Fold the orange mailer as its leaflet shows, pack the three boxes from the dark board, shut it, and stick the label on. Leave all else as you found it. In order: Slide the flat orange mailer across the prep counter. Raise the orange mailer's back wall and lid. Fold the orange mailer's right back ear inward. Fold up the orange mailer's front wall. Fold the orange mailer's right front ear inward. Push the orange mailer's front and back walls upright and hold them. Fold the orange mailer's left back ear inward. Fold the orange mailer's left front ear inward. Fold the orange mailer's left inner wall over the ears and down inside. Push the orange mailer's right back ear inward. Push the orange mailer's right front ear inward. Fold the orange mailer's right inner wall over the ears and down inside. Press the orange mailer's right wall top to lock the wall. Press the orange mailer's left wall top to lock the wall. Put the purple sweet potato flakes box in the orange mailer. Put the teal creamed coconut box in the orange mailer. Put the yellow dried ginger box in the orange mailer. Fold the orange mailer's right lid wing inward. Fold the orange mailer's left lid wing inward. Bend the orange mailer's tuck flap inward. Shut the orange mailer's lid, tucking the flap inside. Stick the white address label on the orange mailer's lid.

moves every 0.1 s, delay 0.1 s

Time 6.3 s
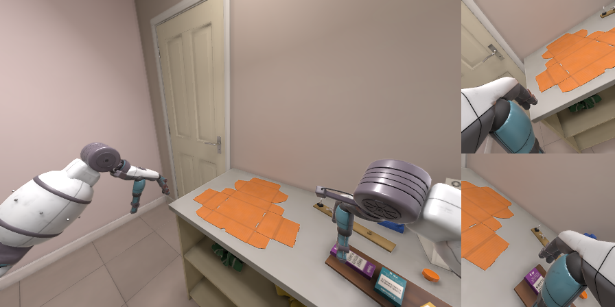C520 R578592336499600500551500586119t521486652i530630654m506630655e642568233 L416597385500600500449500414119t521513652i530370654m506370654e349604285 E531519

hold
R500496500e495513503 L500497500
R500487500e486529507 L500489500e499489500
R500480500e478536509 L500480500e498480500
R500477500e474531510 L500475500e498476500
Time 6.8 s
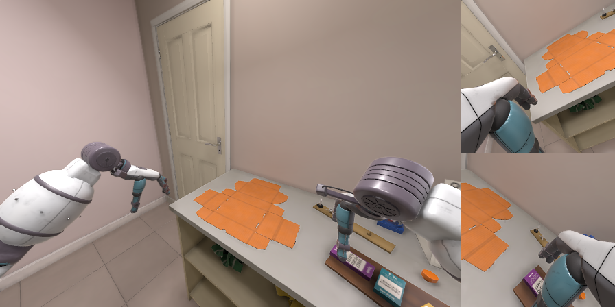C520 R578590336499600501551500586119t521486652i530630654m506630655e640576234 L416597385500600500449500414119t521513652i530370654m506370654e349605285 E531519

R500481500e472528509 L500479500e499478499
R500488500e471530508 L500487500e499484498
R500498500e474531507 L500497500e499492498
Re485521505
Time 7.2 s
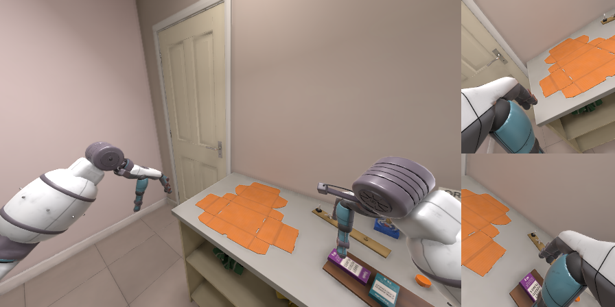C520 R580591338499600501551500586119t521486652i530630654m506630655e630597240 L417598387500600500449500414119t521513652i530370654m506370654e350605287 E531519

R499503500
R500499500
hold
hold
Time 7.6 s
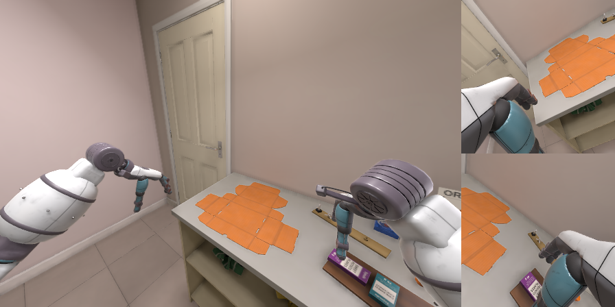C520 R579592338500600500551500586119t521486652i530630654m506630655e626602241 L417598387500600500449500414119t521513652i530370654m506370654e349604287 E531519

B499502500
B499505499
B498509499
B497512498
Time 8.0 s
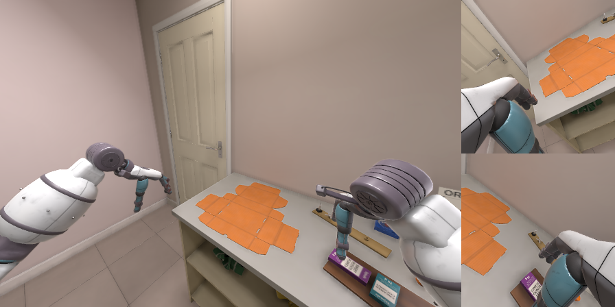C520 R579592338500600500551500586119t521486652i530630654m506630655e626602241 L417598387500600500449500414119t521513652i530370654m506370654e349604287 E531519

B495515498
B494518497
B494521497
L499500500 B493524496
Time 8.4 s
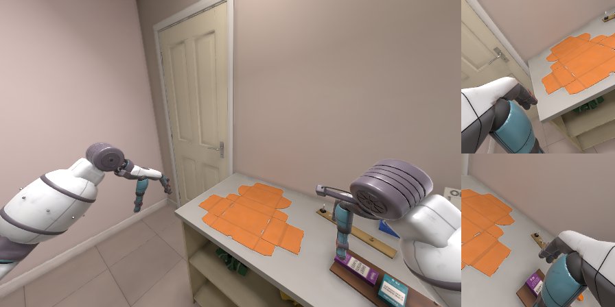C520 R579592338500600500551500586119t521486652i530630654m506630655e627602241 L417598387500600500449500414119t521513652i530370654m506370654e350604286 E531519

B492527496
B491529495
B491531495
B491533495
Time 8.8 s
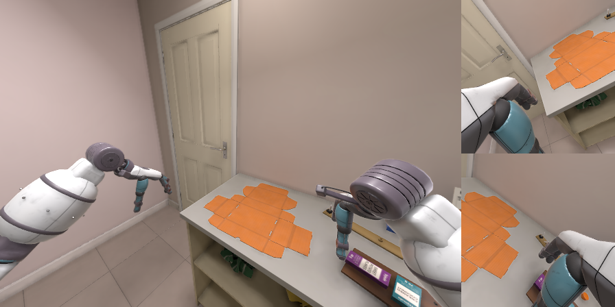C520 R579592338500600500551500586119t521486652i530630654m506630655e628602241 L417598387500600500449500414119t521513652i530370654m506370654e351604286 E531519

B490535495
B489537494
B489539494
B489540494
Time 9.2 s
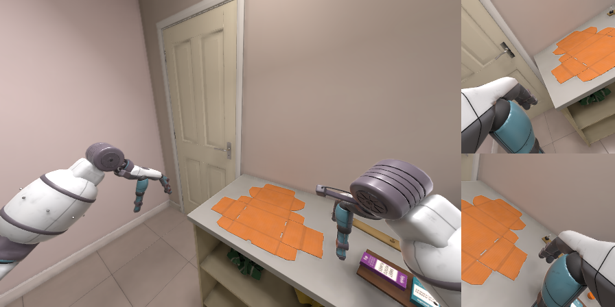C520 R579592338500600500551500586119t521486652i530630654m506630655e628602241 L417598387500600500449500414119t521513652i530370654m506370654e351604286 E531519

B488540494
B488541494
B488541494
B488542494
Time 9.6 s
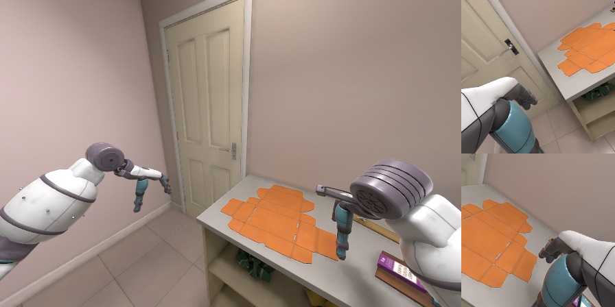C520 R579592338500600500551500586119t521486652i530630654m506630655e628602241 L417598387500600500449500414119t521513652i530370654m506370654e351604286 E531519

B488542493
B488541493
B488540494
B489539494
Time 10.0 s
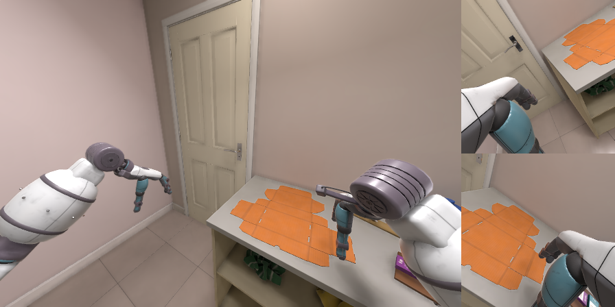C520 R579592338500600500551500586119t521486652i530630654m506630655e628602241 L417598387500600500449500414119t521513652i530370654m506370654e352604286 E531519

B489538494
B489536494
B490535495
B491533495
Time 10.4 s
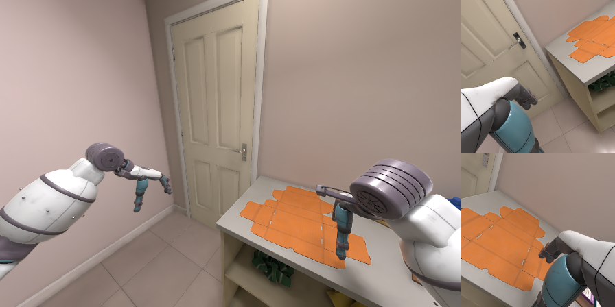C520 R579592338500600500551500586119t521486652i530630654m506630655e628602241 L417598387500600500449500414119t521513652i530370654m506370654e351604286 E531519

B491531495
B492528496
B492526496
B493523497
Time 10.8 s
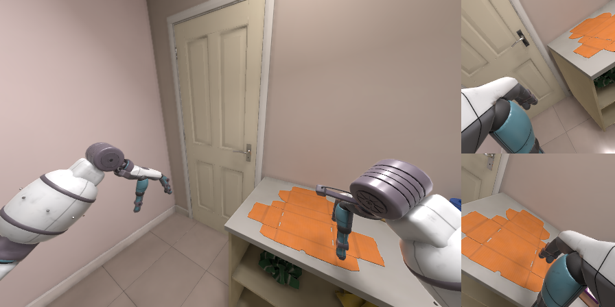C520 R579592338500600500551500586119t521486652i530630654m506630655e628602241 L417598387500600500449500414119t521513652i530370654m506370654e351604286 E531519

B494520497
B495517498
B496514498
B497511498
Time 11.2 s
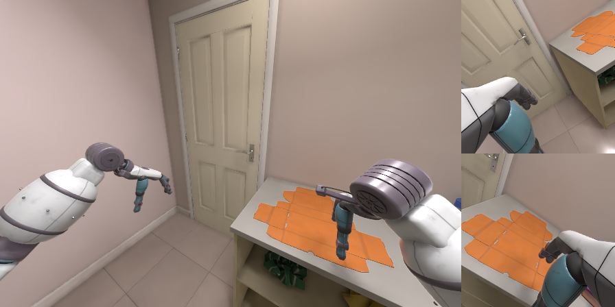C520 R579592338500600500551500586119t521486652i530630654m506630655e627602241 L417598387500600500449500414119t521513652i530370654m506370654e350604286 E531519

B498507498
B499504499
hold
hold
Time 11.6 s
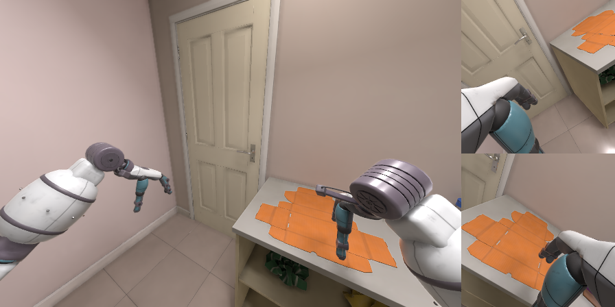C520 R579592338500600500551500586119t521486652i530630654m506630655e626602241 L417598387500600500449500414119t521513652i530370654m506370654e350604287 E531519

hold
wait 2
Lt500501500i500498500
Lt500508497i500490496m500495498
Lt500518491i500482490m500489493
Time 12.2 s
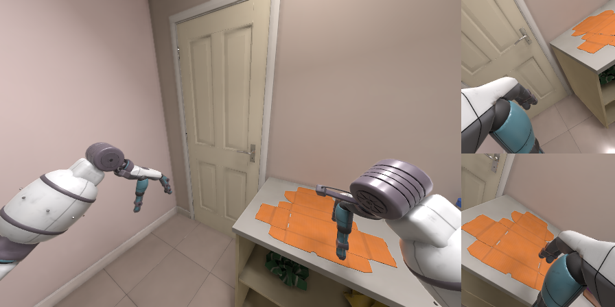C520 R579592338500600500551500586119t521486652i530630654m506630655e626602241 L417598387500600500449500414119t521514652i530370653m506370654e349604287 E531519

Lt501525483i500477483m500479485
Lt502523482i500480483m500477483
Lt499514487i500487487m500486488
Lt499507492i500492491m500491491
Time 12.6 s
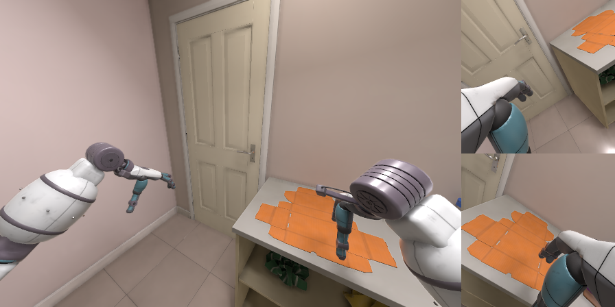C520 R579592338500600500551500586119t521486652i530630654m506630655e626602241 L417598387500600500449500414119t523541635i530345637m506346638e349604287 E531519

Lt499502497m500495495
hold
Rt500499500i500502500 Li500500499
Rt500492497i500510496m500505498
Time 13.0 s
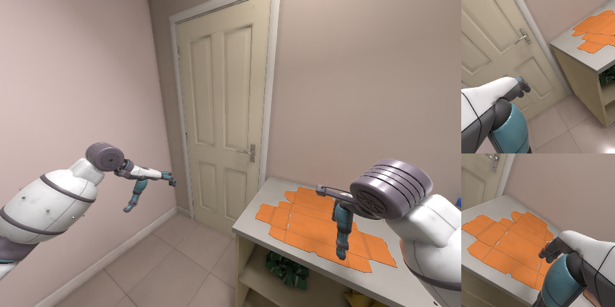C520 R579592338500600500551500586119t521486652i530630654m506630655e626602241 L417598387500600500449500414119t522545630i530340631m506340632e349604287 E531519

Rt500482490i500518489m500512492
Rt502475483i500523483m500522484
Rt501477482i500520483m500521483
Rt499487488i500511489
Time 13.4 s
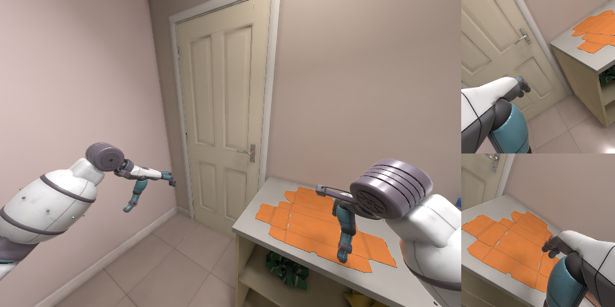C520 R579592338500600500551500586119t523467641i530650641m506647643e626602241 L417598387500600500449500414119t521545630i530340630m506340632e349604287 E531519

Rt500492493i500507493m500510492
Rt500498497m500506495
Rt500499498
hold
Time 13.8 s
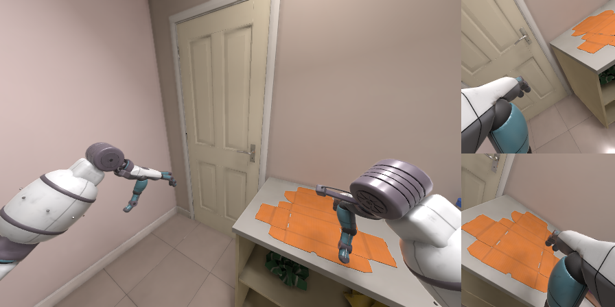C520 R579592338500600500551500586119t522456631i530659631m506660632e626602241 L417598387500600500449500414119t521545630i530340630m506340632e349604287 E531519

hold
L501500501500500499500
L503500502500499498500
L506500503499499497500
L508499504499498496500
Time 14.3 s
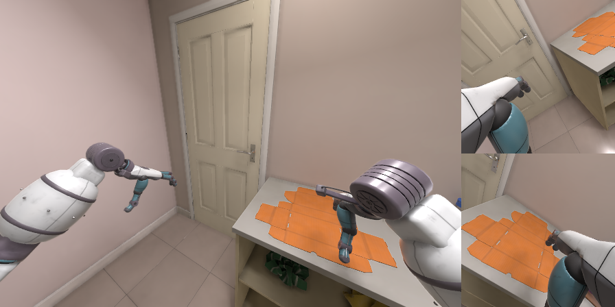C520 R579592338500600500551500586119t521455630i530660631m506661631e626602241 L418598388502600500450501414119t521545630i530340630m506340632e350604287 E531519

L510499505499498495500
L513499506499498494500e507505507
L515499507498497493500e508506508
L517497509498496492500e508505509
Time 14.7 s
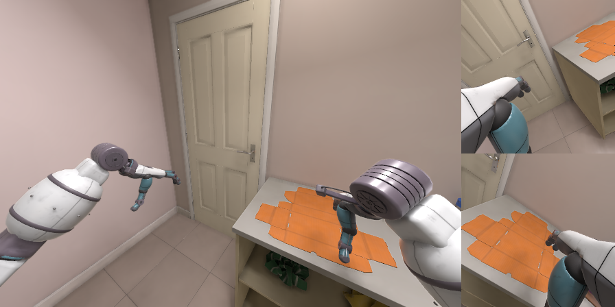C520 R579592338500600500551500586119t521455630i530660631m506661631e626602241 L423598390510600498452503412119t521545630i530340630m506340632e351605289 E531519

L519497509498496491500e509505510
L521496510498496490500e510506511
L524495511497496490500e511506512
L526494512497496489500
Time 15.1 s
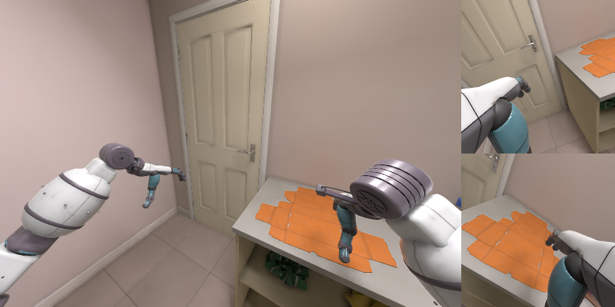C520 R579592338500600500551500586119t521455630i530660631m506661631e626602241 L432596394522597495458505409119t521545630i530340630m506340632e355607293 E531519

L528493512496496488500
L529492513496496487500
L530490514496495487500
L532490514495495487500
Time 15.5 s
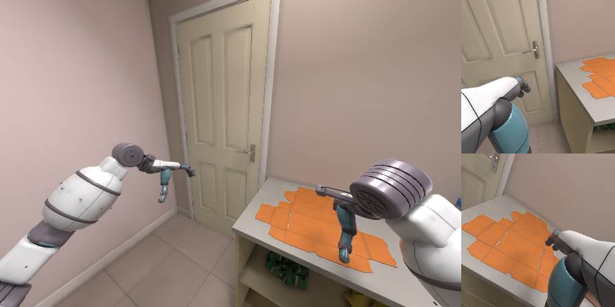C520 R579592338500600500551500586119t521455630i530660631m506661631e626602241 L444593399539592491464506407119t521545630i530340630m506340632e360608300 E531519

L534491515495495487500
L535492516496496488500
L537493517496497490500
L538496518497497492500
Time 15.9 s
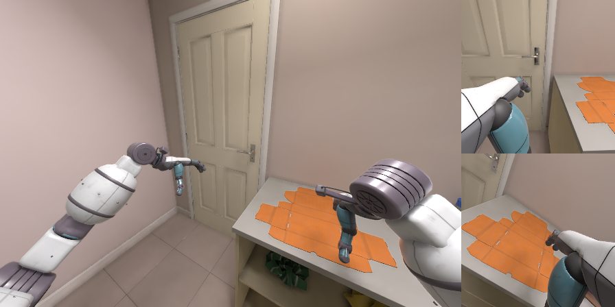C520 R579592338500600500551500586119t521455630i530660631m506661631e626602241 L459589405554583487471505404119t521545630i530340630m506340632e367609307 E531519

L540499518498497493500
L542503518
L544505519501499498500
L546508519503500500500e527500521
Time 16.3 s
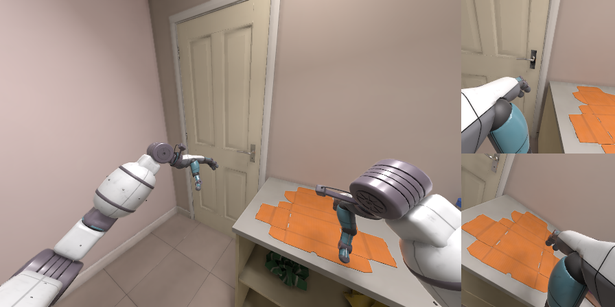C520 R579592338500600500551500586119t521455630i530660631m506661631e626602241 L476588412561578486474503404119t521545630i530340630m506340632e377610317 E531519

L547510518504500502500e526498521
L549509517506501503500e528497521
L550508515506501504500e530497521
L551505514507501505500e530494521
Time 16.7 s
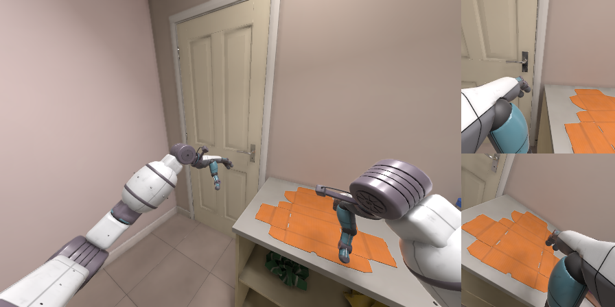C520 R579592338500600500551500586119t521455630i530660631m506661631e626602241 L496592420558581489472508404119t521545630i530340630m506340632e388609326 E531519

L550504513508502505500e529492521
L550502511508502505500e529490521
L549500510508502505500e529488520
L548497508509502506500e529486519
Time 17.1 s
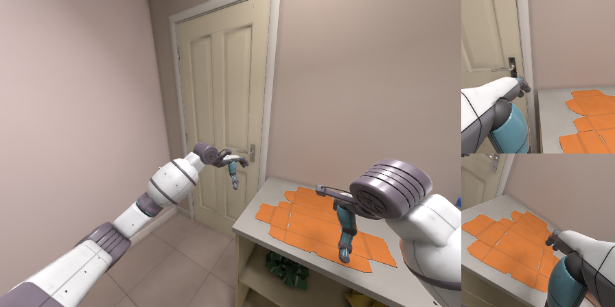C520 R579592338500600500551500586119t521455630i530660631m506661631e626601241 L517593425552586496468514406119t521545630i530340630m506340632e401605335 E531519

L546496507510502506500e527485518
L545495506510502506500e526484517
L542494506510502506500e524483515
L540492505511503506500e524482514
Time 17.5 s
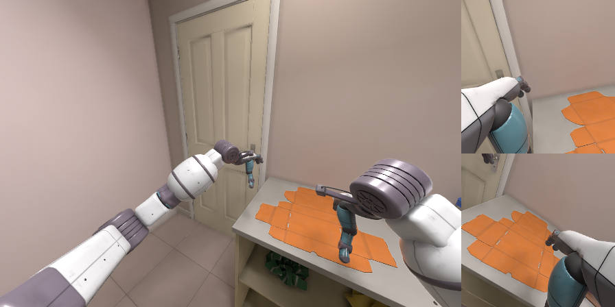C520 R579592338500600500551500586119t521455630i530660631m506661631e626602241 L536591428544590505464523410119t521545630i530340630m506340632e413599343 E531519

L537492504511503506500e523482513
L535491503510502505500e521482512
L532489504510502505500e520481511
L529490503510502505500e519481510
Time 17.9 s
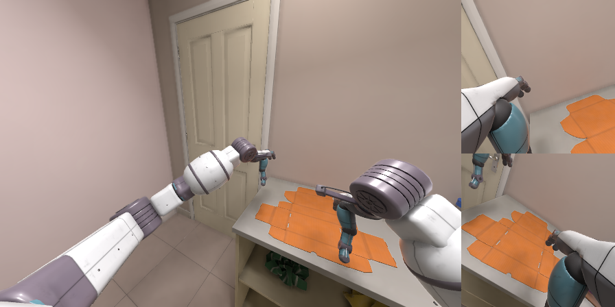C520 R579592338500600500551500586119t521455630i530660631m506661631e626602241 L551588431537591517458532415119t521545630i530340630m506340632e423591349 E531519

L526489503509502505500e517482509
L523490502509502505500e515483508
L521490502508501504500e514484507
L518490502508501503500e511486505
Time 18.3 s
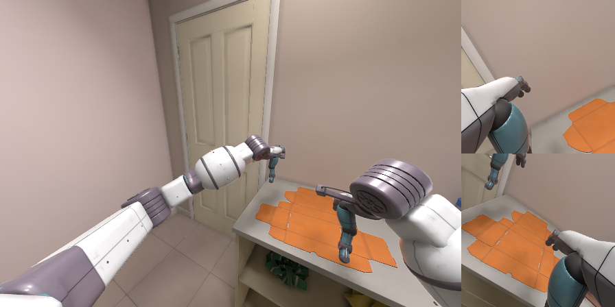C520 R579592338500600500551500586119t521455630i530660631m506661631e626602241 L561583432531591528453540421119t521545630i530340630m506340632e430583353 E531519

L516491502507501503500e511486505
L514492501506501503500e510487504
L512493501505501503500e508489503
L509494501504501502500e506491503
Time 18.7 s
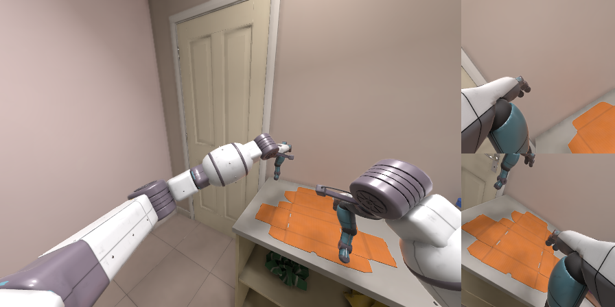C520 R579592338500600500551500586119t521455630i530660631m506661631e626602241 L567580433527589536450545426119t521545630i530340630m506340632e435577355 E531519

L506496501503501502500e504494502
L504497501503501501500e503496501
L503496501
hold
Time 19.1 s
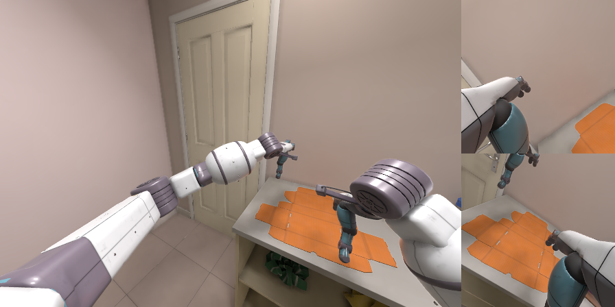C520 R579592338500600500551500586119t521455630i530660631m506661631e626602241 L570578434525588540448547429119t521545630i530340630m506340632e437574356 E531519

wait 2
E499500
E483504
E454511
E420520
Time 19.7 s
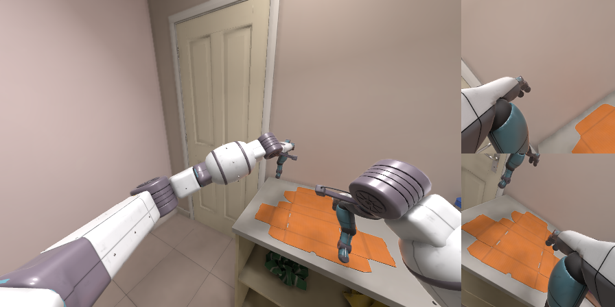C520 R578592339500600500550500586119t521455630i530660631m506661631e626602242 L568578435525588540449547428119t521545630i530340630m506340632e436574355 E530519

E395526
E388528
E403525
E435517
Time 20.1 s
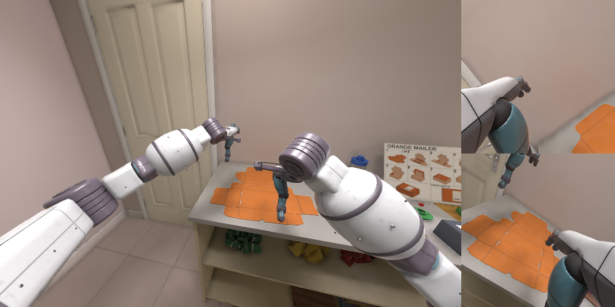C525 R532590361500600500516500599119t521455630i530660631m506661631e612600288 L488576446509588546478547414119t521545630i530340630m506340632e394572325 E509525

hold
hold
hold
hold
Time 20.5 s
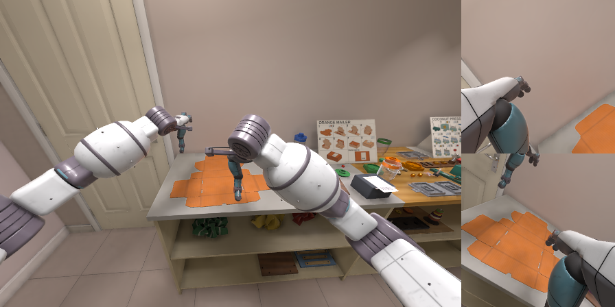C528 R502589365500600500494500600119t521455630i530660631m506661631e595598312 L440574439499588547498547412119t521545630i530340630m506340632e375571300 E496528

hold
hold
R502503522504500500500t500502501i500497502m500498501e514485502 L504516512t500498501i500501502m500501502
R504507543507499500500t500506504i500494505m500495505e518482502 L509532525t500494504i500505505m500505505
R507510556508499500500t500508508i500491508m500492508e513489500 L513543533t500492508i500508508m500509508
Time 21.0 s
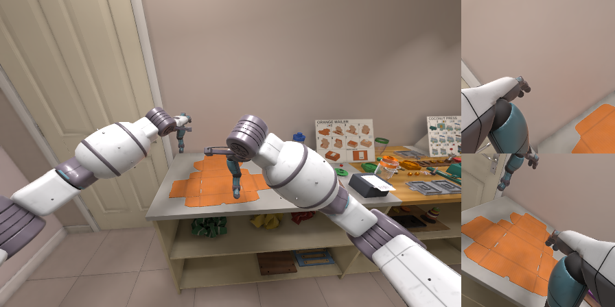C528 R502589371500600504493496600119t521457631i530658632m506660632e597596313 L440578442499588547498547412119t521544631i530341631m506340633e376571300 E496528

R506511556509499501500t500510510i500490510m500490510e505499498 L512542534500499501500t500489510i500510509m500511509
R505509555510499501500t500511509i500489509m500489509e503501498 L511540533t500489509i500511509m500511509
R505509553510499501500t500511507i500489509m500488509e497508497 L510539531t500489507i500511508m500511508
R505509554510499501500i500489508m500489508e493510498 L509538529i500511508
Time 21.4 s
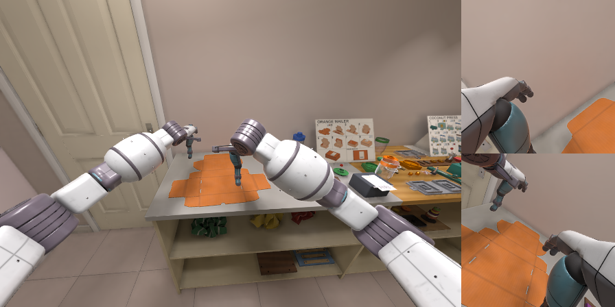C529 R504593394500599515491485599119t521469642i530646643m506647644e600593312 L445594455498589546498546411119t521531642i530353643m506353644e387576306 E496528

R505510555510499501500i500488507m500489507 L506539528t500495503i500505504m500505504
R506510556511499501500t500502501i500492504m500489506 L501538525501499500500i500504503m500504503
R505510555511499500500t500502502i500493504m500494503 L497535522t500498501
R505510554510499500500t500505503m500495502e492501503 L493533518t500500501i500503502
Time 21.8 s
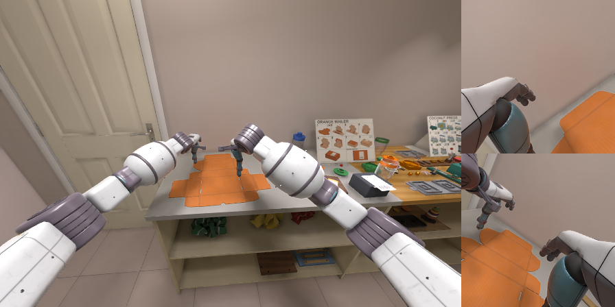C529 R506597417499596527490473596119t521476646i530634651m506633653e596595313 L447610466498589546499546411119t521524646i530361648m506361649e400580311 E496528

R505509554510498501500t500507505e491499505 L491531516t500495501i500508503m500505501
R506509555511499501500t500507504m500498501e489499505 L492520510t500502499i500500499m500499500
R505510554511499501500t500506503 L498508504t500499500i500498499m500499500
R505510554511499500500i500498501
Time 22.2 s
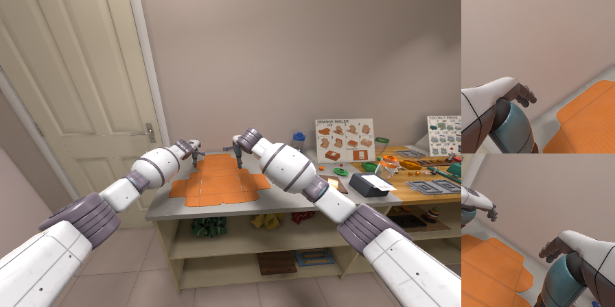C529 R509600439498592539489461591119t521483651i530630653m506630654e592594315 L444620472498588547499547412119t521522647i530365650m506363650e407582313 E496528

R505510553510499500500i500499500
R504512552510499500500
R505514550509499501500t500501500e476494509
R506521542507499501500e478495508
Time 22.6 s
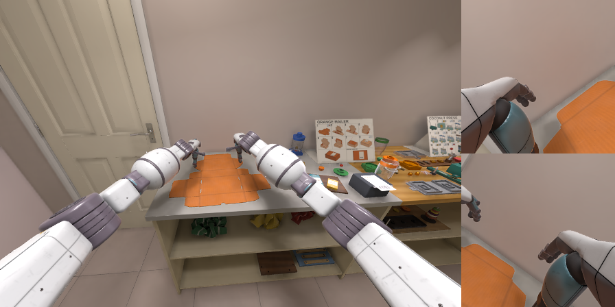C529 R511604462498587550487450586119t521486652i530625655m506630654e582593319 L444620472498588547499547412119t521521647i530362649m506362650e408582314 E496528

R506525534505499500500
R505532526i500506498
R506532521
R504522512
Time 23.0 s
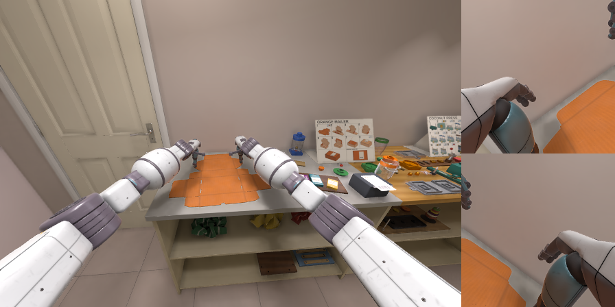C529 R513615475497584554486446583119t521486652i530625655m506630654e573591322 L444620472497588547499547412119t521521647i530362649m506362650e408583314 E496528

R501509505
hold
hold
hold
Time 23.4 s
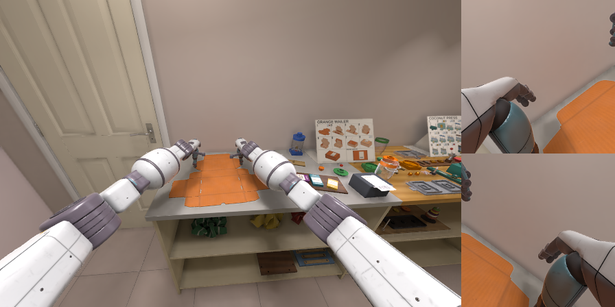C529 R514619478497584555486446583119t521486652i530627654m506630654e569592323 L444620472498588547499547412119t521521647i530362649m506362650e408582314 E496528

R501501500
hold
R501505500 L500505500
R501512499 L501512499
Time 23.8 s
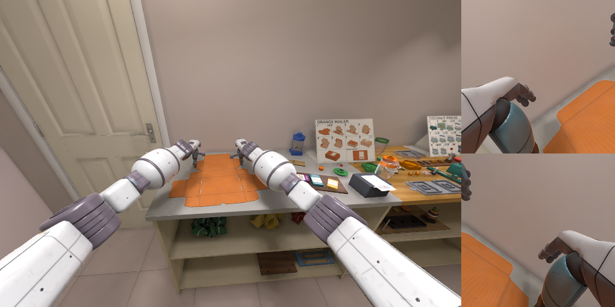C529 R514619477497584555487445583119t521486652i530627654m506630654e570592323 L444620472498588547499547412119t521521647i530362649m506362650e408582314 E496528

R501516499 L501516499
R500514500 L501513500
R500509500 L501509501
R500510500500500500500 L501508500
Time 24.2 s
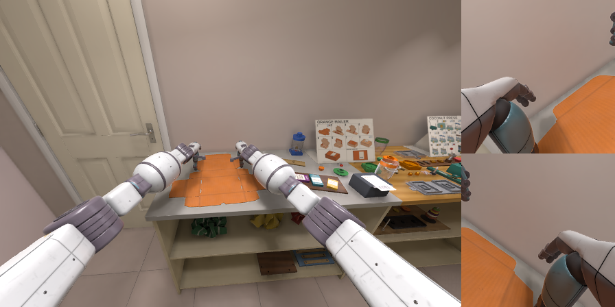C529 R514624477497584554487446583119t520486651i530627654m506630654e569594322 L444626471498588547499547412119t521521647i530362649m506362650e409585313 E496528

R500512501t502499500 L500508500
R500511502
L499508502t501503500
Rt503495499
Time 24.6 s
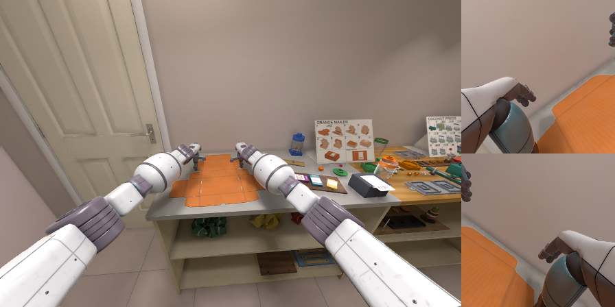C528 R514624477497585553486447584118t520490653i530627654m506630654e568594323 L444626472498588547499547412119t520519648i530362649m506362650e410585314 E496528

Rt503494498 Lt502504499
R500510502t504494498 L500508502t502505498
R497507499t504493497 L503506500t502506498e496502499
R494505497 L507504498t502506498
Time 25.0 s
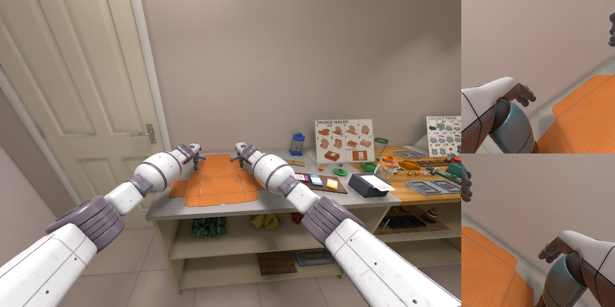C528 R514624477497585553486447584118t519490652i530627654m506630654e568593323 L445626472498589546499546411119t520519648i530362649m506362650e410585314 E496528

R492502495t506492497 L509502496t503507498
R493500492501501501500t501493498 L510501494501501500500t504507498
R498501486497499504500t504496498e516505494 L509502488499504500500t504505498
R503503479493498506500t498500500e525503493 L509504480497507500500
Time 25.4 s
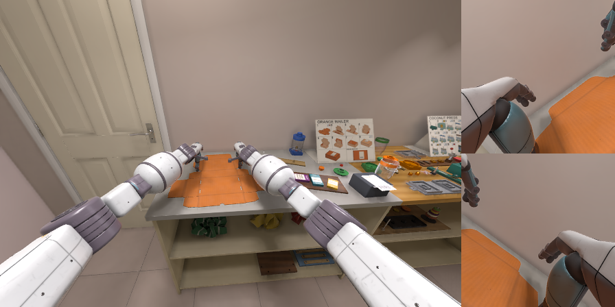C529 R512624473496585553487447584119t522485650i530627654m506630654e570595321 L448626468498589546497546411119t521524647i530362649m506362650e408585313 E496528

R506504475491497507500t504502500e529503492 L509504475496508500500t502502498
R505504474491497507500t501502502e527503491 L509504474495508500500t501501499
R506504475491497507500 L508505475495509500500
R505505475490497507500t498500500 L508504476495509500500t500500499
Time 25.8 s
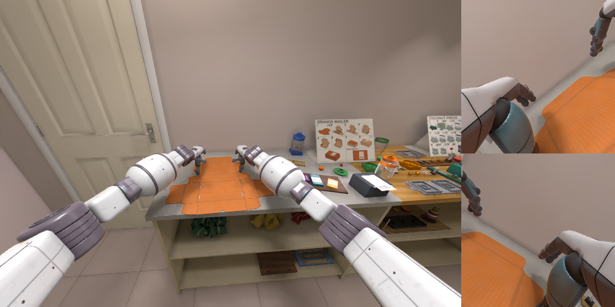C529 R513626463486590542488456589119t524487651i530627654m506630654e580597318 L452627459502592540487540409119t523524646i530362649m506362650e399586309 E496528

R505506474490496507500t501499500 L509504476495509500500t499499501
R506505474490496507500t501497499 L509504475495509500500t499499501
R506506474490497507500t500497499 L509504475494509500500t499499501
R505506474490497506500t502497499 L509504475494509499500
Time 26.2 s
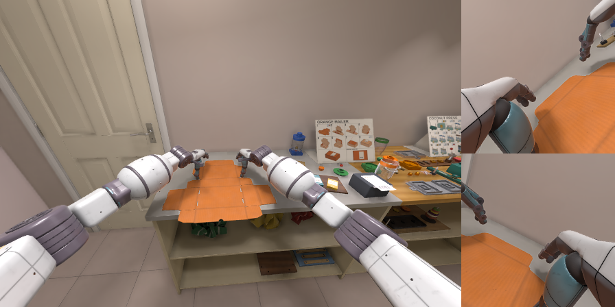C529 R515628452476593529487467594119t525487652i530628654m506630654e589599314 L456629448506594534475534409119t522522647i530362649m506362650e391585305 E496528

R504506474490497506500t499498499 L509504475495509499500
R504505477491497506500e517500492 L508504477495508500500e486495494
R503503486494498504500 L505502486
hold
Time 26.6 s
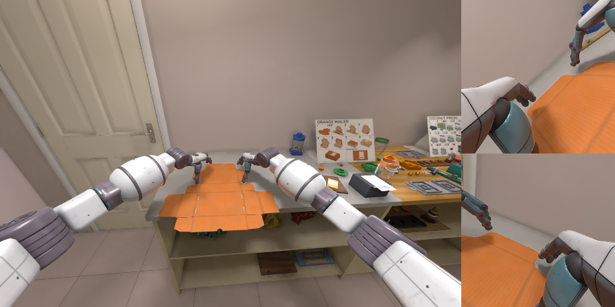C529 R516630441468593516486478597119t524486651i530628654m506630654e597600310 L459630438509596526465527411119t521521647i530362649m506362650e386583303 E496528

Rt502499500 L500501500
R500501501 L499501501500500499500
Rt500501500 Lt500501500
hold
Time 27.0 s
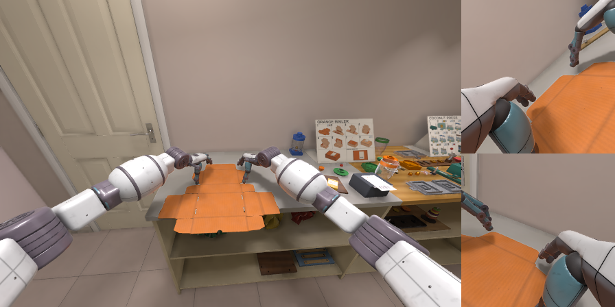C529 R516630441467593515486479597119t525486651i530628654m506630654e598599310 L460630437510596526465527411119t522522647i530362649m506362650e385583302 E496528

Rt497501500
Rt499500501
R500499500t499499501 L500499500
R502487498497501502500t499500500 L501490499500501500500
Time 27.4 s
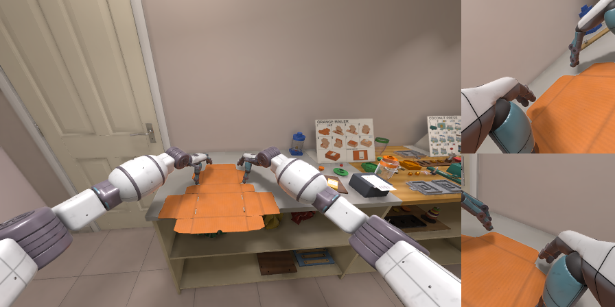C529 R516630441467593515486479597119t523486652i530628654m506630654e598599310 L460630437510596526465527411119t521522647i530362649m506362650e385583302 E496528

R505474496494502505500t498500500 L502479497501502501500
R509469492491503507500t499501500 L506479483502507503500
R512477486488503509500 L510488467502512506500t500499500
R514483483486504511500 L513498456503515507500e474495483
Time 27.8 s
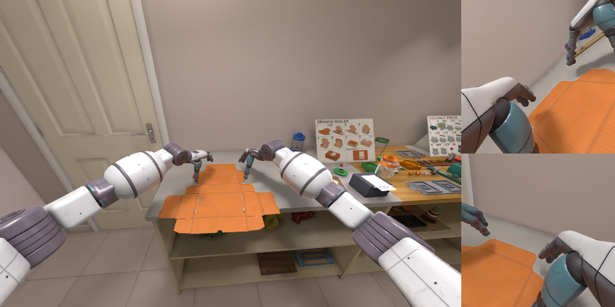C529 R519621438460592507490488599119t522487652i530628654m506630654e600597310 L461623433509596527458528414119t521522647i530362649m506362650e382581301 E496528

R514487482485504512500 L515501451503517508500
R515488482484505512500 L515504449503518508500
R514488482484505512500 L516504448502518508500
R514487482484504512500 L516504448502518508500e479493484
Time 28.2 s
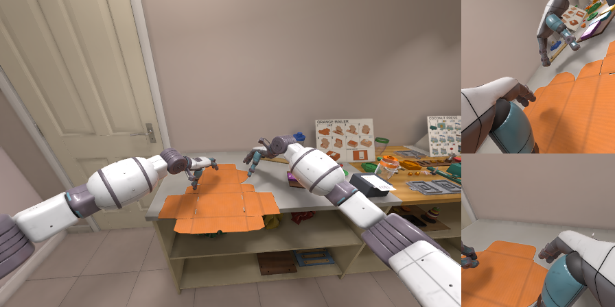C529 R524615430445583492497508600119t521486652i530628654m506630654e605596308 L467624413504595531436526428119t521521647i530362649m506362650e372579294 E496528

R514488481485504512500 L516503448502519508500e481491486
R515488481485504511500 L515503448503519508500e483491487
R514489481484504511500e513498493 L516503448503518508500e485493488
R514488482484504512500e513498493 L516503448502518508500e487492489
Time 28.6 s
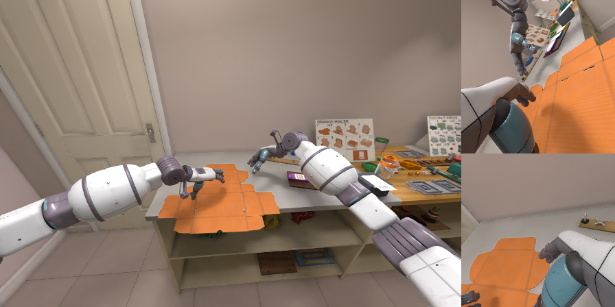C529 R529609421431570479500529596119t521486652i530628654m506630654e610596305 L473625392501594535417520448119t521521647i530362649m506362650e364577288 E496528

R514491483484505512500 L516504448502518508500e489492491
R512495487484505512500 L516503449502518508500
R511500492484504512500 L515504449502518508500
R508506498485504512500 L514506451502517508500
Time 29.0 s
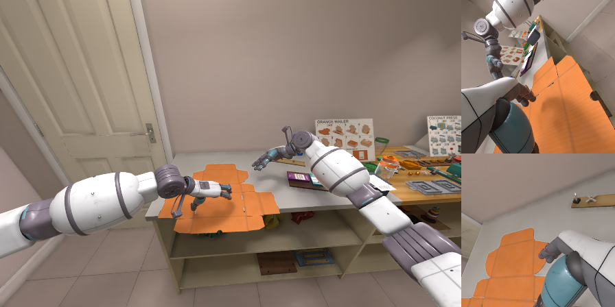C529 R534605415419551471500550587119t521486652i530628654m506630654e614596302 L479626371499592540405512471119t521521647i530362649m506362650e359574283 E496528

R507510503485504511500 L513509456502515507500
R506513506485504511500 L509515470501511505500
R506513507485505512500 L505520485500506503500e501503500
R505515507484505512500 L502519495
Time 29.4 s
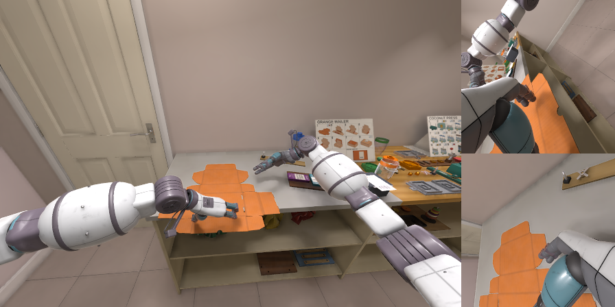C528 R536607416410529468495567574119t521486652i530628654m506630654e612599303 L483630356499590543401504489119t521521647i530362649m506362650e357574281 E496528

R506515507484505511500 L501515498
R505514507485504511500 L500511499
R505513506486504511500 L500510500
R503509504491503507500 L500510501t501501500
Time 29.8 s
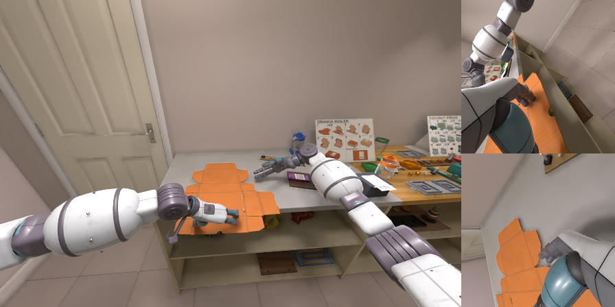C529 R538612418405506470487580558119t521486652i530628654m506630654e606601304 L484636355498590543401503490119t521521647i530362649m506362650e357576281 E496528

R501504502496502503500 L499510501
L499507500
Lt501500500
hold
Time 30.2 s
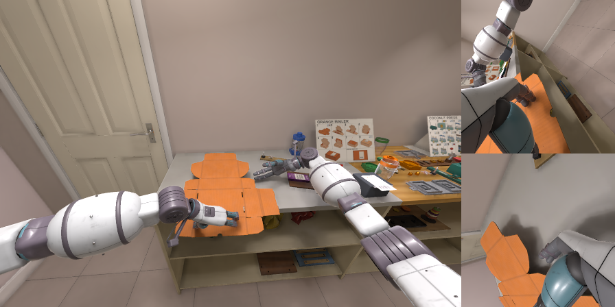C529 R539614419404500472484583554119t521486652i530628654m506630654e604602305 L484639355498591542401503490119t521522647i530362649m506362650e358577281 E496528

Lt502500500
Lt502500500
hold
hold
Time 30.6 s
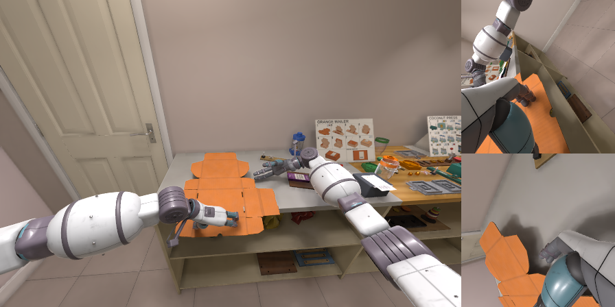C529 R539614419404500472484583554119t521486652i530628654m506630654e604602305 L484639355498591542401503490119t521522647i530362649m506362650e358578281 E496528

L500502500
L500503500
L500503500
L500502500t501499500
hold
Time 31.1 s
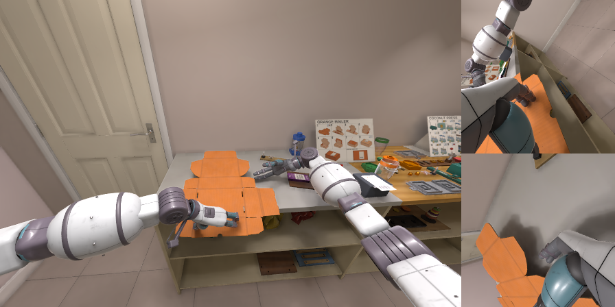C529 R539614419404500472484583554119t521486652i530628654m506630654e604602305 L484640355499591542401503490119t522522647i530362649m505362650e358578280 E496528

hold
hold
hold
Lm501500500
R496500500 Lt500500501
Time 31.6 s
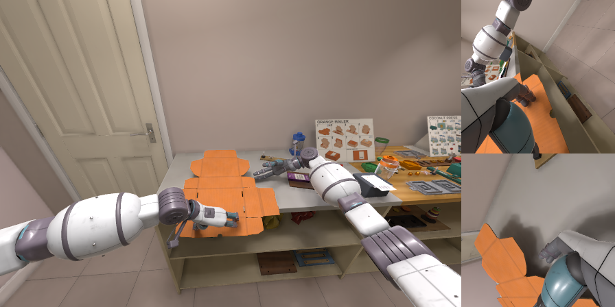C529 R539614419404500472484583554119t521486652i530628654m506630654e604602305 L484640355499591543401503490119t522521647i530362649m505362650e358578280 E496528

R485500499
R474501498 Lt499500500
R469501498
R470501498
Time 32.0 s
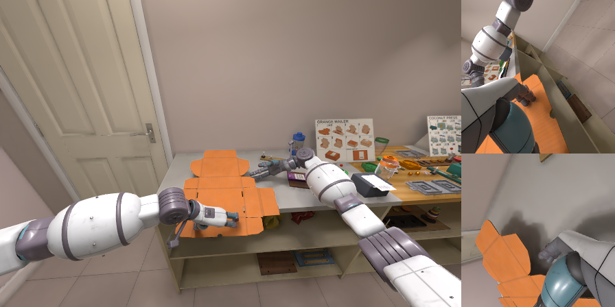C529 R532614419404500472484583554119t521486652i530628654m506630654e602604305 L484640355499591542401503490119t522522648i530362649m506361650e358578280 E496528

R470501498
R471502498
R470501498e491503502
R470501498e492502503
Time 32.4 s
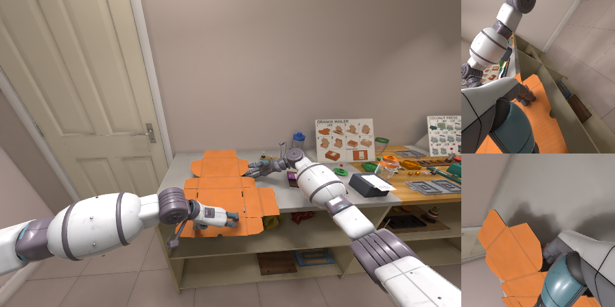C529 R519614418404500471484583554119t521486652i530628654m506630654e598607306 L484640355499591542401503490119t522522647i530362649m506361650e358578280 E496528

R471501498
R475501498 L500498500
R486500499 L500491501m499500500
R495500500 L500483502
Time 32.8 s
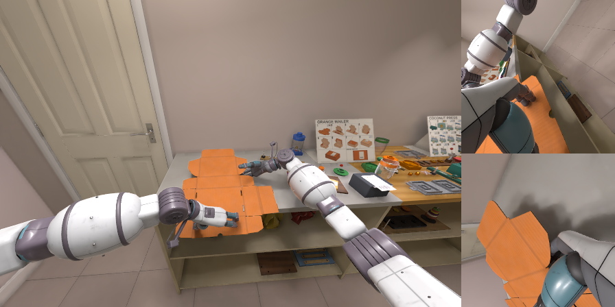C529 R508615417404500471484583554119t521486652i530628654m506630654e594608306 L484639355499591542401503490119t522522647i530362649m506362650e358578280 E496528

L499476505
R501500500i501503499 L494474511501500500500
L484479523502500501500e495483501
L475487532503500501500e495485499
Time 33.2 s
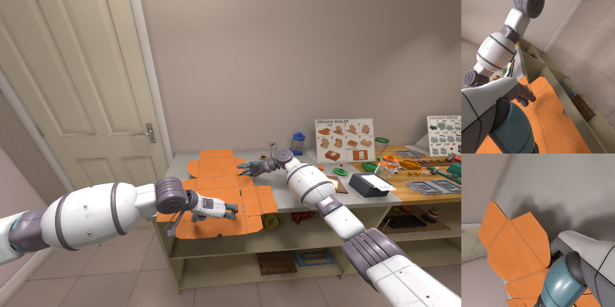C529 R508615417404500472484583554119t521486652i530629654m506630654e593608307 L482630358499590543401503490119t521522647i530362649m505362650e357574281 E496528

Ri500502499 L471492538504500501500e495489498
L469495539504499501500e496493498
L468497539504499502500e497494499
L471498536504499501500e498496499
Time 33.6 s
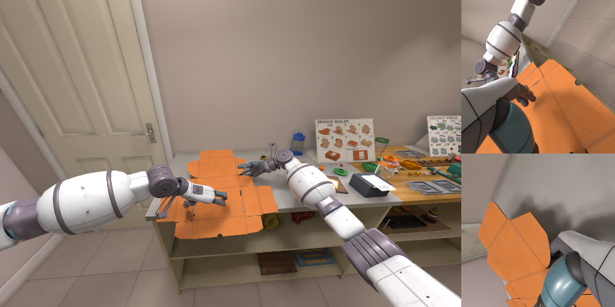C529 R508615417404500472484583554119t521486652i530628654m506630654e594608306 L470626374497588548401502490119t521522647i530362649m505362650e355569281 E496528

L479504527504500501500
Ri500505498 L486511517
Ri500506498 L494517507
L498520502
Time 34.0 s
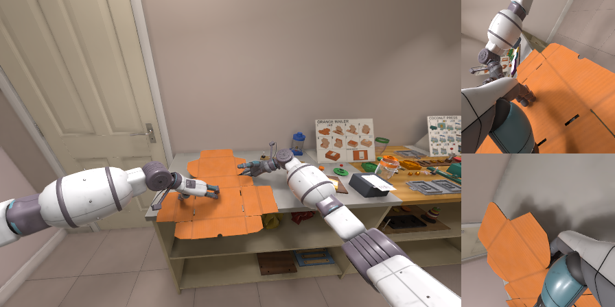C529 R508614417404500472484583554119t521486652i530628654m506630654e594608306 L462629384496586551401501490119t521522647i530362649m505362650e355569281 E496528

Ri500505498 L500522500
R500496497 L500521499
R500487490i501499500 L500516499i503501500
R501481484503499500500 Lt502500500
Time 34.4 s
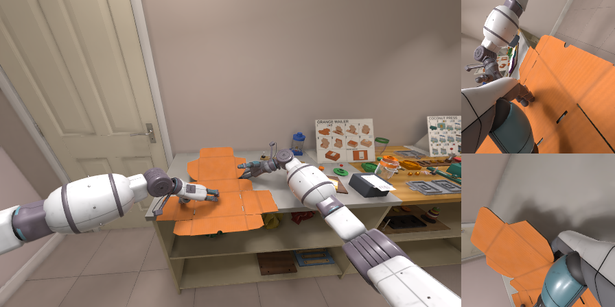C528 R508614416404500472484583553119t521486652i529633652m506630654e594608306 L462635385497585552401502490119t519522647i526362649m505362650e355572280 E496528

R502482482508497501500i501499500 L500509500t504500500i505501500
R502488483513495502500 Li506501501
R503493484516494503500 Lt505500501
R503495485517494503500 Li506500500
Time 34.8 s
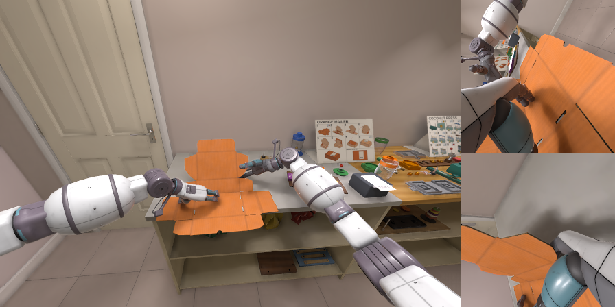C528 R509607409405503468481575563119t521486652i530628654m506631654e600611302 L462635385497585552401502490119t519522647i527361648m505362650e355573280 E496528

R504497484518494503500 Lt503496502i504502501m500502501
R504497484518493503500 Lt503492503i503504502m500503501
R504499484518493502500i500504498m500499501 Lt503493502
R503500484518494501500m500498501 Lt503495502i503504502m500501500
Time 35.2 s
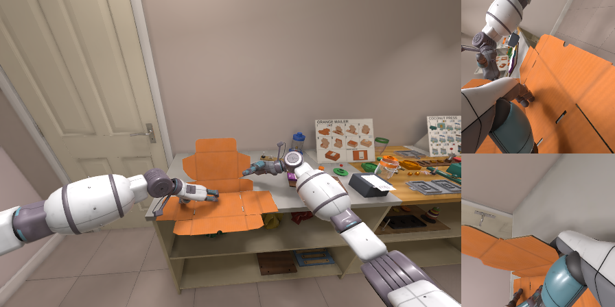C528 R511606402408509461472556578119t521486652i530628654m506631654e603616296 L462635385496585552401502489119t518522647i526361648m505364651e355573280 E496528

R502502483518495500500i500505498 Lt503496502i503503502m500499500
R501503482519497500500 Lt503497501i504503501
R501503482519498499500i500505497 Lt503498501i504502501
R500505482519499499500m500497500e511511479 Lm500499499
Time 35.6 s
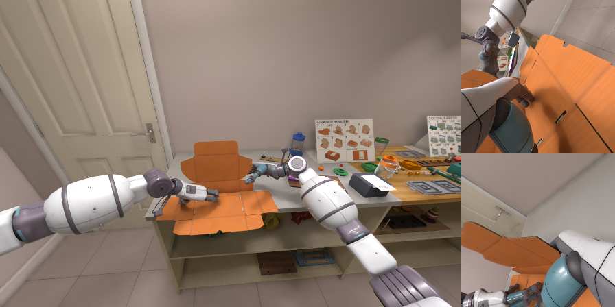C528 R512607394411521460468533589119t521486652i530629654m506632655e605620290 L462635385497585552401502490119t518522647i526361648m505363651e355572280 E496528

R500505483519499499500i501505497
R500508481519499499500i501506497m501497500
R501509478519499500500i501507497 Lt504498501
R501511476519500501500m501497501
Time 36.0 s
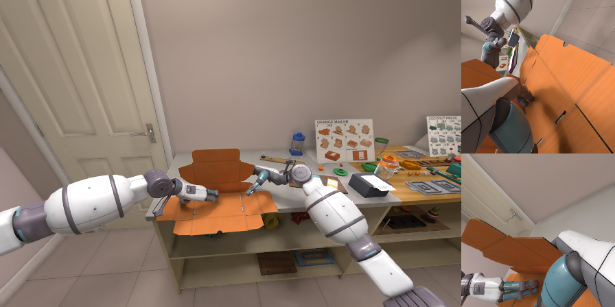C528 R512610387412534467468508594119t521486652i530630653m506631654e610626281 L462635385497585552401502490119t518522647i526361648m505363650e355573280 E496528

R501514475518500501500i500505498
R501514479515500501500i500501500m500496501 Lt503497501
R500508489509499501500i500499500 Li504503501
Lt504496502i504503502
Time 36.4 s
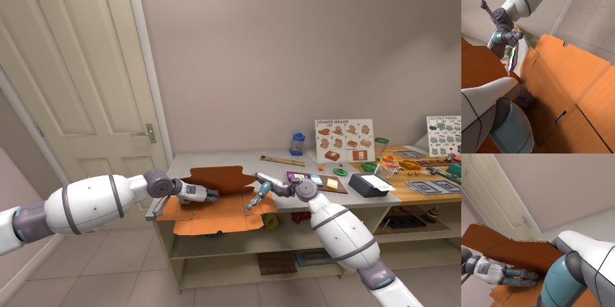C528 R512615378411540477468485594119t521486652i530631653m506633654e612634268 L462635385497585552401502490119t518522647i526361648m505362650e355573280 E496528

R499501501m500494501 Lt504495502i504504502m500501500
Rm500494501 Lt504493503i503505503m500502501
R498499505496499500500t500509502m500497501 Lt504494502
R494494516489497500500t500512501i500496501m500498500 Lt504495502i504504502m501500500
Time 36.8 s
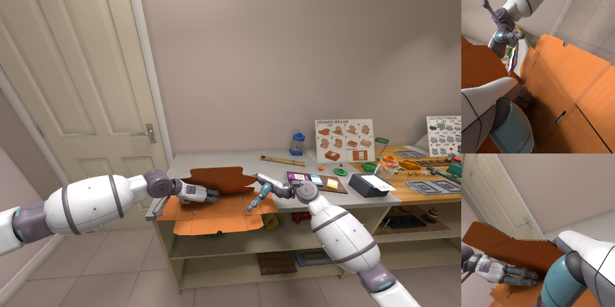C528 R512615377411540477468483593119t521486652i530630653m506632654e611635266 L462635385497585552401502490119t518521647i526361648m505364650e355573280 E496528

R491490527482496499500t500514501i500493501 Lt504497501i504503501
R493490532479497499500t500512500i500492501 Lt504498501
R498492533479499499500t500511500i500498501 Li504502501m500499500
R503496534480500499500t500511500
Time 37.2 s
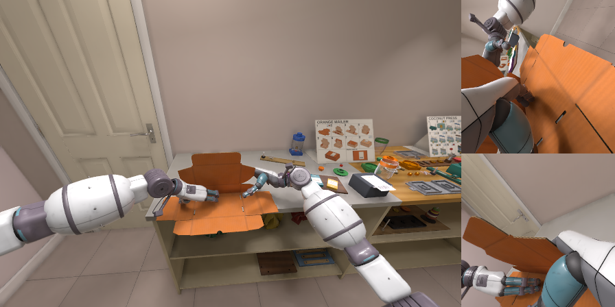C528 R510611387413533464464506593103t522503653i530623654m506631654e608628279 L462635385496585552401502490119t518521647i526361648m506363650e356573280 E496528

R506498535480500500500 Lt504497501i503503502
R509501536481501500500t500508500
R514504535483501500500t500506500i499498500 Lt504498501
R525507533487501500500t500513500i499493502m500496501
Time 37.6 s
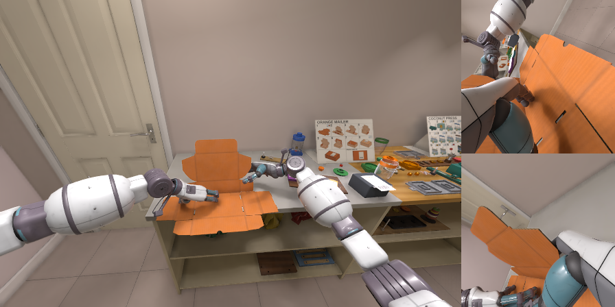C528 R513609400413521456464531588093t522514653i530625655m506630654e602620293 L462635385496585552401502490119t518521647i526360648m506363650e356573280 E496528

R532510529491500500500t501522497i499485502m500492501 Lt504499501i504503501
R534511524497499500500t502530494i500479502m500488501 Lt504500501i504502501
R531511518503498499500t502525494i500481500m500488500
R528510511511496498500t501514497i500485499m500489500 Lm500499500
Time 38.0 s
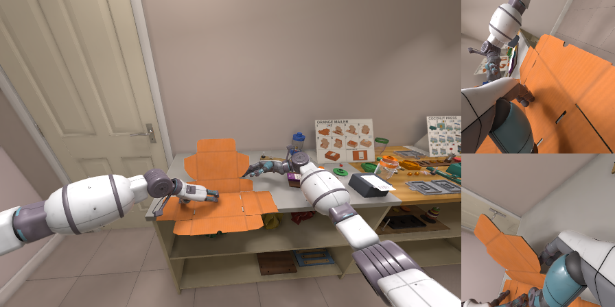C528 R525613411413516453462540584052t523540649i529606657m506620655e599612301 L462635385497585552401502490119t518522647i526361648m506363650e355573280 E496528

R525509505516494498500t500504499i500488497m500490499
R523509503518493498500t498472506i501497498m500487500
R519508502519493498500t498469506i501503499m500486500
R514506501519493499500m500490500 L500509501497499501500
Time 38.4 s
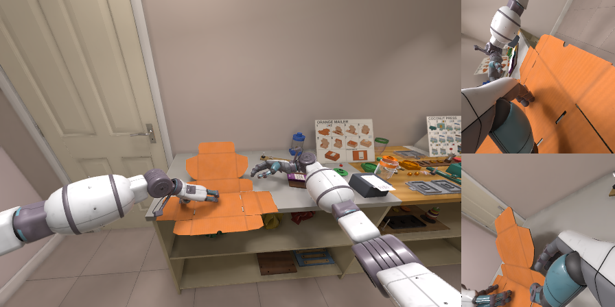C528 R536617413417529451456522587044t522535652i530594654m506605655e599609304 L462635385497585552401502490119t518521648i526361648m506362650e355573280 E496528

R509504499519493499500i500503500 L500508501496499501500
R504503498519493498500e503499500 L500508501495500501500t504500500
R502502497519493498500 L500508501495500502500
R502501496518493499500 L500508501495500502500
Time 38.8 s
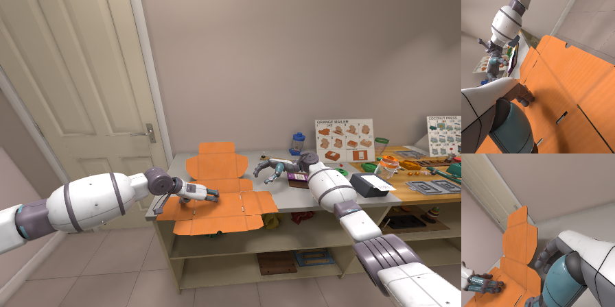C528 R540618412423544454448498585059t522518653i530598655m506598655e599608304 L462635385497588548401502489119t518521647i527361648m506362650e356572281 E496528

R501501496518492499500 L500509501495500501500
R501501496518492499500 L500509501495500501500
R501501496519493499500 L500509501495500501500
R501502496519493499500 L500509500495500502500e505497507
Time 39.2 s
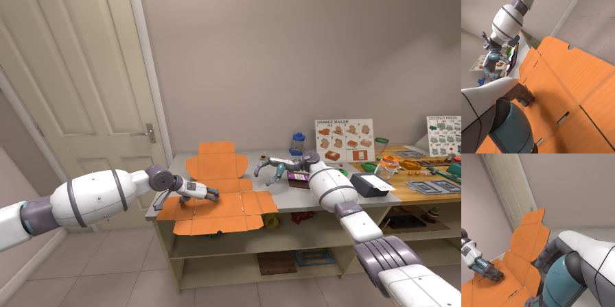C528 R540619410429557460439478576060t522518653i530598655m506598655e600609303 L462635385497590543401502490119t518522647i527361648m506362650e357572283 E496528

R501501496519493498500 L500509500495500502500
R501501496518493498500 L500509500495500501500
R502502495518493499500 L500509500495499501500
R502502495518493499500 L500509500495500501500
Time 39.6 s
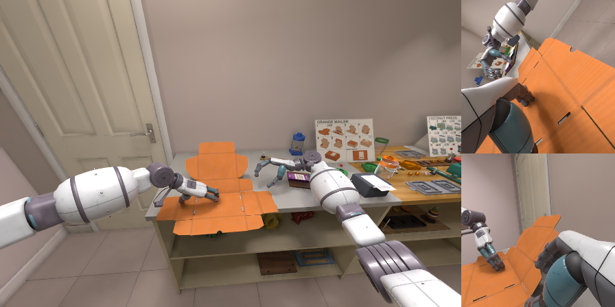C528 R541619408434569470431460561060t522518653i530598655m506598655e600611301 L462635385498592538401502489119t518522647i526361648m506362650e358571285 E496528

R501502495518493499500 L500509501495500502500
R501501495518493499500 L501509501495500502500
R501502495519492499500 L501509500496500501500
R502502495519492498500e505502495
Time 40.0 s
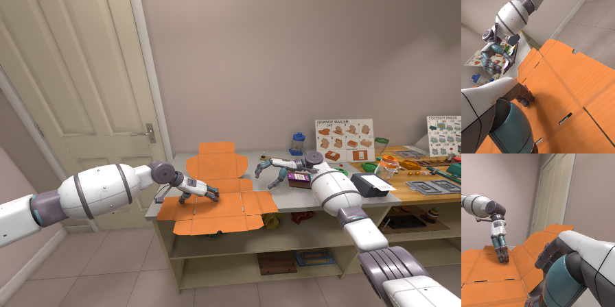C528 R542620406438577484425448541060t522518653i530598655m506598655e601613299 L462635385498594533401501489119t518522647i527361648m506362650e360571286 E496528

R501502495518493499500 L500509499498500502500
R499502496518493499500
R496503496518493499500
R491502497518493498500
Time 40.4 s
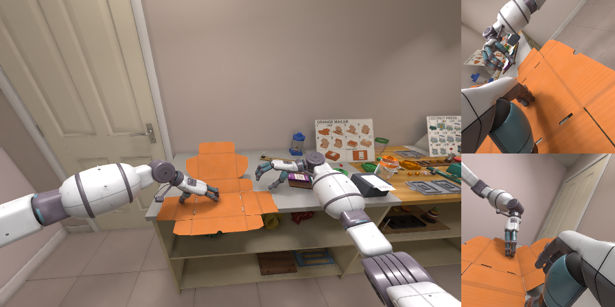C528 R542620405440580499421442518060t522518653i530598655m506598655e602615297 L462635386498595532401502489119t518522647i527361648m506362650e360571287 E496528

R487502498518493498500
R485501499519492499500
R485502498519492499500
R485502498518493499500
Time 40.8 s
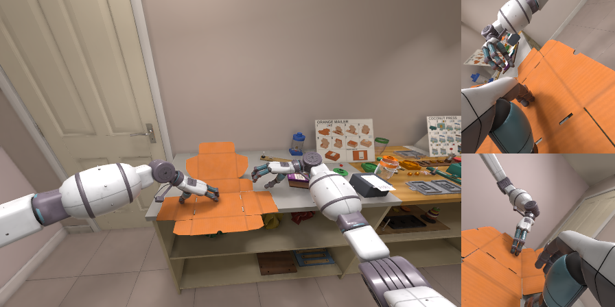C528 R537621404442580515419442493060t522518653i530598655m506598655e601618295 L462635385498595532401501489119t518522647i527361648m506362650e360571287 E496528

R485502498518493499500
R485502499519493499500
R484502499519493498500
R484503499518493498500
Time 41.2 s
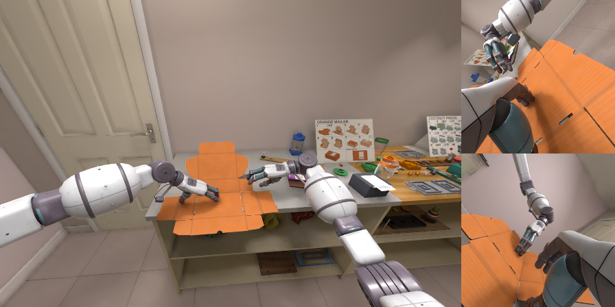C528 R530621404441575531419449470060t522518653i530598655m506598655e598621294 L462635385498595532401501489119t518522647i527361648m506362650e360571287 E496528

R487502499515494499500
R494502500509496500500
R499501501
R500501501500500500500
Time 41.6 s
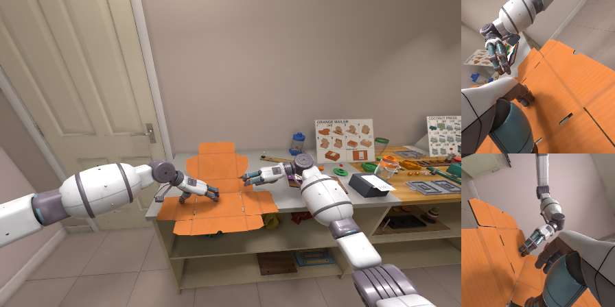C528 R526621403440569540421457456060t522518653i530598655m506598655e596623293 L462635385498595532401501489119t518522647i527361648m506362650e361571287 E496528

hold
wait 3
R500502502
hold
hold
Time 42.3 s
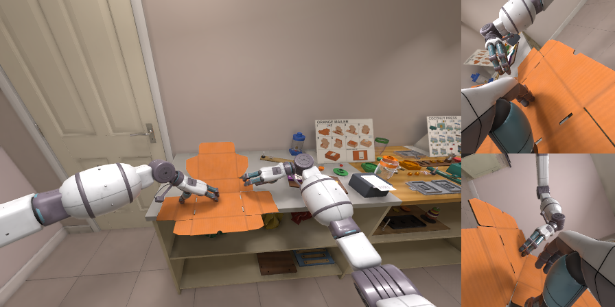C528 R526621403440569540421457456060t522518653i530598655m506598655e596623293 L462635385498595532401501489119t518522647i527361648m506362650e360571287 E496528

hold
R499507508
R497514515
R494517518
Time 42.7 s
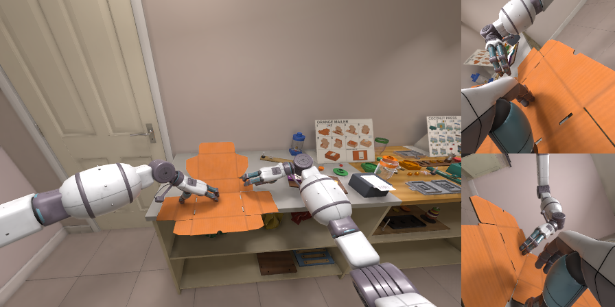C528 R526623406440569540421457456060t522518653i530598655m506598655e595623294 L462635386498595532401501489119t518522647i527361648m506362650e360571287 E496528

R491515516
R487508509
R482503502e495500503
R484496494499501499500
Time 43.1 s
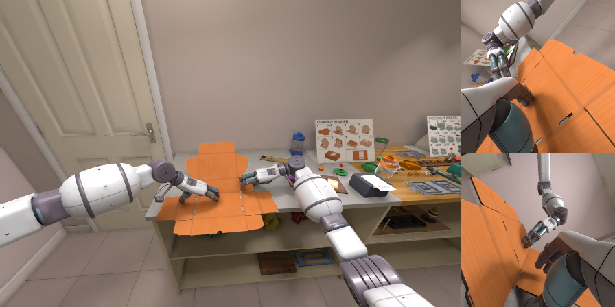C528 R521627410440569539421457456060t522518653i530598655m506598655e590621298 L462635385498595531401501489119t518522647i527361648m506362650e360570287 E496528

R490489489499502498500
R493485486499503496500
R493484485498503495500
R490485484498504495500
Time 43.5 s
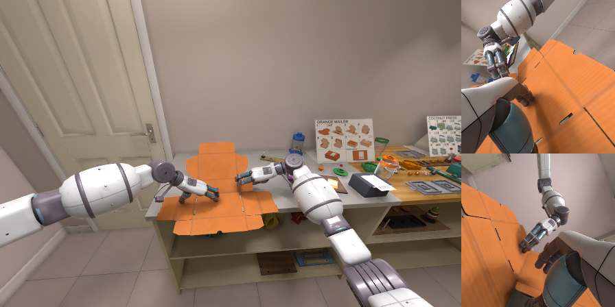C528 R517623405444572540418459459061t522517654i530598655m506598655e592623296 L462635385498595532401501489119t518522647i527361648m506362650e360570287 E496528

R488487485498504495500
R484489486498504495500
R481490489497504495500t499502499
R478493492497505494500
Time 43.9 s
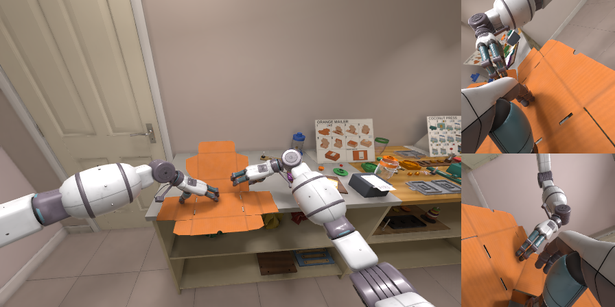C528 R512618399452578541413465465061t522517654i530598655m506598655e595623293 L462635385498595532401501489119t518522647i527361648m506362650e360571287 E496528

R476496494497505494500
R475499497498505494500t500502500
R476500499498504495500
R484500500
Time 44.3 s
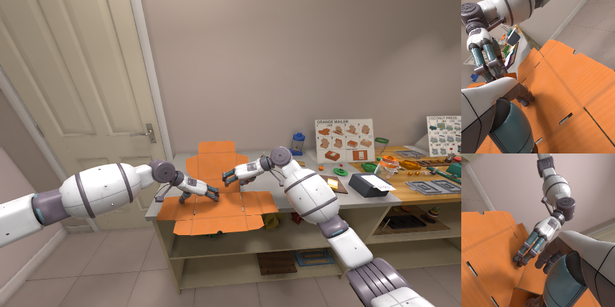C528 R503616397462583541408472473060t521517653i530598655m506598655e594622295 L462635385498595532401501489119t518522647i527361648m506362650e360571287 E496528

R494500501499501499500t501502500
hold
hold
hold
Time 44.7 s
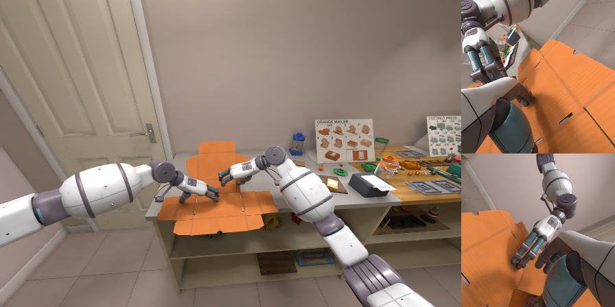C528 R500616397465584541407473475059t521518653i530598655m506598655e592622297 L462635385498595532401501489119t518522647i527361648m506362650e360570287 E496528

R505502489501501500500
R510501476502502499500
R514501469502503499500t501501501
R513500470502503499500t501500501
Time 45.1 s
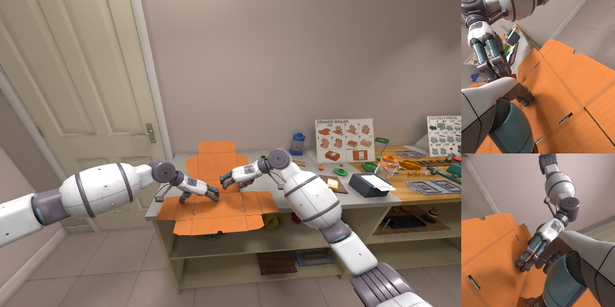C528 R503616390466584543406474476059t521519653i530598655m506598655e596624293 L462635385498595531401501489119t518522647i527361648m506362650e360570287 E496528

R511503468503503498500t500499500
R509506464505503497500
R506511457507503497500
R503515452509504496500
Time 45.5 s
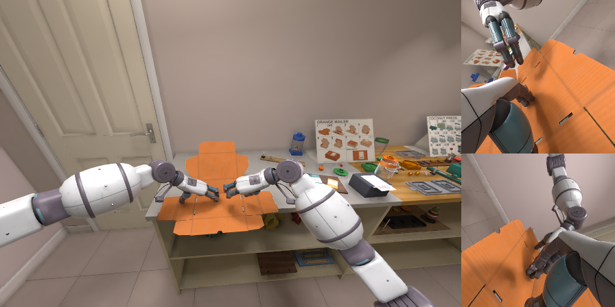C528 R507617376471582550404479479060t522518653i530598655m506598655e605628281 L462635385498595531401501489119t518522647i527360648m506362650e361570287 E496528

R501518450511505496500
R500519449512505495500e519517448
R500520448512505495500e515517446
R500520449512505495500e512516444
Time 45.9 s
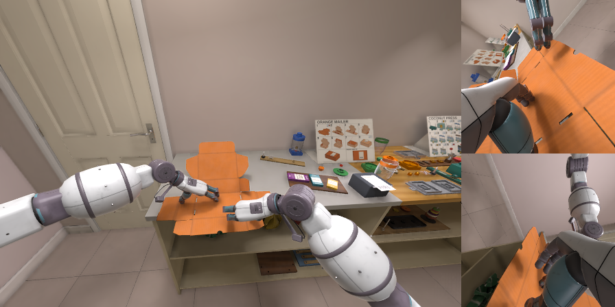C528 R508624355480574564402488484060t521518653i530598655m506598655e615635262 L462635385498595531401501489119t518522647i527361648m506362650e360571287 E496528

R498523455511504495500e506516445
R495526464511504496500e499517448
R491531478509504497500e491518456
R488534491508504497500e485517465
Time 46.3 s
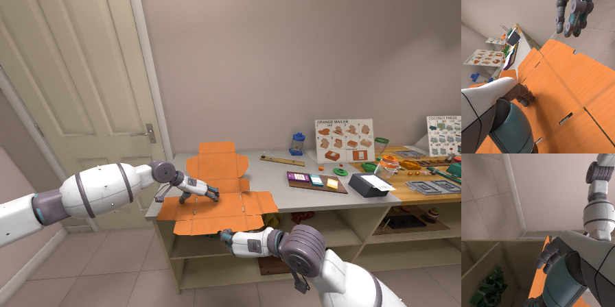C528 R507633338489563577401497489060t521518653i530598655m506598655e617641239 L462635385498595532401501489119t518522647i527360648m506362650e360570287 E496528

R489529505506503498500e483513480
R491522513504501499500e485510494
R494511520e489505509
R496502523e492501518
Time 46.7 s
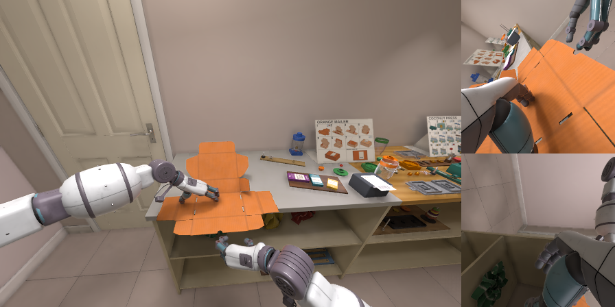C528 R503644340493557582400500492060t521518653i530598655m506598655e611647229 L462635385498595532401501489119t518522647i527360648m506362650e361570287 E496528

R498489517498500500500e496498522
R500481508497500499500
R500475505496500499500
R500474507496501500500
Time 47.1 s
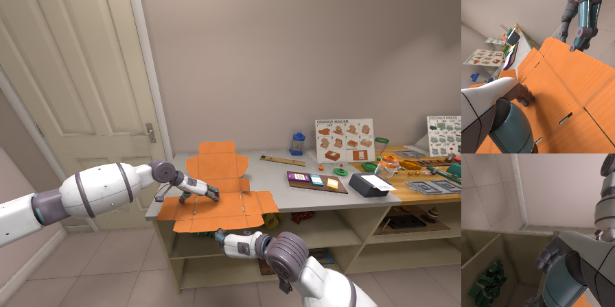C528 R503639346494559580400501492060t521518653i530598655m507599655e609647237 L462635385498595531401501489119t518522647i527360648m506362650e360570287 E496528

R499475511496501501500
R499477514496500500500
R498478518495501499500m498500499
R498480521495503498500
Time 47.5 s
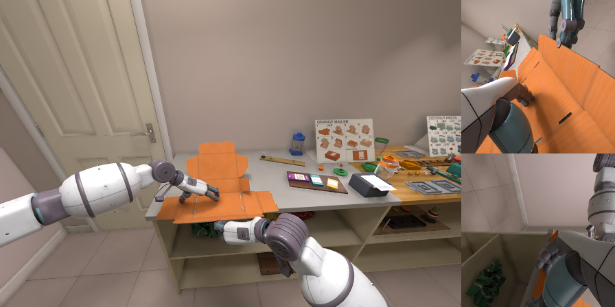C528 R502629350494564577400501492060t521518653i530598655m507598655e607645249 L462635386498595532401501489119t518522647i527360648m506362650e360570287 E496528

R497483523495504498500e480496534
R496486524496505497500m498500500
R496488526496505496500
R496491527496505496500
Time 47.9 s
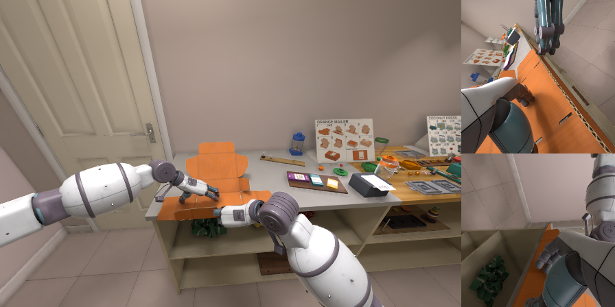C528 R501623358501569573400505497060t521518653i530598655m506598654e601642263 L462635385497595532401501488119t518522647i526360648m506362650e360570287 E496528

R497496528496503498500
R497500526496502499500
R499502517m499501501
hold
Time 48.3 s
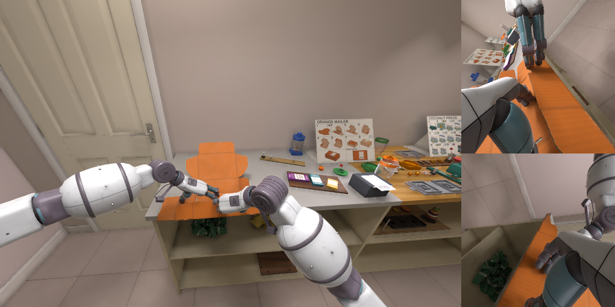C528 R500621368506573568400509500060t521518653i530598655m505597654e595639274 L462635386497595532401501488119t518522647i526360648m506362650e360570287 E496528

R500502502
hold
R501502499m501501501
R505504483503498501500
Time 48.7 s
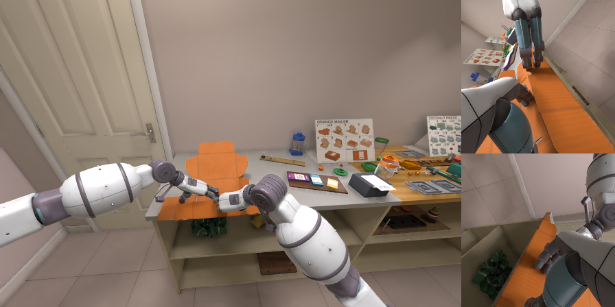C528 R500622368506573568400508500060t521518653i530598655m505598654e594638275 L462635386497595532401501488119t518522647i526360648m506362650e360570287 E496528

R512508466505496504500m501501501e525511459
R520516461504494506500e536510447
R526522466500493507500e542502447
R533522477498493506500e545493454
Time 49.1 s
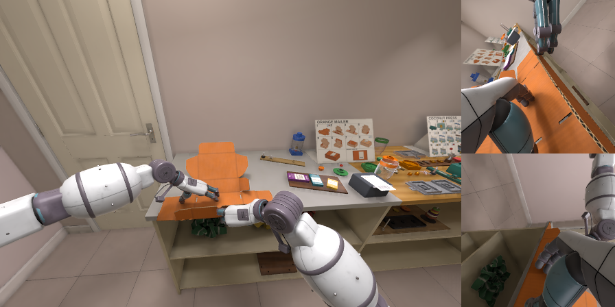C528 R506625356497569572400503494060t521518653i530598655m506599655e603642262 L462635386497595532401501488119t518522647i526360648m506362650e361570287 E496528

R539517487497494505500m500500499e545485462
R545511497497495504500e544479471
R548509503497496504500e541476476
R546516507494495505500e534478481
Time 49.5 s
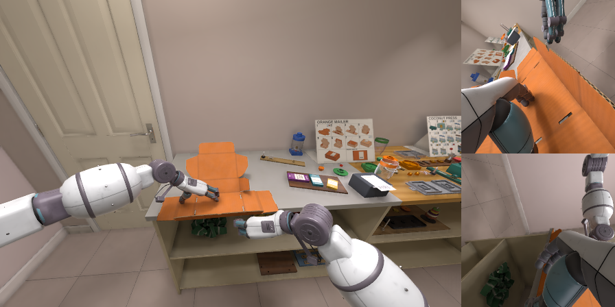C528 R522631350487571569401495486060t521518653i530598655m506599654e622637245 L462635386497595532401501488119t518522647i526360648m506362650e361570287 E496528

R540523510492493506500e525482487
R528512512494495505500m500499500
R515495513497498502500
R508485515497500500500
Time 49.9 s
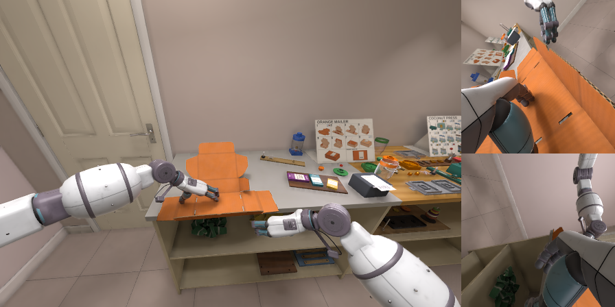C528 R536637354476575562403486480060t521518653i530598655m506598654e632629240 L462635385497595532401501488119t519522647i526360648m506362650e360570287 E496528

R506485518496499500500
R506488521494499501500
R504489522493499502500
R502490523493499502500
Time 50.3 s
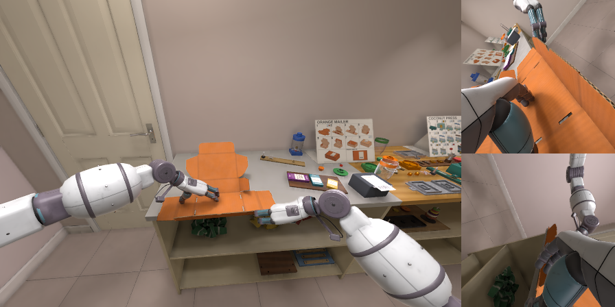C528 R539631361475579556404484479060t521518653i530598655m506598654e633626248 L462635386497595532401501488119t518522647i526360648m506362650e361570287 E496528

R499491524493499502500
R495493524493499502500
R492495523493499502500m500501500
R489497522493499502500
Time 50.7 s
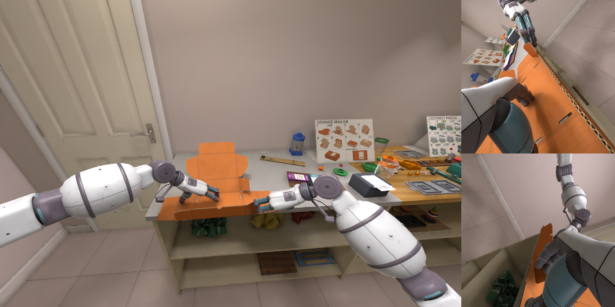C528 R538627370471583548405479479060t521518653i530598655m506598654e628624260 L462635386497595532401501488119t519522647i526360648m506362650e360570287 E496528

R487497521493499502500
R483497518493499503500
R481498515492499503500
R479499511492498502500
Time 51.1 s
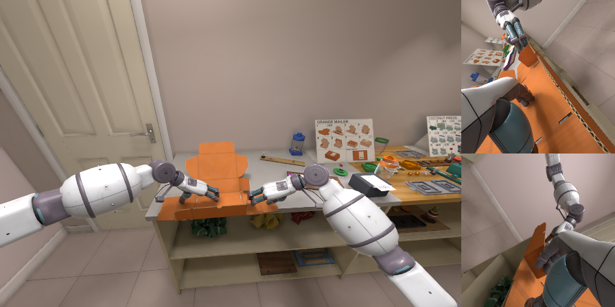C528 R532626377467586538406473480060t521518653i530598655m506598654e621623271 L462635386497595532401501488119t519522647i526360648m506362650e360570287 E496528

R478499507492498502500
R477501503493499502500
R478502500493499502500
R486502499
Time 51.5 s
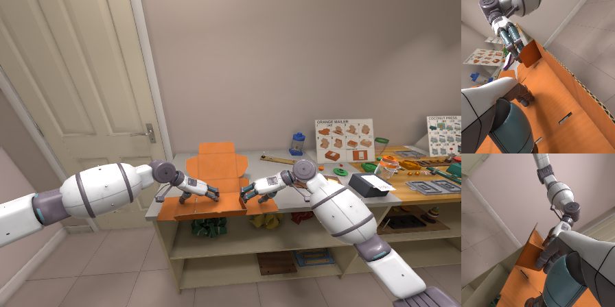C528 R523626379463589528407468481060t521518653i530598654m506598654e614623280 L462635386497595532401501488119t519522647i526360648m506362650e361570287 E496528

R495500500498500501500
hold
hold
R517492507498501500500t500499500i500502500
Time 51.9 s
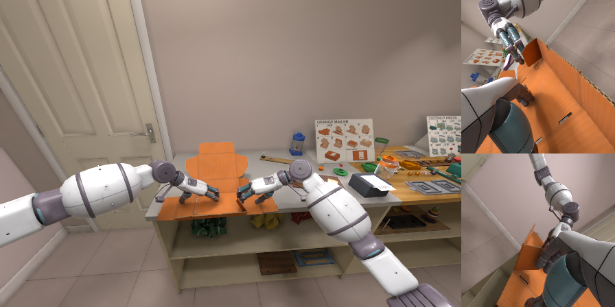C528 R520626378462589525408466481060t521518653i530598654m506599654e611624281 L462635386497595532401501488119t519522647i526360648m506362650e360570287 E496528

R535483512495502501500t500496500i500506500m500504500
R545481516491505502500t500492500i500510500m500507500
R542489514487508503500t500490500i500510500m500510500
R537494513485509504500t500489500i500510500m500511500
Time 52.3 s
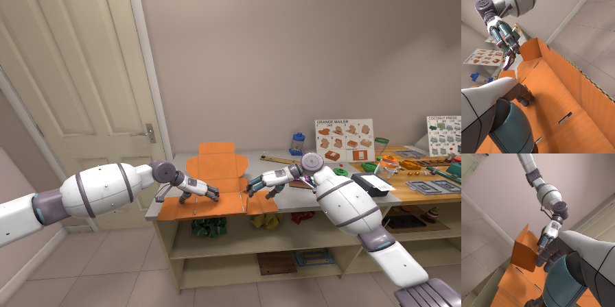C528 R534620382461590519408463489072t521513653i530605655m506604654e615620282 L462635386497595532401501488119t519522647i526360648m506362650e360570287 E496528

R532498511483509503500t500489500i500510500m500511500
R523503509483510503500t500488500i500510500m500511500
R516507506483510502500t500488500i500510500m500511500
R511511503484510502500t500489500i500509500m500511500
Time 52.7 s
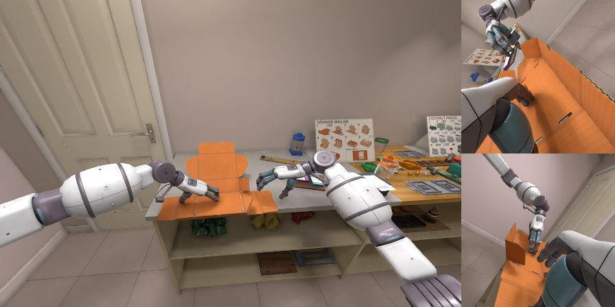C528 R546619385458590503410457511100t521498653i530618655m506618654e618616283 L462635386497595532401501488119t519522647i526360648m506362650e360570287 E496528

R510510503484510502500t500490499i500510499m500511500
R510511503483510503500t500490497i500510497m500511498
R509510503484509502500t500489495i500510495m500511496
R506507502490506501500t500488494i500511494m500511494
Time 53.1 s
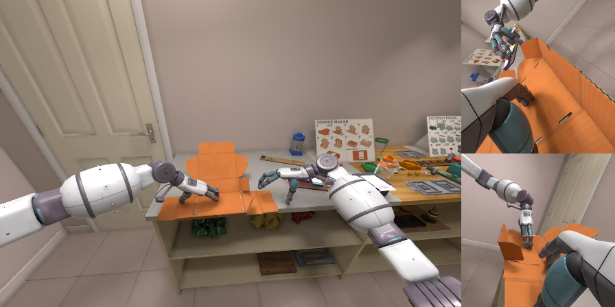C528 R550623386453587487415459534119t521485651i530631653m506632654e619616283 L462635386497595532401501488119t519522647i526360648m506362650e361570287 E496528

R502503502t500488493i500512493m500511493
R500501501t502489493i500511492m500511492
Rt499489493i500511491m500511491
Rt498490491i500511491m500511491
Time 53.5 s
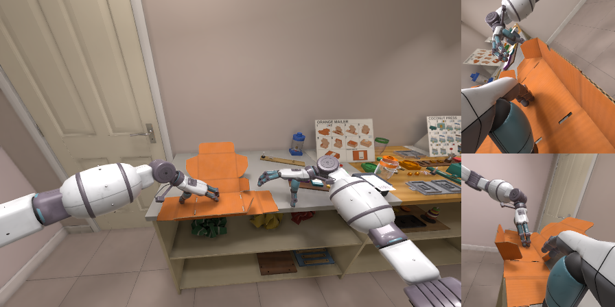C528 R551624386452586484416461539119t522470643i530645644m506646644e619616282 L462635386497595532401501488119t519522647i526360648m506362650e361570287 E496528

Rt499490491i500511490m500511490
Rt501493493i500509492m500495506
Rm500493506
Rt501498498m499490506
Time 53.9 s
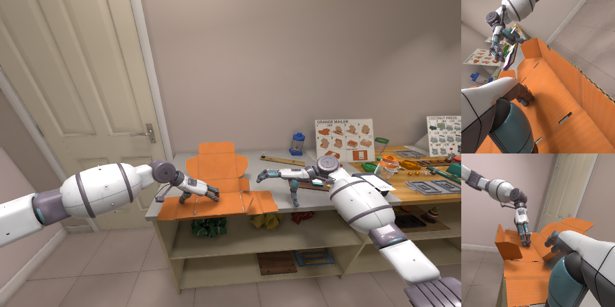C528 R551624386452587484416461539119t521458633i530658633m506653641e620616282 L462635386497595532401501488119t519522647i526360648m506362650e361570287 E496528

Rm498490505
Rm497494505
Rm498494505
Rm499494505
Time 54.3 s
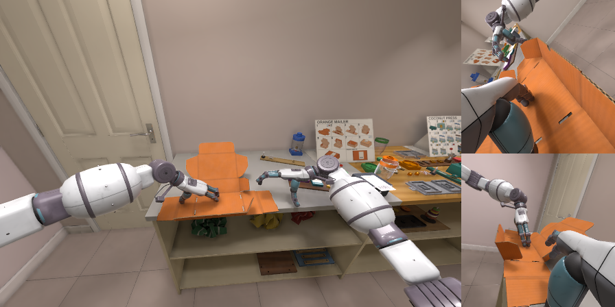C528 R551624386452587484416461539119t522457632i530659631m503642647e620616282 L462635386497595532401501488119t519522647i526360648m506362650e361570287 E496528

Rm500492505
Rm500491504
Rm500490504
Rm500489503
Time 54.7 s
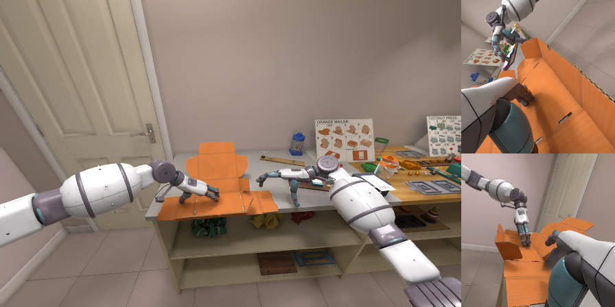C528 R551624386452587484416461539119t522457632i530659631m503632653e620616282 L462635386497595532401501488119t519522647i526360648m506362650e361570287 E496528

Rm500489503
Rm500489503
R499501502498501500500m501489502
R497502505492504501500m501488502
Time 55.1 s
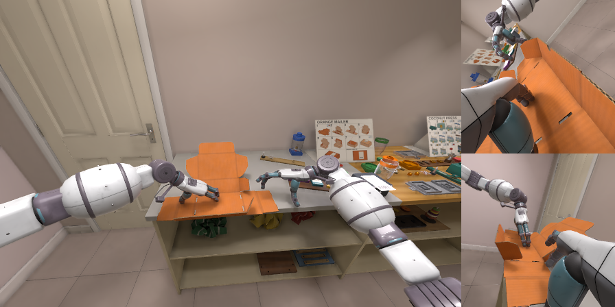C528 R551624386452587484416461539119t522457632i530659631m503618657e620616282 L462635386497595532401501488119t519522647i526360648m506362650e361570287 E496528

R495503509487508502500m501488501
R494504511484510503500m500488501
R493503511483510503500m500488500
R493503510483510503500m501488500
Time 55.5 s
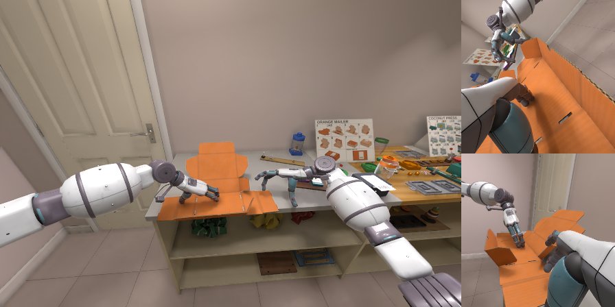C528 R549625389447581474423467554119t522457632i530659631m504603659e618616284 L462635386497595532401501488119t519522647i526360648m506362650e361570287 E496528

R493503510483510503500m501488500
R494505510483511502500m501489499
R493504510483511502500m501488499
R491503509483510502500m501488498
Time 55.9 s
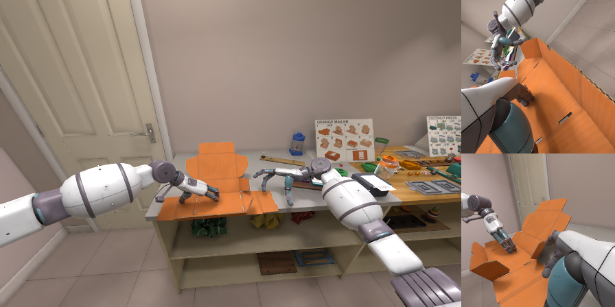C528 R546625392440571463433480572119t522457632i530659631m505588658e615616287 L462635386497595532401501488119t519522647i526360648m506362650e361570287 E496528

R488502509483510503500m500489498e497499504
R485501509483510503500m500489497
R484500508483510503500m500490498
R482499508484511502500
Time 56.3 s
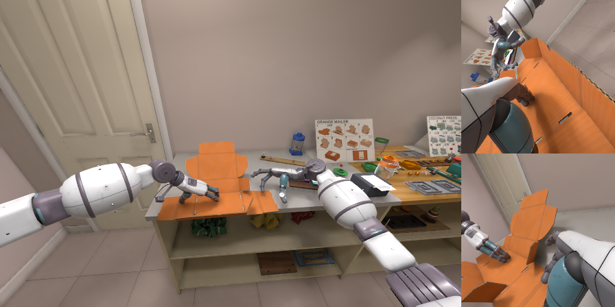C528 R540625395431557456445497583119t522457632i530659631m505574655e613615289 L462635386497595532401501488119t519522647i526360648m506362650e360570287 E496528

R481500507484510502500
R478502504486508502500
R475503502489507502500
R471505499
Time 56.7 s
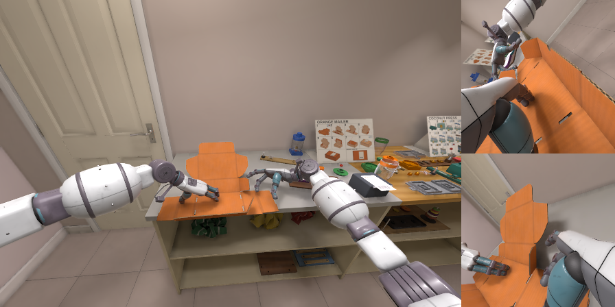C528 R532624397424545454455514588119t522457632i530659631m505569655e610616290 L462635385497595532401501488119t519522647i526360648m506362650e360570287 E496528

R468506496498502500500
R466507494
R468506492500501500500
R478503488503503500500m501500500
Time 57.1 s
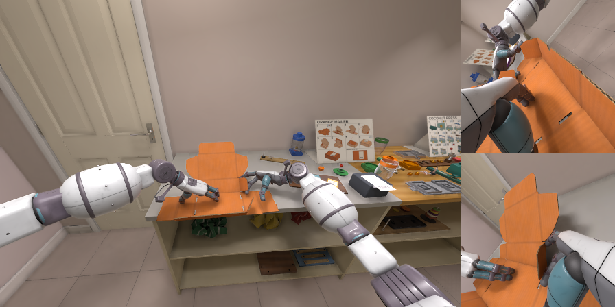C528 R518627395422543455458518589119t522457632i529659631m505568655e606620290 L462635385497595532401501488119t519522647i526360648m506362650e361570287 E496528

R489501484506506500500e513511478
R494500482507507499500i501500500e518510474
R495501481507506499500e517509475
R494502482507506498500m500500499
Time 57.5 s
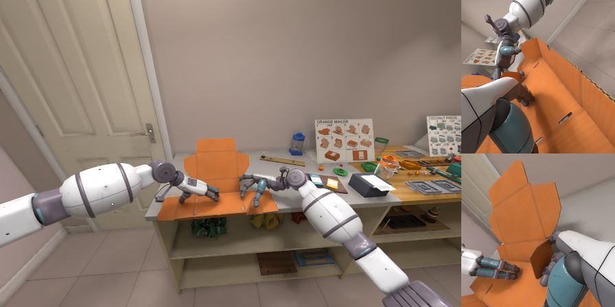C528 R513627389419547465466511593119t522457632i529660631m506568655e610624282 L462635386497595532401501488119t519522647i526360648m506362650e360570287 E496528

R493503483506506498500m499500499
R493503484505506497500
R494505486504505497500m499501501
R496508491502503497500m499501502
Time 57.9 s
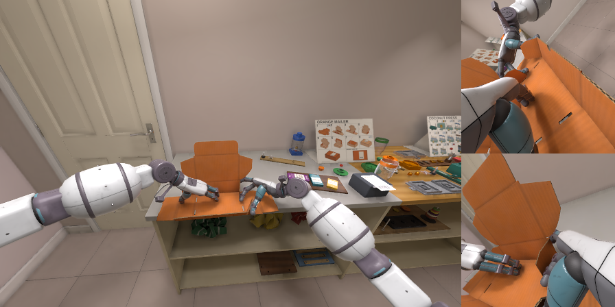C528 R511628383418553477476504597119t522457632i529662629m505568654e616627273 L462635385497595532401501488119t519522647i526360648m506362650e360570287 E496528

R497511496501501498500m500501502
R498513498
R498514499m502500500
R498513499m502500500
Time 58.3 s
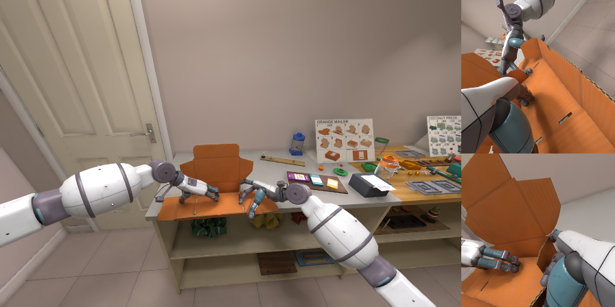C528 R511630381418554481479502598119t522457632i530663628m506568655e617628270 L462635386497595532401501488119t519522647i526360648m506362650e360570287 E496528

Rm501500500
Rm499501501
Rm498502501
Rm497503502
R498513500
R498515502498499499500m497504503
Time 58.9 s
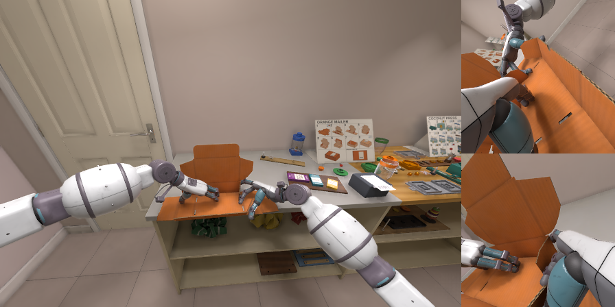C528 R511630382418554481479502598119t522457632i529663628m506568654e617629270 L462635386497595532401501488119t518522647i526360648m506362650e361570287 E496528

hold
Rm497506504
Rm498508504
Rm499510505
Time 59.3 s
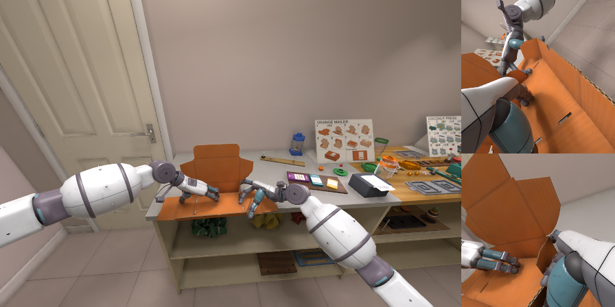C528 R510630383418553481479501598119t522457632i529662629m505566653e616629270 L462635386497595532401501488119t518522647i526360648m506362650e361571288 E496528

Rt504502505m500512505
Rt506512512m501513506
Rt507521515m501514506
Rt507528516m500514506
Rt506530514m498514506
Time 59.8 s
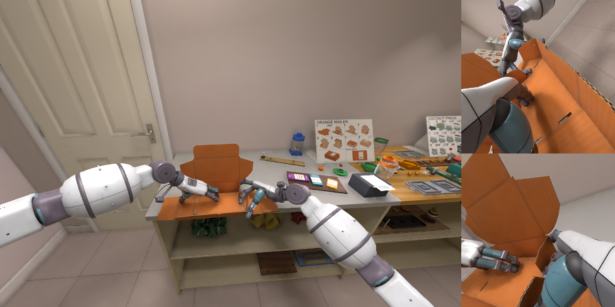C528 R511631382418554480478502598119t526467642i530662629m507567654e616629270 L461635386497595532401501488119t518522647i526360648m506362650e360571287 E496528

Rt501531511m496514505
Rt496533507m496512505
Rt497532505m496510505
Rt498524503m496507504
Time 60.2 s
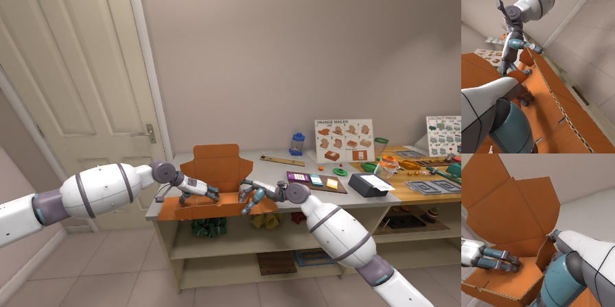C528 R511630382418553480477502597103t526493654i529663629m506570654e616629271 L462635386497595532401501488119t518522647i526360648m506362650e360571288 E496528

hold
Rt495494498m501496500
Rt493492498m502494500
Rt492492497m502493500
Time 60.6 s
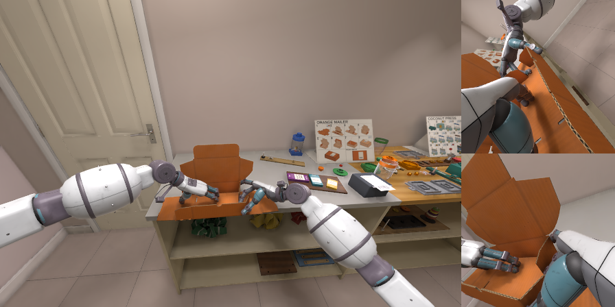C528 R511630382418554481478502598104t524491653i529662629m506569654e616629271 L462635386497595532401501488119t518522647i526360648m506362650e361571288 E496528

L499506499t503496502i503504502m500503501
Rt498504501m499499502 L499494497t503486505i503510504m500506502
Rt500508502m498502502 L499482494500502500500t503476506i502517506m500510502
L498478494501505495500t502471505i501520505m500510501
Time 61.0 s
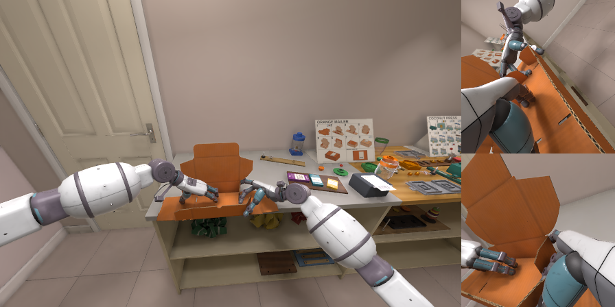C528 R511630383418554481479501598109t517484650i530661630m507564654e616629270 L462633384497595531401500489119t521514650i529366650m506366652e360570287 E496528

L495482494501509491500t501478503i500514503m500507501e489501487
Rt505508503m498505500 L492489495501511488500t500520495i501506501m500495500
Rt508503502m497507501 L490492497502513486500t500524497m500496502
Rt510503501m497509501 L491494497502514485500t500518498m500501501
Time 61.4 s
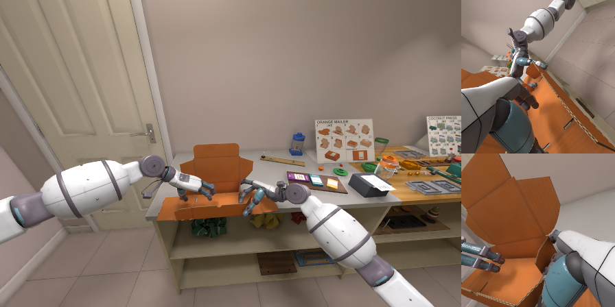C528 R511630382418554481478501598107t517487652i529661630m506567653e616629270 L460626381513593533401514502107t522504652i530382654m506370653e356570282 E496528

Rt511504501m496509504 L491494497502514485500t500499501m500508501
Rt510504501m497507504 L491494498502513485500t500492502m500510500
Rt507503501m498503503 L491495498502513485500t500491501
L492496498502513485500t499493501i500501500m500501500
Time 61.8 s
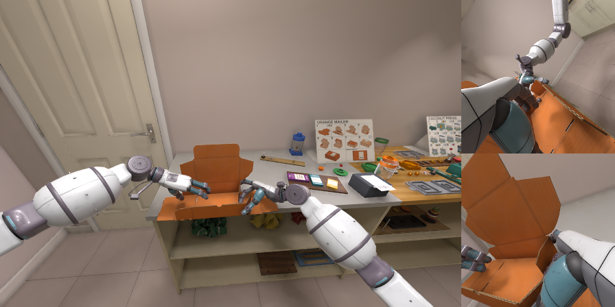C528 R510630382417553481479501598107t527488652i529662629m505568652e616629270 L457622380539587531408534521108t522509653i530382654m506378654e355579277 E496528

L495498499501509490500t500485502i500508501m500504501
Lt500498500i500499500m500502500
Lm500502500
hold
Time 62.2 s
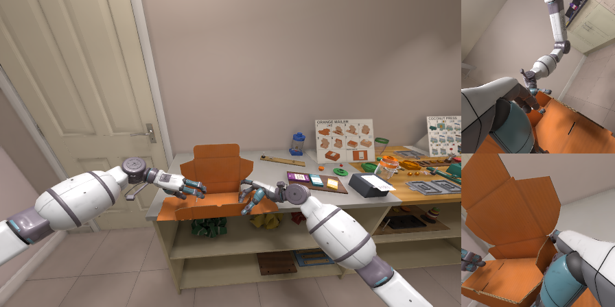C528 R510630382417553481478501598107t527487652i529662629m505567652e616629270 L456620378552581528415543531095t522499654i530385655m506382654e357585276 E496528

Li500499500
R500502502500500500500
hold
Rt501503502m501501503
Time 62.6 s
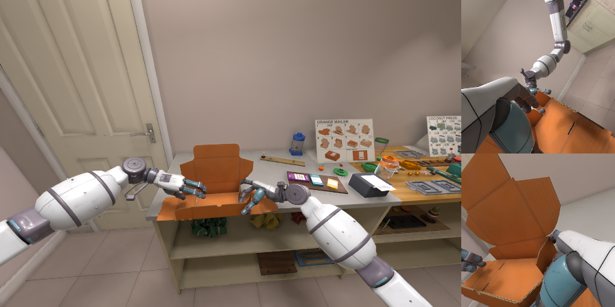C528 R510630382417552481479501598107t528488652i529661630m504568653e616629269 L456620378552581528415543531100t522502653i530382655m506382654e357585276 E496528

Rt499504502m502501503
Rt498504501
Rt499511503m502502502
R500508500499500498500t499512503 L494500502501504496500
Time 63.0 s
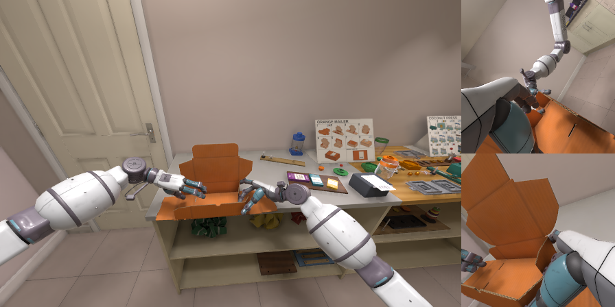C528 R510630382417553481478501598106t527488653i530661630m506568655e616629269 L456620378551581528415543531100t522502653i530382655m506382654e357585276 E496528

R500514498498499497500t497512503m501503501 L486497504501509491500
R500516498497499497500 L479498508501508491500
Rt496497499m498499498 L476501513500504495500
R499516500498500498500t495495498m498497497 L478502517
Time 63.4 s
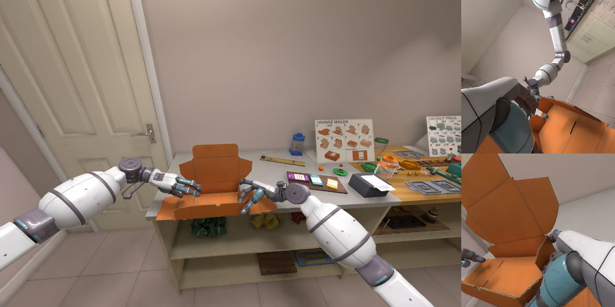C528 R511631382418554480478502598104t527492654i531663629m508570655e616629271 L450619380561575524423550539100t522502653i530382655m506381654e360588278 E496528

Rt495494497m498495496 L482501519e506494510
Rm498494497 L489501521e509494514
Rt499501500m498494499 L495501524e513496517
Rt499509503m498492500 L502502523e515498518
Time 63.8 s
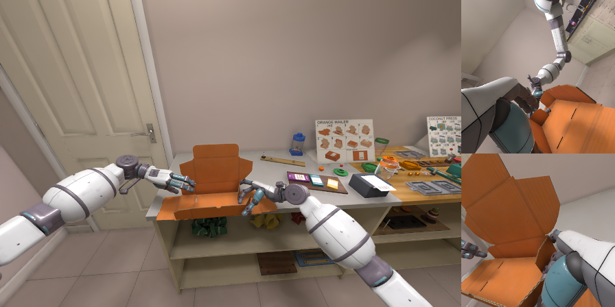C528 R510631383418554481479502598110t522485651i529662629m507569653e616629270 L444619388562575524424551539100t522502653i530382655m506382654e363587282 E496528

L507501520e514498516
R502516498t500507503m499500502 L513502514e511499511
Rt501509503m500502501 L519502508e508501507
Rt502511503m500503501 L519501497501498502500
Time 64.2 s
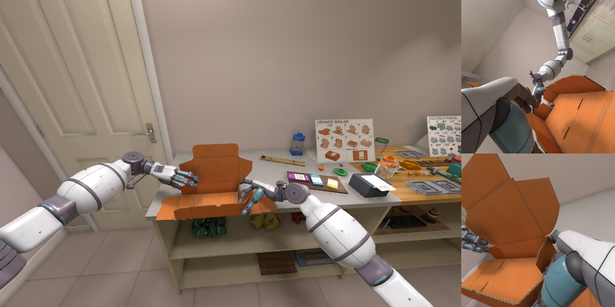C528 R510630383418554481478502598107t521487652i529661630m506568655e616629271 L447619394562575523424551539100t522502653i530382655m506382654e369586289 E496528

Rt503514504m499502501 L516502486501497503500
Rm497501501 L511503479501496504500
L512503478501495504500t500499500
L515503481502494505500e481496480
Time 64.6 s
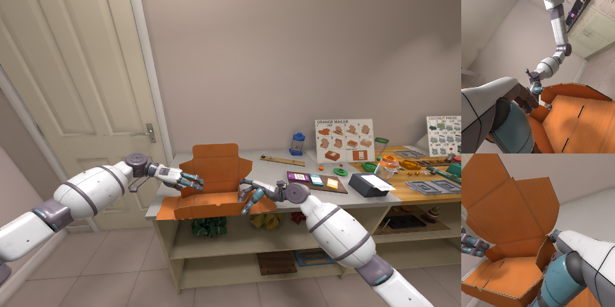C528 R510630382418554480478502597104t521492654i529663629m506570655e616629271 L453619388557577527419547536101t521503653i530382655m506382654e365587285 E496528

L519504483502494505500e485494485
L522503487502495505500e490494491
L524504491501495505500t501498501e494496496
L526504496501495505500e498495501
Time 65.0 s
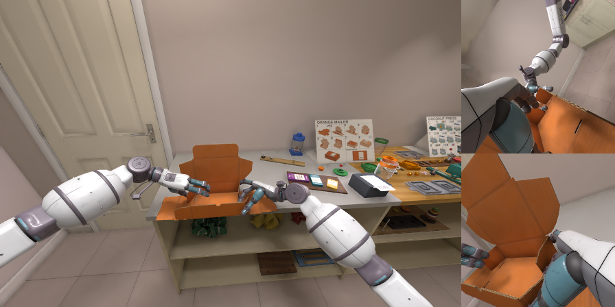C528 R510630382418553480478502597104t521492654i529663629m506570655e616629271 L461620382548581534413539531101t521503653i530382655m506382654e359585278 E496528

L526504500501494505500e501494505
L527504503501494505500t502495501e504494508
L527505507501495505500t502492501e508494512
L527505512502496504500t502489502e511494515
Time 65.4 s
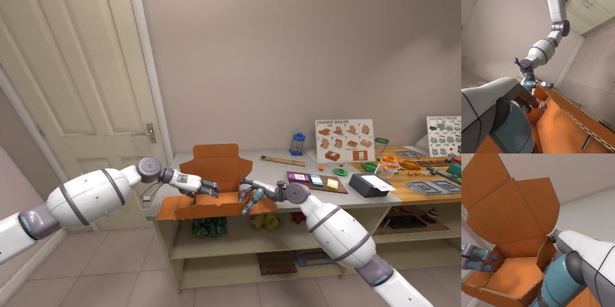C528 R510630382418553480478502597104t521492653i529663629m506570654e616629271 L470621381538584540408531524107t520509652i530382655m506382654e359582280 E496528

L525505515502496504500t502489502
L519504518501496504500
L515502521501497502500
L510503517500498501500
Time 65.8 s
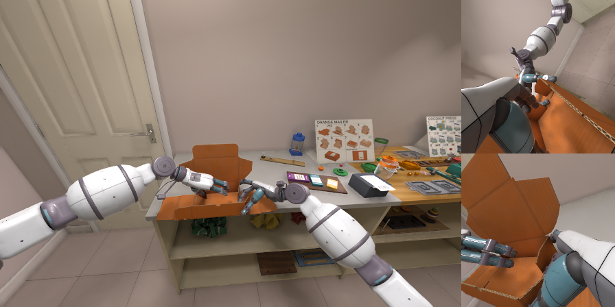C528 R510630382418553480478502597104t521492654i529663629m506570655e616629271 L479622387531585543405525519096t523499654i530382655m506382654e364580287 E496528

L505502510t499500500
hold
Lt499502500
Lt498502499
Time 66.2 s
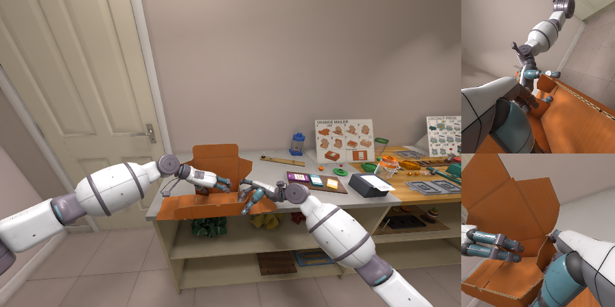C528 R510630382418553480478502597104t521492654i529663629m506570655e616629271 L481623390530585544405525518096t523498654i530382655m506382654e367580290 E496528

Lt498503499
Lt498503499
L500502502
Lt498502500
Lt498502500
hold
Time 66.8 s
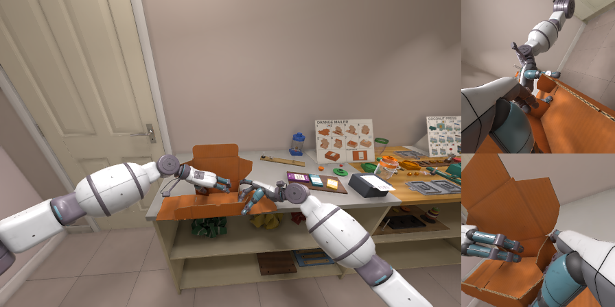C528 R510630382418553480478502597104t521492654i529663629m506570654e616629271 L481623390530585544405525518099t522502653i530382655m506382654e367580290 E496528

L500504504
hold
hold
L501502503
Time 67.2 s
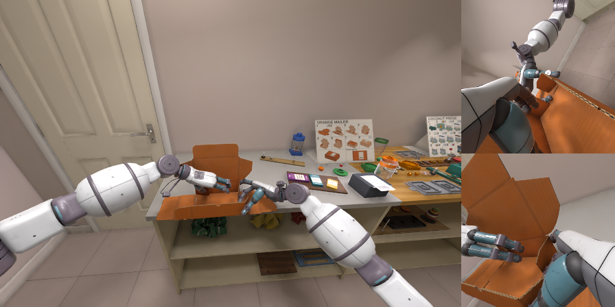C528 R510630382418553480478502597104t521492654i529663629m506570654e616629271 L481623390530585544405525518101t521503653i530382655m506382654e367580290 E496528

hold
hold
L495498495500501500500t500499500i500502500m500502500
L491493488500502499500t500496500i500505500m500505500
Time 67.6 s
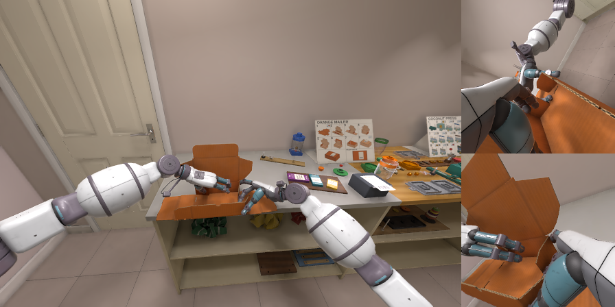C528 R510630382418553480478502597104t521492654i529663629m506570654e616629271 L481623391530585544405525518101t521503653i530382655m506382654e367580290 E496528

L488486486499502498500t500492500i500508500m500509500e485493488
L489481487499503497500t500490500i500510500m500510500
L489477488498503497500t500489500i500511500m499511500
L487478486498502498500t500489500i500511500m499511500
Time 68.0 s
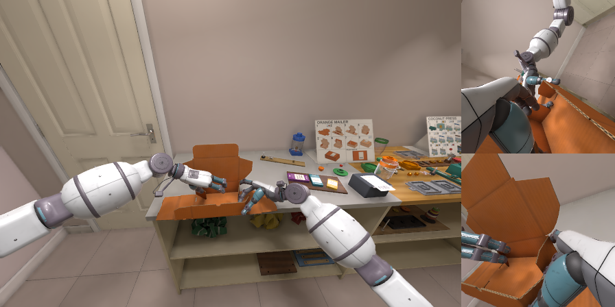C528 R510630382418553480478502597104t521492654i529663629m506570654e616629271 L477617385533584543406527520085t521496653i530390655m506390654e362578285 E496528

L480485481497500499500t500490500i500511500m500511500
L473495475496498500500t500490500i500505500m500510500e475490473
L468502471496496500500t500491500i500505500m500505500e471489466
L466504469496495501500t500498500i500504500m500503500e470489461
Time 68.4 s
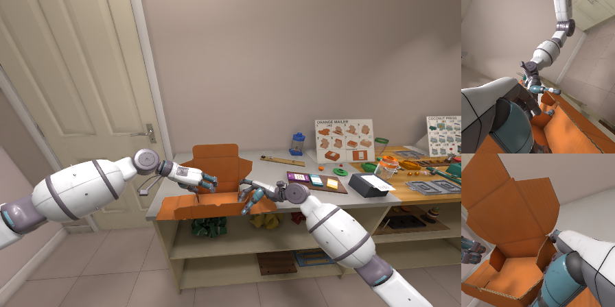C528 R510630382418553480478502597104t521492654i529663629m506570654e616629271 L469610376535585540406529519059t521483653i530403655m506404654e354575277 E496528

L465506467496495502500t500498500e472488460
L465506467496495502500t500498500m500502500e474487459
L466506467495494501500t500490498i500506499m500504499e476487458
L466507468495494501500t500499500i500501500m500499500e478487457
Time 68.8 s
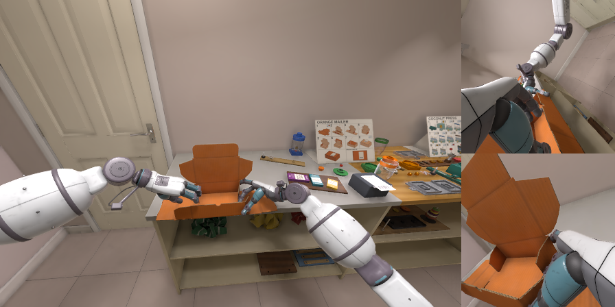C528 R510630382418553480478502597104t521492654i529663629m506570654e616629271 L454611362530587539405528511051t521479653i530407655m506407654e342569261 E496528

L469509472496495502500i500499500m500499500e482488462
L474514478497497502500m500498501e487491469
L484522488497498501500e494498483
L493529497
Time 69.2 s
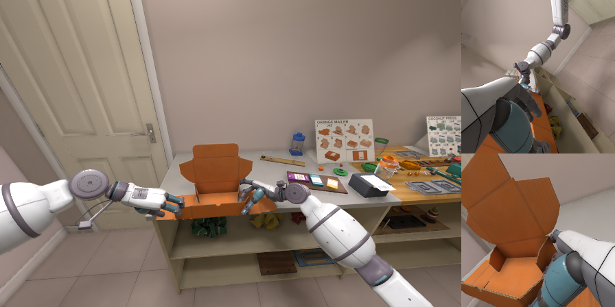C528 R510630382418553480478502597104t521492654i529663629m506570655e616629271 L441615349525590537404526502049t521477653i530408654m506407654e334565245 E496528

L499535502
L499533506
L496522512
L493510520499500500500
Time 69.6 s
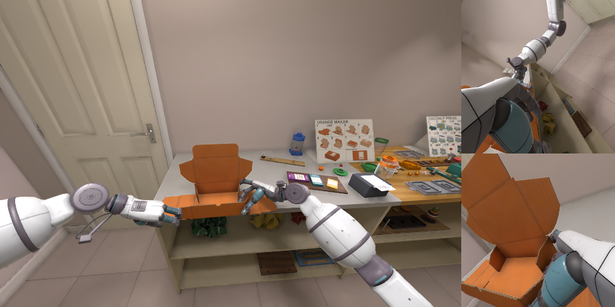C528 R510630382418553480478502597104t521492654i529663629m506570654e616629271 L439627348525590535404526501050t521477653i530407654m506407655e334568243 E496528

L495501526496500500500
L500499528493500500500e511503527
L504497528492500500500
L507497527492500500500
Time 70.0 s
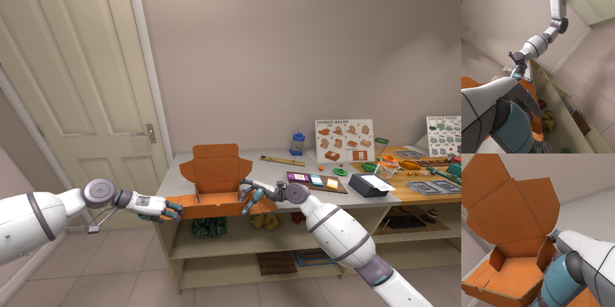C528 R510630382418553480478502597104t521492654i529663629m506570654e616629271 L437629357526592531404527500050t521477653i530407654m506407655e338571251 E496528

L511498525492500499500
L514497524492499499500
L517498522491499500500
L521499521491499500500m499494501e518500531
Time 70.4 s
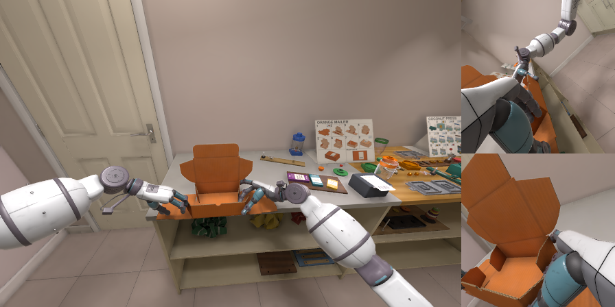C528 R510630383418553481478502598104t521492654i528663628m506570654e616629271 L441627366527594520404528497047t521477653i530407654m507412654e344573263 E496528

L525501519491499500500m498489502e519500531
Rm500498500 L528502516490499500500m498483504e519501529
Rm501496500 L532504510490500500500m498478506e520502528
Rm501496501 L535505505490500501500i500494501m497471506
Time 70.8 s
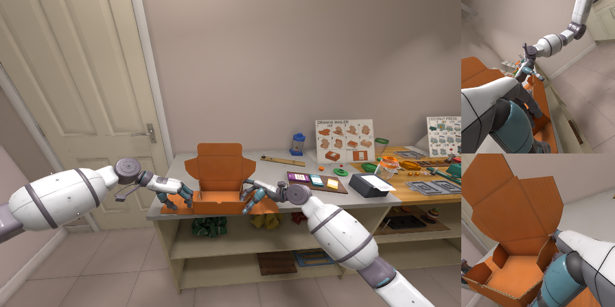C528 R512630383417554484481501598104t522492654i527665626m505569654e618629270 L447625371529595509405529493039t521477653i530412654m507425650e350574273 E496528

Rm501496501 L537506497492500502500i500489502m497465507
Rm500501503 L537506491494501502500i500485502m497461507
Rm499507505 L529506492496501503500i500478503m498464506
Li500467505m500484500
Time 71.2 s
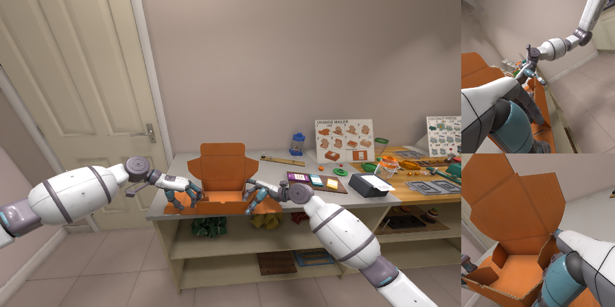C528 R514631383418554482480503598104t519490653i528667624m507562652e618628270 L455625370531595500405531490041t521477653i530432650m504400656e354575277 E496528

Rm499509503 Li500460506m501495500
Rm498510503 L514508501i500455506m501501499
Rm498511503 L510504506500500504500i500450505m501504499
Rm497512505 L504499510501500504500i500446504m501507499
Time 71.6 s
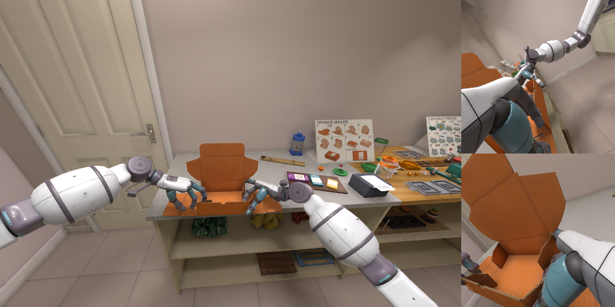C528 R514631383418554480479503598106t518489652i528668623m506563652e618628270 L456625369531595498405531490046t521478653i529434649m504388656e354575278 E496528

Rm498515506 L502489513502500503500i500445501m502509499
Rm499515506 L501480512503499503500i500448499m502512499e500485506
L500474510504498503500i499454498m501511500
L500472508504498503500i498460497m500508500
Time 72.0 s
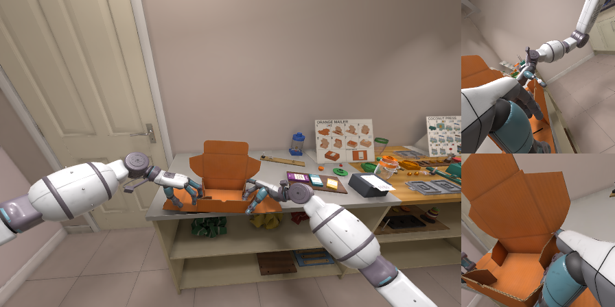C528 R514630384417552482481503598108t515490652i524671620m506566652e618628269 L453621372530595501405530493052t521478653i531412654m506398655e354573278 E496528

Rm500502503 L494484504i500514501
Rm499501503 Li500530503
Rm499500502 Li500528502m500501500
Rm498502503 Li500514500
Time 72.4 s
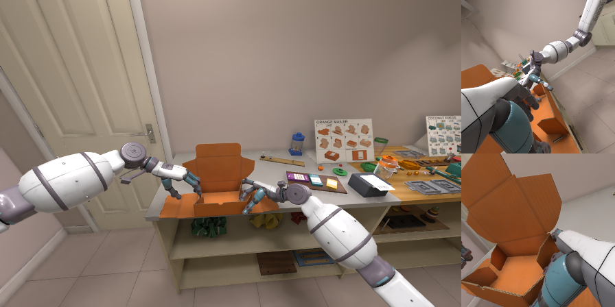C528 R511631383417553481480503598103t519493654i527667624m507566652e616629270 L452613373527596505404528493058t521478653i530392655m506406655e352569278 E496528

Rm497504504
Rm497507504
Li500501500
L498502501
hold
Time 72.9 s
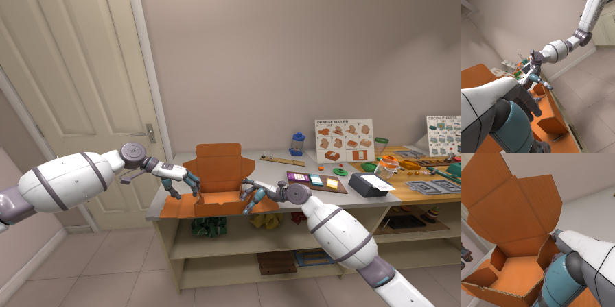C528 R512630383417553482480503598103t518492653i526667625m506565653e616629270 L452613373527596505404528493051t521478653i530406655m506406655e352569278 E496528

hold
hold
Rt506491498i500500501m501506503
Rt509486496m501509505
Rt511484495i500499501m501511506
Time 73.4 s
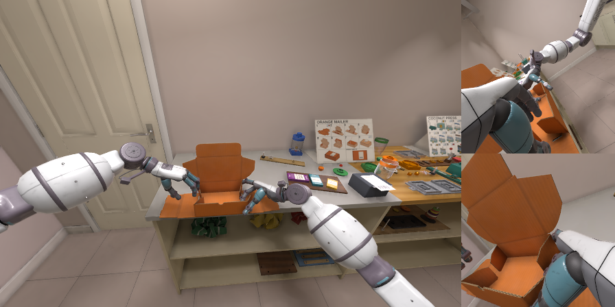C528 R512631383417553482480503598105t518491653i526667624m506565652e616629270 L452613373527596505404528493050t522478653i530407655m506406655e352569278 E496528

Rt508489496i500498501m500512506
Rt502500500m498514506
Rt498512504m496515506
hold
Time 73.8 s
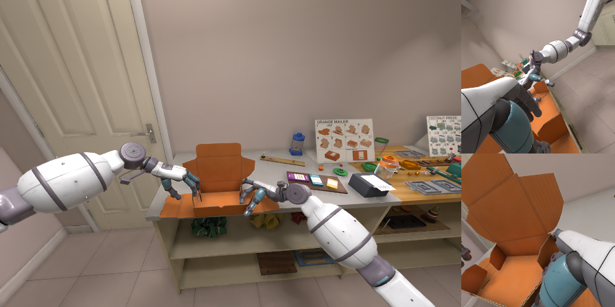C528 R511631383418554482479502598119t528475648i525669623m507565651e616628270 L452613373527596505404528493050t522478653i530407655m506406655e352569278 E496528

Rm499502503
Rm500501503
Rm500499503
hold
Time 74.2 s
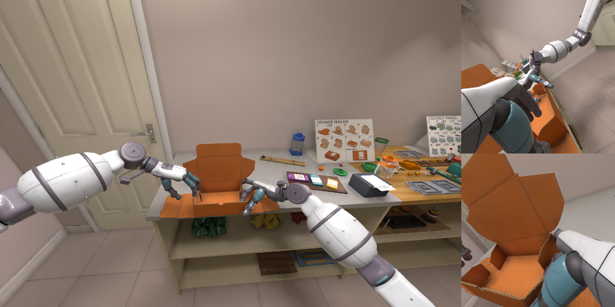C528 R511631383418554481479503598113t525484651i524669622m506565651e616628270 L452613373527596505404528493050t522478653i530407655m506406655e352569278 E496528

Rm499502503
Rm499505504
R496515497
R498515497
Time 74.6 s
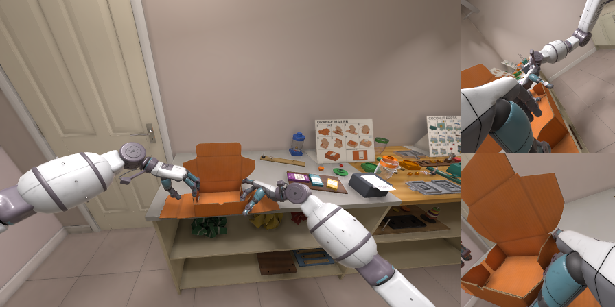C528 R511631383418554481479502598112t525484651i524668623m506564652e616628270 L452613373527596505404528493050t522478653i530407655m506406655e352569278 E496528

R499515497
hold
hold
Rt499499500m499507505
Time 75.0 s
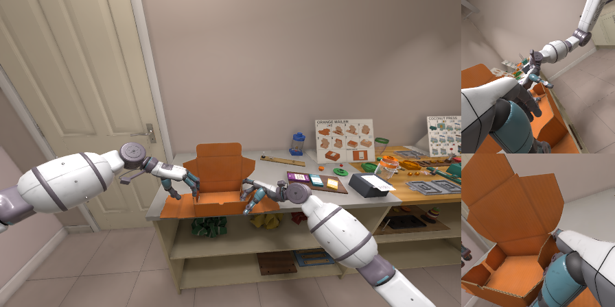C528 R512631383418554481479502598112t525485651i524668623m506565652e617628270 L452613373527596505404528493050t522478653i530407655m506406655e352569278 E496528

Rt498499500m498509505
Rt500499500m498511505
Rm497512506
Rt499501500m497512506
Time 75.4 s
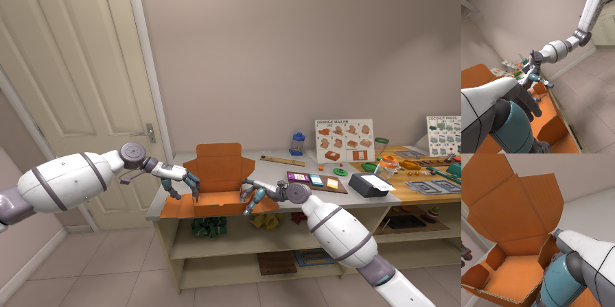C528 R512631383418554481479503598114t524483651i524669623m506566652e617628270 L452613373527596505404528493050t522478653i530407655m506406655e352569278 E496528

Rt496501500
Rt496501500m497512506
hold
hold
hold
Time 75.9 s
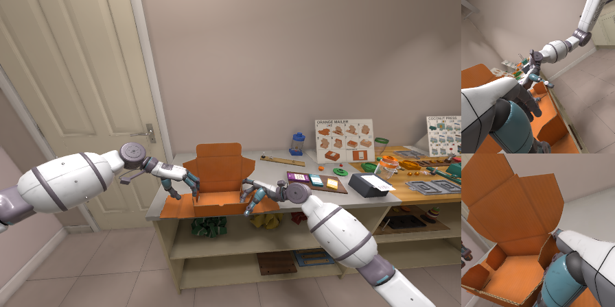C528 R512631383418554481479503598115t520482650i524669622m505566652e617628270 L452613373527596505404528493050t522478653i530407655m506406655e352569278 E496528

R500516499
R502516499
hold
R502516499
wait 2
Rt502503501m501503503
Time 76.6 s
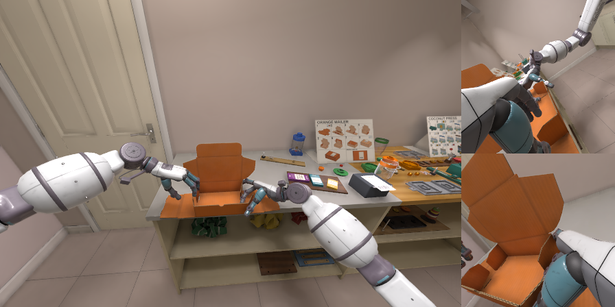C528 R512630382418554480479503598115t520482650i524669622m505567652e617628270 L452613373527596505404528493050t522478653i530407655m506406655e352569278 E496528

Rt504503501m501502503
Rm501502503
hold
Rm498504504
Rm497505504
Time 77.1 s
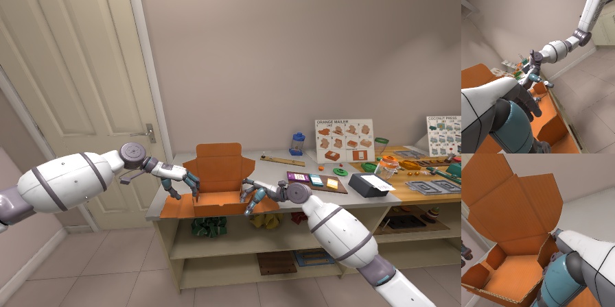C528 R512631382418554480478503598115t523482650i525669622m507566653e617628270 L452613373527596505404528493050t522478653i530407655m506406655e352569278 E496528

hold
hold
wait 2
Le502514498
Le505524497
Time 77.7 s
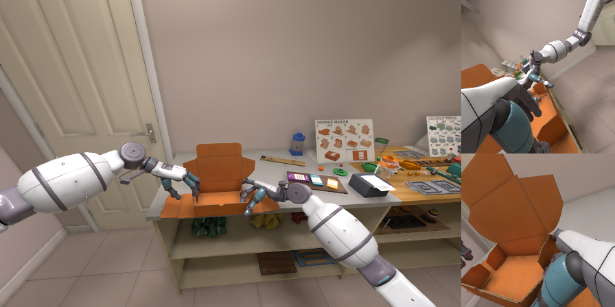C528 R512630383418554481478502598114t522483650i524669623m506566653e617628270 L452613373527596505404528493050t522478653i530407655m506407655e352569278 E496528

Le507528497
Le508526498
Le509528498
Le510527498
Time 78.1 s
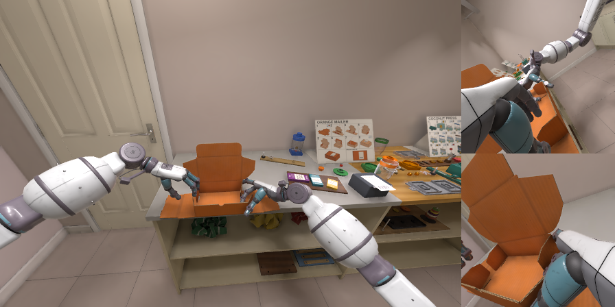C528 R512630383418554481478502598114t522483650i524669623m506566653e617628270 L452613373528596505404528493050t522478653i530407655m506407655e355579277 E496528

Le512527499
Le513527499
Le515528500
Le514524500
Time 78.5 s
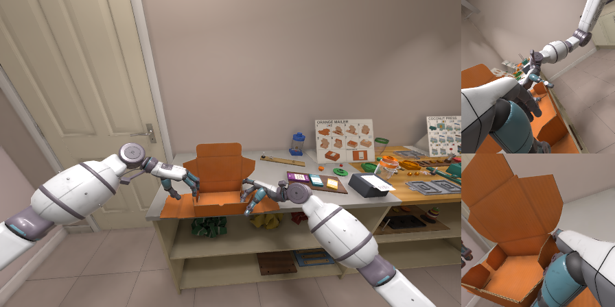C528 R512630383418554481478502598114t522483650i524669623m506566653e617628270 L452613373528596505404528493050t522478653i530407655m506407655e360590276 E496528

hold
hold
hold
L499502500501500501500i500501500m500501500
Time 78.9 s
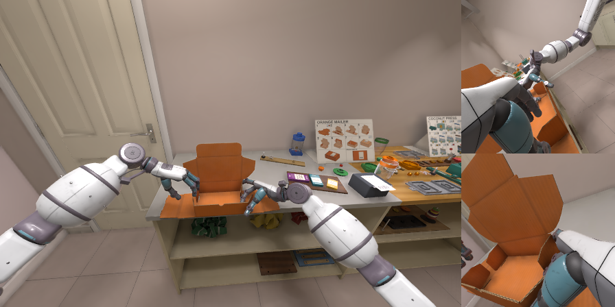C528 R512631383418554481478502598114t522483650i524669623m506566653e617628270 L452613373528596505404528493050t522478653i530407655m506407655e363597276 E496528

L491501492507499503500t500496500i500504500m500504500
L482501482514499506500t500495500i500505500m500505500
L475501476518499508500t500495500i500505500m500505500
L475503475518500508500t500499500i500501500m500501500
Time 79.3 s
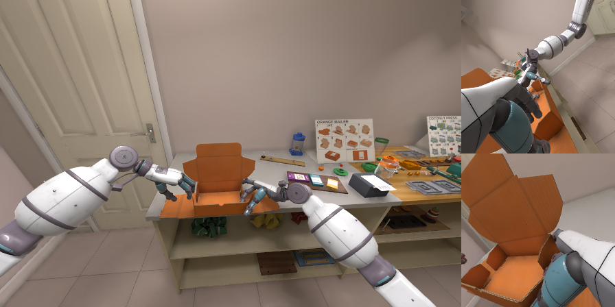C528 R512630382418554481478502598114t522483650i524668623m506566653e617628270 L446613369522596519403523495043t522474653i530411655m506411655e358596270 E496528

L476505477517499507500t500492498i500505499m500503499
L477508478517499507500t500499500i500502500m500502500
L478516479518499506500t500497500i500503500
L480526479519499505500t501490498i500507499m500504499
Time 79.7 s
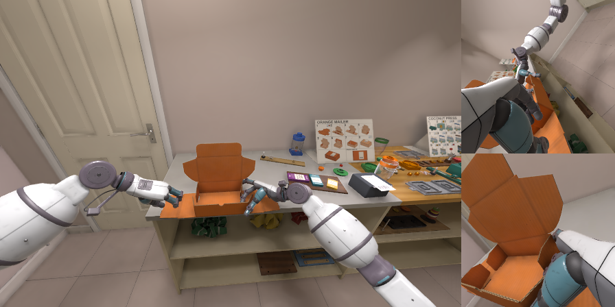C528 R512630383418554481478502598114t522483650i524668623m506566653e617628270 L436615359511590543401513498035t522470653i530415654m506414654e345592251 E496528

L480534480519499504500t500499500i500501500m500501500
L481537482519499504500t499503500i500497500m500499500
L483540485518498504500
L486542488517497505500
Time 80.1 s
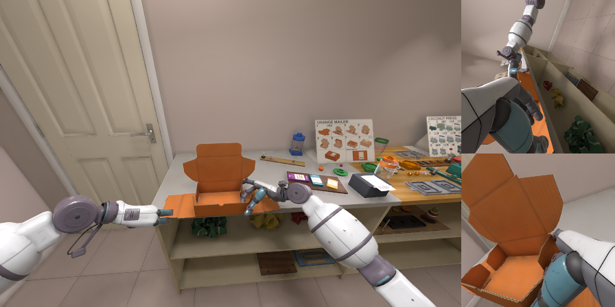C528 R512630383418554481478502598114t522483650i524668623m506566653e617628270 L428627352505575566400508499033t521468653i530415654m506414654e337588229 E496528

L489543494515496505500
L492542500513496505500
L496533508509497504500
L497520515505497503500
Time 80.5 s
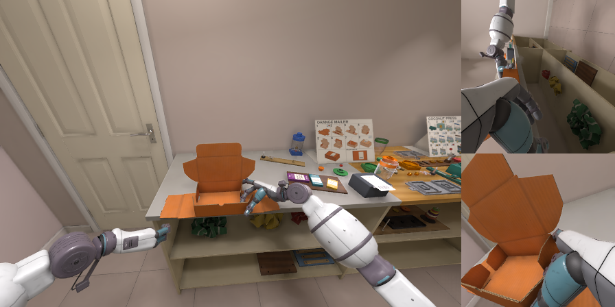C528 R512630383418554481478502598114t522483650i524668623m506566653e617628270 L423643350497560580400502494036t521470653i530414654m506414654e335588217 E496528

L498508521
L498500522
L499487518500500500500
L499476512
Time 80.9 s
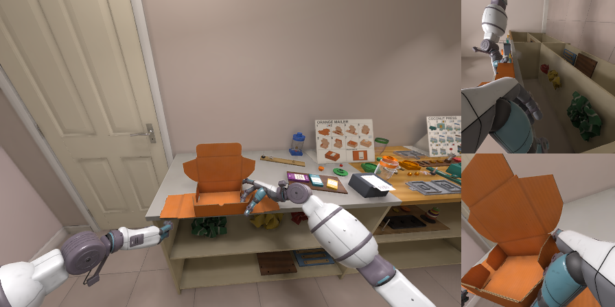C528 R512630383418554481478502598114t522483650i524668623m506566653e617628270 L422645358494557582400500492036t521470653i530414654m506414654e338595219 E496528

L501469507500503498500
L505469506500505496500
L509471507500507495500
L514473507500508495500m499500500
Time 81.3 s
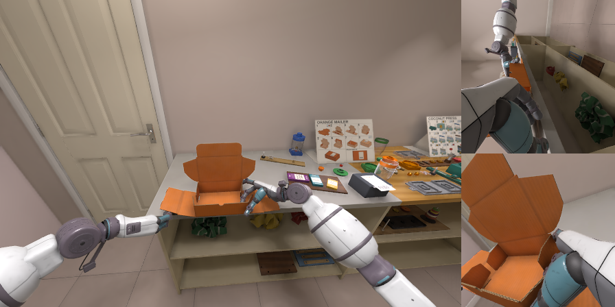C528 R512630383418554481479502598114t522483650i524668623m506566653e617628270 L423633360500557582400503497036t521470653i530414654m506414654e336590223 E496528

L516475508499508494500
L517478508497509494500
L516483509493510495500
L516487510489512496500
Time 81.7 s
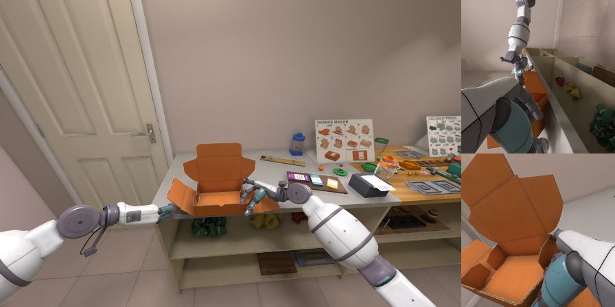C528 R512630383418554481479502598115t522482650i524669623m506566654e617628270 L430623362514558580401511510036t521470653i530414654m506414654e337590227 E496528

L515490510486513496500m499499501
L515490511486513496500
L516491513485512497500
L517491516485511497500
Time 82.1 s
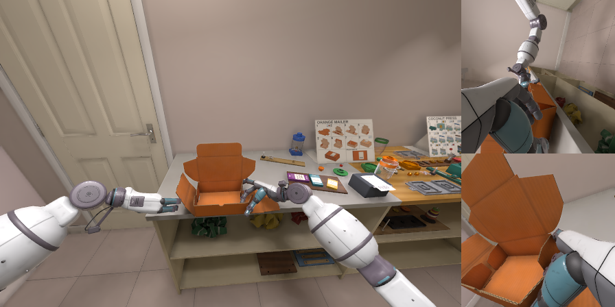C528 R512630383418554481479502598115t522482650i524669622m506566654e617628270 L437618364531570564405519525036t521470653i530414654m506413655e343595240 E496528

L519491522484509498500
L520493526482506498500e526500553
L521494524483499499500e521496543
L520497519486492499500e513496526
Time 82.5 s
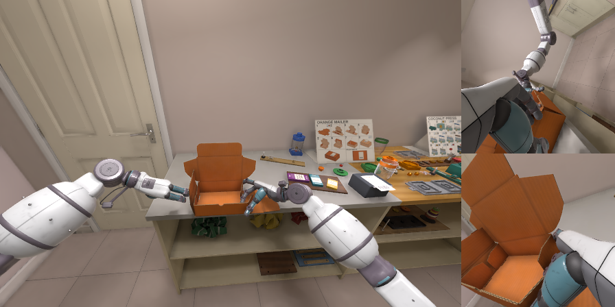C528 R512630383418554481479502598115t522482650i523669622m506566654e617628270 L445615371540581543409528531036t521470653i530414654m505414655e352597259 E496528

L513499510492492500500m500499500
hold
Lm501499500
hold
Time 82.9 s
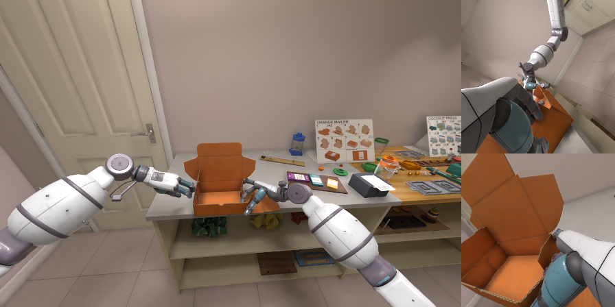C528 R512630383418554481479502598114t523483650i523669622m506566654e617628270 L449614374537585538407531521036t521470653i530414654m505414655e355596266 E496528

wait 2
L502502502
L502502502499500500500
Lm500498500
hold
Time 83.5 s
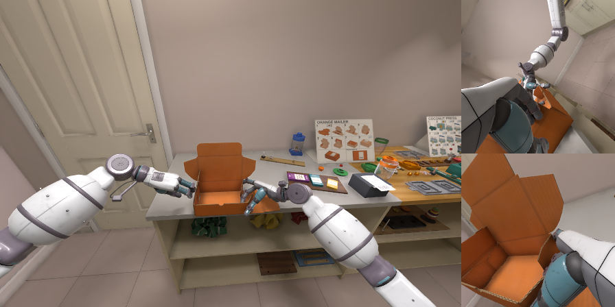C528 R512630383418554481479502598114t523483650i524669622m506566654e617628270 L449614374537585538407531520036t521470653i530414654m506414654e355596266 E496528

hold
L504501504495494499500
L508500506490489498500
L512501506487492498500
L515503505487497499500
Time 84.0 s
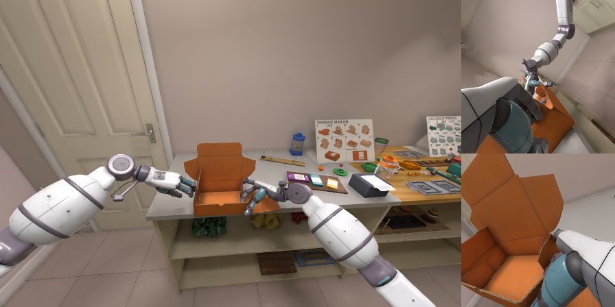C528 R513630383418554481479502598114t523483650i523669622m506566654e617628270 L450614375535587535407534511036t521470653i530414654m506414654e356596266 E496528

L516506505486499502500
L516508504486498506500m499497501
L517512504488498509500i500495502
L516515503492499510500i501491503
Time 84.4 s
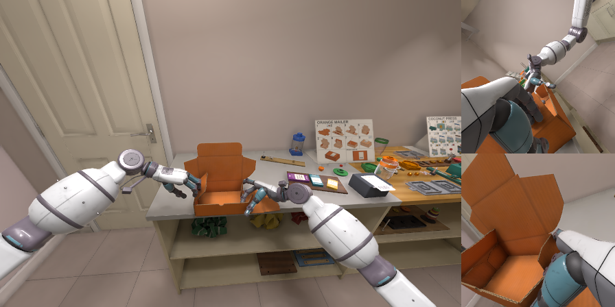C528 R513631383418554481479502598114t523483650i523669622m506566654e617628270 L456614375532593519406533501033t521470653i529420652m506414654e360594274 E496528

L516517502494499512500i501489503m500501500
Rt503502501m500504501 L514517502495499515500i501491502e510486520
Rt504502501m499506502 L511515503496498517500
Rt504502501m499508503 L508515503497499516500i500501500
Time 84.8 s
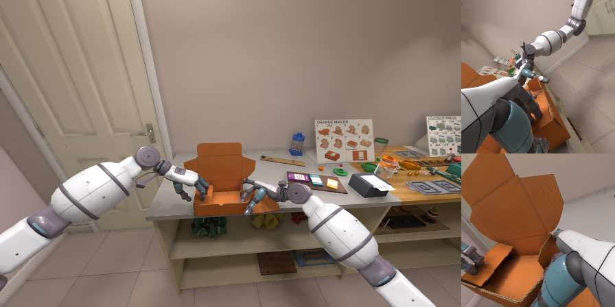C528 R512631383418554481479502598114t523483650i524669622m506566653e617628270 L461620375516598509401517497038t521470653i530411655m505413654e365591282 E496528

Rt504501501m497509505 L506518503497499514500i500503499
Rt504501501m496510505 L504518504497499512500i500504499m501501500
Rt504501500m496509505 L503518504498499509500
L502517504499500506500
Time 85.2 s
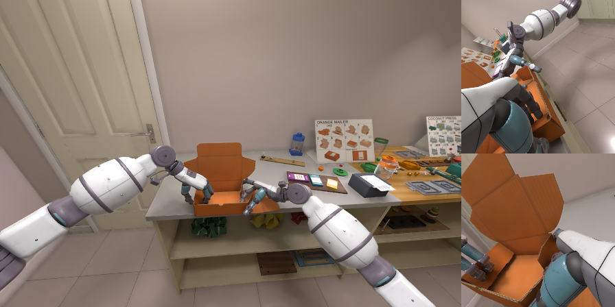C528 R512631383418553481479502598114t527484651i524670621m506567653e617629270 L463626375496600506400497495037t521470653i530412655m506413655e369587289 E496528

L502517504500500505500i499502500
L501516504500500504500m500501500
L501511504
hold
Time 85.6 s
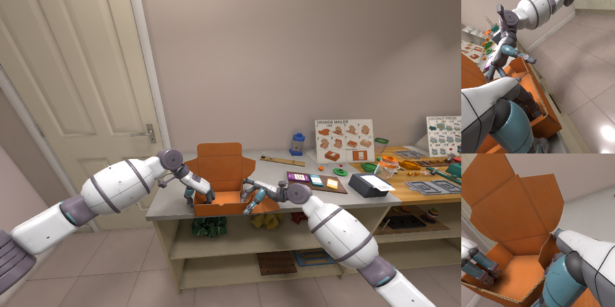C528 R512631383418553481479503598114t529484651i523670621m505567653e617629270 L463632376489599505401489495036t521471653i530414655m506414654e372587291 E496528

hold
hold
L498503502t500498501m499503500
L497503502500500499500t500497501m499505500
L496503502500500497500t500496500m499500500
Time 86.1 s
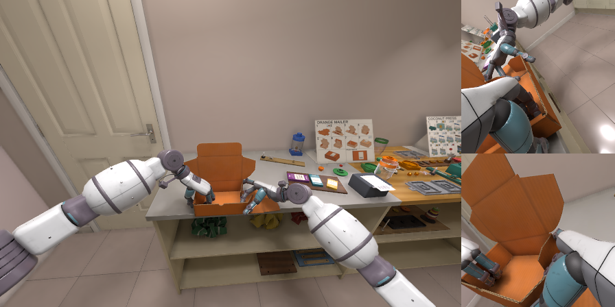C528 R512631383418553481479503598114t529484651i523670621m505567653e617629270 L463632376489599505401489495035t521470653i529414655m506415655e372588291 E496528

L496502502500500497500t500494500m500499500
L495502502500500497500t500495500
L496502502500500498500t500496500
L496501502500500497500t500495500
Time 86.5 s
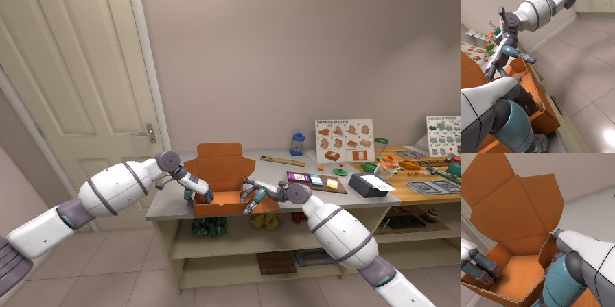C528 R512631383418553481479503598114t529484651i523670621m505567653e617628270 L462632376493600505400493495030t521464653i529413655m505414655e371589289 E496528

L497501502500500497500t500495500
L496501502500500497500
L496501502500500497500t500500499
L496501502500500497500t501490497i500511498m501507498
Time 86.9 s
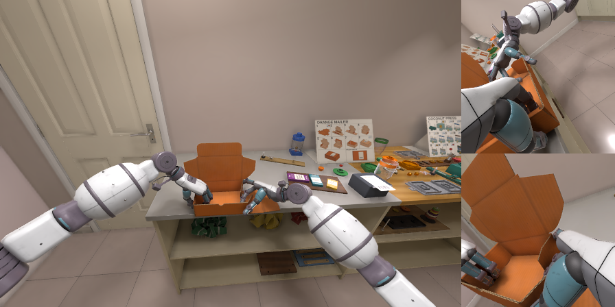C528 R512631383418553481479503598114t529484651i523670621m505567653e617629270 L461632376497600506400497495027t521460654i529411655m505412656e369590288 E496528

L496501502t502479493i500518496m501511497
L496500502500500499500t503472489i500523493m501513495
hold
Li500522493m500512495
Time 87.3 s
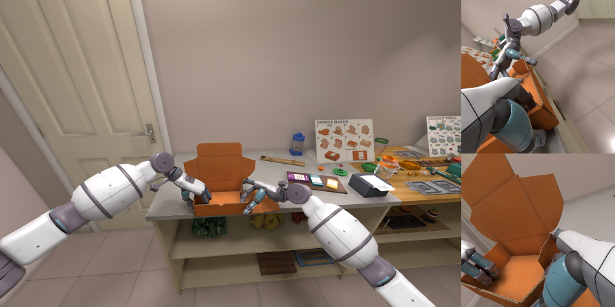C528 R512631383418553481479503598114t529484651i523670621m505567653e617628270 L460633376500600506400500495018t522454652i530415654m506415654e369591286 E496528

Lt503478491i500517495m500508497
Lm500505499
L503499502500500497500t502481492m500503500
L502499502500500495500
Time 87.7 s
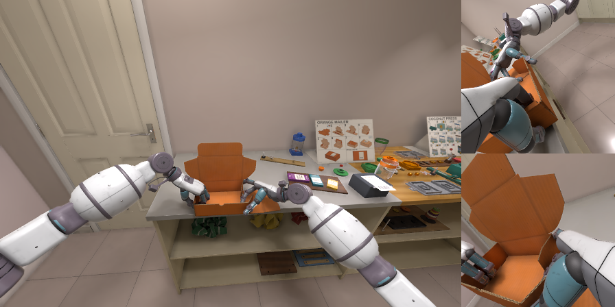C528 R512630383418553481479503598114t529484651i523669622m505567653e617628270 L459633376500600506400500495004t522449650i530425652m506424652e368590286 E496528

L501499502500501493500t502479492i500511497m500504499
L501498502500501492500e496503495
L502499502500501492500i499512496m500505498
L502499502500500492500t502479491i499514496m500506498
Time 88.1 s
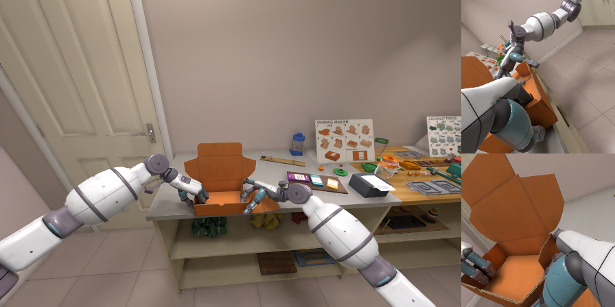C528 R512630383418553481479503598114t529484651i523669622m505567653e617628270 L459632376509599506401509496004t522448651i530424653m506424652e367592284 E496528

L502499502500500494500m500507498
hold
Li500513495
hold
L503499503500500499500t502479491i500512495
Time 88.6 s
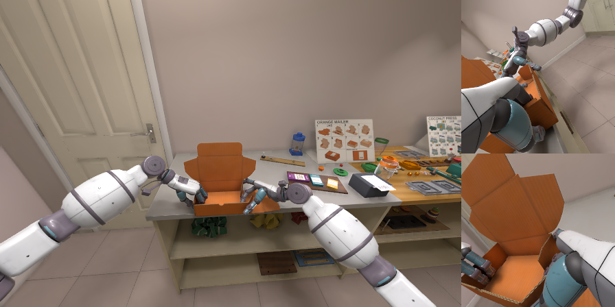C528 R512630383418553481479503598114t529484651i523669622m505567653e617628270 L459632376515599506401515496003t522449651i530425654m506425653e366594282 E496528

Lt501490496i500506498m500503498
Lt499500500i499500500m500499500
Lt500501500i500499500
Li500499500m500499500
Lt500499499i500499500m500499500
Lt500499499i500498500m500498500
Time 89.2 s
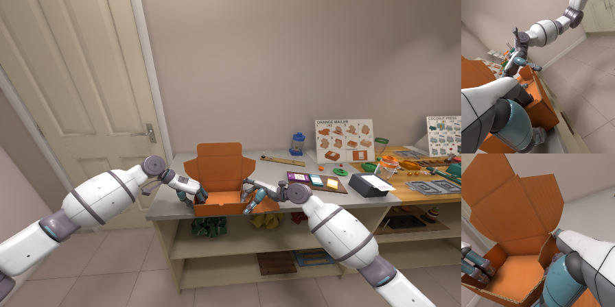C528 R512630383418553481479503598114t529484651i523669622m505567653e617628270 L459632376515599506401516496009t522453652i530424654m506423653e366594282 E496528

Lt500501499i500497500m500497500
Li500498500m500498500
Li500501500m500500501
Lt499499499m500502500
L501493502501500502500
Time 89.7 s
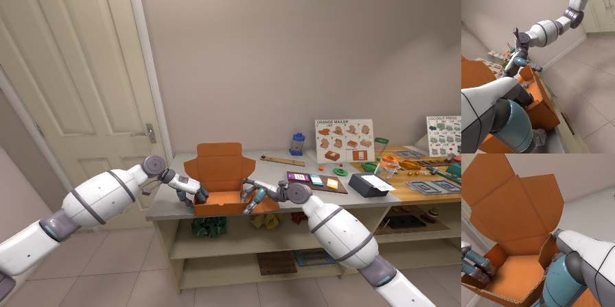C528 R512630383418553481479503598114t529484651i523669622m505567653e617628270 L460632376516599506401516496013t522455651i530421654m506421653e366594282 E496528

L501480504502500505500
L502470505502499507500t500499500
L502469506502499507500
L498473509502499503500
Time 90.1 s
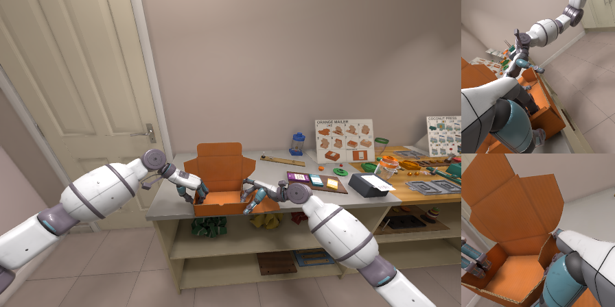C528 R512630383418553481479503598114t529484651i523669622m505567653e617628270 L460624377510599509401510496011t522454651i530423654m506423653e366590284 E496528

L493477514502499498500
L488483518502499493500e497496499
L485486521502499489500t500506502i500499501m500499501
L487491517502499490500t500508502i500498501m500498501
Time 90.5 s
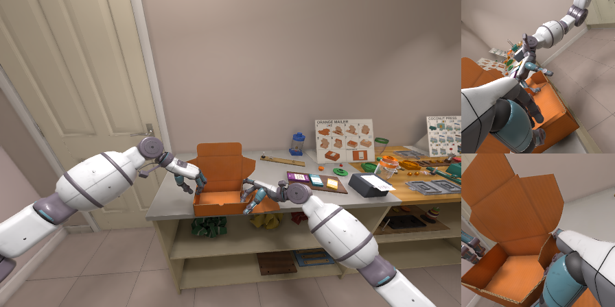C528 R512630383418553481479503598114t529484651i523669622m505567653e617628270 L457614381511599512401512495010t522454651i530423654m506423653e366586286 E496528

L494498509t500508502m500498501
Lt500505501i500498500
Lt500503501
Lt500502500m500499500
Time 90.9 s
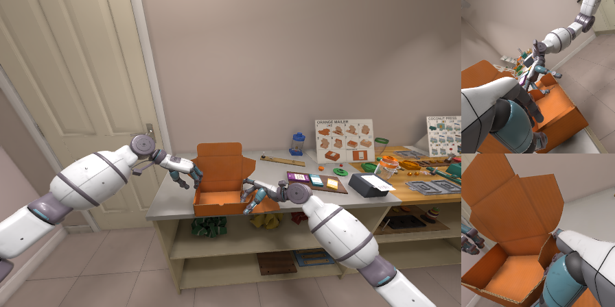C528 R512630383418553481479503598114t529484651i523669622m505567653e617628270 L454611385520597514402521494021t522462653i530421655m506421654e365587285 E496528

L500506502
L500512501t500501500
L501516501
L501515502
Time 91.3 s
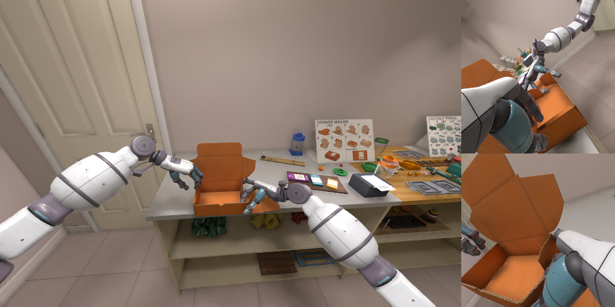C528 R512630383418553481479503598114t529484651i523669622m505567653e617628270 L454613385520597514402521494023t521464653i530420654m506420654e365588285 E496528

L500513502500499500500
L500513502
L500516502m500500501
L500520502
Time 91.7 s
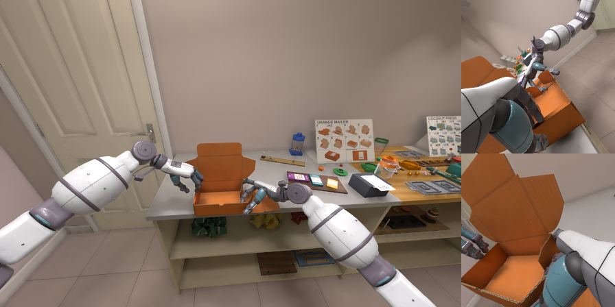C528 R512630383418553481479503598114t529484651i523669622m505567653e617628270 L455616385520597515403521493024t521464653i530420654m506420654e365590284 E496528

Rm501502502 L499524502
Rm502503503 L499528502m500499502
Rm502503503 L499529503i501499501m500498502
L499529503m500498503
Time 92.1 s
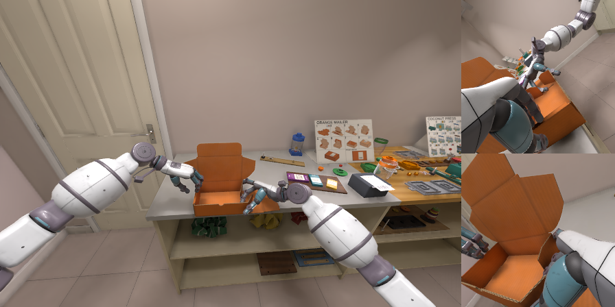C528 R512631383418554481479503598113t529485651i524670621m507567653e617629271 L455617386522596516403524493023t521464653i529421654m506421653e365591284 E496528

Rm498503503 L499526503i501499502
Rm497504503 L499522502i501498502m500497504e501499502
Rm497505504 L499520502
Rm497506504
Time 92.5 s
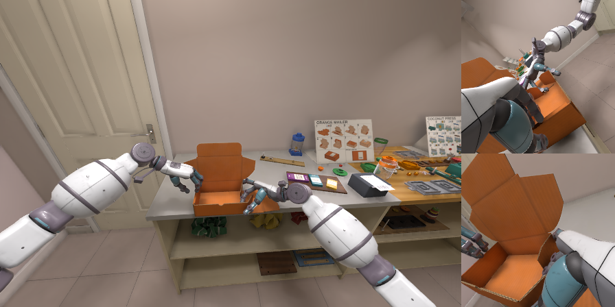C528 R512631383418554481479502598113t529485651i524670621m507567654e617628271 L455616386523596516403524493023t521464653i530421654m506421653e365591283 E496528

Rm497507504 Lm500497503
Rm496508504
Rm496509504
R500514501m497510504 Lm500496503
R502508501m498511505
R508503503m499512505
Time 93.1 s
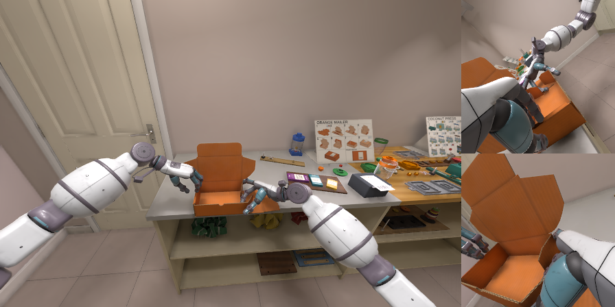C528 R512630383418554481479503598113t529485651i523669621m505568654e617628271 L454616386522596516403524493024t521464653i530420655m506420654e365590283 E496528

R516498505m501511505
R524493506m502508503
R528489506m503498499
R533487504m501491495 Li500498501
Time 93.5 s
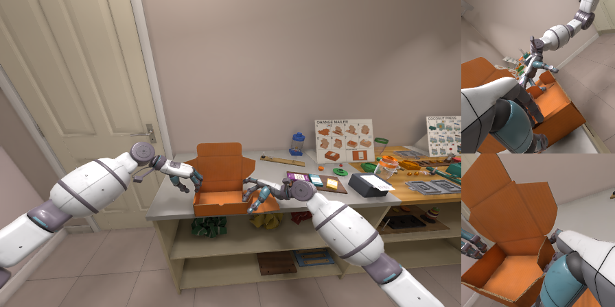C528 R518628383419555480478504598117t529485651i525667624m506578659e620626270 L454616385522596516403524493024t521464653i530420655m506420654e364590283 E496528

R537485501m500491496
R530488500m499494497 Lm500496504
R515495501m499498499
Rm499499500 Lm500495504
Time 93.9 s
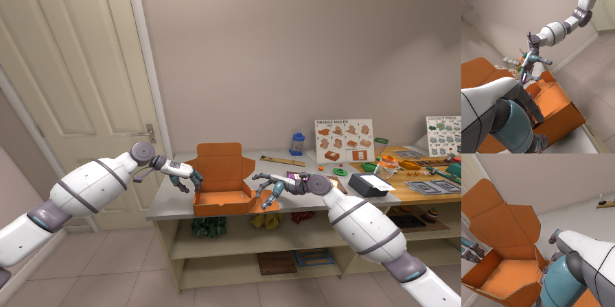C528 R532621383419555480478504598113t529485651i525667624m507569654e627621268 L454616385522596516403524493024t521464653i530420655m506420654e364590283 E496528

hold
R499503503
Li500498500
hold
R499505504 Lm499495503
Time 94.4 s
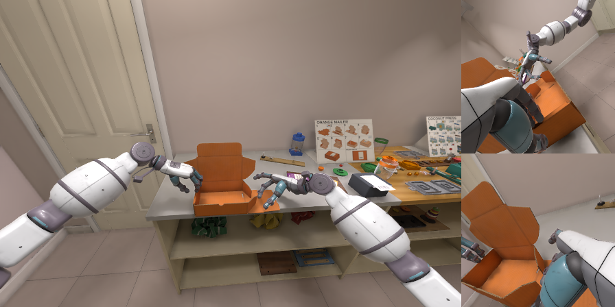C528 R532621382419555480478504598112t529485651i525667624m506568654e628621267 L454616385522596516403524493024t521464653i530420655m506420654e364590283 E496528

hold
hold
Lm500495504
Li501500501
R501502503t497504501i505492507m500511501
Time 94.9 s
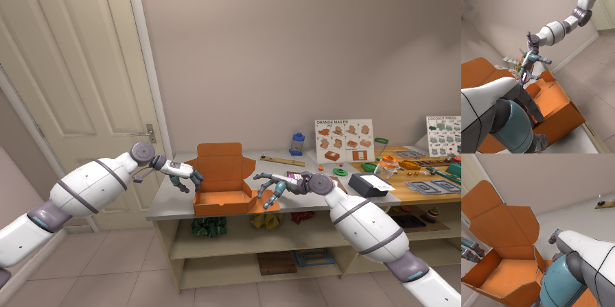C528 R532621383419555480478504597112t529485651i525667624m506568654e627621268 L454616385522596516403524493025t521464653i530419655m506419654e364590283 E496528

R509496502505497499500t492513502i505488510m500530500
R519487500513494498500t493516502i503487512
R524482499517492498500t495516501i501488510 Li500501500
R522483498517491498500t499513501i500489510
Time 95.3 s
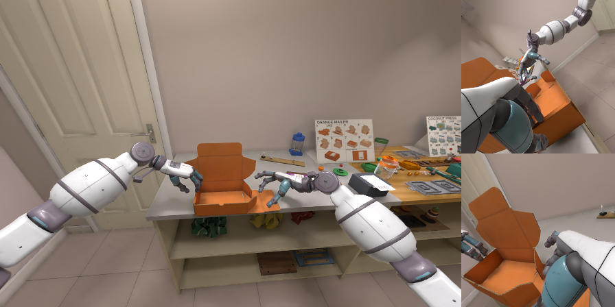C528 R537617382421559482473492596106t522498653i530654636m506595655e629620266 L454616385522596516403524493025t521464653i530419655m506419655e365590283 E496528

R511486499517490498500t499512500i500489509
R498489499516489498500t500511500i500489508
R489492498515488498500t500510500i500488508
R488493498515488497500t500503500i500489507 Li501501500
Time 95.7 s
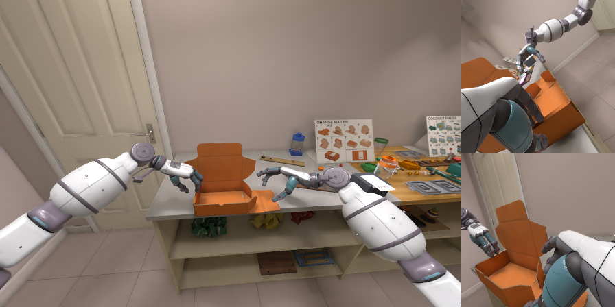C528 R541611381426565487459471587086t521513653i530640647m506598654e630620265 L454616385522596516403524493024t521464653i530419655m506420654e364590283 E496528

R488494498515488497500t500502500i500489506
R488494497515488498500t500501500i500488504
R488494498515487498500i500488502
R488494498515487497500i500490501
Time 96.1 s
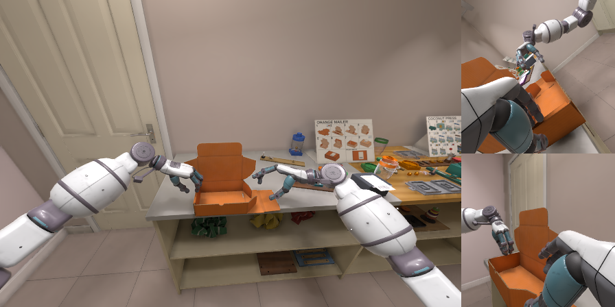C528 R536608378430571490444455570075t522516653i530625655m506598654e626622268 L454616385522596516403524493024t521464653i530419655m506420654e364590283 E496528

R488495501515488497500t500501500i500492500
R488497504515488498500i500491500 Li500502499
R487498507515488498500i500490500
R487499507515488497500i500490500
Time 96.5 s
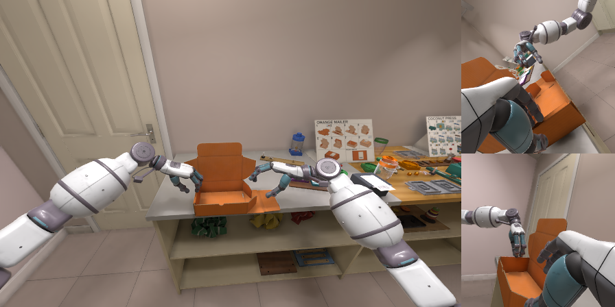C528 R531605378434575495432444547068t522517653i530613655m506598654e620623274 L454616386522596516403524493024t521464653i530419654m506420654e364590283 E496528

R486499508515488497500i500490500 Li500502500
R487499508515488497500i500490500
R487499508515488497500t500505500i500500499m500498500 Li500503500
R488500508515488497500t500499500i500500499m500501500
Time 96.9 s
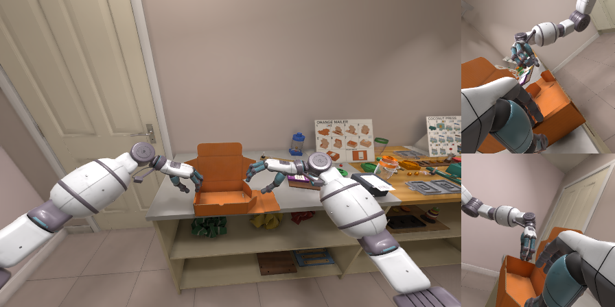C528 R526604380438579502423439521061t522518653i530600655m506598654e614623281 L454616385522596517403524493025t521464653i530419654m506419654e364590283 E496528

R488500509515488497500t500499500i500498500m500501500
R489502510515488497500t500498500
R492503515516488497500
R495505519516488497500
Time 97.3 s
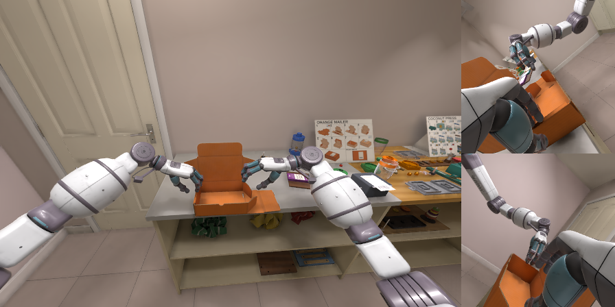C528 R522604384441580509420441494061t521518653i530599655m506598654e608621288 L454616385522596516403524493025t521464653i530419654m506419654e364590283 E496528

R498507523515488497500
R498508523515489497500 Li501504500m500496504
R498509523515489496500
R499510521514490496500
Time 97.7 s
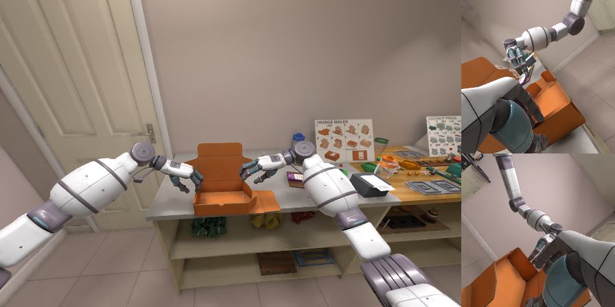C528 R521605392441579518421448467060t521518653i530599655m506599654e602617296 L455616385522596516403524493024t521464653i530419655m506420655e364590283 E496528

R499518516510493497500
R499528509505497499500
R499536504e500509493
R499537502 Lm500495503
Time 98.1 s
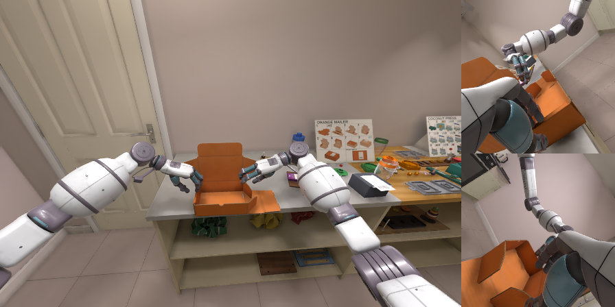C528 R521613397442578523423456454060t521518653i530598655m506599654e598615300 L455616386523596516403524493024t521464653i530420655m506420655e365590283 E496528

R494526497500502498500
R487514490501504496500 Li500504499
R481505487502505494500
R478503488503506494500
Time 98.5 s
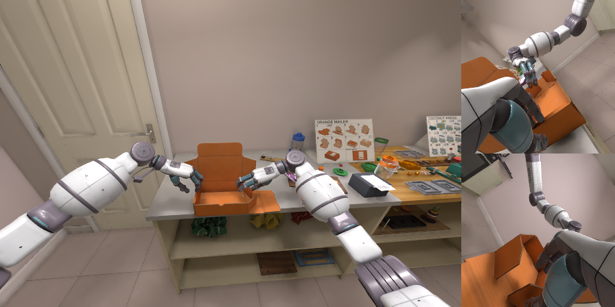C528 R518622393446580526420459457060t521518653i530598655m506599654e599619296 L455616385523596516403524493024t521464653i530420655m506420655e364590283 E496528

R476503493503506495500
R475504497502505496500 Lm500495503
R474504501502505495500
R475503505502506495500
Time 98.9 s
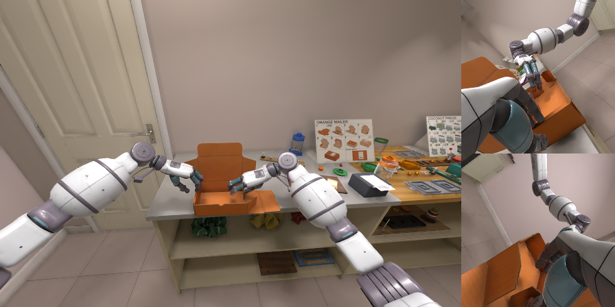C528 R508622390454583533414467462061t521517653i530598655m506599654e599622293 L454616386522596516403524493024t521464653i530420655m506420654e364590283 E496528

R476503508502506495500
R477504511502505496500
R479504515502503497500t500502499
R482503519501502498500
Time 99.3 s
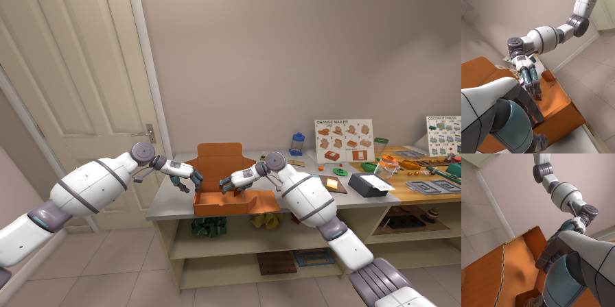C528 R499623393463584539409474468061t522517654i530598655m506599654e595622295 L454616386522596516403524493024t521464653i530420654m506420654e364590283 E496528

R488502515
R494503508t499501500
hold
Rt498500500
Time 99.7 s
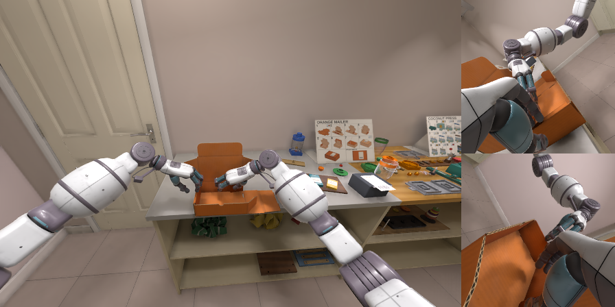C528 R495623397464585540408476469060t522519653i530598655m506599654e591621299 L455616385523596516403524493024t521464653i530420655m506420654e365590283 E496528

hold
hold
hold
R506498496t499501501i500498500m500498500
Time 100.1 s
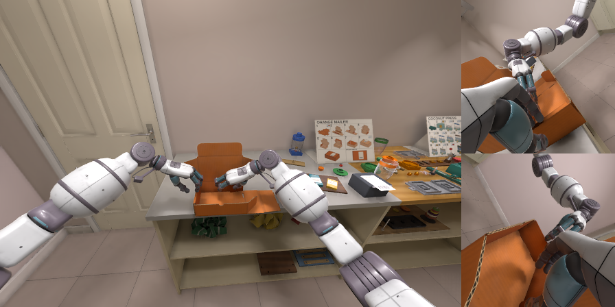C528 R495623397464585540408476469059t521519653i530598655m506599654e591621299 L455616385522596516403524493024t521464653i530420655m506420654e365590283 E496528

R512493490499499501500t500504501i500495500m500495500 Lm500494503
R515486488499498502500t500503500i500498500m500499500
R513481490498497502500t501513498i500492499m500496499
R514478490498497502500t501523495i500486497m500493498
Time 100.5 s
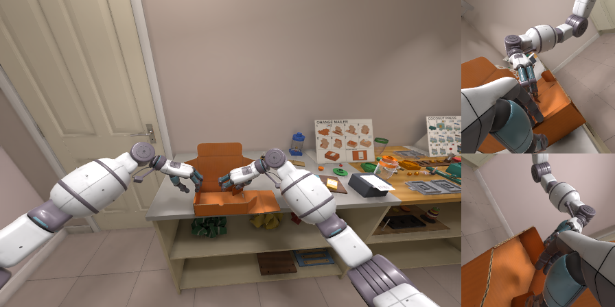C528 R500618393462584539409474468053t522522653i529595655m506596654e594621297 L454616386522596516403524493024t521464653i530420654m506420654e364590283 E496528

R517479489497498502500t501523495i500485497m500491498
R526487485496501501500t499491502i500505501m500501501 Li500505500
R536496482494504499500
R542503479493506498500 L500521501
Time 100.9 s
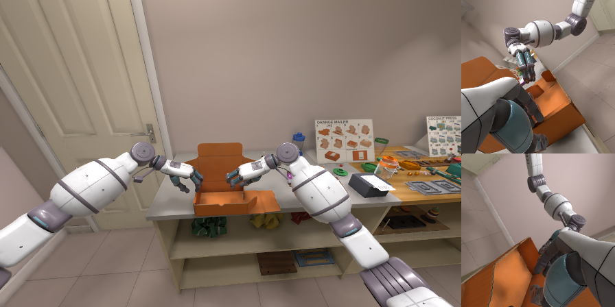C528 R509610386460585535410471468034t522534652i529587654m506591654e601619295 L455616385523596516403524493025t521464653i530419655m506419654e365590283 E496528

R544503479493506497500 Lm500495503
R544505478493506497500t500498500e539494473
R543505479493506497500
R540508481494506497500 Li500505499
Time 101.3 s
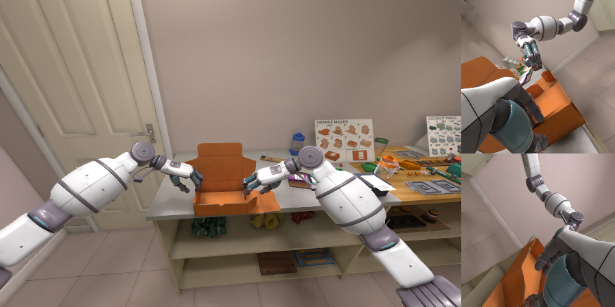C528 R528611375467589531406472480049t521523654i529593655m506593654e616618284 L455616385523596516403524493024t521464653i530420655m506420655e365590283 E496528

R534511485495505497500
R522522492496503498500
R510530498
R502536503
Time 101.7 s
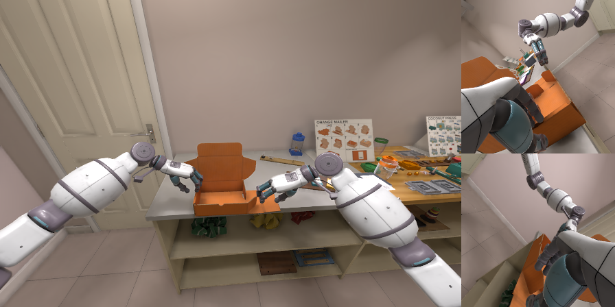C528 R540616369471592528404474487050t521523653i529593655m506593654e627617273 L455616386522596516403524493024t521464653i530420655m506420654e364590283 E496528

R498534506499500500500
R492523513496500500500
R487508520493500499500
R483499524492500499500
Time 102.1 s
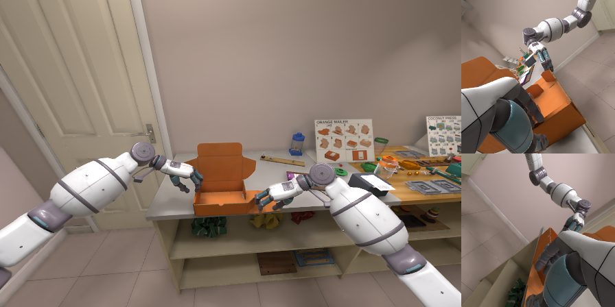C528 R538627372471592524405473488050t521523653i529593655m506593654e625621271 L454616386522596516403524493024t521464653i530420655m506420654e364590283 E496528

R481499523492500499500 Li500504499
R480499520491500499500
R478499517491500499500 Lm500494503
R476499514491501499500
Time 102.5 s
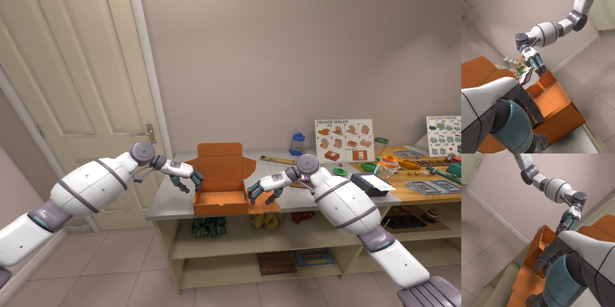C528 R531626379472595513404473491050t521523653i529593655m506593654e616618283 L455616385522596516403524493024t521464653i530420654m506420654e365590283 E496528

R475500511491501499500
R475501506490500499500 Lm500493504
R475502500491500499500 Li500504500
R478502493493500499500
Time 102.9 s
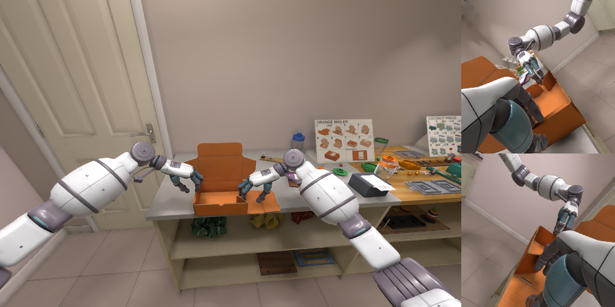C528 R521625381473596500404473495049t521523653i529592655m506593654e608617293 L455616385522596516403524493024t521464653i530420654m506420654e365590283 E496528

R481503489495500500500i501501500
R489503492
R496503498
Ri500501500
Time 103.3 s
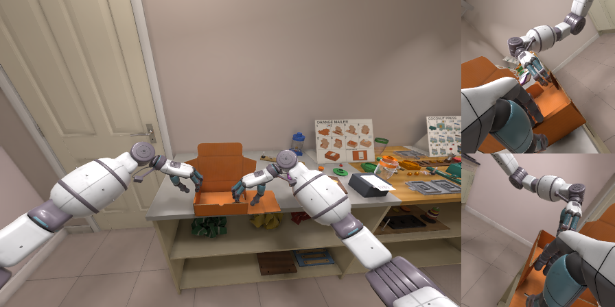C528 R515625377473596494404473496050t521523653i530593655m506593654e604618294 L455616385522596516403524493024t521464653i530420655m506420655e365590283 E496528

R501502504
R504498509500500500500 Li501505499
R508493513501500500500 L500520501
R511486514503500500500 L500513502
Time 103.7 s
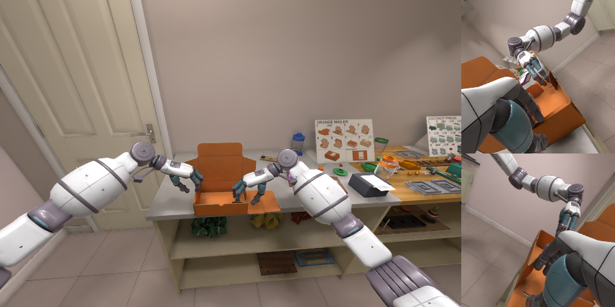C528 R516624378473596495404473496050t521523653i530594655m506593654e604617294 L455616385522596516403524493024t521464653i530420655m506420655e365590283 E496528

R511480512504500500500 L500504502498501503500
R511474510504500500500 L500495502
R509474507504500500500 L501489502
R506483504503500500500 L501489501i499502500m500498500
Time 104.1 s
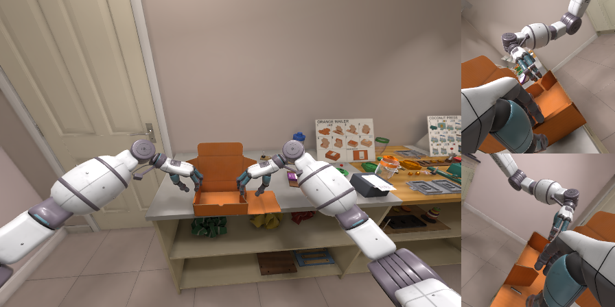C529 R521615382473596500404473495050t521523653i530594655m506593654e606613296 L455614385521597514403522493025t521464653i531423654m506415658e365589283 E496528

Li499497500m500504497
Li499496501m500505497
Lm500504498
hold
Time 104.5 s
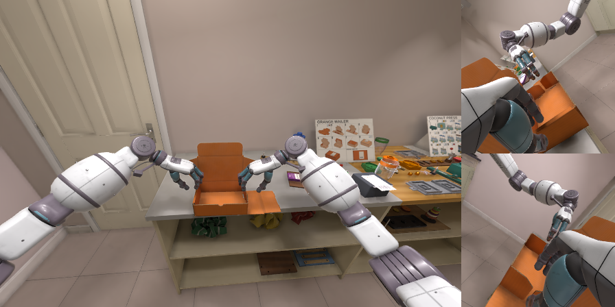C529 R522612383473596502404473494050t521523653i530594655m506593654e607611297 L455612385520597514402521494024t521464653i530421655m506418655e365588284 E496528

hold
R500500498 L500500499
R500499497 L500499498
R500499498
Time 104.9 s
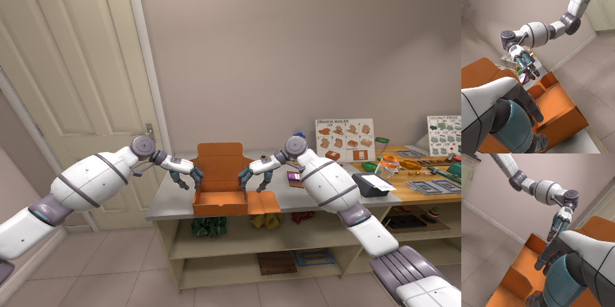C529 R522612382473596502404473494050t521523653i530594655m506593654e607611297 L455612385520597514402521494024t521464653i529420655m506419655e365588284 E496528

hold
hold
R511501489507501498500t500502500i500499500m500499500 L507501500499494502500t500501500i500499500m500499500
R523501478514502496500t500506500i500495500m500495500 L515501500498488503500t500504500i500495500m500496500e497494500
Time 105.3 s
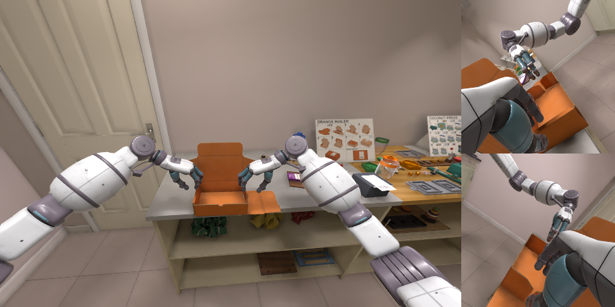C529 R522612382473596502404473494050t521523653i530594655m506593654e607611296 L455612385520597514402521493024t521464653i529420655m506419655e365588284 E496528

R531500471518503495500 L520500499498484504500t500508500i500492500m500492500
R530500471518503496500i500495500m500495500 L520499499498484504500t500510500i500490500m500490500
R528502473517502496500t500502500i500498500m500499500 L519502499498484504500t500511500i500489500m500489500
R527506475517502495500t501511498i500493499m500497499 L518502501498484504500t500511500i500489500m500489500
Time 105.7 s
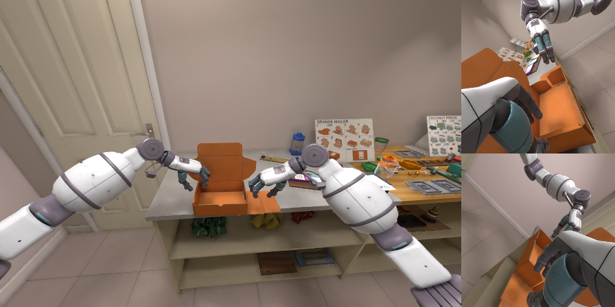C528 R534612372480594528402482493039t521529653i530588655m506588654e622614282 L462612385511598514405515471042t521473653i529411655m506410655e364585285 E496528

R525512477517502496500t500501500i500499500m500499500 L518502501498484504500t500511500i500490500m500490500
R524520478517502497500t501507498i500495499m500497499 L518501501498484504500m500494500
R523527480518501498500t500495501i500502501m500500501 L519501500498484504500
R521532482518501498500 L519501501498485504500
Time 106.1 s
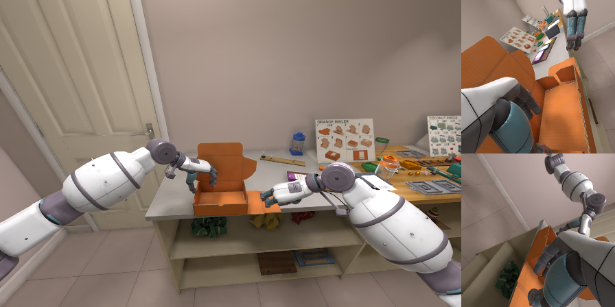C529 R545617363487585551401489492029t522535652i530584654m506586654e636615261 L469613385502599512414508449065t521485653i530399655m506399655e367584287 E496528

R519535483518502498500 L517505501499487504500
R518535485517502498500 L512510501499489503500
R515538489516503497500 L508517500499493502500e506504503
R511540495515504497500 L503523500e502506499
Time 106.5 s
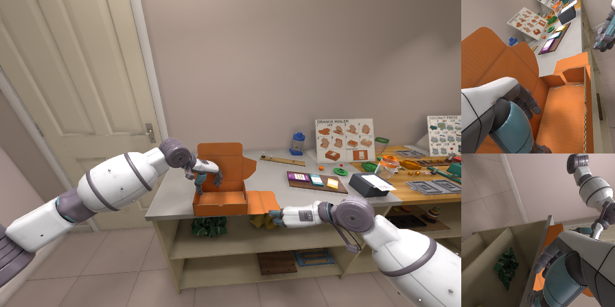C529 R553630357490570571400494492036t522530653i530586655m506587655e643618237 L475615385496599510424503435066t521485653i530399655m506399655e371584292 E496528

R506539500512504497500 L500527500
R503532506509504497500 L499529500
R501519513506503498500 L499526500
R500509517 L500524500
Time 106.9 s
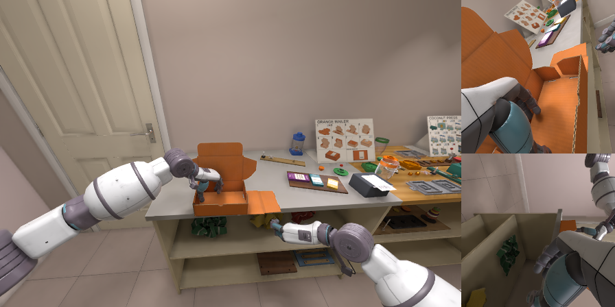C529 R556644359497558581400499497036t522530654i530586655m506586655e641624223 L475626385495599509425502434066t521485653i530399655m506399655e372587291 E496528

R500501520501500499500 L500522500
R500499520 L500520500
R499499513 L500519500
R499498505 L500522500t501499500
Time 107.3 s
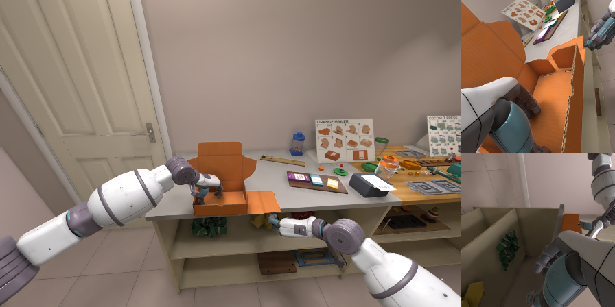C528 R556645367498557582400500497036t522530654i530586655m506586655e638627228 L476633385495599509425502434067t520486653i529399655m506399655e373591289 E496528

R500488502e499501503 L499523500
R500476503 Li501499500
R498470505500498502500 Lt503498501i502499500
R494470505499495504500
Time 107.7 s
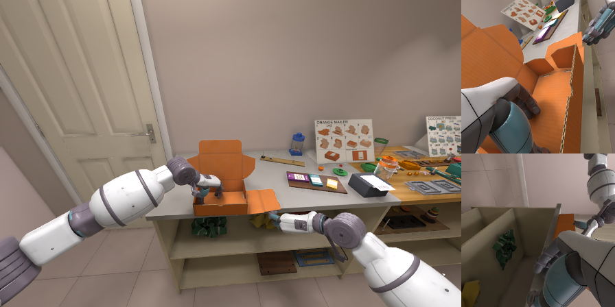C528 R555638368498556583400500497036t522530654i530586655m506587655e638626231 L476633386494599509425502434067t519487653i529399654m506399655e373592291 E496528

R490471506499493505500 Lt504497501
R485473506499492506500
R482476507499491506500 Lt504497501
R481478507497490505500m500500499e495498523 Li502499501
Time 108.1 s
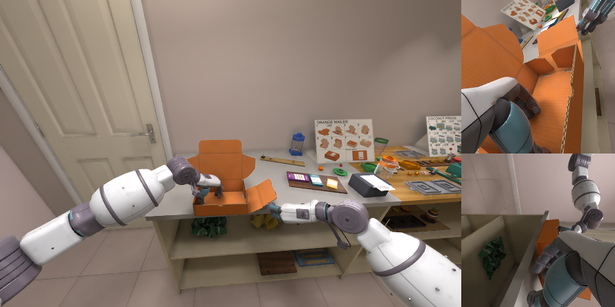C528 R550626368486557581401493487036t522530654i530586655m506586655e640622237 L476633386494599509425502434067t520487653i529399654m506399655e373592291 E496528

R483483508492489504500 Lt505497501
R484488509488488503500
R484491510486487502500m499502501 Lt505496501
R484491510486487502500
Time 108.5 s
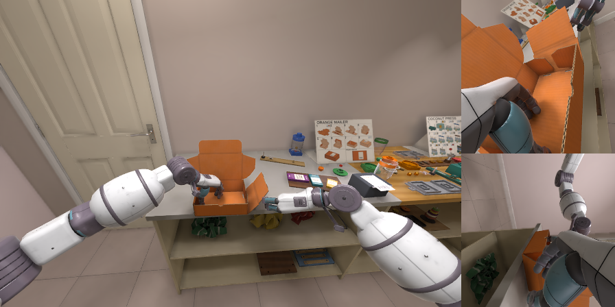C528 R543619370470564571405486473035t522530654i530586655m506585653e639620249 L475633386494599509425502434067t520486653i530399655m506399655e373592291 E496528

R483491512485488502500
R482492515485488502500 Lt505496500i502500500
R479492521483490501500
R477493526482494499500 Lt505496500
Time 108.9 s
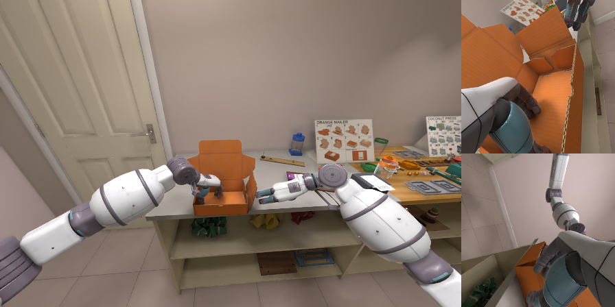C528 R536615372458575551411477460037t522530654i530586655m506587655e632617266 L475633386494599509425501434067t521486653i530398655m506399655e373592291 E496528

R476494524483501499500
R479497517486508499500 Lt505496501
R487500509492508499500 Lt505495501
R495501505m500501500
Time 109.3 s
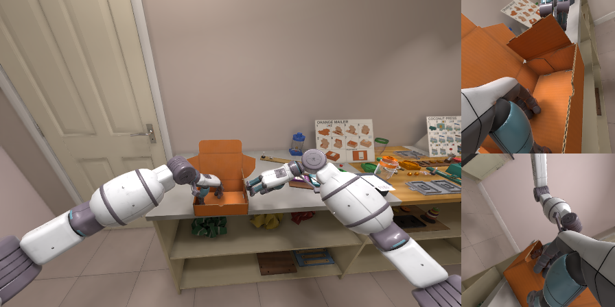C528 R527613379460585534410470469036t522530654i530586655m505586654e623614282 L476633386494599509425501434067t521486653i530398654m506399655e374592291 E496528

hold
hold
Lt505495500
R499502503499501500500
R497502502495507501500m501502501 Li501501501
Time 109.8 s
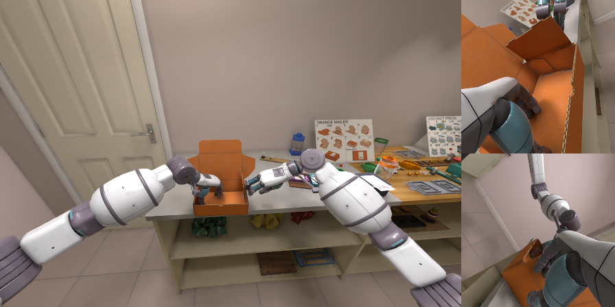C528 R527613379460585535409470471036t522530654i530586655m505586654e622614283 L475633386494599509425501434067t521486653i530398654m506399655e374592291 E496528

R493501501490512501500
R490502501488510501500
R487503503487504500500
R485506504486502497500 Lt506494500i501501500
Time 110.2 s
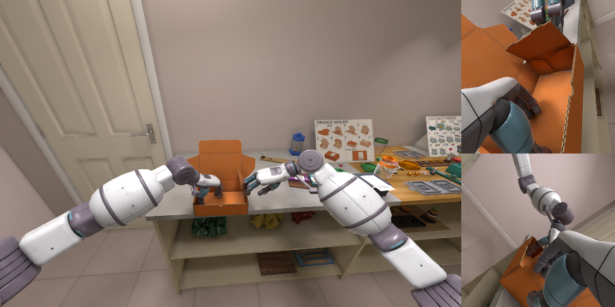C528 R524612378463589528407465486036t522530654i530586655m507586655e622614283 L475633386494599509425502434067t521486653i530399655m506399655e373592291 E496528

R484508505486502493500m499502500
R483512504489501491500
R484515503492501490500i500507501
R485517502495501487500i500509502m500499500
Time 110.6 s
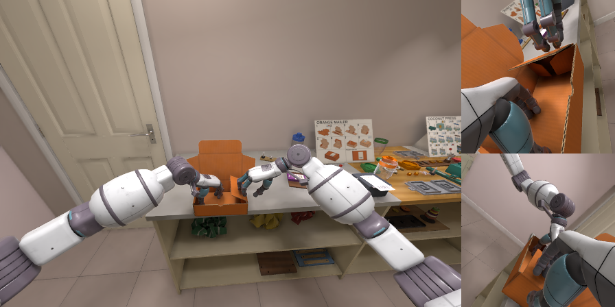C528 R519614378471595513404472493034t522530654i530580653m506588655e617611291 L475633386494599509425502434067t521486653i530398655m506399655e373592291 E496528

R486516502496502484500i500509502 Lt506493501
R488519503497502483500
R489525504498501482500i501509502
R492529504498501483500i501510502
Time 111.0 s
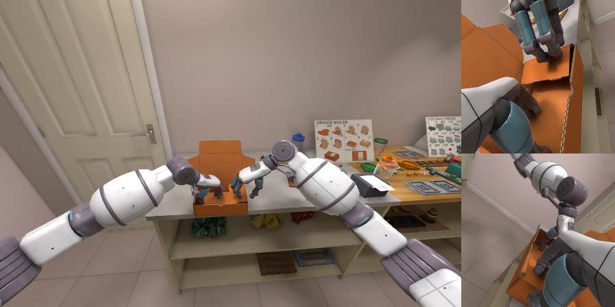C528 R515617378490599508400491497036t522530654i529585654m506587655e613606299 L475633387494599509425502434066t521485653i530397655m506399655e373592291 E496528

R494525505498501486500i501502500
R497518505499500491500i500497499 Li500503501
R498517504500500494500i500495499
R498518505500500495500
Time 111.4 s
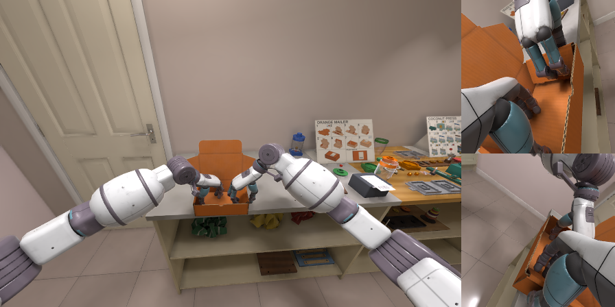C528 R513626378507600506400508498038t522530654i530589655m506587655e608604303 L476633386494599509425502434066t521486653i530398655m506399655e374592291 E496528

R498518506500500496500m500499500 Li501502500
R499513505500500497500 Lt507494501
Ri500499500
hold
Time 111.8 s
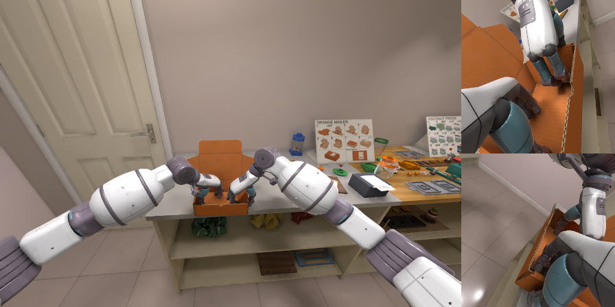C528 R513631379512599507401513498037t522530654i530587655m506586655e606605304 L476633386494599509425502434066t521486654i530399655m506399655e373592291 E496528

Ri499498500 Lt507493500i501502500
Rt500503500i500499500
R501502503499500501500t500506500i499500500
R503502503499500502500 Li501503500
R504502503500500503500t500506498i500495499m500497499
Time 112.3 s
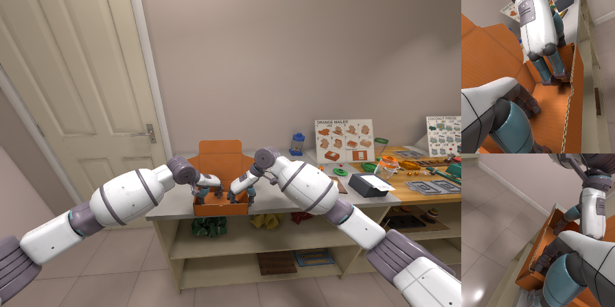C528 R513631379512599506401512498035t522532654i529587655m506587655e606605304 L475633386494599509425501434066t521486653i530398655m506399655e374592291 E496528

R503503503500500503500t501515495i500487497m500492497 Lt507493500
R503503503499500503500t502524492i500480495m500489496
R502502503499500503500t502525492i500482495m500491497
R501501502500500503500t502523492i500487496m500494499
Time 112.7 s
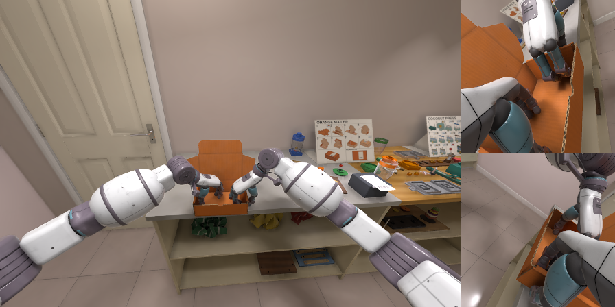C528 R515631379507600506400508498017t522541651i529578653m506579652e608606302 L475633386494599509425501434067t521486653i530399654m506399655e373592291 E496528

R501501502500500503500t502522492i500487496 Lt507492500
R500500502500499503500t502521493i500487496m501495499
R500500502499499503500t502520493i500488496m501495499
R500500502499500503500t502520493 Lt507491500
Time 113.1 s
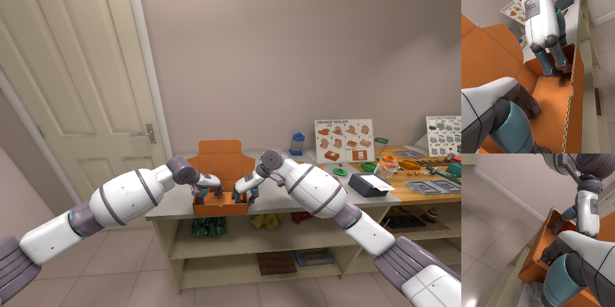C528 R516631379503600507400504498005t522546650i530571652m506573651e609607300 L475633386494599509425501434067t521487653i530399654m506399655e373592291 E496528

R500500502500500503500t502520493i500489497m500496500
Rm500496499
Rt502521493i499487496m500494499
Rt502522492i499486495m500493498 Lt507491500
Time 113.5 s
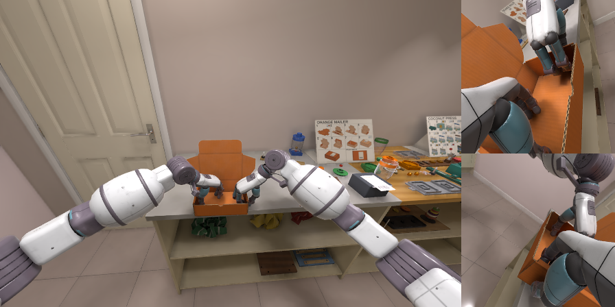C528 R516631379500600507400500498004t522547651i530571653m506572652e610607298 L475633386494599509425502434067t521486653i530398654m506399655e373592291 E496528

Ri499486495
Rt502517494i500489496m500494498
Rt501506498i500496499m500498499
Rt500500499i500501500m500501500
R499502503499500500500t500500499
Rt500500499i500501500m500502500 Li500504501
Ri500501500 Lt508491500
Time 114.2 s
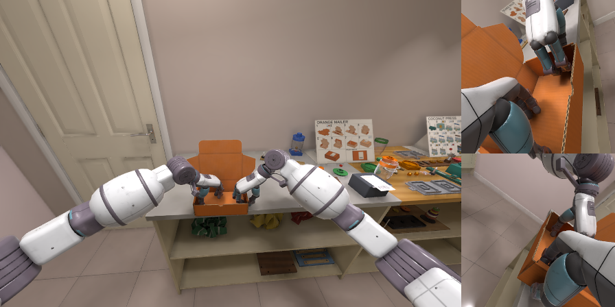C528 R516631379500600506400500498008t522544652i530573653m506573653e610607299 L475633386494599509425502434067t521486653i530398654m506399655e373592291 E496528

Rt500499500i500503500m500503500
Rt500498500i500504500 Lt508490500
Ri500502500
Li501504500
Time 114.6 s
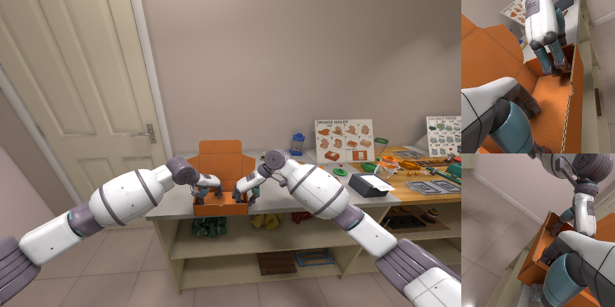C528 R516630379500600506400500498013t522543651i530576653m506576653e610607299 L475633386495599509425502434066t521486653i530399655m506399655e373592291 E496528

R500500503t500496501i500501501m500502501
R500489504501500501500t500495501i500502501m500503501e504493503 Li501504499
R501477505502500502500t500495501i500503501
R502471507503500502500t500497501m500502501
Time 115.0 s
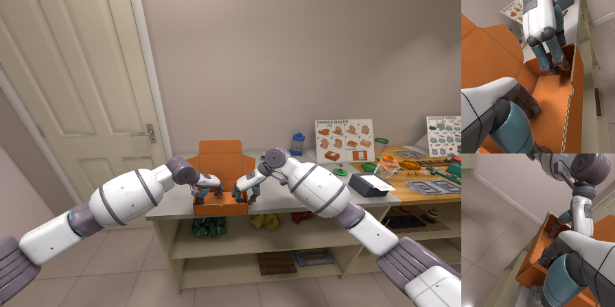C528 R516627379499600508400500497019t521539652i530577654m506578654e611606299 L475633386494599509425502434067t521486653i530398655m506399655e373592290 E496528

R502472508502500503500t500498501
R505475512502500506500i500501500
R509481516502501509500
R512486521501501512500i500501500 Li500506501
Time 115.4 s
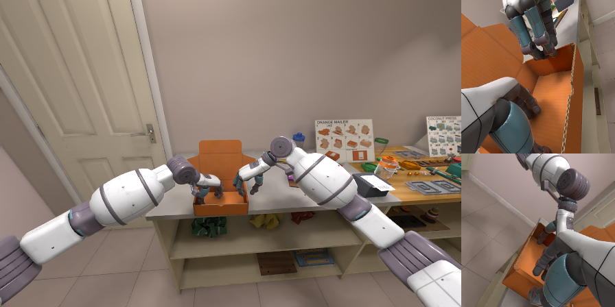C528 R518614382493599512400493498023t521536653i530579654m506580655e612602301 L475633386494599509425501434067t521485653i530398654m506399655e374592291 E496528

R513490522501501512500
R509495517500501508500
hold
hold
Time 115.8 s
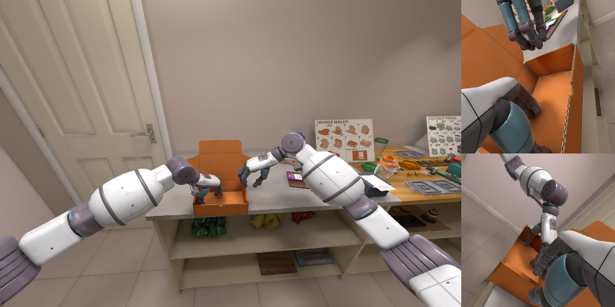C528 R521610388480597513402480499024t521536653i530580654m506580655e613603300 L475633386494599509425502434067t521486653i530399655m506399655e373592291 E496528

Lt508489501
R500503503500500500500
hold
R500506503
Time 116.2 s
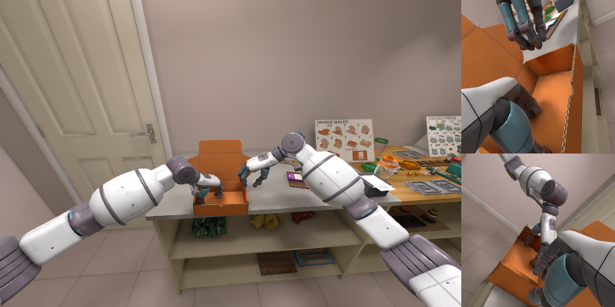C528 R521610388480597513402480499024t521536653i530580654m506580655e613603300 L475633386494599509425501434066t521485654i530399655m506399655e373592291 E496528

R500512504
R500517504 Lt508490499i501505499
R500517504
R500516503 Li501506499
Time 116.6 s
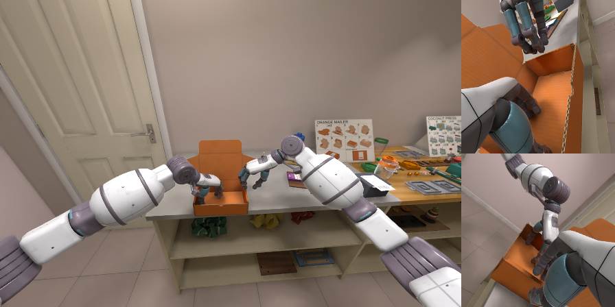C528 R521614389480597513402480499024t521536653i530580654m506580655e613605299 L475633386494599509425501434066t521485654i530398655m506399655e374591291 E496528

R500514503
R500515503
R500519503m500501500
R500523503 Lt508490500
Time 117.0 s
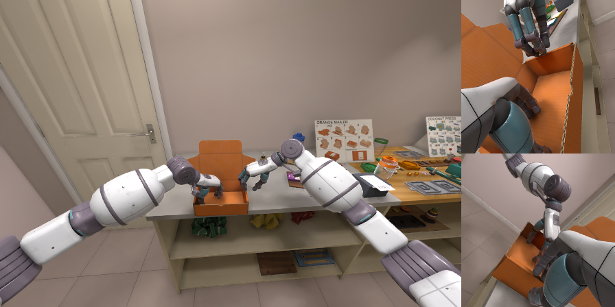C528 R521616389478597514402478499024t521536653i529580654m506579654e613606298 L475633387494599509425501434066t521485653i530398654m506399655e374592291 E496528

R500527503i501500501 Li500507500
R500528503
R500528503 Li500507501
R500521503m500501502 Lt509491500
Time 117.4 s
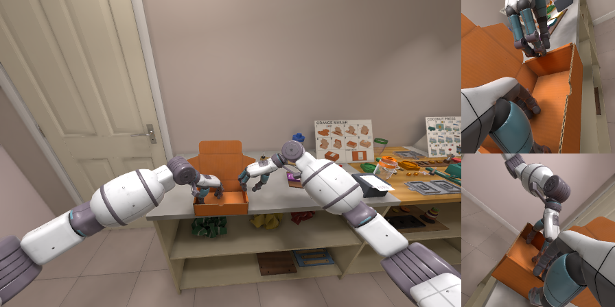C528 R521616390476596515403476499024t521536653i529580654m506580653e613608298 L475633387494599509425501434065t521484653i530399654m506399655e374592292 E496528

R500510503
R500499504498500496500i501500501 Lt509492500i501506500
R500488504m500501502
R499484503i501499501m500500501
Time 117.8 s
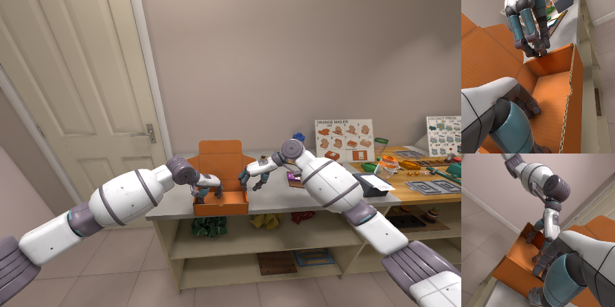C528 R521615389479597513402478499025t521536653i530581655m506581655e613607297 L475633386494599509425502434066t521486653i530400655m506399655e373592290 E496528

R499489502i500499500m500499500 Li500504500
Rm500499499
Ri499500499 Lt509490501i500503500
hold
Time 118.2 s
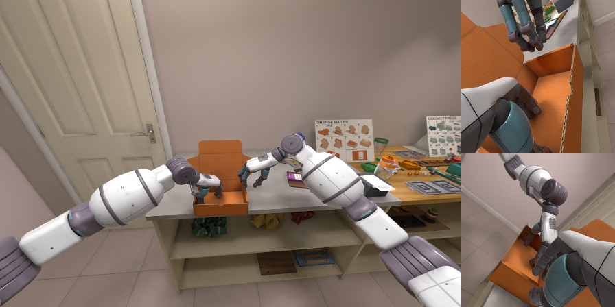C528 R521610389480597513402480499024t521536653i530579655m506580655e613604299 L475633386494599509425502434066t521486653i530400655m506399655e373592291 E496528

hold
hold
R500504505 Lt509490500i500502500
R500504506
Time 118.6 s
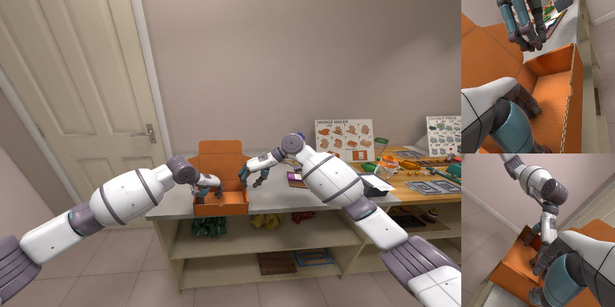C528 R521610389480597513402480499024t521536653i530580655m506580655e613604299 L475633386494599509424501434065t521485654i530400655m506399655e374591291 E496528

Li500502500
R499503504
Lt509490499i500501500
hold
R505502500499502500500t500498500i500502500m500502500 L500520500t503493500i500503500m500503500
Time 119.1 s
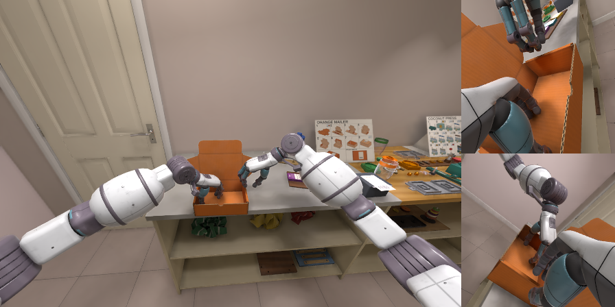C528 R521611390480597513402480499024t521536653i530580655m506580655e612604300 L475633386494599509424501435065t521485654i530400654m506399655e374591291 E496528

R519499493499507500500t500494500i500506500m500506500e522497485 L500508500t501492500i500505500
R534496488498513500500t500491500i500509500m500509500 L500494500t501483499i500511500m500505499
R544496486497517500500t500489500i500510500m500510500 L501475500t501477497i500516499m500506499e495488502
R545499488497519500500t500489500i500511500m500511500 L501457499t499503500i500499500m500501500e495480506
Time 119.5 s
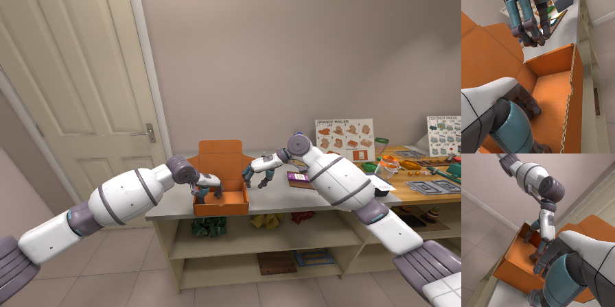C529 R528610386481597514402480509035t521531653i530586655m506586655e620603293 L475632385494599508425501434054t522478653i530404654m506402654e373591289 E496528

R540501496497519499500t500489500i500511500m500511500 L499449498501499499500t499512501i500492501m500497501
R533503505497519499500t500489500i500511500m500511500 L497455498499496499500i500491501
R520504508498513499500t500491500i500509500m500509500 L497475500499496499500m500498500
R508504505499505500500 L498494501499498499500
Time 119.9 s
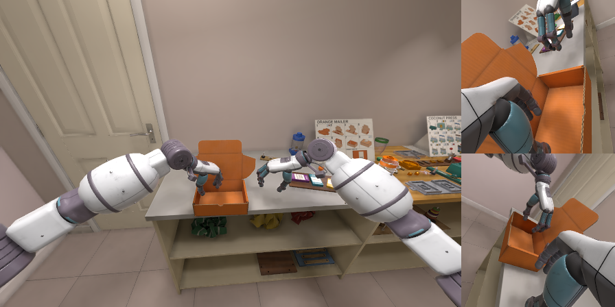C528 R545609384486598514408481535062t521517653i530599655m506600655e632601283 L475613385495599509426503432057t521480653i530403655m506402655e371583293 E496528

hold
R499501500
hold
R502500501500502500500 L499499499500499500500
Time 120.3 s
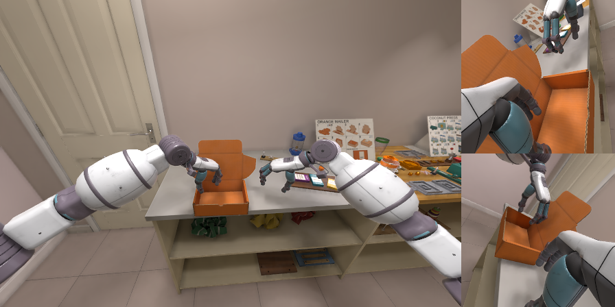C529 R547610385486598514410482540072t521512653i530605655m506605655e633601281 L475611384496600508428503431059t521482653i530402655m506402654e371582292 E496528

R510502507499507500500 L496499499498493498500
R518503513498513500500 L493498498497487496500
R521503515497517500500 L491498496497484495500
R521503516497517500500 L490497496497484495500
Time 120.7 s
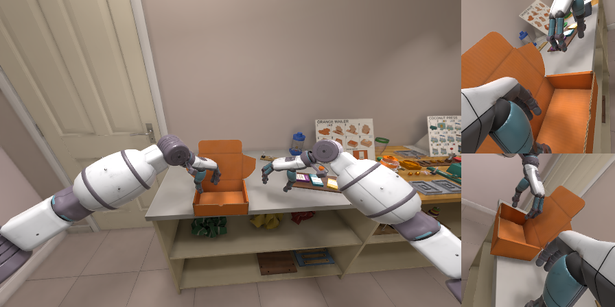C529 R551610388487598513414482548072t521512653i530605655m506605655e634601280 L473611384498600506434503425059t521482653i530402655m506402654e370583291 E496528

R522504519497518499500 L490499496496483494500
R523506522497519499500 L489501496496482494500
R523506523498519499500 L488502496496482494500
R523506523498519499500 L488501496496482494500
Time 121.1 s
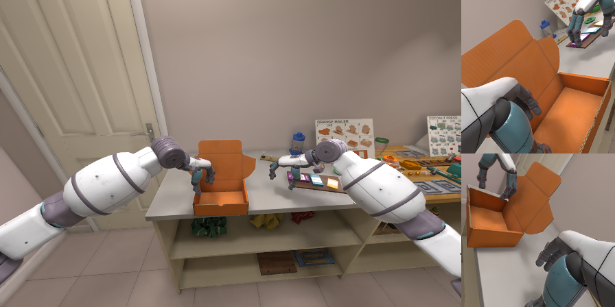C529 R560612395491599511430486570072t521512653i530605655m506605655e635599280 L469610382506600501455504411059t521482653i530402655m506402654e367585288 E496528

R523506522498519499500 L488501496496482494500
R523506522497519499500 L488501496497481494500e493502492
R523506523497520499500 L487501495497481494500
R523505523498520498500 L487501495496482494500
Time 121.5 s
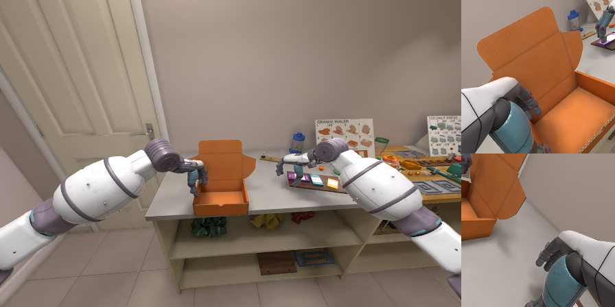C529 R570614405494599509451489586072t521512653i530605655m506605655e634599282 L465610380515599498480501402059t521482653i530402655m506402654e365587284 E496528

R522506523498519498500 L488501495496482494500
R523505523498519499500 L490502496496483495500
R523505524498519499500 L492507497497487496500
R523506523497519498500 L495510498498492498500
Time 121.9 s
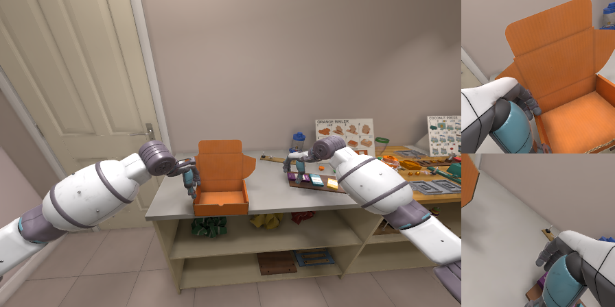C529 R580616414497600506476493597072t521512653i530605655m506605655e631598286 L460610378524597498506497400059t521482653i530402655m506402654e363589280 E496528

R523506523497519498500 L498508499
R523506523498519498500 L499503500
R522506523498519499500
R521505521498518499500
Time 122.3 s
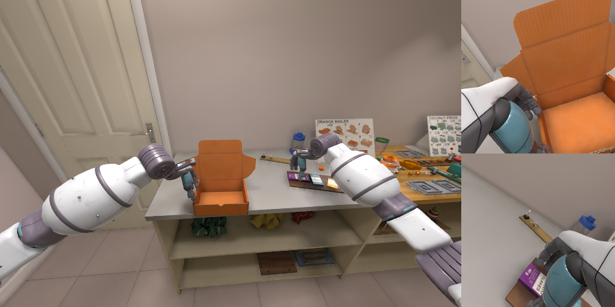C529 R590618423499600502503498600073t521512653i530605655m506605655e626597292 L459613378526596498513495401059t521482653i530402655m506402654e363590279 E496528

R512502513499511499500
R504501505
hold
R500499500500500499500
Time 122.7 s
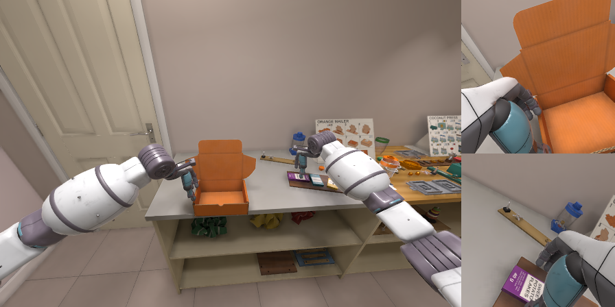C529 R595620429499600500520500598073t521512653i530605655m506605655e621596296 L459613378526597498513495401059t521482653i530402655m506402654e363590279 E496528

hold
hold
hold
hold
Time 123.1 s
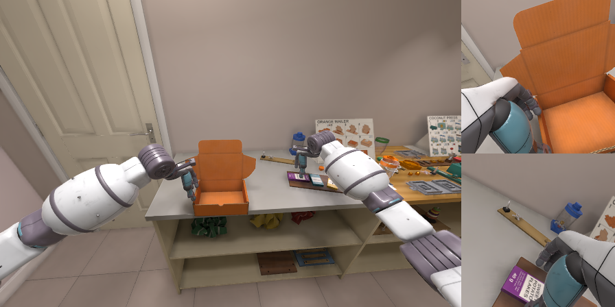C529 R595620429500600500520500598073t521512653i530605655m506605655e621596297 L459613378526597498513495401059t521482653i530402655m506402654e363590279 E496528

R500500499
R500499497
R500498497
hold
hold
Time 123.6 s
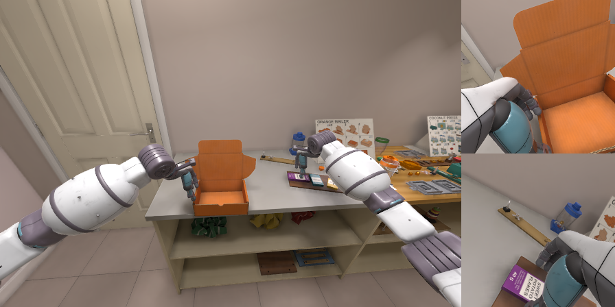C529 R595619428500600500520500598073t521512653i530605655m506605655e622596296 L459613378526597498513495401059t521482653i530402655m506402654e362590279 E496528

hold
R499510502t500499500 L500505500
R499519503t500497500i500502500m500502500e498504499 L500509500500499500500
R499523503e498505498 L500512500
R500518502i500502500 L501512500
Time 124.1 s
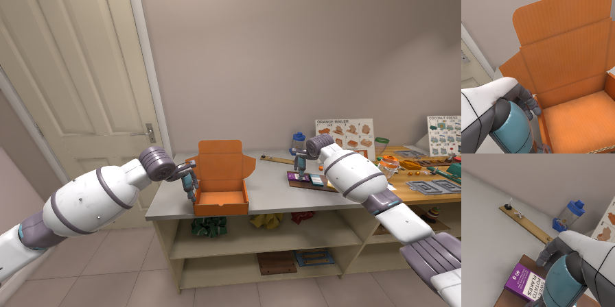C529 R595624429500600500520500598075t521510653i530606655m506606655e621597296 L459614378526597499514495401059t521482653i530403655m506402654e363591279 E496528

R500516501500501500500m500501500 L501516499
R500515501 L500519499i499498500
R500510502 L500520500t500501500
Li499498500
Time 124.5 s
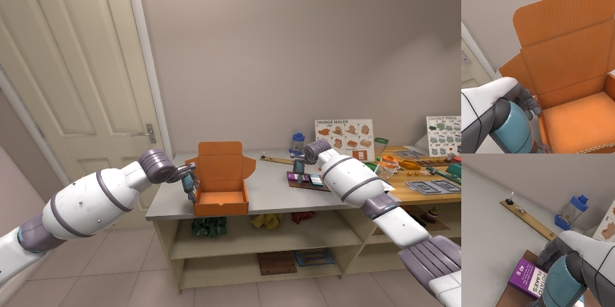C528 R595630430500600500521500598077t521509653i530607655m506607655e620600296 L459615379527596501514497401059t522481653i531403654m506402654e362592279 E496528

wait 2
Li498497501
hold
R500503504
R499504505 Lt499502501
Rm500501500
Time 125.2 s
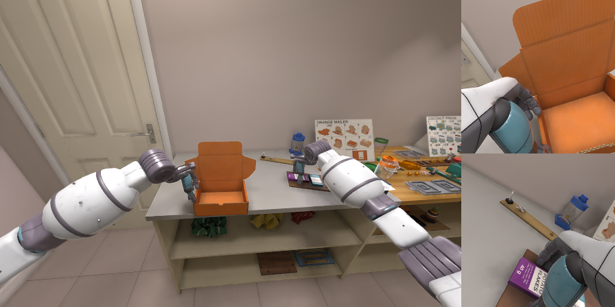C528 R595630430500600500521500598077t521509653i530607655m506607655e620600296 L459615379527596501514497401059t522482653i530403654m506402654e362592279 E496528

Li498496501
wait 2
Rt501503500i500497500m500497500 Li498496501
Rt501504500i500495500m500495500
Rt500504500 Lt500503500
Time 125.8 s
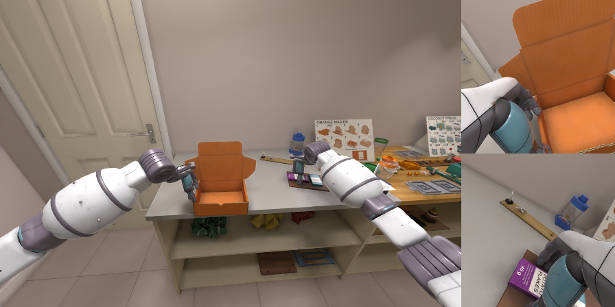C528 R595630430500600501521499598077t521509653i530607655m506607654e620600297 L459615379527596501514497401058t521481653i530403654m506402654e362592279 E496528

Rt500504500i500495500m500495500 Li499495501
R500503502t500504500i500495500m500495500 Lt500504500
Rt500504500i500495500m500495500
Rt500504500i500495500m500495500 Li499494501
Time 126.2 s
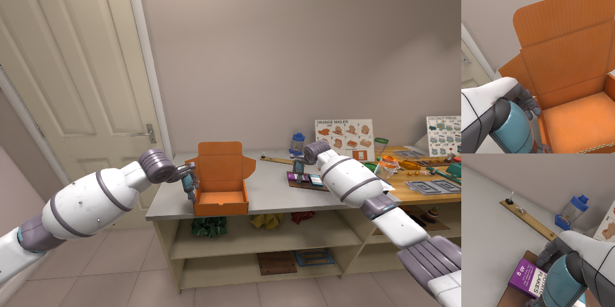C528 R595630430500600501521499598066t521514653i530602655m506600654e620600297 L459615379527596501514497401059t521482653i530403655m506402654e362592279 E496528

Rt500504500i500495500m500495500
Rt500504500i500495500m500495500
Rt500504500i500495500m500495500 Li499493501
Rt500499500i500495500m500499500
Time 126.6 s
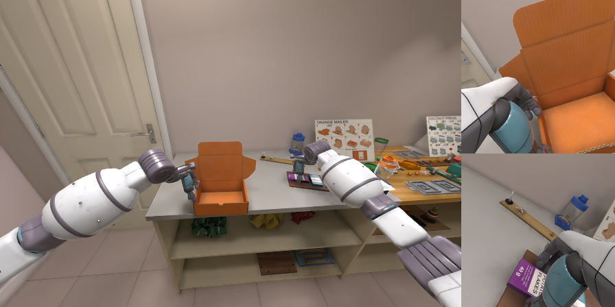C528 R595630430500600501521499598056t522519653i530597655m506594654e620600297 L459615379527596501514498401059t521482653i530403655m506402654e362592279 E496528

Ri500495500m500501500 Lt500504500
Ri500495500 Li499492500
Ri500494500
Rt500502500i500499500m500499500
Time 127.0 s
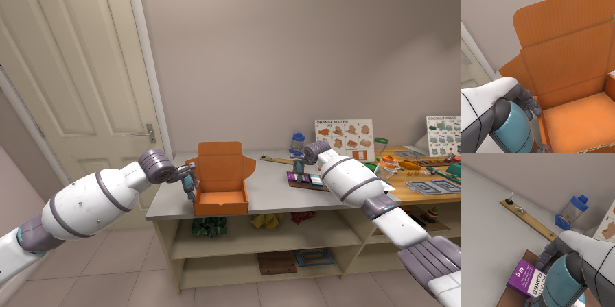C528 R595630430500600500521499598056t522518653i530593655m506594655e620600297 L459615379527596502514498401059t521482653i530403655m506402654e362592279 E496528

Rt500506499i500498499m500498499 Lt500505501
Rt500510499i500496499m500497499 Li499492501
Rt501511499i500494499m500497499
Rt501509499
Rt501509499i500493499m500496499 Lt500506500
Li498491501
hold
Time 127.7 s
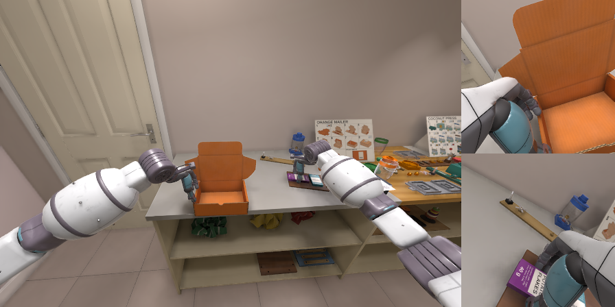C528 R595630430500600500521500598052t522520653i530592654m506593654e620600297 L459615379527596501514497401059t521481653i530403655m506402654e362592279 E496528

hold
R497492501499499500500
R494481499 Lt500506501i499490500
R487475493500497500500
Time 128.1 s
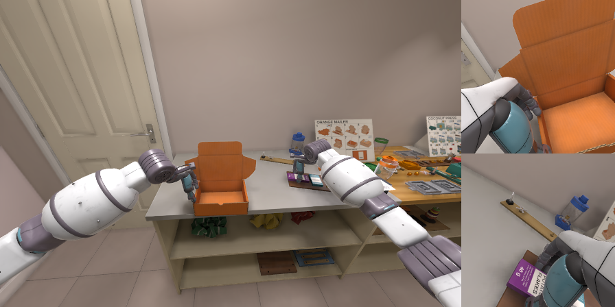C528 R594628430500600500520500598052t522520653i530592654m506593654e620600296 L459615379527596502513498401059t521482653i530403655m506402654e362592279 E496528

R478480485500495500500
R468487478500492500500
R461490473499491500500e508503491 Lt499507500
R458492470499490500500e508503491
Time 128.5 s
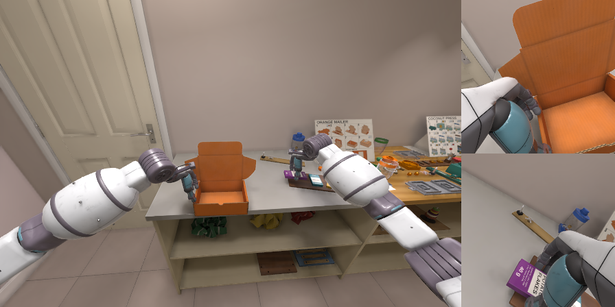C528 R584619422500600501512499599052t522520653i530592654m506592654e622599295 L458615379527596501514497401059t522481654i530402654m506402654e362592279 E496528

R457493468499490500500
R456493468499490501500
R456493468499490501500 Lt499507500i499491501
R457493469498490500500
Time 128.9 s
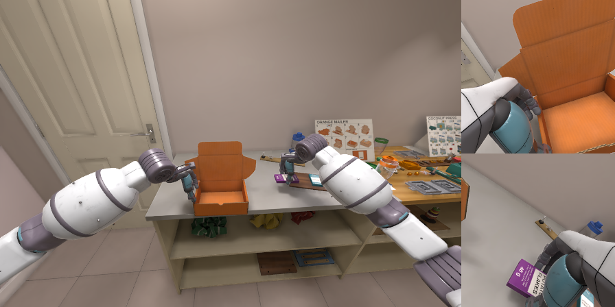C528 R567615408500600501498499600052t522520653i530592654m506592654e625601291 L459615379527596501514497401060t522482653i530402654m506402654e362592279 E496528

R456492469498489500500
R456492469499489501500
R456493469499490501500e496502502
R455493470499490500500
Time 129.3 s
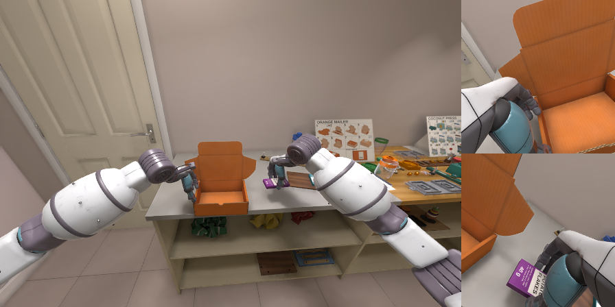C528 R549611394500600501484499599052t522520653i530592654m506592654e624603290 L459615379527596501514498401060t522482653i530402655m506402654e362592279 E496528

R454493473499489500500 Lt498507501
R452495480499489501500
R450497489498489501500
R447500498499488500500 Lt498508500
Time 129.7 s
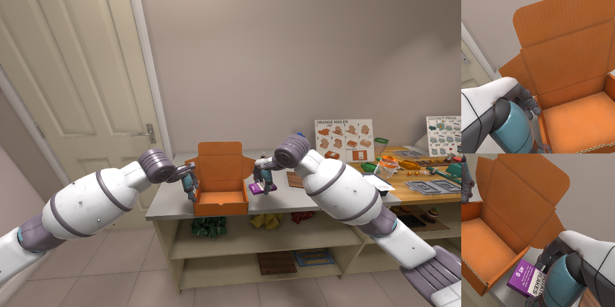C528 R530608383500600501469499595052t522520653i530592654m506592654e620605293 L458615379527596501514497401059t522481654i530402655m506402654e362592279 E496528

R445501505499487500500 Li500491501
R444502508499487500500
R445501509500487501500 Lt498508500
R448505509500488501500e467499519
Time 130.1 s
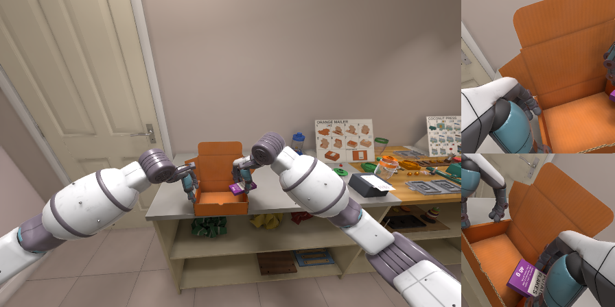C528 R508608384501600500452500588052t522520653i530592654m506592654e606606302 L458615379527596501514498401061t521483653i530402655m506402654e362592279 E496528

R454510508500490500500 Li499490500
R467520508500493500500 Lt498506500
R480531506500495501500
R492539504
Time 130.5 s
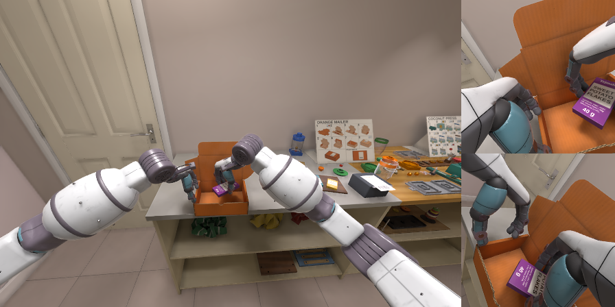C528 R491613386501600500441500581052t522520653i530592654m506592654e594606309 L459615379527596501514497401061t521483653i530402655m506402654e362592279 E496528

R498540503
R500534503500500500500 Lt498505500
R500527504
R500521503
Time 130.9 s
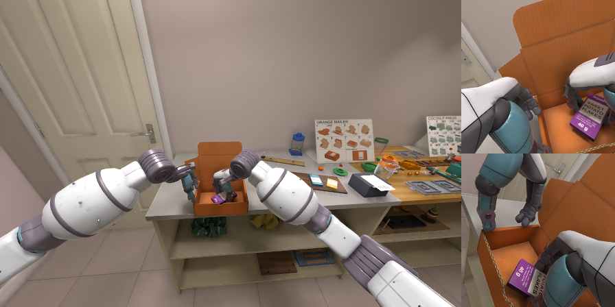C528 R490627386500600500440500580052t522520653i530592654m506592654e593612305 L458615379527596501514497401061t521483653i530402655m506402654e362592279 E496528

R500516502
R500510502
Lt499504500
hold
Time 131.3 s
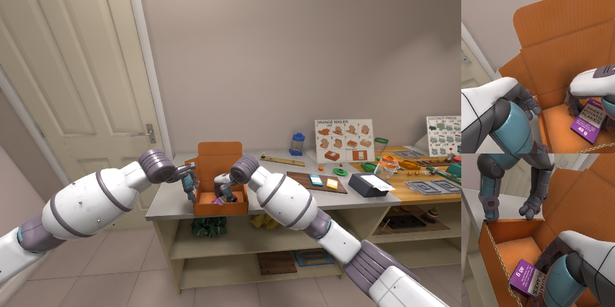C528 R490632387500600500440500580052t522520653i530592654m506592654e593615303 L459615379527596501514497401061t521483653i530402655m506402654e362592279 E496528

hold
Rt500505500i500496500m500498500
Rt500501500i500499500m500499500
Rt500499500i500501500m500501500 Li500491500
Lt499504500
Rt500499500i500501500m500502500
Ri500501500 Lt498503500i499492501
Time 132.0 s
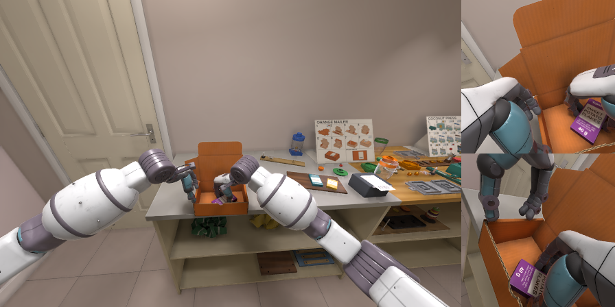C528 R490632387500600500440500580055t522518653i530593655m506594654e593615303 L458615379527596501514497401061t522483653i530401654m506402654e362592279 E496528

Rt500495500i500506500m500505500
Rt500493500i500510500m500509500
Rt500490500i500512500m500511500
Rt500494500m500510500 Li499493501
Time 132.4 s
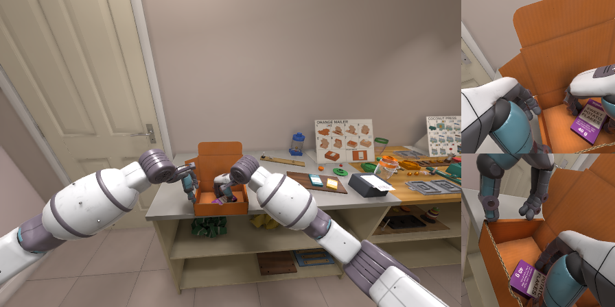C528 R490632387500600500440500580064t521514653i530599655m506598654e593615303 L459615379527596501514497401061t521483653i530401654m506402654e362592279 E496528

Rm500509500
Rm500508500
hold
R499502504m500505500 Lt498502501
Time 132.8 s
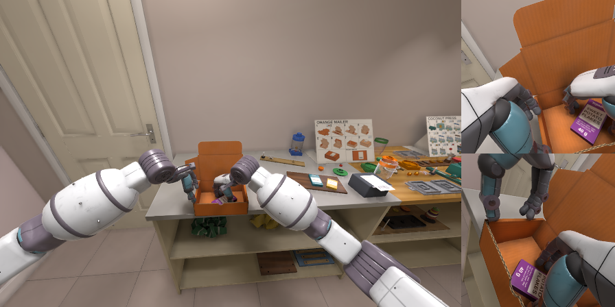C528 R490632386500600501440500580078t521508653i530607655m506607655e593615303 L458615379527596502514498401061t521483653i530401655m506402654e362592279 E496528

R499492504
R499473504
R499468504 Li499494500
R499481504e500489509
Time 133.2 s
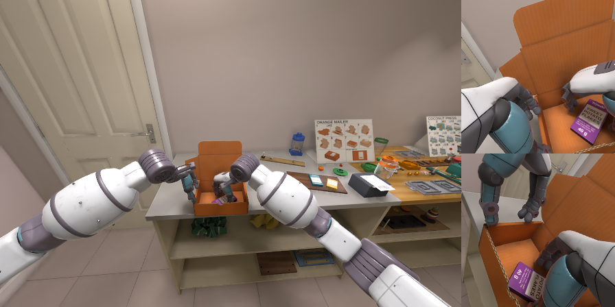C528 R490627386500600501440500580080t521508653i530607655m506610655e593613304 L458615379527596501514497401061t521483654i530401655m506402654e362592279 E496528

R500498503m499500499
Rm499499499
hold
R500501503t500499500i500502500m499500500 Lt499502500
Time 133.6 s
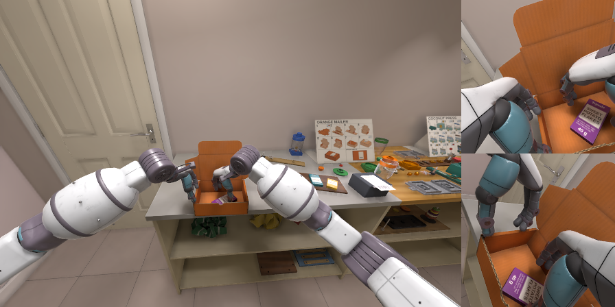C528 R490622386500600501440500580080t521508653i530607655m506610654e593610306 L459615379527596501514497401061t521482654i530401654m506402654e362592279 E496528

R502488502t500495500i500505500m499504500 Li499495501
R506470500499501500500t500492500i500509500m500509501
R518466498500503500500t500489500i500510500m500510501 Lt499502499
R531476497499504500500t500489500i500511500m501510500
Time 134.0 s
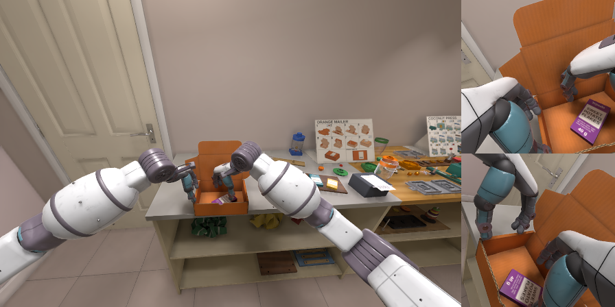C528 R491615386500600501440500580089t521504653i530612655m505614654e593608307 L459615379527596501514497401061t521483654i530401655m506402654e362592279 E496528

R544490498499505500500t500491500i500508500m500507500
R552497499499506500500i500505500
R556502498499507500500m500502500 Lt499501501
R557503498499507500500e542494475 Li499495501
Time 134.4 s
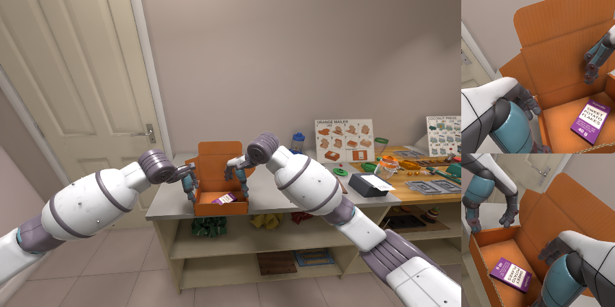C528 R508608384500600501446499584113t521491653i530624655m505625655e605606303 L459615379527596502514498401061t521483653i530401655m506402654e362592278 E496528

R557503499499507500500 Lt499500501
R557503500499507499500
R555504505499508499500
R553505511499509500500
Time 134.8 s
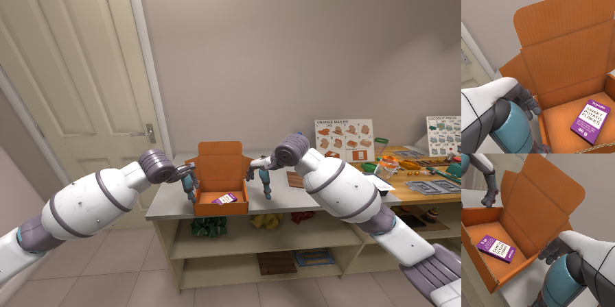C528 R531608382500600500455499589113t521491653i530625655m506625655e622603292 L458615379527596502514498401061t521483653i530401655m506402654e362592279 E496528

R551507518500510500500
R550509524500511499500
R549510529499512499500 Li499496500
R548511531499512500500 Lt499500500
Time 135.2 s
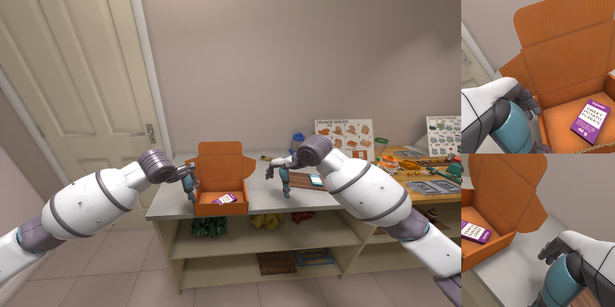C528 R553610388500600501468499595113t521491653i530625655m506625655e631601284 L458615379527596502514498401061t521483653i530401655m506402654e362592279 E496528

R549511531500512499500e509493495
R549511531500512499500e508492497
R548510531500512499500
R548511531500511499500
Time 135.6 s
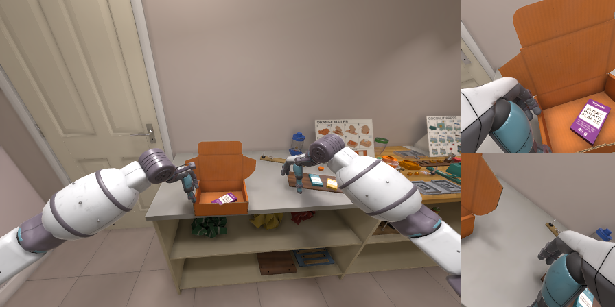C528 R574613399500600500485500599113t521491653i530625655m506625655e635598283 L459615379527596501514497401061t521483653i530401654m506402654e362592279 E496528

R548511532501511499500
R548510532501512499500 Li500497500
R548510531501512499500
R548510531500512499500
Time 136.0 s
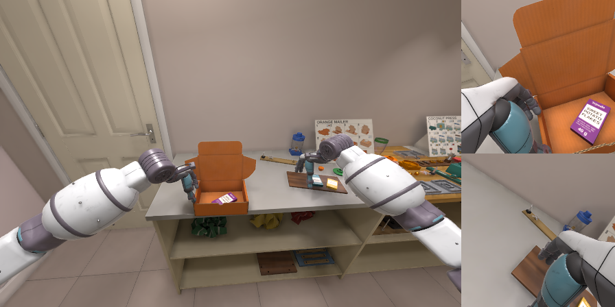C528 R594616411500600500501500600113t521491653i530625655m506625655e635597284 L459615379527596501514497401061t521483653i530401654m506402654e362592279 E496528

R548511531500512499500 Lt498499500
R547510532501512499500 Li499498501
R533509523501508499500
R514505512
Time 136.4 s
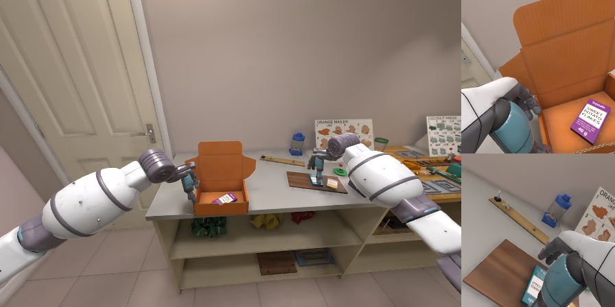C528 R615619422499600500518501598113t521491653i530625655m506625655e632594289 L458615379527596501514497401061t522483653i530401654m506402654e362592279 E496528

R501503505
Li499498501
Lt498498500
hold
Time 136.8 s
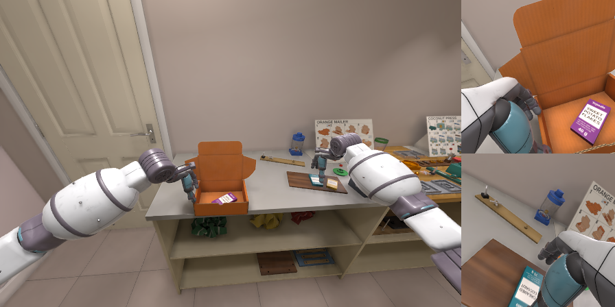C528 R619620425500600500521500598113t521491653i530625655m506625655e631594290 L459615379527596501514497401061t521483653i530401654m506402654e362592279 E496528

Li499498501
R499504503
hold
Lt498497500
hold
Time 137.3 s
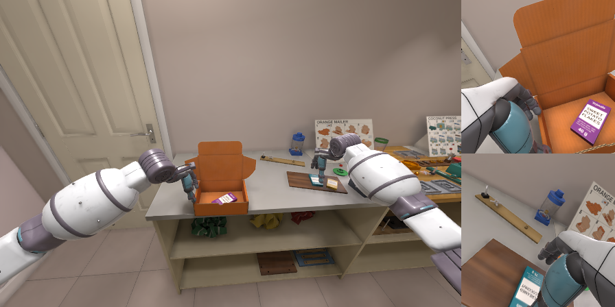C528 R618620425500600501521499598113t521491653i530625655m506625655e631594290 L459615379527596501514498401061t521483653i530402655m506402654e362592279 E496528

hold
R499512502
R498521502e500504497 Li499499501
R498524502e500505497
R499518503
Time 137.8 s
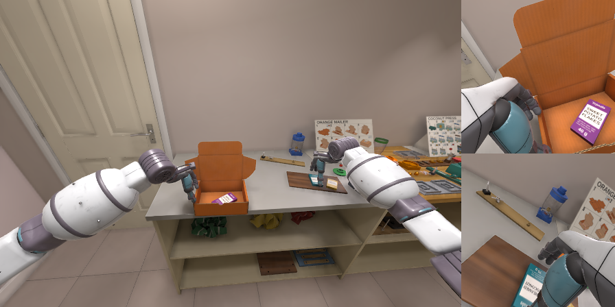C528 R618625425500600500521500598113t521491653i530625655m506625655e631595289 L459615379527596502514498401061t521483653i530402655m506402654e362592279 E496528

R500516503 Lt499496500
R500515503
R499511503
R499506502
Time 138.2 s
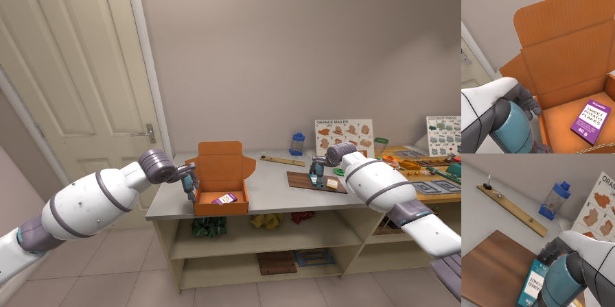C528 R618630425500600501521499598113t521491653i530625655m506625654e630597288 L459615379527596502514498401061t521483653i530402655m506402654e362592279 E496528

Li499499500
hold
Ri500499500m500498500
Rt500504500i500495500m500494500
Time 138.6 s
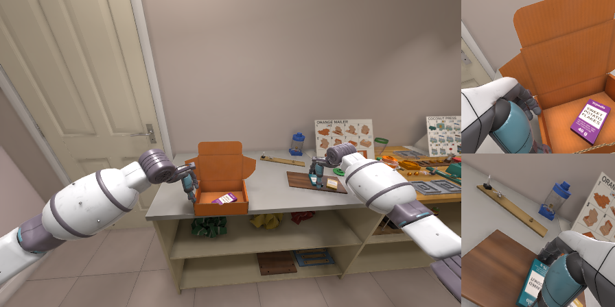C528 R618630425501600501521499598114t521491653i530625655m506626654e631598288 L459615379527596501514498401061t521483653i530401655m506402654e362592279 E496528

hold
Rt500503500i500496500m500494501 Lt499496500
Rt500503500i500496500m500494501
Rt500504500i500496500
Ri500496500m500495500 Li498500500
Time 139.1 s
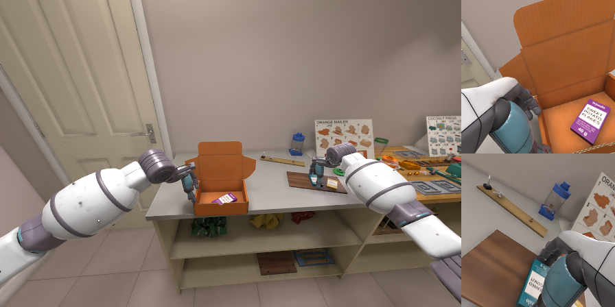C528 R618630425501600501521499598102t521497654i530617655m505621654e631598288 L459615379527596501514497401061t521483653i530401655m506402654e362592279 E496528

Rt500503500i500496500m500495500
Rt500503500i500496500m500495500
Rt500503500i500496500m500494501 Li499501500
Rt500499500i500501500
Rm500495500
Rm500495500
Rt500499500m500495500
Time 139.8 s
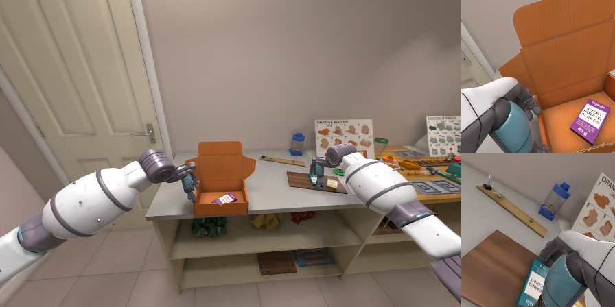C528 R618630425501600501521498598095t521499654i530614655m506615654e631598288 L459615379527596501514497401061t521483653i530401654m506402654e362592279 E496528

Ri500501500m500495501 Lt499495500i499502501
Rt500499500m500495500
Rm500495500
Rt500499500i500501500m500495500
Rm500495500
Rm500495500
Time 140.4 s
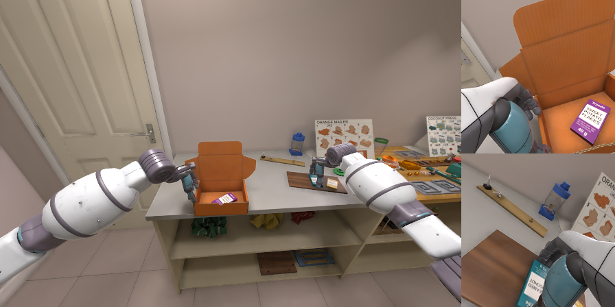C528 R618630425501600501521499598095t521498653i530615655m506612654e631598288 L459615379527596501514497401061t521483653i530401655m506402654e362592279 E496528

Rt500502500i500499500m500499500 Li499502500
Rt500507501i500497500m500499500 Lt499495499
Rt500510501i500495500m500498500
Rm500497500
Ri500496500m500495500
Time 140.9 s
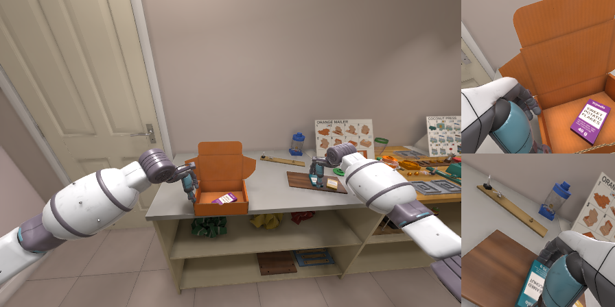C528 R618630425501600501521499598091t521500654i530613655m505611654e631598288 L459615379527596501514497401061t521483653i530401654m506402654e362592279 E496528

Rt500508500m500494500
Ri500496500 Lt499494500i499503501
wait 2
R497492501498499500500 Lt500495500
R493481499498497500500
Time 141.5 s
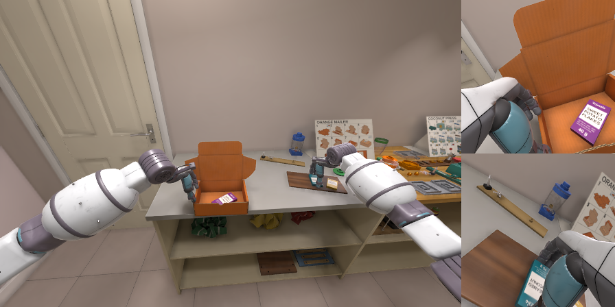C528 R618630425501600501521499598090t522501653i530611655m505611654e631598288 L459615379527596502514498401060t521482653i530402655m506402654e362592279 E496528

R483475494499494501500 Li499502500
R473480487499490500500
R461486481500486500500
R453491477500483500500 Li499502500
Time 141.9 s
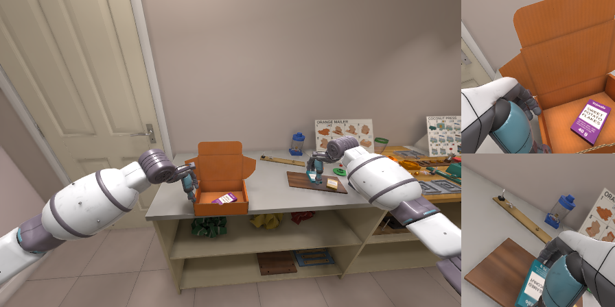C528 R610621420501600501510499599090t522500653i530611655m505610654e632596287 L458615379527596502514498401060t521482653i530402655m506402654e362592279 E496528

R449494475499481501500t498509501m501494500e507501491
R448493475499481501500
R448493475499481501500
R448493475499481501500
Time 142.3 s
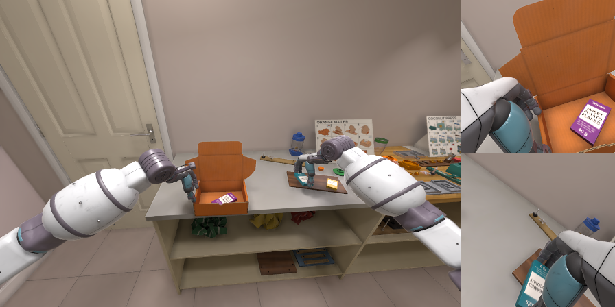C528 R589617409501600501484499599090t521500653i530611655m506610654e635597283 L458615379527596501514497401060t521482653i530402655m506402654e362592279 E496528

R449492475499481501500
R449493475498481500500
R448493474498481500500
R447493475499481501500 Lt500495501
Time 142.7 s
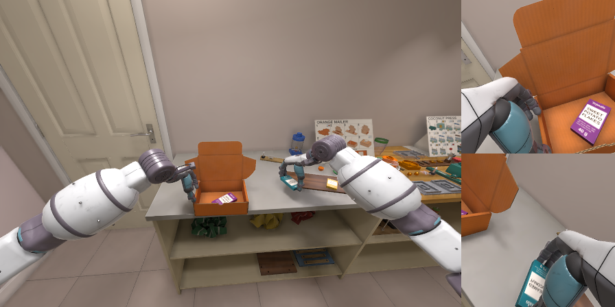C528 R568613398501600501459500591090t521500653i530611655m506610655e634598283 L458615379527596501514497401060t521482653i530402654m506402654e362592279 E496528

R447493475499481501500
R448493475499481501500t501509501
R449493478499480501500
R449495482499480501500
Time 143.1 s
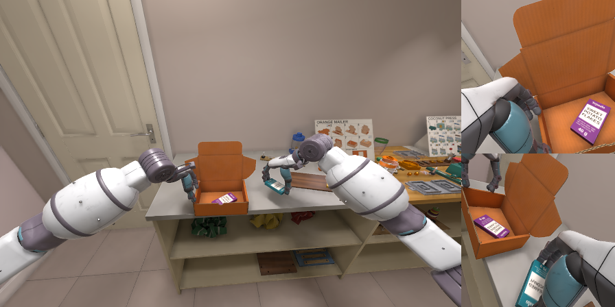C528 R547610386501600501436500577090t521500653i530611655m506610655e630600286 L458615379527596500514497401059t521482654i530402655m506402654e362592279 E496528

R449497489499480500500 Lt500496499
R449499496499480500500
R450500501499480500500
R452502504499480501500
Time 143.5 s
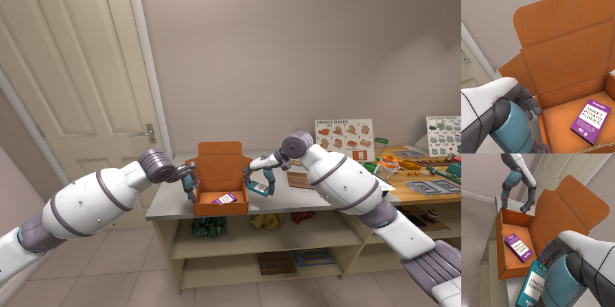C528 R526608381501600501417500555090t522500654i530611655m506610655e621602295 L458615379527596501514497401060t521482653i530402654m506402654e362592279 E496528

R452502504499480501500 Lt500496500
R452501504499480500500
R452502503500480500500
R454504504500481500500 Li498503500
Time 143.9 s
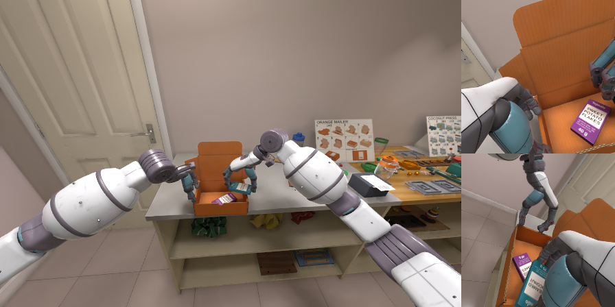C528 R507608382501600500404500529090t522500654i530611655m506610655e606602305 L458615379527596501514497401060t521482653i530402654m506402654e362592279 E496528

R461511504500484501500e469497517 Lt501496500
R469519504499487501500
R482529504500492500500
R490535503500496500500
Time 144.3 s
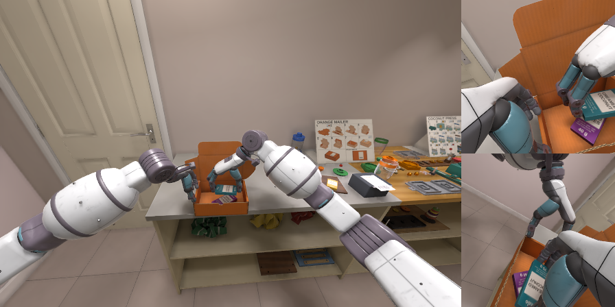C528 R492613383500600500400500508090t522500654i530611655m506610655e593601313 L459615379527596501514497401060t521482653i530402654m506402654e362592279 E496528

R497534503
R499529503
R500523503 Li499503501
R500517502
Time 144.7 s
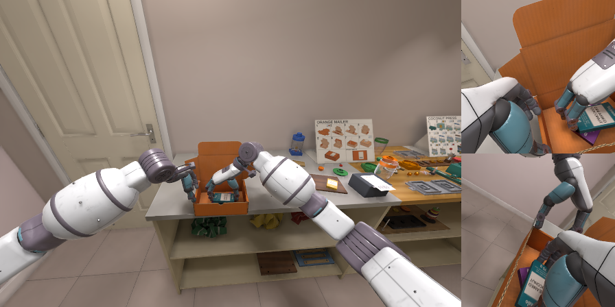C528 R490626383500600500400500506090t522500654i530611655m506610655e590606310 L458615379527596501514497401060t521482653i530402654m506402654e362592279 E496528

R500510502
hold
Rt499509501
Li498502500
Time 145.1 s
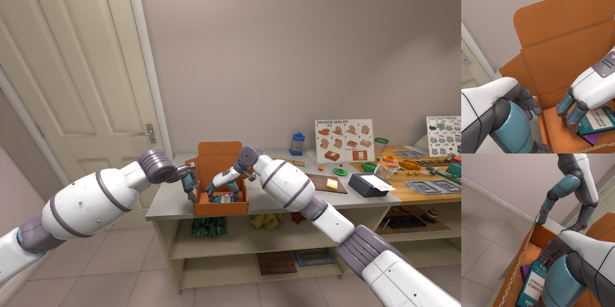C528 R491629383500600501400500506090t522501654i530611655m506610655e590608309 L458615379527596502514498401060t521482653i530402655m506402654e362592279 E496528

hold
hold
R499502502
hold
Lt501497500
R500502502
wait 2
Rt499504500i500498500m500497499 Li499501500
Rt501500500i500499500m500499500
Rt500499500i500501500m500501500
hold
Rt499500500i500502500m500501500
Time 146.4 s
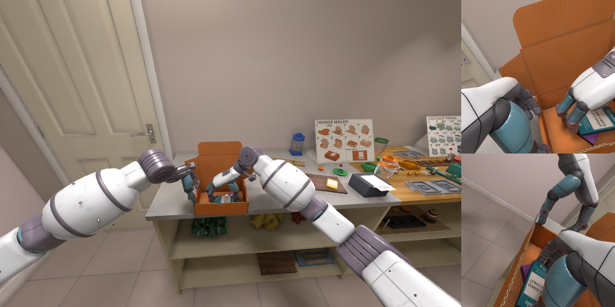C528 R491629383500600501400500506092t522499653i530611655m506611654e591608309 L458615379527596501514497401060t522482653i530402654m506402654e362592279 E496528

Rt500499500i500502500m500502500
Rt500495500i500505500m500506500 Lt500497499
Rt500491499i500510500m500512500
Rt500490499i500513500m500514500
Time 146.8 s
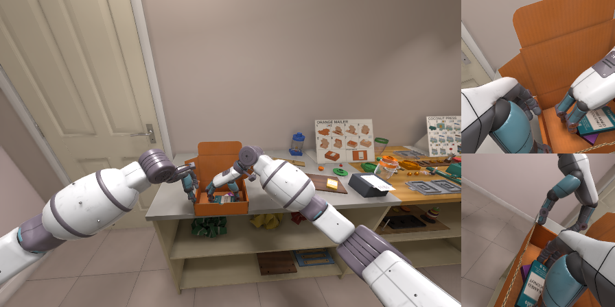C528 R491628383500600501400500506100t521495653i530616655m506616655e591608309 L458615379527596501514498401060t522483653i530402654m506402654e362592279 E496528

Lt499496500
Rt500497500m500504500
Rt500500501
R499492502t500502501 Lt499496501
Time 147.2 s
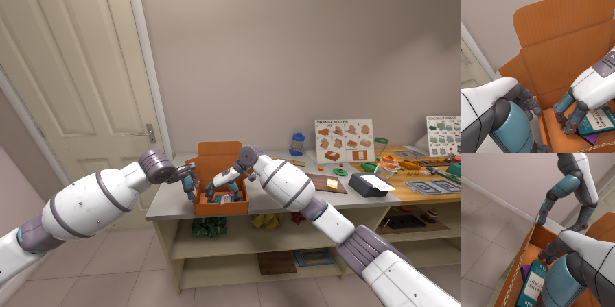C528 R491628383500600501400500506119t521487652i530626655m506627655e590608309 L459615379527596502514498401060t522483653i530402654m506402654e362592278 E496528

R499474503
R500468503
R500483503
R500498502 Lt498497500
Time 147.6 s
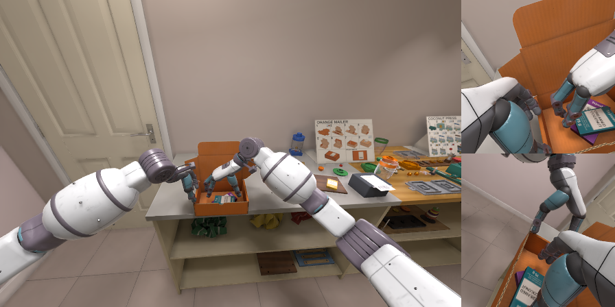C528 R491619383500600501400500506117t521489653i530626655m506627655e590604312 L459615379527596501514497401060t522482654i530402654m506402654e362592279 E496528

hold
hold
R506487501t500504501i500499500m500497500
R515473499499501500500t500508501i500496500m500493500
R530473499500502500500t500511500i500493499m500490500 Li499501501
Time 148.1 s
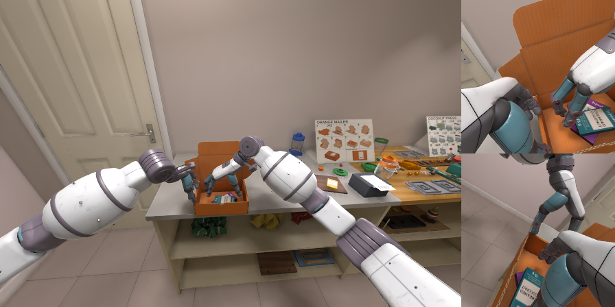C528 R491617382500600500400500506116t521490653i530625655m506627655e591603312 L459615379527596501514497401060t522482654i530402654m506402654e362592279 E496528

R542488500500503500500t500510500i500495498m500489500 Lt498497499
R551497502499503500500i500497498m500489500
R554500503499504500500t500503499i500496499m500489500
R555502503499504500500t500506500i500493500m500489500e539495480
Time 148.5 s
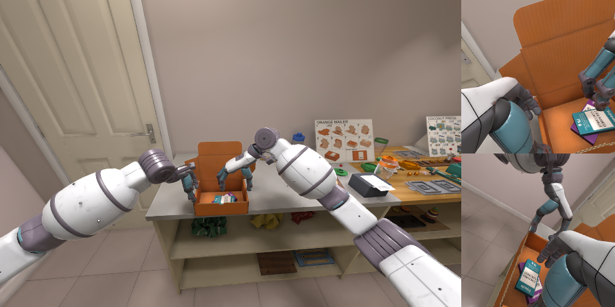C528 R507609381500600501400500509092t522502654i530616655m506614655e602600308 L458615379527596502514498401060t522482653i530402655m506402654e362592279 E496528

R555503502499504500500t500509500i500490500m500495500
R556502504499504499500t500501500i500499500m500500499
R555503505499504499500t500506500i500496500m500497500
R555504509499504500500t500499500i500498500m500498500
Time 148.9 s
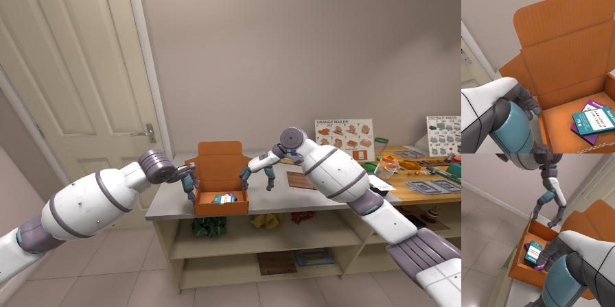C528 R530608381500600501401500515077t522509654i530607655m506605654e617598299 L458615379527596502514498401060t522482653i530402655m506402654e362592278 E496528

R554506512499505500500t500503500i500495500
R553508517499506499500t500503499i500496500 Lt497497500
R551509520500506499500t500510500i500493500m500496500
R551510522500506499500t500499500i500499500m500500501
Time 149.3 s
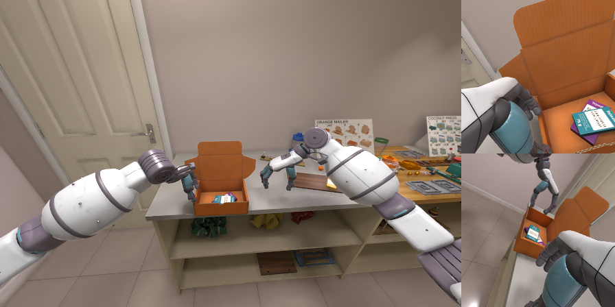C528 R553609385499600500403499522072t522511654i530604655m506603654e628596292 L458615379527596502514498401060t522482653i530402655m506402654e362592279 E496528

R552510522500506499500t500501500i500501500m500501500
R552509522500506500500t500497500 Li499500500
R552509522500506500500e510490495
R552510522499507499500t500499500e509489497 Lt497497501
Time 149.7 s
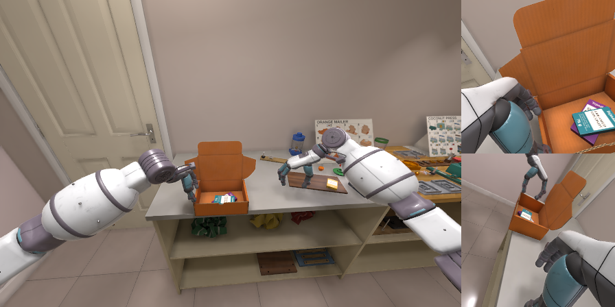C528 R575612393499600501405499530068t522514653i530603655m506603655e632593289 L459615379527596502514498401060t522482653i530402655m506402654e362592279 E496528

R551509522500507499500
R550510521500506499500
R551508522500506499500
R552509522500506499500
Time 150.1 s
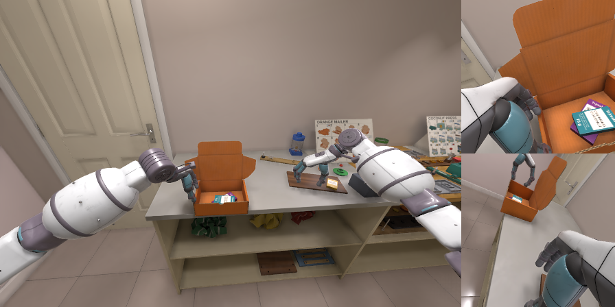C528 R596615401499600500408499539069t522513653i530603655m506603654e635590288 L459615379527596501514497401059t521482654i530402654m506402654e362592279 E496528

R551509522500506499500 Lt497498499
R551509521500506499500
R551509522500506499500
R551509522500506499500
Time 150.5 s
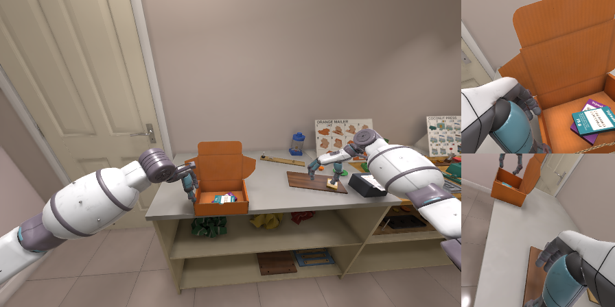C528 R618618408499600500412499547069t522513653i530603655m506603654e633585292 L459615379527596501514497401060t521482653i530402654m506402654e362592279 E496528

R547509521500506498500
R530506515500504498500
hold
hold
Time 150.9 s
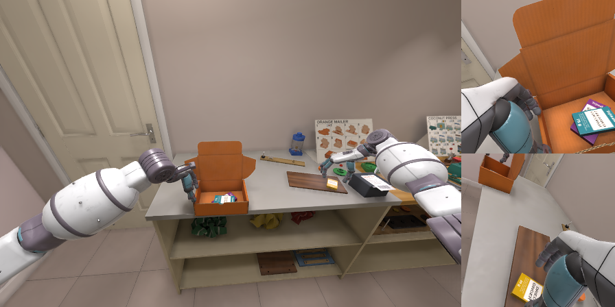C528 R637620415499600500416499554069t521513653i530603655m506603654e629577300 L459615379527596501514497401060t521482653i530402654m506402654e362592279 E496528

R499502502
R500505503
R500515504500501500500
R499525504500502500500
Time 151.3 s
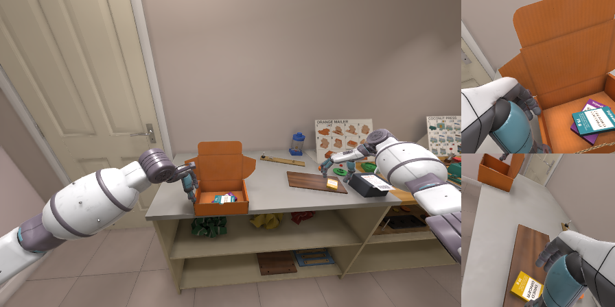C528 R637620415500600500416500554069t521513653i530603655m506603654e629577301 L459615379527596501514497401060t521482653i530402654m506402654e362592279 E496528

R500528503e499507497
R500523503 Lt497498500
R500513503
Li500500501
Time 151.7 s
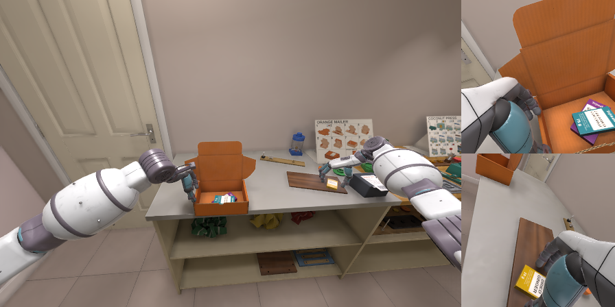C528 R637630416500600500417500555069t521513653i530603655m506603654e628580300 L458615379527596501514497401060t521482653i530402654m506402654e362592279 E496528

R499504502
hold
Rt500502500i500498500m500498500
Rt500505500i500495500m500495500 Lt497498500
hold
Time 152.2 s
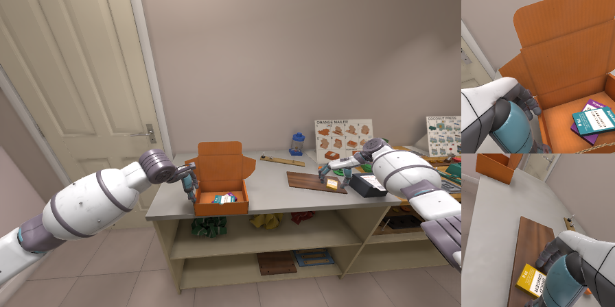C528 R637630416500600501417499555069t521513653i530602655m506603654e628581300 L458615379527596502515498401060t521482653i530402655m506402654e362592279 E496528

Ri500495500m500495500 Li499500501
Rt500504500i500495500m500495500
Rt500504500i500495500m500495500
Rt500504500i500495500m500495500
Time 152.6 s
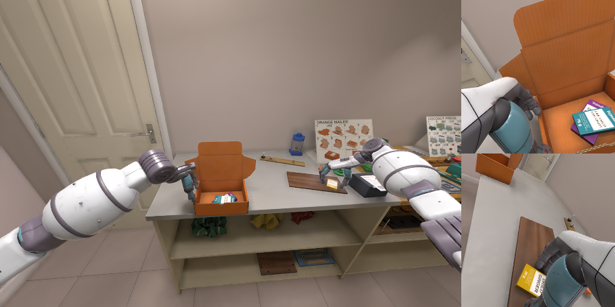C528 R637630416500600501417499555060t521517653i530598655m506596654e628581300 L459615379527596502515498401060t521482653i530402655m506402654e362592279 E496528

Rt500504500i500495500m500495500
Rt500505500i500495500m500495500
Ri500495500m500495500 Li499499500
Rt500505500i500495500m500495500 Lt497499499
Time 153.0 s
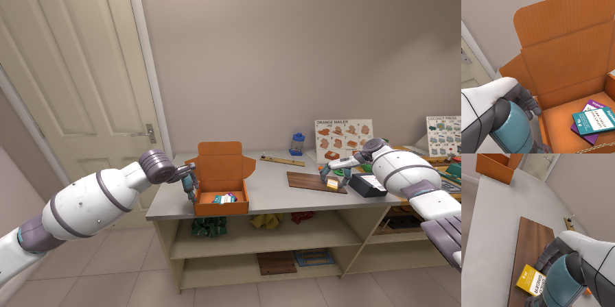C528 R637630416500600501417499555051t521520654i530593655m506590654e628581300 L459615379527596502514498401060t522482653i530402655m506402654e362592279 E496528

Rt500505500i500494500m500499500
Rt500501500i500494500m500501500
Ri500494500
Rt500505499i500498499m500498499
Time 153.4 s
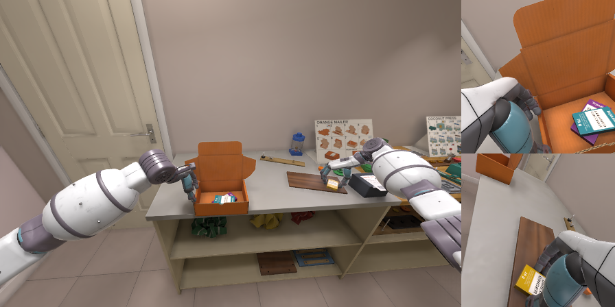C528 R637630416500600501417500555046t522522654i530589655m506588655e628581300 L459615379527596502514498401060t521482653i530402655m506402654e362593279 E496528

Rt500510499i500496499m500497500 Lt497498500
Rt501513498i500494498m500496499
Lt497498501
Ri500493499m500496499
Rm500496499
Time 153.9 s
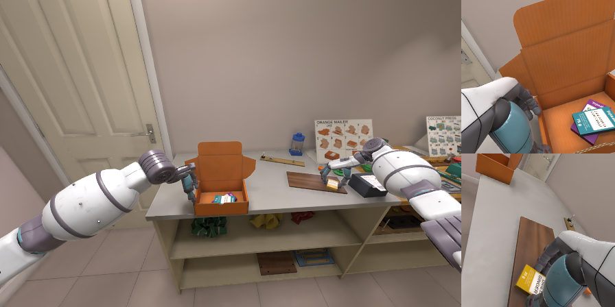C528 R637630416500600501417500555043t521524653i530588654m506588654e628581300 L459615379527596502514498401060t521482653i530402655m506402654e362593279 E496528

Lt497499500
hold
hold
R497492502
R493481500
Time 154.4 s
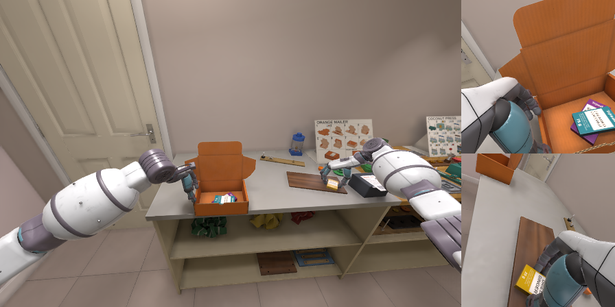C528 R637630416500600501417500555043t522524653i530588655m506587654e628581300 L459615379527596501514497401060t521482653i530402655m506402654e362592279 E496528

R482477497500499500500 Lt497499500
R471482492500498500500 Li500499500
R458489489499496500500
R451492486499495500500
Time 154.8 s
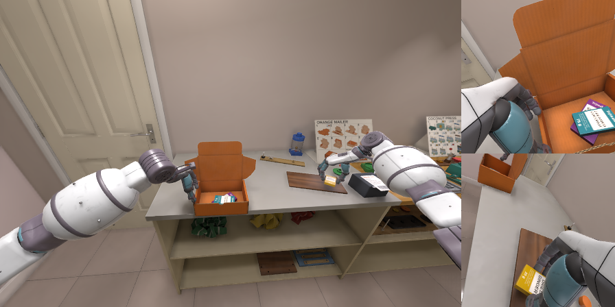C528 R628621413500600501416500554043t522524653i530588655m506587654e632582296 L458615379527596501514497401060t521482653i530402654m506402654e362592279 E496528

R445495485499495501500e508513485
R444495484500495501500
R445495484500495501500
R445495485499495501500
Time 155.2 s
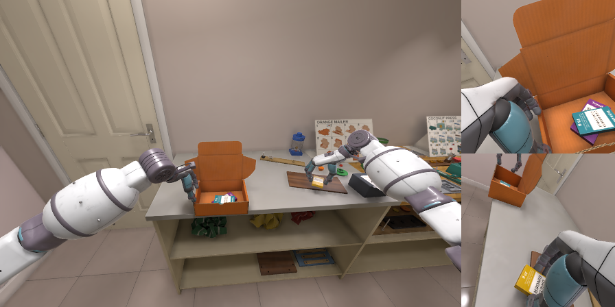C528 R606618405501600501412500548043t522524653i530588655m506587654e635588289 L459615379527596501514497401060t522482653i530402654m506402654e362592279 E496528

R444495485499495501500
R444495485499495501500 Li499500501
R445495485499495501500
R445495485499495501500e493506504
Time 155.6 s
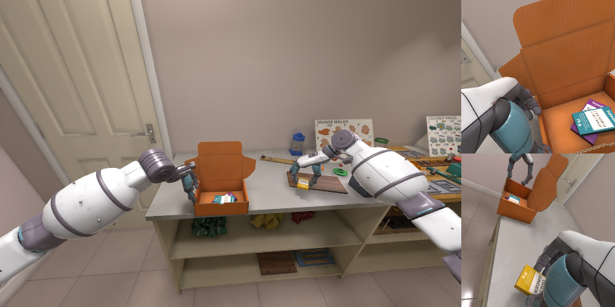C528 R584615398501600501409500541043t522524653i530588655m506587654e634592288 L459615379527596501514497401060t521482653i530402654m506402654e362592279 E496528

R444495485499495501500 Li499499501
R445494485499495501500 Lt496500499
R445495485499495501500
R445495485500495501500
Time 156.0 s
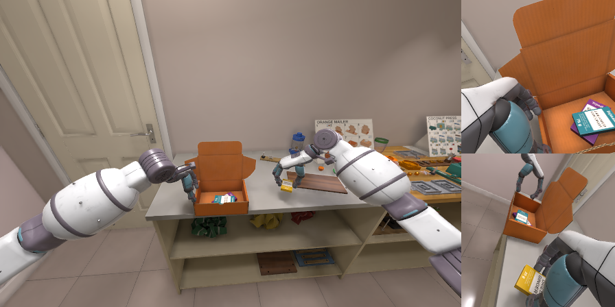C528 R561612391500600500406500535043t522524653i530588655m506587654e630595290 L459615379527596502514498401060t521483653i530402655m506402654e362592279 E496528

R444495485500495500500
R444495486500495500500 Lt497499500
R444496489499494501500
R444498493499494501500
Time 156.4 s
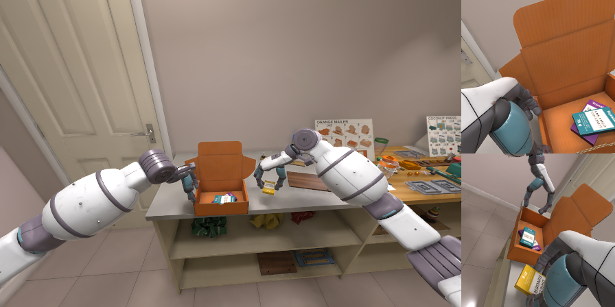C528 R538609384501600501404500528043t522524653i530588655m506587654e623598295 L459615379527596502515498401060t521483653i530402655m506402654e362592279 E496528

R443499498499493500500
R442501501500492500500e464500525
R441501504500491501500 Lt497499501
R442503505500491501500
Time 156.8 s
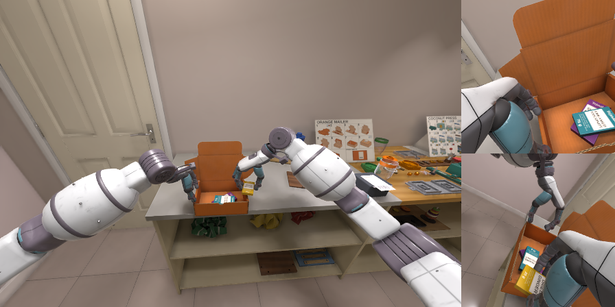C528 R514608382500600500402500517043t522524653i530588655m506587654e610599304 L459615379527596502514498401060t521483653i530402655m506402654e362592279 E496528

R446506505500492500500
R453511505500493500500 Li499498500
R467521504500495501500
R482530504500497501500
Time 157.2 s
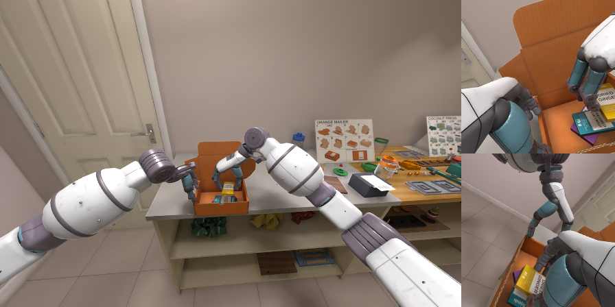C528 R493610383500600500400500506043t522524653i530588655m506587654e594599313 L459615379527596501514497401060t521482654i530402655m506402654e362592279 E496528

R494531504
R499527504
R500522503
R499518502 Lt497500499i500498501
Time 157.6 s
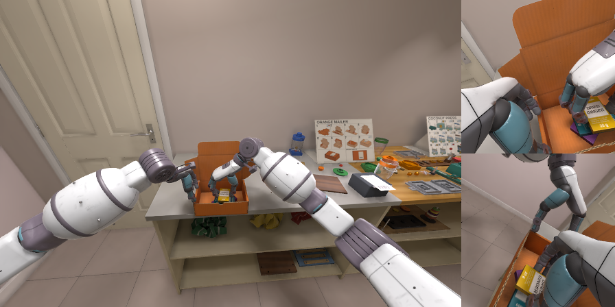C528 R491621384500600500400500505043t522524653i530588655m506587654e590604312 L459615379527596501514497401060t521482654i530402654m506402654e362592279 E496528

R499511502
hold
hold
Rt500508499i500495499
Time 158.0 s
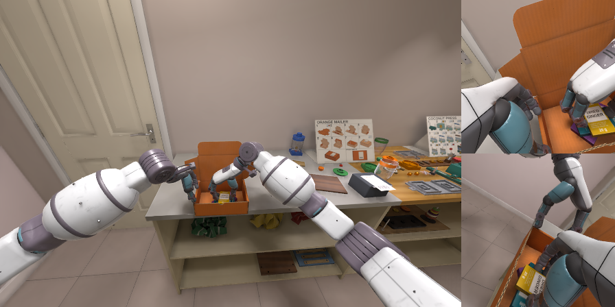C528 R491625384500600501400500505043t522524653i530588655m506587654e590606310 L459615379527596502514498401060t521482653i530402654m506402654e362592279 E496528

Rt500503500i500498500m500499500
Rt500499500i500501500m500501500
Li499498501
Ri500501500m500501500 Lt497499501
Rt500499500i500501500m500501500
Rt500497500i500503500m500503500
Rt500493500i500508500m500508500
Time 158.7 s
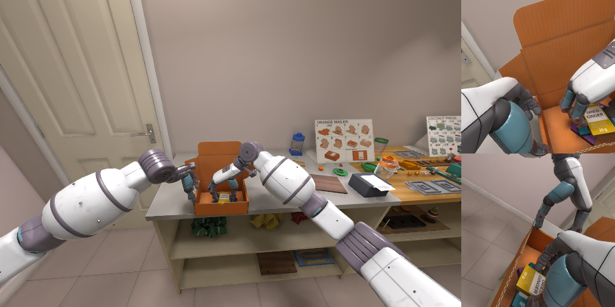C528 R491625384500600501400500505048t521522654i530590655m506589655e590606310 L459615379527596501514497401059t521482654i530402655m506402654e362592279 E496528

Rt500492500i500510500m500511500
Rt500491500i500511500m500511500
Rt500495500 Lt498500499
Rt500498500 Lt498501499
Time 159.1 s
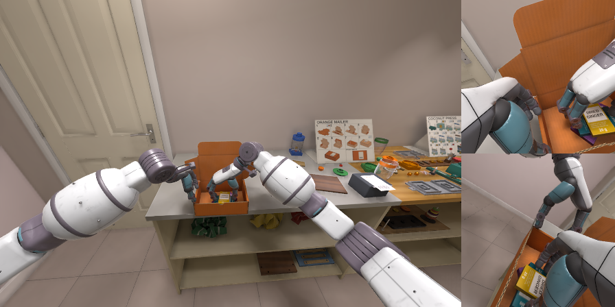C528 R491625384500600501400500505069t521512654i530602655m506602655e590606310 L459615379527596501514497401059t521482654i530402655m506402654e362592279 E496528

Li499498500
Rt500501500
R500499502
R500483503
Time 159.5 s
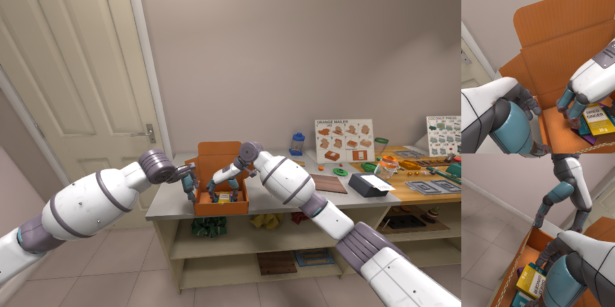C528 R491625384500600501400500505071t521512654i530604655m506603655e590606310 L459615379527596502514498401060t521482653i530402654m506402654e362592279 E496528

R499468503
R499474503 Lt498500501
R499492502
hold
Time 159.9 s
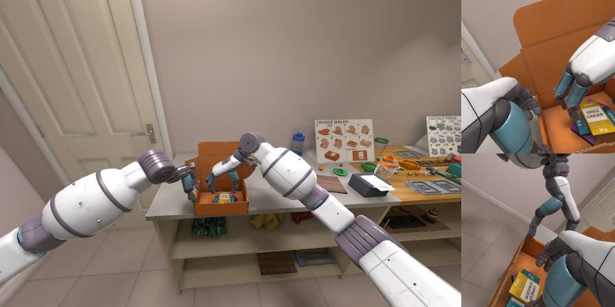C528 R491615384500600501400500505071t521512654i530604655m506603655e590602313 L459615379527596501514498401060t521482653i530401654m506402654e362592279 E496528

hold
hold
R510491501498500501500t500501500i500499500m500498500
R522480500496501503500t500505500i500496500m500495500
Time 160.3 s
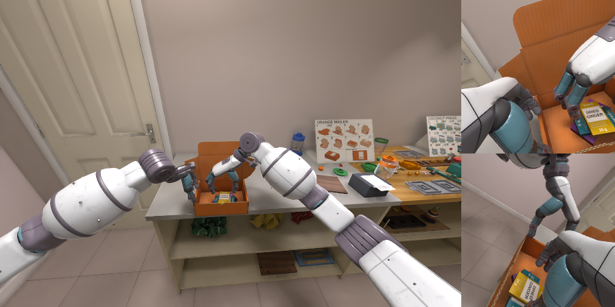C528 R491614383499600500400499505071t521512654i530604655m506603655e589602313 L459615379527596501514497401060t521482653i530402654m506402654e362592279 E496528

R534480501493505506500t500508500i500492500m500491500e526495492
R539491501491509508500t500511500i500490500m500490500
R543498502490512509500t500509500i500495500m500495500
R543500502490513509500t500503500i500495500m500496500
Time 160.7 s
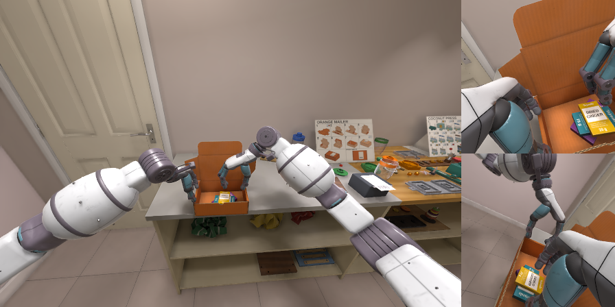C528 R504607382490599492401491514052t521522654i530595655m506593655e598601310 L458615379527596501514497401060t521482654i530402654m506402654e362592279 E496528

R544501502490514509500t500498500i500498500m500499500
R543502502490514509500t500505499i500493499m500497499 Lt499501500i498499501
R541502503489514509500t500501500i500498500m500499500
R536502504489514509500t500504499i500497499m500498499
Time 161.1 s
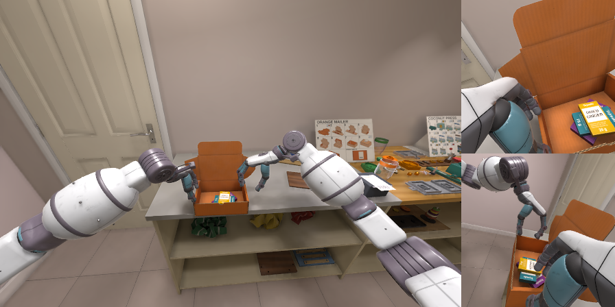C528 R522606381474595482408481535045t521525653i530590655m506591654e611605300 L459615379527596501514497401060t521482653i530402655m506402654e362592279 E496528

R531502507490514509500t500499500i500502500m500501500 Lt499501500
R528503509490514509500 Li499498501
R525503510490513509500
R524502511490513509500
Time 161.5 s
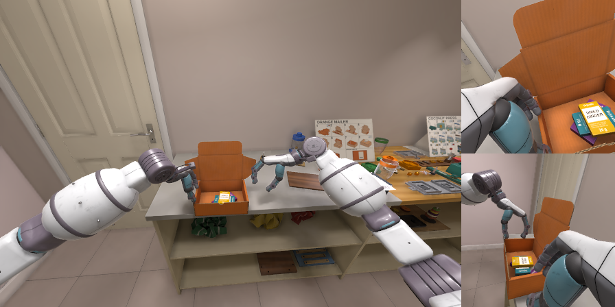C528 R534605383457587476420476555045t521525653i530591654m506591654e619608291 L459615379527596502514498401060t521482653i529402655m506402654e362592279 E496528

R523502511490514509500e513503484
R523503511490514509500
R521503512490514509500 Lt500501499
R515504515490514509500
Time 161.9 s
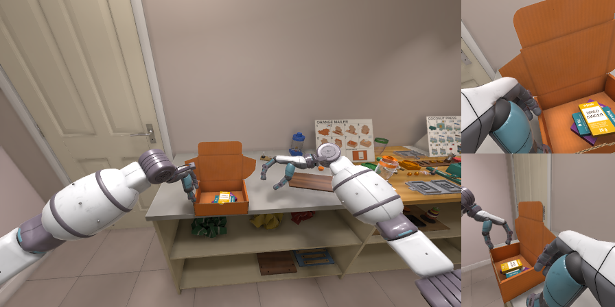C528 R543605387441577474436475573046t521525653i530591655m506591654e624610284 L458615379527596502514498401060t521482653i530402655m506402654e362592279 E496528

R507504522490514509500 Li499498500
R499504528490514509500 Lt500501500
R493504533490514509500
R490504535490514509500 Lt499501501i499498500
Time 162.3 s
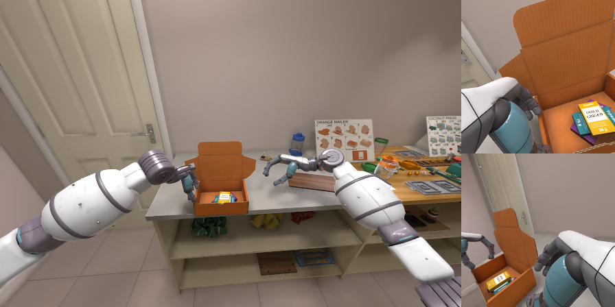C528 R545605395427564477455480587046t521525653i530591655m506591654e624613282 L459615379527596502514499401060t521483652i530402655m506402654e362593278 E496528

R489504536490514509500
R488504535491514509500
R488504535491514508500
R487504535491514508500
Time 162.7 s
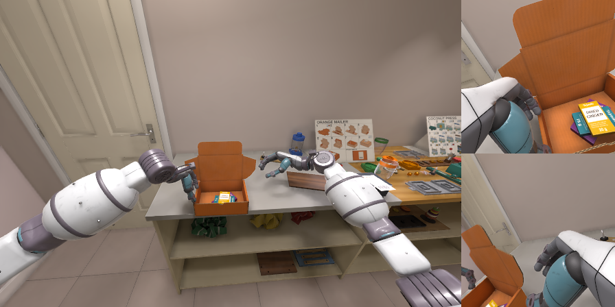C528 R541605409415551484475488596046t521525653i530591655m506591654e617615286 L459615379527596501514498401060t521482653i530402654m506402654e362592279 E496528

R485503533491514508500
R479504528492512507500 Lt500501501
R469504520494509505500e486503508
R461503511497506503500 Li499498501
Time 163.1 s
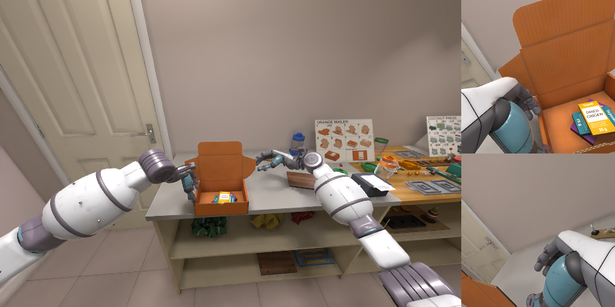C528 R534605421408539494492498600046t521525653i530591655m506591654e610617291 L458615379527596501514497401060t521482653i530402654m506402654e362592279 E496528

R473502499
R491501490
R504501486 Lt499501500
R504503485
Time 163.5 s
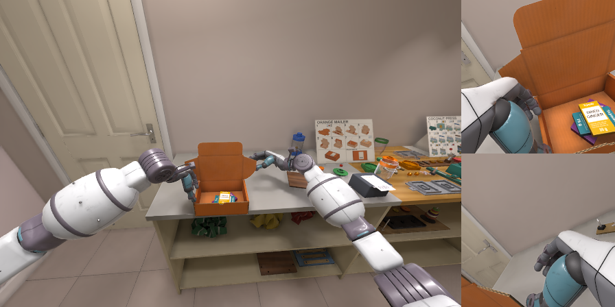C528 R526604419407537497496499600045t521525653i530591655m506591654e608618291 L459615379527596501514497401060t522482654i530402655m506402654e362592279 E496528

R502503485
R500503484
R497503485
R495504485
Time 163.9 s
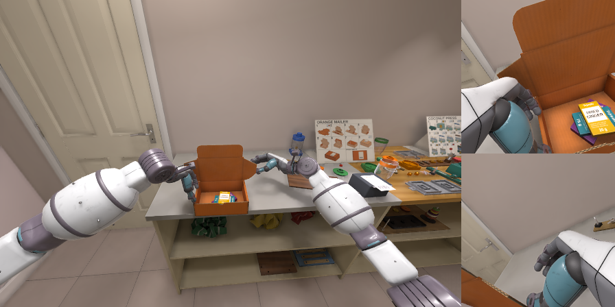C528 R527604412407538497496499600044t521527653i530591655m506591654e613620285 L459615379527596501514497401060t521482653i530402655m506402654e362592279 E496528

R492502487
R489501488t501496501 Li499497501
R486500490t501495501
R484500492
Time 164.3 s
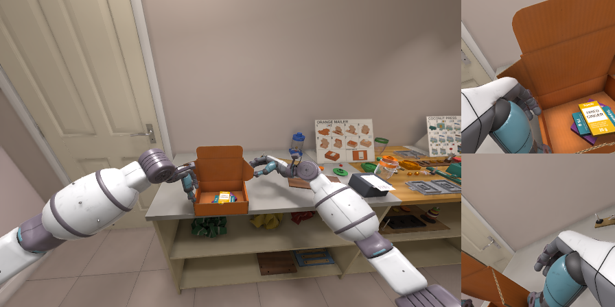C528 R524604406407538497496499600042t520529653i530591655m506591654e615622281 L458615379527596501514497401060t521482653i530402655m506402654e362592279 E496528

R482499495t502494501
R481499498499500500500t502494501
R481499501
R482499503
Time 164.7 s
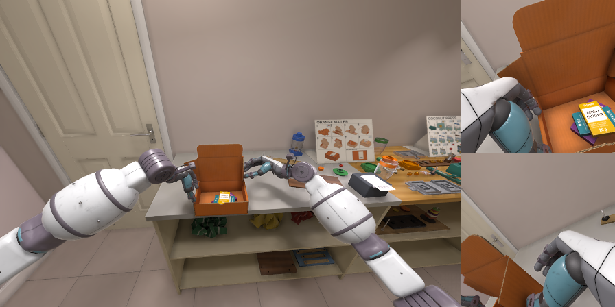C528 R517603403407538497496500600047t521524654i530591655m506591654e614623281 L458615379527596502514498401060t521482653i530402655m506402654e362592279 E496528

R488500504t502498500
Rt502499500
Rt502501500
hold
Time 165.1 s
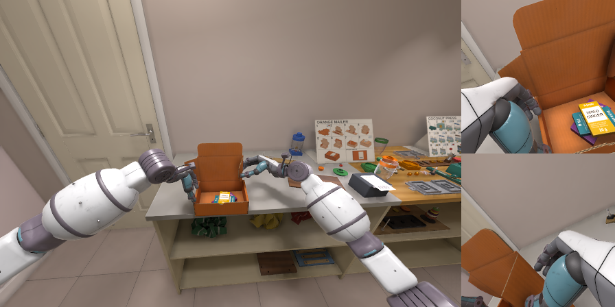C528 R513602404407538496496500600049t522522654i530591655m506591654e612623282 L458615379527596502514498401060t521482653i530402655m506402654e362592279 E496528

Rt500503499i500498500m500499500
R496502503t500506499i500495500m500496500 Li499496500
R493502504t499506499e499498503
R491501504t499505500i500495500m500496500 Lt500502500
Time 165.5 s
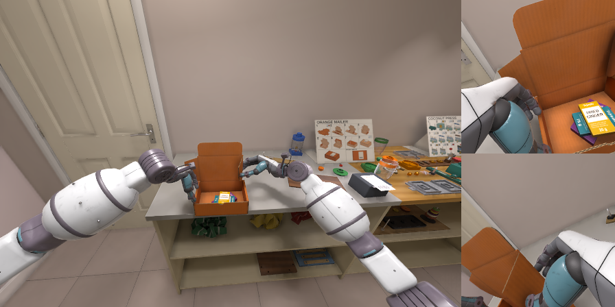C528 R513602404407538496496500600043t522525653i530588655m506589654e611623283 L458615379527596501514498401060t521482653i530402655m506402654e362592279 E496528

R491501505t500504500i500495500m500496500
R491502505t500499500i500495500m500496500
R491502506i500495500m500496500
R492502506i500495500m500496500
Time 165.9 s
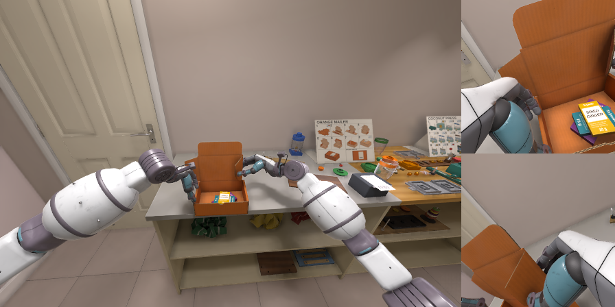C528 R510602405407538496496500600035t521527653i530582655m506584654e610623284 L458615379527596501514497401060t521482653i530402654m506402654e362592279 E496528

R492502507i500495500m500496500 Li498497501
R493502507i500495500m500496500
R493502508i500495500m500496500
R494503509i500495500m500496500
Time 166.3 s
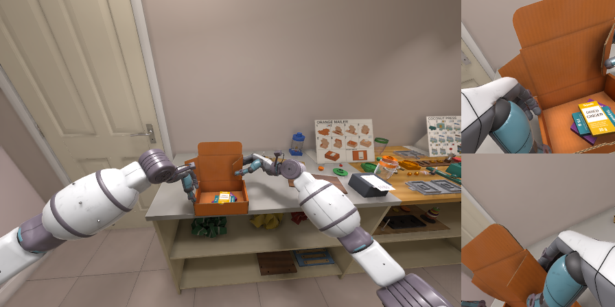C528 R507601406407538496496500600032t520525653i530575655m506579654e608623286 L458615379527596501514498401060t521482653i530402655m506402654e362592279 E496528

R494504509i500495500m500496500
R494504509i500495500m500496500
R495504509i500494500m500496500
R496503507i500494500m500496500
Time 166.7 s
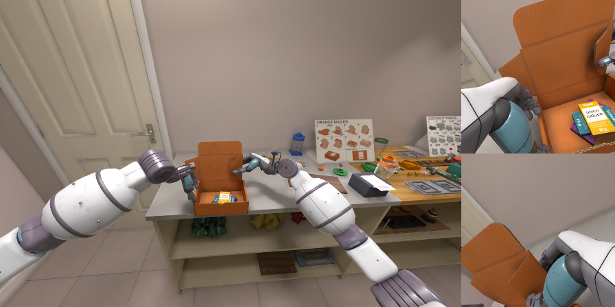C528 R505602409407537496496500600027t521525653i530569655m506574654e605623288 L458615379527596502514498401060t521482653i530402655m506402654e362592279 E496528

R498503505m500496500 Li499497500
Rm500496500
Rm500496500
Rm500496500
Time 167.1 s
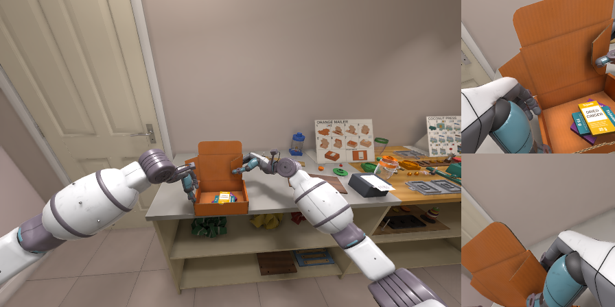C528 R504602410407538496496500600022t521524653i530564655m506569654e604622289 L458615379527596501514497401060t521482653i530401654m506402654e362592279 E496528

Rt501505500i500499499m500501500
Rt501513499i500494498m500499499
Rt502522496i499488495m500496497
Rt503530492i499482492m500492496
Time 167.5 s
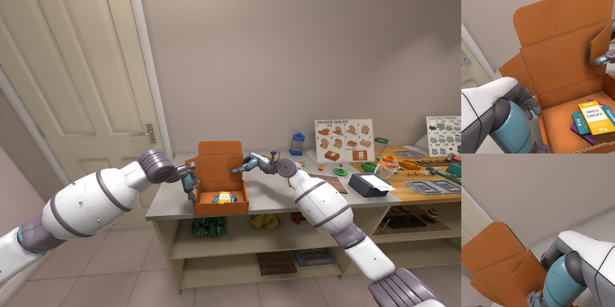C528 R504602410407538497496500600014t521530653i530562654m506567654e604622289 L459615379527596501514497401060t521482653i530401654m506402654e362592279 E496528

Rt502525492i499483492 Li499497501
Rt502525492i499480491m501494498
Rt502525492i499479491m501495499 Li499498501
Rt502526492m500494499
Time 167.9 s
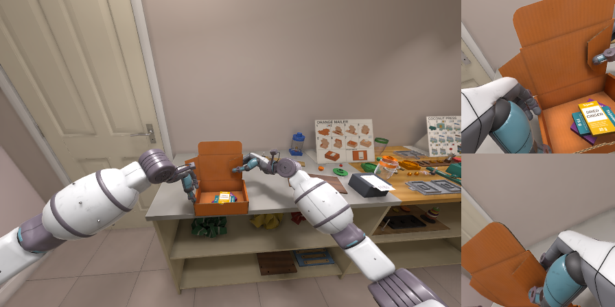C528 R504602410407538497496500600003t522536652i531559654m506560651e604622289 L458615379527596501514497401060t522482653i530402654m506402654e362592279 E496528

Rt502527491 Lt499502500
Rt503528491m500496498
Li498497501
hold
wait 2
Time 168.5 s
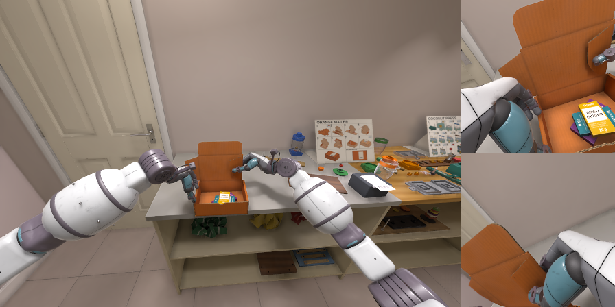C528 R504602410407538497496500600003t521535653i529558653m506559651e604622289 L459615379527596502514498401060t521482653i530402655m506402654e362592279 E496528

R499504503
Lt500502501i499497501
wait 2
Rt501515497i500491496m500498499
Rt499500500i500501500m500499500 Li499497500
Rt500499500m500501500
hold
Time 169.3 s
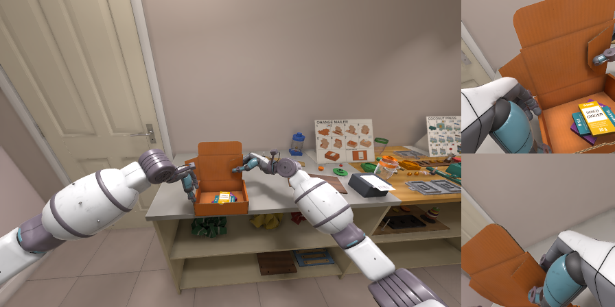C528 R504602410407537497496500600004t522534653i530559654m506559652e604622289 L458615379527596502514498401060t521482654i530402655m506402654e362592279 E496528

Rt500500499i499500500m500501499
R499503503t500499500i500501501m500502500
Rt500496500i500506501m500506501
Rt500494500i500514501m500514502 Lt499503500
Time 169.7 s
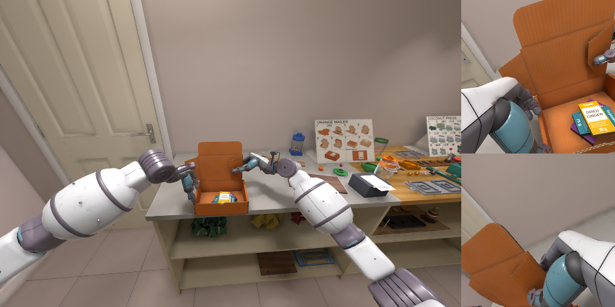C528 R504602410407538497496500600008t522532653i529561654m506561651e604622289 L458615379527596501514497401060t522482654i530402655m506402654e362592279 E496528

Rt500492500i500520499m500515501
Rt500490500i500521500m500515501
Rt500488500i501518500m500517502
Rt500486500i501514501m500516502
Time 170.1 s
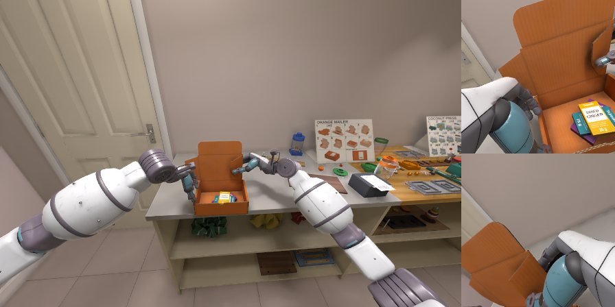C528 R504602410407538497496500600035t521523653i529579654m506577653e604622289 L458615379527596501514497401060t521482653i530402655m506402654e362592279 E496528

Rt500485500i500512500m500515501
Rt501487499i500509499m500510500
hold
Rt501497499
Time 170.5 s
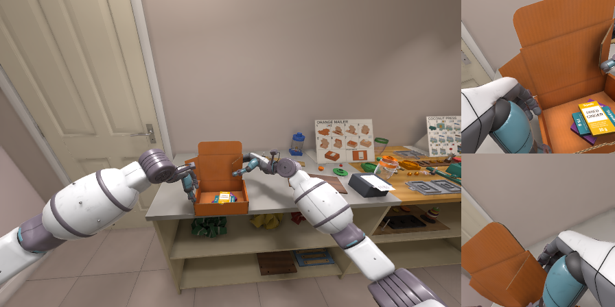C528 R504602410407538497496500600071t521505653i530596655m506596655e604622289 L458615379527596501514497401060t521482653i530402655m506402654e362592279 E496528

Rt500501500i500501500m500501500
Rt500503501 Lt499503499
Rt500505501 Li498496500
Rt500506501
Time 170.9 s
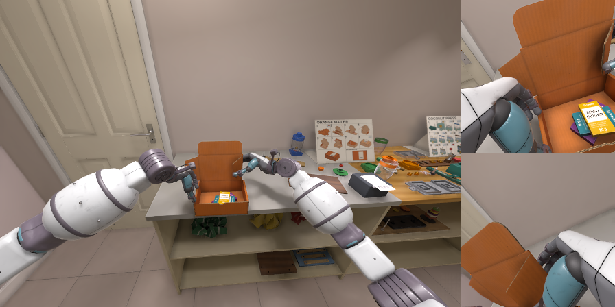C528 R504602410407538497496500600075t521502652i530598654m506598655e604622289 L458615379527596501514498401060t521482653i530402655m506402654e362592279 E496528

Rt500507501 Lt499502500
Rt500506500
Rt500506500 Lt500502501
Rt500505500 Li499497501
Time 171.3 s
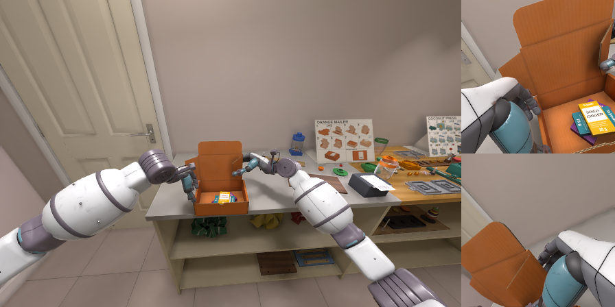C528 R504602410407538497496500600070t522508653i530598654m506598655e604622289 L459615379527596502514498401061t521483652i529402654m506402654e362592278 E496528

Lt500501501
hold
Li499497501
hold
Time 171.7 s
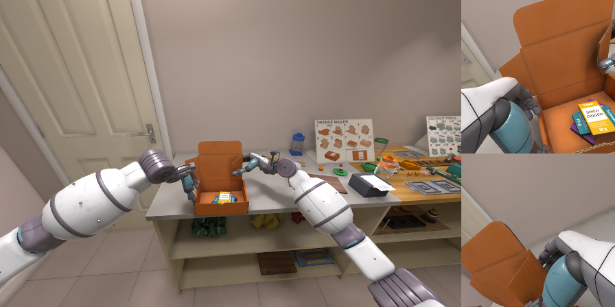C528 R504602410407538497496500600067t522511653i530598654m506598655e604622289 L459615379527596501514498401060t521482653i530402654m506402654e362592279 E496528

hold
hold
Li499497501
Lt500501501
Rt499501500
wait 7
Lt499502500
Rt500500501
hold
Li499497500
Rt500501499
hold
Rt501500499
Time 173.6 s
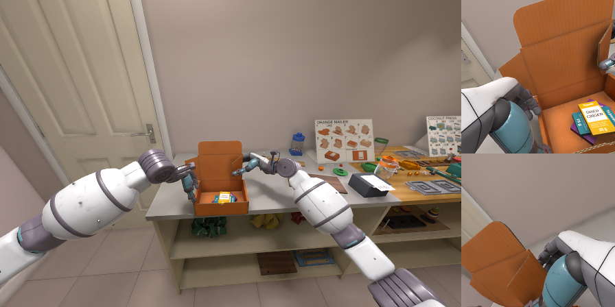C528 R504602410407538497496500600067t521510654i530598654m506598655e604622289 L458615379527596501514497401060t521482653i530402655m506402654e362592279 E496528

Lt499502499
hold
hold
R500502502
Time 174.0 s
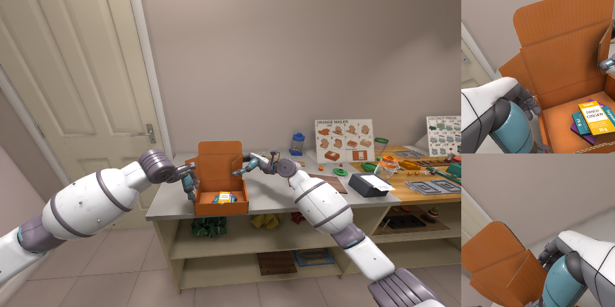C528 R504602410407538497496500600068t521510653i530598654m506598655e604622289 L458615379527596502514498401060t521483653i530402654m506402654e362592279 E496528

R501502500 Lt499502501
R502501498t501501500
R503501498 Lt499501501i498497501
R503501498
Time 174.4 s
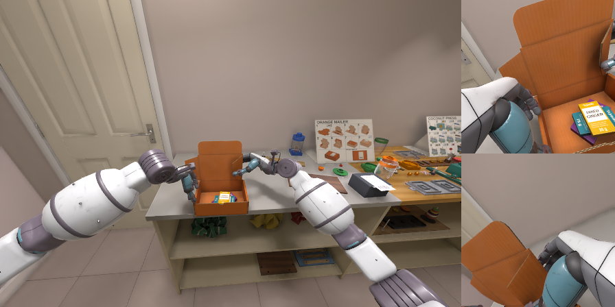C528 R505602409407538497496500600068t521510653i530598654m506598655e605623288 L458615379527596501514498401060t521483653i530402654m506402654e362592279 E496528

R503502499t500501501
R503502499
R504502500 Li499497501
R504503500
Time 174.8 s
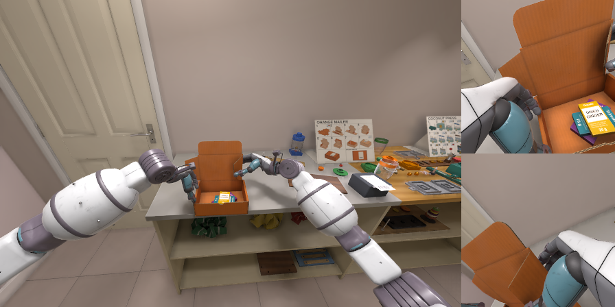C528 R506601407407538497496500600067t521510653i530598654m506598655e607623287 L459615379527596501514498401060t521482653i530402655m506402654e362592279 E496528

R504503500
R504503500
R505502500
R509503500
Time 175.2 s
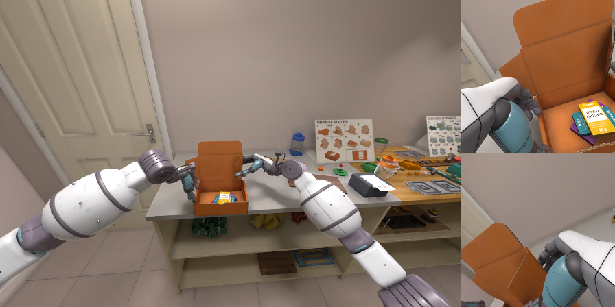C528 R508601406407538497496500600067t521511654i530598654m506598655e608623286 L459615379527596502514498401060t521482653i530402655m506402654e362592279 E496528

R517505499t500500499
R524506500
R526506505 Lt500501500
R525506511
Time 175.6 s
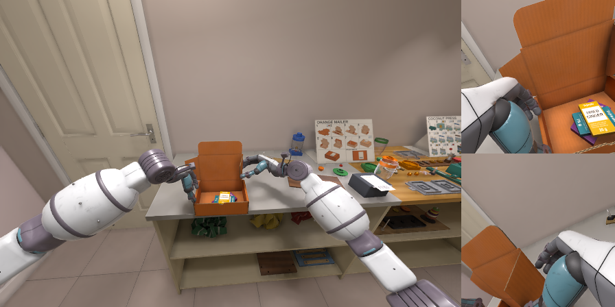C528 R515602405407538497496500600067t522511653i530598654m506598655e612623283 L459615379527596502514498401060t521482653i530402655m506402654e362592279 E496528

R522506517t500501500 Li499497500
R521505520t500502500
R520504521t500503500
R514504509499500496500t500504500
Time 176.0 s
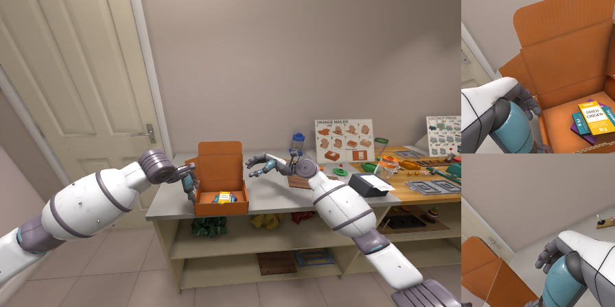C528 R525603410407538497496500600066t522511653i530598654m506598655e614621283 L459615379527596502514498401060t521482653i530402655m506402654e362592279 E496528

R505504489498502489500
R498504472497503484500t500503500 Lt500500501
R495504466497503482500t500503500
R494504467496502482500
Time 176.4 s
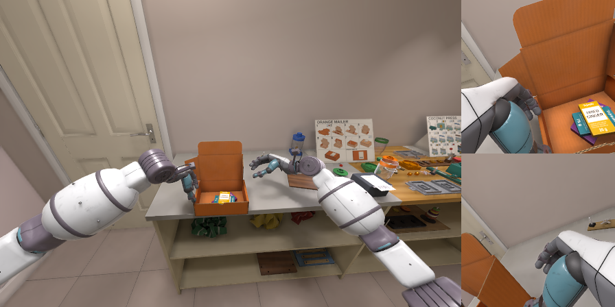C528 R528605406413549498498502600063t522515653i530598654m506598655e620617282 L458615379527596501514498401060t521483653i530402654m506402654e362592278 E496528

R494505468496502482500e521481496
R494504469496502482500e517481499
R494504470496502482500e512484502 Lt499501500
R492504476497501482500e505486509
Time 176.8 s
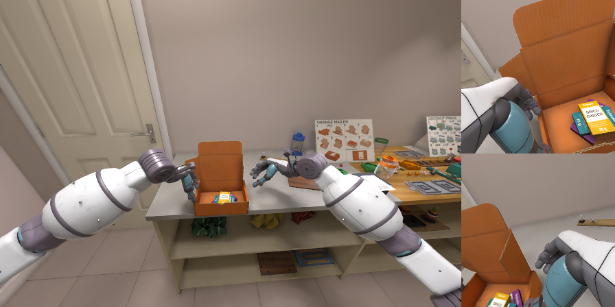C528 R527607391428569498504507600061t522517653i530598654m506598655e629610279 L458615379527596501514497401060t522482654i530402654m506402654e362592279 E496528

R490505485498500482500
R489505494499499482500
R488505500500498482500 Lt499502500i499498501
R487506503500499482500
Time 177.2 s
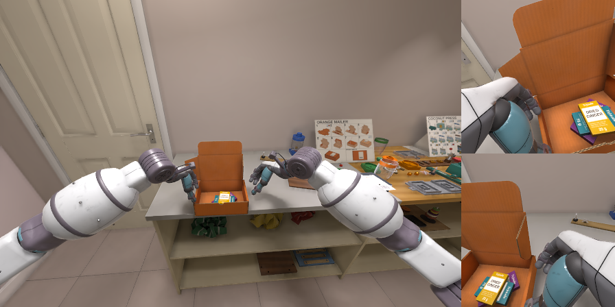C528 R524608383447585497507508599061t522517653i530598654m506598655e629604284 L458615379527596501514497401060t521482653i530401654m506402654e362592279 E496528

R487506503500499482500
R487507502500499484500
R487509502500499489500
R490508502500500494500
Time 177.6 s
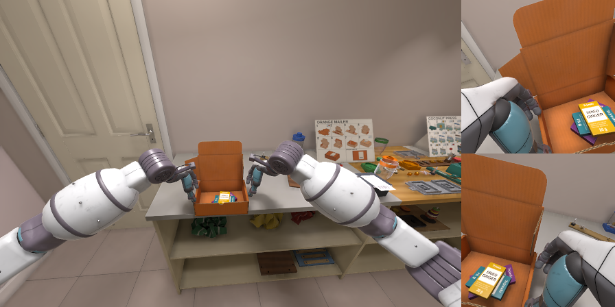C528 R520610383469595497507505600061t522517653i530598654m506598655e622601294 L459615379527596501514498401060t521482653i530402655m506402654e362592279 E496528

R494505502
Li498497501
hold
hold
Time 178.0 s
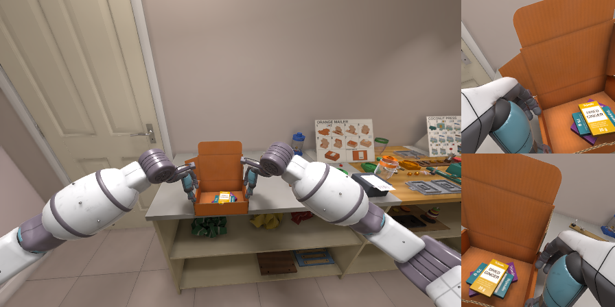C528 R517612383474597498508504600061t522517653i530598654m506598655e618601297 L459615379527596502514498401060t521482653i530402655m506402654e362592279 E496528

R499507503
R499512503
R499514502
R500513502 Li499497500
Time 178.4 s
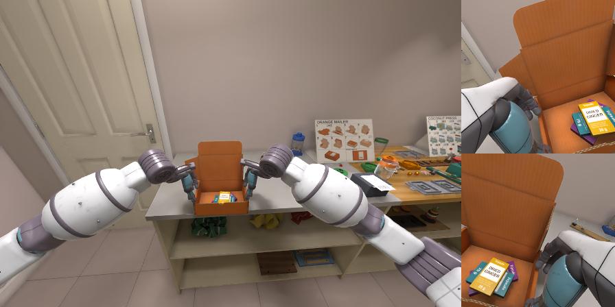C528 R517614383474597498508504600060t522517653i530598654m506598655e618602296 L459615379527596502514498401060t521482653i530402655m506402654e362592279 E496528

R500516502 Lt500501500
R499520502 L500519500
R499520503 L500514501
Rt499501501i499501501 L499508502
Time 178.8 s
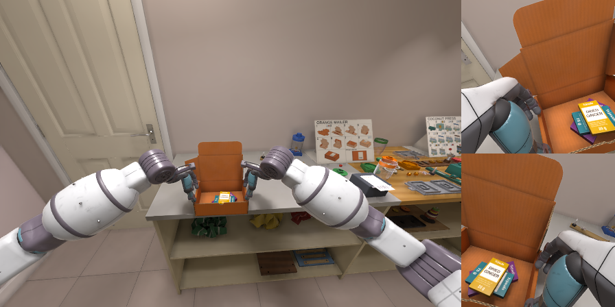C528 R517615384473596499507503600061t522517653i530598654m506598655e619603296 L458615379527596502514498401059t521480653i530400655m506402654e362593279 E496528

L499502502t500504500i499500500
L498497502t500501500i499501500e499493503
Rt498503500i499503501 L499496503
R499521500498500499500t498504500i499504501 Lt500499500i500502500
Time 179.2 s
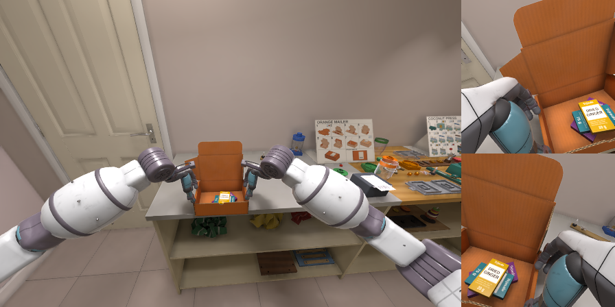C528 R518615383473596499507503600061t522515653i530595654m506598655e619603295 L458614378526597500514496401062t521483653i529400655m506402654e362592279 E496528

Ri499505501 Li501502500
Rt498505500i499505501
Ri499505501
Rt498505500
R500521501i499506501 L500503504
Rt498505500 L500504505
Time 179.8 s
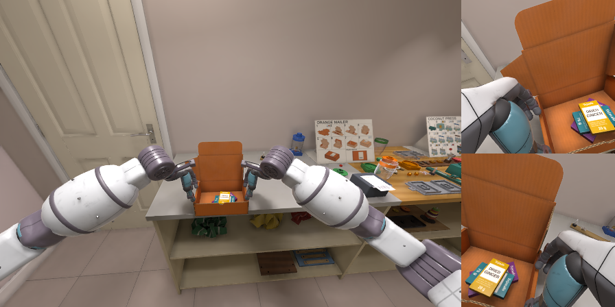C528 R517615383473596499507503600060t522516653i530597654m506598655e619603295 L458613378526597499514495401061t521483653i530402655m506402654e362591280 E496528

Rt498505500 L500505506
Ri499506501
hold
Rt498505500i499507501
hold
Rt498506499 L492501504501501495500t500496500i500504500m500504500
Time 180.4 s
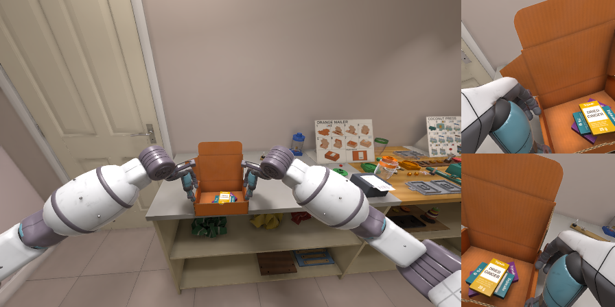C528 R517615383473596499507503600060t522517654i530597655m506598655e619603295 L458614379526597499514495401061t521483653i530402655m506402654e363591280 E496528

L481499506502502488500t500495500i500505500m500505500
L471498507503503483500t500495500i500505500m500505500
Ri500508500 L469497507503503481500t500496500i500505500m500504500
L469497507503503480500t500496500i500503500m500503500
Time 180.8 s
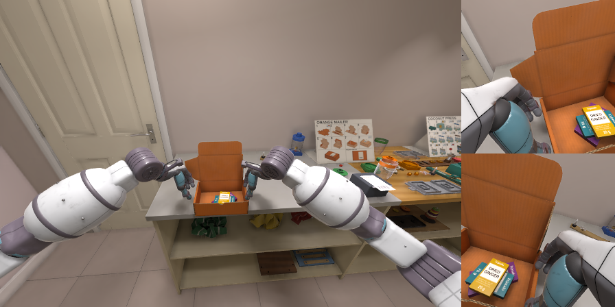C528 R517615383473596500507502600060t521518653i530597655m506598655e619603295 L452612380539592501511496401052t521479653i530406655m506406654e357592272 E496528

Rt498505500 L470497508503503480500i500503500m500501500
L472498511503503480500t501488498i500508498m500504499e485501473
L475499516503502481500t500501500i500501500m500501500
L481500527502501481500t500502500i500498500
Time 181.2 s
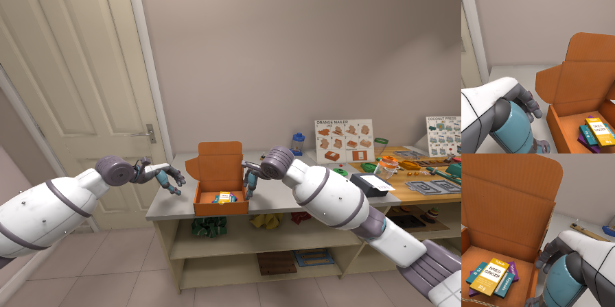C528 R517615383473596499507503600060t522518653i530598654m506598655e619603295 L441609382562578502505498400042t522473653i530412654m506409654e349592259 E496528

L488500540502500481500m500498501
L495501551501500482500
L499502557501500483500
Ri499507501 L504502557500500484500
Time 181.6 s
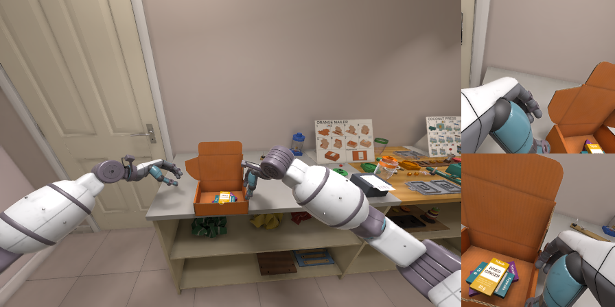C528 R518615383473596499507503600060t521518653i530598654m506598655e619603296 L436607396581559503504500400045t522475653i530410654m506409655e354599263 E496528

L509503553500499485500
L521502543500499488500e535511531
L534503529500499493500
Ri500508501 L531503512500499497500
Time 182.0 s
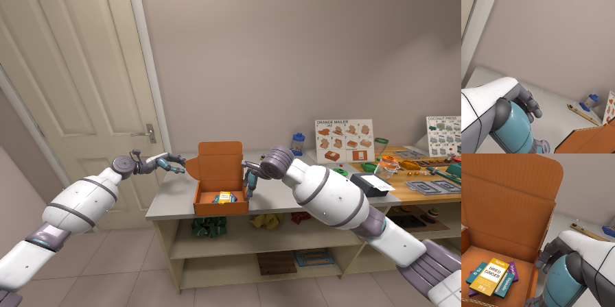C528 R518614383473596499507503600060t521518653i530597654m506598655e619603295 L440605416592540503503500400045t522475653i530410654m506409655e371606278 E496528

L515503497
Ri500509501 L500503488
L496502485
L498503485
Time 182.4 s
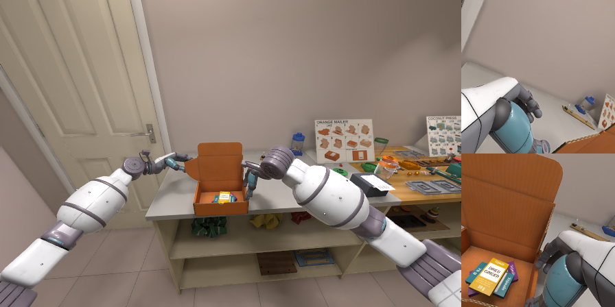C528 R517614383473596499507503600060t522518653i530598654m506598655e619603295 L448605416593538504504500400045t522475653i530410654m506409655e372608278 E496528

L501505485t500501501
L503504485
Rt497504500 L505504486
Ri499509501 L508503487t500502500
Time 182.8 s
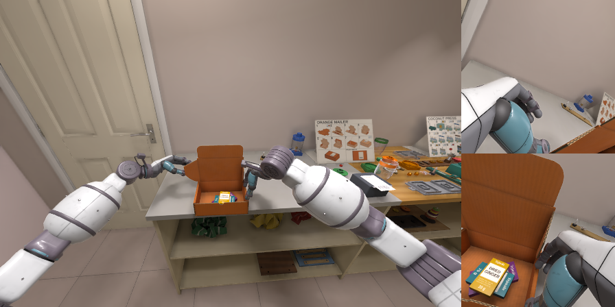C528 R518614383473596499507503600060t522518653i530598654m506598655e619603295 L447605408592538504504500400044t521473653i530410654m506409655e368609272 E496528

L511503489t500504500e493499491
L514502491t500505500e494499494
Ri500510501 L516501493t501507501e497499497
L518501495e500500499
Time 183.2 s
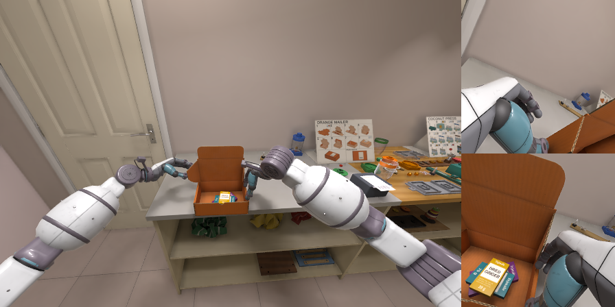C528 R518614383473596499507503600060t521518653i529597655m506598655e619603295 L451605402592538504504500400041t520471653i530410654m506409655e365609268 E496528

L518499499t501507501e502500502
L519500503t502506501e504501506
Rt498504500i500510501 L519500506e506500508
L514500506e505500506
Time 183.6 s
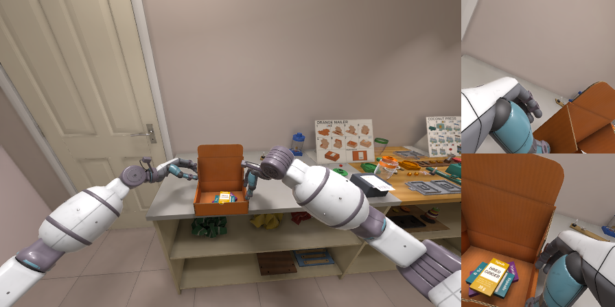C528 R518614383473596499508503600059t521518653i530598655m506598655e619603296 L458604400593538504504500400047t520477654i530410654m506409655e365609269 E496528

Lt502501500e502500503
L502504503t502499500
Rt498503499i500511500 L501503504t501498500
Lt501499499m500501499
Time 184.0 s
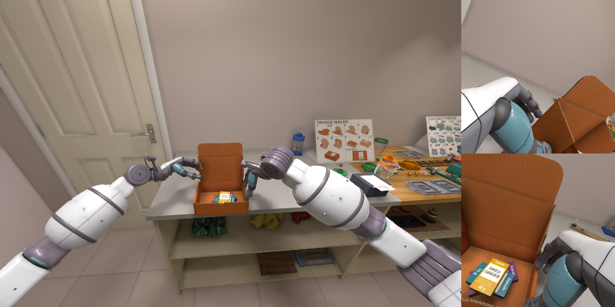C528 R518614383473596500508503600059t521518654i530598655m506598655e619603295 L461603400593538504504500400049t522479654i530410654m506409655e366609270 E496528

L503503505t500495499i500503500m500505499
L506503505t500494500i500504501m500505500
L508502505i500504500m500504500
Rt498503500 L508502506t500495500i500505500m500504500
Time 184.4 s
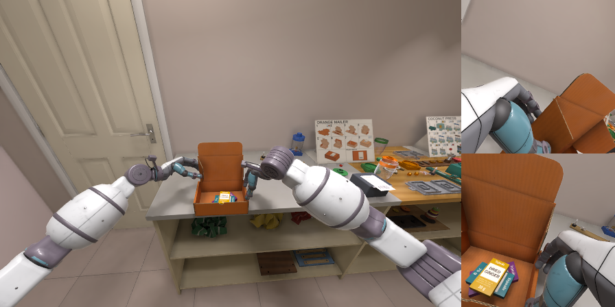C528 R518614383473596500508502600060t521518653i530598655m506598655e619603295 L462603401593538504504500400043t522476653i530412655m506413654e367609271 E496528

L508502506500500500500t500500499i500506500m500505500
L508503507t500501500i500505500
L507503508i500506500m500504500
L507502509i500506500m500505500
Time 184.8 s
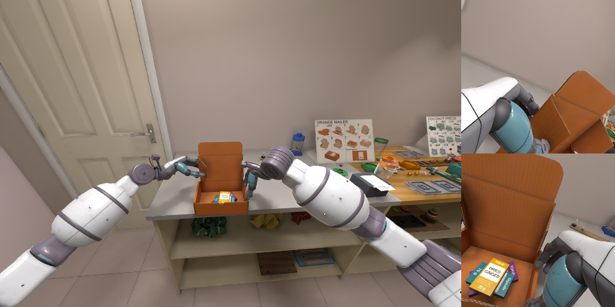C528 R518614383473596500508502600060t521518653i530598655m506598655e619603295 L465602402593538504504500400035t521473653i530418655m506418654e369609272 E496528

Rt498503501 L507503509i500506500
L507504509i500506500m500505500
Ri500511501 L506505509t501499500i500506500m500505500
L505505510i500506500m500505500
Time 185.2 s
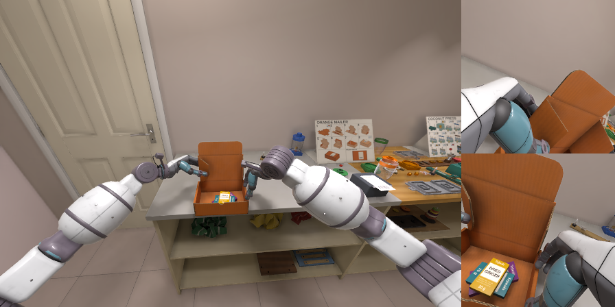C528 R518614383473596499507503600059t521518653i530598655m506598655e619603296 L468602404593538503503501400030t520475653i530425655m506423654e371609275 E496528

Ri499511500 L504505511i500506500m500505500
L504504511i500506500m500505500
Rt498502499 L503504509m500505500
Rt498501499 L502504507i500503499m500505500
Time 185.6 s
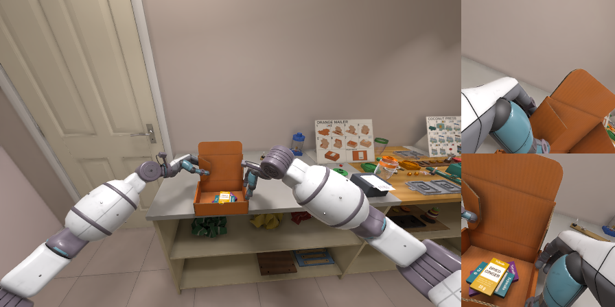C528 R518614383473596499507503600059t521519654i530599655m506598655e619603296 L470602406593538503504500400023t521475654i530433655m506430654e373610277 E496528

Lt501494500i500503499m500500499
Lt501486498i500506498m500501499
Lt502476495i499512495m500504497
Ri500510501 Lt503469491i499519491m500508496
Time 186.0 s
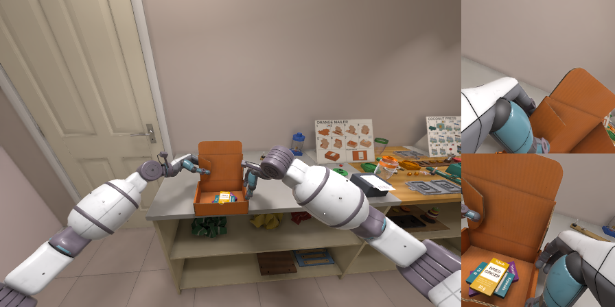C528 R517614383473596499507503600060t521518653i530599654m506598655e619603295 L470602407593538504504500400016t521471654i530437654m506433654e374610278 E496528

hold
Lt502475492i500521491m501506498
Rt497502501 Lt503474492i501522491m501505499
Lt503473491m501506498
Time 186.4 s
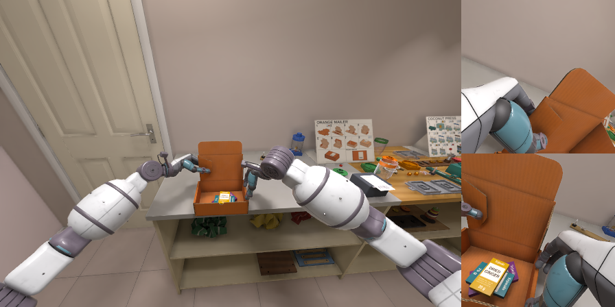C528 R517614383473596500507503600060t522518653i530599654m506598655e619603295 L470602407593538504504500400003t521463652i528439654m506439651e374610278 E496528

hold
Lm500505498
Rt497501500
hold
hold
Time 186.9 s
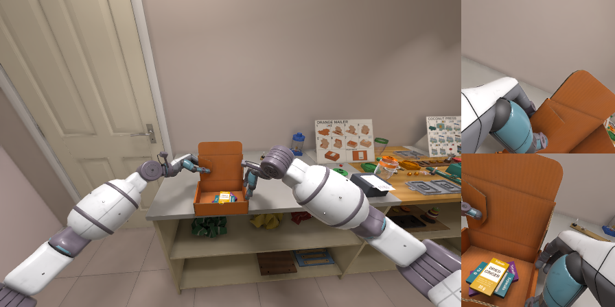C528 R518614383473596499507503600060t522518654i530599655m506598655e619603296 L470602407593537504504500400003t521464653i529441654m507440652e374610278 E496528

Lt502480495i500514494m500503498
Rt497500499 Lt500494499i500504499m500501500
Ri500509501 Lt500501500i499500500m500499500
Li499499500
Li499498501m500499500
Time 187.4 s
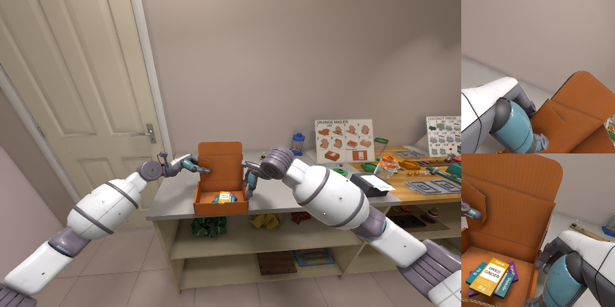C528 R518614383473596500508503600060t521518653i530598655m506598655e619603295 L470602407593538504504500400006t521467653i529441654m506440652e374609278 E496528

Lt500500499m500498500
Lt500502499i499494501m500496500
Ri500510501 Lt500505500i500495498m500489501
Lt500507500i501480500m500485501
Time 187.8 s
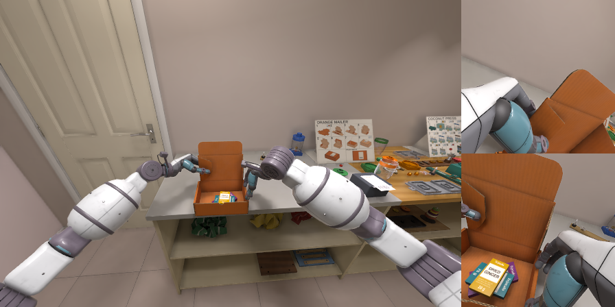C528 R518614383473596500508502600060t521517653i530598655m506598655e619603295 L470602407593538504504500400012t521469652i528437654m506437652e374610278 E496528

Lt500509501i501481501m500485502
Ri500511500 Lt500511500i501480501m500484501
Rt497502501 Lt500513499i501486500m499485501
hold
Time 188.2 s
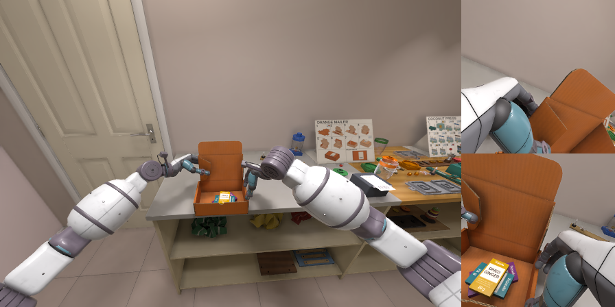C528 R518614383473596500508502600060t521517653i530598655m506598655e619603295 L470602407593538504504500400044t521481653i529416654m506417654e374610278 E496528

Lt501506500
L500503503
L499503501t501499500
L498503500t500497500
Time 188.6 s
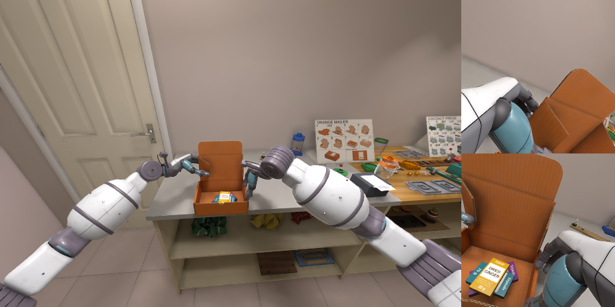C528 R518614383473596499507503600060t522518654i530598655m506598655e619603296 L470602407593538504504500400060t521489653i530409654m505409654e374610278 E496528

Ri499510501 L498502499t500495500
L498502499t500495501
Rt497500499 L497502499t500495501
L497503499t501495501
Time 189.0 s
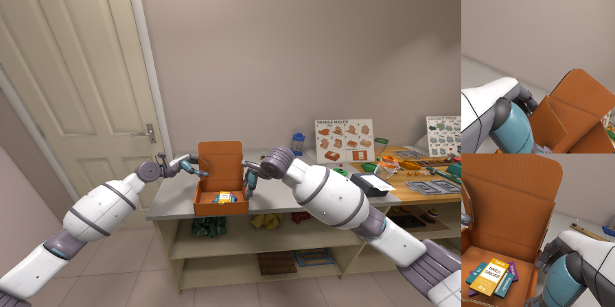C528 R518614383473596499507503600060t521518654i530598655m506598655e619603296 L469602405593538504504501400056t521485653i530409654m505409654e372610276 E496528

L496503500
Ri500511500 L496504501t500497500
Rt497501500 L495504501t500498500
L495504500
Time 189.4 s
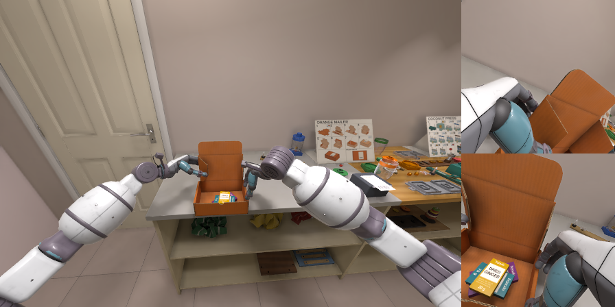C528 R517614383473596500507502600060t521518653i530598655m506598655e619603295 L467602404593538504504501400053t522482654i530409654m505409654e371609275 E496528

L495503500
L494503500
L487504499e491497492
L479505498e489496489
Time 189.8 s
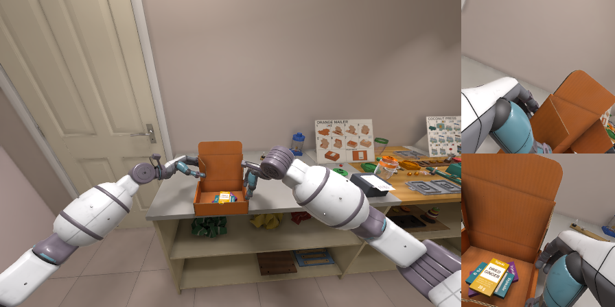C528 R517614383473596500507503600060t521518653i530598654m506598655e619603295 L465602402593538504504500400052t522481654i530409654m505409654e369609273 E496528

L474506502t500500499e491497490
L474507507e495499494
Rt497501501 L476508512
L477506516t500499500
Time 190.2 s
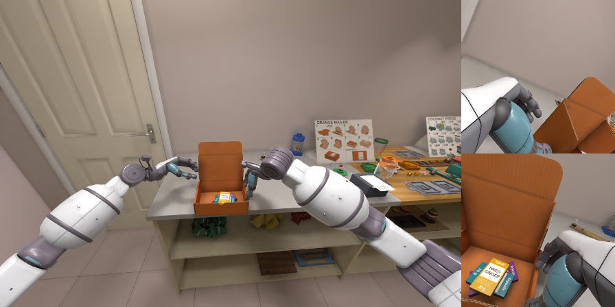C528 R518615383473596499507503600060t521518653i530598654m506598655e619603295 L454604402593538504504501400052t522481653i530409654m505409654e366608269 E496528

L477504518
L481500516500500502500t500498500
L492480508503498508500t499497500
L504458499505497514500
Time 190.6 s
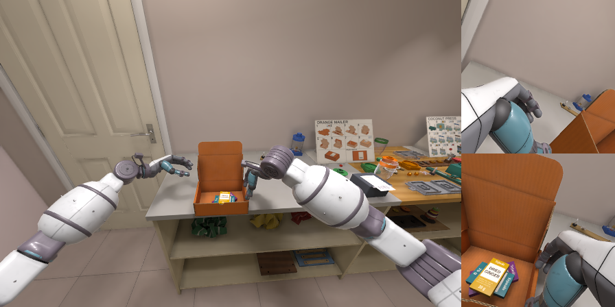C528 R518615383473596499507503600060t521518654i530598654m506598655e619603295 L446603407592539504504501400050t522480653i530409654m505409654e366608271 E496528

L511445493506497518500t500497500
L512446492506497519500t500497500
Rt497500499i500510501 L511447494506497518500e487460512
L513449495506497518500
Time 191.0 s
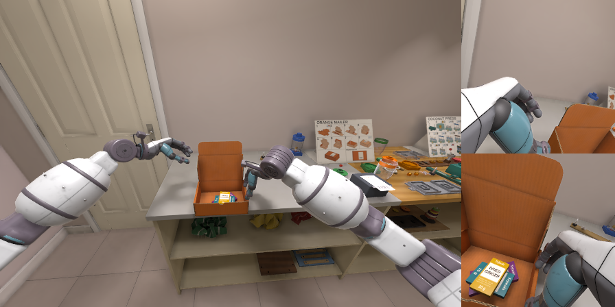C528 R517615383473596499507504600060t521518654i530599654m506598655e619603296 L449581404579560513507512401047t521476653i530409654m505409654e359594274 E496528

L519453497506497518500
L527462500506497517500
L539475506505497516500
L549485510505498516500
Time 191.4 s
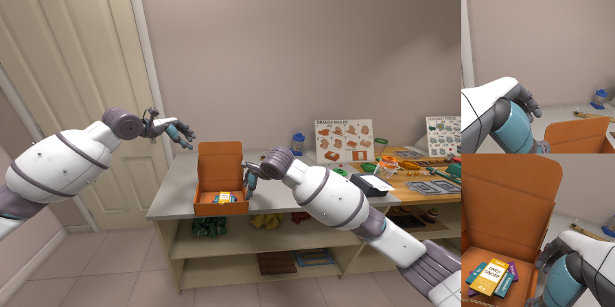C528 R518615383473596500508502600060t521518653i530598655m506598655e619603295 L457563402562575522507523403046t521475653i530409654m505409654e359580282 E496528

L556492513505498516500e535485540
L556495513505497515500e537485539
L549500512505498513500e535488533
L538508510503498510500e528495523
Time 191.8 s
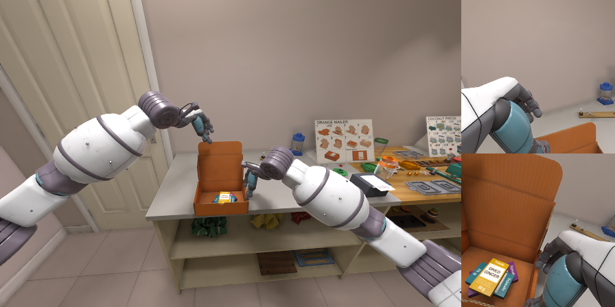C528 R517615383473596500508502600060t521517653i530598655m506598655e619603295 L478558405543585530505531405046t521475653i530409654m505409654e372574298 E496528

L522516508502499506500
L511525504
L502529503
Rt497501501 L500528503
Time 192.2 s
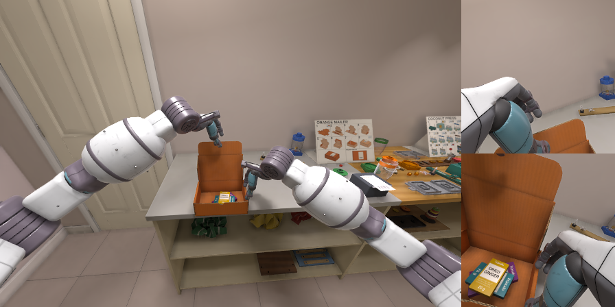C528 R517615383473596500508502600060t521517653i530598655m506598655e619603295 L487565406536587533504534406046t521475653i530409654m505409654e380574304 E496528

L500519504
hold
hold
L500503503
Lt500499500i500501500m500502500
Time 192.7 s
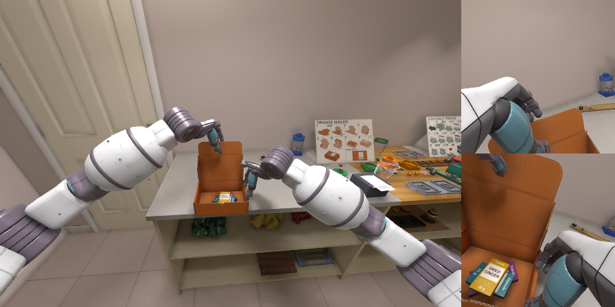C528 R518615383473596499507503600060t521518654i530598655m506598655e619603295 L487570406536587533504535406046t521475653i530409654m505409654e380579302 E496528

Lt500496500i500504500m500505500
Rt497500499
Lt500496500i500504500m500505500
Ri500511500 Lt500497500i500504500m500505500
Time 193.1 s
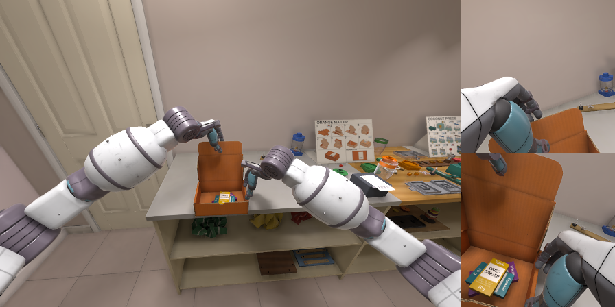C528 R518615383473596499507503600060t521518654i530598655m506598655e619603295 L487570406537587533504534406040t521473653i530412654m505413654e380579302 E496528

Lt500497500i500504500m500505500
Lt500497500i500504500m500505500
Lt500497500i500504500m500505500
Lt500496500i500504500m500505500
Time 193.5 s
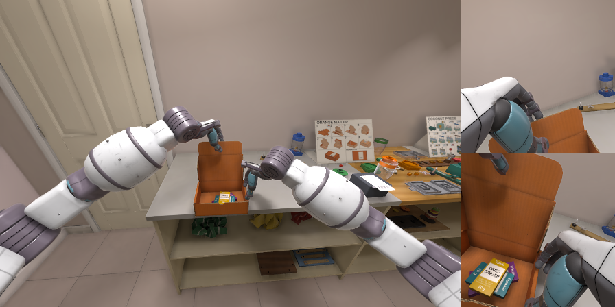C528 R518615383473596499508503600060t521518653i530598654m506598655e619603295 L487570406537587533504534406031t522469653i530416654m505419654e380579302 E496528

Li500504500m500505500
Rt497501501 Lt500496500i500504500m500505500
Lt500496500i500504500m500505500
Ri499510501 Lt500496500i500504500m500505500
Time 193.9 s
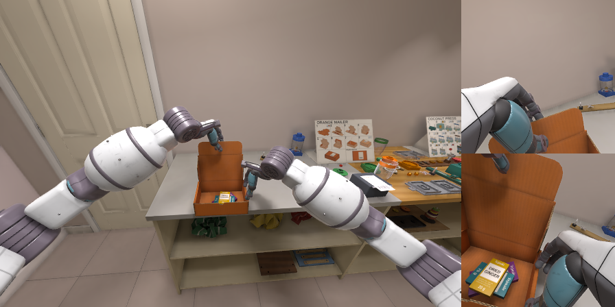C528 R518615383473596499508503600060t521518653i530598654m506598655e619603295 L487570406537587533504534406022t522465653i530421654m505425654e380579302 E496528

Lt500496500i500504500m500505500
Lt499496500i500504500m500505500
Lt499496500i500504500m500505500
Lt500496500i500504500m500504500
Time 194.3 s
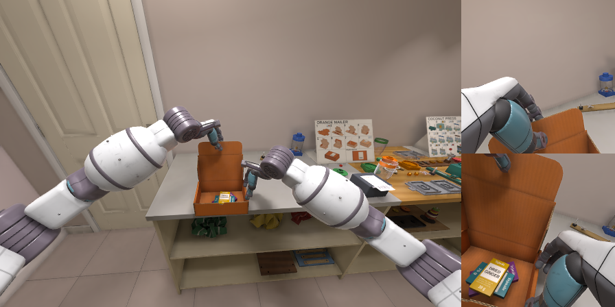C528 R518615383473596499507503600060t521518654i530598655m506598655e619603295 L487570406537587533504534406011t522460653i530426654m505431654e380579302 E496528

Lt500496500i500504500
Rt497500499 Lt500496500i500504500
Ri500510500 Lt500496500i500505500
Lt500501500i500505500
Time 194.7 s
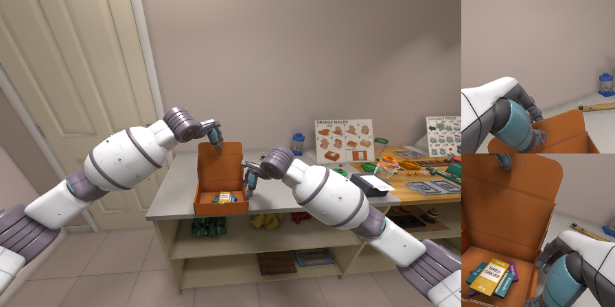C528 R517615383473596499507503600060t521518654i530598655m506598655e619603295 L487570406537587533504534406002t521456653i530431655m505435655e380579302 E496528

Lt501489496i500506497m501504498
Lt502478492i499513494m501508496
Lt503470488i499516492m501510495
Ri500510501
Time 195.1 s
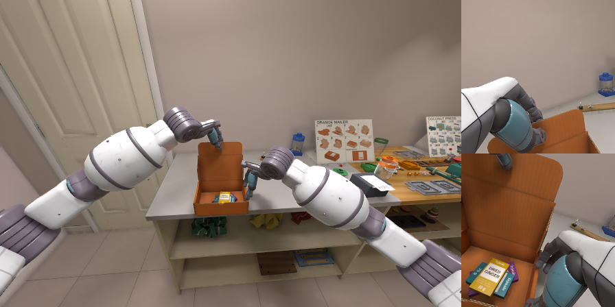C528 R517615383473596499507503600060t521517653i530598654m506598655e619603295 L487570406536587533504534406000t522454653i530434654m506437654e380579302 E496528

Rt497501501 Li500517492
hold
hold
Rt497500500
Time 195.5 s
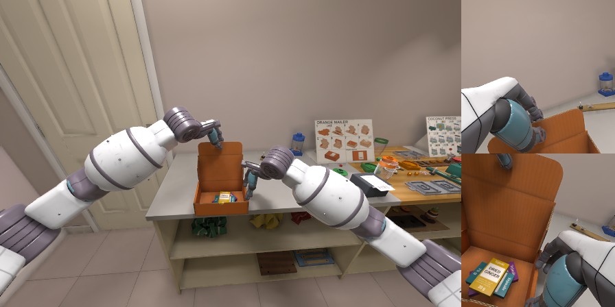C528 R518615383473596499507503600060t521518653i530598654m506598655e619603295 L487570406536587533504534406000t522453652i531434654m506437654e380579302 E496528

hold
hold
Ri500510501 L500502505
hold
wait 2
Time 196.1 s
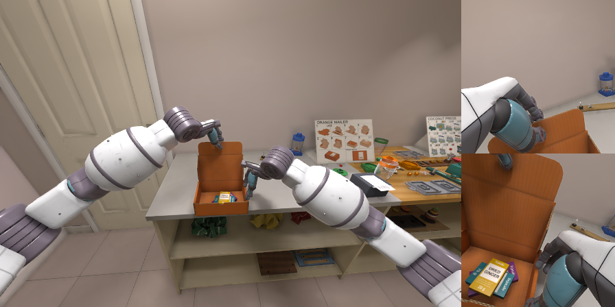C528 R518615383473596499508503600060t521518653i530598655m506598655e619603295 L487570406536587533504534406000t522453652i532434654m506437654e380578302 E496528

L500504498508500501500
L501505493515500501500e488516485
L500506489519500501500e486521481
L501506489519500500500
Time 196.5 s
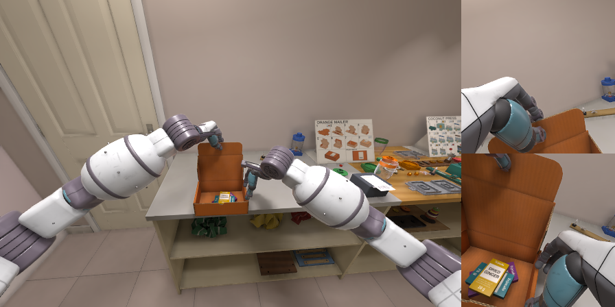C528 R518615383473596499508503600060t521518653i530598655m506598655e619603295 L487570404535582545504546412000t522453652i532434654m506437654e378581299 E496528

L501506489519500500500
L501507491519501501500
L501507495520501501500
L501509499520500501500i497519491m501510495e501532480
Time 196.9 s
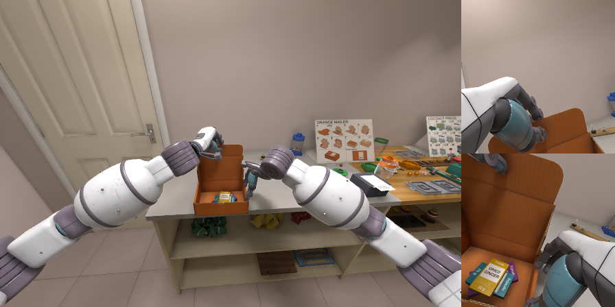C528 R518614383473596500508503600060t521518653i530598655m506598655e619603295 L487571399535568565503569427000t523453652i532432654m506437654e374592291 E496528

Ri500511500 L501511501519500500500
L501515502519500501500
L500521502519500501500
Rt497500500 L500527501519500500500
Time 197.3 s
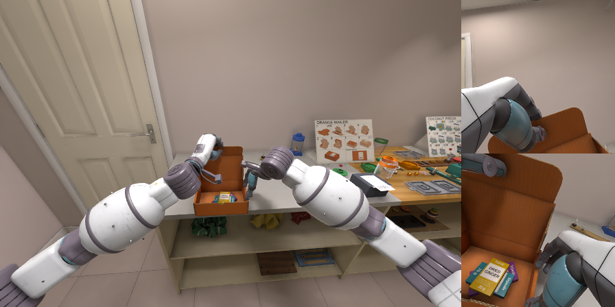C528 R518615383473596499507503600060t521518653i530599655m506598655e619603296 L487573398534548581502586448000t522451652i529431654m507436655e376606283 E496528

L501532502517500500500t502476490i500522491m500512494
L501535504514500500500t502476489i500520491m499512494e527550468
L500534506513500500500e531546470
Rt497499500i499509501 L500531506511500500500t504474489i502516493e534543471
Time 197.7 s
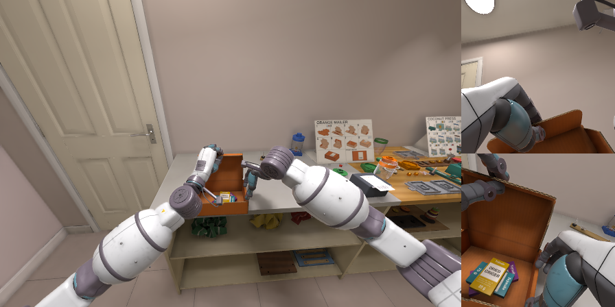C528 R518615383473596499507503600060t522519653i530599655m506598655e619603296 L487580397534528590501595470000t521451652i527434653m506434655e384625271 E496528

L500524506e525530480
L499516507i502514494e512513491
Rt497499500i499509500 L499512507498500499500e503503498
Rt497498500 Le500501499
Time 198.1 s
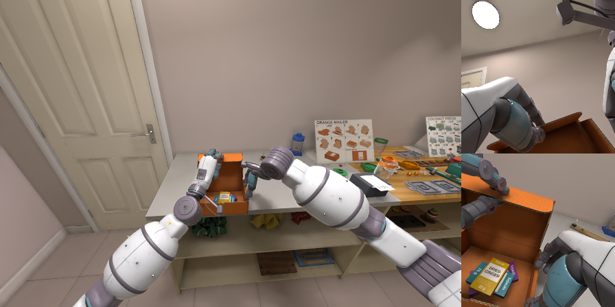C528 R517615383473596500507502600060t521519653i530599655m506598655e619603296 L487584397534519592500598480000t520452652i529435653m504432656e393637264 E496528

Lt505472488m503516493
Ri500508500
L500507506496500499500t503481493i500509496m501511495
L500497503490500498500t500496499i500502500m498503499e476474516
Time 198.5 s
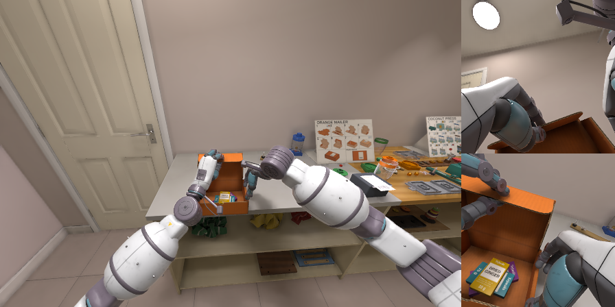C528 R518615383473596499507503600060t521518653i530599654m506598655e619603296 L487585397533519592500598480000t522452652i530435653m507432656e393637263 E496528

L500489500485500498500t499500500i500499500m498500500
L499485500481500499500t499500500m499499500
L500486500479500499500t499500499i500499499m499498500
Ri499508501 L500484497481500500500t500501500m499498500e474452527
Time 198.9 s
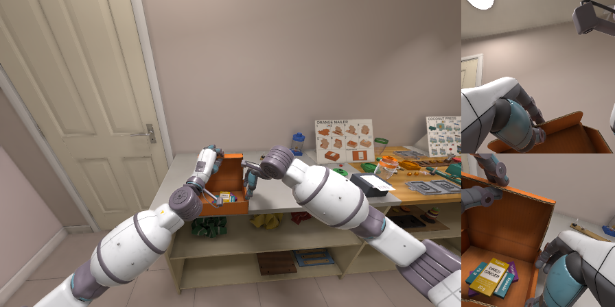C528 R518615383473596499507503600060t521517653i530598654m506598655e619603296 L487579395534536587502592461001t521454653i530433654m505431656e383625271 E496528

R500520502 L501484491484500500500t500504500i499497500m499496500e479460521
R501513502498499499500 L501484487487500500500t500509500i499491500m500491499e484467516
R504505503498498500500 L501484486488500499500t501511500i500487501m501489499
R510501506498494502500i500509501 L501483486488500499500t501511500i501486501m502489499
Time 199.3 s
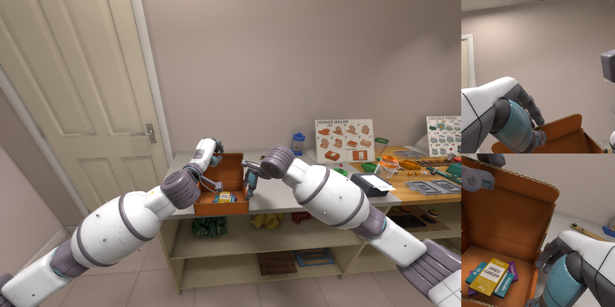C528 R518614383473596499506503600061t519517653i529598654m506598655e619603295 L487573389534553578503582443014t520460653i529427653m504424655e375608279 E496528

R516499509497490505500t501501500i500507501e517491491 L503482486488500500500t501511501i501488501m501490500
R521498510498486508500t502501500i500502501 L511482496487498503500t500511501i500489501m501490500
R524497512499484510500i500496500 L521483510484496505500t500511500i500489500m500490500
R522501516499483511500t502501500i500492499 L529485519482495506500t500511500i500489500m500489500e538465551
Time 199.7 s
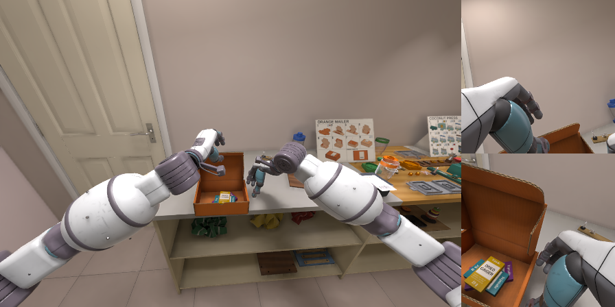C528 R524613385467594492491505599065t520517653i529606656m506598655e625600292 L490566385532566568503571430042t521474654i530411655m506411655e374598286 E496528

R519503522498484511500 L530486521481494507500e543462550
R512507527497485512500 L527487521482494507500t500504500e545462545
R506509531496485513500 L523487520482495507500
R502512534495485513500 L516494521481496505500
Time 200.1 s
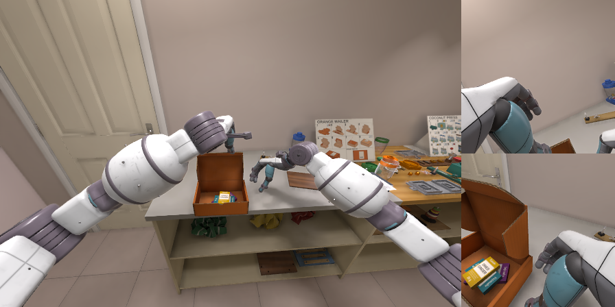C529 R530614394456587480468505594061t521518653i529599655m506598655e627599290 L501561393520584550503551414060t521482653i530402655m505402655e390584305 E496528

R500512535495486512500 L509500523481498502500
R492514529495486512500 L502507524481499500500
R482515521496486512500 L499509524481500499500e519484512
R470515512496486512500 L498509523481500499500e515478511
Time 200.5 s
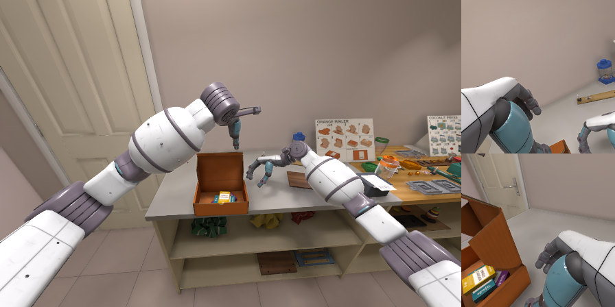C529 R528619406447576463447504585060t521518653i529599655m506598655e613601300 L504562401516595525504525403060t521482653i530402655m505402655e404574315 E496528

R463514504496487511500 L498509522482500499500e516479510
R472510500497491507500 L498505514488500499500
L499503506495500499500
hold
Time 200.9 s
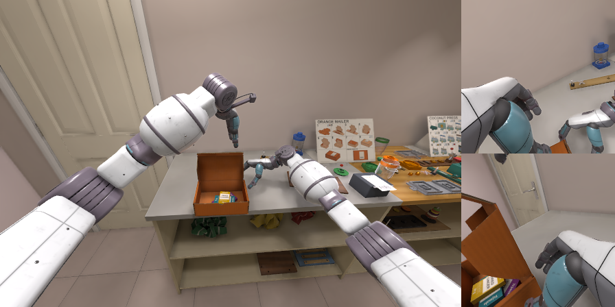C529 R517623408444567451434500575060t521518653i529599655m506598655e596603308 L504565407517598504504503400060t521482653i530402655m505402655e411566319 E496528

hold
R500500499
hold
L499501500
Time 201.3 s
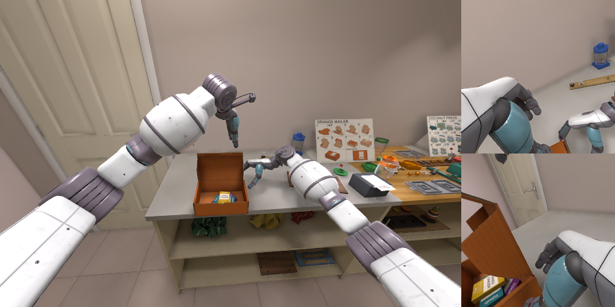C528 R517623408444567452435500576060t521518653i529599655m506598655e596603309 L504565407517598504504503400060t521482653i530402655m505402655e411566319 E496528

L499500498
hold
hold
hold
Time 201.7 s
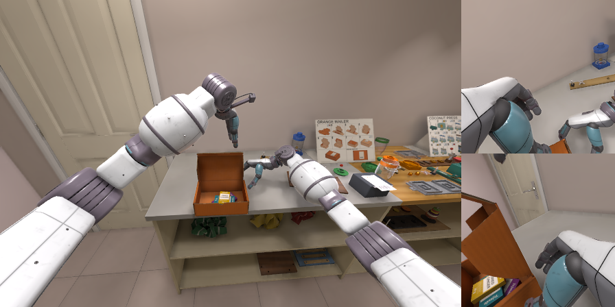C529 R517623408444567452435500576060t521518653i529599655m506598655e596603308 L504565407517598504504504400060t521482653i530402655m505402655e411567319 E496528

hold
R501500497 L501510498496500500500
R501500494 L502519495493500500500
R502500492 L502521489494500500500
R502500491 L502516484
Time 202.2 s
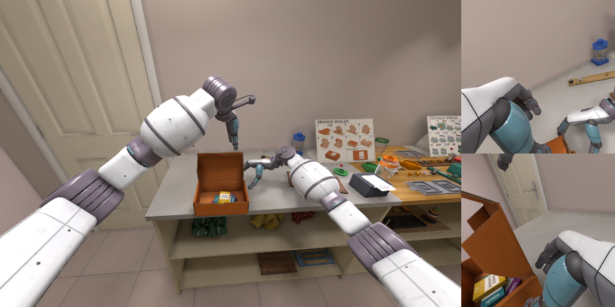C529 R517623407444567452435500576060t521518653i529599655m506598655e597604308 L504569406517598499504499400060t521482653i530402655m505402655e412568319 E496528

R502499491 L501511479500500500500
R501499492500501501500 L501510476502500500500
R501499495 L500511476502500500500e486511492
L501512477502501500500
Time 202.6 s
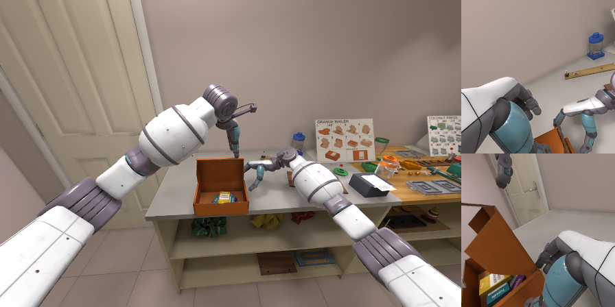C529 R518623403444567452435500576060t521518653i529599655m506598655e600606305 L504574398517598499505498400059t521482653i530402655m505402655e408573317 E496528

L501514479504501500500t500501500
L501518481506500500500
L501520482507500501500t500502500
L501521483507500501500
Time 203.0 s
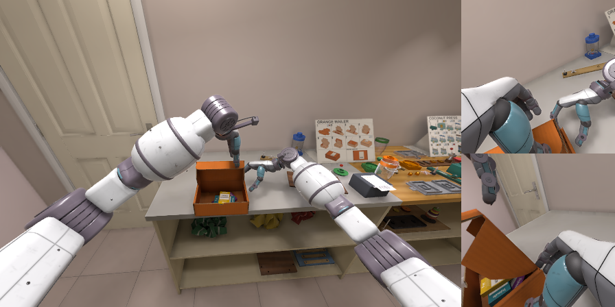C529 R518623403443567452436500576060t521518653i529599655m506598655e601606304 L505580389518598505504504400059t521481653i530402655m505402655e403579313 E496528

L501522484507500500500
L501523486508500500500
L500525490510500501500e486517486
L500526493512500501500e486517486
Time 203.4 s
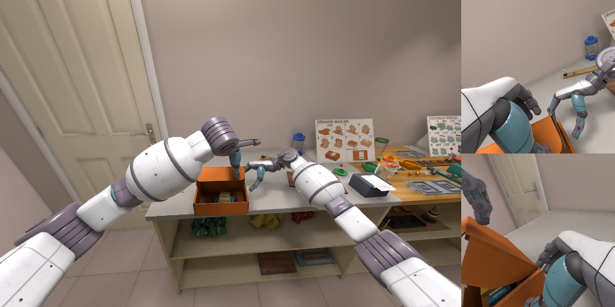C529 R518623403443567452436500576060t521518653i529599655m506598655e601606304 L505588383517597516504515401060t522483653i530402655m505402655e398587308 E496528

L500527496513500501500
L500527499514500500500
Ri501499500 L500518501510500500500
hold
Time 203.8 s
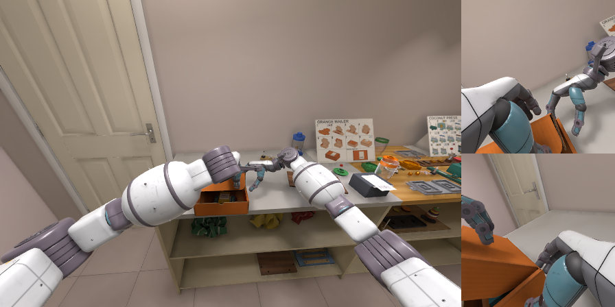C528 R518622403443567452436500576061t521518653i529599655m506598655e601606304 L505597381516593533504533406062t522484653i530402655m505402655e393594302 E496528

Ri501498500 Lt499498500
hold
L500503501t499497500
L500509500502500500500
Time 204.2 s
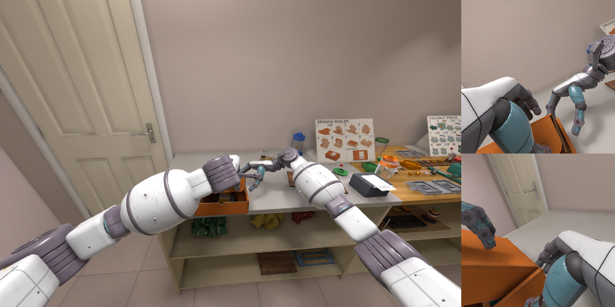C529 R518622403443567452436500577060t521518653i530599655m506598655e601606304 L505599381516592536504536407062t521484653i530402655m505402655e392596301 E496528

Ri500497500 L500516498504500500500
L499520496t500497500e495510491
L499520496502500501500
Ri500496500 L500519497500500500500
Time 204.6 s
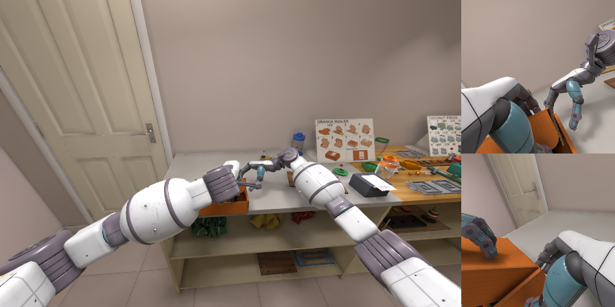C529 R518622403443567452436500577060t521518653i530599655m506598655e601606304 L505605379516591539504539408061t521483653i530402655m505401655e391599298 E496528

L500519498498500500500
L500513499t500496500
Lt500497500i500501500m500501500
Lt501493500i500504500m500503500
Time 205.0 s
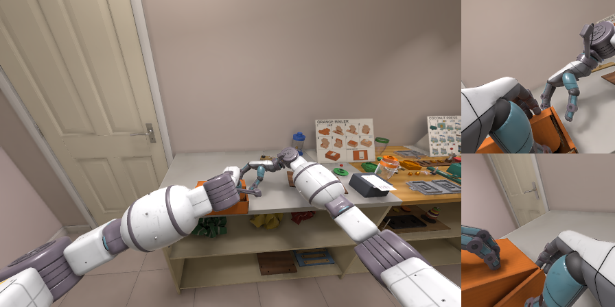C529 R518622403443567452436500577060t521518653i530599655m506598655e601606304 L505610378516591538504538408063t521484653i530402655m506399655e391602296 E496528

hold
Ri500496499
L499504503495500500500
L499505504491500500500
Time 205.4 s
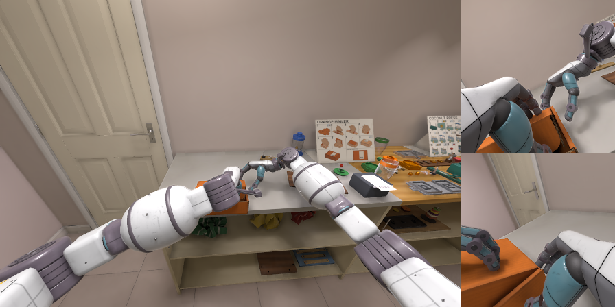C529 R518622403443567452436500577060t521518653i530599654m506598655e601606304 L505610378516591538504538408061t521483654i530403655m506399654e391602296 E496528

L499504505489500499500
L500504505490500499500e504492507
L500503504493500500500
hold
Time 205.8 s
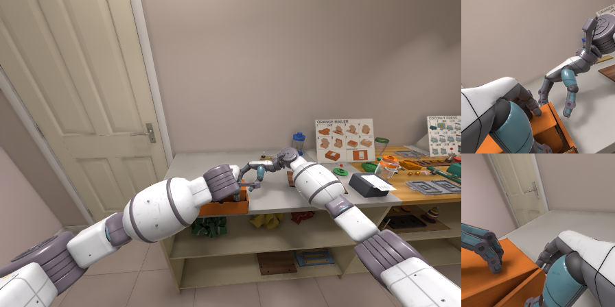C528 R518623403443567452436500577060t521518653i530599654m506598655e601606304 L505611379516595527503527404060t521483654i530405655m506400654e392600298 E496528

Ri501495500 L500505502t500495499i500499500m500501500
Lt500496499
L500505502497499500500
Ri500495500 L501506499496499502500t500499500i500496500m500499501
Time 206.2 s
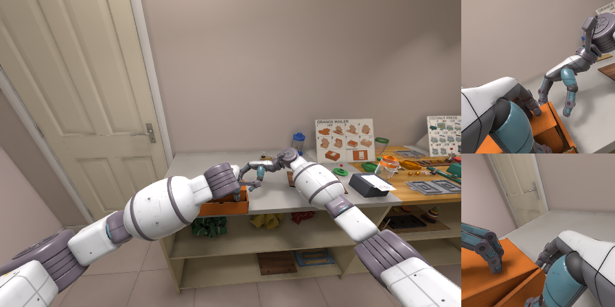C528 R518623403443567452436500577060t521518653i530599654m506598655e601606304 L505611378516595526503526404062t521484653i530405655m506399653e392599299 E496528

L501508495494499505500t500505500i500490500m500494501
L502509493490499507500t500509500i500486500m500491501
R501500501i500495500 L502507493487499506500t500509500i500489500m500493501
R503499508 L502507493487499505500t500506500m499494501
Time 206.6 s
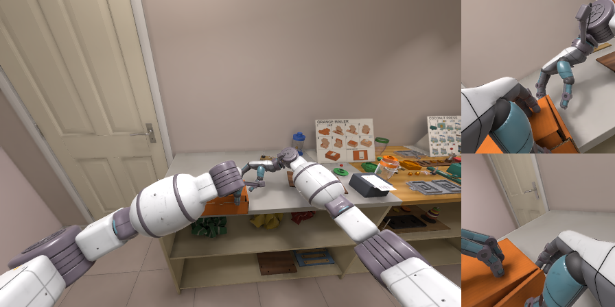C529 R518623403443567452436500577060t521518653i530598655m506598655e601606304 L505613376508598518503518402078t521491653i530393655m506392654e395598301 E496528

R506498515500500499500 L501508493488499504500
R514492515500502498500i500501500 L500508496491499502500
R522487510501503497500i500504500 L500506499495500501500m500502500
R529482505502504497500 L500508499m500503500
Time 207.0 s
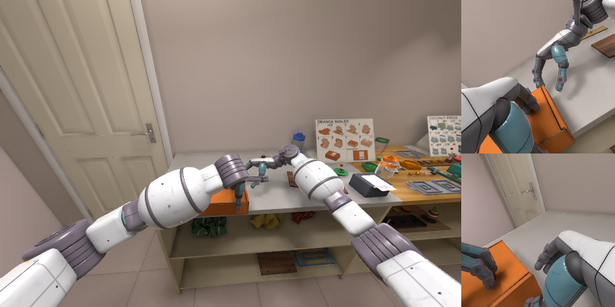C529 R522621408443568453437501578058t521518653i530595655m506598655e599603307 L506615373504600505504505400087t521495653i530390655m506385654e400596304 E496528

R532481503502505496500 L500510499m500504500
R533480503502505496500i500501500 Lm500506501
R530482503501504496500e522486495
R519489503 Lm500508502
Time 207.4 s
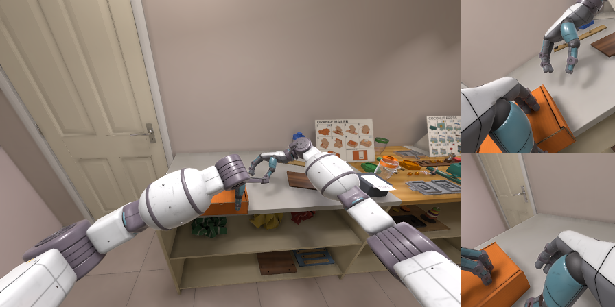C528 R535613409444572459442502582059t522518653i530598655m506598655e607599305 L506616373502600506503506400088t521495653i530390655m506384653e400597305 E496528

R507496502500501499500 Lm500509502
Lm500509502
Lm500510501
Lm500510501
Lm500511501
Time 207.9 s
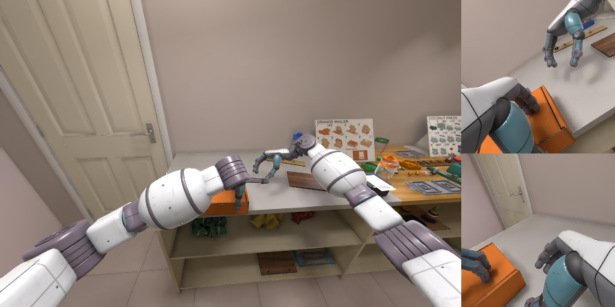C528 R538611410445573460443502582059t522518653i530598655m506598655e611597304 L506616373502600507503507400087t521495653i530390655m506386654e400597305 E496528

R500500500 Lm500512501
R501499499
Lm500513501
hold
Lm500514501
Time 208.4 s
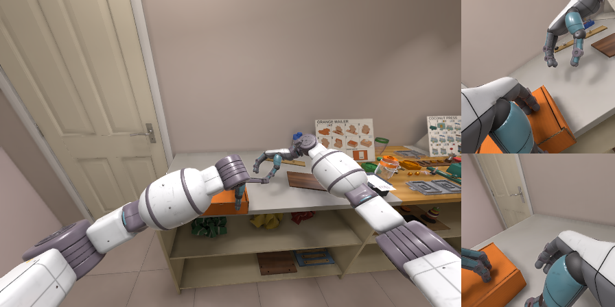C528 R538610409445573460443502582059t522518653i530598655m506598655e611597304 L506616373502600507503507400086t521495653i530390655m506387655e400597305 E496528

hold
Ri500501500 Lm500514500
Rt500496501i499506501m500493497 Lm500515500
Rt499486502i496516502m500477484
Rt500476500i494521500m501463463
Rt500475498i493519498m503466449
Rt500482497i495515497m502481458 Lm500513500
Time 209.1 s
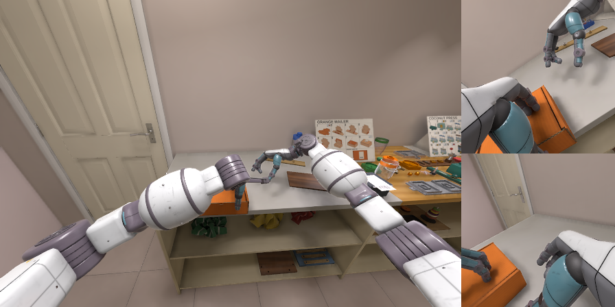C528 R538610409445573460443502582069t521504655i526614656m507573636e611597304 L505616373502600507503507400085t521495653i530390655m506389655e400596305 E496528

Rt500491498m501494477
Ri499505499m500499491 Lm500512500
Rm500500497 Lm500511500
R505500500501501500500t500502500i500499500 L500507499
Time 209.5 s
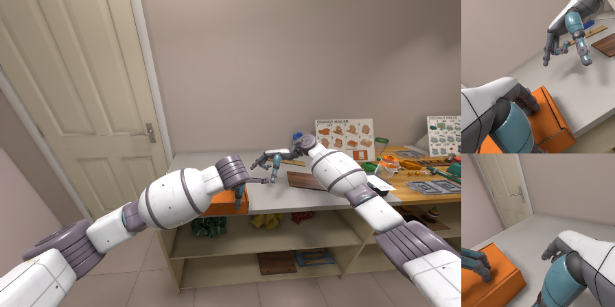C528 R538610409445573460443502582085t521487652i521629653m508554594e611597304 L505616373502600507503507400084t521495653i530390655m506391654e400596305 E496528

R524496496504503499500t500505501i500496501 L497501498499499499500e496498499
R545493491507505498500t500508501i500494501 L493495496503499499500m500509501
R556490488510506498500t500509501i500494500 L487496495509499500500m500504501
R556490487510506498500t500510500i500494499 L482499493515500501500m500493500
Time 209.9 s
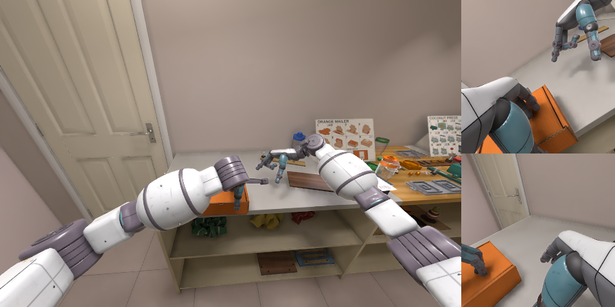C529 R548609407445576466447499585075t521492653i522620656m508554593e619597298 L504615372502600509504509400080t521495653i530390655m506400655e398596303 E496528

R555490487509506498500t500510500i500494499 L478505492519499502500m500490500
R554491488509506498500t500511500i500493499e536495465 L477507493520499502500e470508477
R554493489509506498500t500511500i500492500e534493464 L477508494520500502500m500495500e471507476
R556492489509506498500t500511500i500490500 L479507495519500502500e474507476
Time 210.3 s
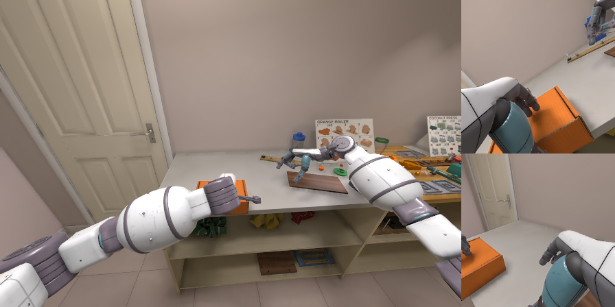C529 R570605403445581482454488588058t521505653i522612655m508554593e634596284 L496616371500594533504533406084t521495653i530390655m506391655e388599296 E496528

R555492488509506499500t500511500i500489500 L484506501514500502500
R555492487509506498500t500510500i500489500 L490504509509500501500
R554494488509507498500t500509500i500489500 L495502518
R554494488510507498500t500509500i500490500 L498501522502500500500
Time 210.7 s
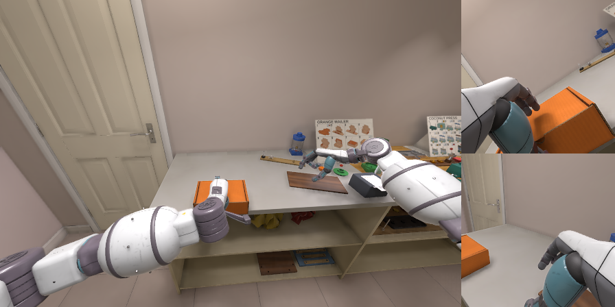C528 R593602399446584499462477590038t521518653i522598655m508554593e646593270 L489618372498586552503552414085t521495653i530390655m506389655e380601289 E496528

R554498485511507498500t500509500i501489500 L499499523e504495506
R553501483511507498500t500509500i501494500e523489457 L499500522e504495507
R548504483510507498500t500504500i501494500e522485457 L499500520t501497500e504496506
R544506484510507498500t500503500i500496500 L499501518e505498505
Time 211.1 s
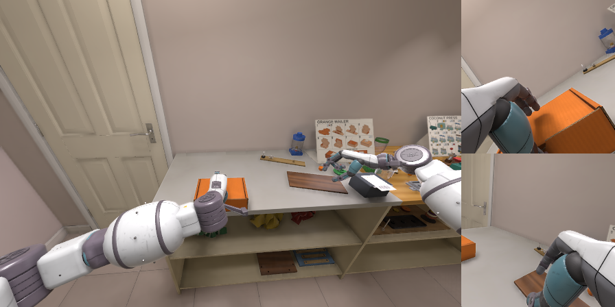C529 R616600393450585517470464589021t521529653i523586655m508554593e656590253 L488617381498585553503553415087t521497653i530390655m506389655e380600290 E496528

R542506484510507497500t500500499i500498500e507506464 L499500518t501496501e504497505
R542508483510507497500t501508498i501491498m500500498e496527469 L499501519
R544508482511507498500t500501500i500499500m500500501e490535470 L499500515500500500500t500496501
R548510481512508498500t500502500i500496499m500500501e489534470 L500498504498500500500t500496500
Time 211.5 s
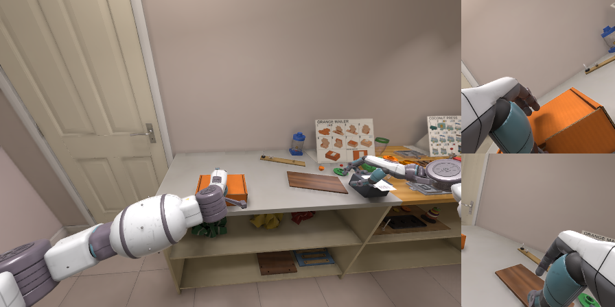C529 R634601387456583535477452585015t522533653i523582655m508554592e659592237 L488617388498585553503553415087t521496653i530390655m506389655e382598293 E496528

R551509480512508497500t499496501i499504501 L501493494495500500500t500496500
R552510478512509497500t500500501 L500487493491499500500t500498500
R552510479513509497500 L500481498488499500500t500501500
R551511480513509497500t500501500 L500479501486500499500t500502500
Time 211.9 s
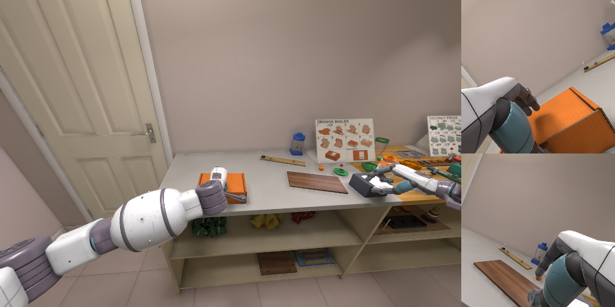C529 R655604380464576553485439577015t521532653i523582655m508554593e654605225 L488615388498588547503547412083t522492654i530390655m506389655e383596294 E496528

R550511482513508497500 L501482502486500499500
R546512484512508497500e478529495 L500489501
R538513489513509497500e477529501 L500496500497500500500
R525515498513509497500e472532508 Le499496501
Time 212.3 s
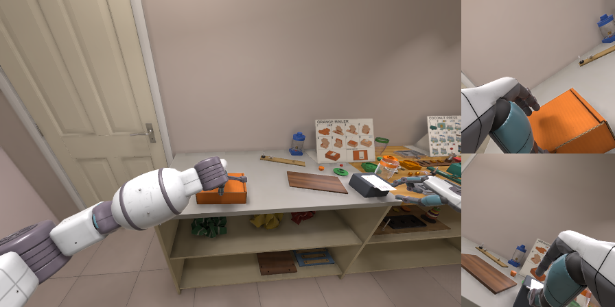C529 R676608372474566571491426566014t522534653i523582655m508554593e645619221 L488608388499595531504531405084t522494654i530390655m506389655e385590299 E496528

R512517509513509497500
R502518518514509497500
R496518519512508497500
R495511513507505498500
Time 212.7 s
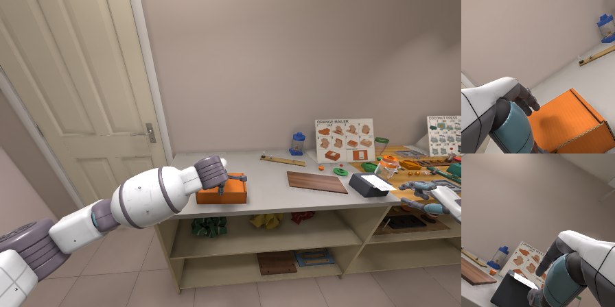C529 R684613375487552584495415552015t521533653i523582655m508554593e632632227 L488608387499595531504531405084t522494654i530390655m506389655e385589300 E496528

hold
hold
R500500499
hold
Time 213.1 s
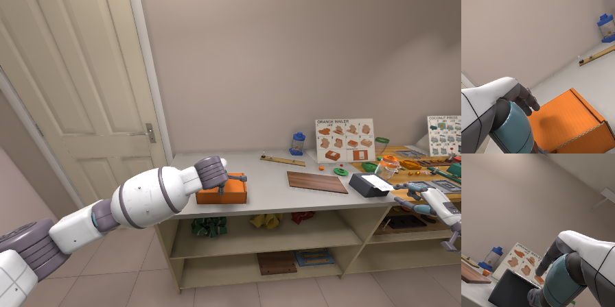C529 R683616378492547588495412547015t521533653i523582655m508554593e626637231 L488608387499595531504531405084t522494654i530390655m506389655e385589299 E496528

hold
L500500500
hold
hold
hold
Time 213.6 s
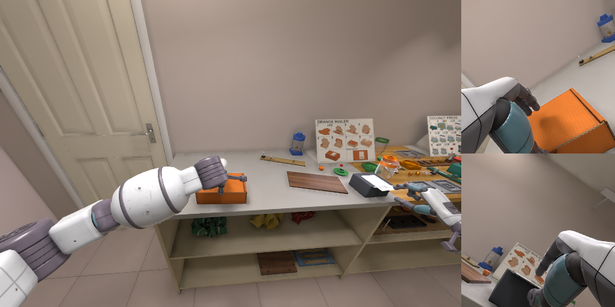C529 R683616378491547588495412547015t521533653i523582655m508554593e626637231 L488608387499595531504531405084t522494654i530390655m506389655e385589299 E496528

R498502506 Lt500501500i500501500m500501500
R497503512 Lt500497500i500504500m500504500
R497503515 L500500500i500505500m500505500
R497502514 Li500505500m500505500
R497501514 Lt500497500i500505500m500505500
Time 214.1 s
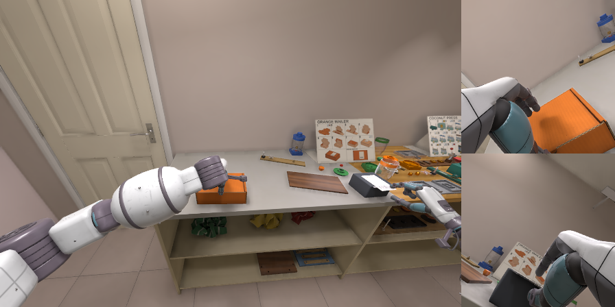C529 R682617382491547588495412547015t521533653i523582655m508554593e626636234 L488608387499595531504531405079t522492654i530393655m506392655e385589299 E496528

R498501513 Lt500497500i500505500m500505500
R499500509 Lt500497500i500505500m500505500
R500500504 Lt500497500i500505500m500505500
Lt500497500i500505500m500506500
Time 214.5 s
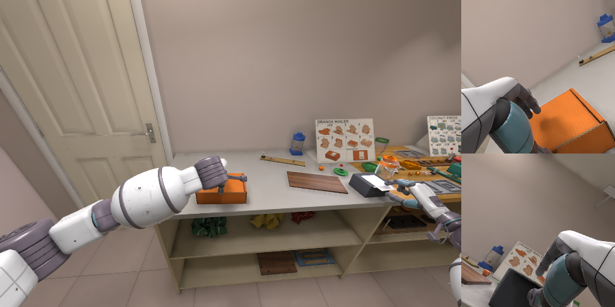C529 R682617387491547588495412547015t521533653i523582655m508554593e625636238 L488608387499595531504531405070t522489654i530399655m506398655e385589299 E496528

Lt500496500i500505500m500506500
Lt500496500i500505500m500506500
Lt500496500i500505500m500506500
Lt500496500i500505500m500506500
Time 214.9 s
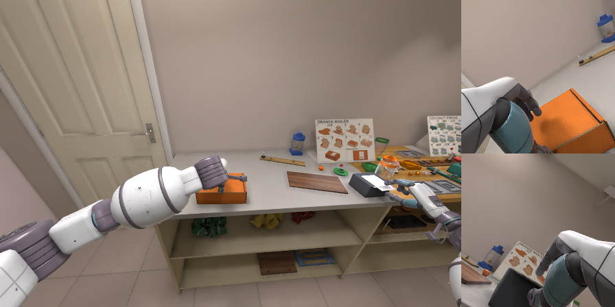C529 R682617387491547588495412547015t521533653i523582655m508554593e625636239 L488608387499595531504531405059t522485654i530405655m506406655e385589299 E496528

R500500499 Lt500496500i500505500m500506500
Lt500495500i500505500m500506500
Lt500495500i500505500m500506500
Lt500494500i500505500m500506500
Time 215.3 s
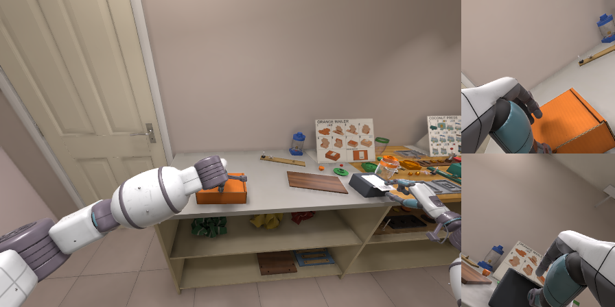C529 R682617387491547588495412547015t521533653i523582655m508554593e625636238 L488608387499595531504531405047t522480654i530411655m506413655e385589299 E496528

Lt500494500i500505500m500506500
Rt500502500i501497500 Lt500494500i500505500m500506500
Rt500505500i501494500 Lt500494500i500505500m500506500
Lt499494500i500505500m500506500
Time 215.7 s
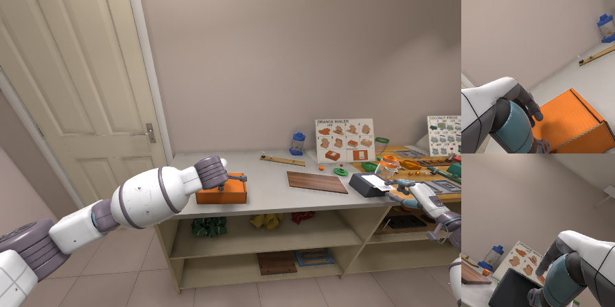C529 R682617387491547588495412547014t522534653i523582655m508554593e625636238 L488608387499595531504531405033t522473654i530418655m506421655e385589299 E496528

Rt500504500i501494500 Lt499494500i500505500m500506500
Rt500504500i501494500 Lt500494500i500505500m500506500
Rt499504500i500494500 Lt500494500i500505500m500506500
Rt499504500i500494500 Lt500493500i500506500m500506500
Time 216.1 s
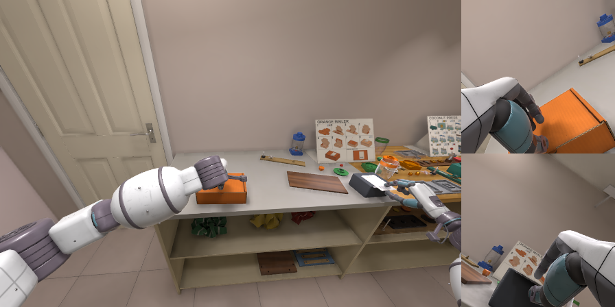C529 R682617387491547588495412547005t522539653i524574655m508554593e625636238 L488608387499595531504531405019t521466654i530424655m506428655e385589299 E496528

Rt500504500i500494500 Lt500493500i500506500m500505500
Rt500505500i501494500 Lt500493500i500506500
Rt500505500 Lt500493499i500506499m500502499
Rt500505500i500499499 Lt500493499
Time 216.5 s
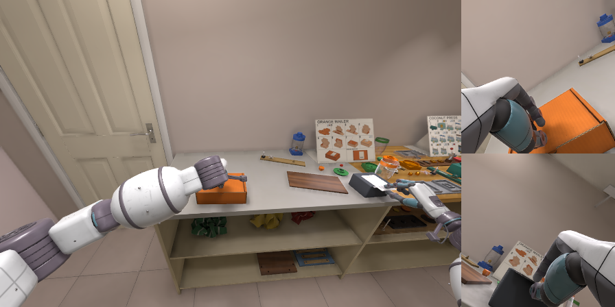C529 R682617387491547588495412547000t521544653i524568656m508554593e625636238 L488608387499595531504531405005t522458654i530431655m506435655e385589299 E496528

Rt501506498i502491497m500500499 Lt500494500i500503500
Rt502517493i504480492m500500496
Rt503526488i506469486 Lt500498500i500499500
Rt503527488i505468485m500500496 Lt501492497i500506498m500502499
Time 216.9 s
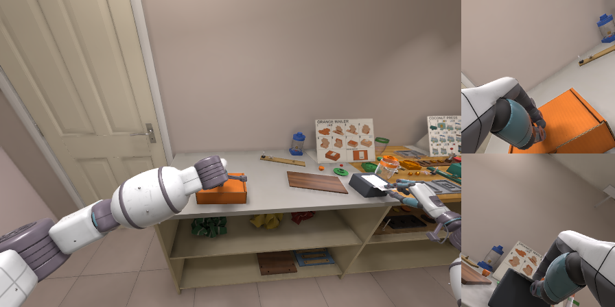C529 R682617387492547588495412547000t522548653i526567655m508554592e625636239 L488608387499595531504531405000t522452654i530435655m506436654e385589299 E496528

Rm500500496 Lt502483494i499512496m500505498
R500501500t504524490m500500496 L499499502499503501500t503476490i499518493m500508496
R500496502498500500500m500500496 L495497508498510502500t502484494i499512495m500504498
R500490504496500499500m500500496 L491494513496516502500t501493497i500506497m501500500
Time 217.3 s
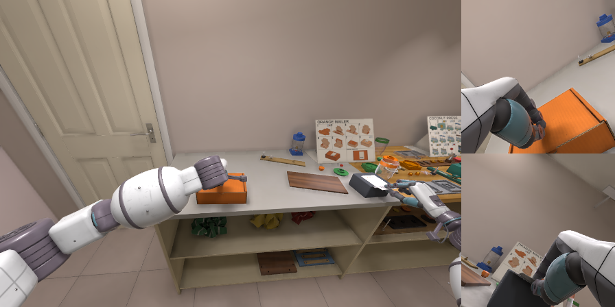C529 R682616387491546588496411546000t521549652i525565655m508555586e625636239 L488608387499595531502531405000t521448652i530436655m506439653e385589299 E496528

R499487504496500499500m500500496e517487492 L488494515495519502500t500500499i500501499m500497501
R500486504496500499500 L489493516496520502500t500500499
R500486504496500499500m500500497 L489493515496520502500i500501500
R500484504497500500500 L489493515496520502500t500499500
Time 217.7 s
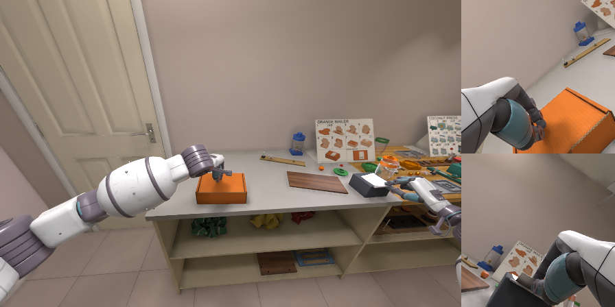C529 R681612388492551586495414551000t521550652i525563655m508555582e631631236 L484606393502597525478525406000t521450652i530435654m506437654e378583297 E496528

R500485504497500500500m500501498 L489493515495519502500e491479501
R500484504497500500500 L489493515495519502500
R500480505 L489492516496519502500i500502499
R500477505498500500500 L489494515496520502500
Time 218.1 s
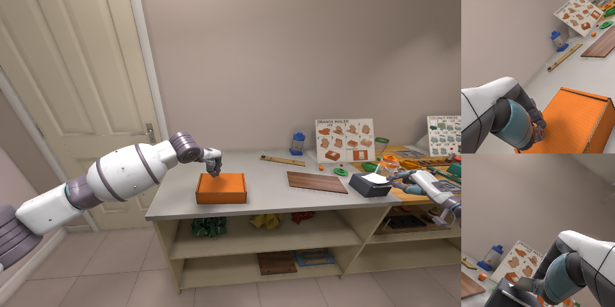C529 R681605390492555583495416554000t521550652i525563655m508555579e637626235 L480604399504598518452517414000t520450652i530435655m506437654e374575298 E496528

R499472504 L489494515495520502500t501498499
R496470503 L489493515495519502500
R489472502e513486493 L490494515496519502500
R479477500501500500500e511489489 L491494515496519503500t501498500
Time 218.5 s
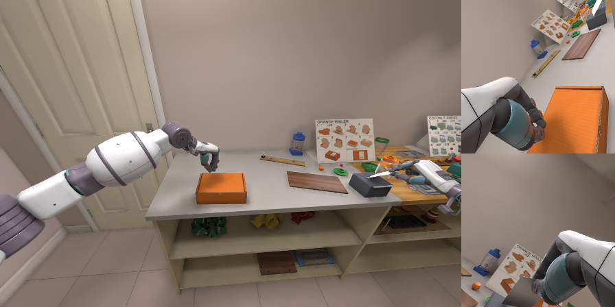C529 R681595391492556582495417556000t521550652i525563655m508556579e643619235 L475601404504599510429510430000t521450652i530435654m506437654e376570301 E496528

R466485499 L490494515496519503500
R456494499501500500500 L491494515496519503500
R451498499502501500500 L490495515495519503500
R449500499 L492494512496517503500
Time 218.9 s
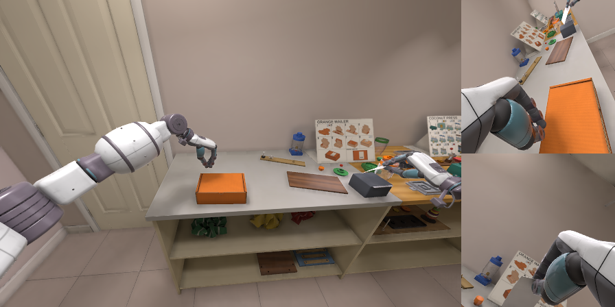C529 R668588392492556583495417555000t521550652i525563655m508556579e647616229 L471599410502600504413504452000t521450653i530435655m506437654e384567307 E496528

R448501499 L495497507
R447501498501500500500 Li499502499
R446500498502500500500t506524490e471535506 Lt501497499i499503499
R446501499e459545513 L500500500500500500500
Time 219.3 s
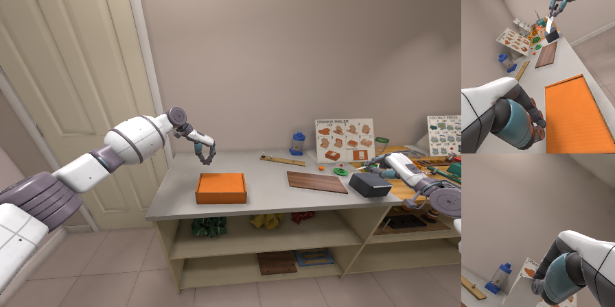C529 R646588391493554584495416554000t521550652i525563655m508556579e646618224 L469598414500600500406500465000t521450653i530435654m506437654e390564311 E496528

R447501500502500501500e455543515
R448502500502500501500e454539515
R448502500503500500500e452536514 Lt501498499i500502499
R448501500504500500500 L500500499
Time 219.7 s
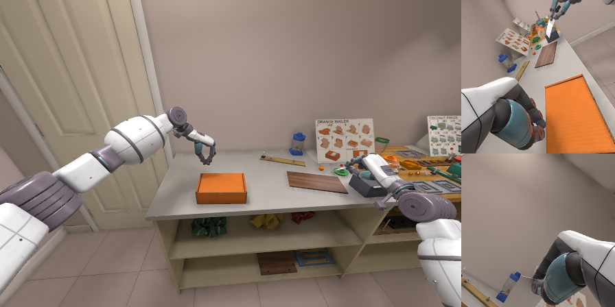C529 R624589391493552585496414552000t521550652i525563655m508556579e628636230 L469597414500600500406500465000t521450652i530435655m506437654e391564311 E496528

R447501501504500500500
R447502501504501500500 Lt501498500
R448502501504501500500
R447502501505501501500
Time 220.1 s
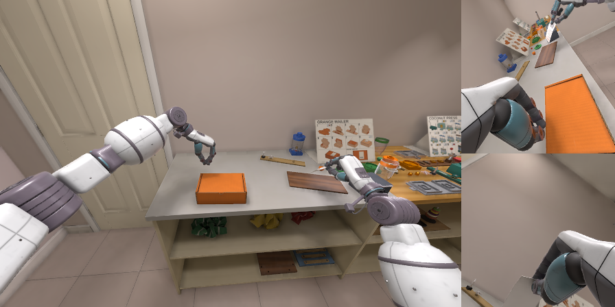C529 R603589391494547588496412547000t521550652i525563655m508556579e607649235 L469598414500600500406500465000t521450652i530435654m506437654e391564311 E496528

R447501500505501501500e441521508
R447502500504500500500e442518506
R447501501504500500500e454512503
R448502501504501500500e458509500
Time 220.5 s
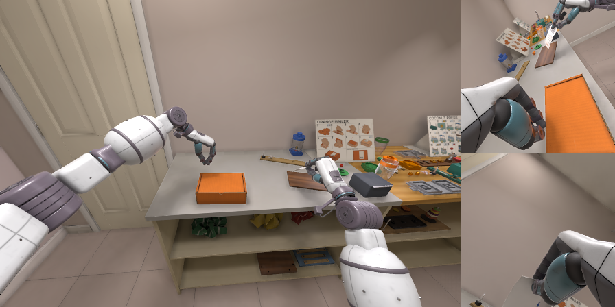C529 R581589391495541591497409541000t521550652i525563655m508556579e583657239 L469597413500600500406500465000t521450653i530435654m506437654e391564311 E496528

R448502500504501500500
R447502500505501500500
R446502501505500500500
R447503501504500501500
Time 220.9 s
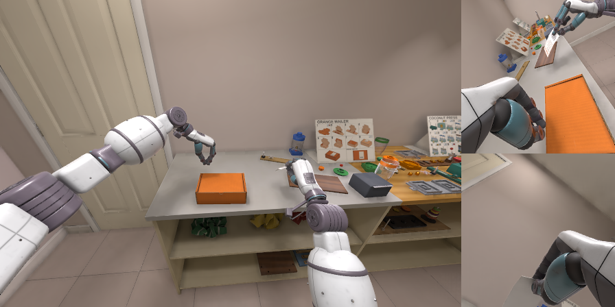C529 R559590392496535593498407535000t521550652i525563655m508556579e562661239 L469597413500600500406500465000t521450653i530435654m506437654e391564311 E496528

R448502501504501501500e457501496
R448502501504501500500e465500495
R448502501504501500500e468499495
R448501501505501500500t507524490i506472486e465497495
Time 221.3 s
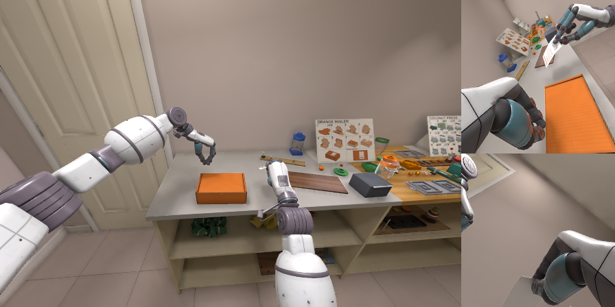C529 R537591392497530595499405530000t521550652i525563655m508556579e544662237 L469598413500600500406500465000t521450653i530435654m506437654e391564311 E496528

R447502501505500500500e462496494
R447501500504500500500e458493494
R447502501504501501500e453491493
R447501501504501501500
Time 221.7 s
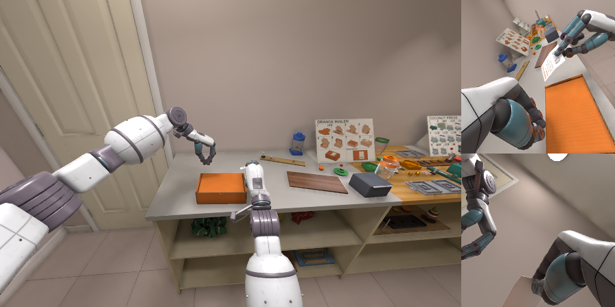C529 R515591392498524597499403524000t521550652i525563655m508556579e527660235 L469598413500600500406500465000t521450653i530435654m506437654e391564311 E496528

R447503501504500500500
R455501500504500500500
R475501500502501500500
hold
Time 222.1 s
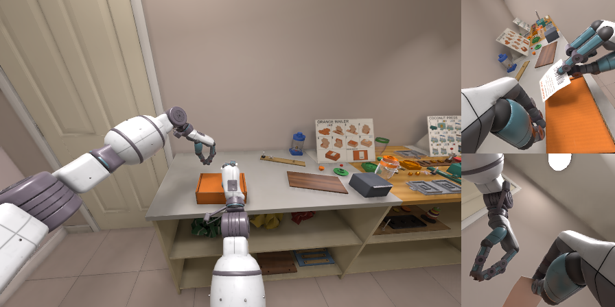C529 R494591393499518598500402518000t521550652i525563654m508556579e504653231 L469597413500600500406500465000t521450653i530435654m506437654e391564311 E496528

hold
hold
hold
R499500500
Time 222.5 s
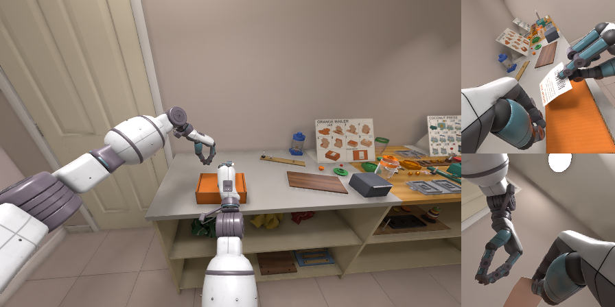C529 R492591393500518598500402518000t521550652i525563654m508556579e501652230 L469597413500600500406500465000t521450653i530435654m506437654e390564311 E496528

L499500500
L499500500
Rt508525490
hold
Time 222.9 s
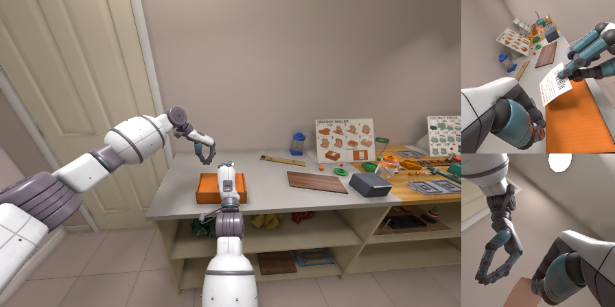C529 R492591393500518598500402518000t521550652i525563654m508556579e501652230 L469597413500600500406500465000t521450653i530435654m506437654e391564311 E496528

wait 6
Rt509525489i505473487
R499500500500499499500
hold
hold
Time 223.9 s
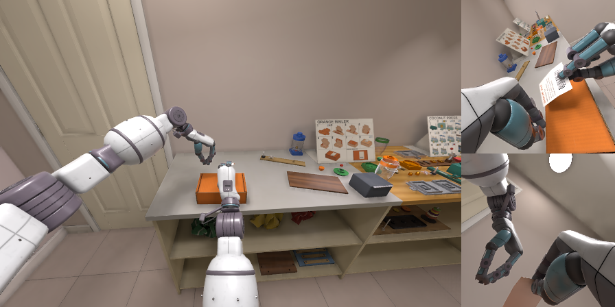C529 R492591393499518598499402518000t521550652i526563654m508556579e502652230 L469597413500600500406500465000t521450653i530435654m506437654e391564311 E496528

hold
hold
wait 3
R499500500501500500500
hold
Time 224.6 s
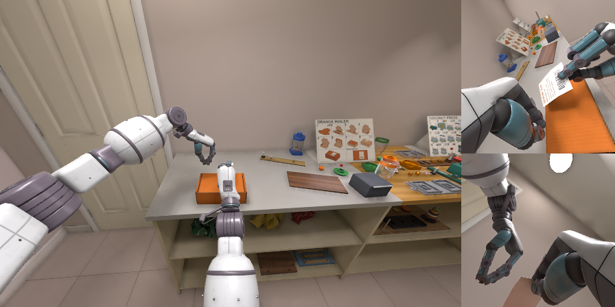C529 R492591393499518598499402517000t521550652i526563654m508556579e503652230 L469597413500600500406500465000t521450653i530435654m506437654e391564311 E496528

hold
R500499500
hold
Re506502501
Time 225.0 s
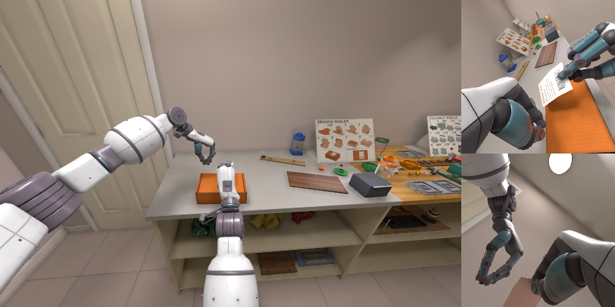C529 R492591393499517599499401517000t521550652i526563654m508556579e502652230 L469597413500600500406500465000t521450653i530435654m506437654e391564311 E496528

Re507503501
R500500499t510525489e507503501
Re509503501
Re511504502
R500499499e516506503
Re525509505
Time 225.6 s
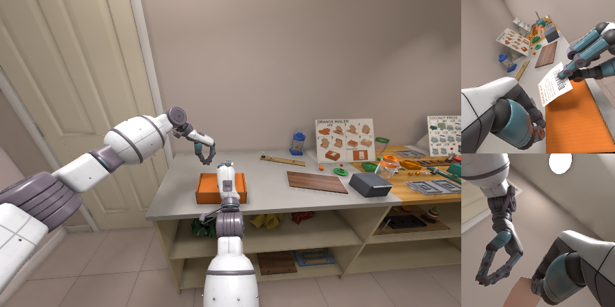C529 R492591393499517599499401517000t521550652i526563654m508556579e502652230 L469597413500600500406500465000t521450653i530435654m506437654e391564311 E496528

R500501499501502504500
R500506499502504508500e573522519
R502510498503506511500e573521519
R501511496505508515500e562515518
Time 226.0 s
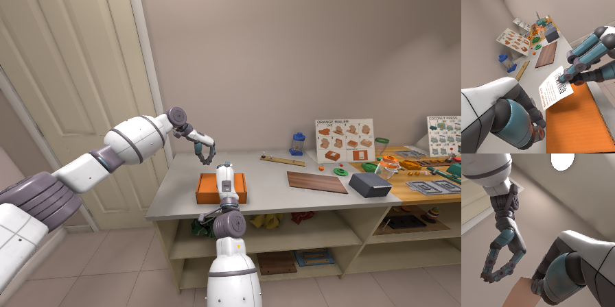C529 R490594393498521598500402521000t522550652i526563654m508556579e512656233 L469598414500600500406500465000t521450653i530435654m506437654e391564311 E496528

R499514496504508517500e541507515
R497513497502505513500e518502509
R497506500500502506500e504500504
Re499499501
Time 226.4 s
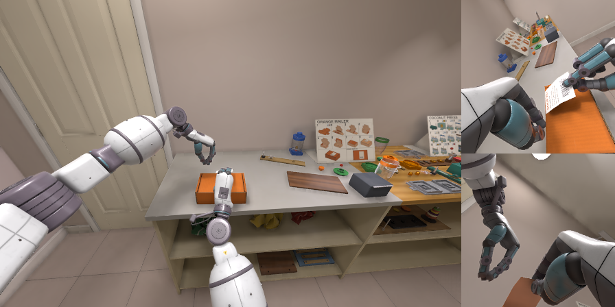C529 R490599392504517598521404516000t522550652i526563654m508556579e529659238 L469597413500600500406500465000t521450653i530435654m506437654e390564311 E496528

hold
hold
L500500500
hold
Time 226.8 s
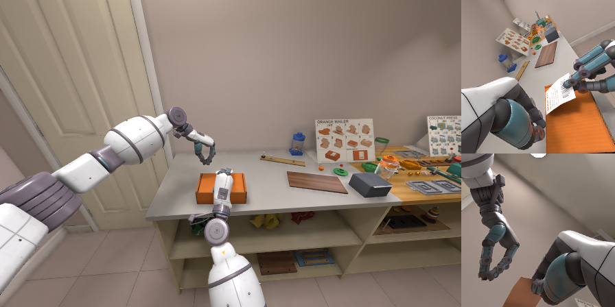C529 R490600392504518598522404516000t522550652i526563654m508556579e529659239 L469598413500600500406500465000t521450653i530435654m506437654e391564311 E496528

R502501499 Li500502500
R504501499
hold
hold
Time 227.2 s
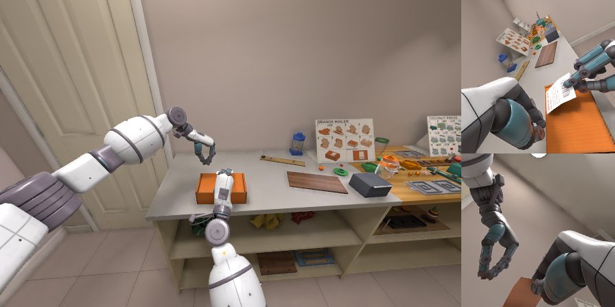C529 R491600392504518598522404516000t522550652i526563654m508556579e530660238 L469598413500600500406500465000t521450653i530435655m506437654e391564311 E496528

Rt511525489i505473487
hold
hold
R501504500500500502500e506501502
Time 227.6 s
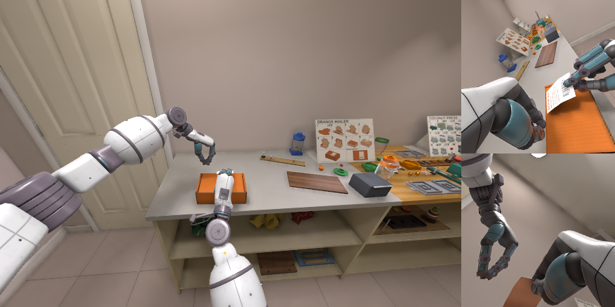C529 R491600392504518598522404516000t521549652i525563654m508556579e530660238 L469597413500600500406500465000t521450653i530435655m506437654e391564311 E496528

R502508500500500504500e513502503
R502511500500499504500e516502504
R501510499499499504500e515501503
R501510499495500503500e508501500
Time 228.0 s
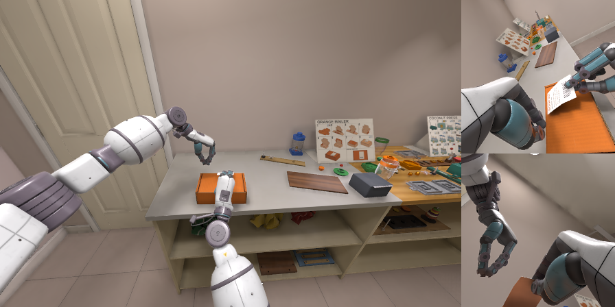C529 R492602392503518598526405517000t521549652i525563654m508556579e534660239 L469597413500600500406500465000t521450653i530435655m506437654e391564311 E496528

R500508498491500501500e501500498 L503500499
R500508498488500500500e499500498 L517504498
R500508499487500500500e503500502 L534507496i500503499
R501509499486500500500e508500508 L544510495t501497499
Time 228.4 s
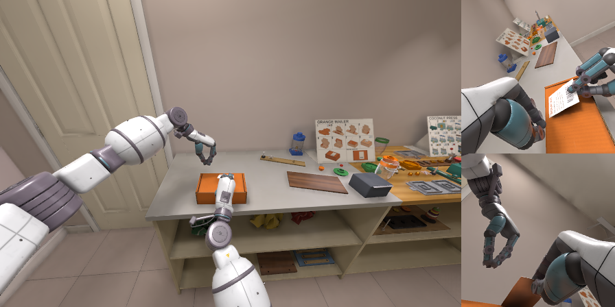C529 R492607392502528596528408526000t521549652i525563654m508556579e537660239 L471598413500600500406501465000t521450653i530435655m506437654e392565312 E496528

R501509499487500500500e512499511 L544510495
R499506499492499500500e509499508 L537511496
Re503499503 L528514495
R500500500499500500500 L516519495t501498499
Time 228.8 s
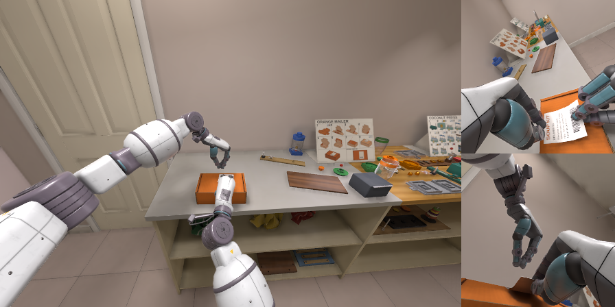C529 R492611391502543590528413541000t521549652i525563654m508556579e540660242 L488602411500600500406500465000t521450653i530435655m506437654e399567315 E496528

L506522495
L500522497
L500518499
L500515500
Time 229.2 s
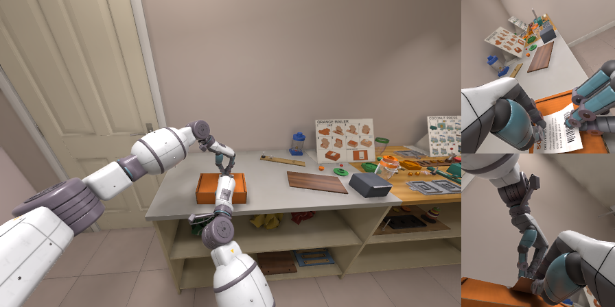C529 R492611391502544590528414542000t521549652i525563654m508556579e540660243 L493611409500600500406500465000t521450652i530436655m506437654e400571314 E496528

R500500500 L500514499
L499513500
L499515500i500501499
L499515500
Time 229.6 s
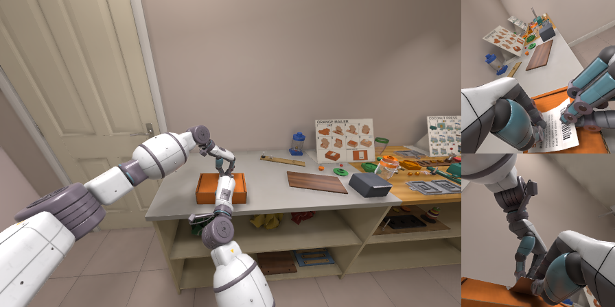C528 R492611391502544590528414542000t521549652i525563654m508556579e540660243 L493615409501600500406501465000t521451652i530437654m506437654e401574314 E496528

Lt502487496i499507497m501504499
Lt504476491i499515494m501507497
Lt504471489i499519492m501510496
Rt510520492i504480491 Lt505472489m500507496
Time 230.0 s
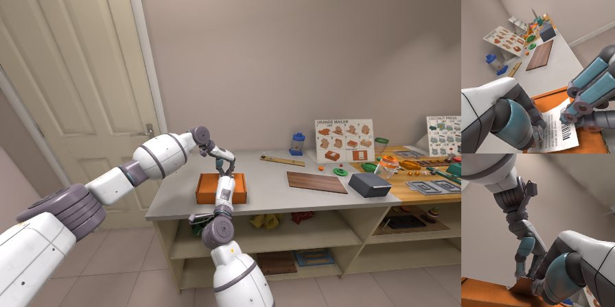C528 R492611391502544590528414541000t522549652i525563654m508556579e540660243 L493615410501600500406501465000t520449652i530437654m506438653e401575314 E496528

Rt503507498i501493498 Lt505473488
Rt500499500i500501500 Lt506475490i503517493
Lt506477490i504516493m501505497
Ri500501500
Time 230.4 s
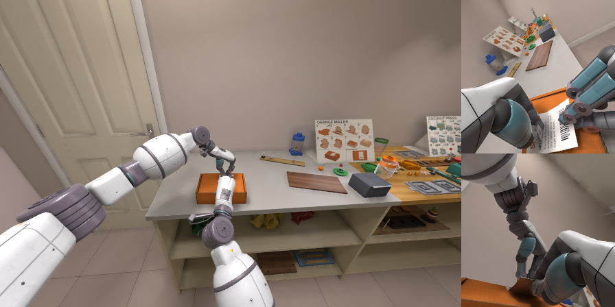C528 R492611391502544590528414541000t521548652i525563655m508556579e540660244 L493615410501600500406501465000t518448652i525437654m505439653e401575314 E496528

Rt501500500i500501500 Lt506476490
Rt501497500i500503500 Lt505474488i497518491m501507496
Rt501492500i499510499m500499504 Li496517492
Rt500489500i498512500m500499508 Li495515493
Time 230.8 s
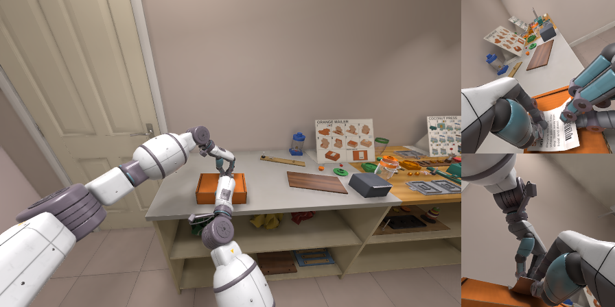C528 R492611391502544590528414542000t521546653i525565655m508556579e540660243 L493615410501600501406501465000t520446652i534439653m506439653e401575314 E496528

Rt500490500m500497506 Lt505476489
Rt501493500m500500507
Rm500500506 Li493510495
R500501502499500500500m500502505
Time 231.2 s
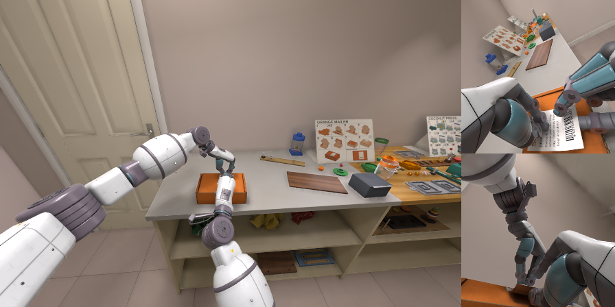C528 R492610391502544590528414541011t520534653i524577655m509553587e540660243 L493616410500600501406501465000t520444651i535444652m506438653e401575314 E496528

R500499504492500500500t502500500m500500503e505497514 Li495511494
R500498506485500500500t502501500m500500502e509493528 Li499514493
R499497508481500500500t502502500e510490537
R498499508480500500500t501503500e508487540
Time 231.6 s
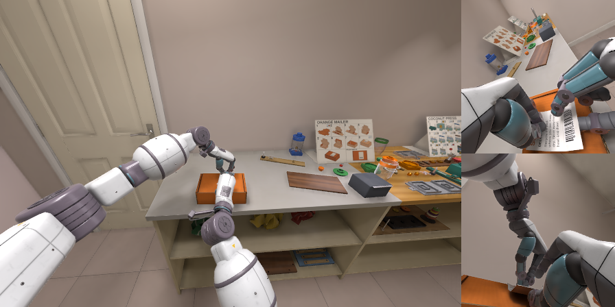C528 R492610392502552585528418549013t521532653i523577655m509554592e542659249 L493615410501600501406501465000t518443650i531441653m506437653e401575314 E496528

R499499507479499500500t502503501e508485542 Lt506478490
R499499506479499500500t502503501e507482542 Li496512494
R499499506479500500500e505480542
R499500506481500500500e505479540
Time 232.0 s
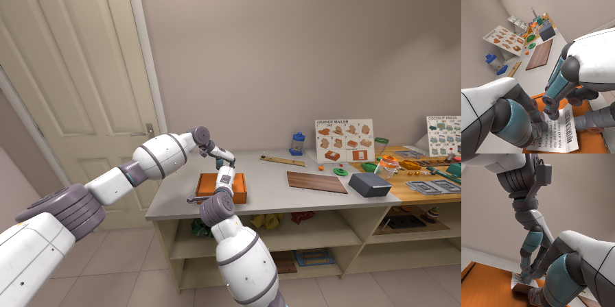C528 R492610394502574568528435570009t521536653i523577655m509554593e546653265 L493615410501600501406501465000t519443650i533442652m506437653e401575314 E496528

R499500501487500500500e508486527
R499501496e510493513
R499500493e512497505
R499499492500500501500e513498503
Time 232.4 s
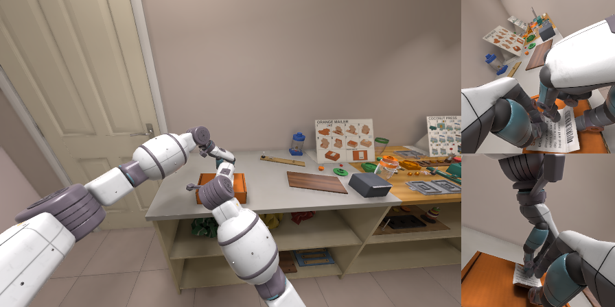C528 R492611393503585553528448581009t522537654i523577655m509554593e549647276 L493615410501600501406501465000t519443650i532442652m506437653e401575314 E496528

R500500493t499501499e513498503
R501502494e513498503
R501502492t499502500e513498503
R500501490t499501500e514498503
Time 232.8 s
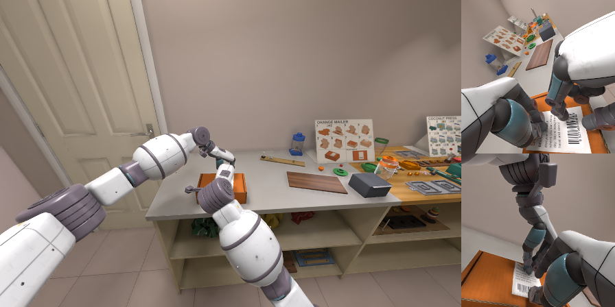C528 R492610390502585553529448581008t522538653i523577655m509554593e554646278 L493616410501600501406501465000t519443650i532442653m506437653e401575314 E496528

R502499487501500500500e520496504
R505497484502500500500e526495504
R514493479504500500500e530499496
R524489475507500500500e529506484
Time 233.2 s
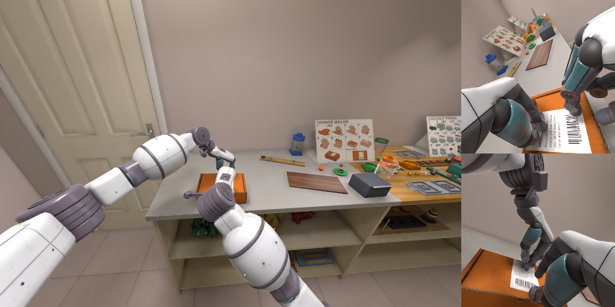C528 R493610383502583555528447580007t521539653i523577655m509554593e563645279 L493616410501600501406501465000t519443650i532442653m506437653e401575314 E496528

R535486476510500500500e531512472
R544485481512500500500
R551484485513500500500
R550486488513500500500e554498470
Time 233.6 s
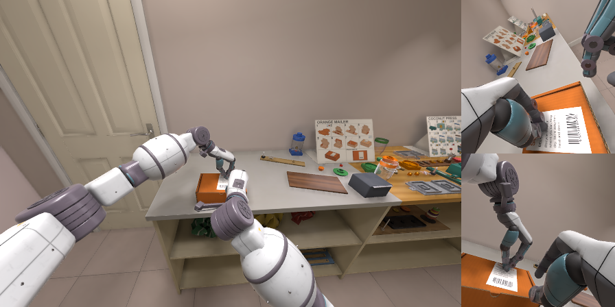C528 R506603374502575566528436572007t521539653i523577655m509554593e577648269 L493615410501600501406501465000t519443650i532442653m506437653e401575314 E496528

R533491493508500500500
hold
R500501503
hold
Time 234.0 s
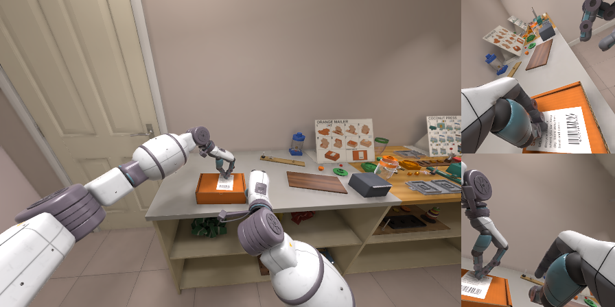C528 R519598370501567574528428564007t521539653i523577655m509554593e591647261 L493615410501600501406501465000t519443650i532442652m506437653e400575314 E496528

hold
hold
hold
R498503504
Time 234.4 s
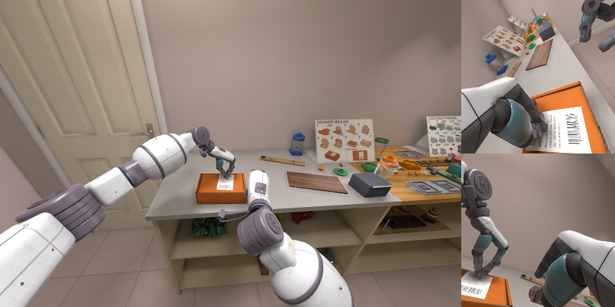C528 R519598370502567574528428564007t521539653i523577655m509554593e591647261 L493615410501600501406501465000t519443650i532442652m506437653e400575314 E496528

R497503504
hold
hold
hold
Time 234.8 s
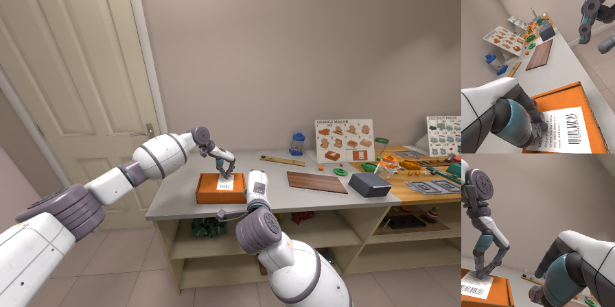C528 R519598370502567574528428564007t521539653i523577655m509554593e591648262 L493615410501600501406501465000t519443650i532442653m506437653e401575314 E496528

L499504500
L499497499e498493501
R500501502 L500492493
L500489485
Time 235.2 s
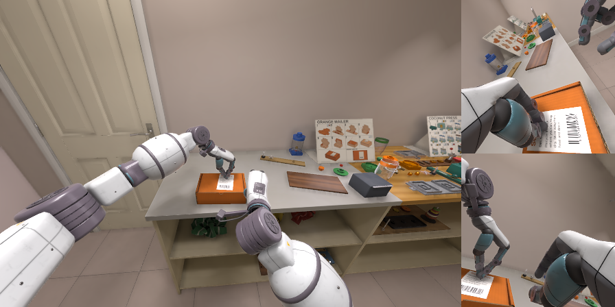C529 R519599370502567574528429564007t521539653i523577655m509554593e591647261 L493615409500600500406500465000t519442650i532442653m506437654e400574313 E496528

L500492477
L500497476
L499504484
L500510494
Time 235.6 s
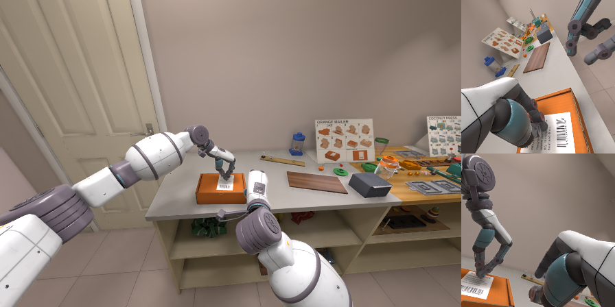C528 R519599371501567574528429564007t521539653i523577655m509554593e591648261 L493612401500600501406500465000t519442650i532442653m506436654e394574311 E496528

L500514500t505485494i497509496m500507497
L501513501t503492497i498504498m500504499
L500508501t502500499i499500500m499501500
L499505500t501506501i500496502m499498502
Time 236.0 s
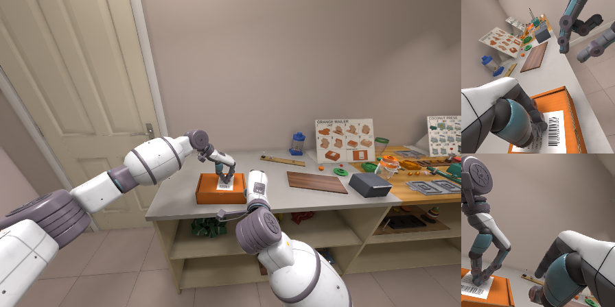C529 R519599370502567574528429564007t521539653i523577655m509554593e591648261 L493616400501600500406501465000t518443650i532441653m505437653e393576310 E496528

L499498501t501506501i500496502m499497502
L499491500
L500487494t501505501i501496501
L500489485e489493497
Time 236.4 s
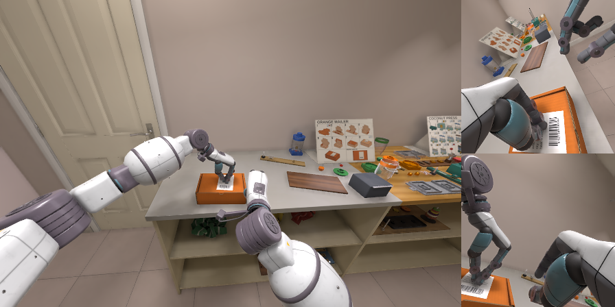C529 R519599370502567574528429564007t521539653i523577655m509554593e591647261 L493614399500600500406500465000t518447651i532437655m504435655e393575310 E496528

L500496478t501497499i500502499m500502499
L500501477t503484494i499510495m501506497
L500508485t504474489i498517492m502509495
L500511494t504479491i498514493
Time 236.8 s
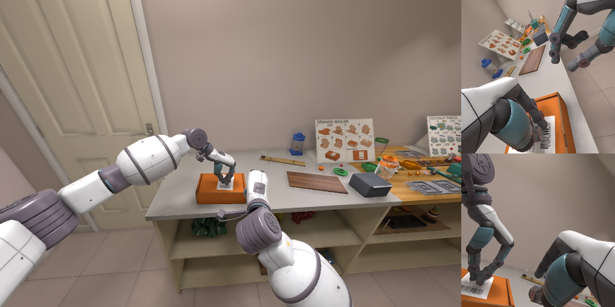C528 R519598370501567574528429564007t521539653i523577655m509554593e591647261 L493611392500600501406500465000t519447650i533438654m504436654e388574307 E496528

L500513499t502489496i496505498m501504498
L500512500t501500500i497497501m500503499
L500508500t500507502i497494503m500501500
Lt500510502i499494502m500499501
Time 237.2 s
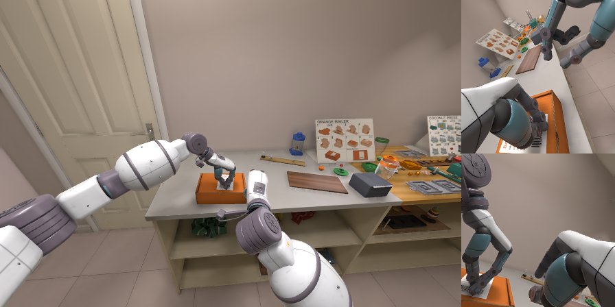C529 R519599370502567574528429564007t521539653i523577655m509554593e590647261 L493616390501600500406501465000t519440648i533442653m505436654e387577306 E496528

Li500495502m500498501
Lt500508502i501495502
Lt500508503i502494503m499498502
Lt500508502m499497502
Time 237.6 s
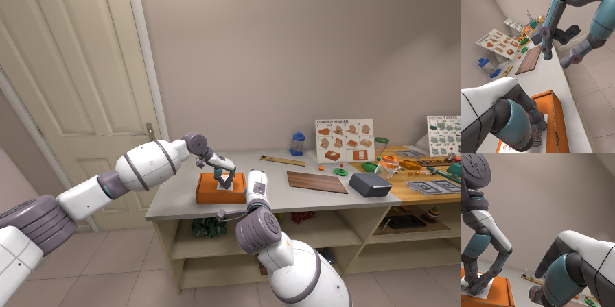C529 R519599370502567574528429564007t521539653i523577655m509554593e590648261 L493616391501600501406501465000t518443648i532440654m505437653e387577306 E496528

Rt500498500i500502500 L499504500t499508502i502495502
Rt500494500i499506500 L497495500t499514503i503488503m498489503
Rt500491500i499509500 L493485499t499526503i501474503m497475504
Rt500489500i498511500 L482477496t500532502i500472501m499471502
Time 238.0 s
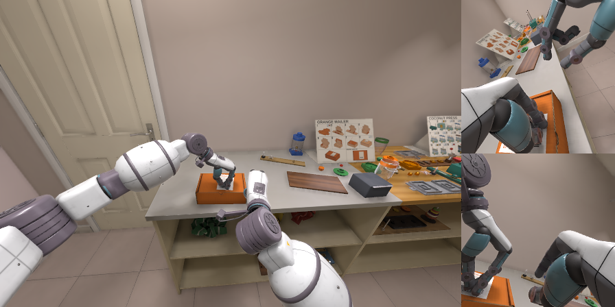C529 R519599370502567574528429564010t521536653i523579655m509554593e591648261 L492615390500600500406500465000t517452650i534433656m504433655e387576306 E496528

Rt500489500i499511500 L471477492t501525500i498474498m501481499e478487490
Rt500489500i499511500 L458479490t502513500m503486498e470487483
Rt500491500i499508500 L449482488t502504500i498492497m502493498
L445484487i498497499m502496499
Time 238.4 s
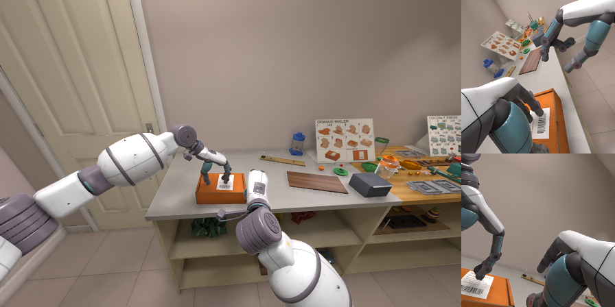C529 R518599370501567574528429564030t521523653i522593655m509554593e590647261 L481606388500600501406500465058t518483652i533403656m503405656e378572302 E496528

Ri500502500 L445486486t501499500i498499499
L445484487t501499501i499500500e467490473
L449485487e471489475
L467490492t501499501i499501500
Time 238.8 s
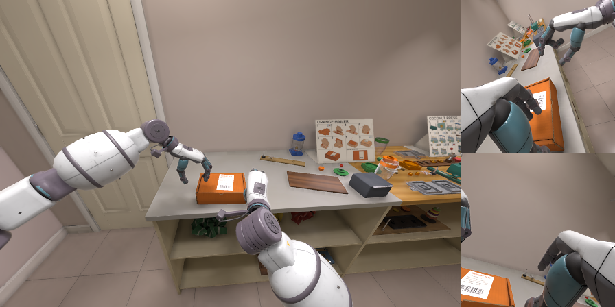C529 R519599370501567574528429564038t521518653i521598655m509554593e591647261 L459600382501600501406501465062t519483652i531401655m505401655e364569290 E496528

L488497497t502499500m501501499
hold
L502500501
hold
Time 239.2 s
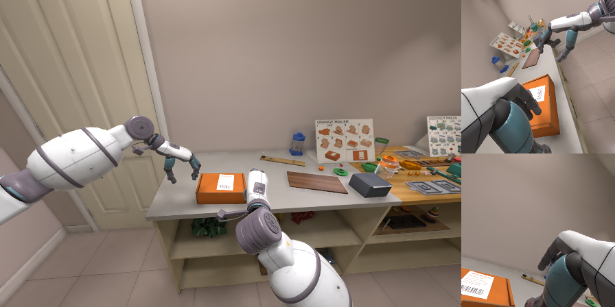C529 R519599370502567574528429564038t521518653i521598655m509554593e591647261 L450597380501600500406501465060t521482653i530402655m506402654e359568286 E496528

hold
R499499499
R499499498 L500500500
R499499498
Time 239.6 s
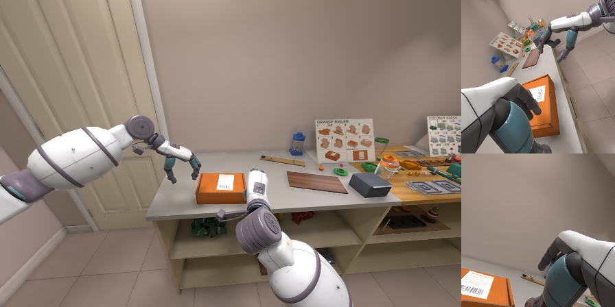C529 R518599370502567574528429564038t521518653i521598655m509554593e591648261 L450597380500600500406500465060t521482653i530402655m506402654e359568286 E496528

hold
hold
hold
hold
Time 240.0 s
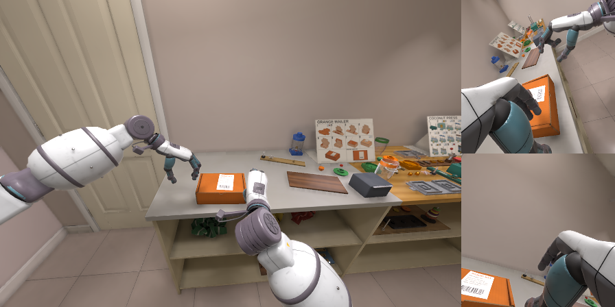C529 R518598370502567574528429564038t521518653i521598655m509554593e590648261 L450597380500600500406500465060t521482653i530402655m506402654e359567286 E496528

hold
hold
hold
hold
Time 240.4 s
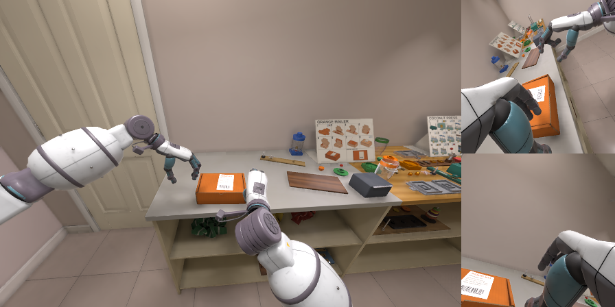C529 R518598370502567574528429564038t521518653i521598655m509554593e590648261 L450597380500600500406500465060t521482653i530402655m506402654e359567286 E496528

hold
hold
hold
hold
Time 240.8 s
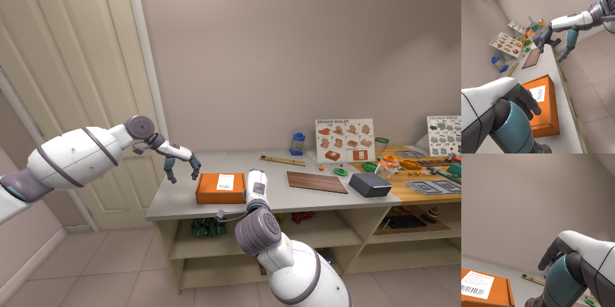C529 R518598370502567574528429564038t521518653i521598655m509554593e590648261 L450597380500600500406500465060t522482653i530402655m506402654e359567286 E496528

done
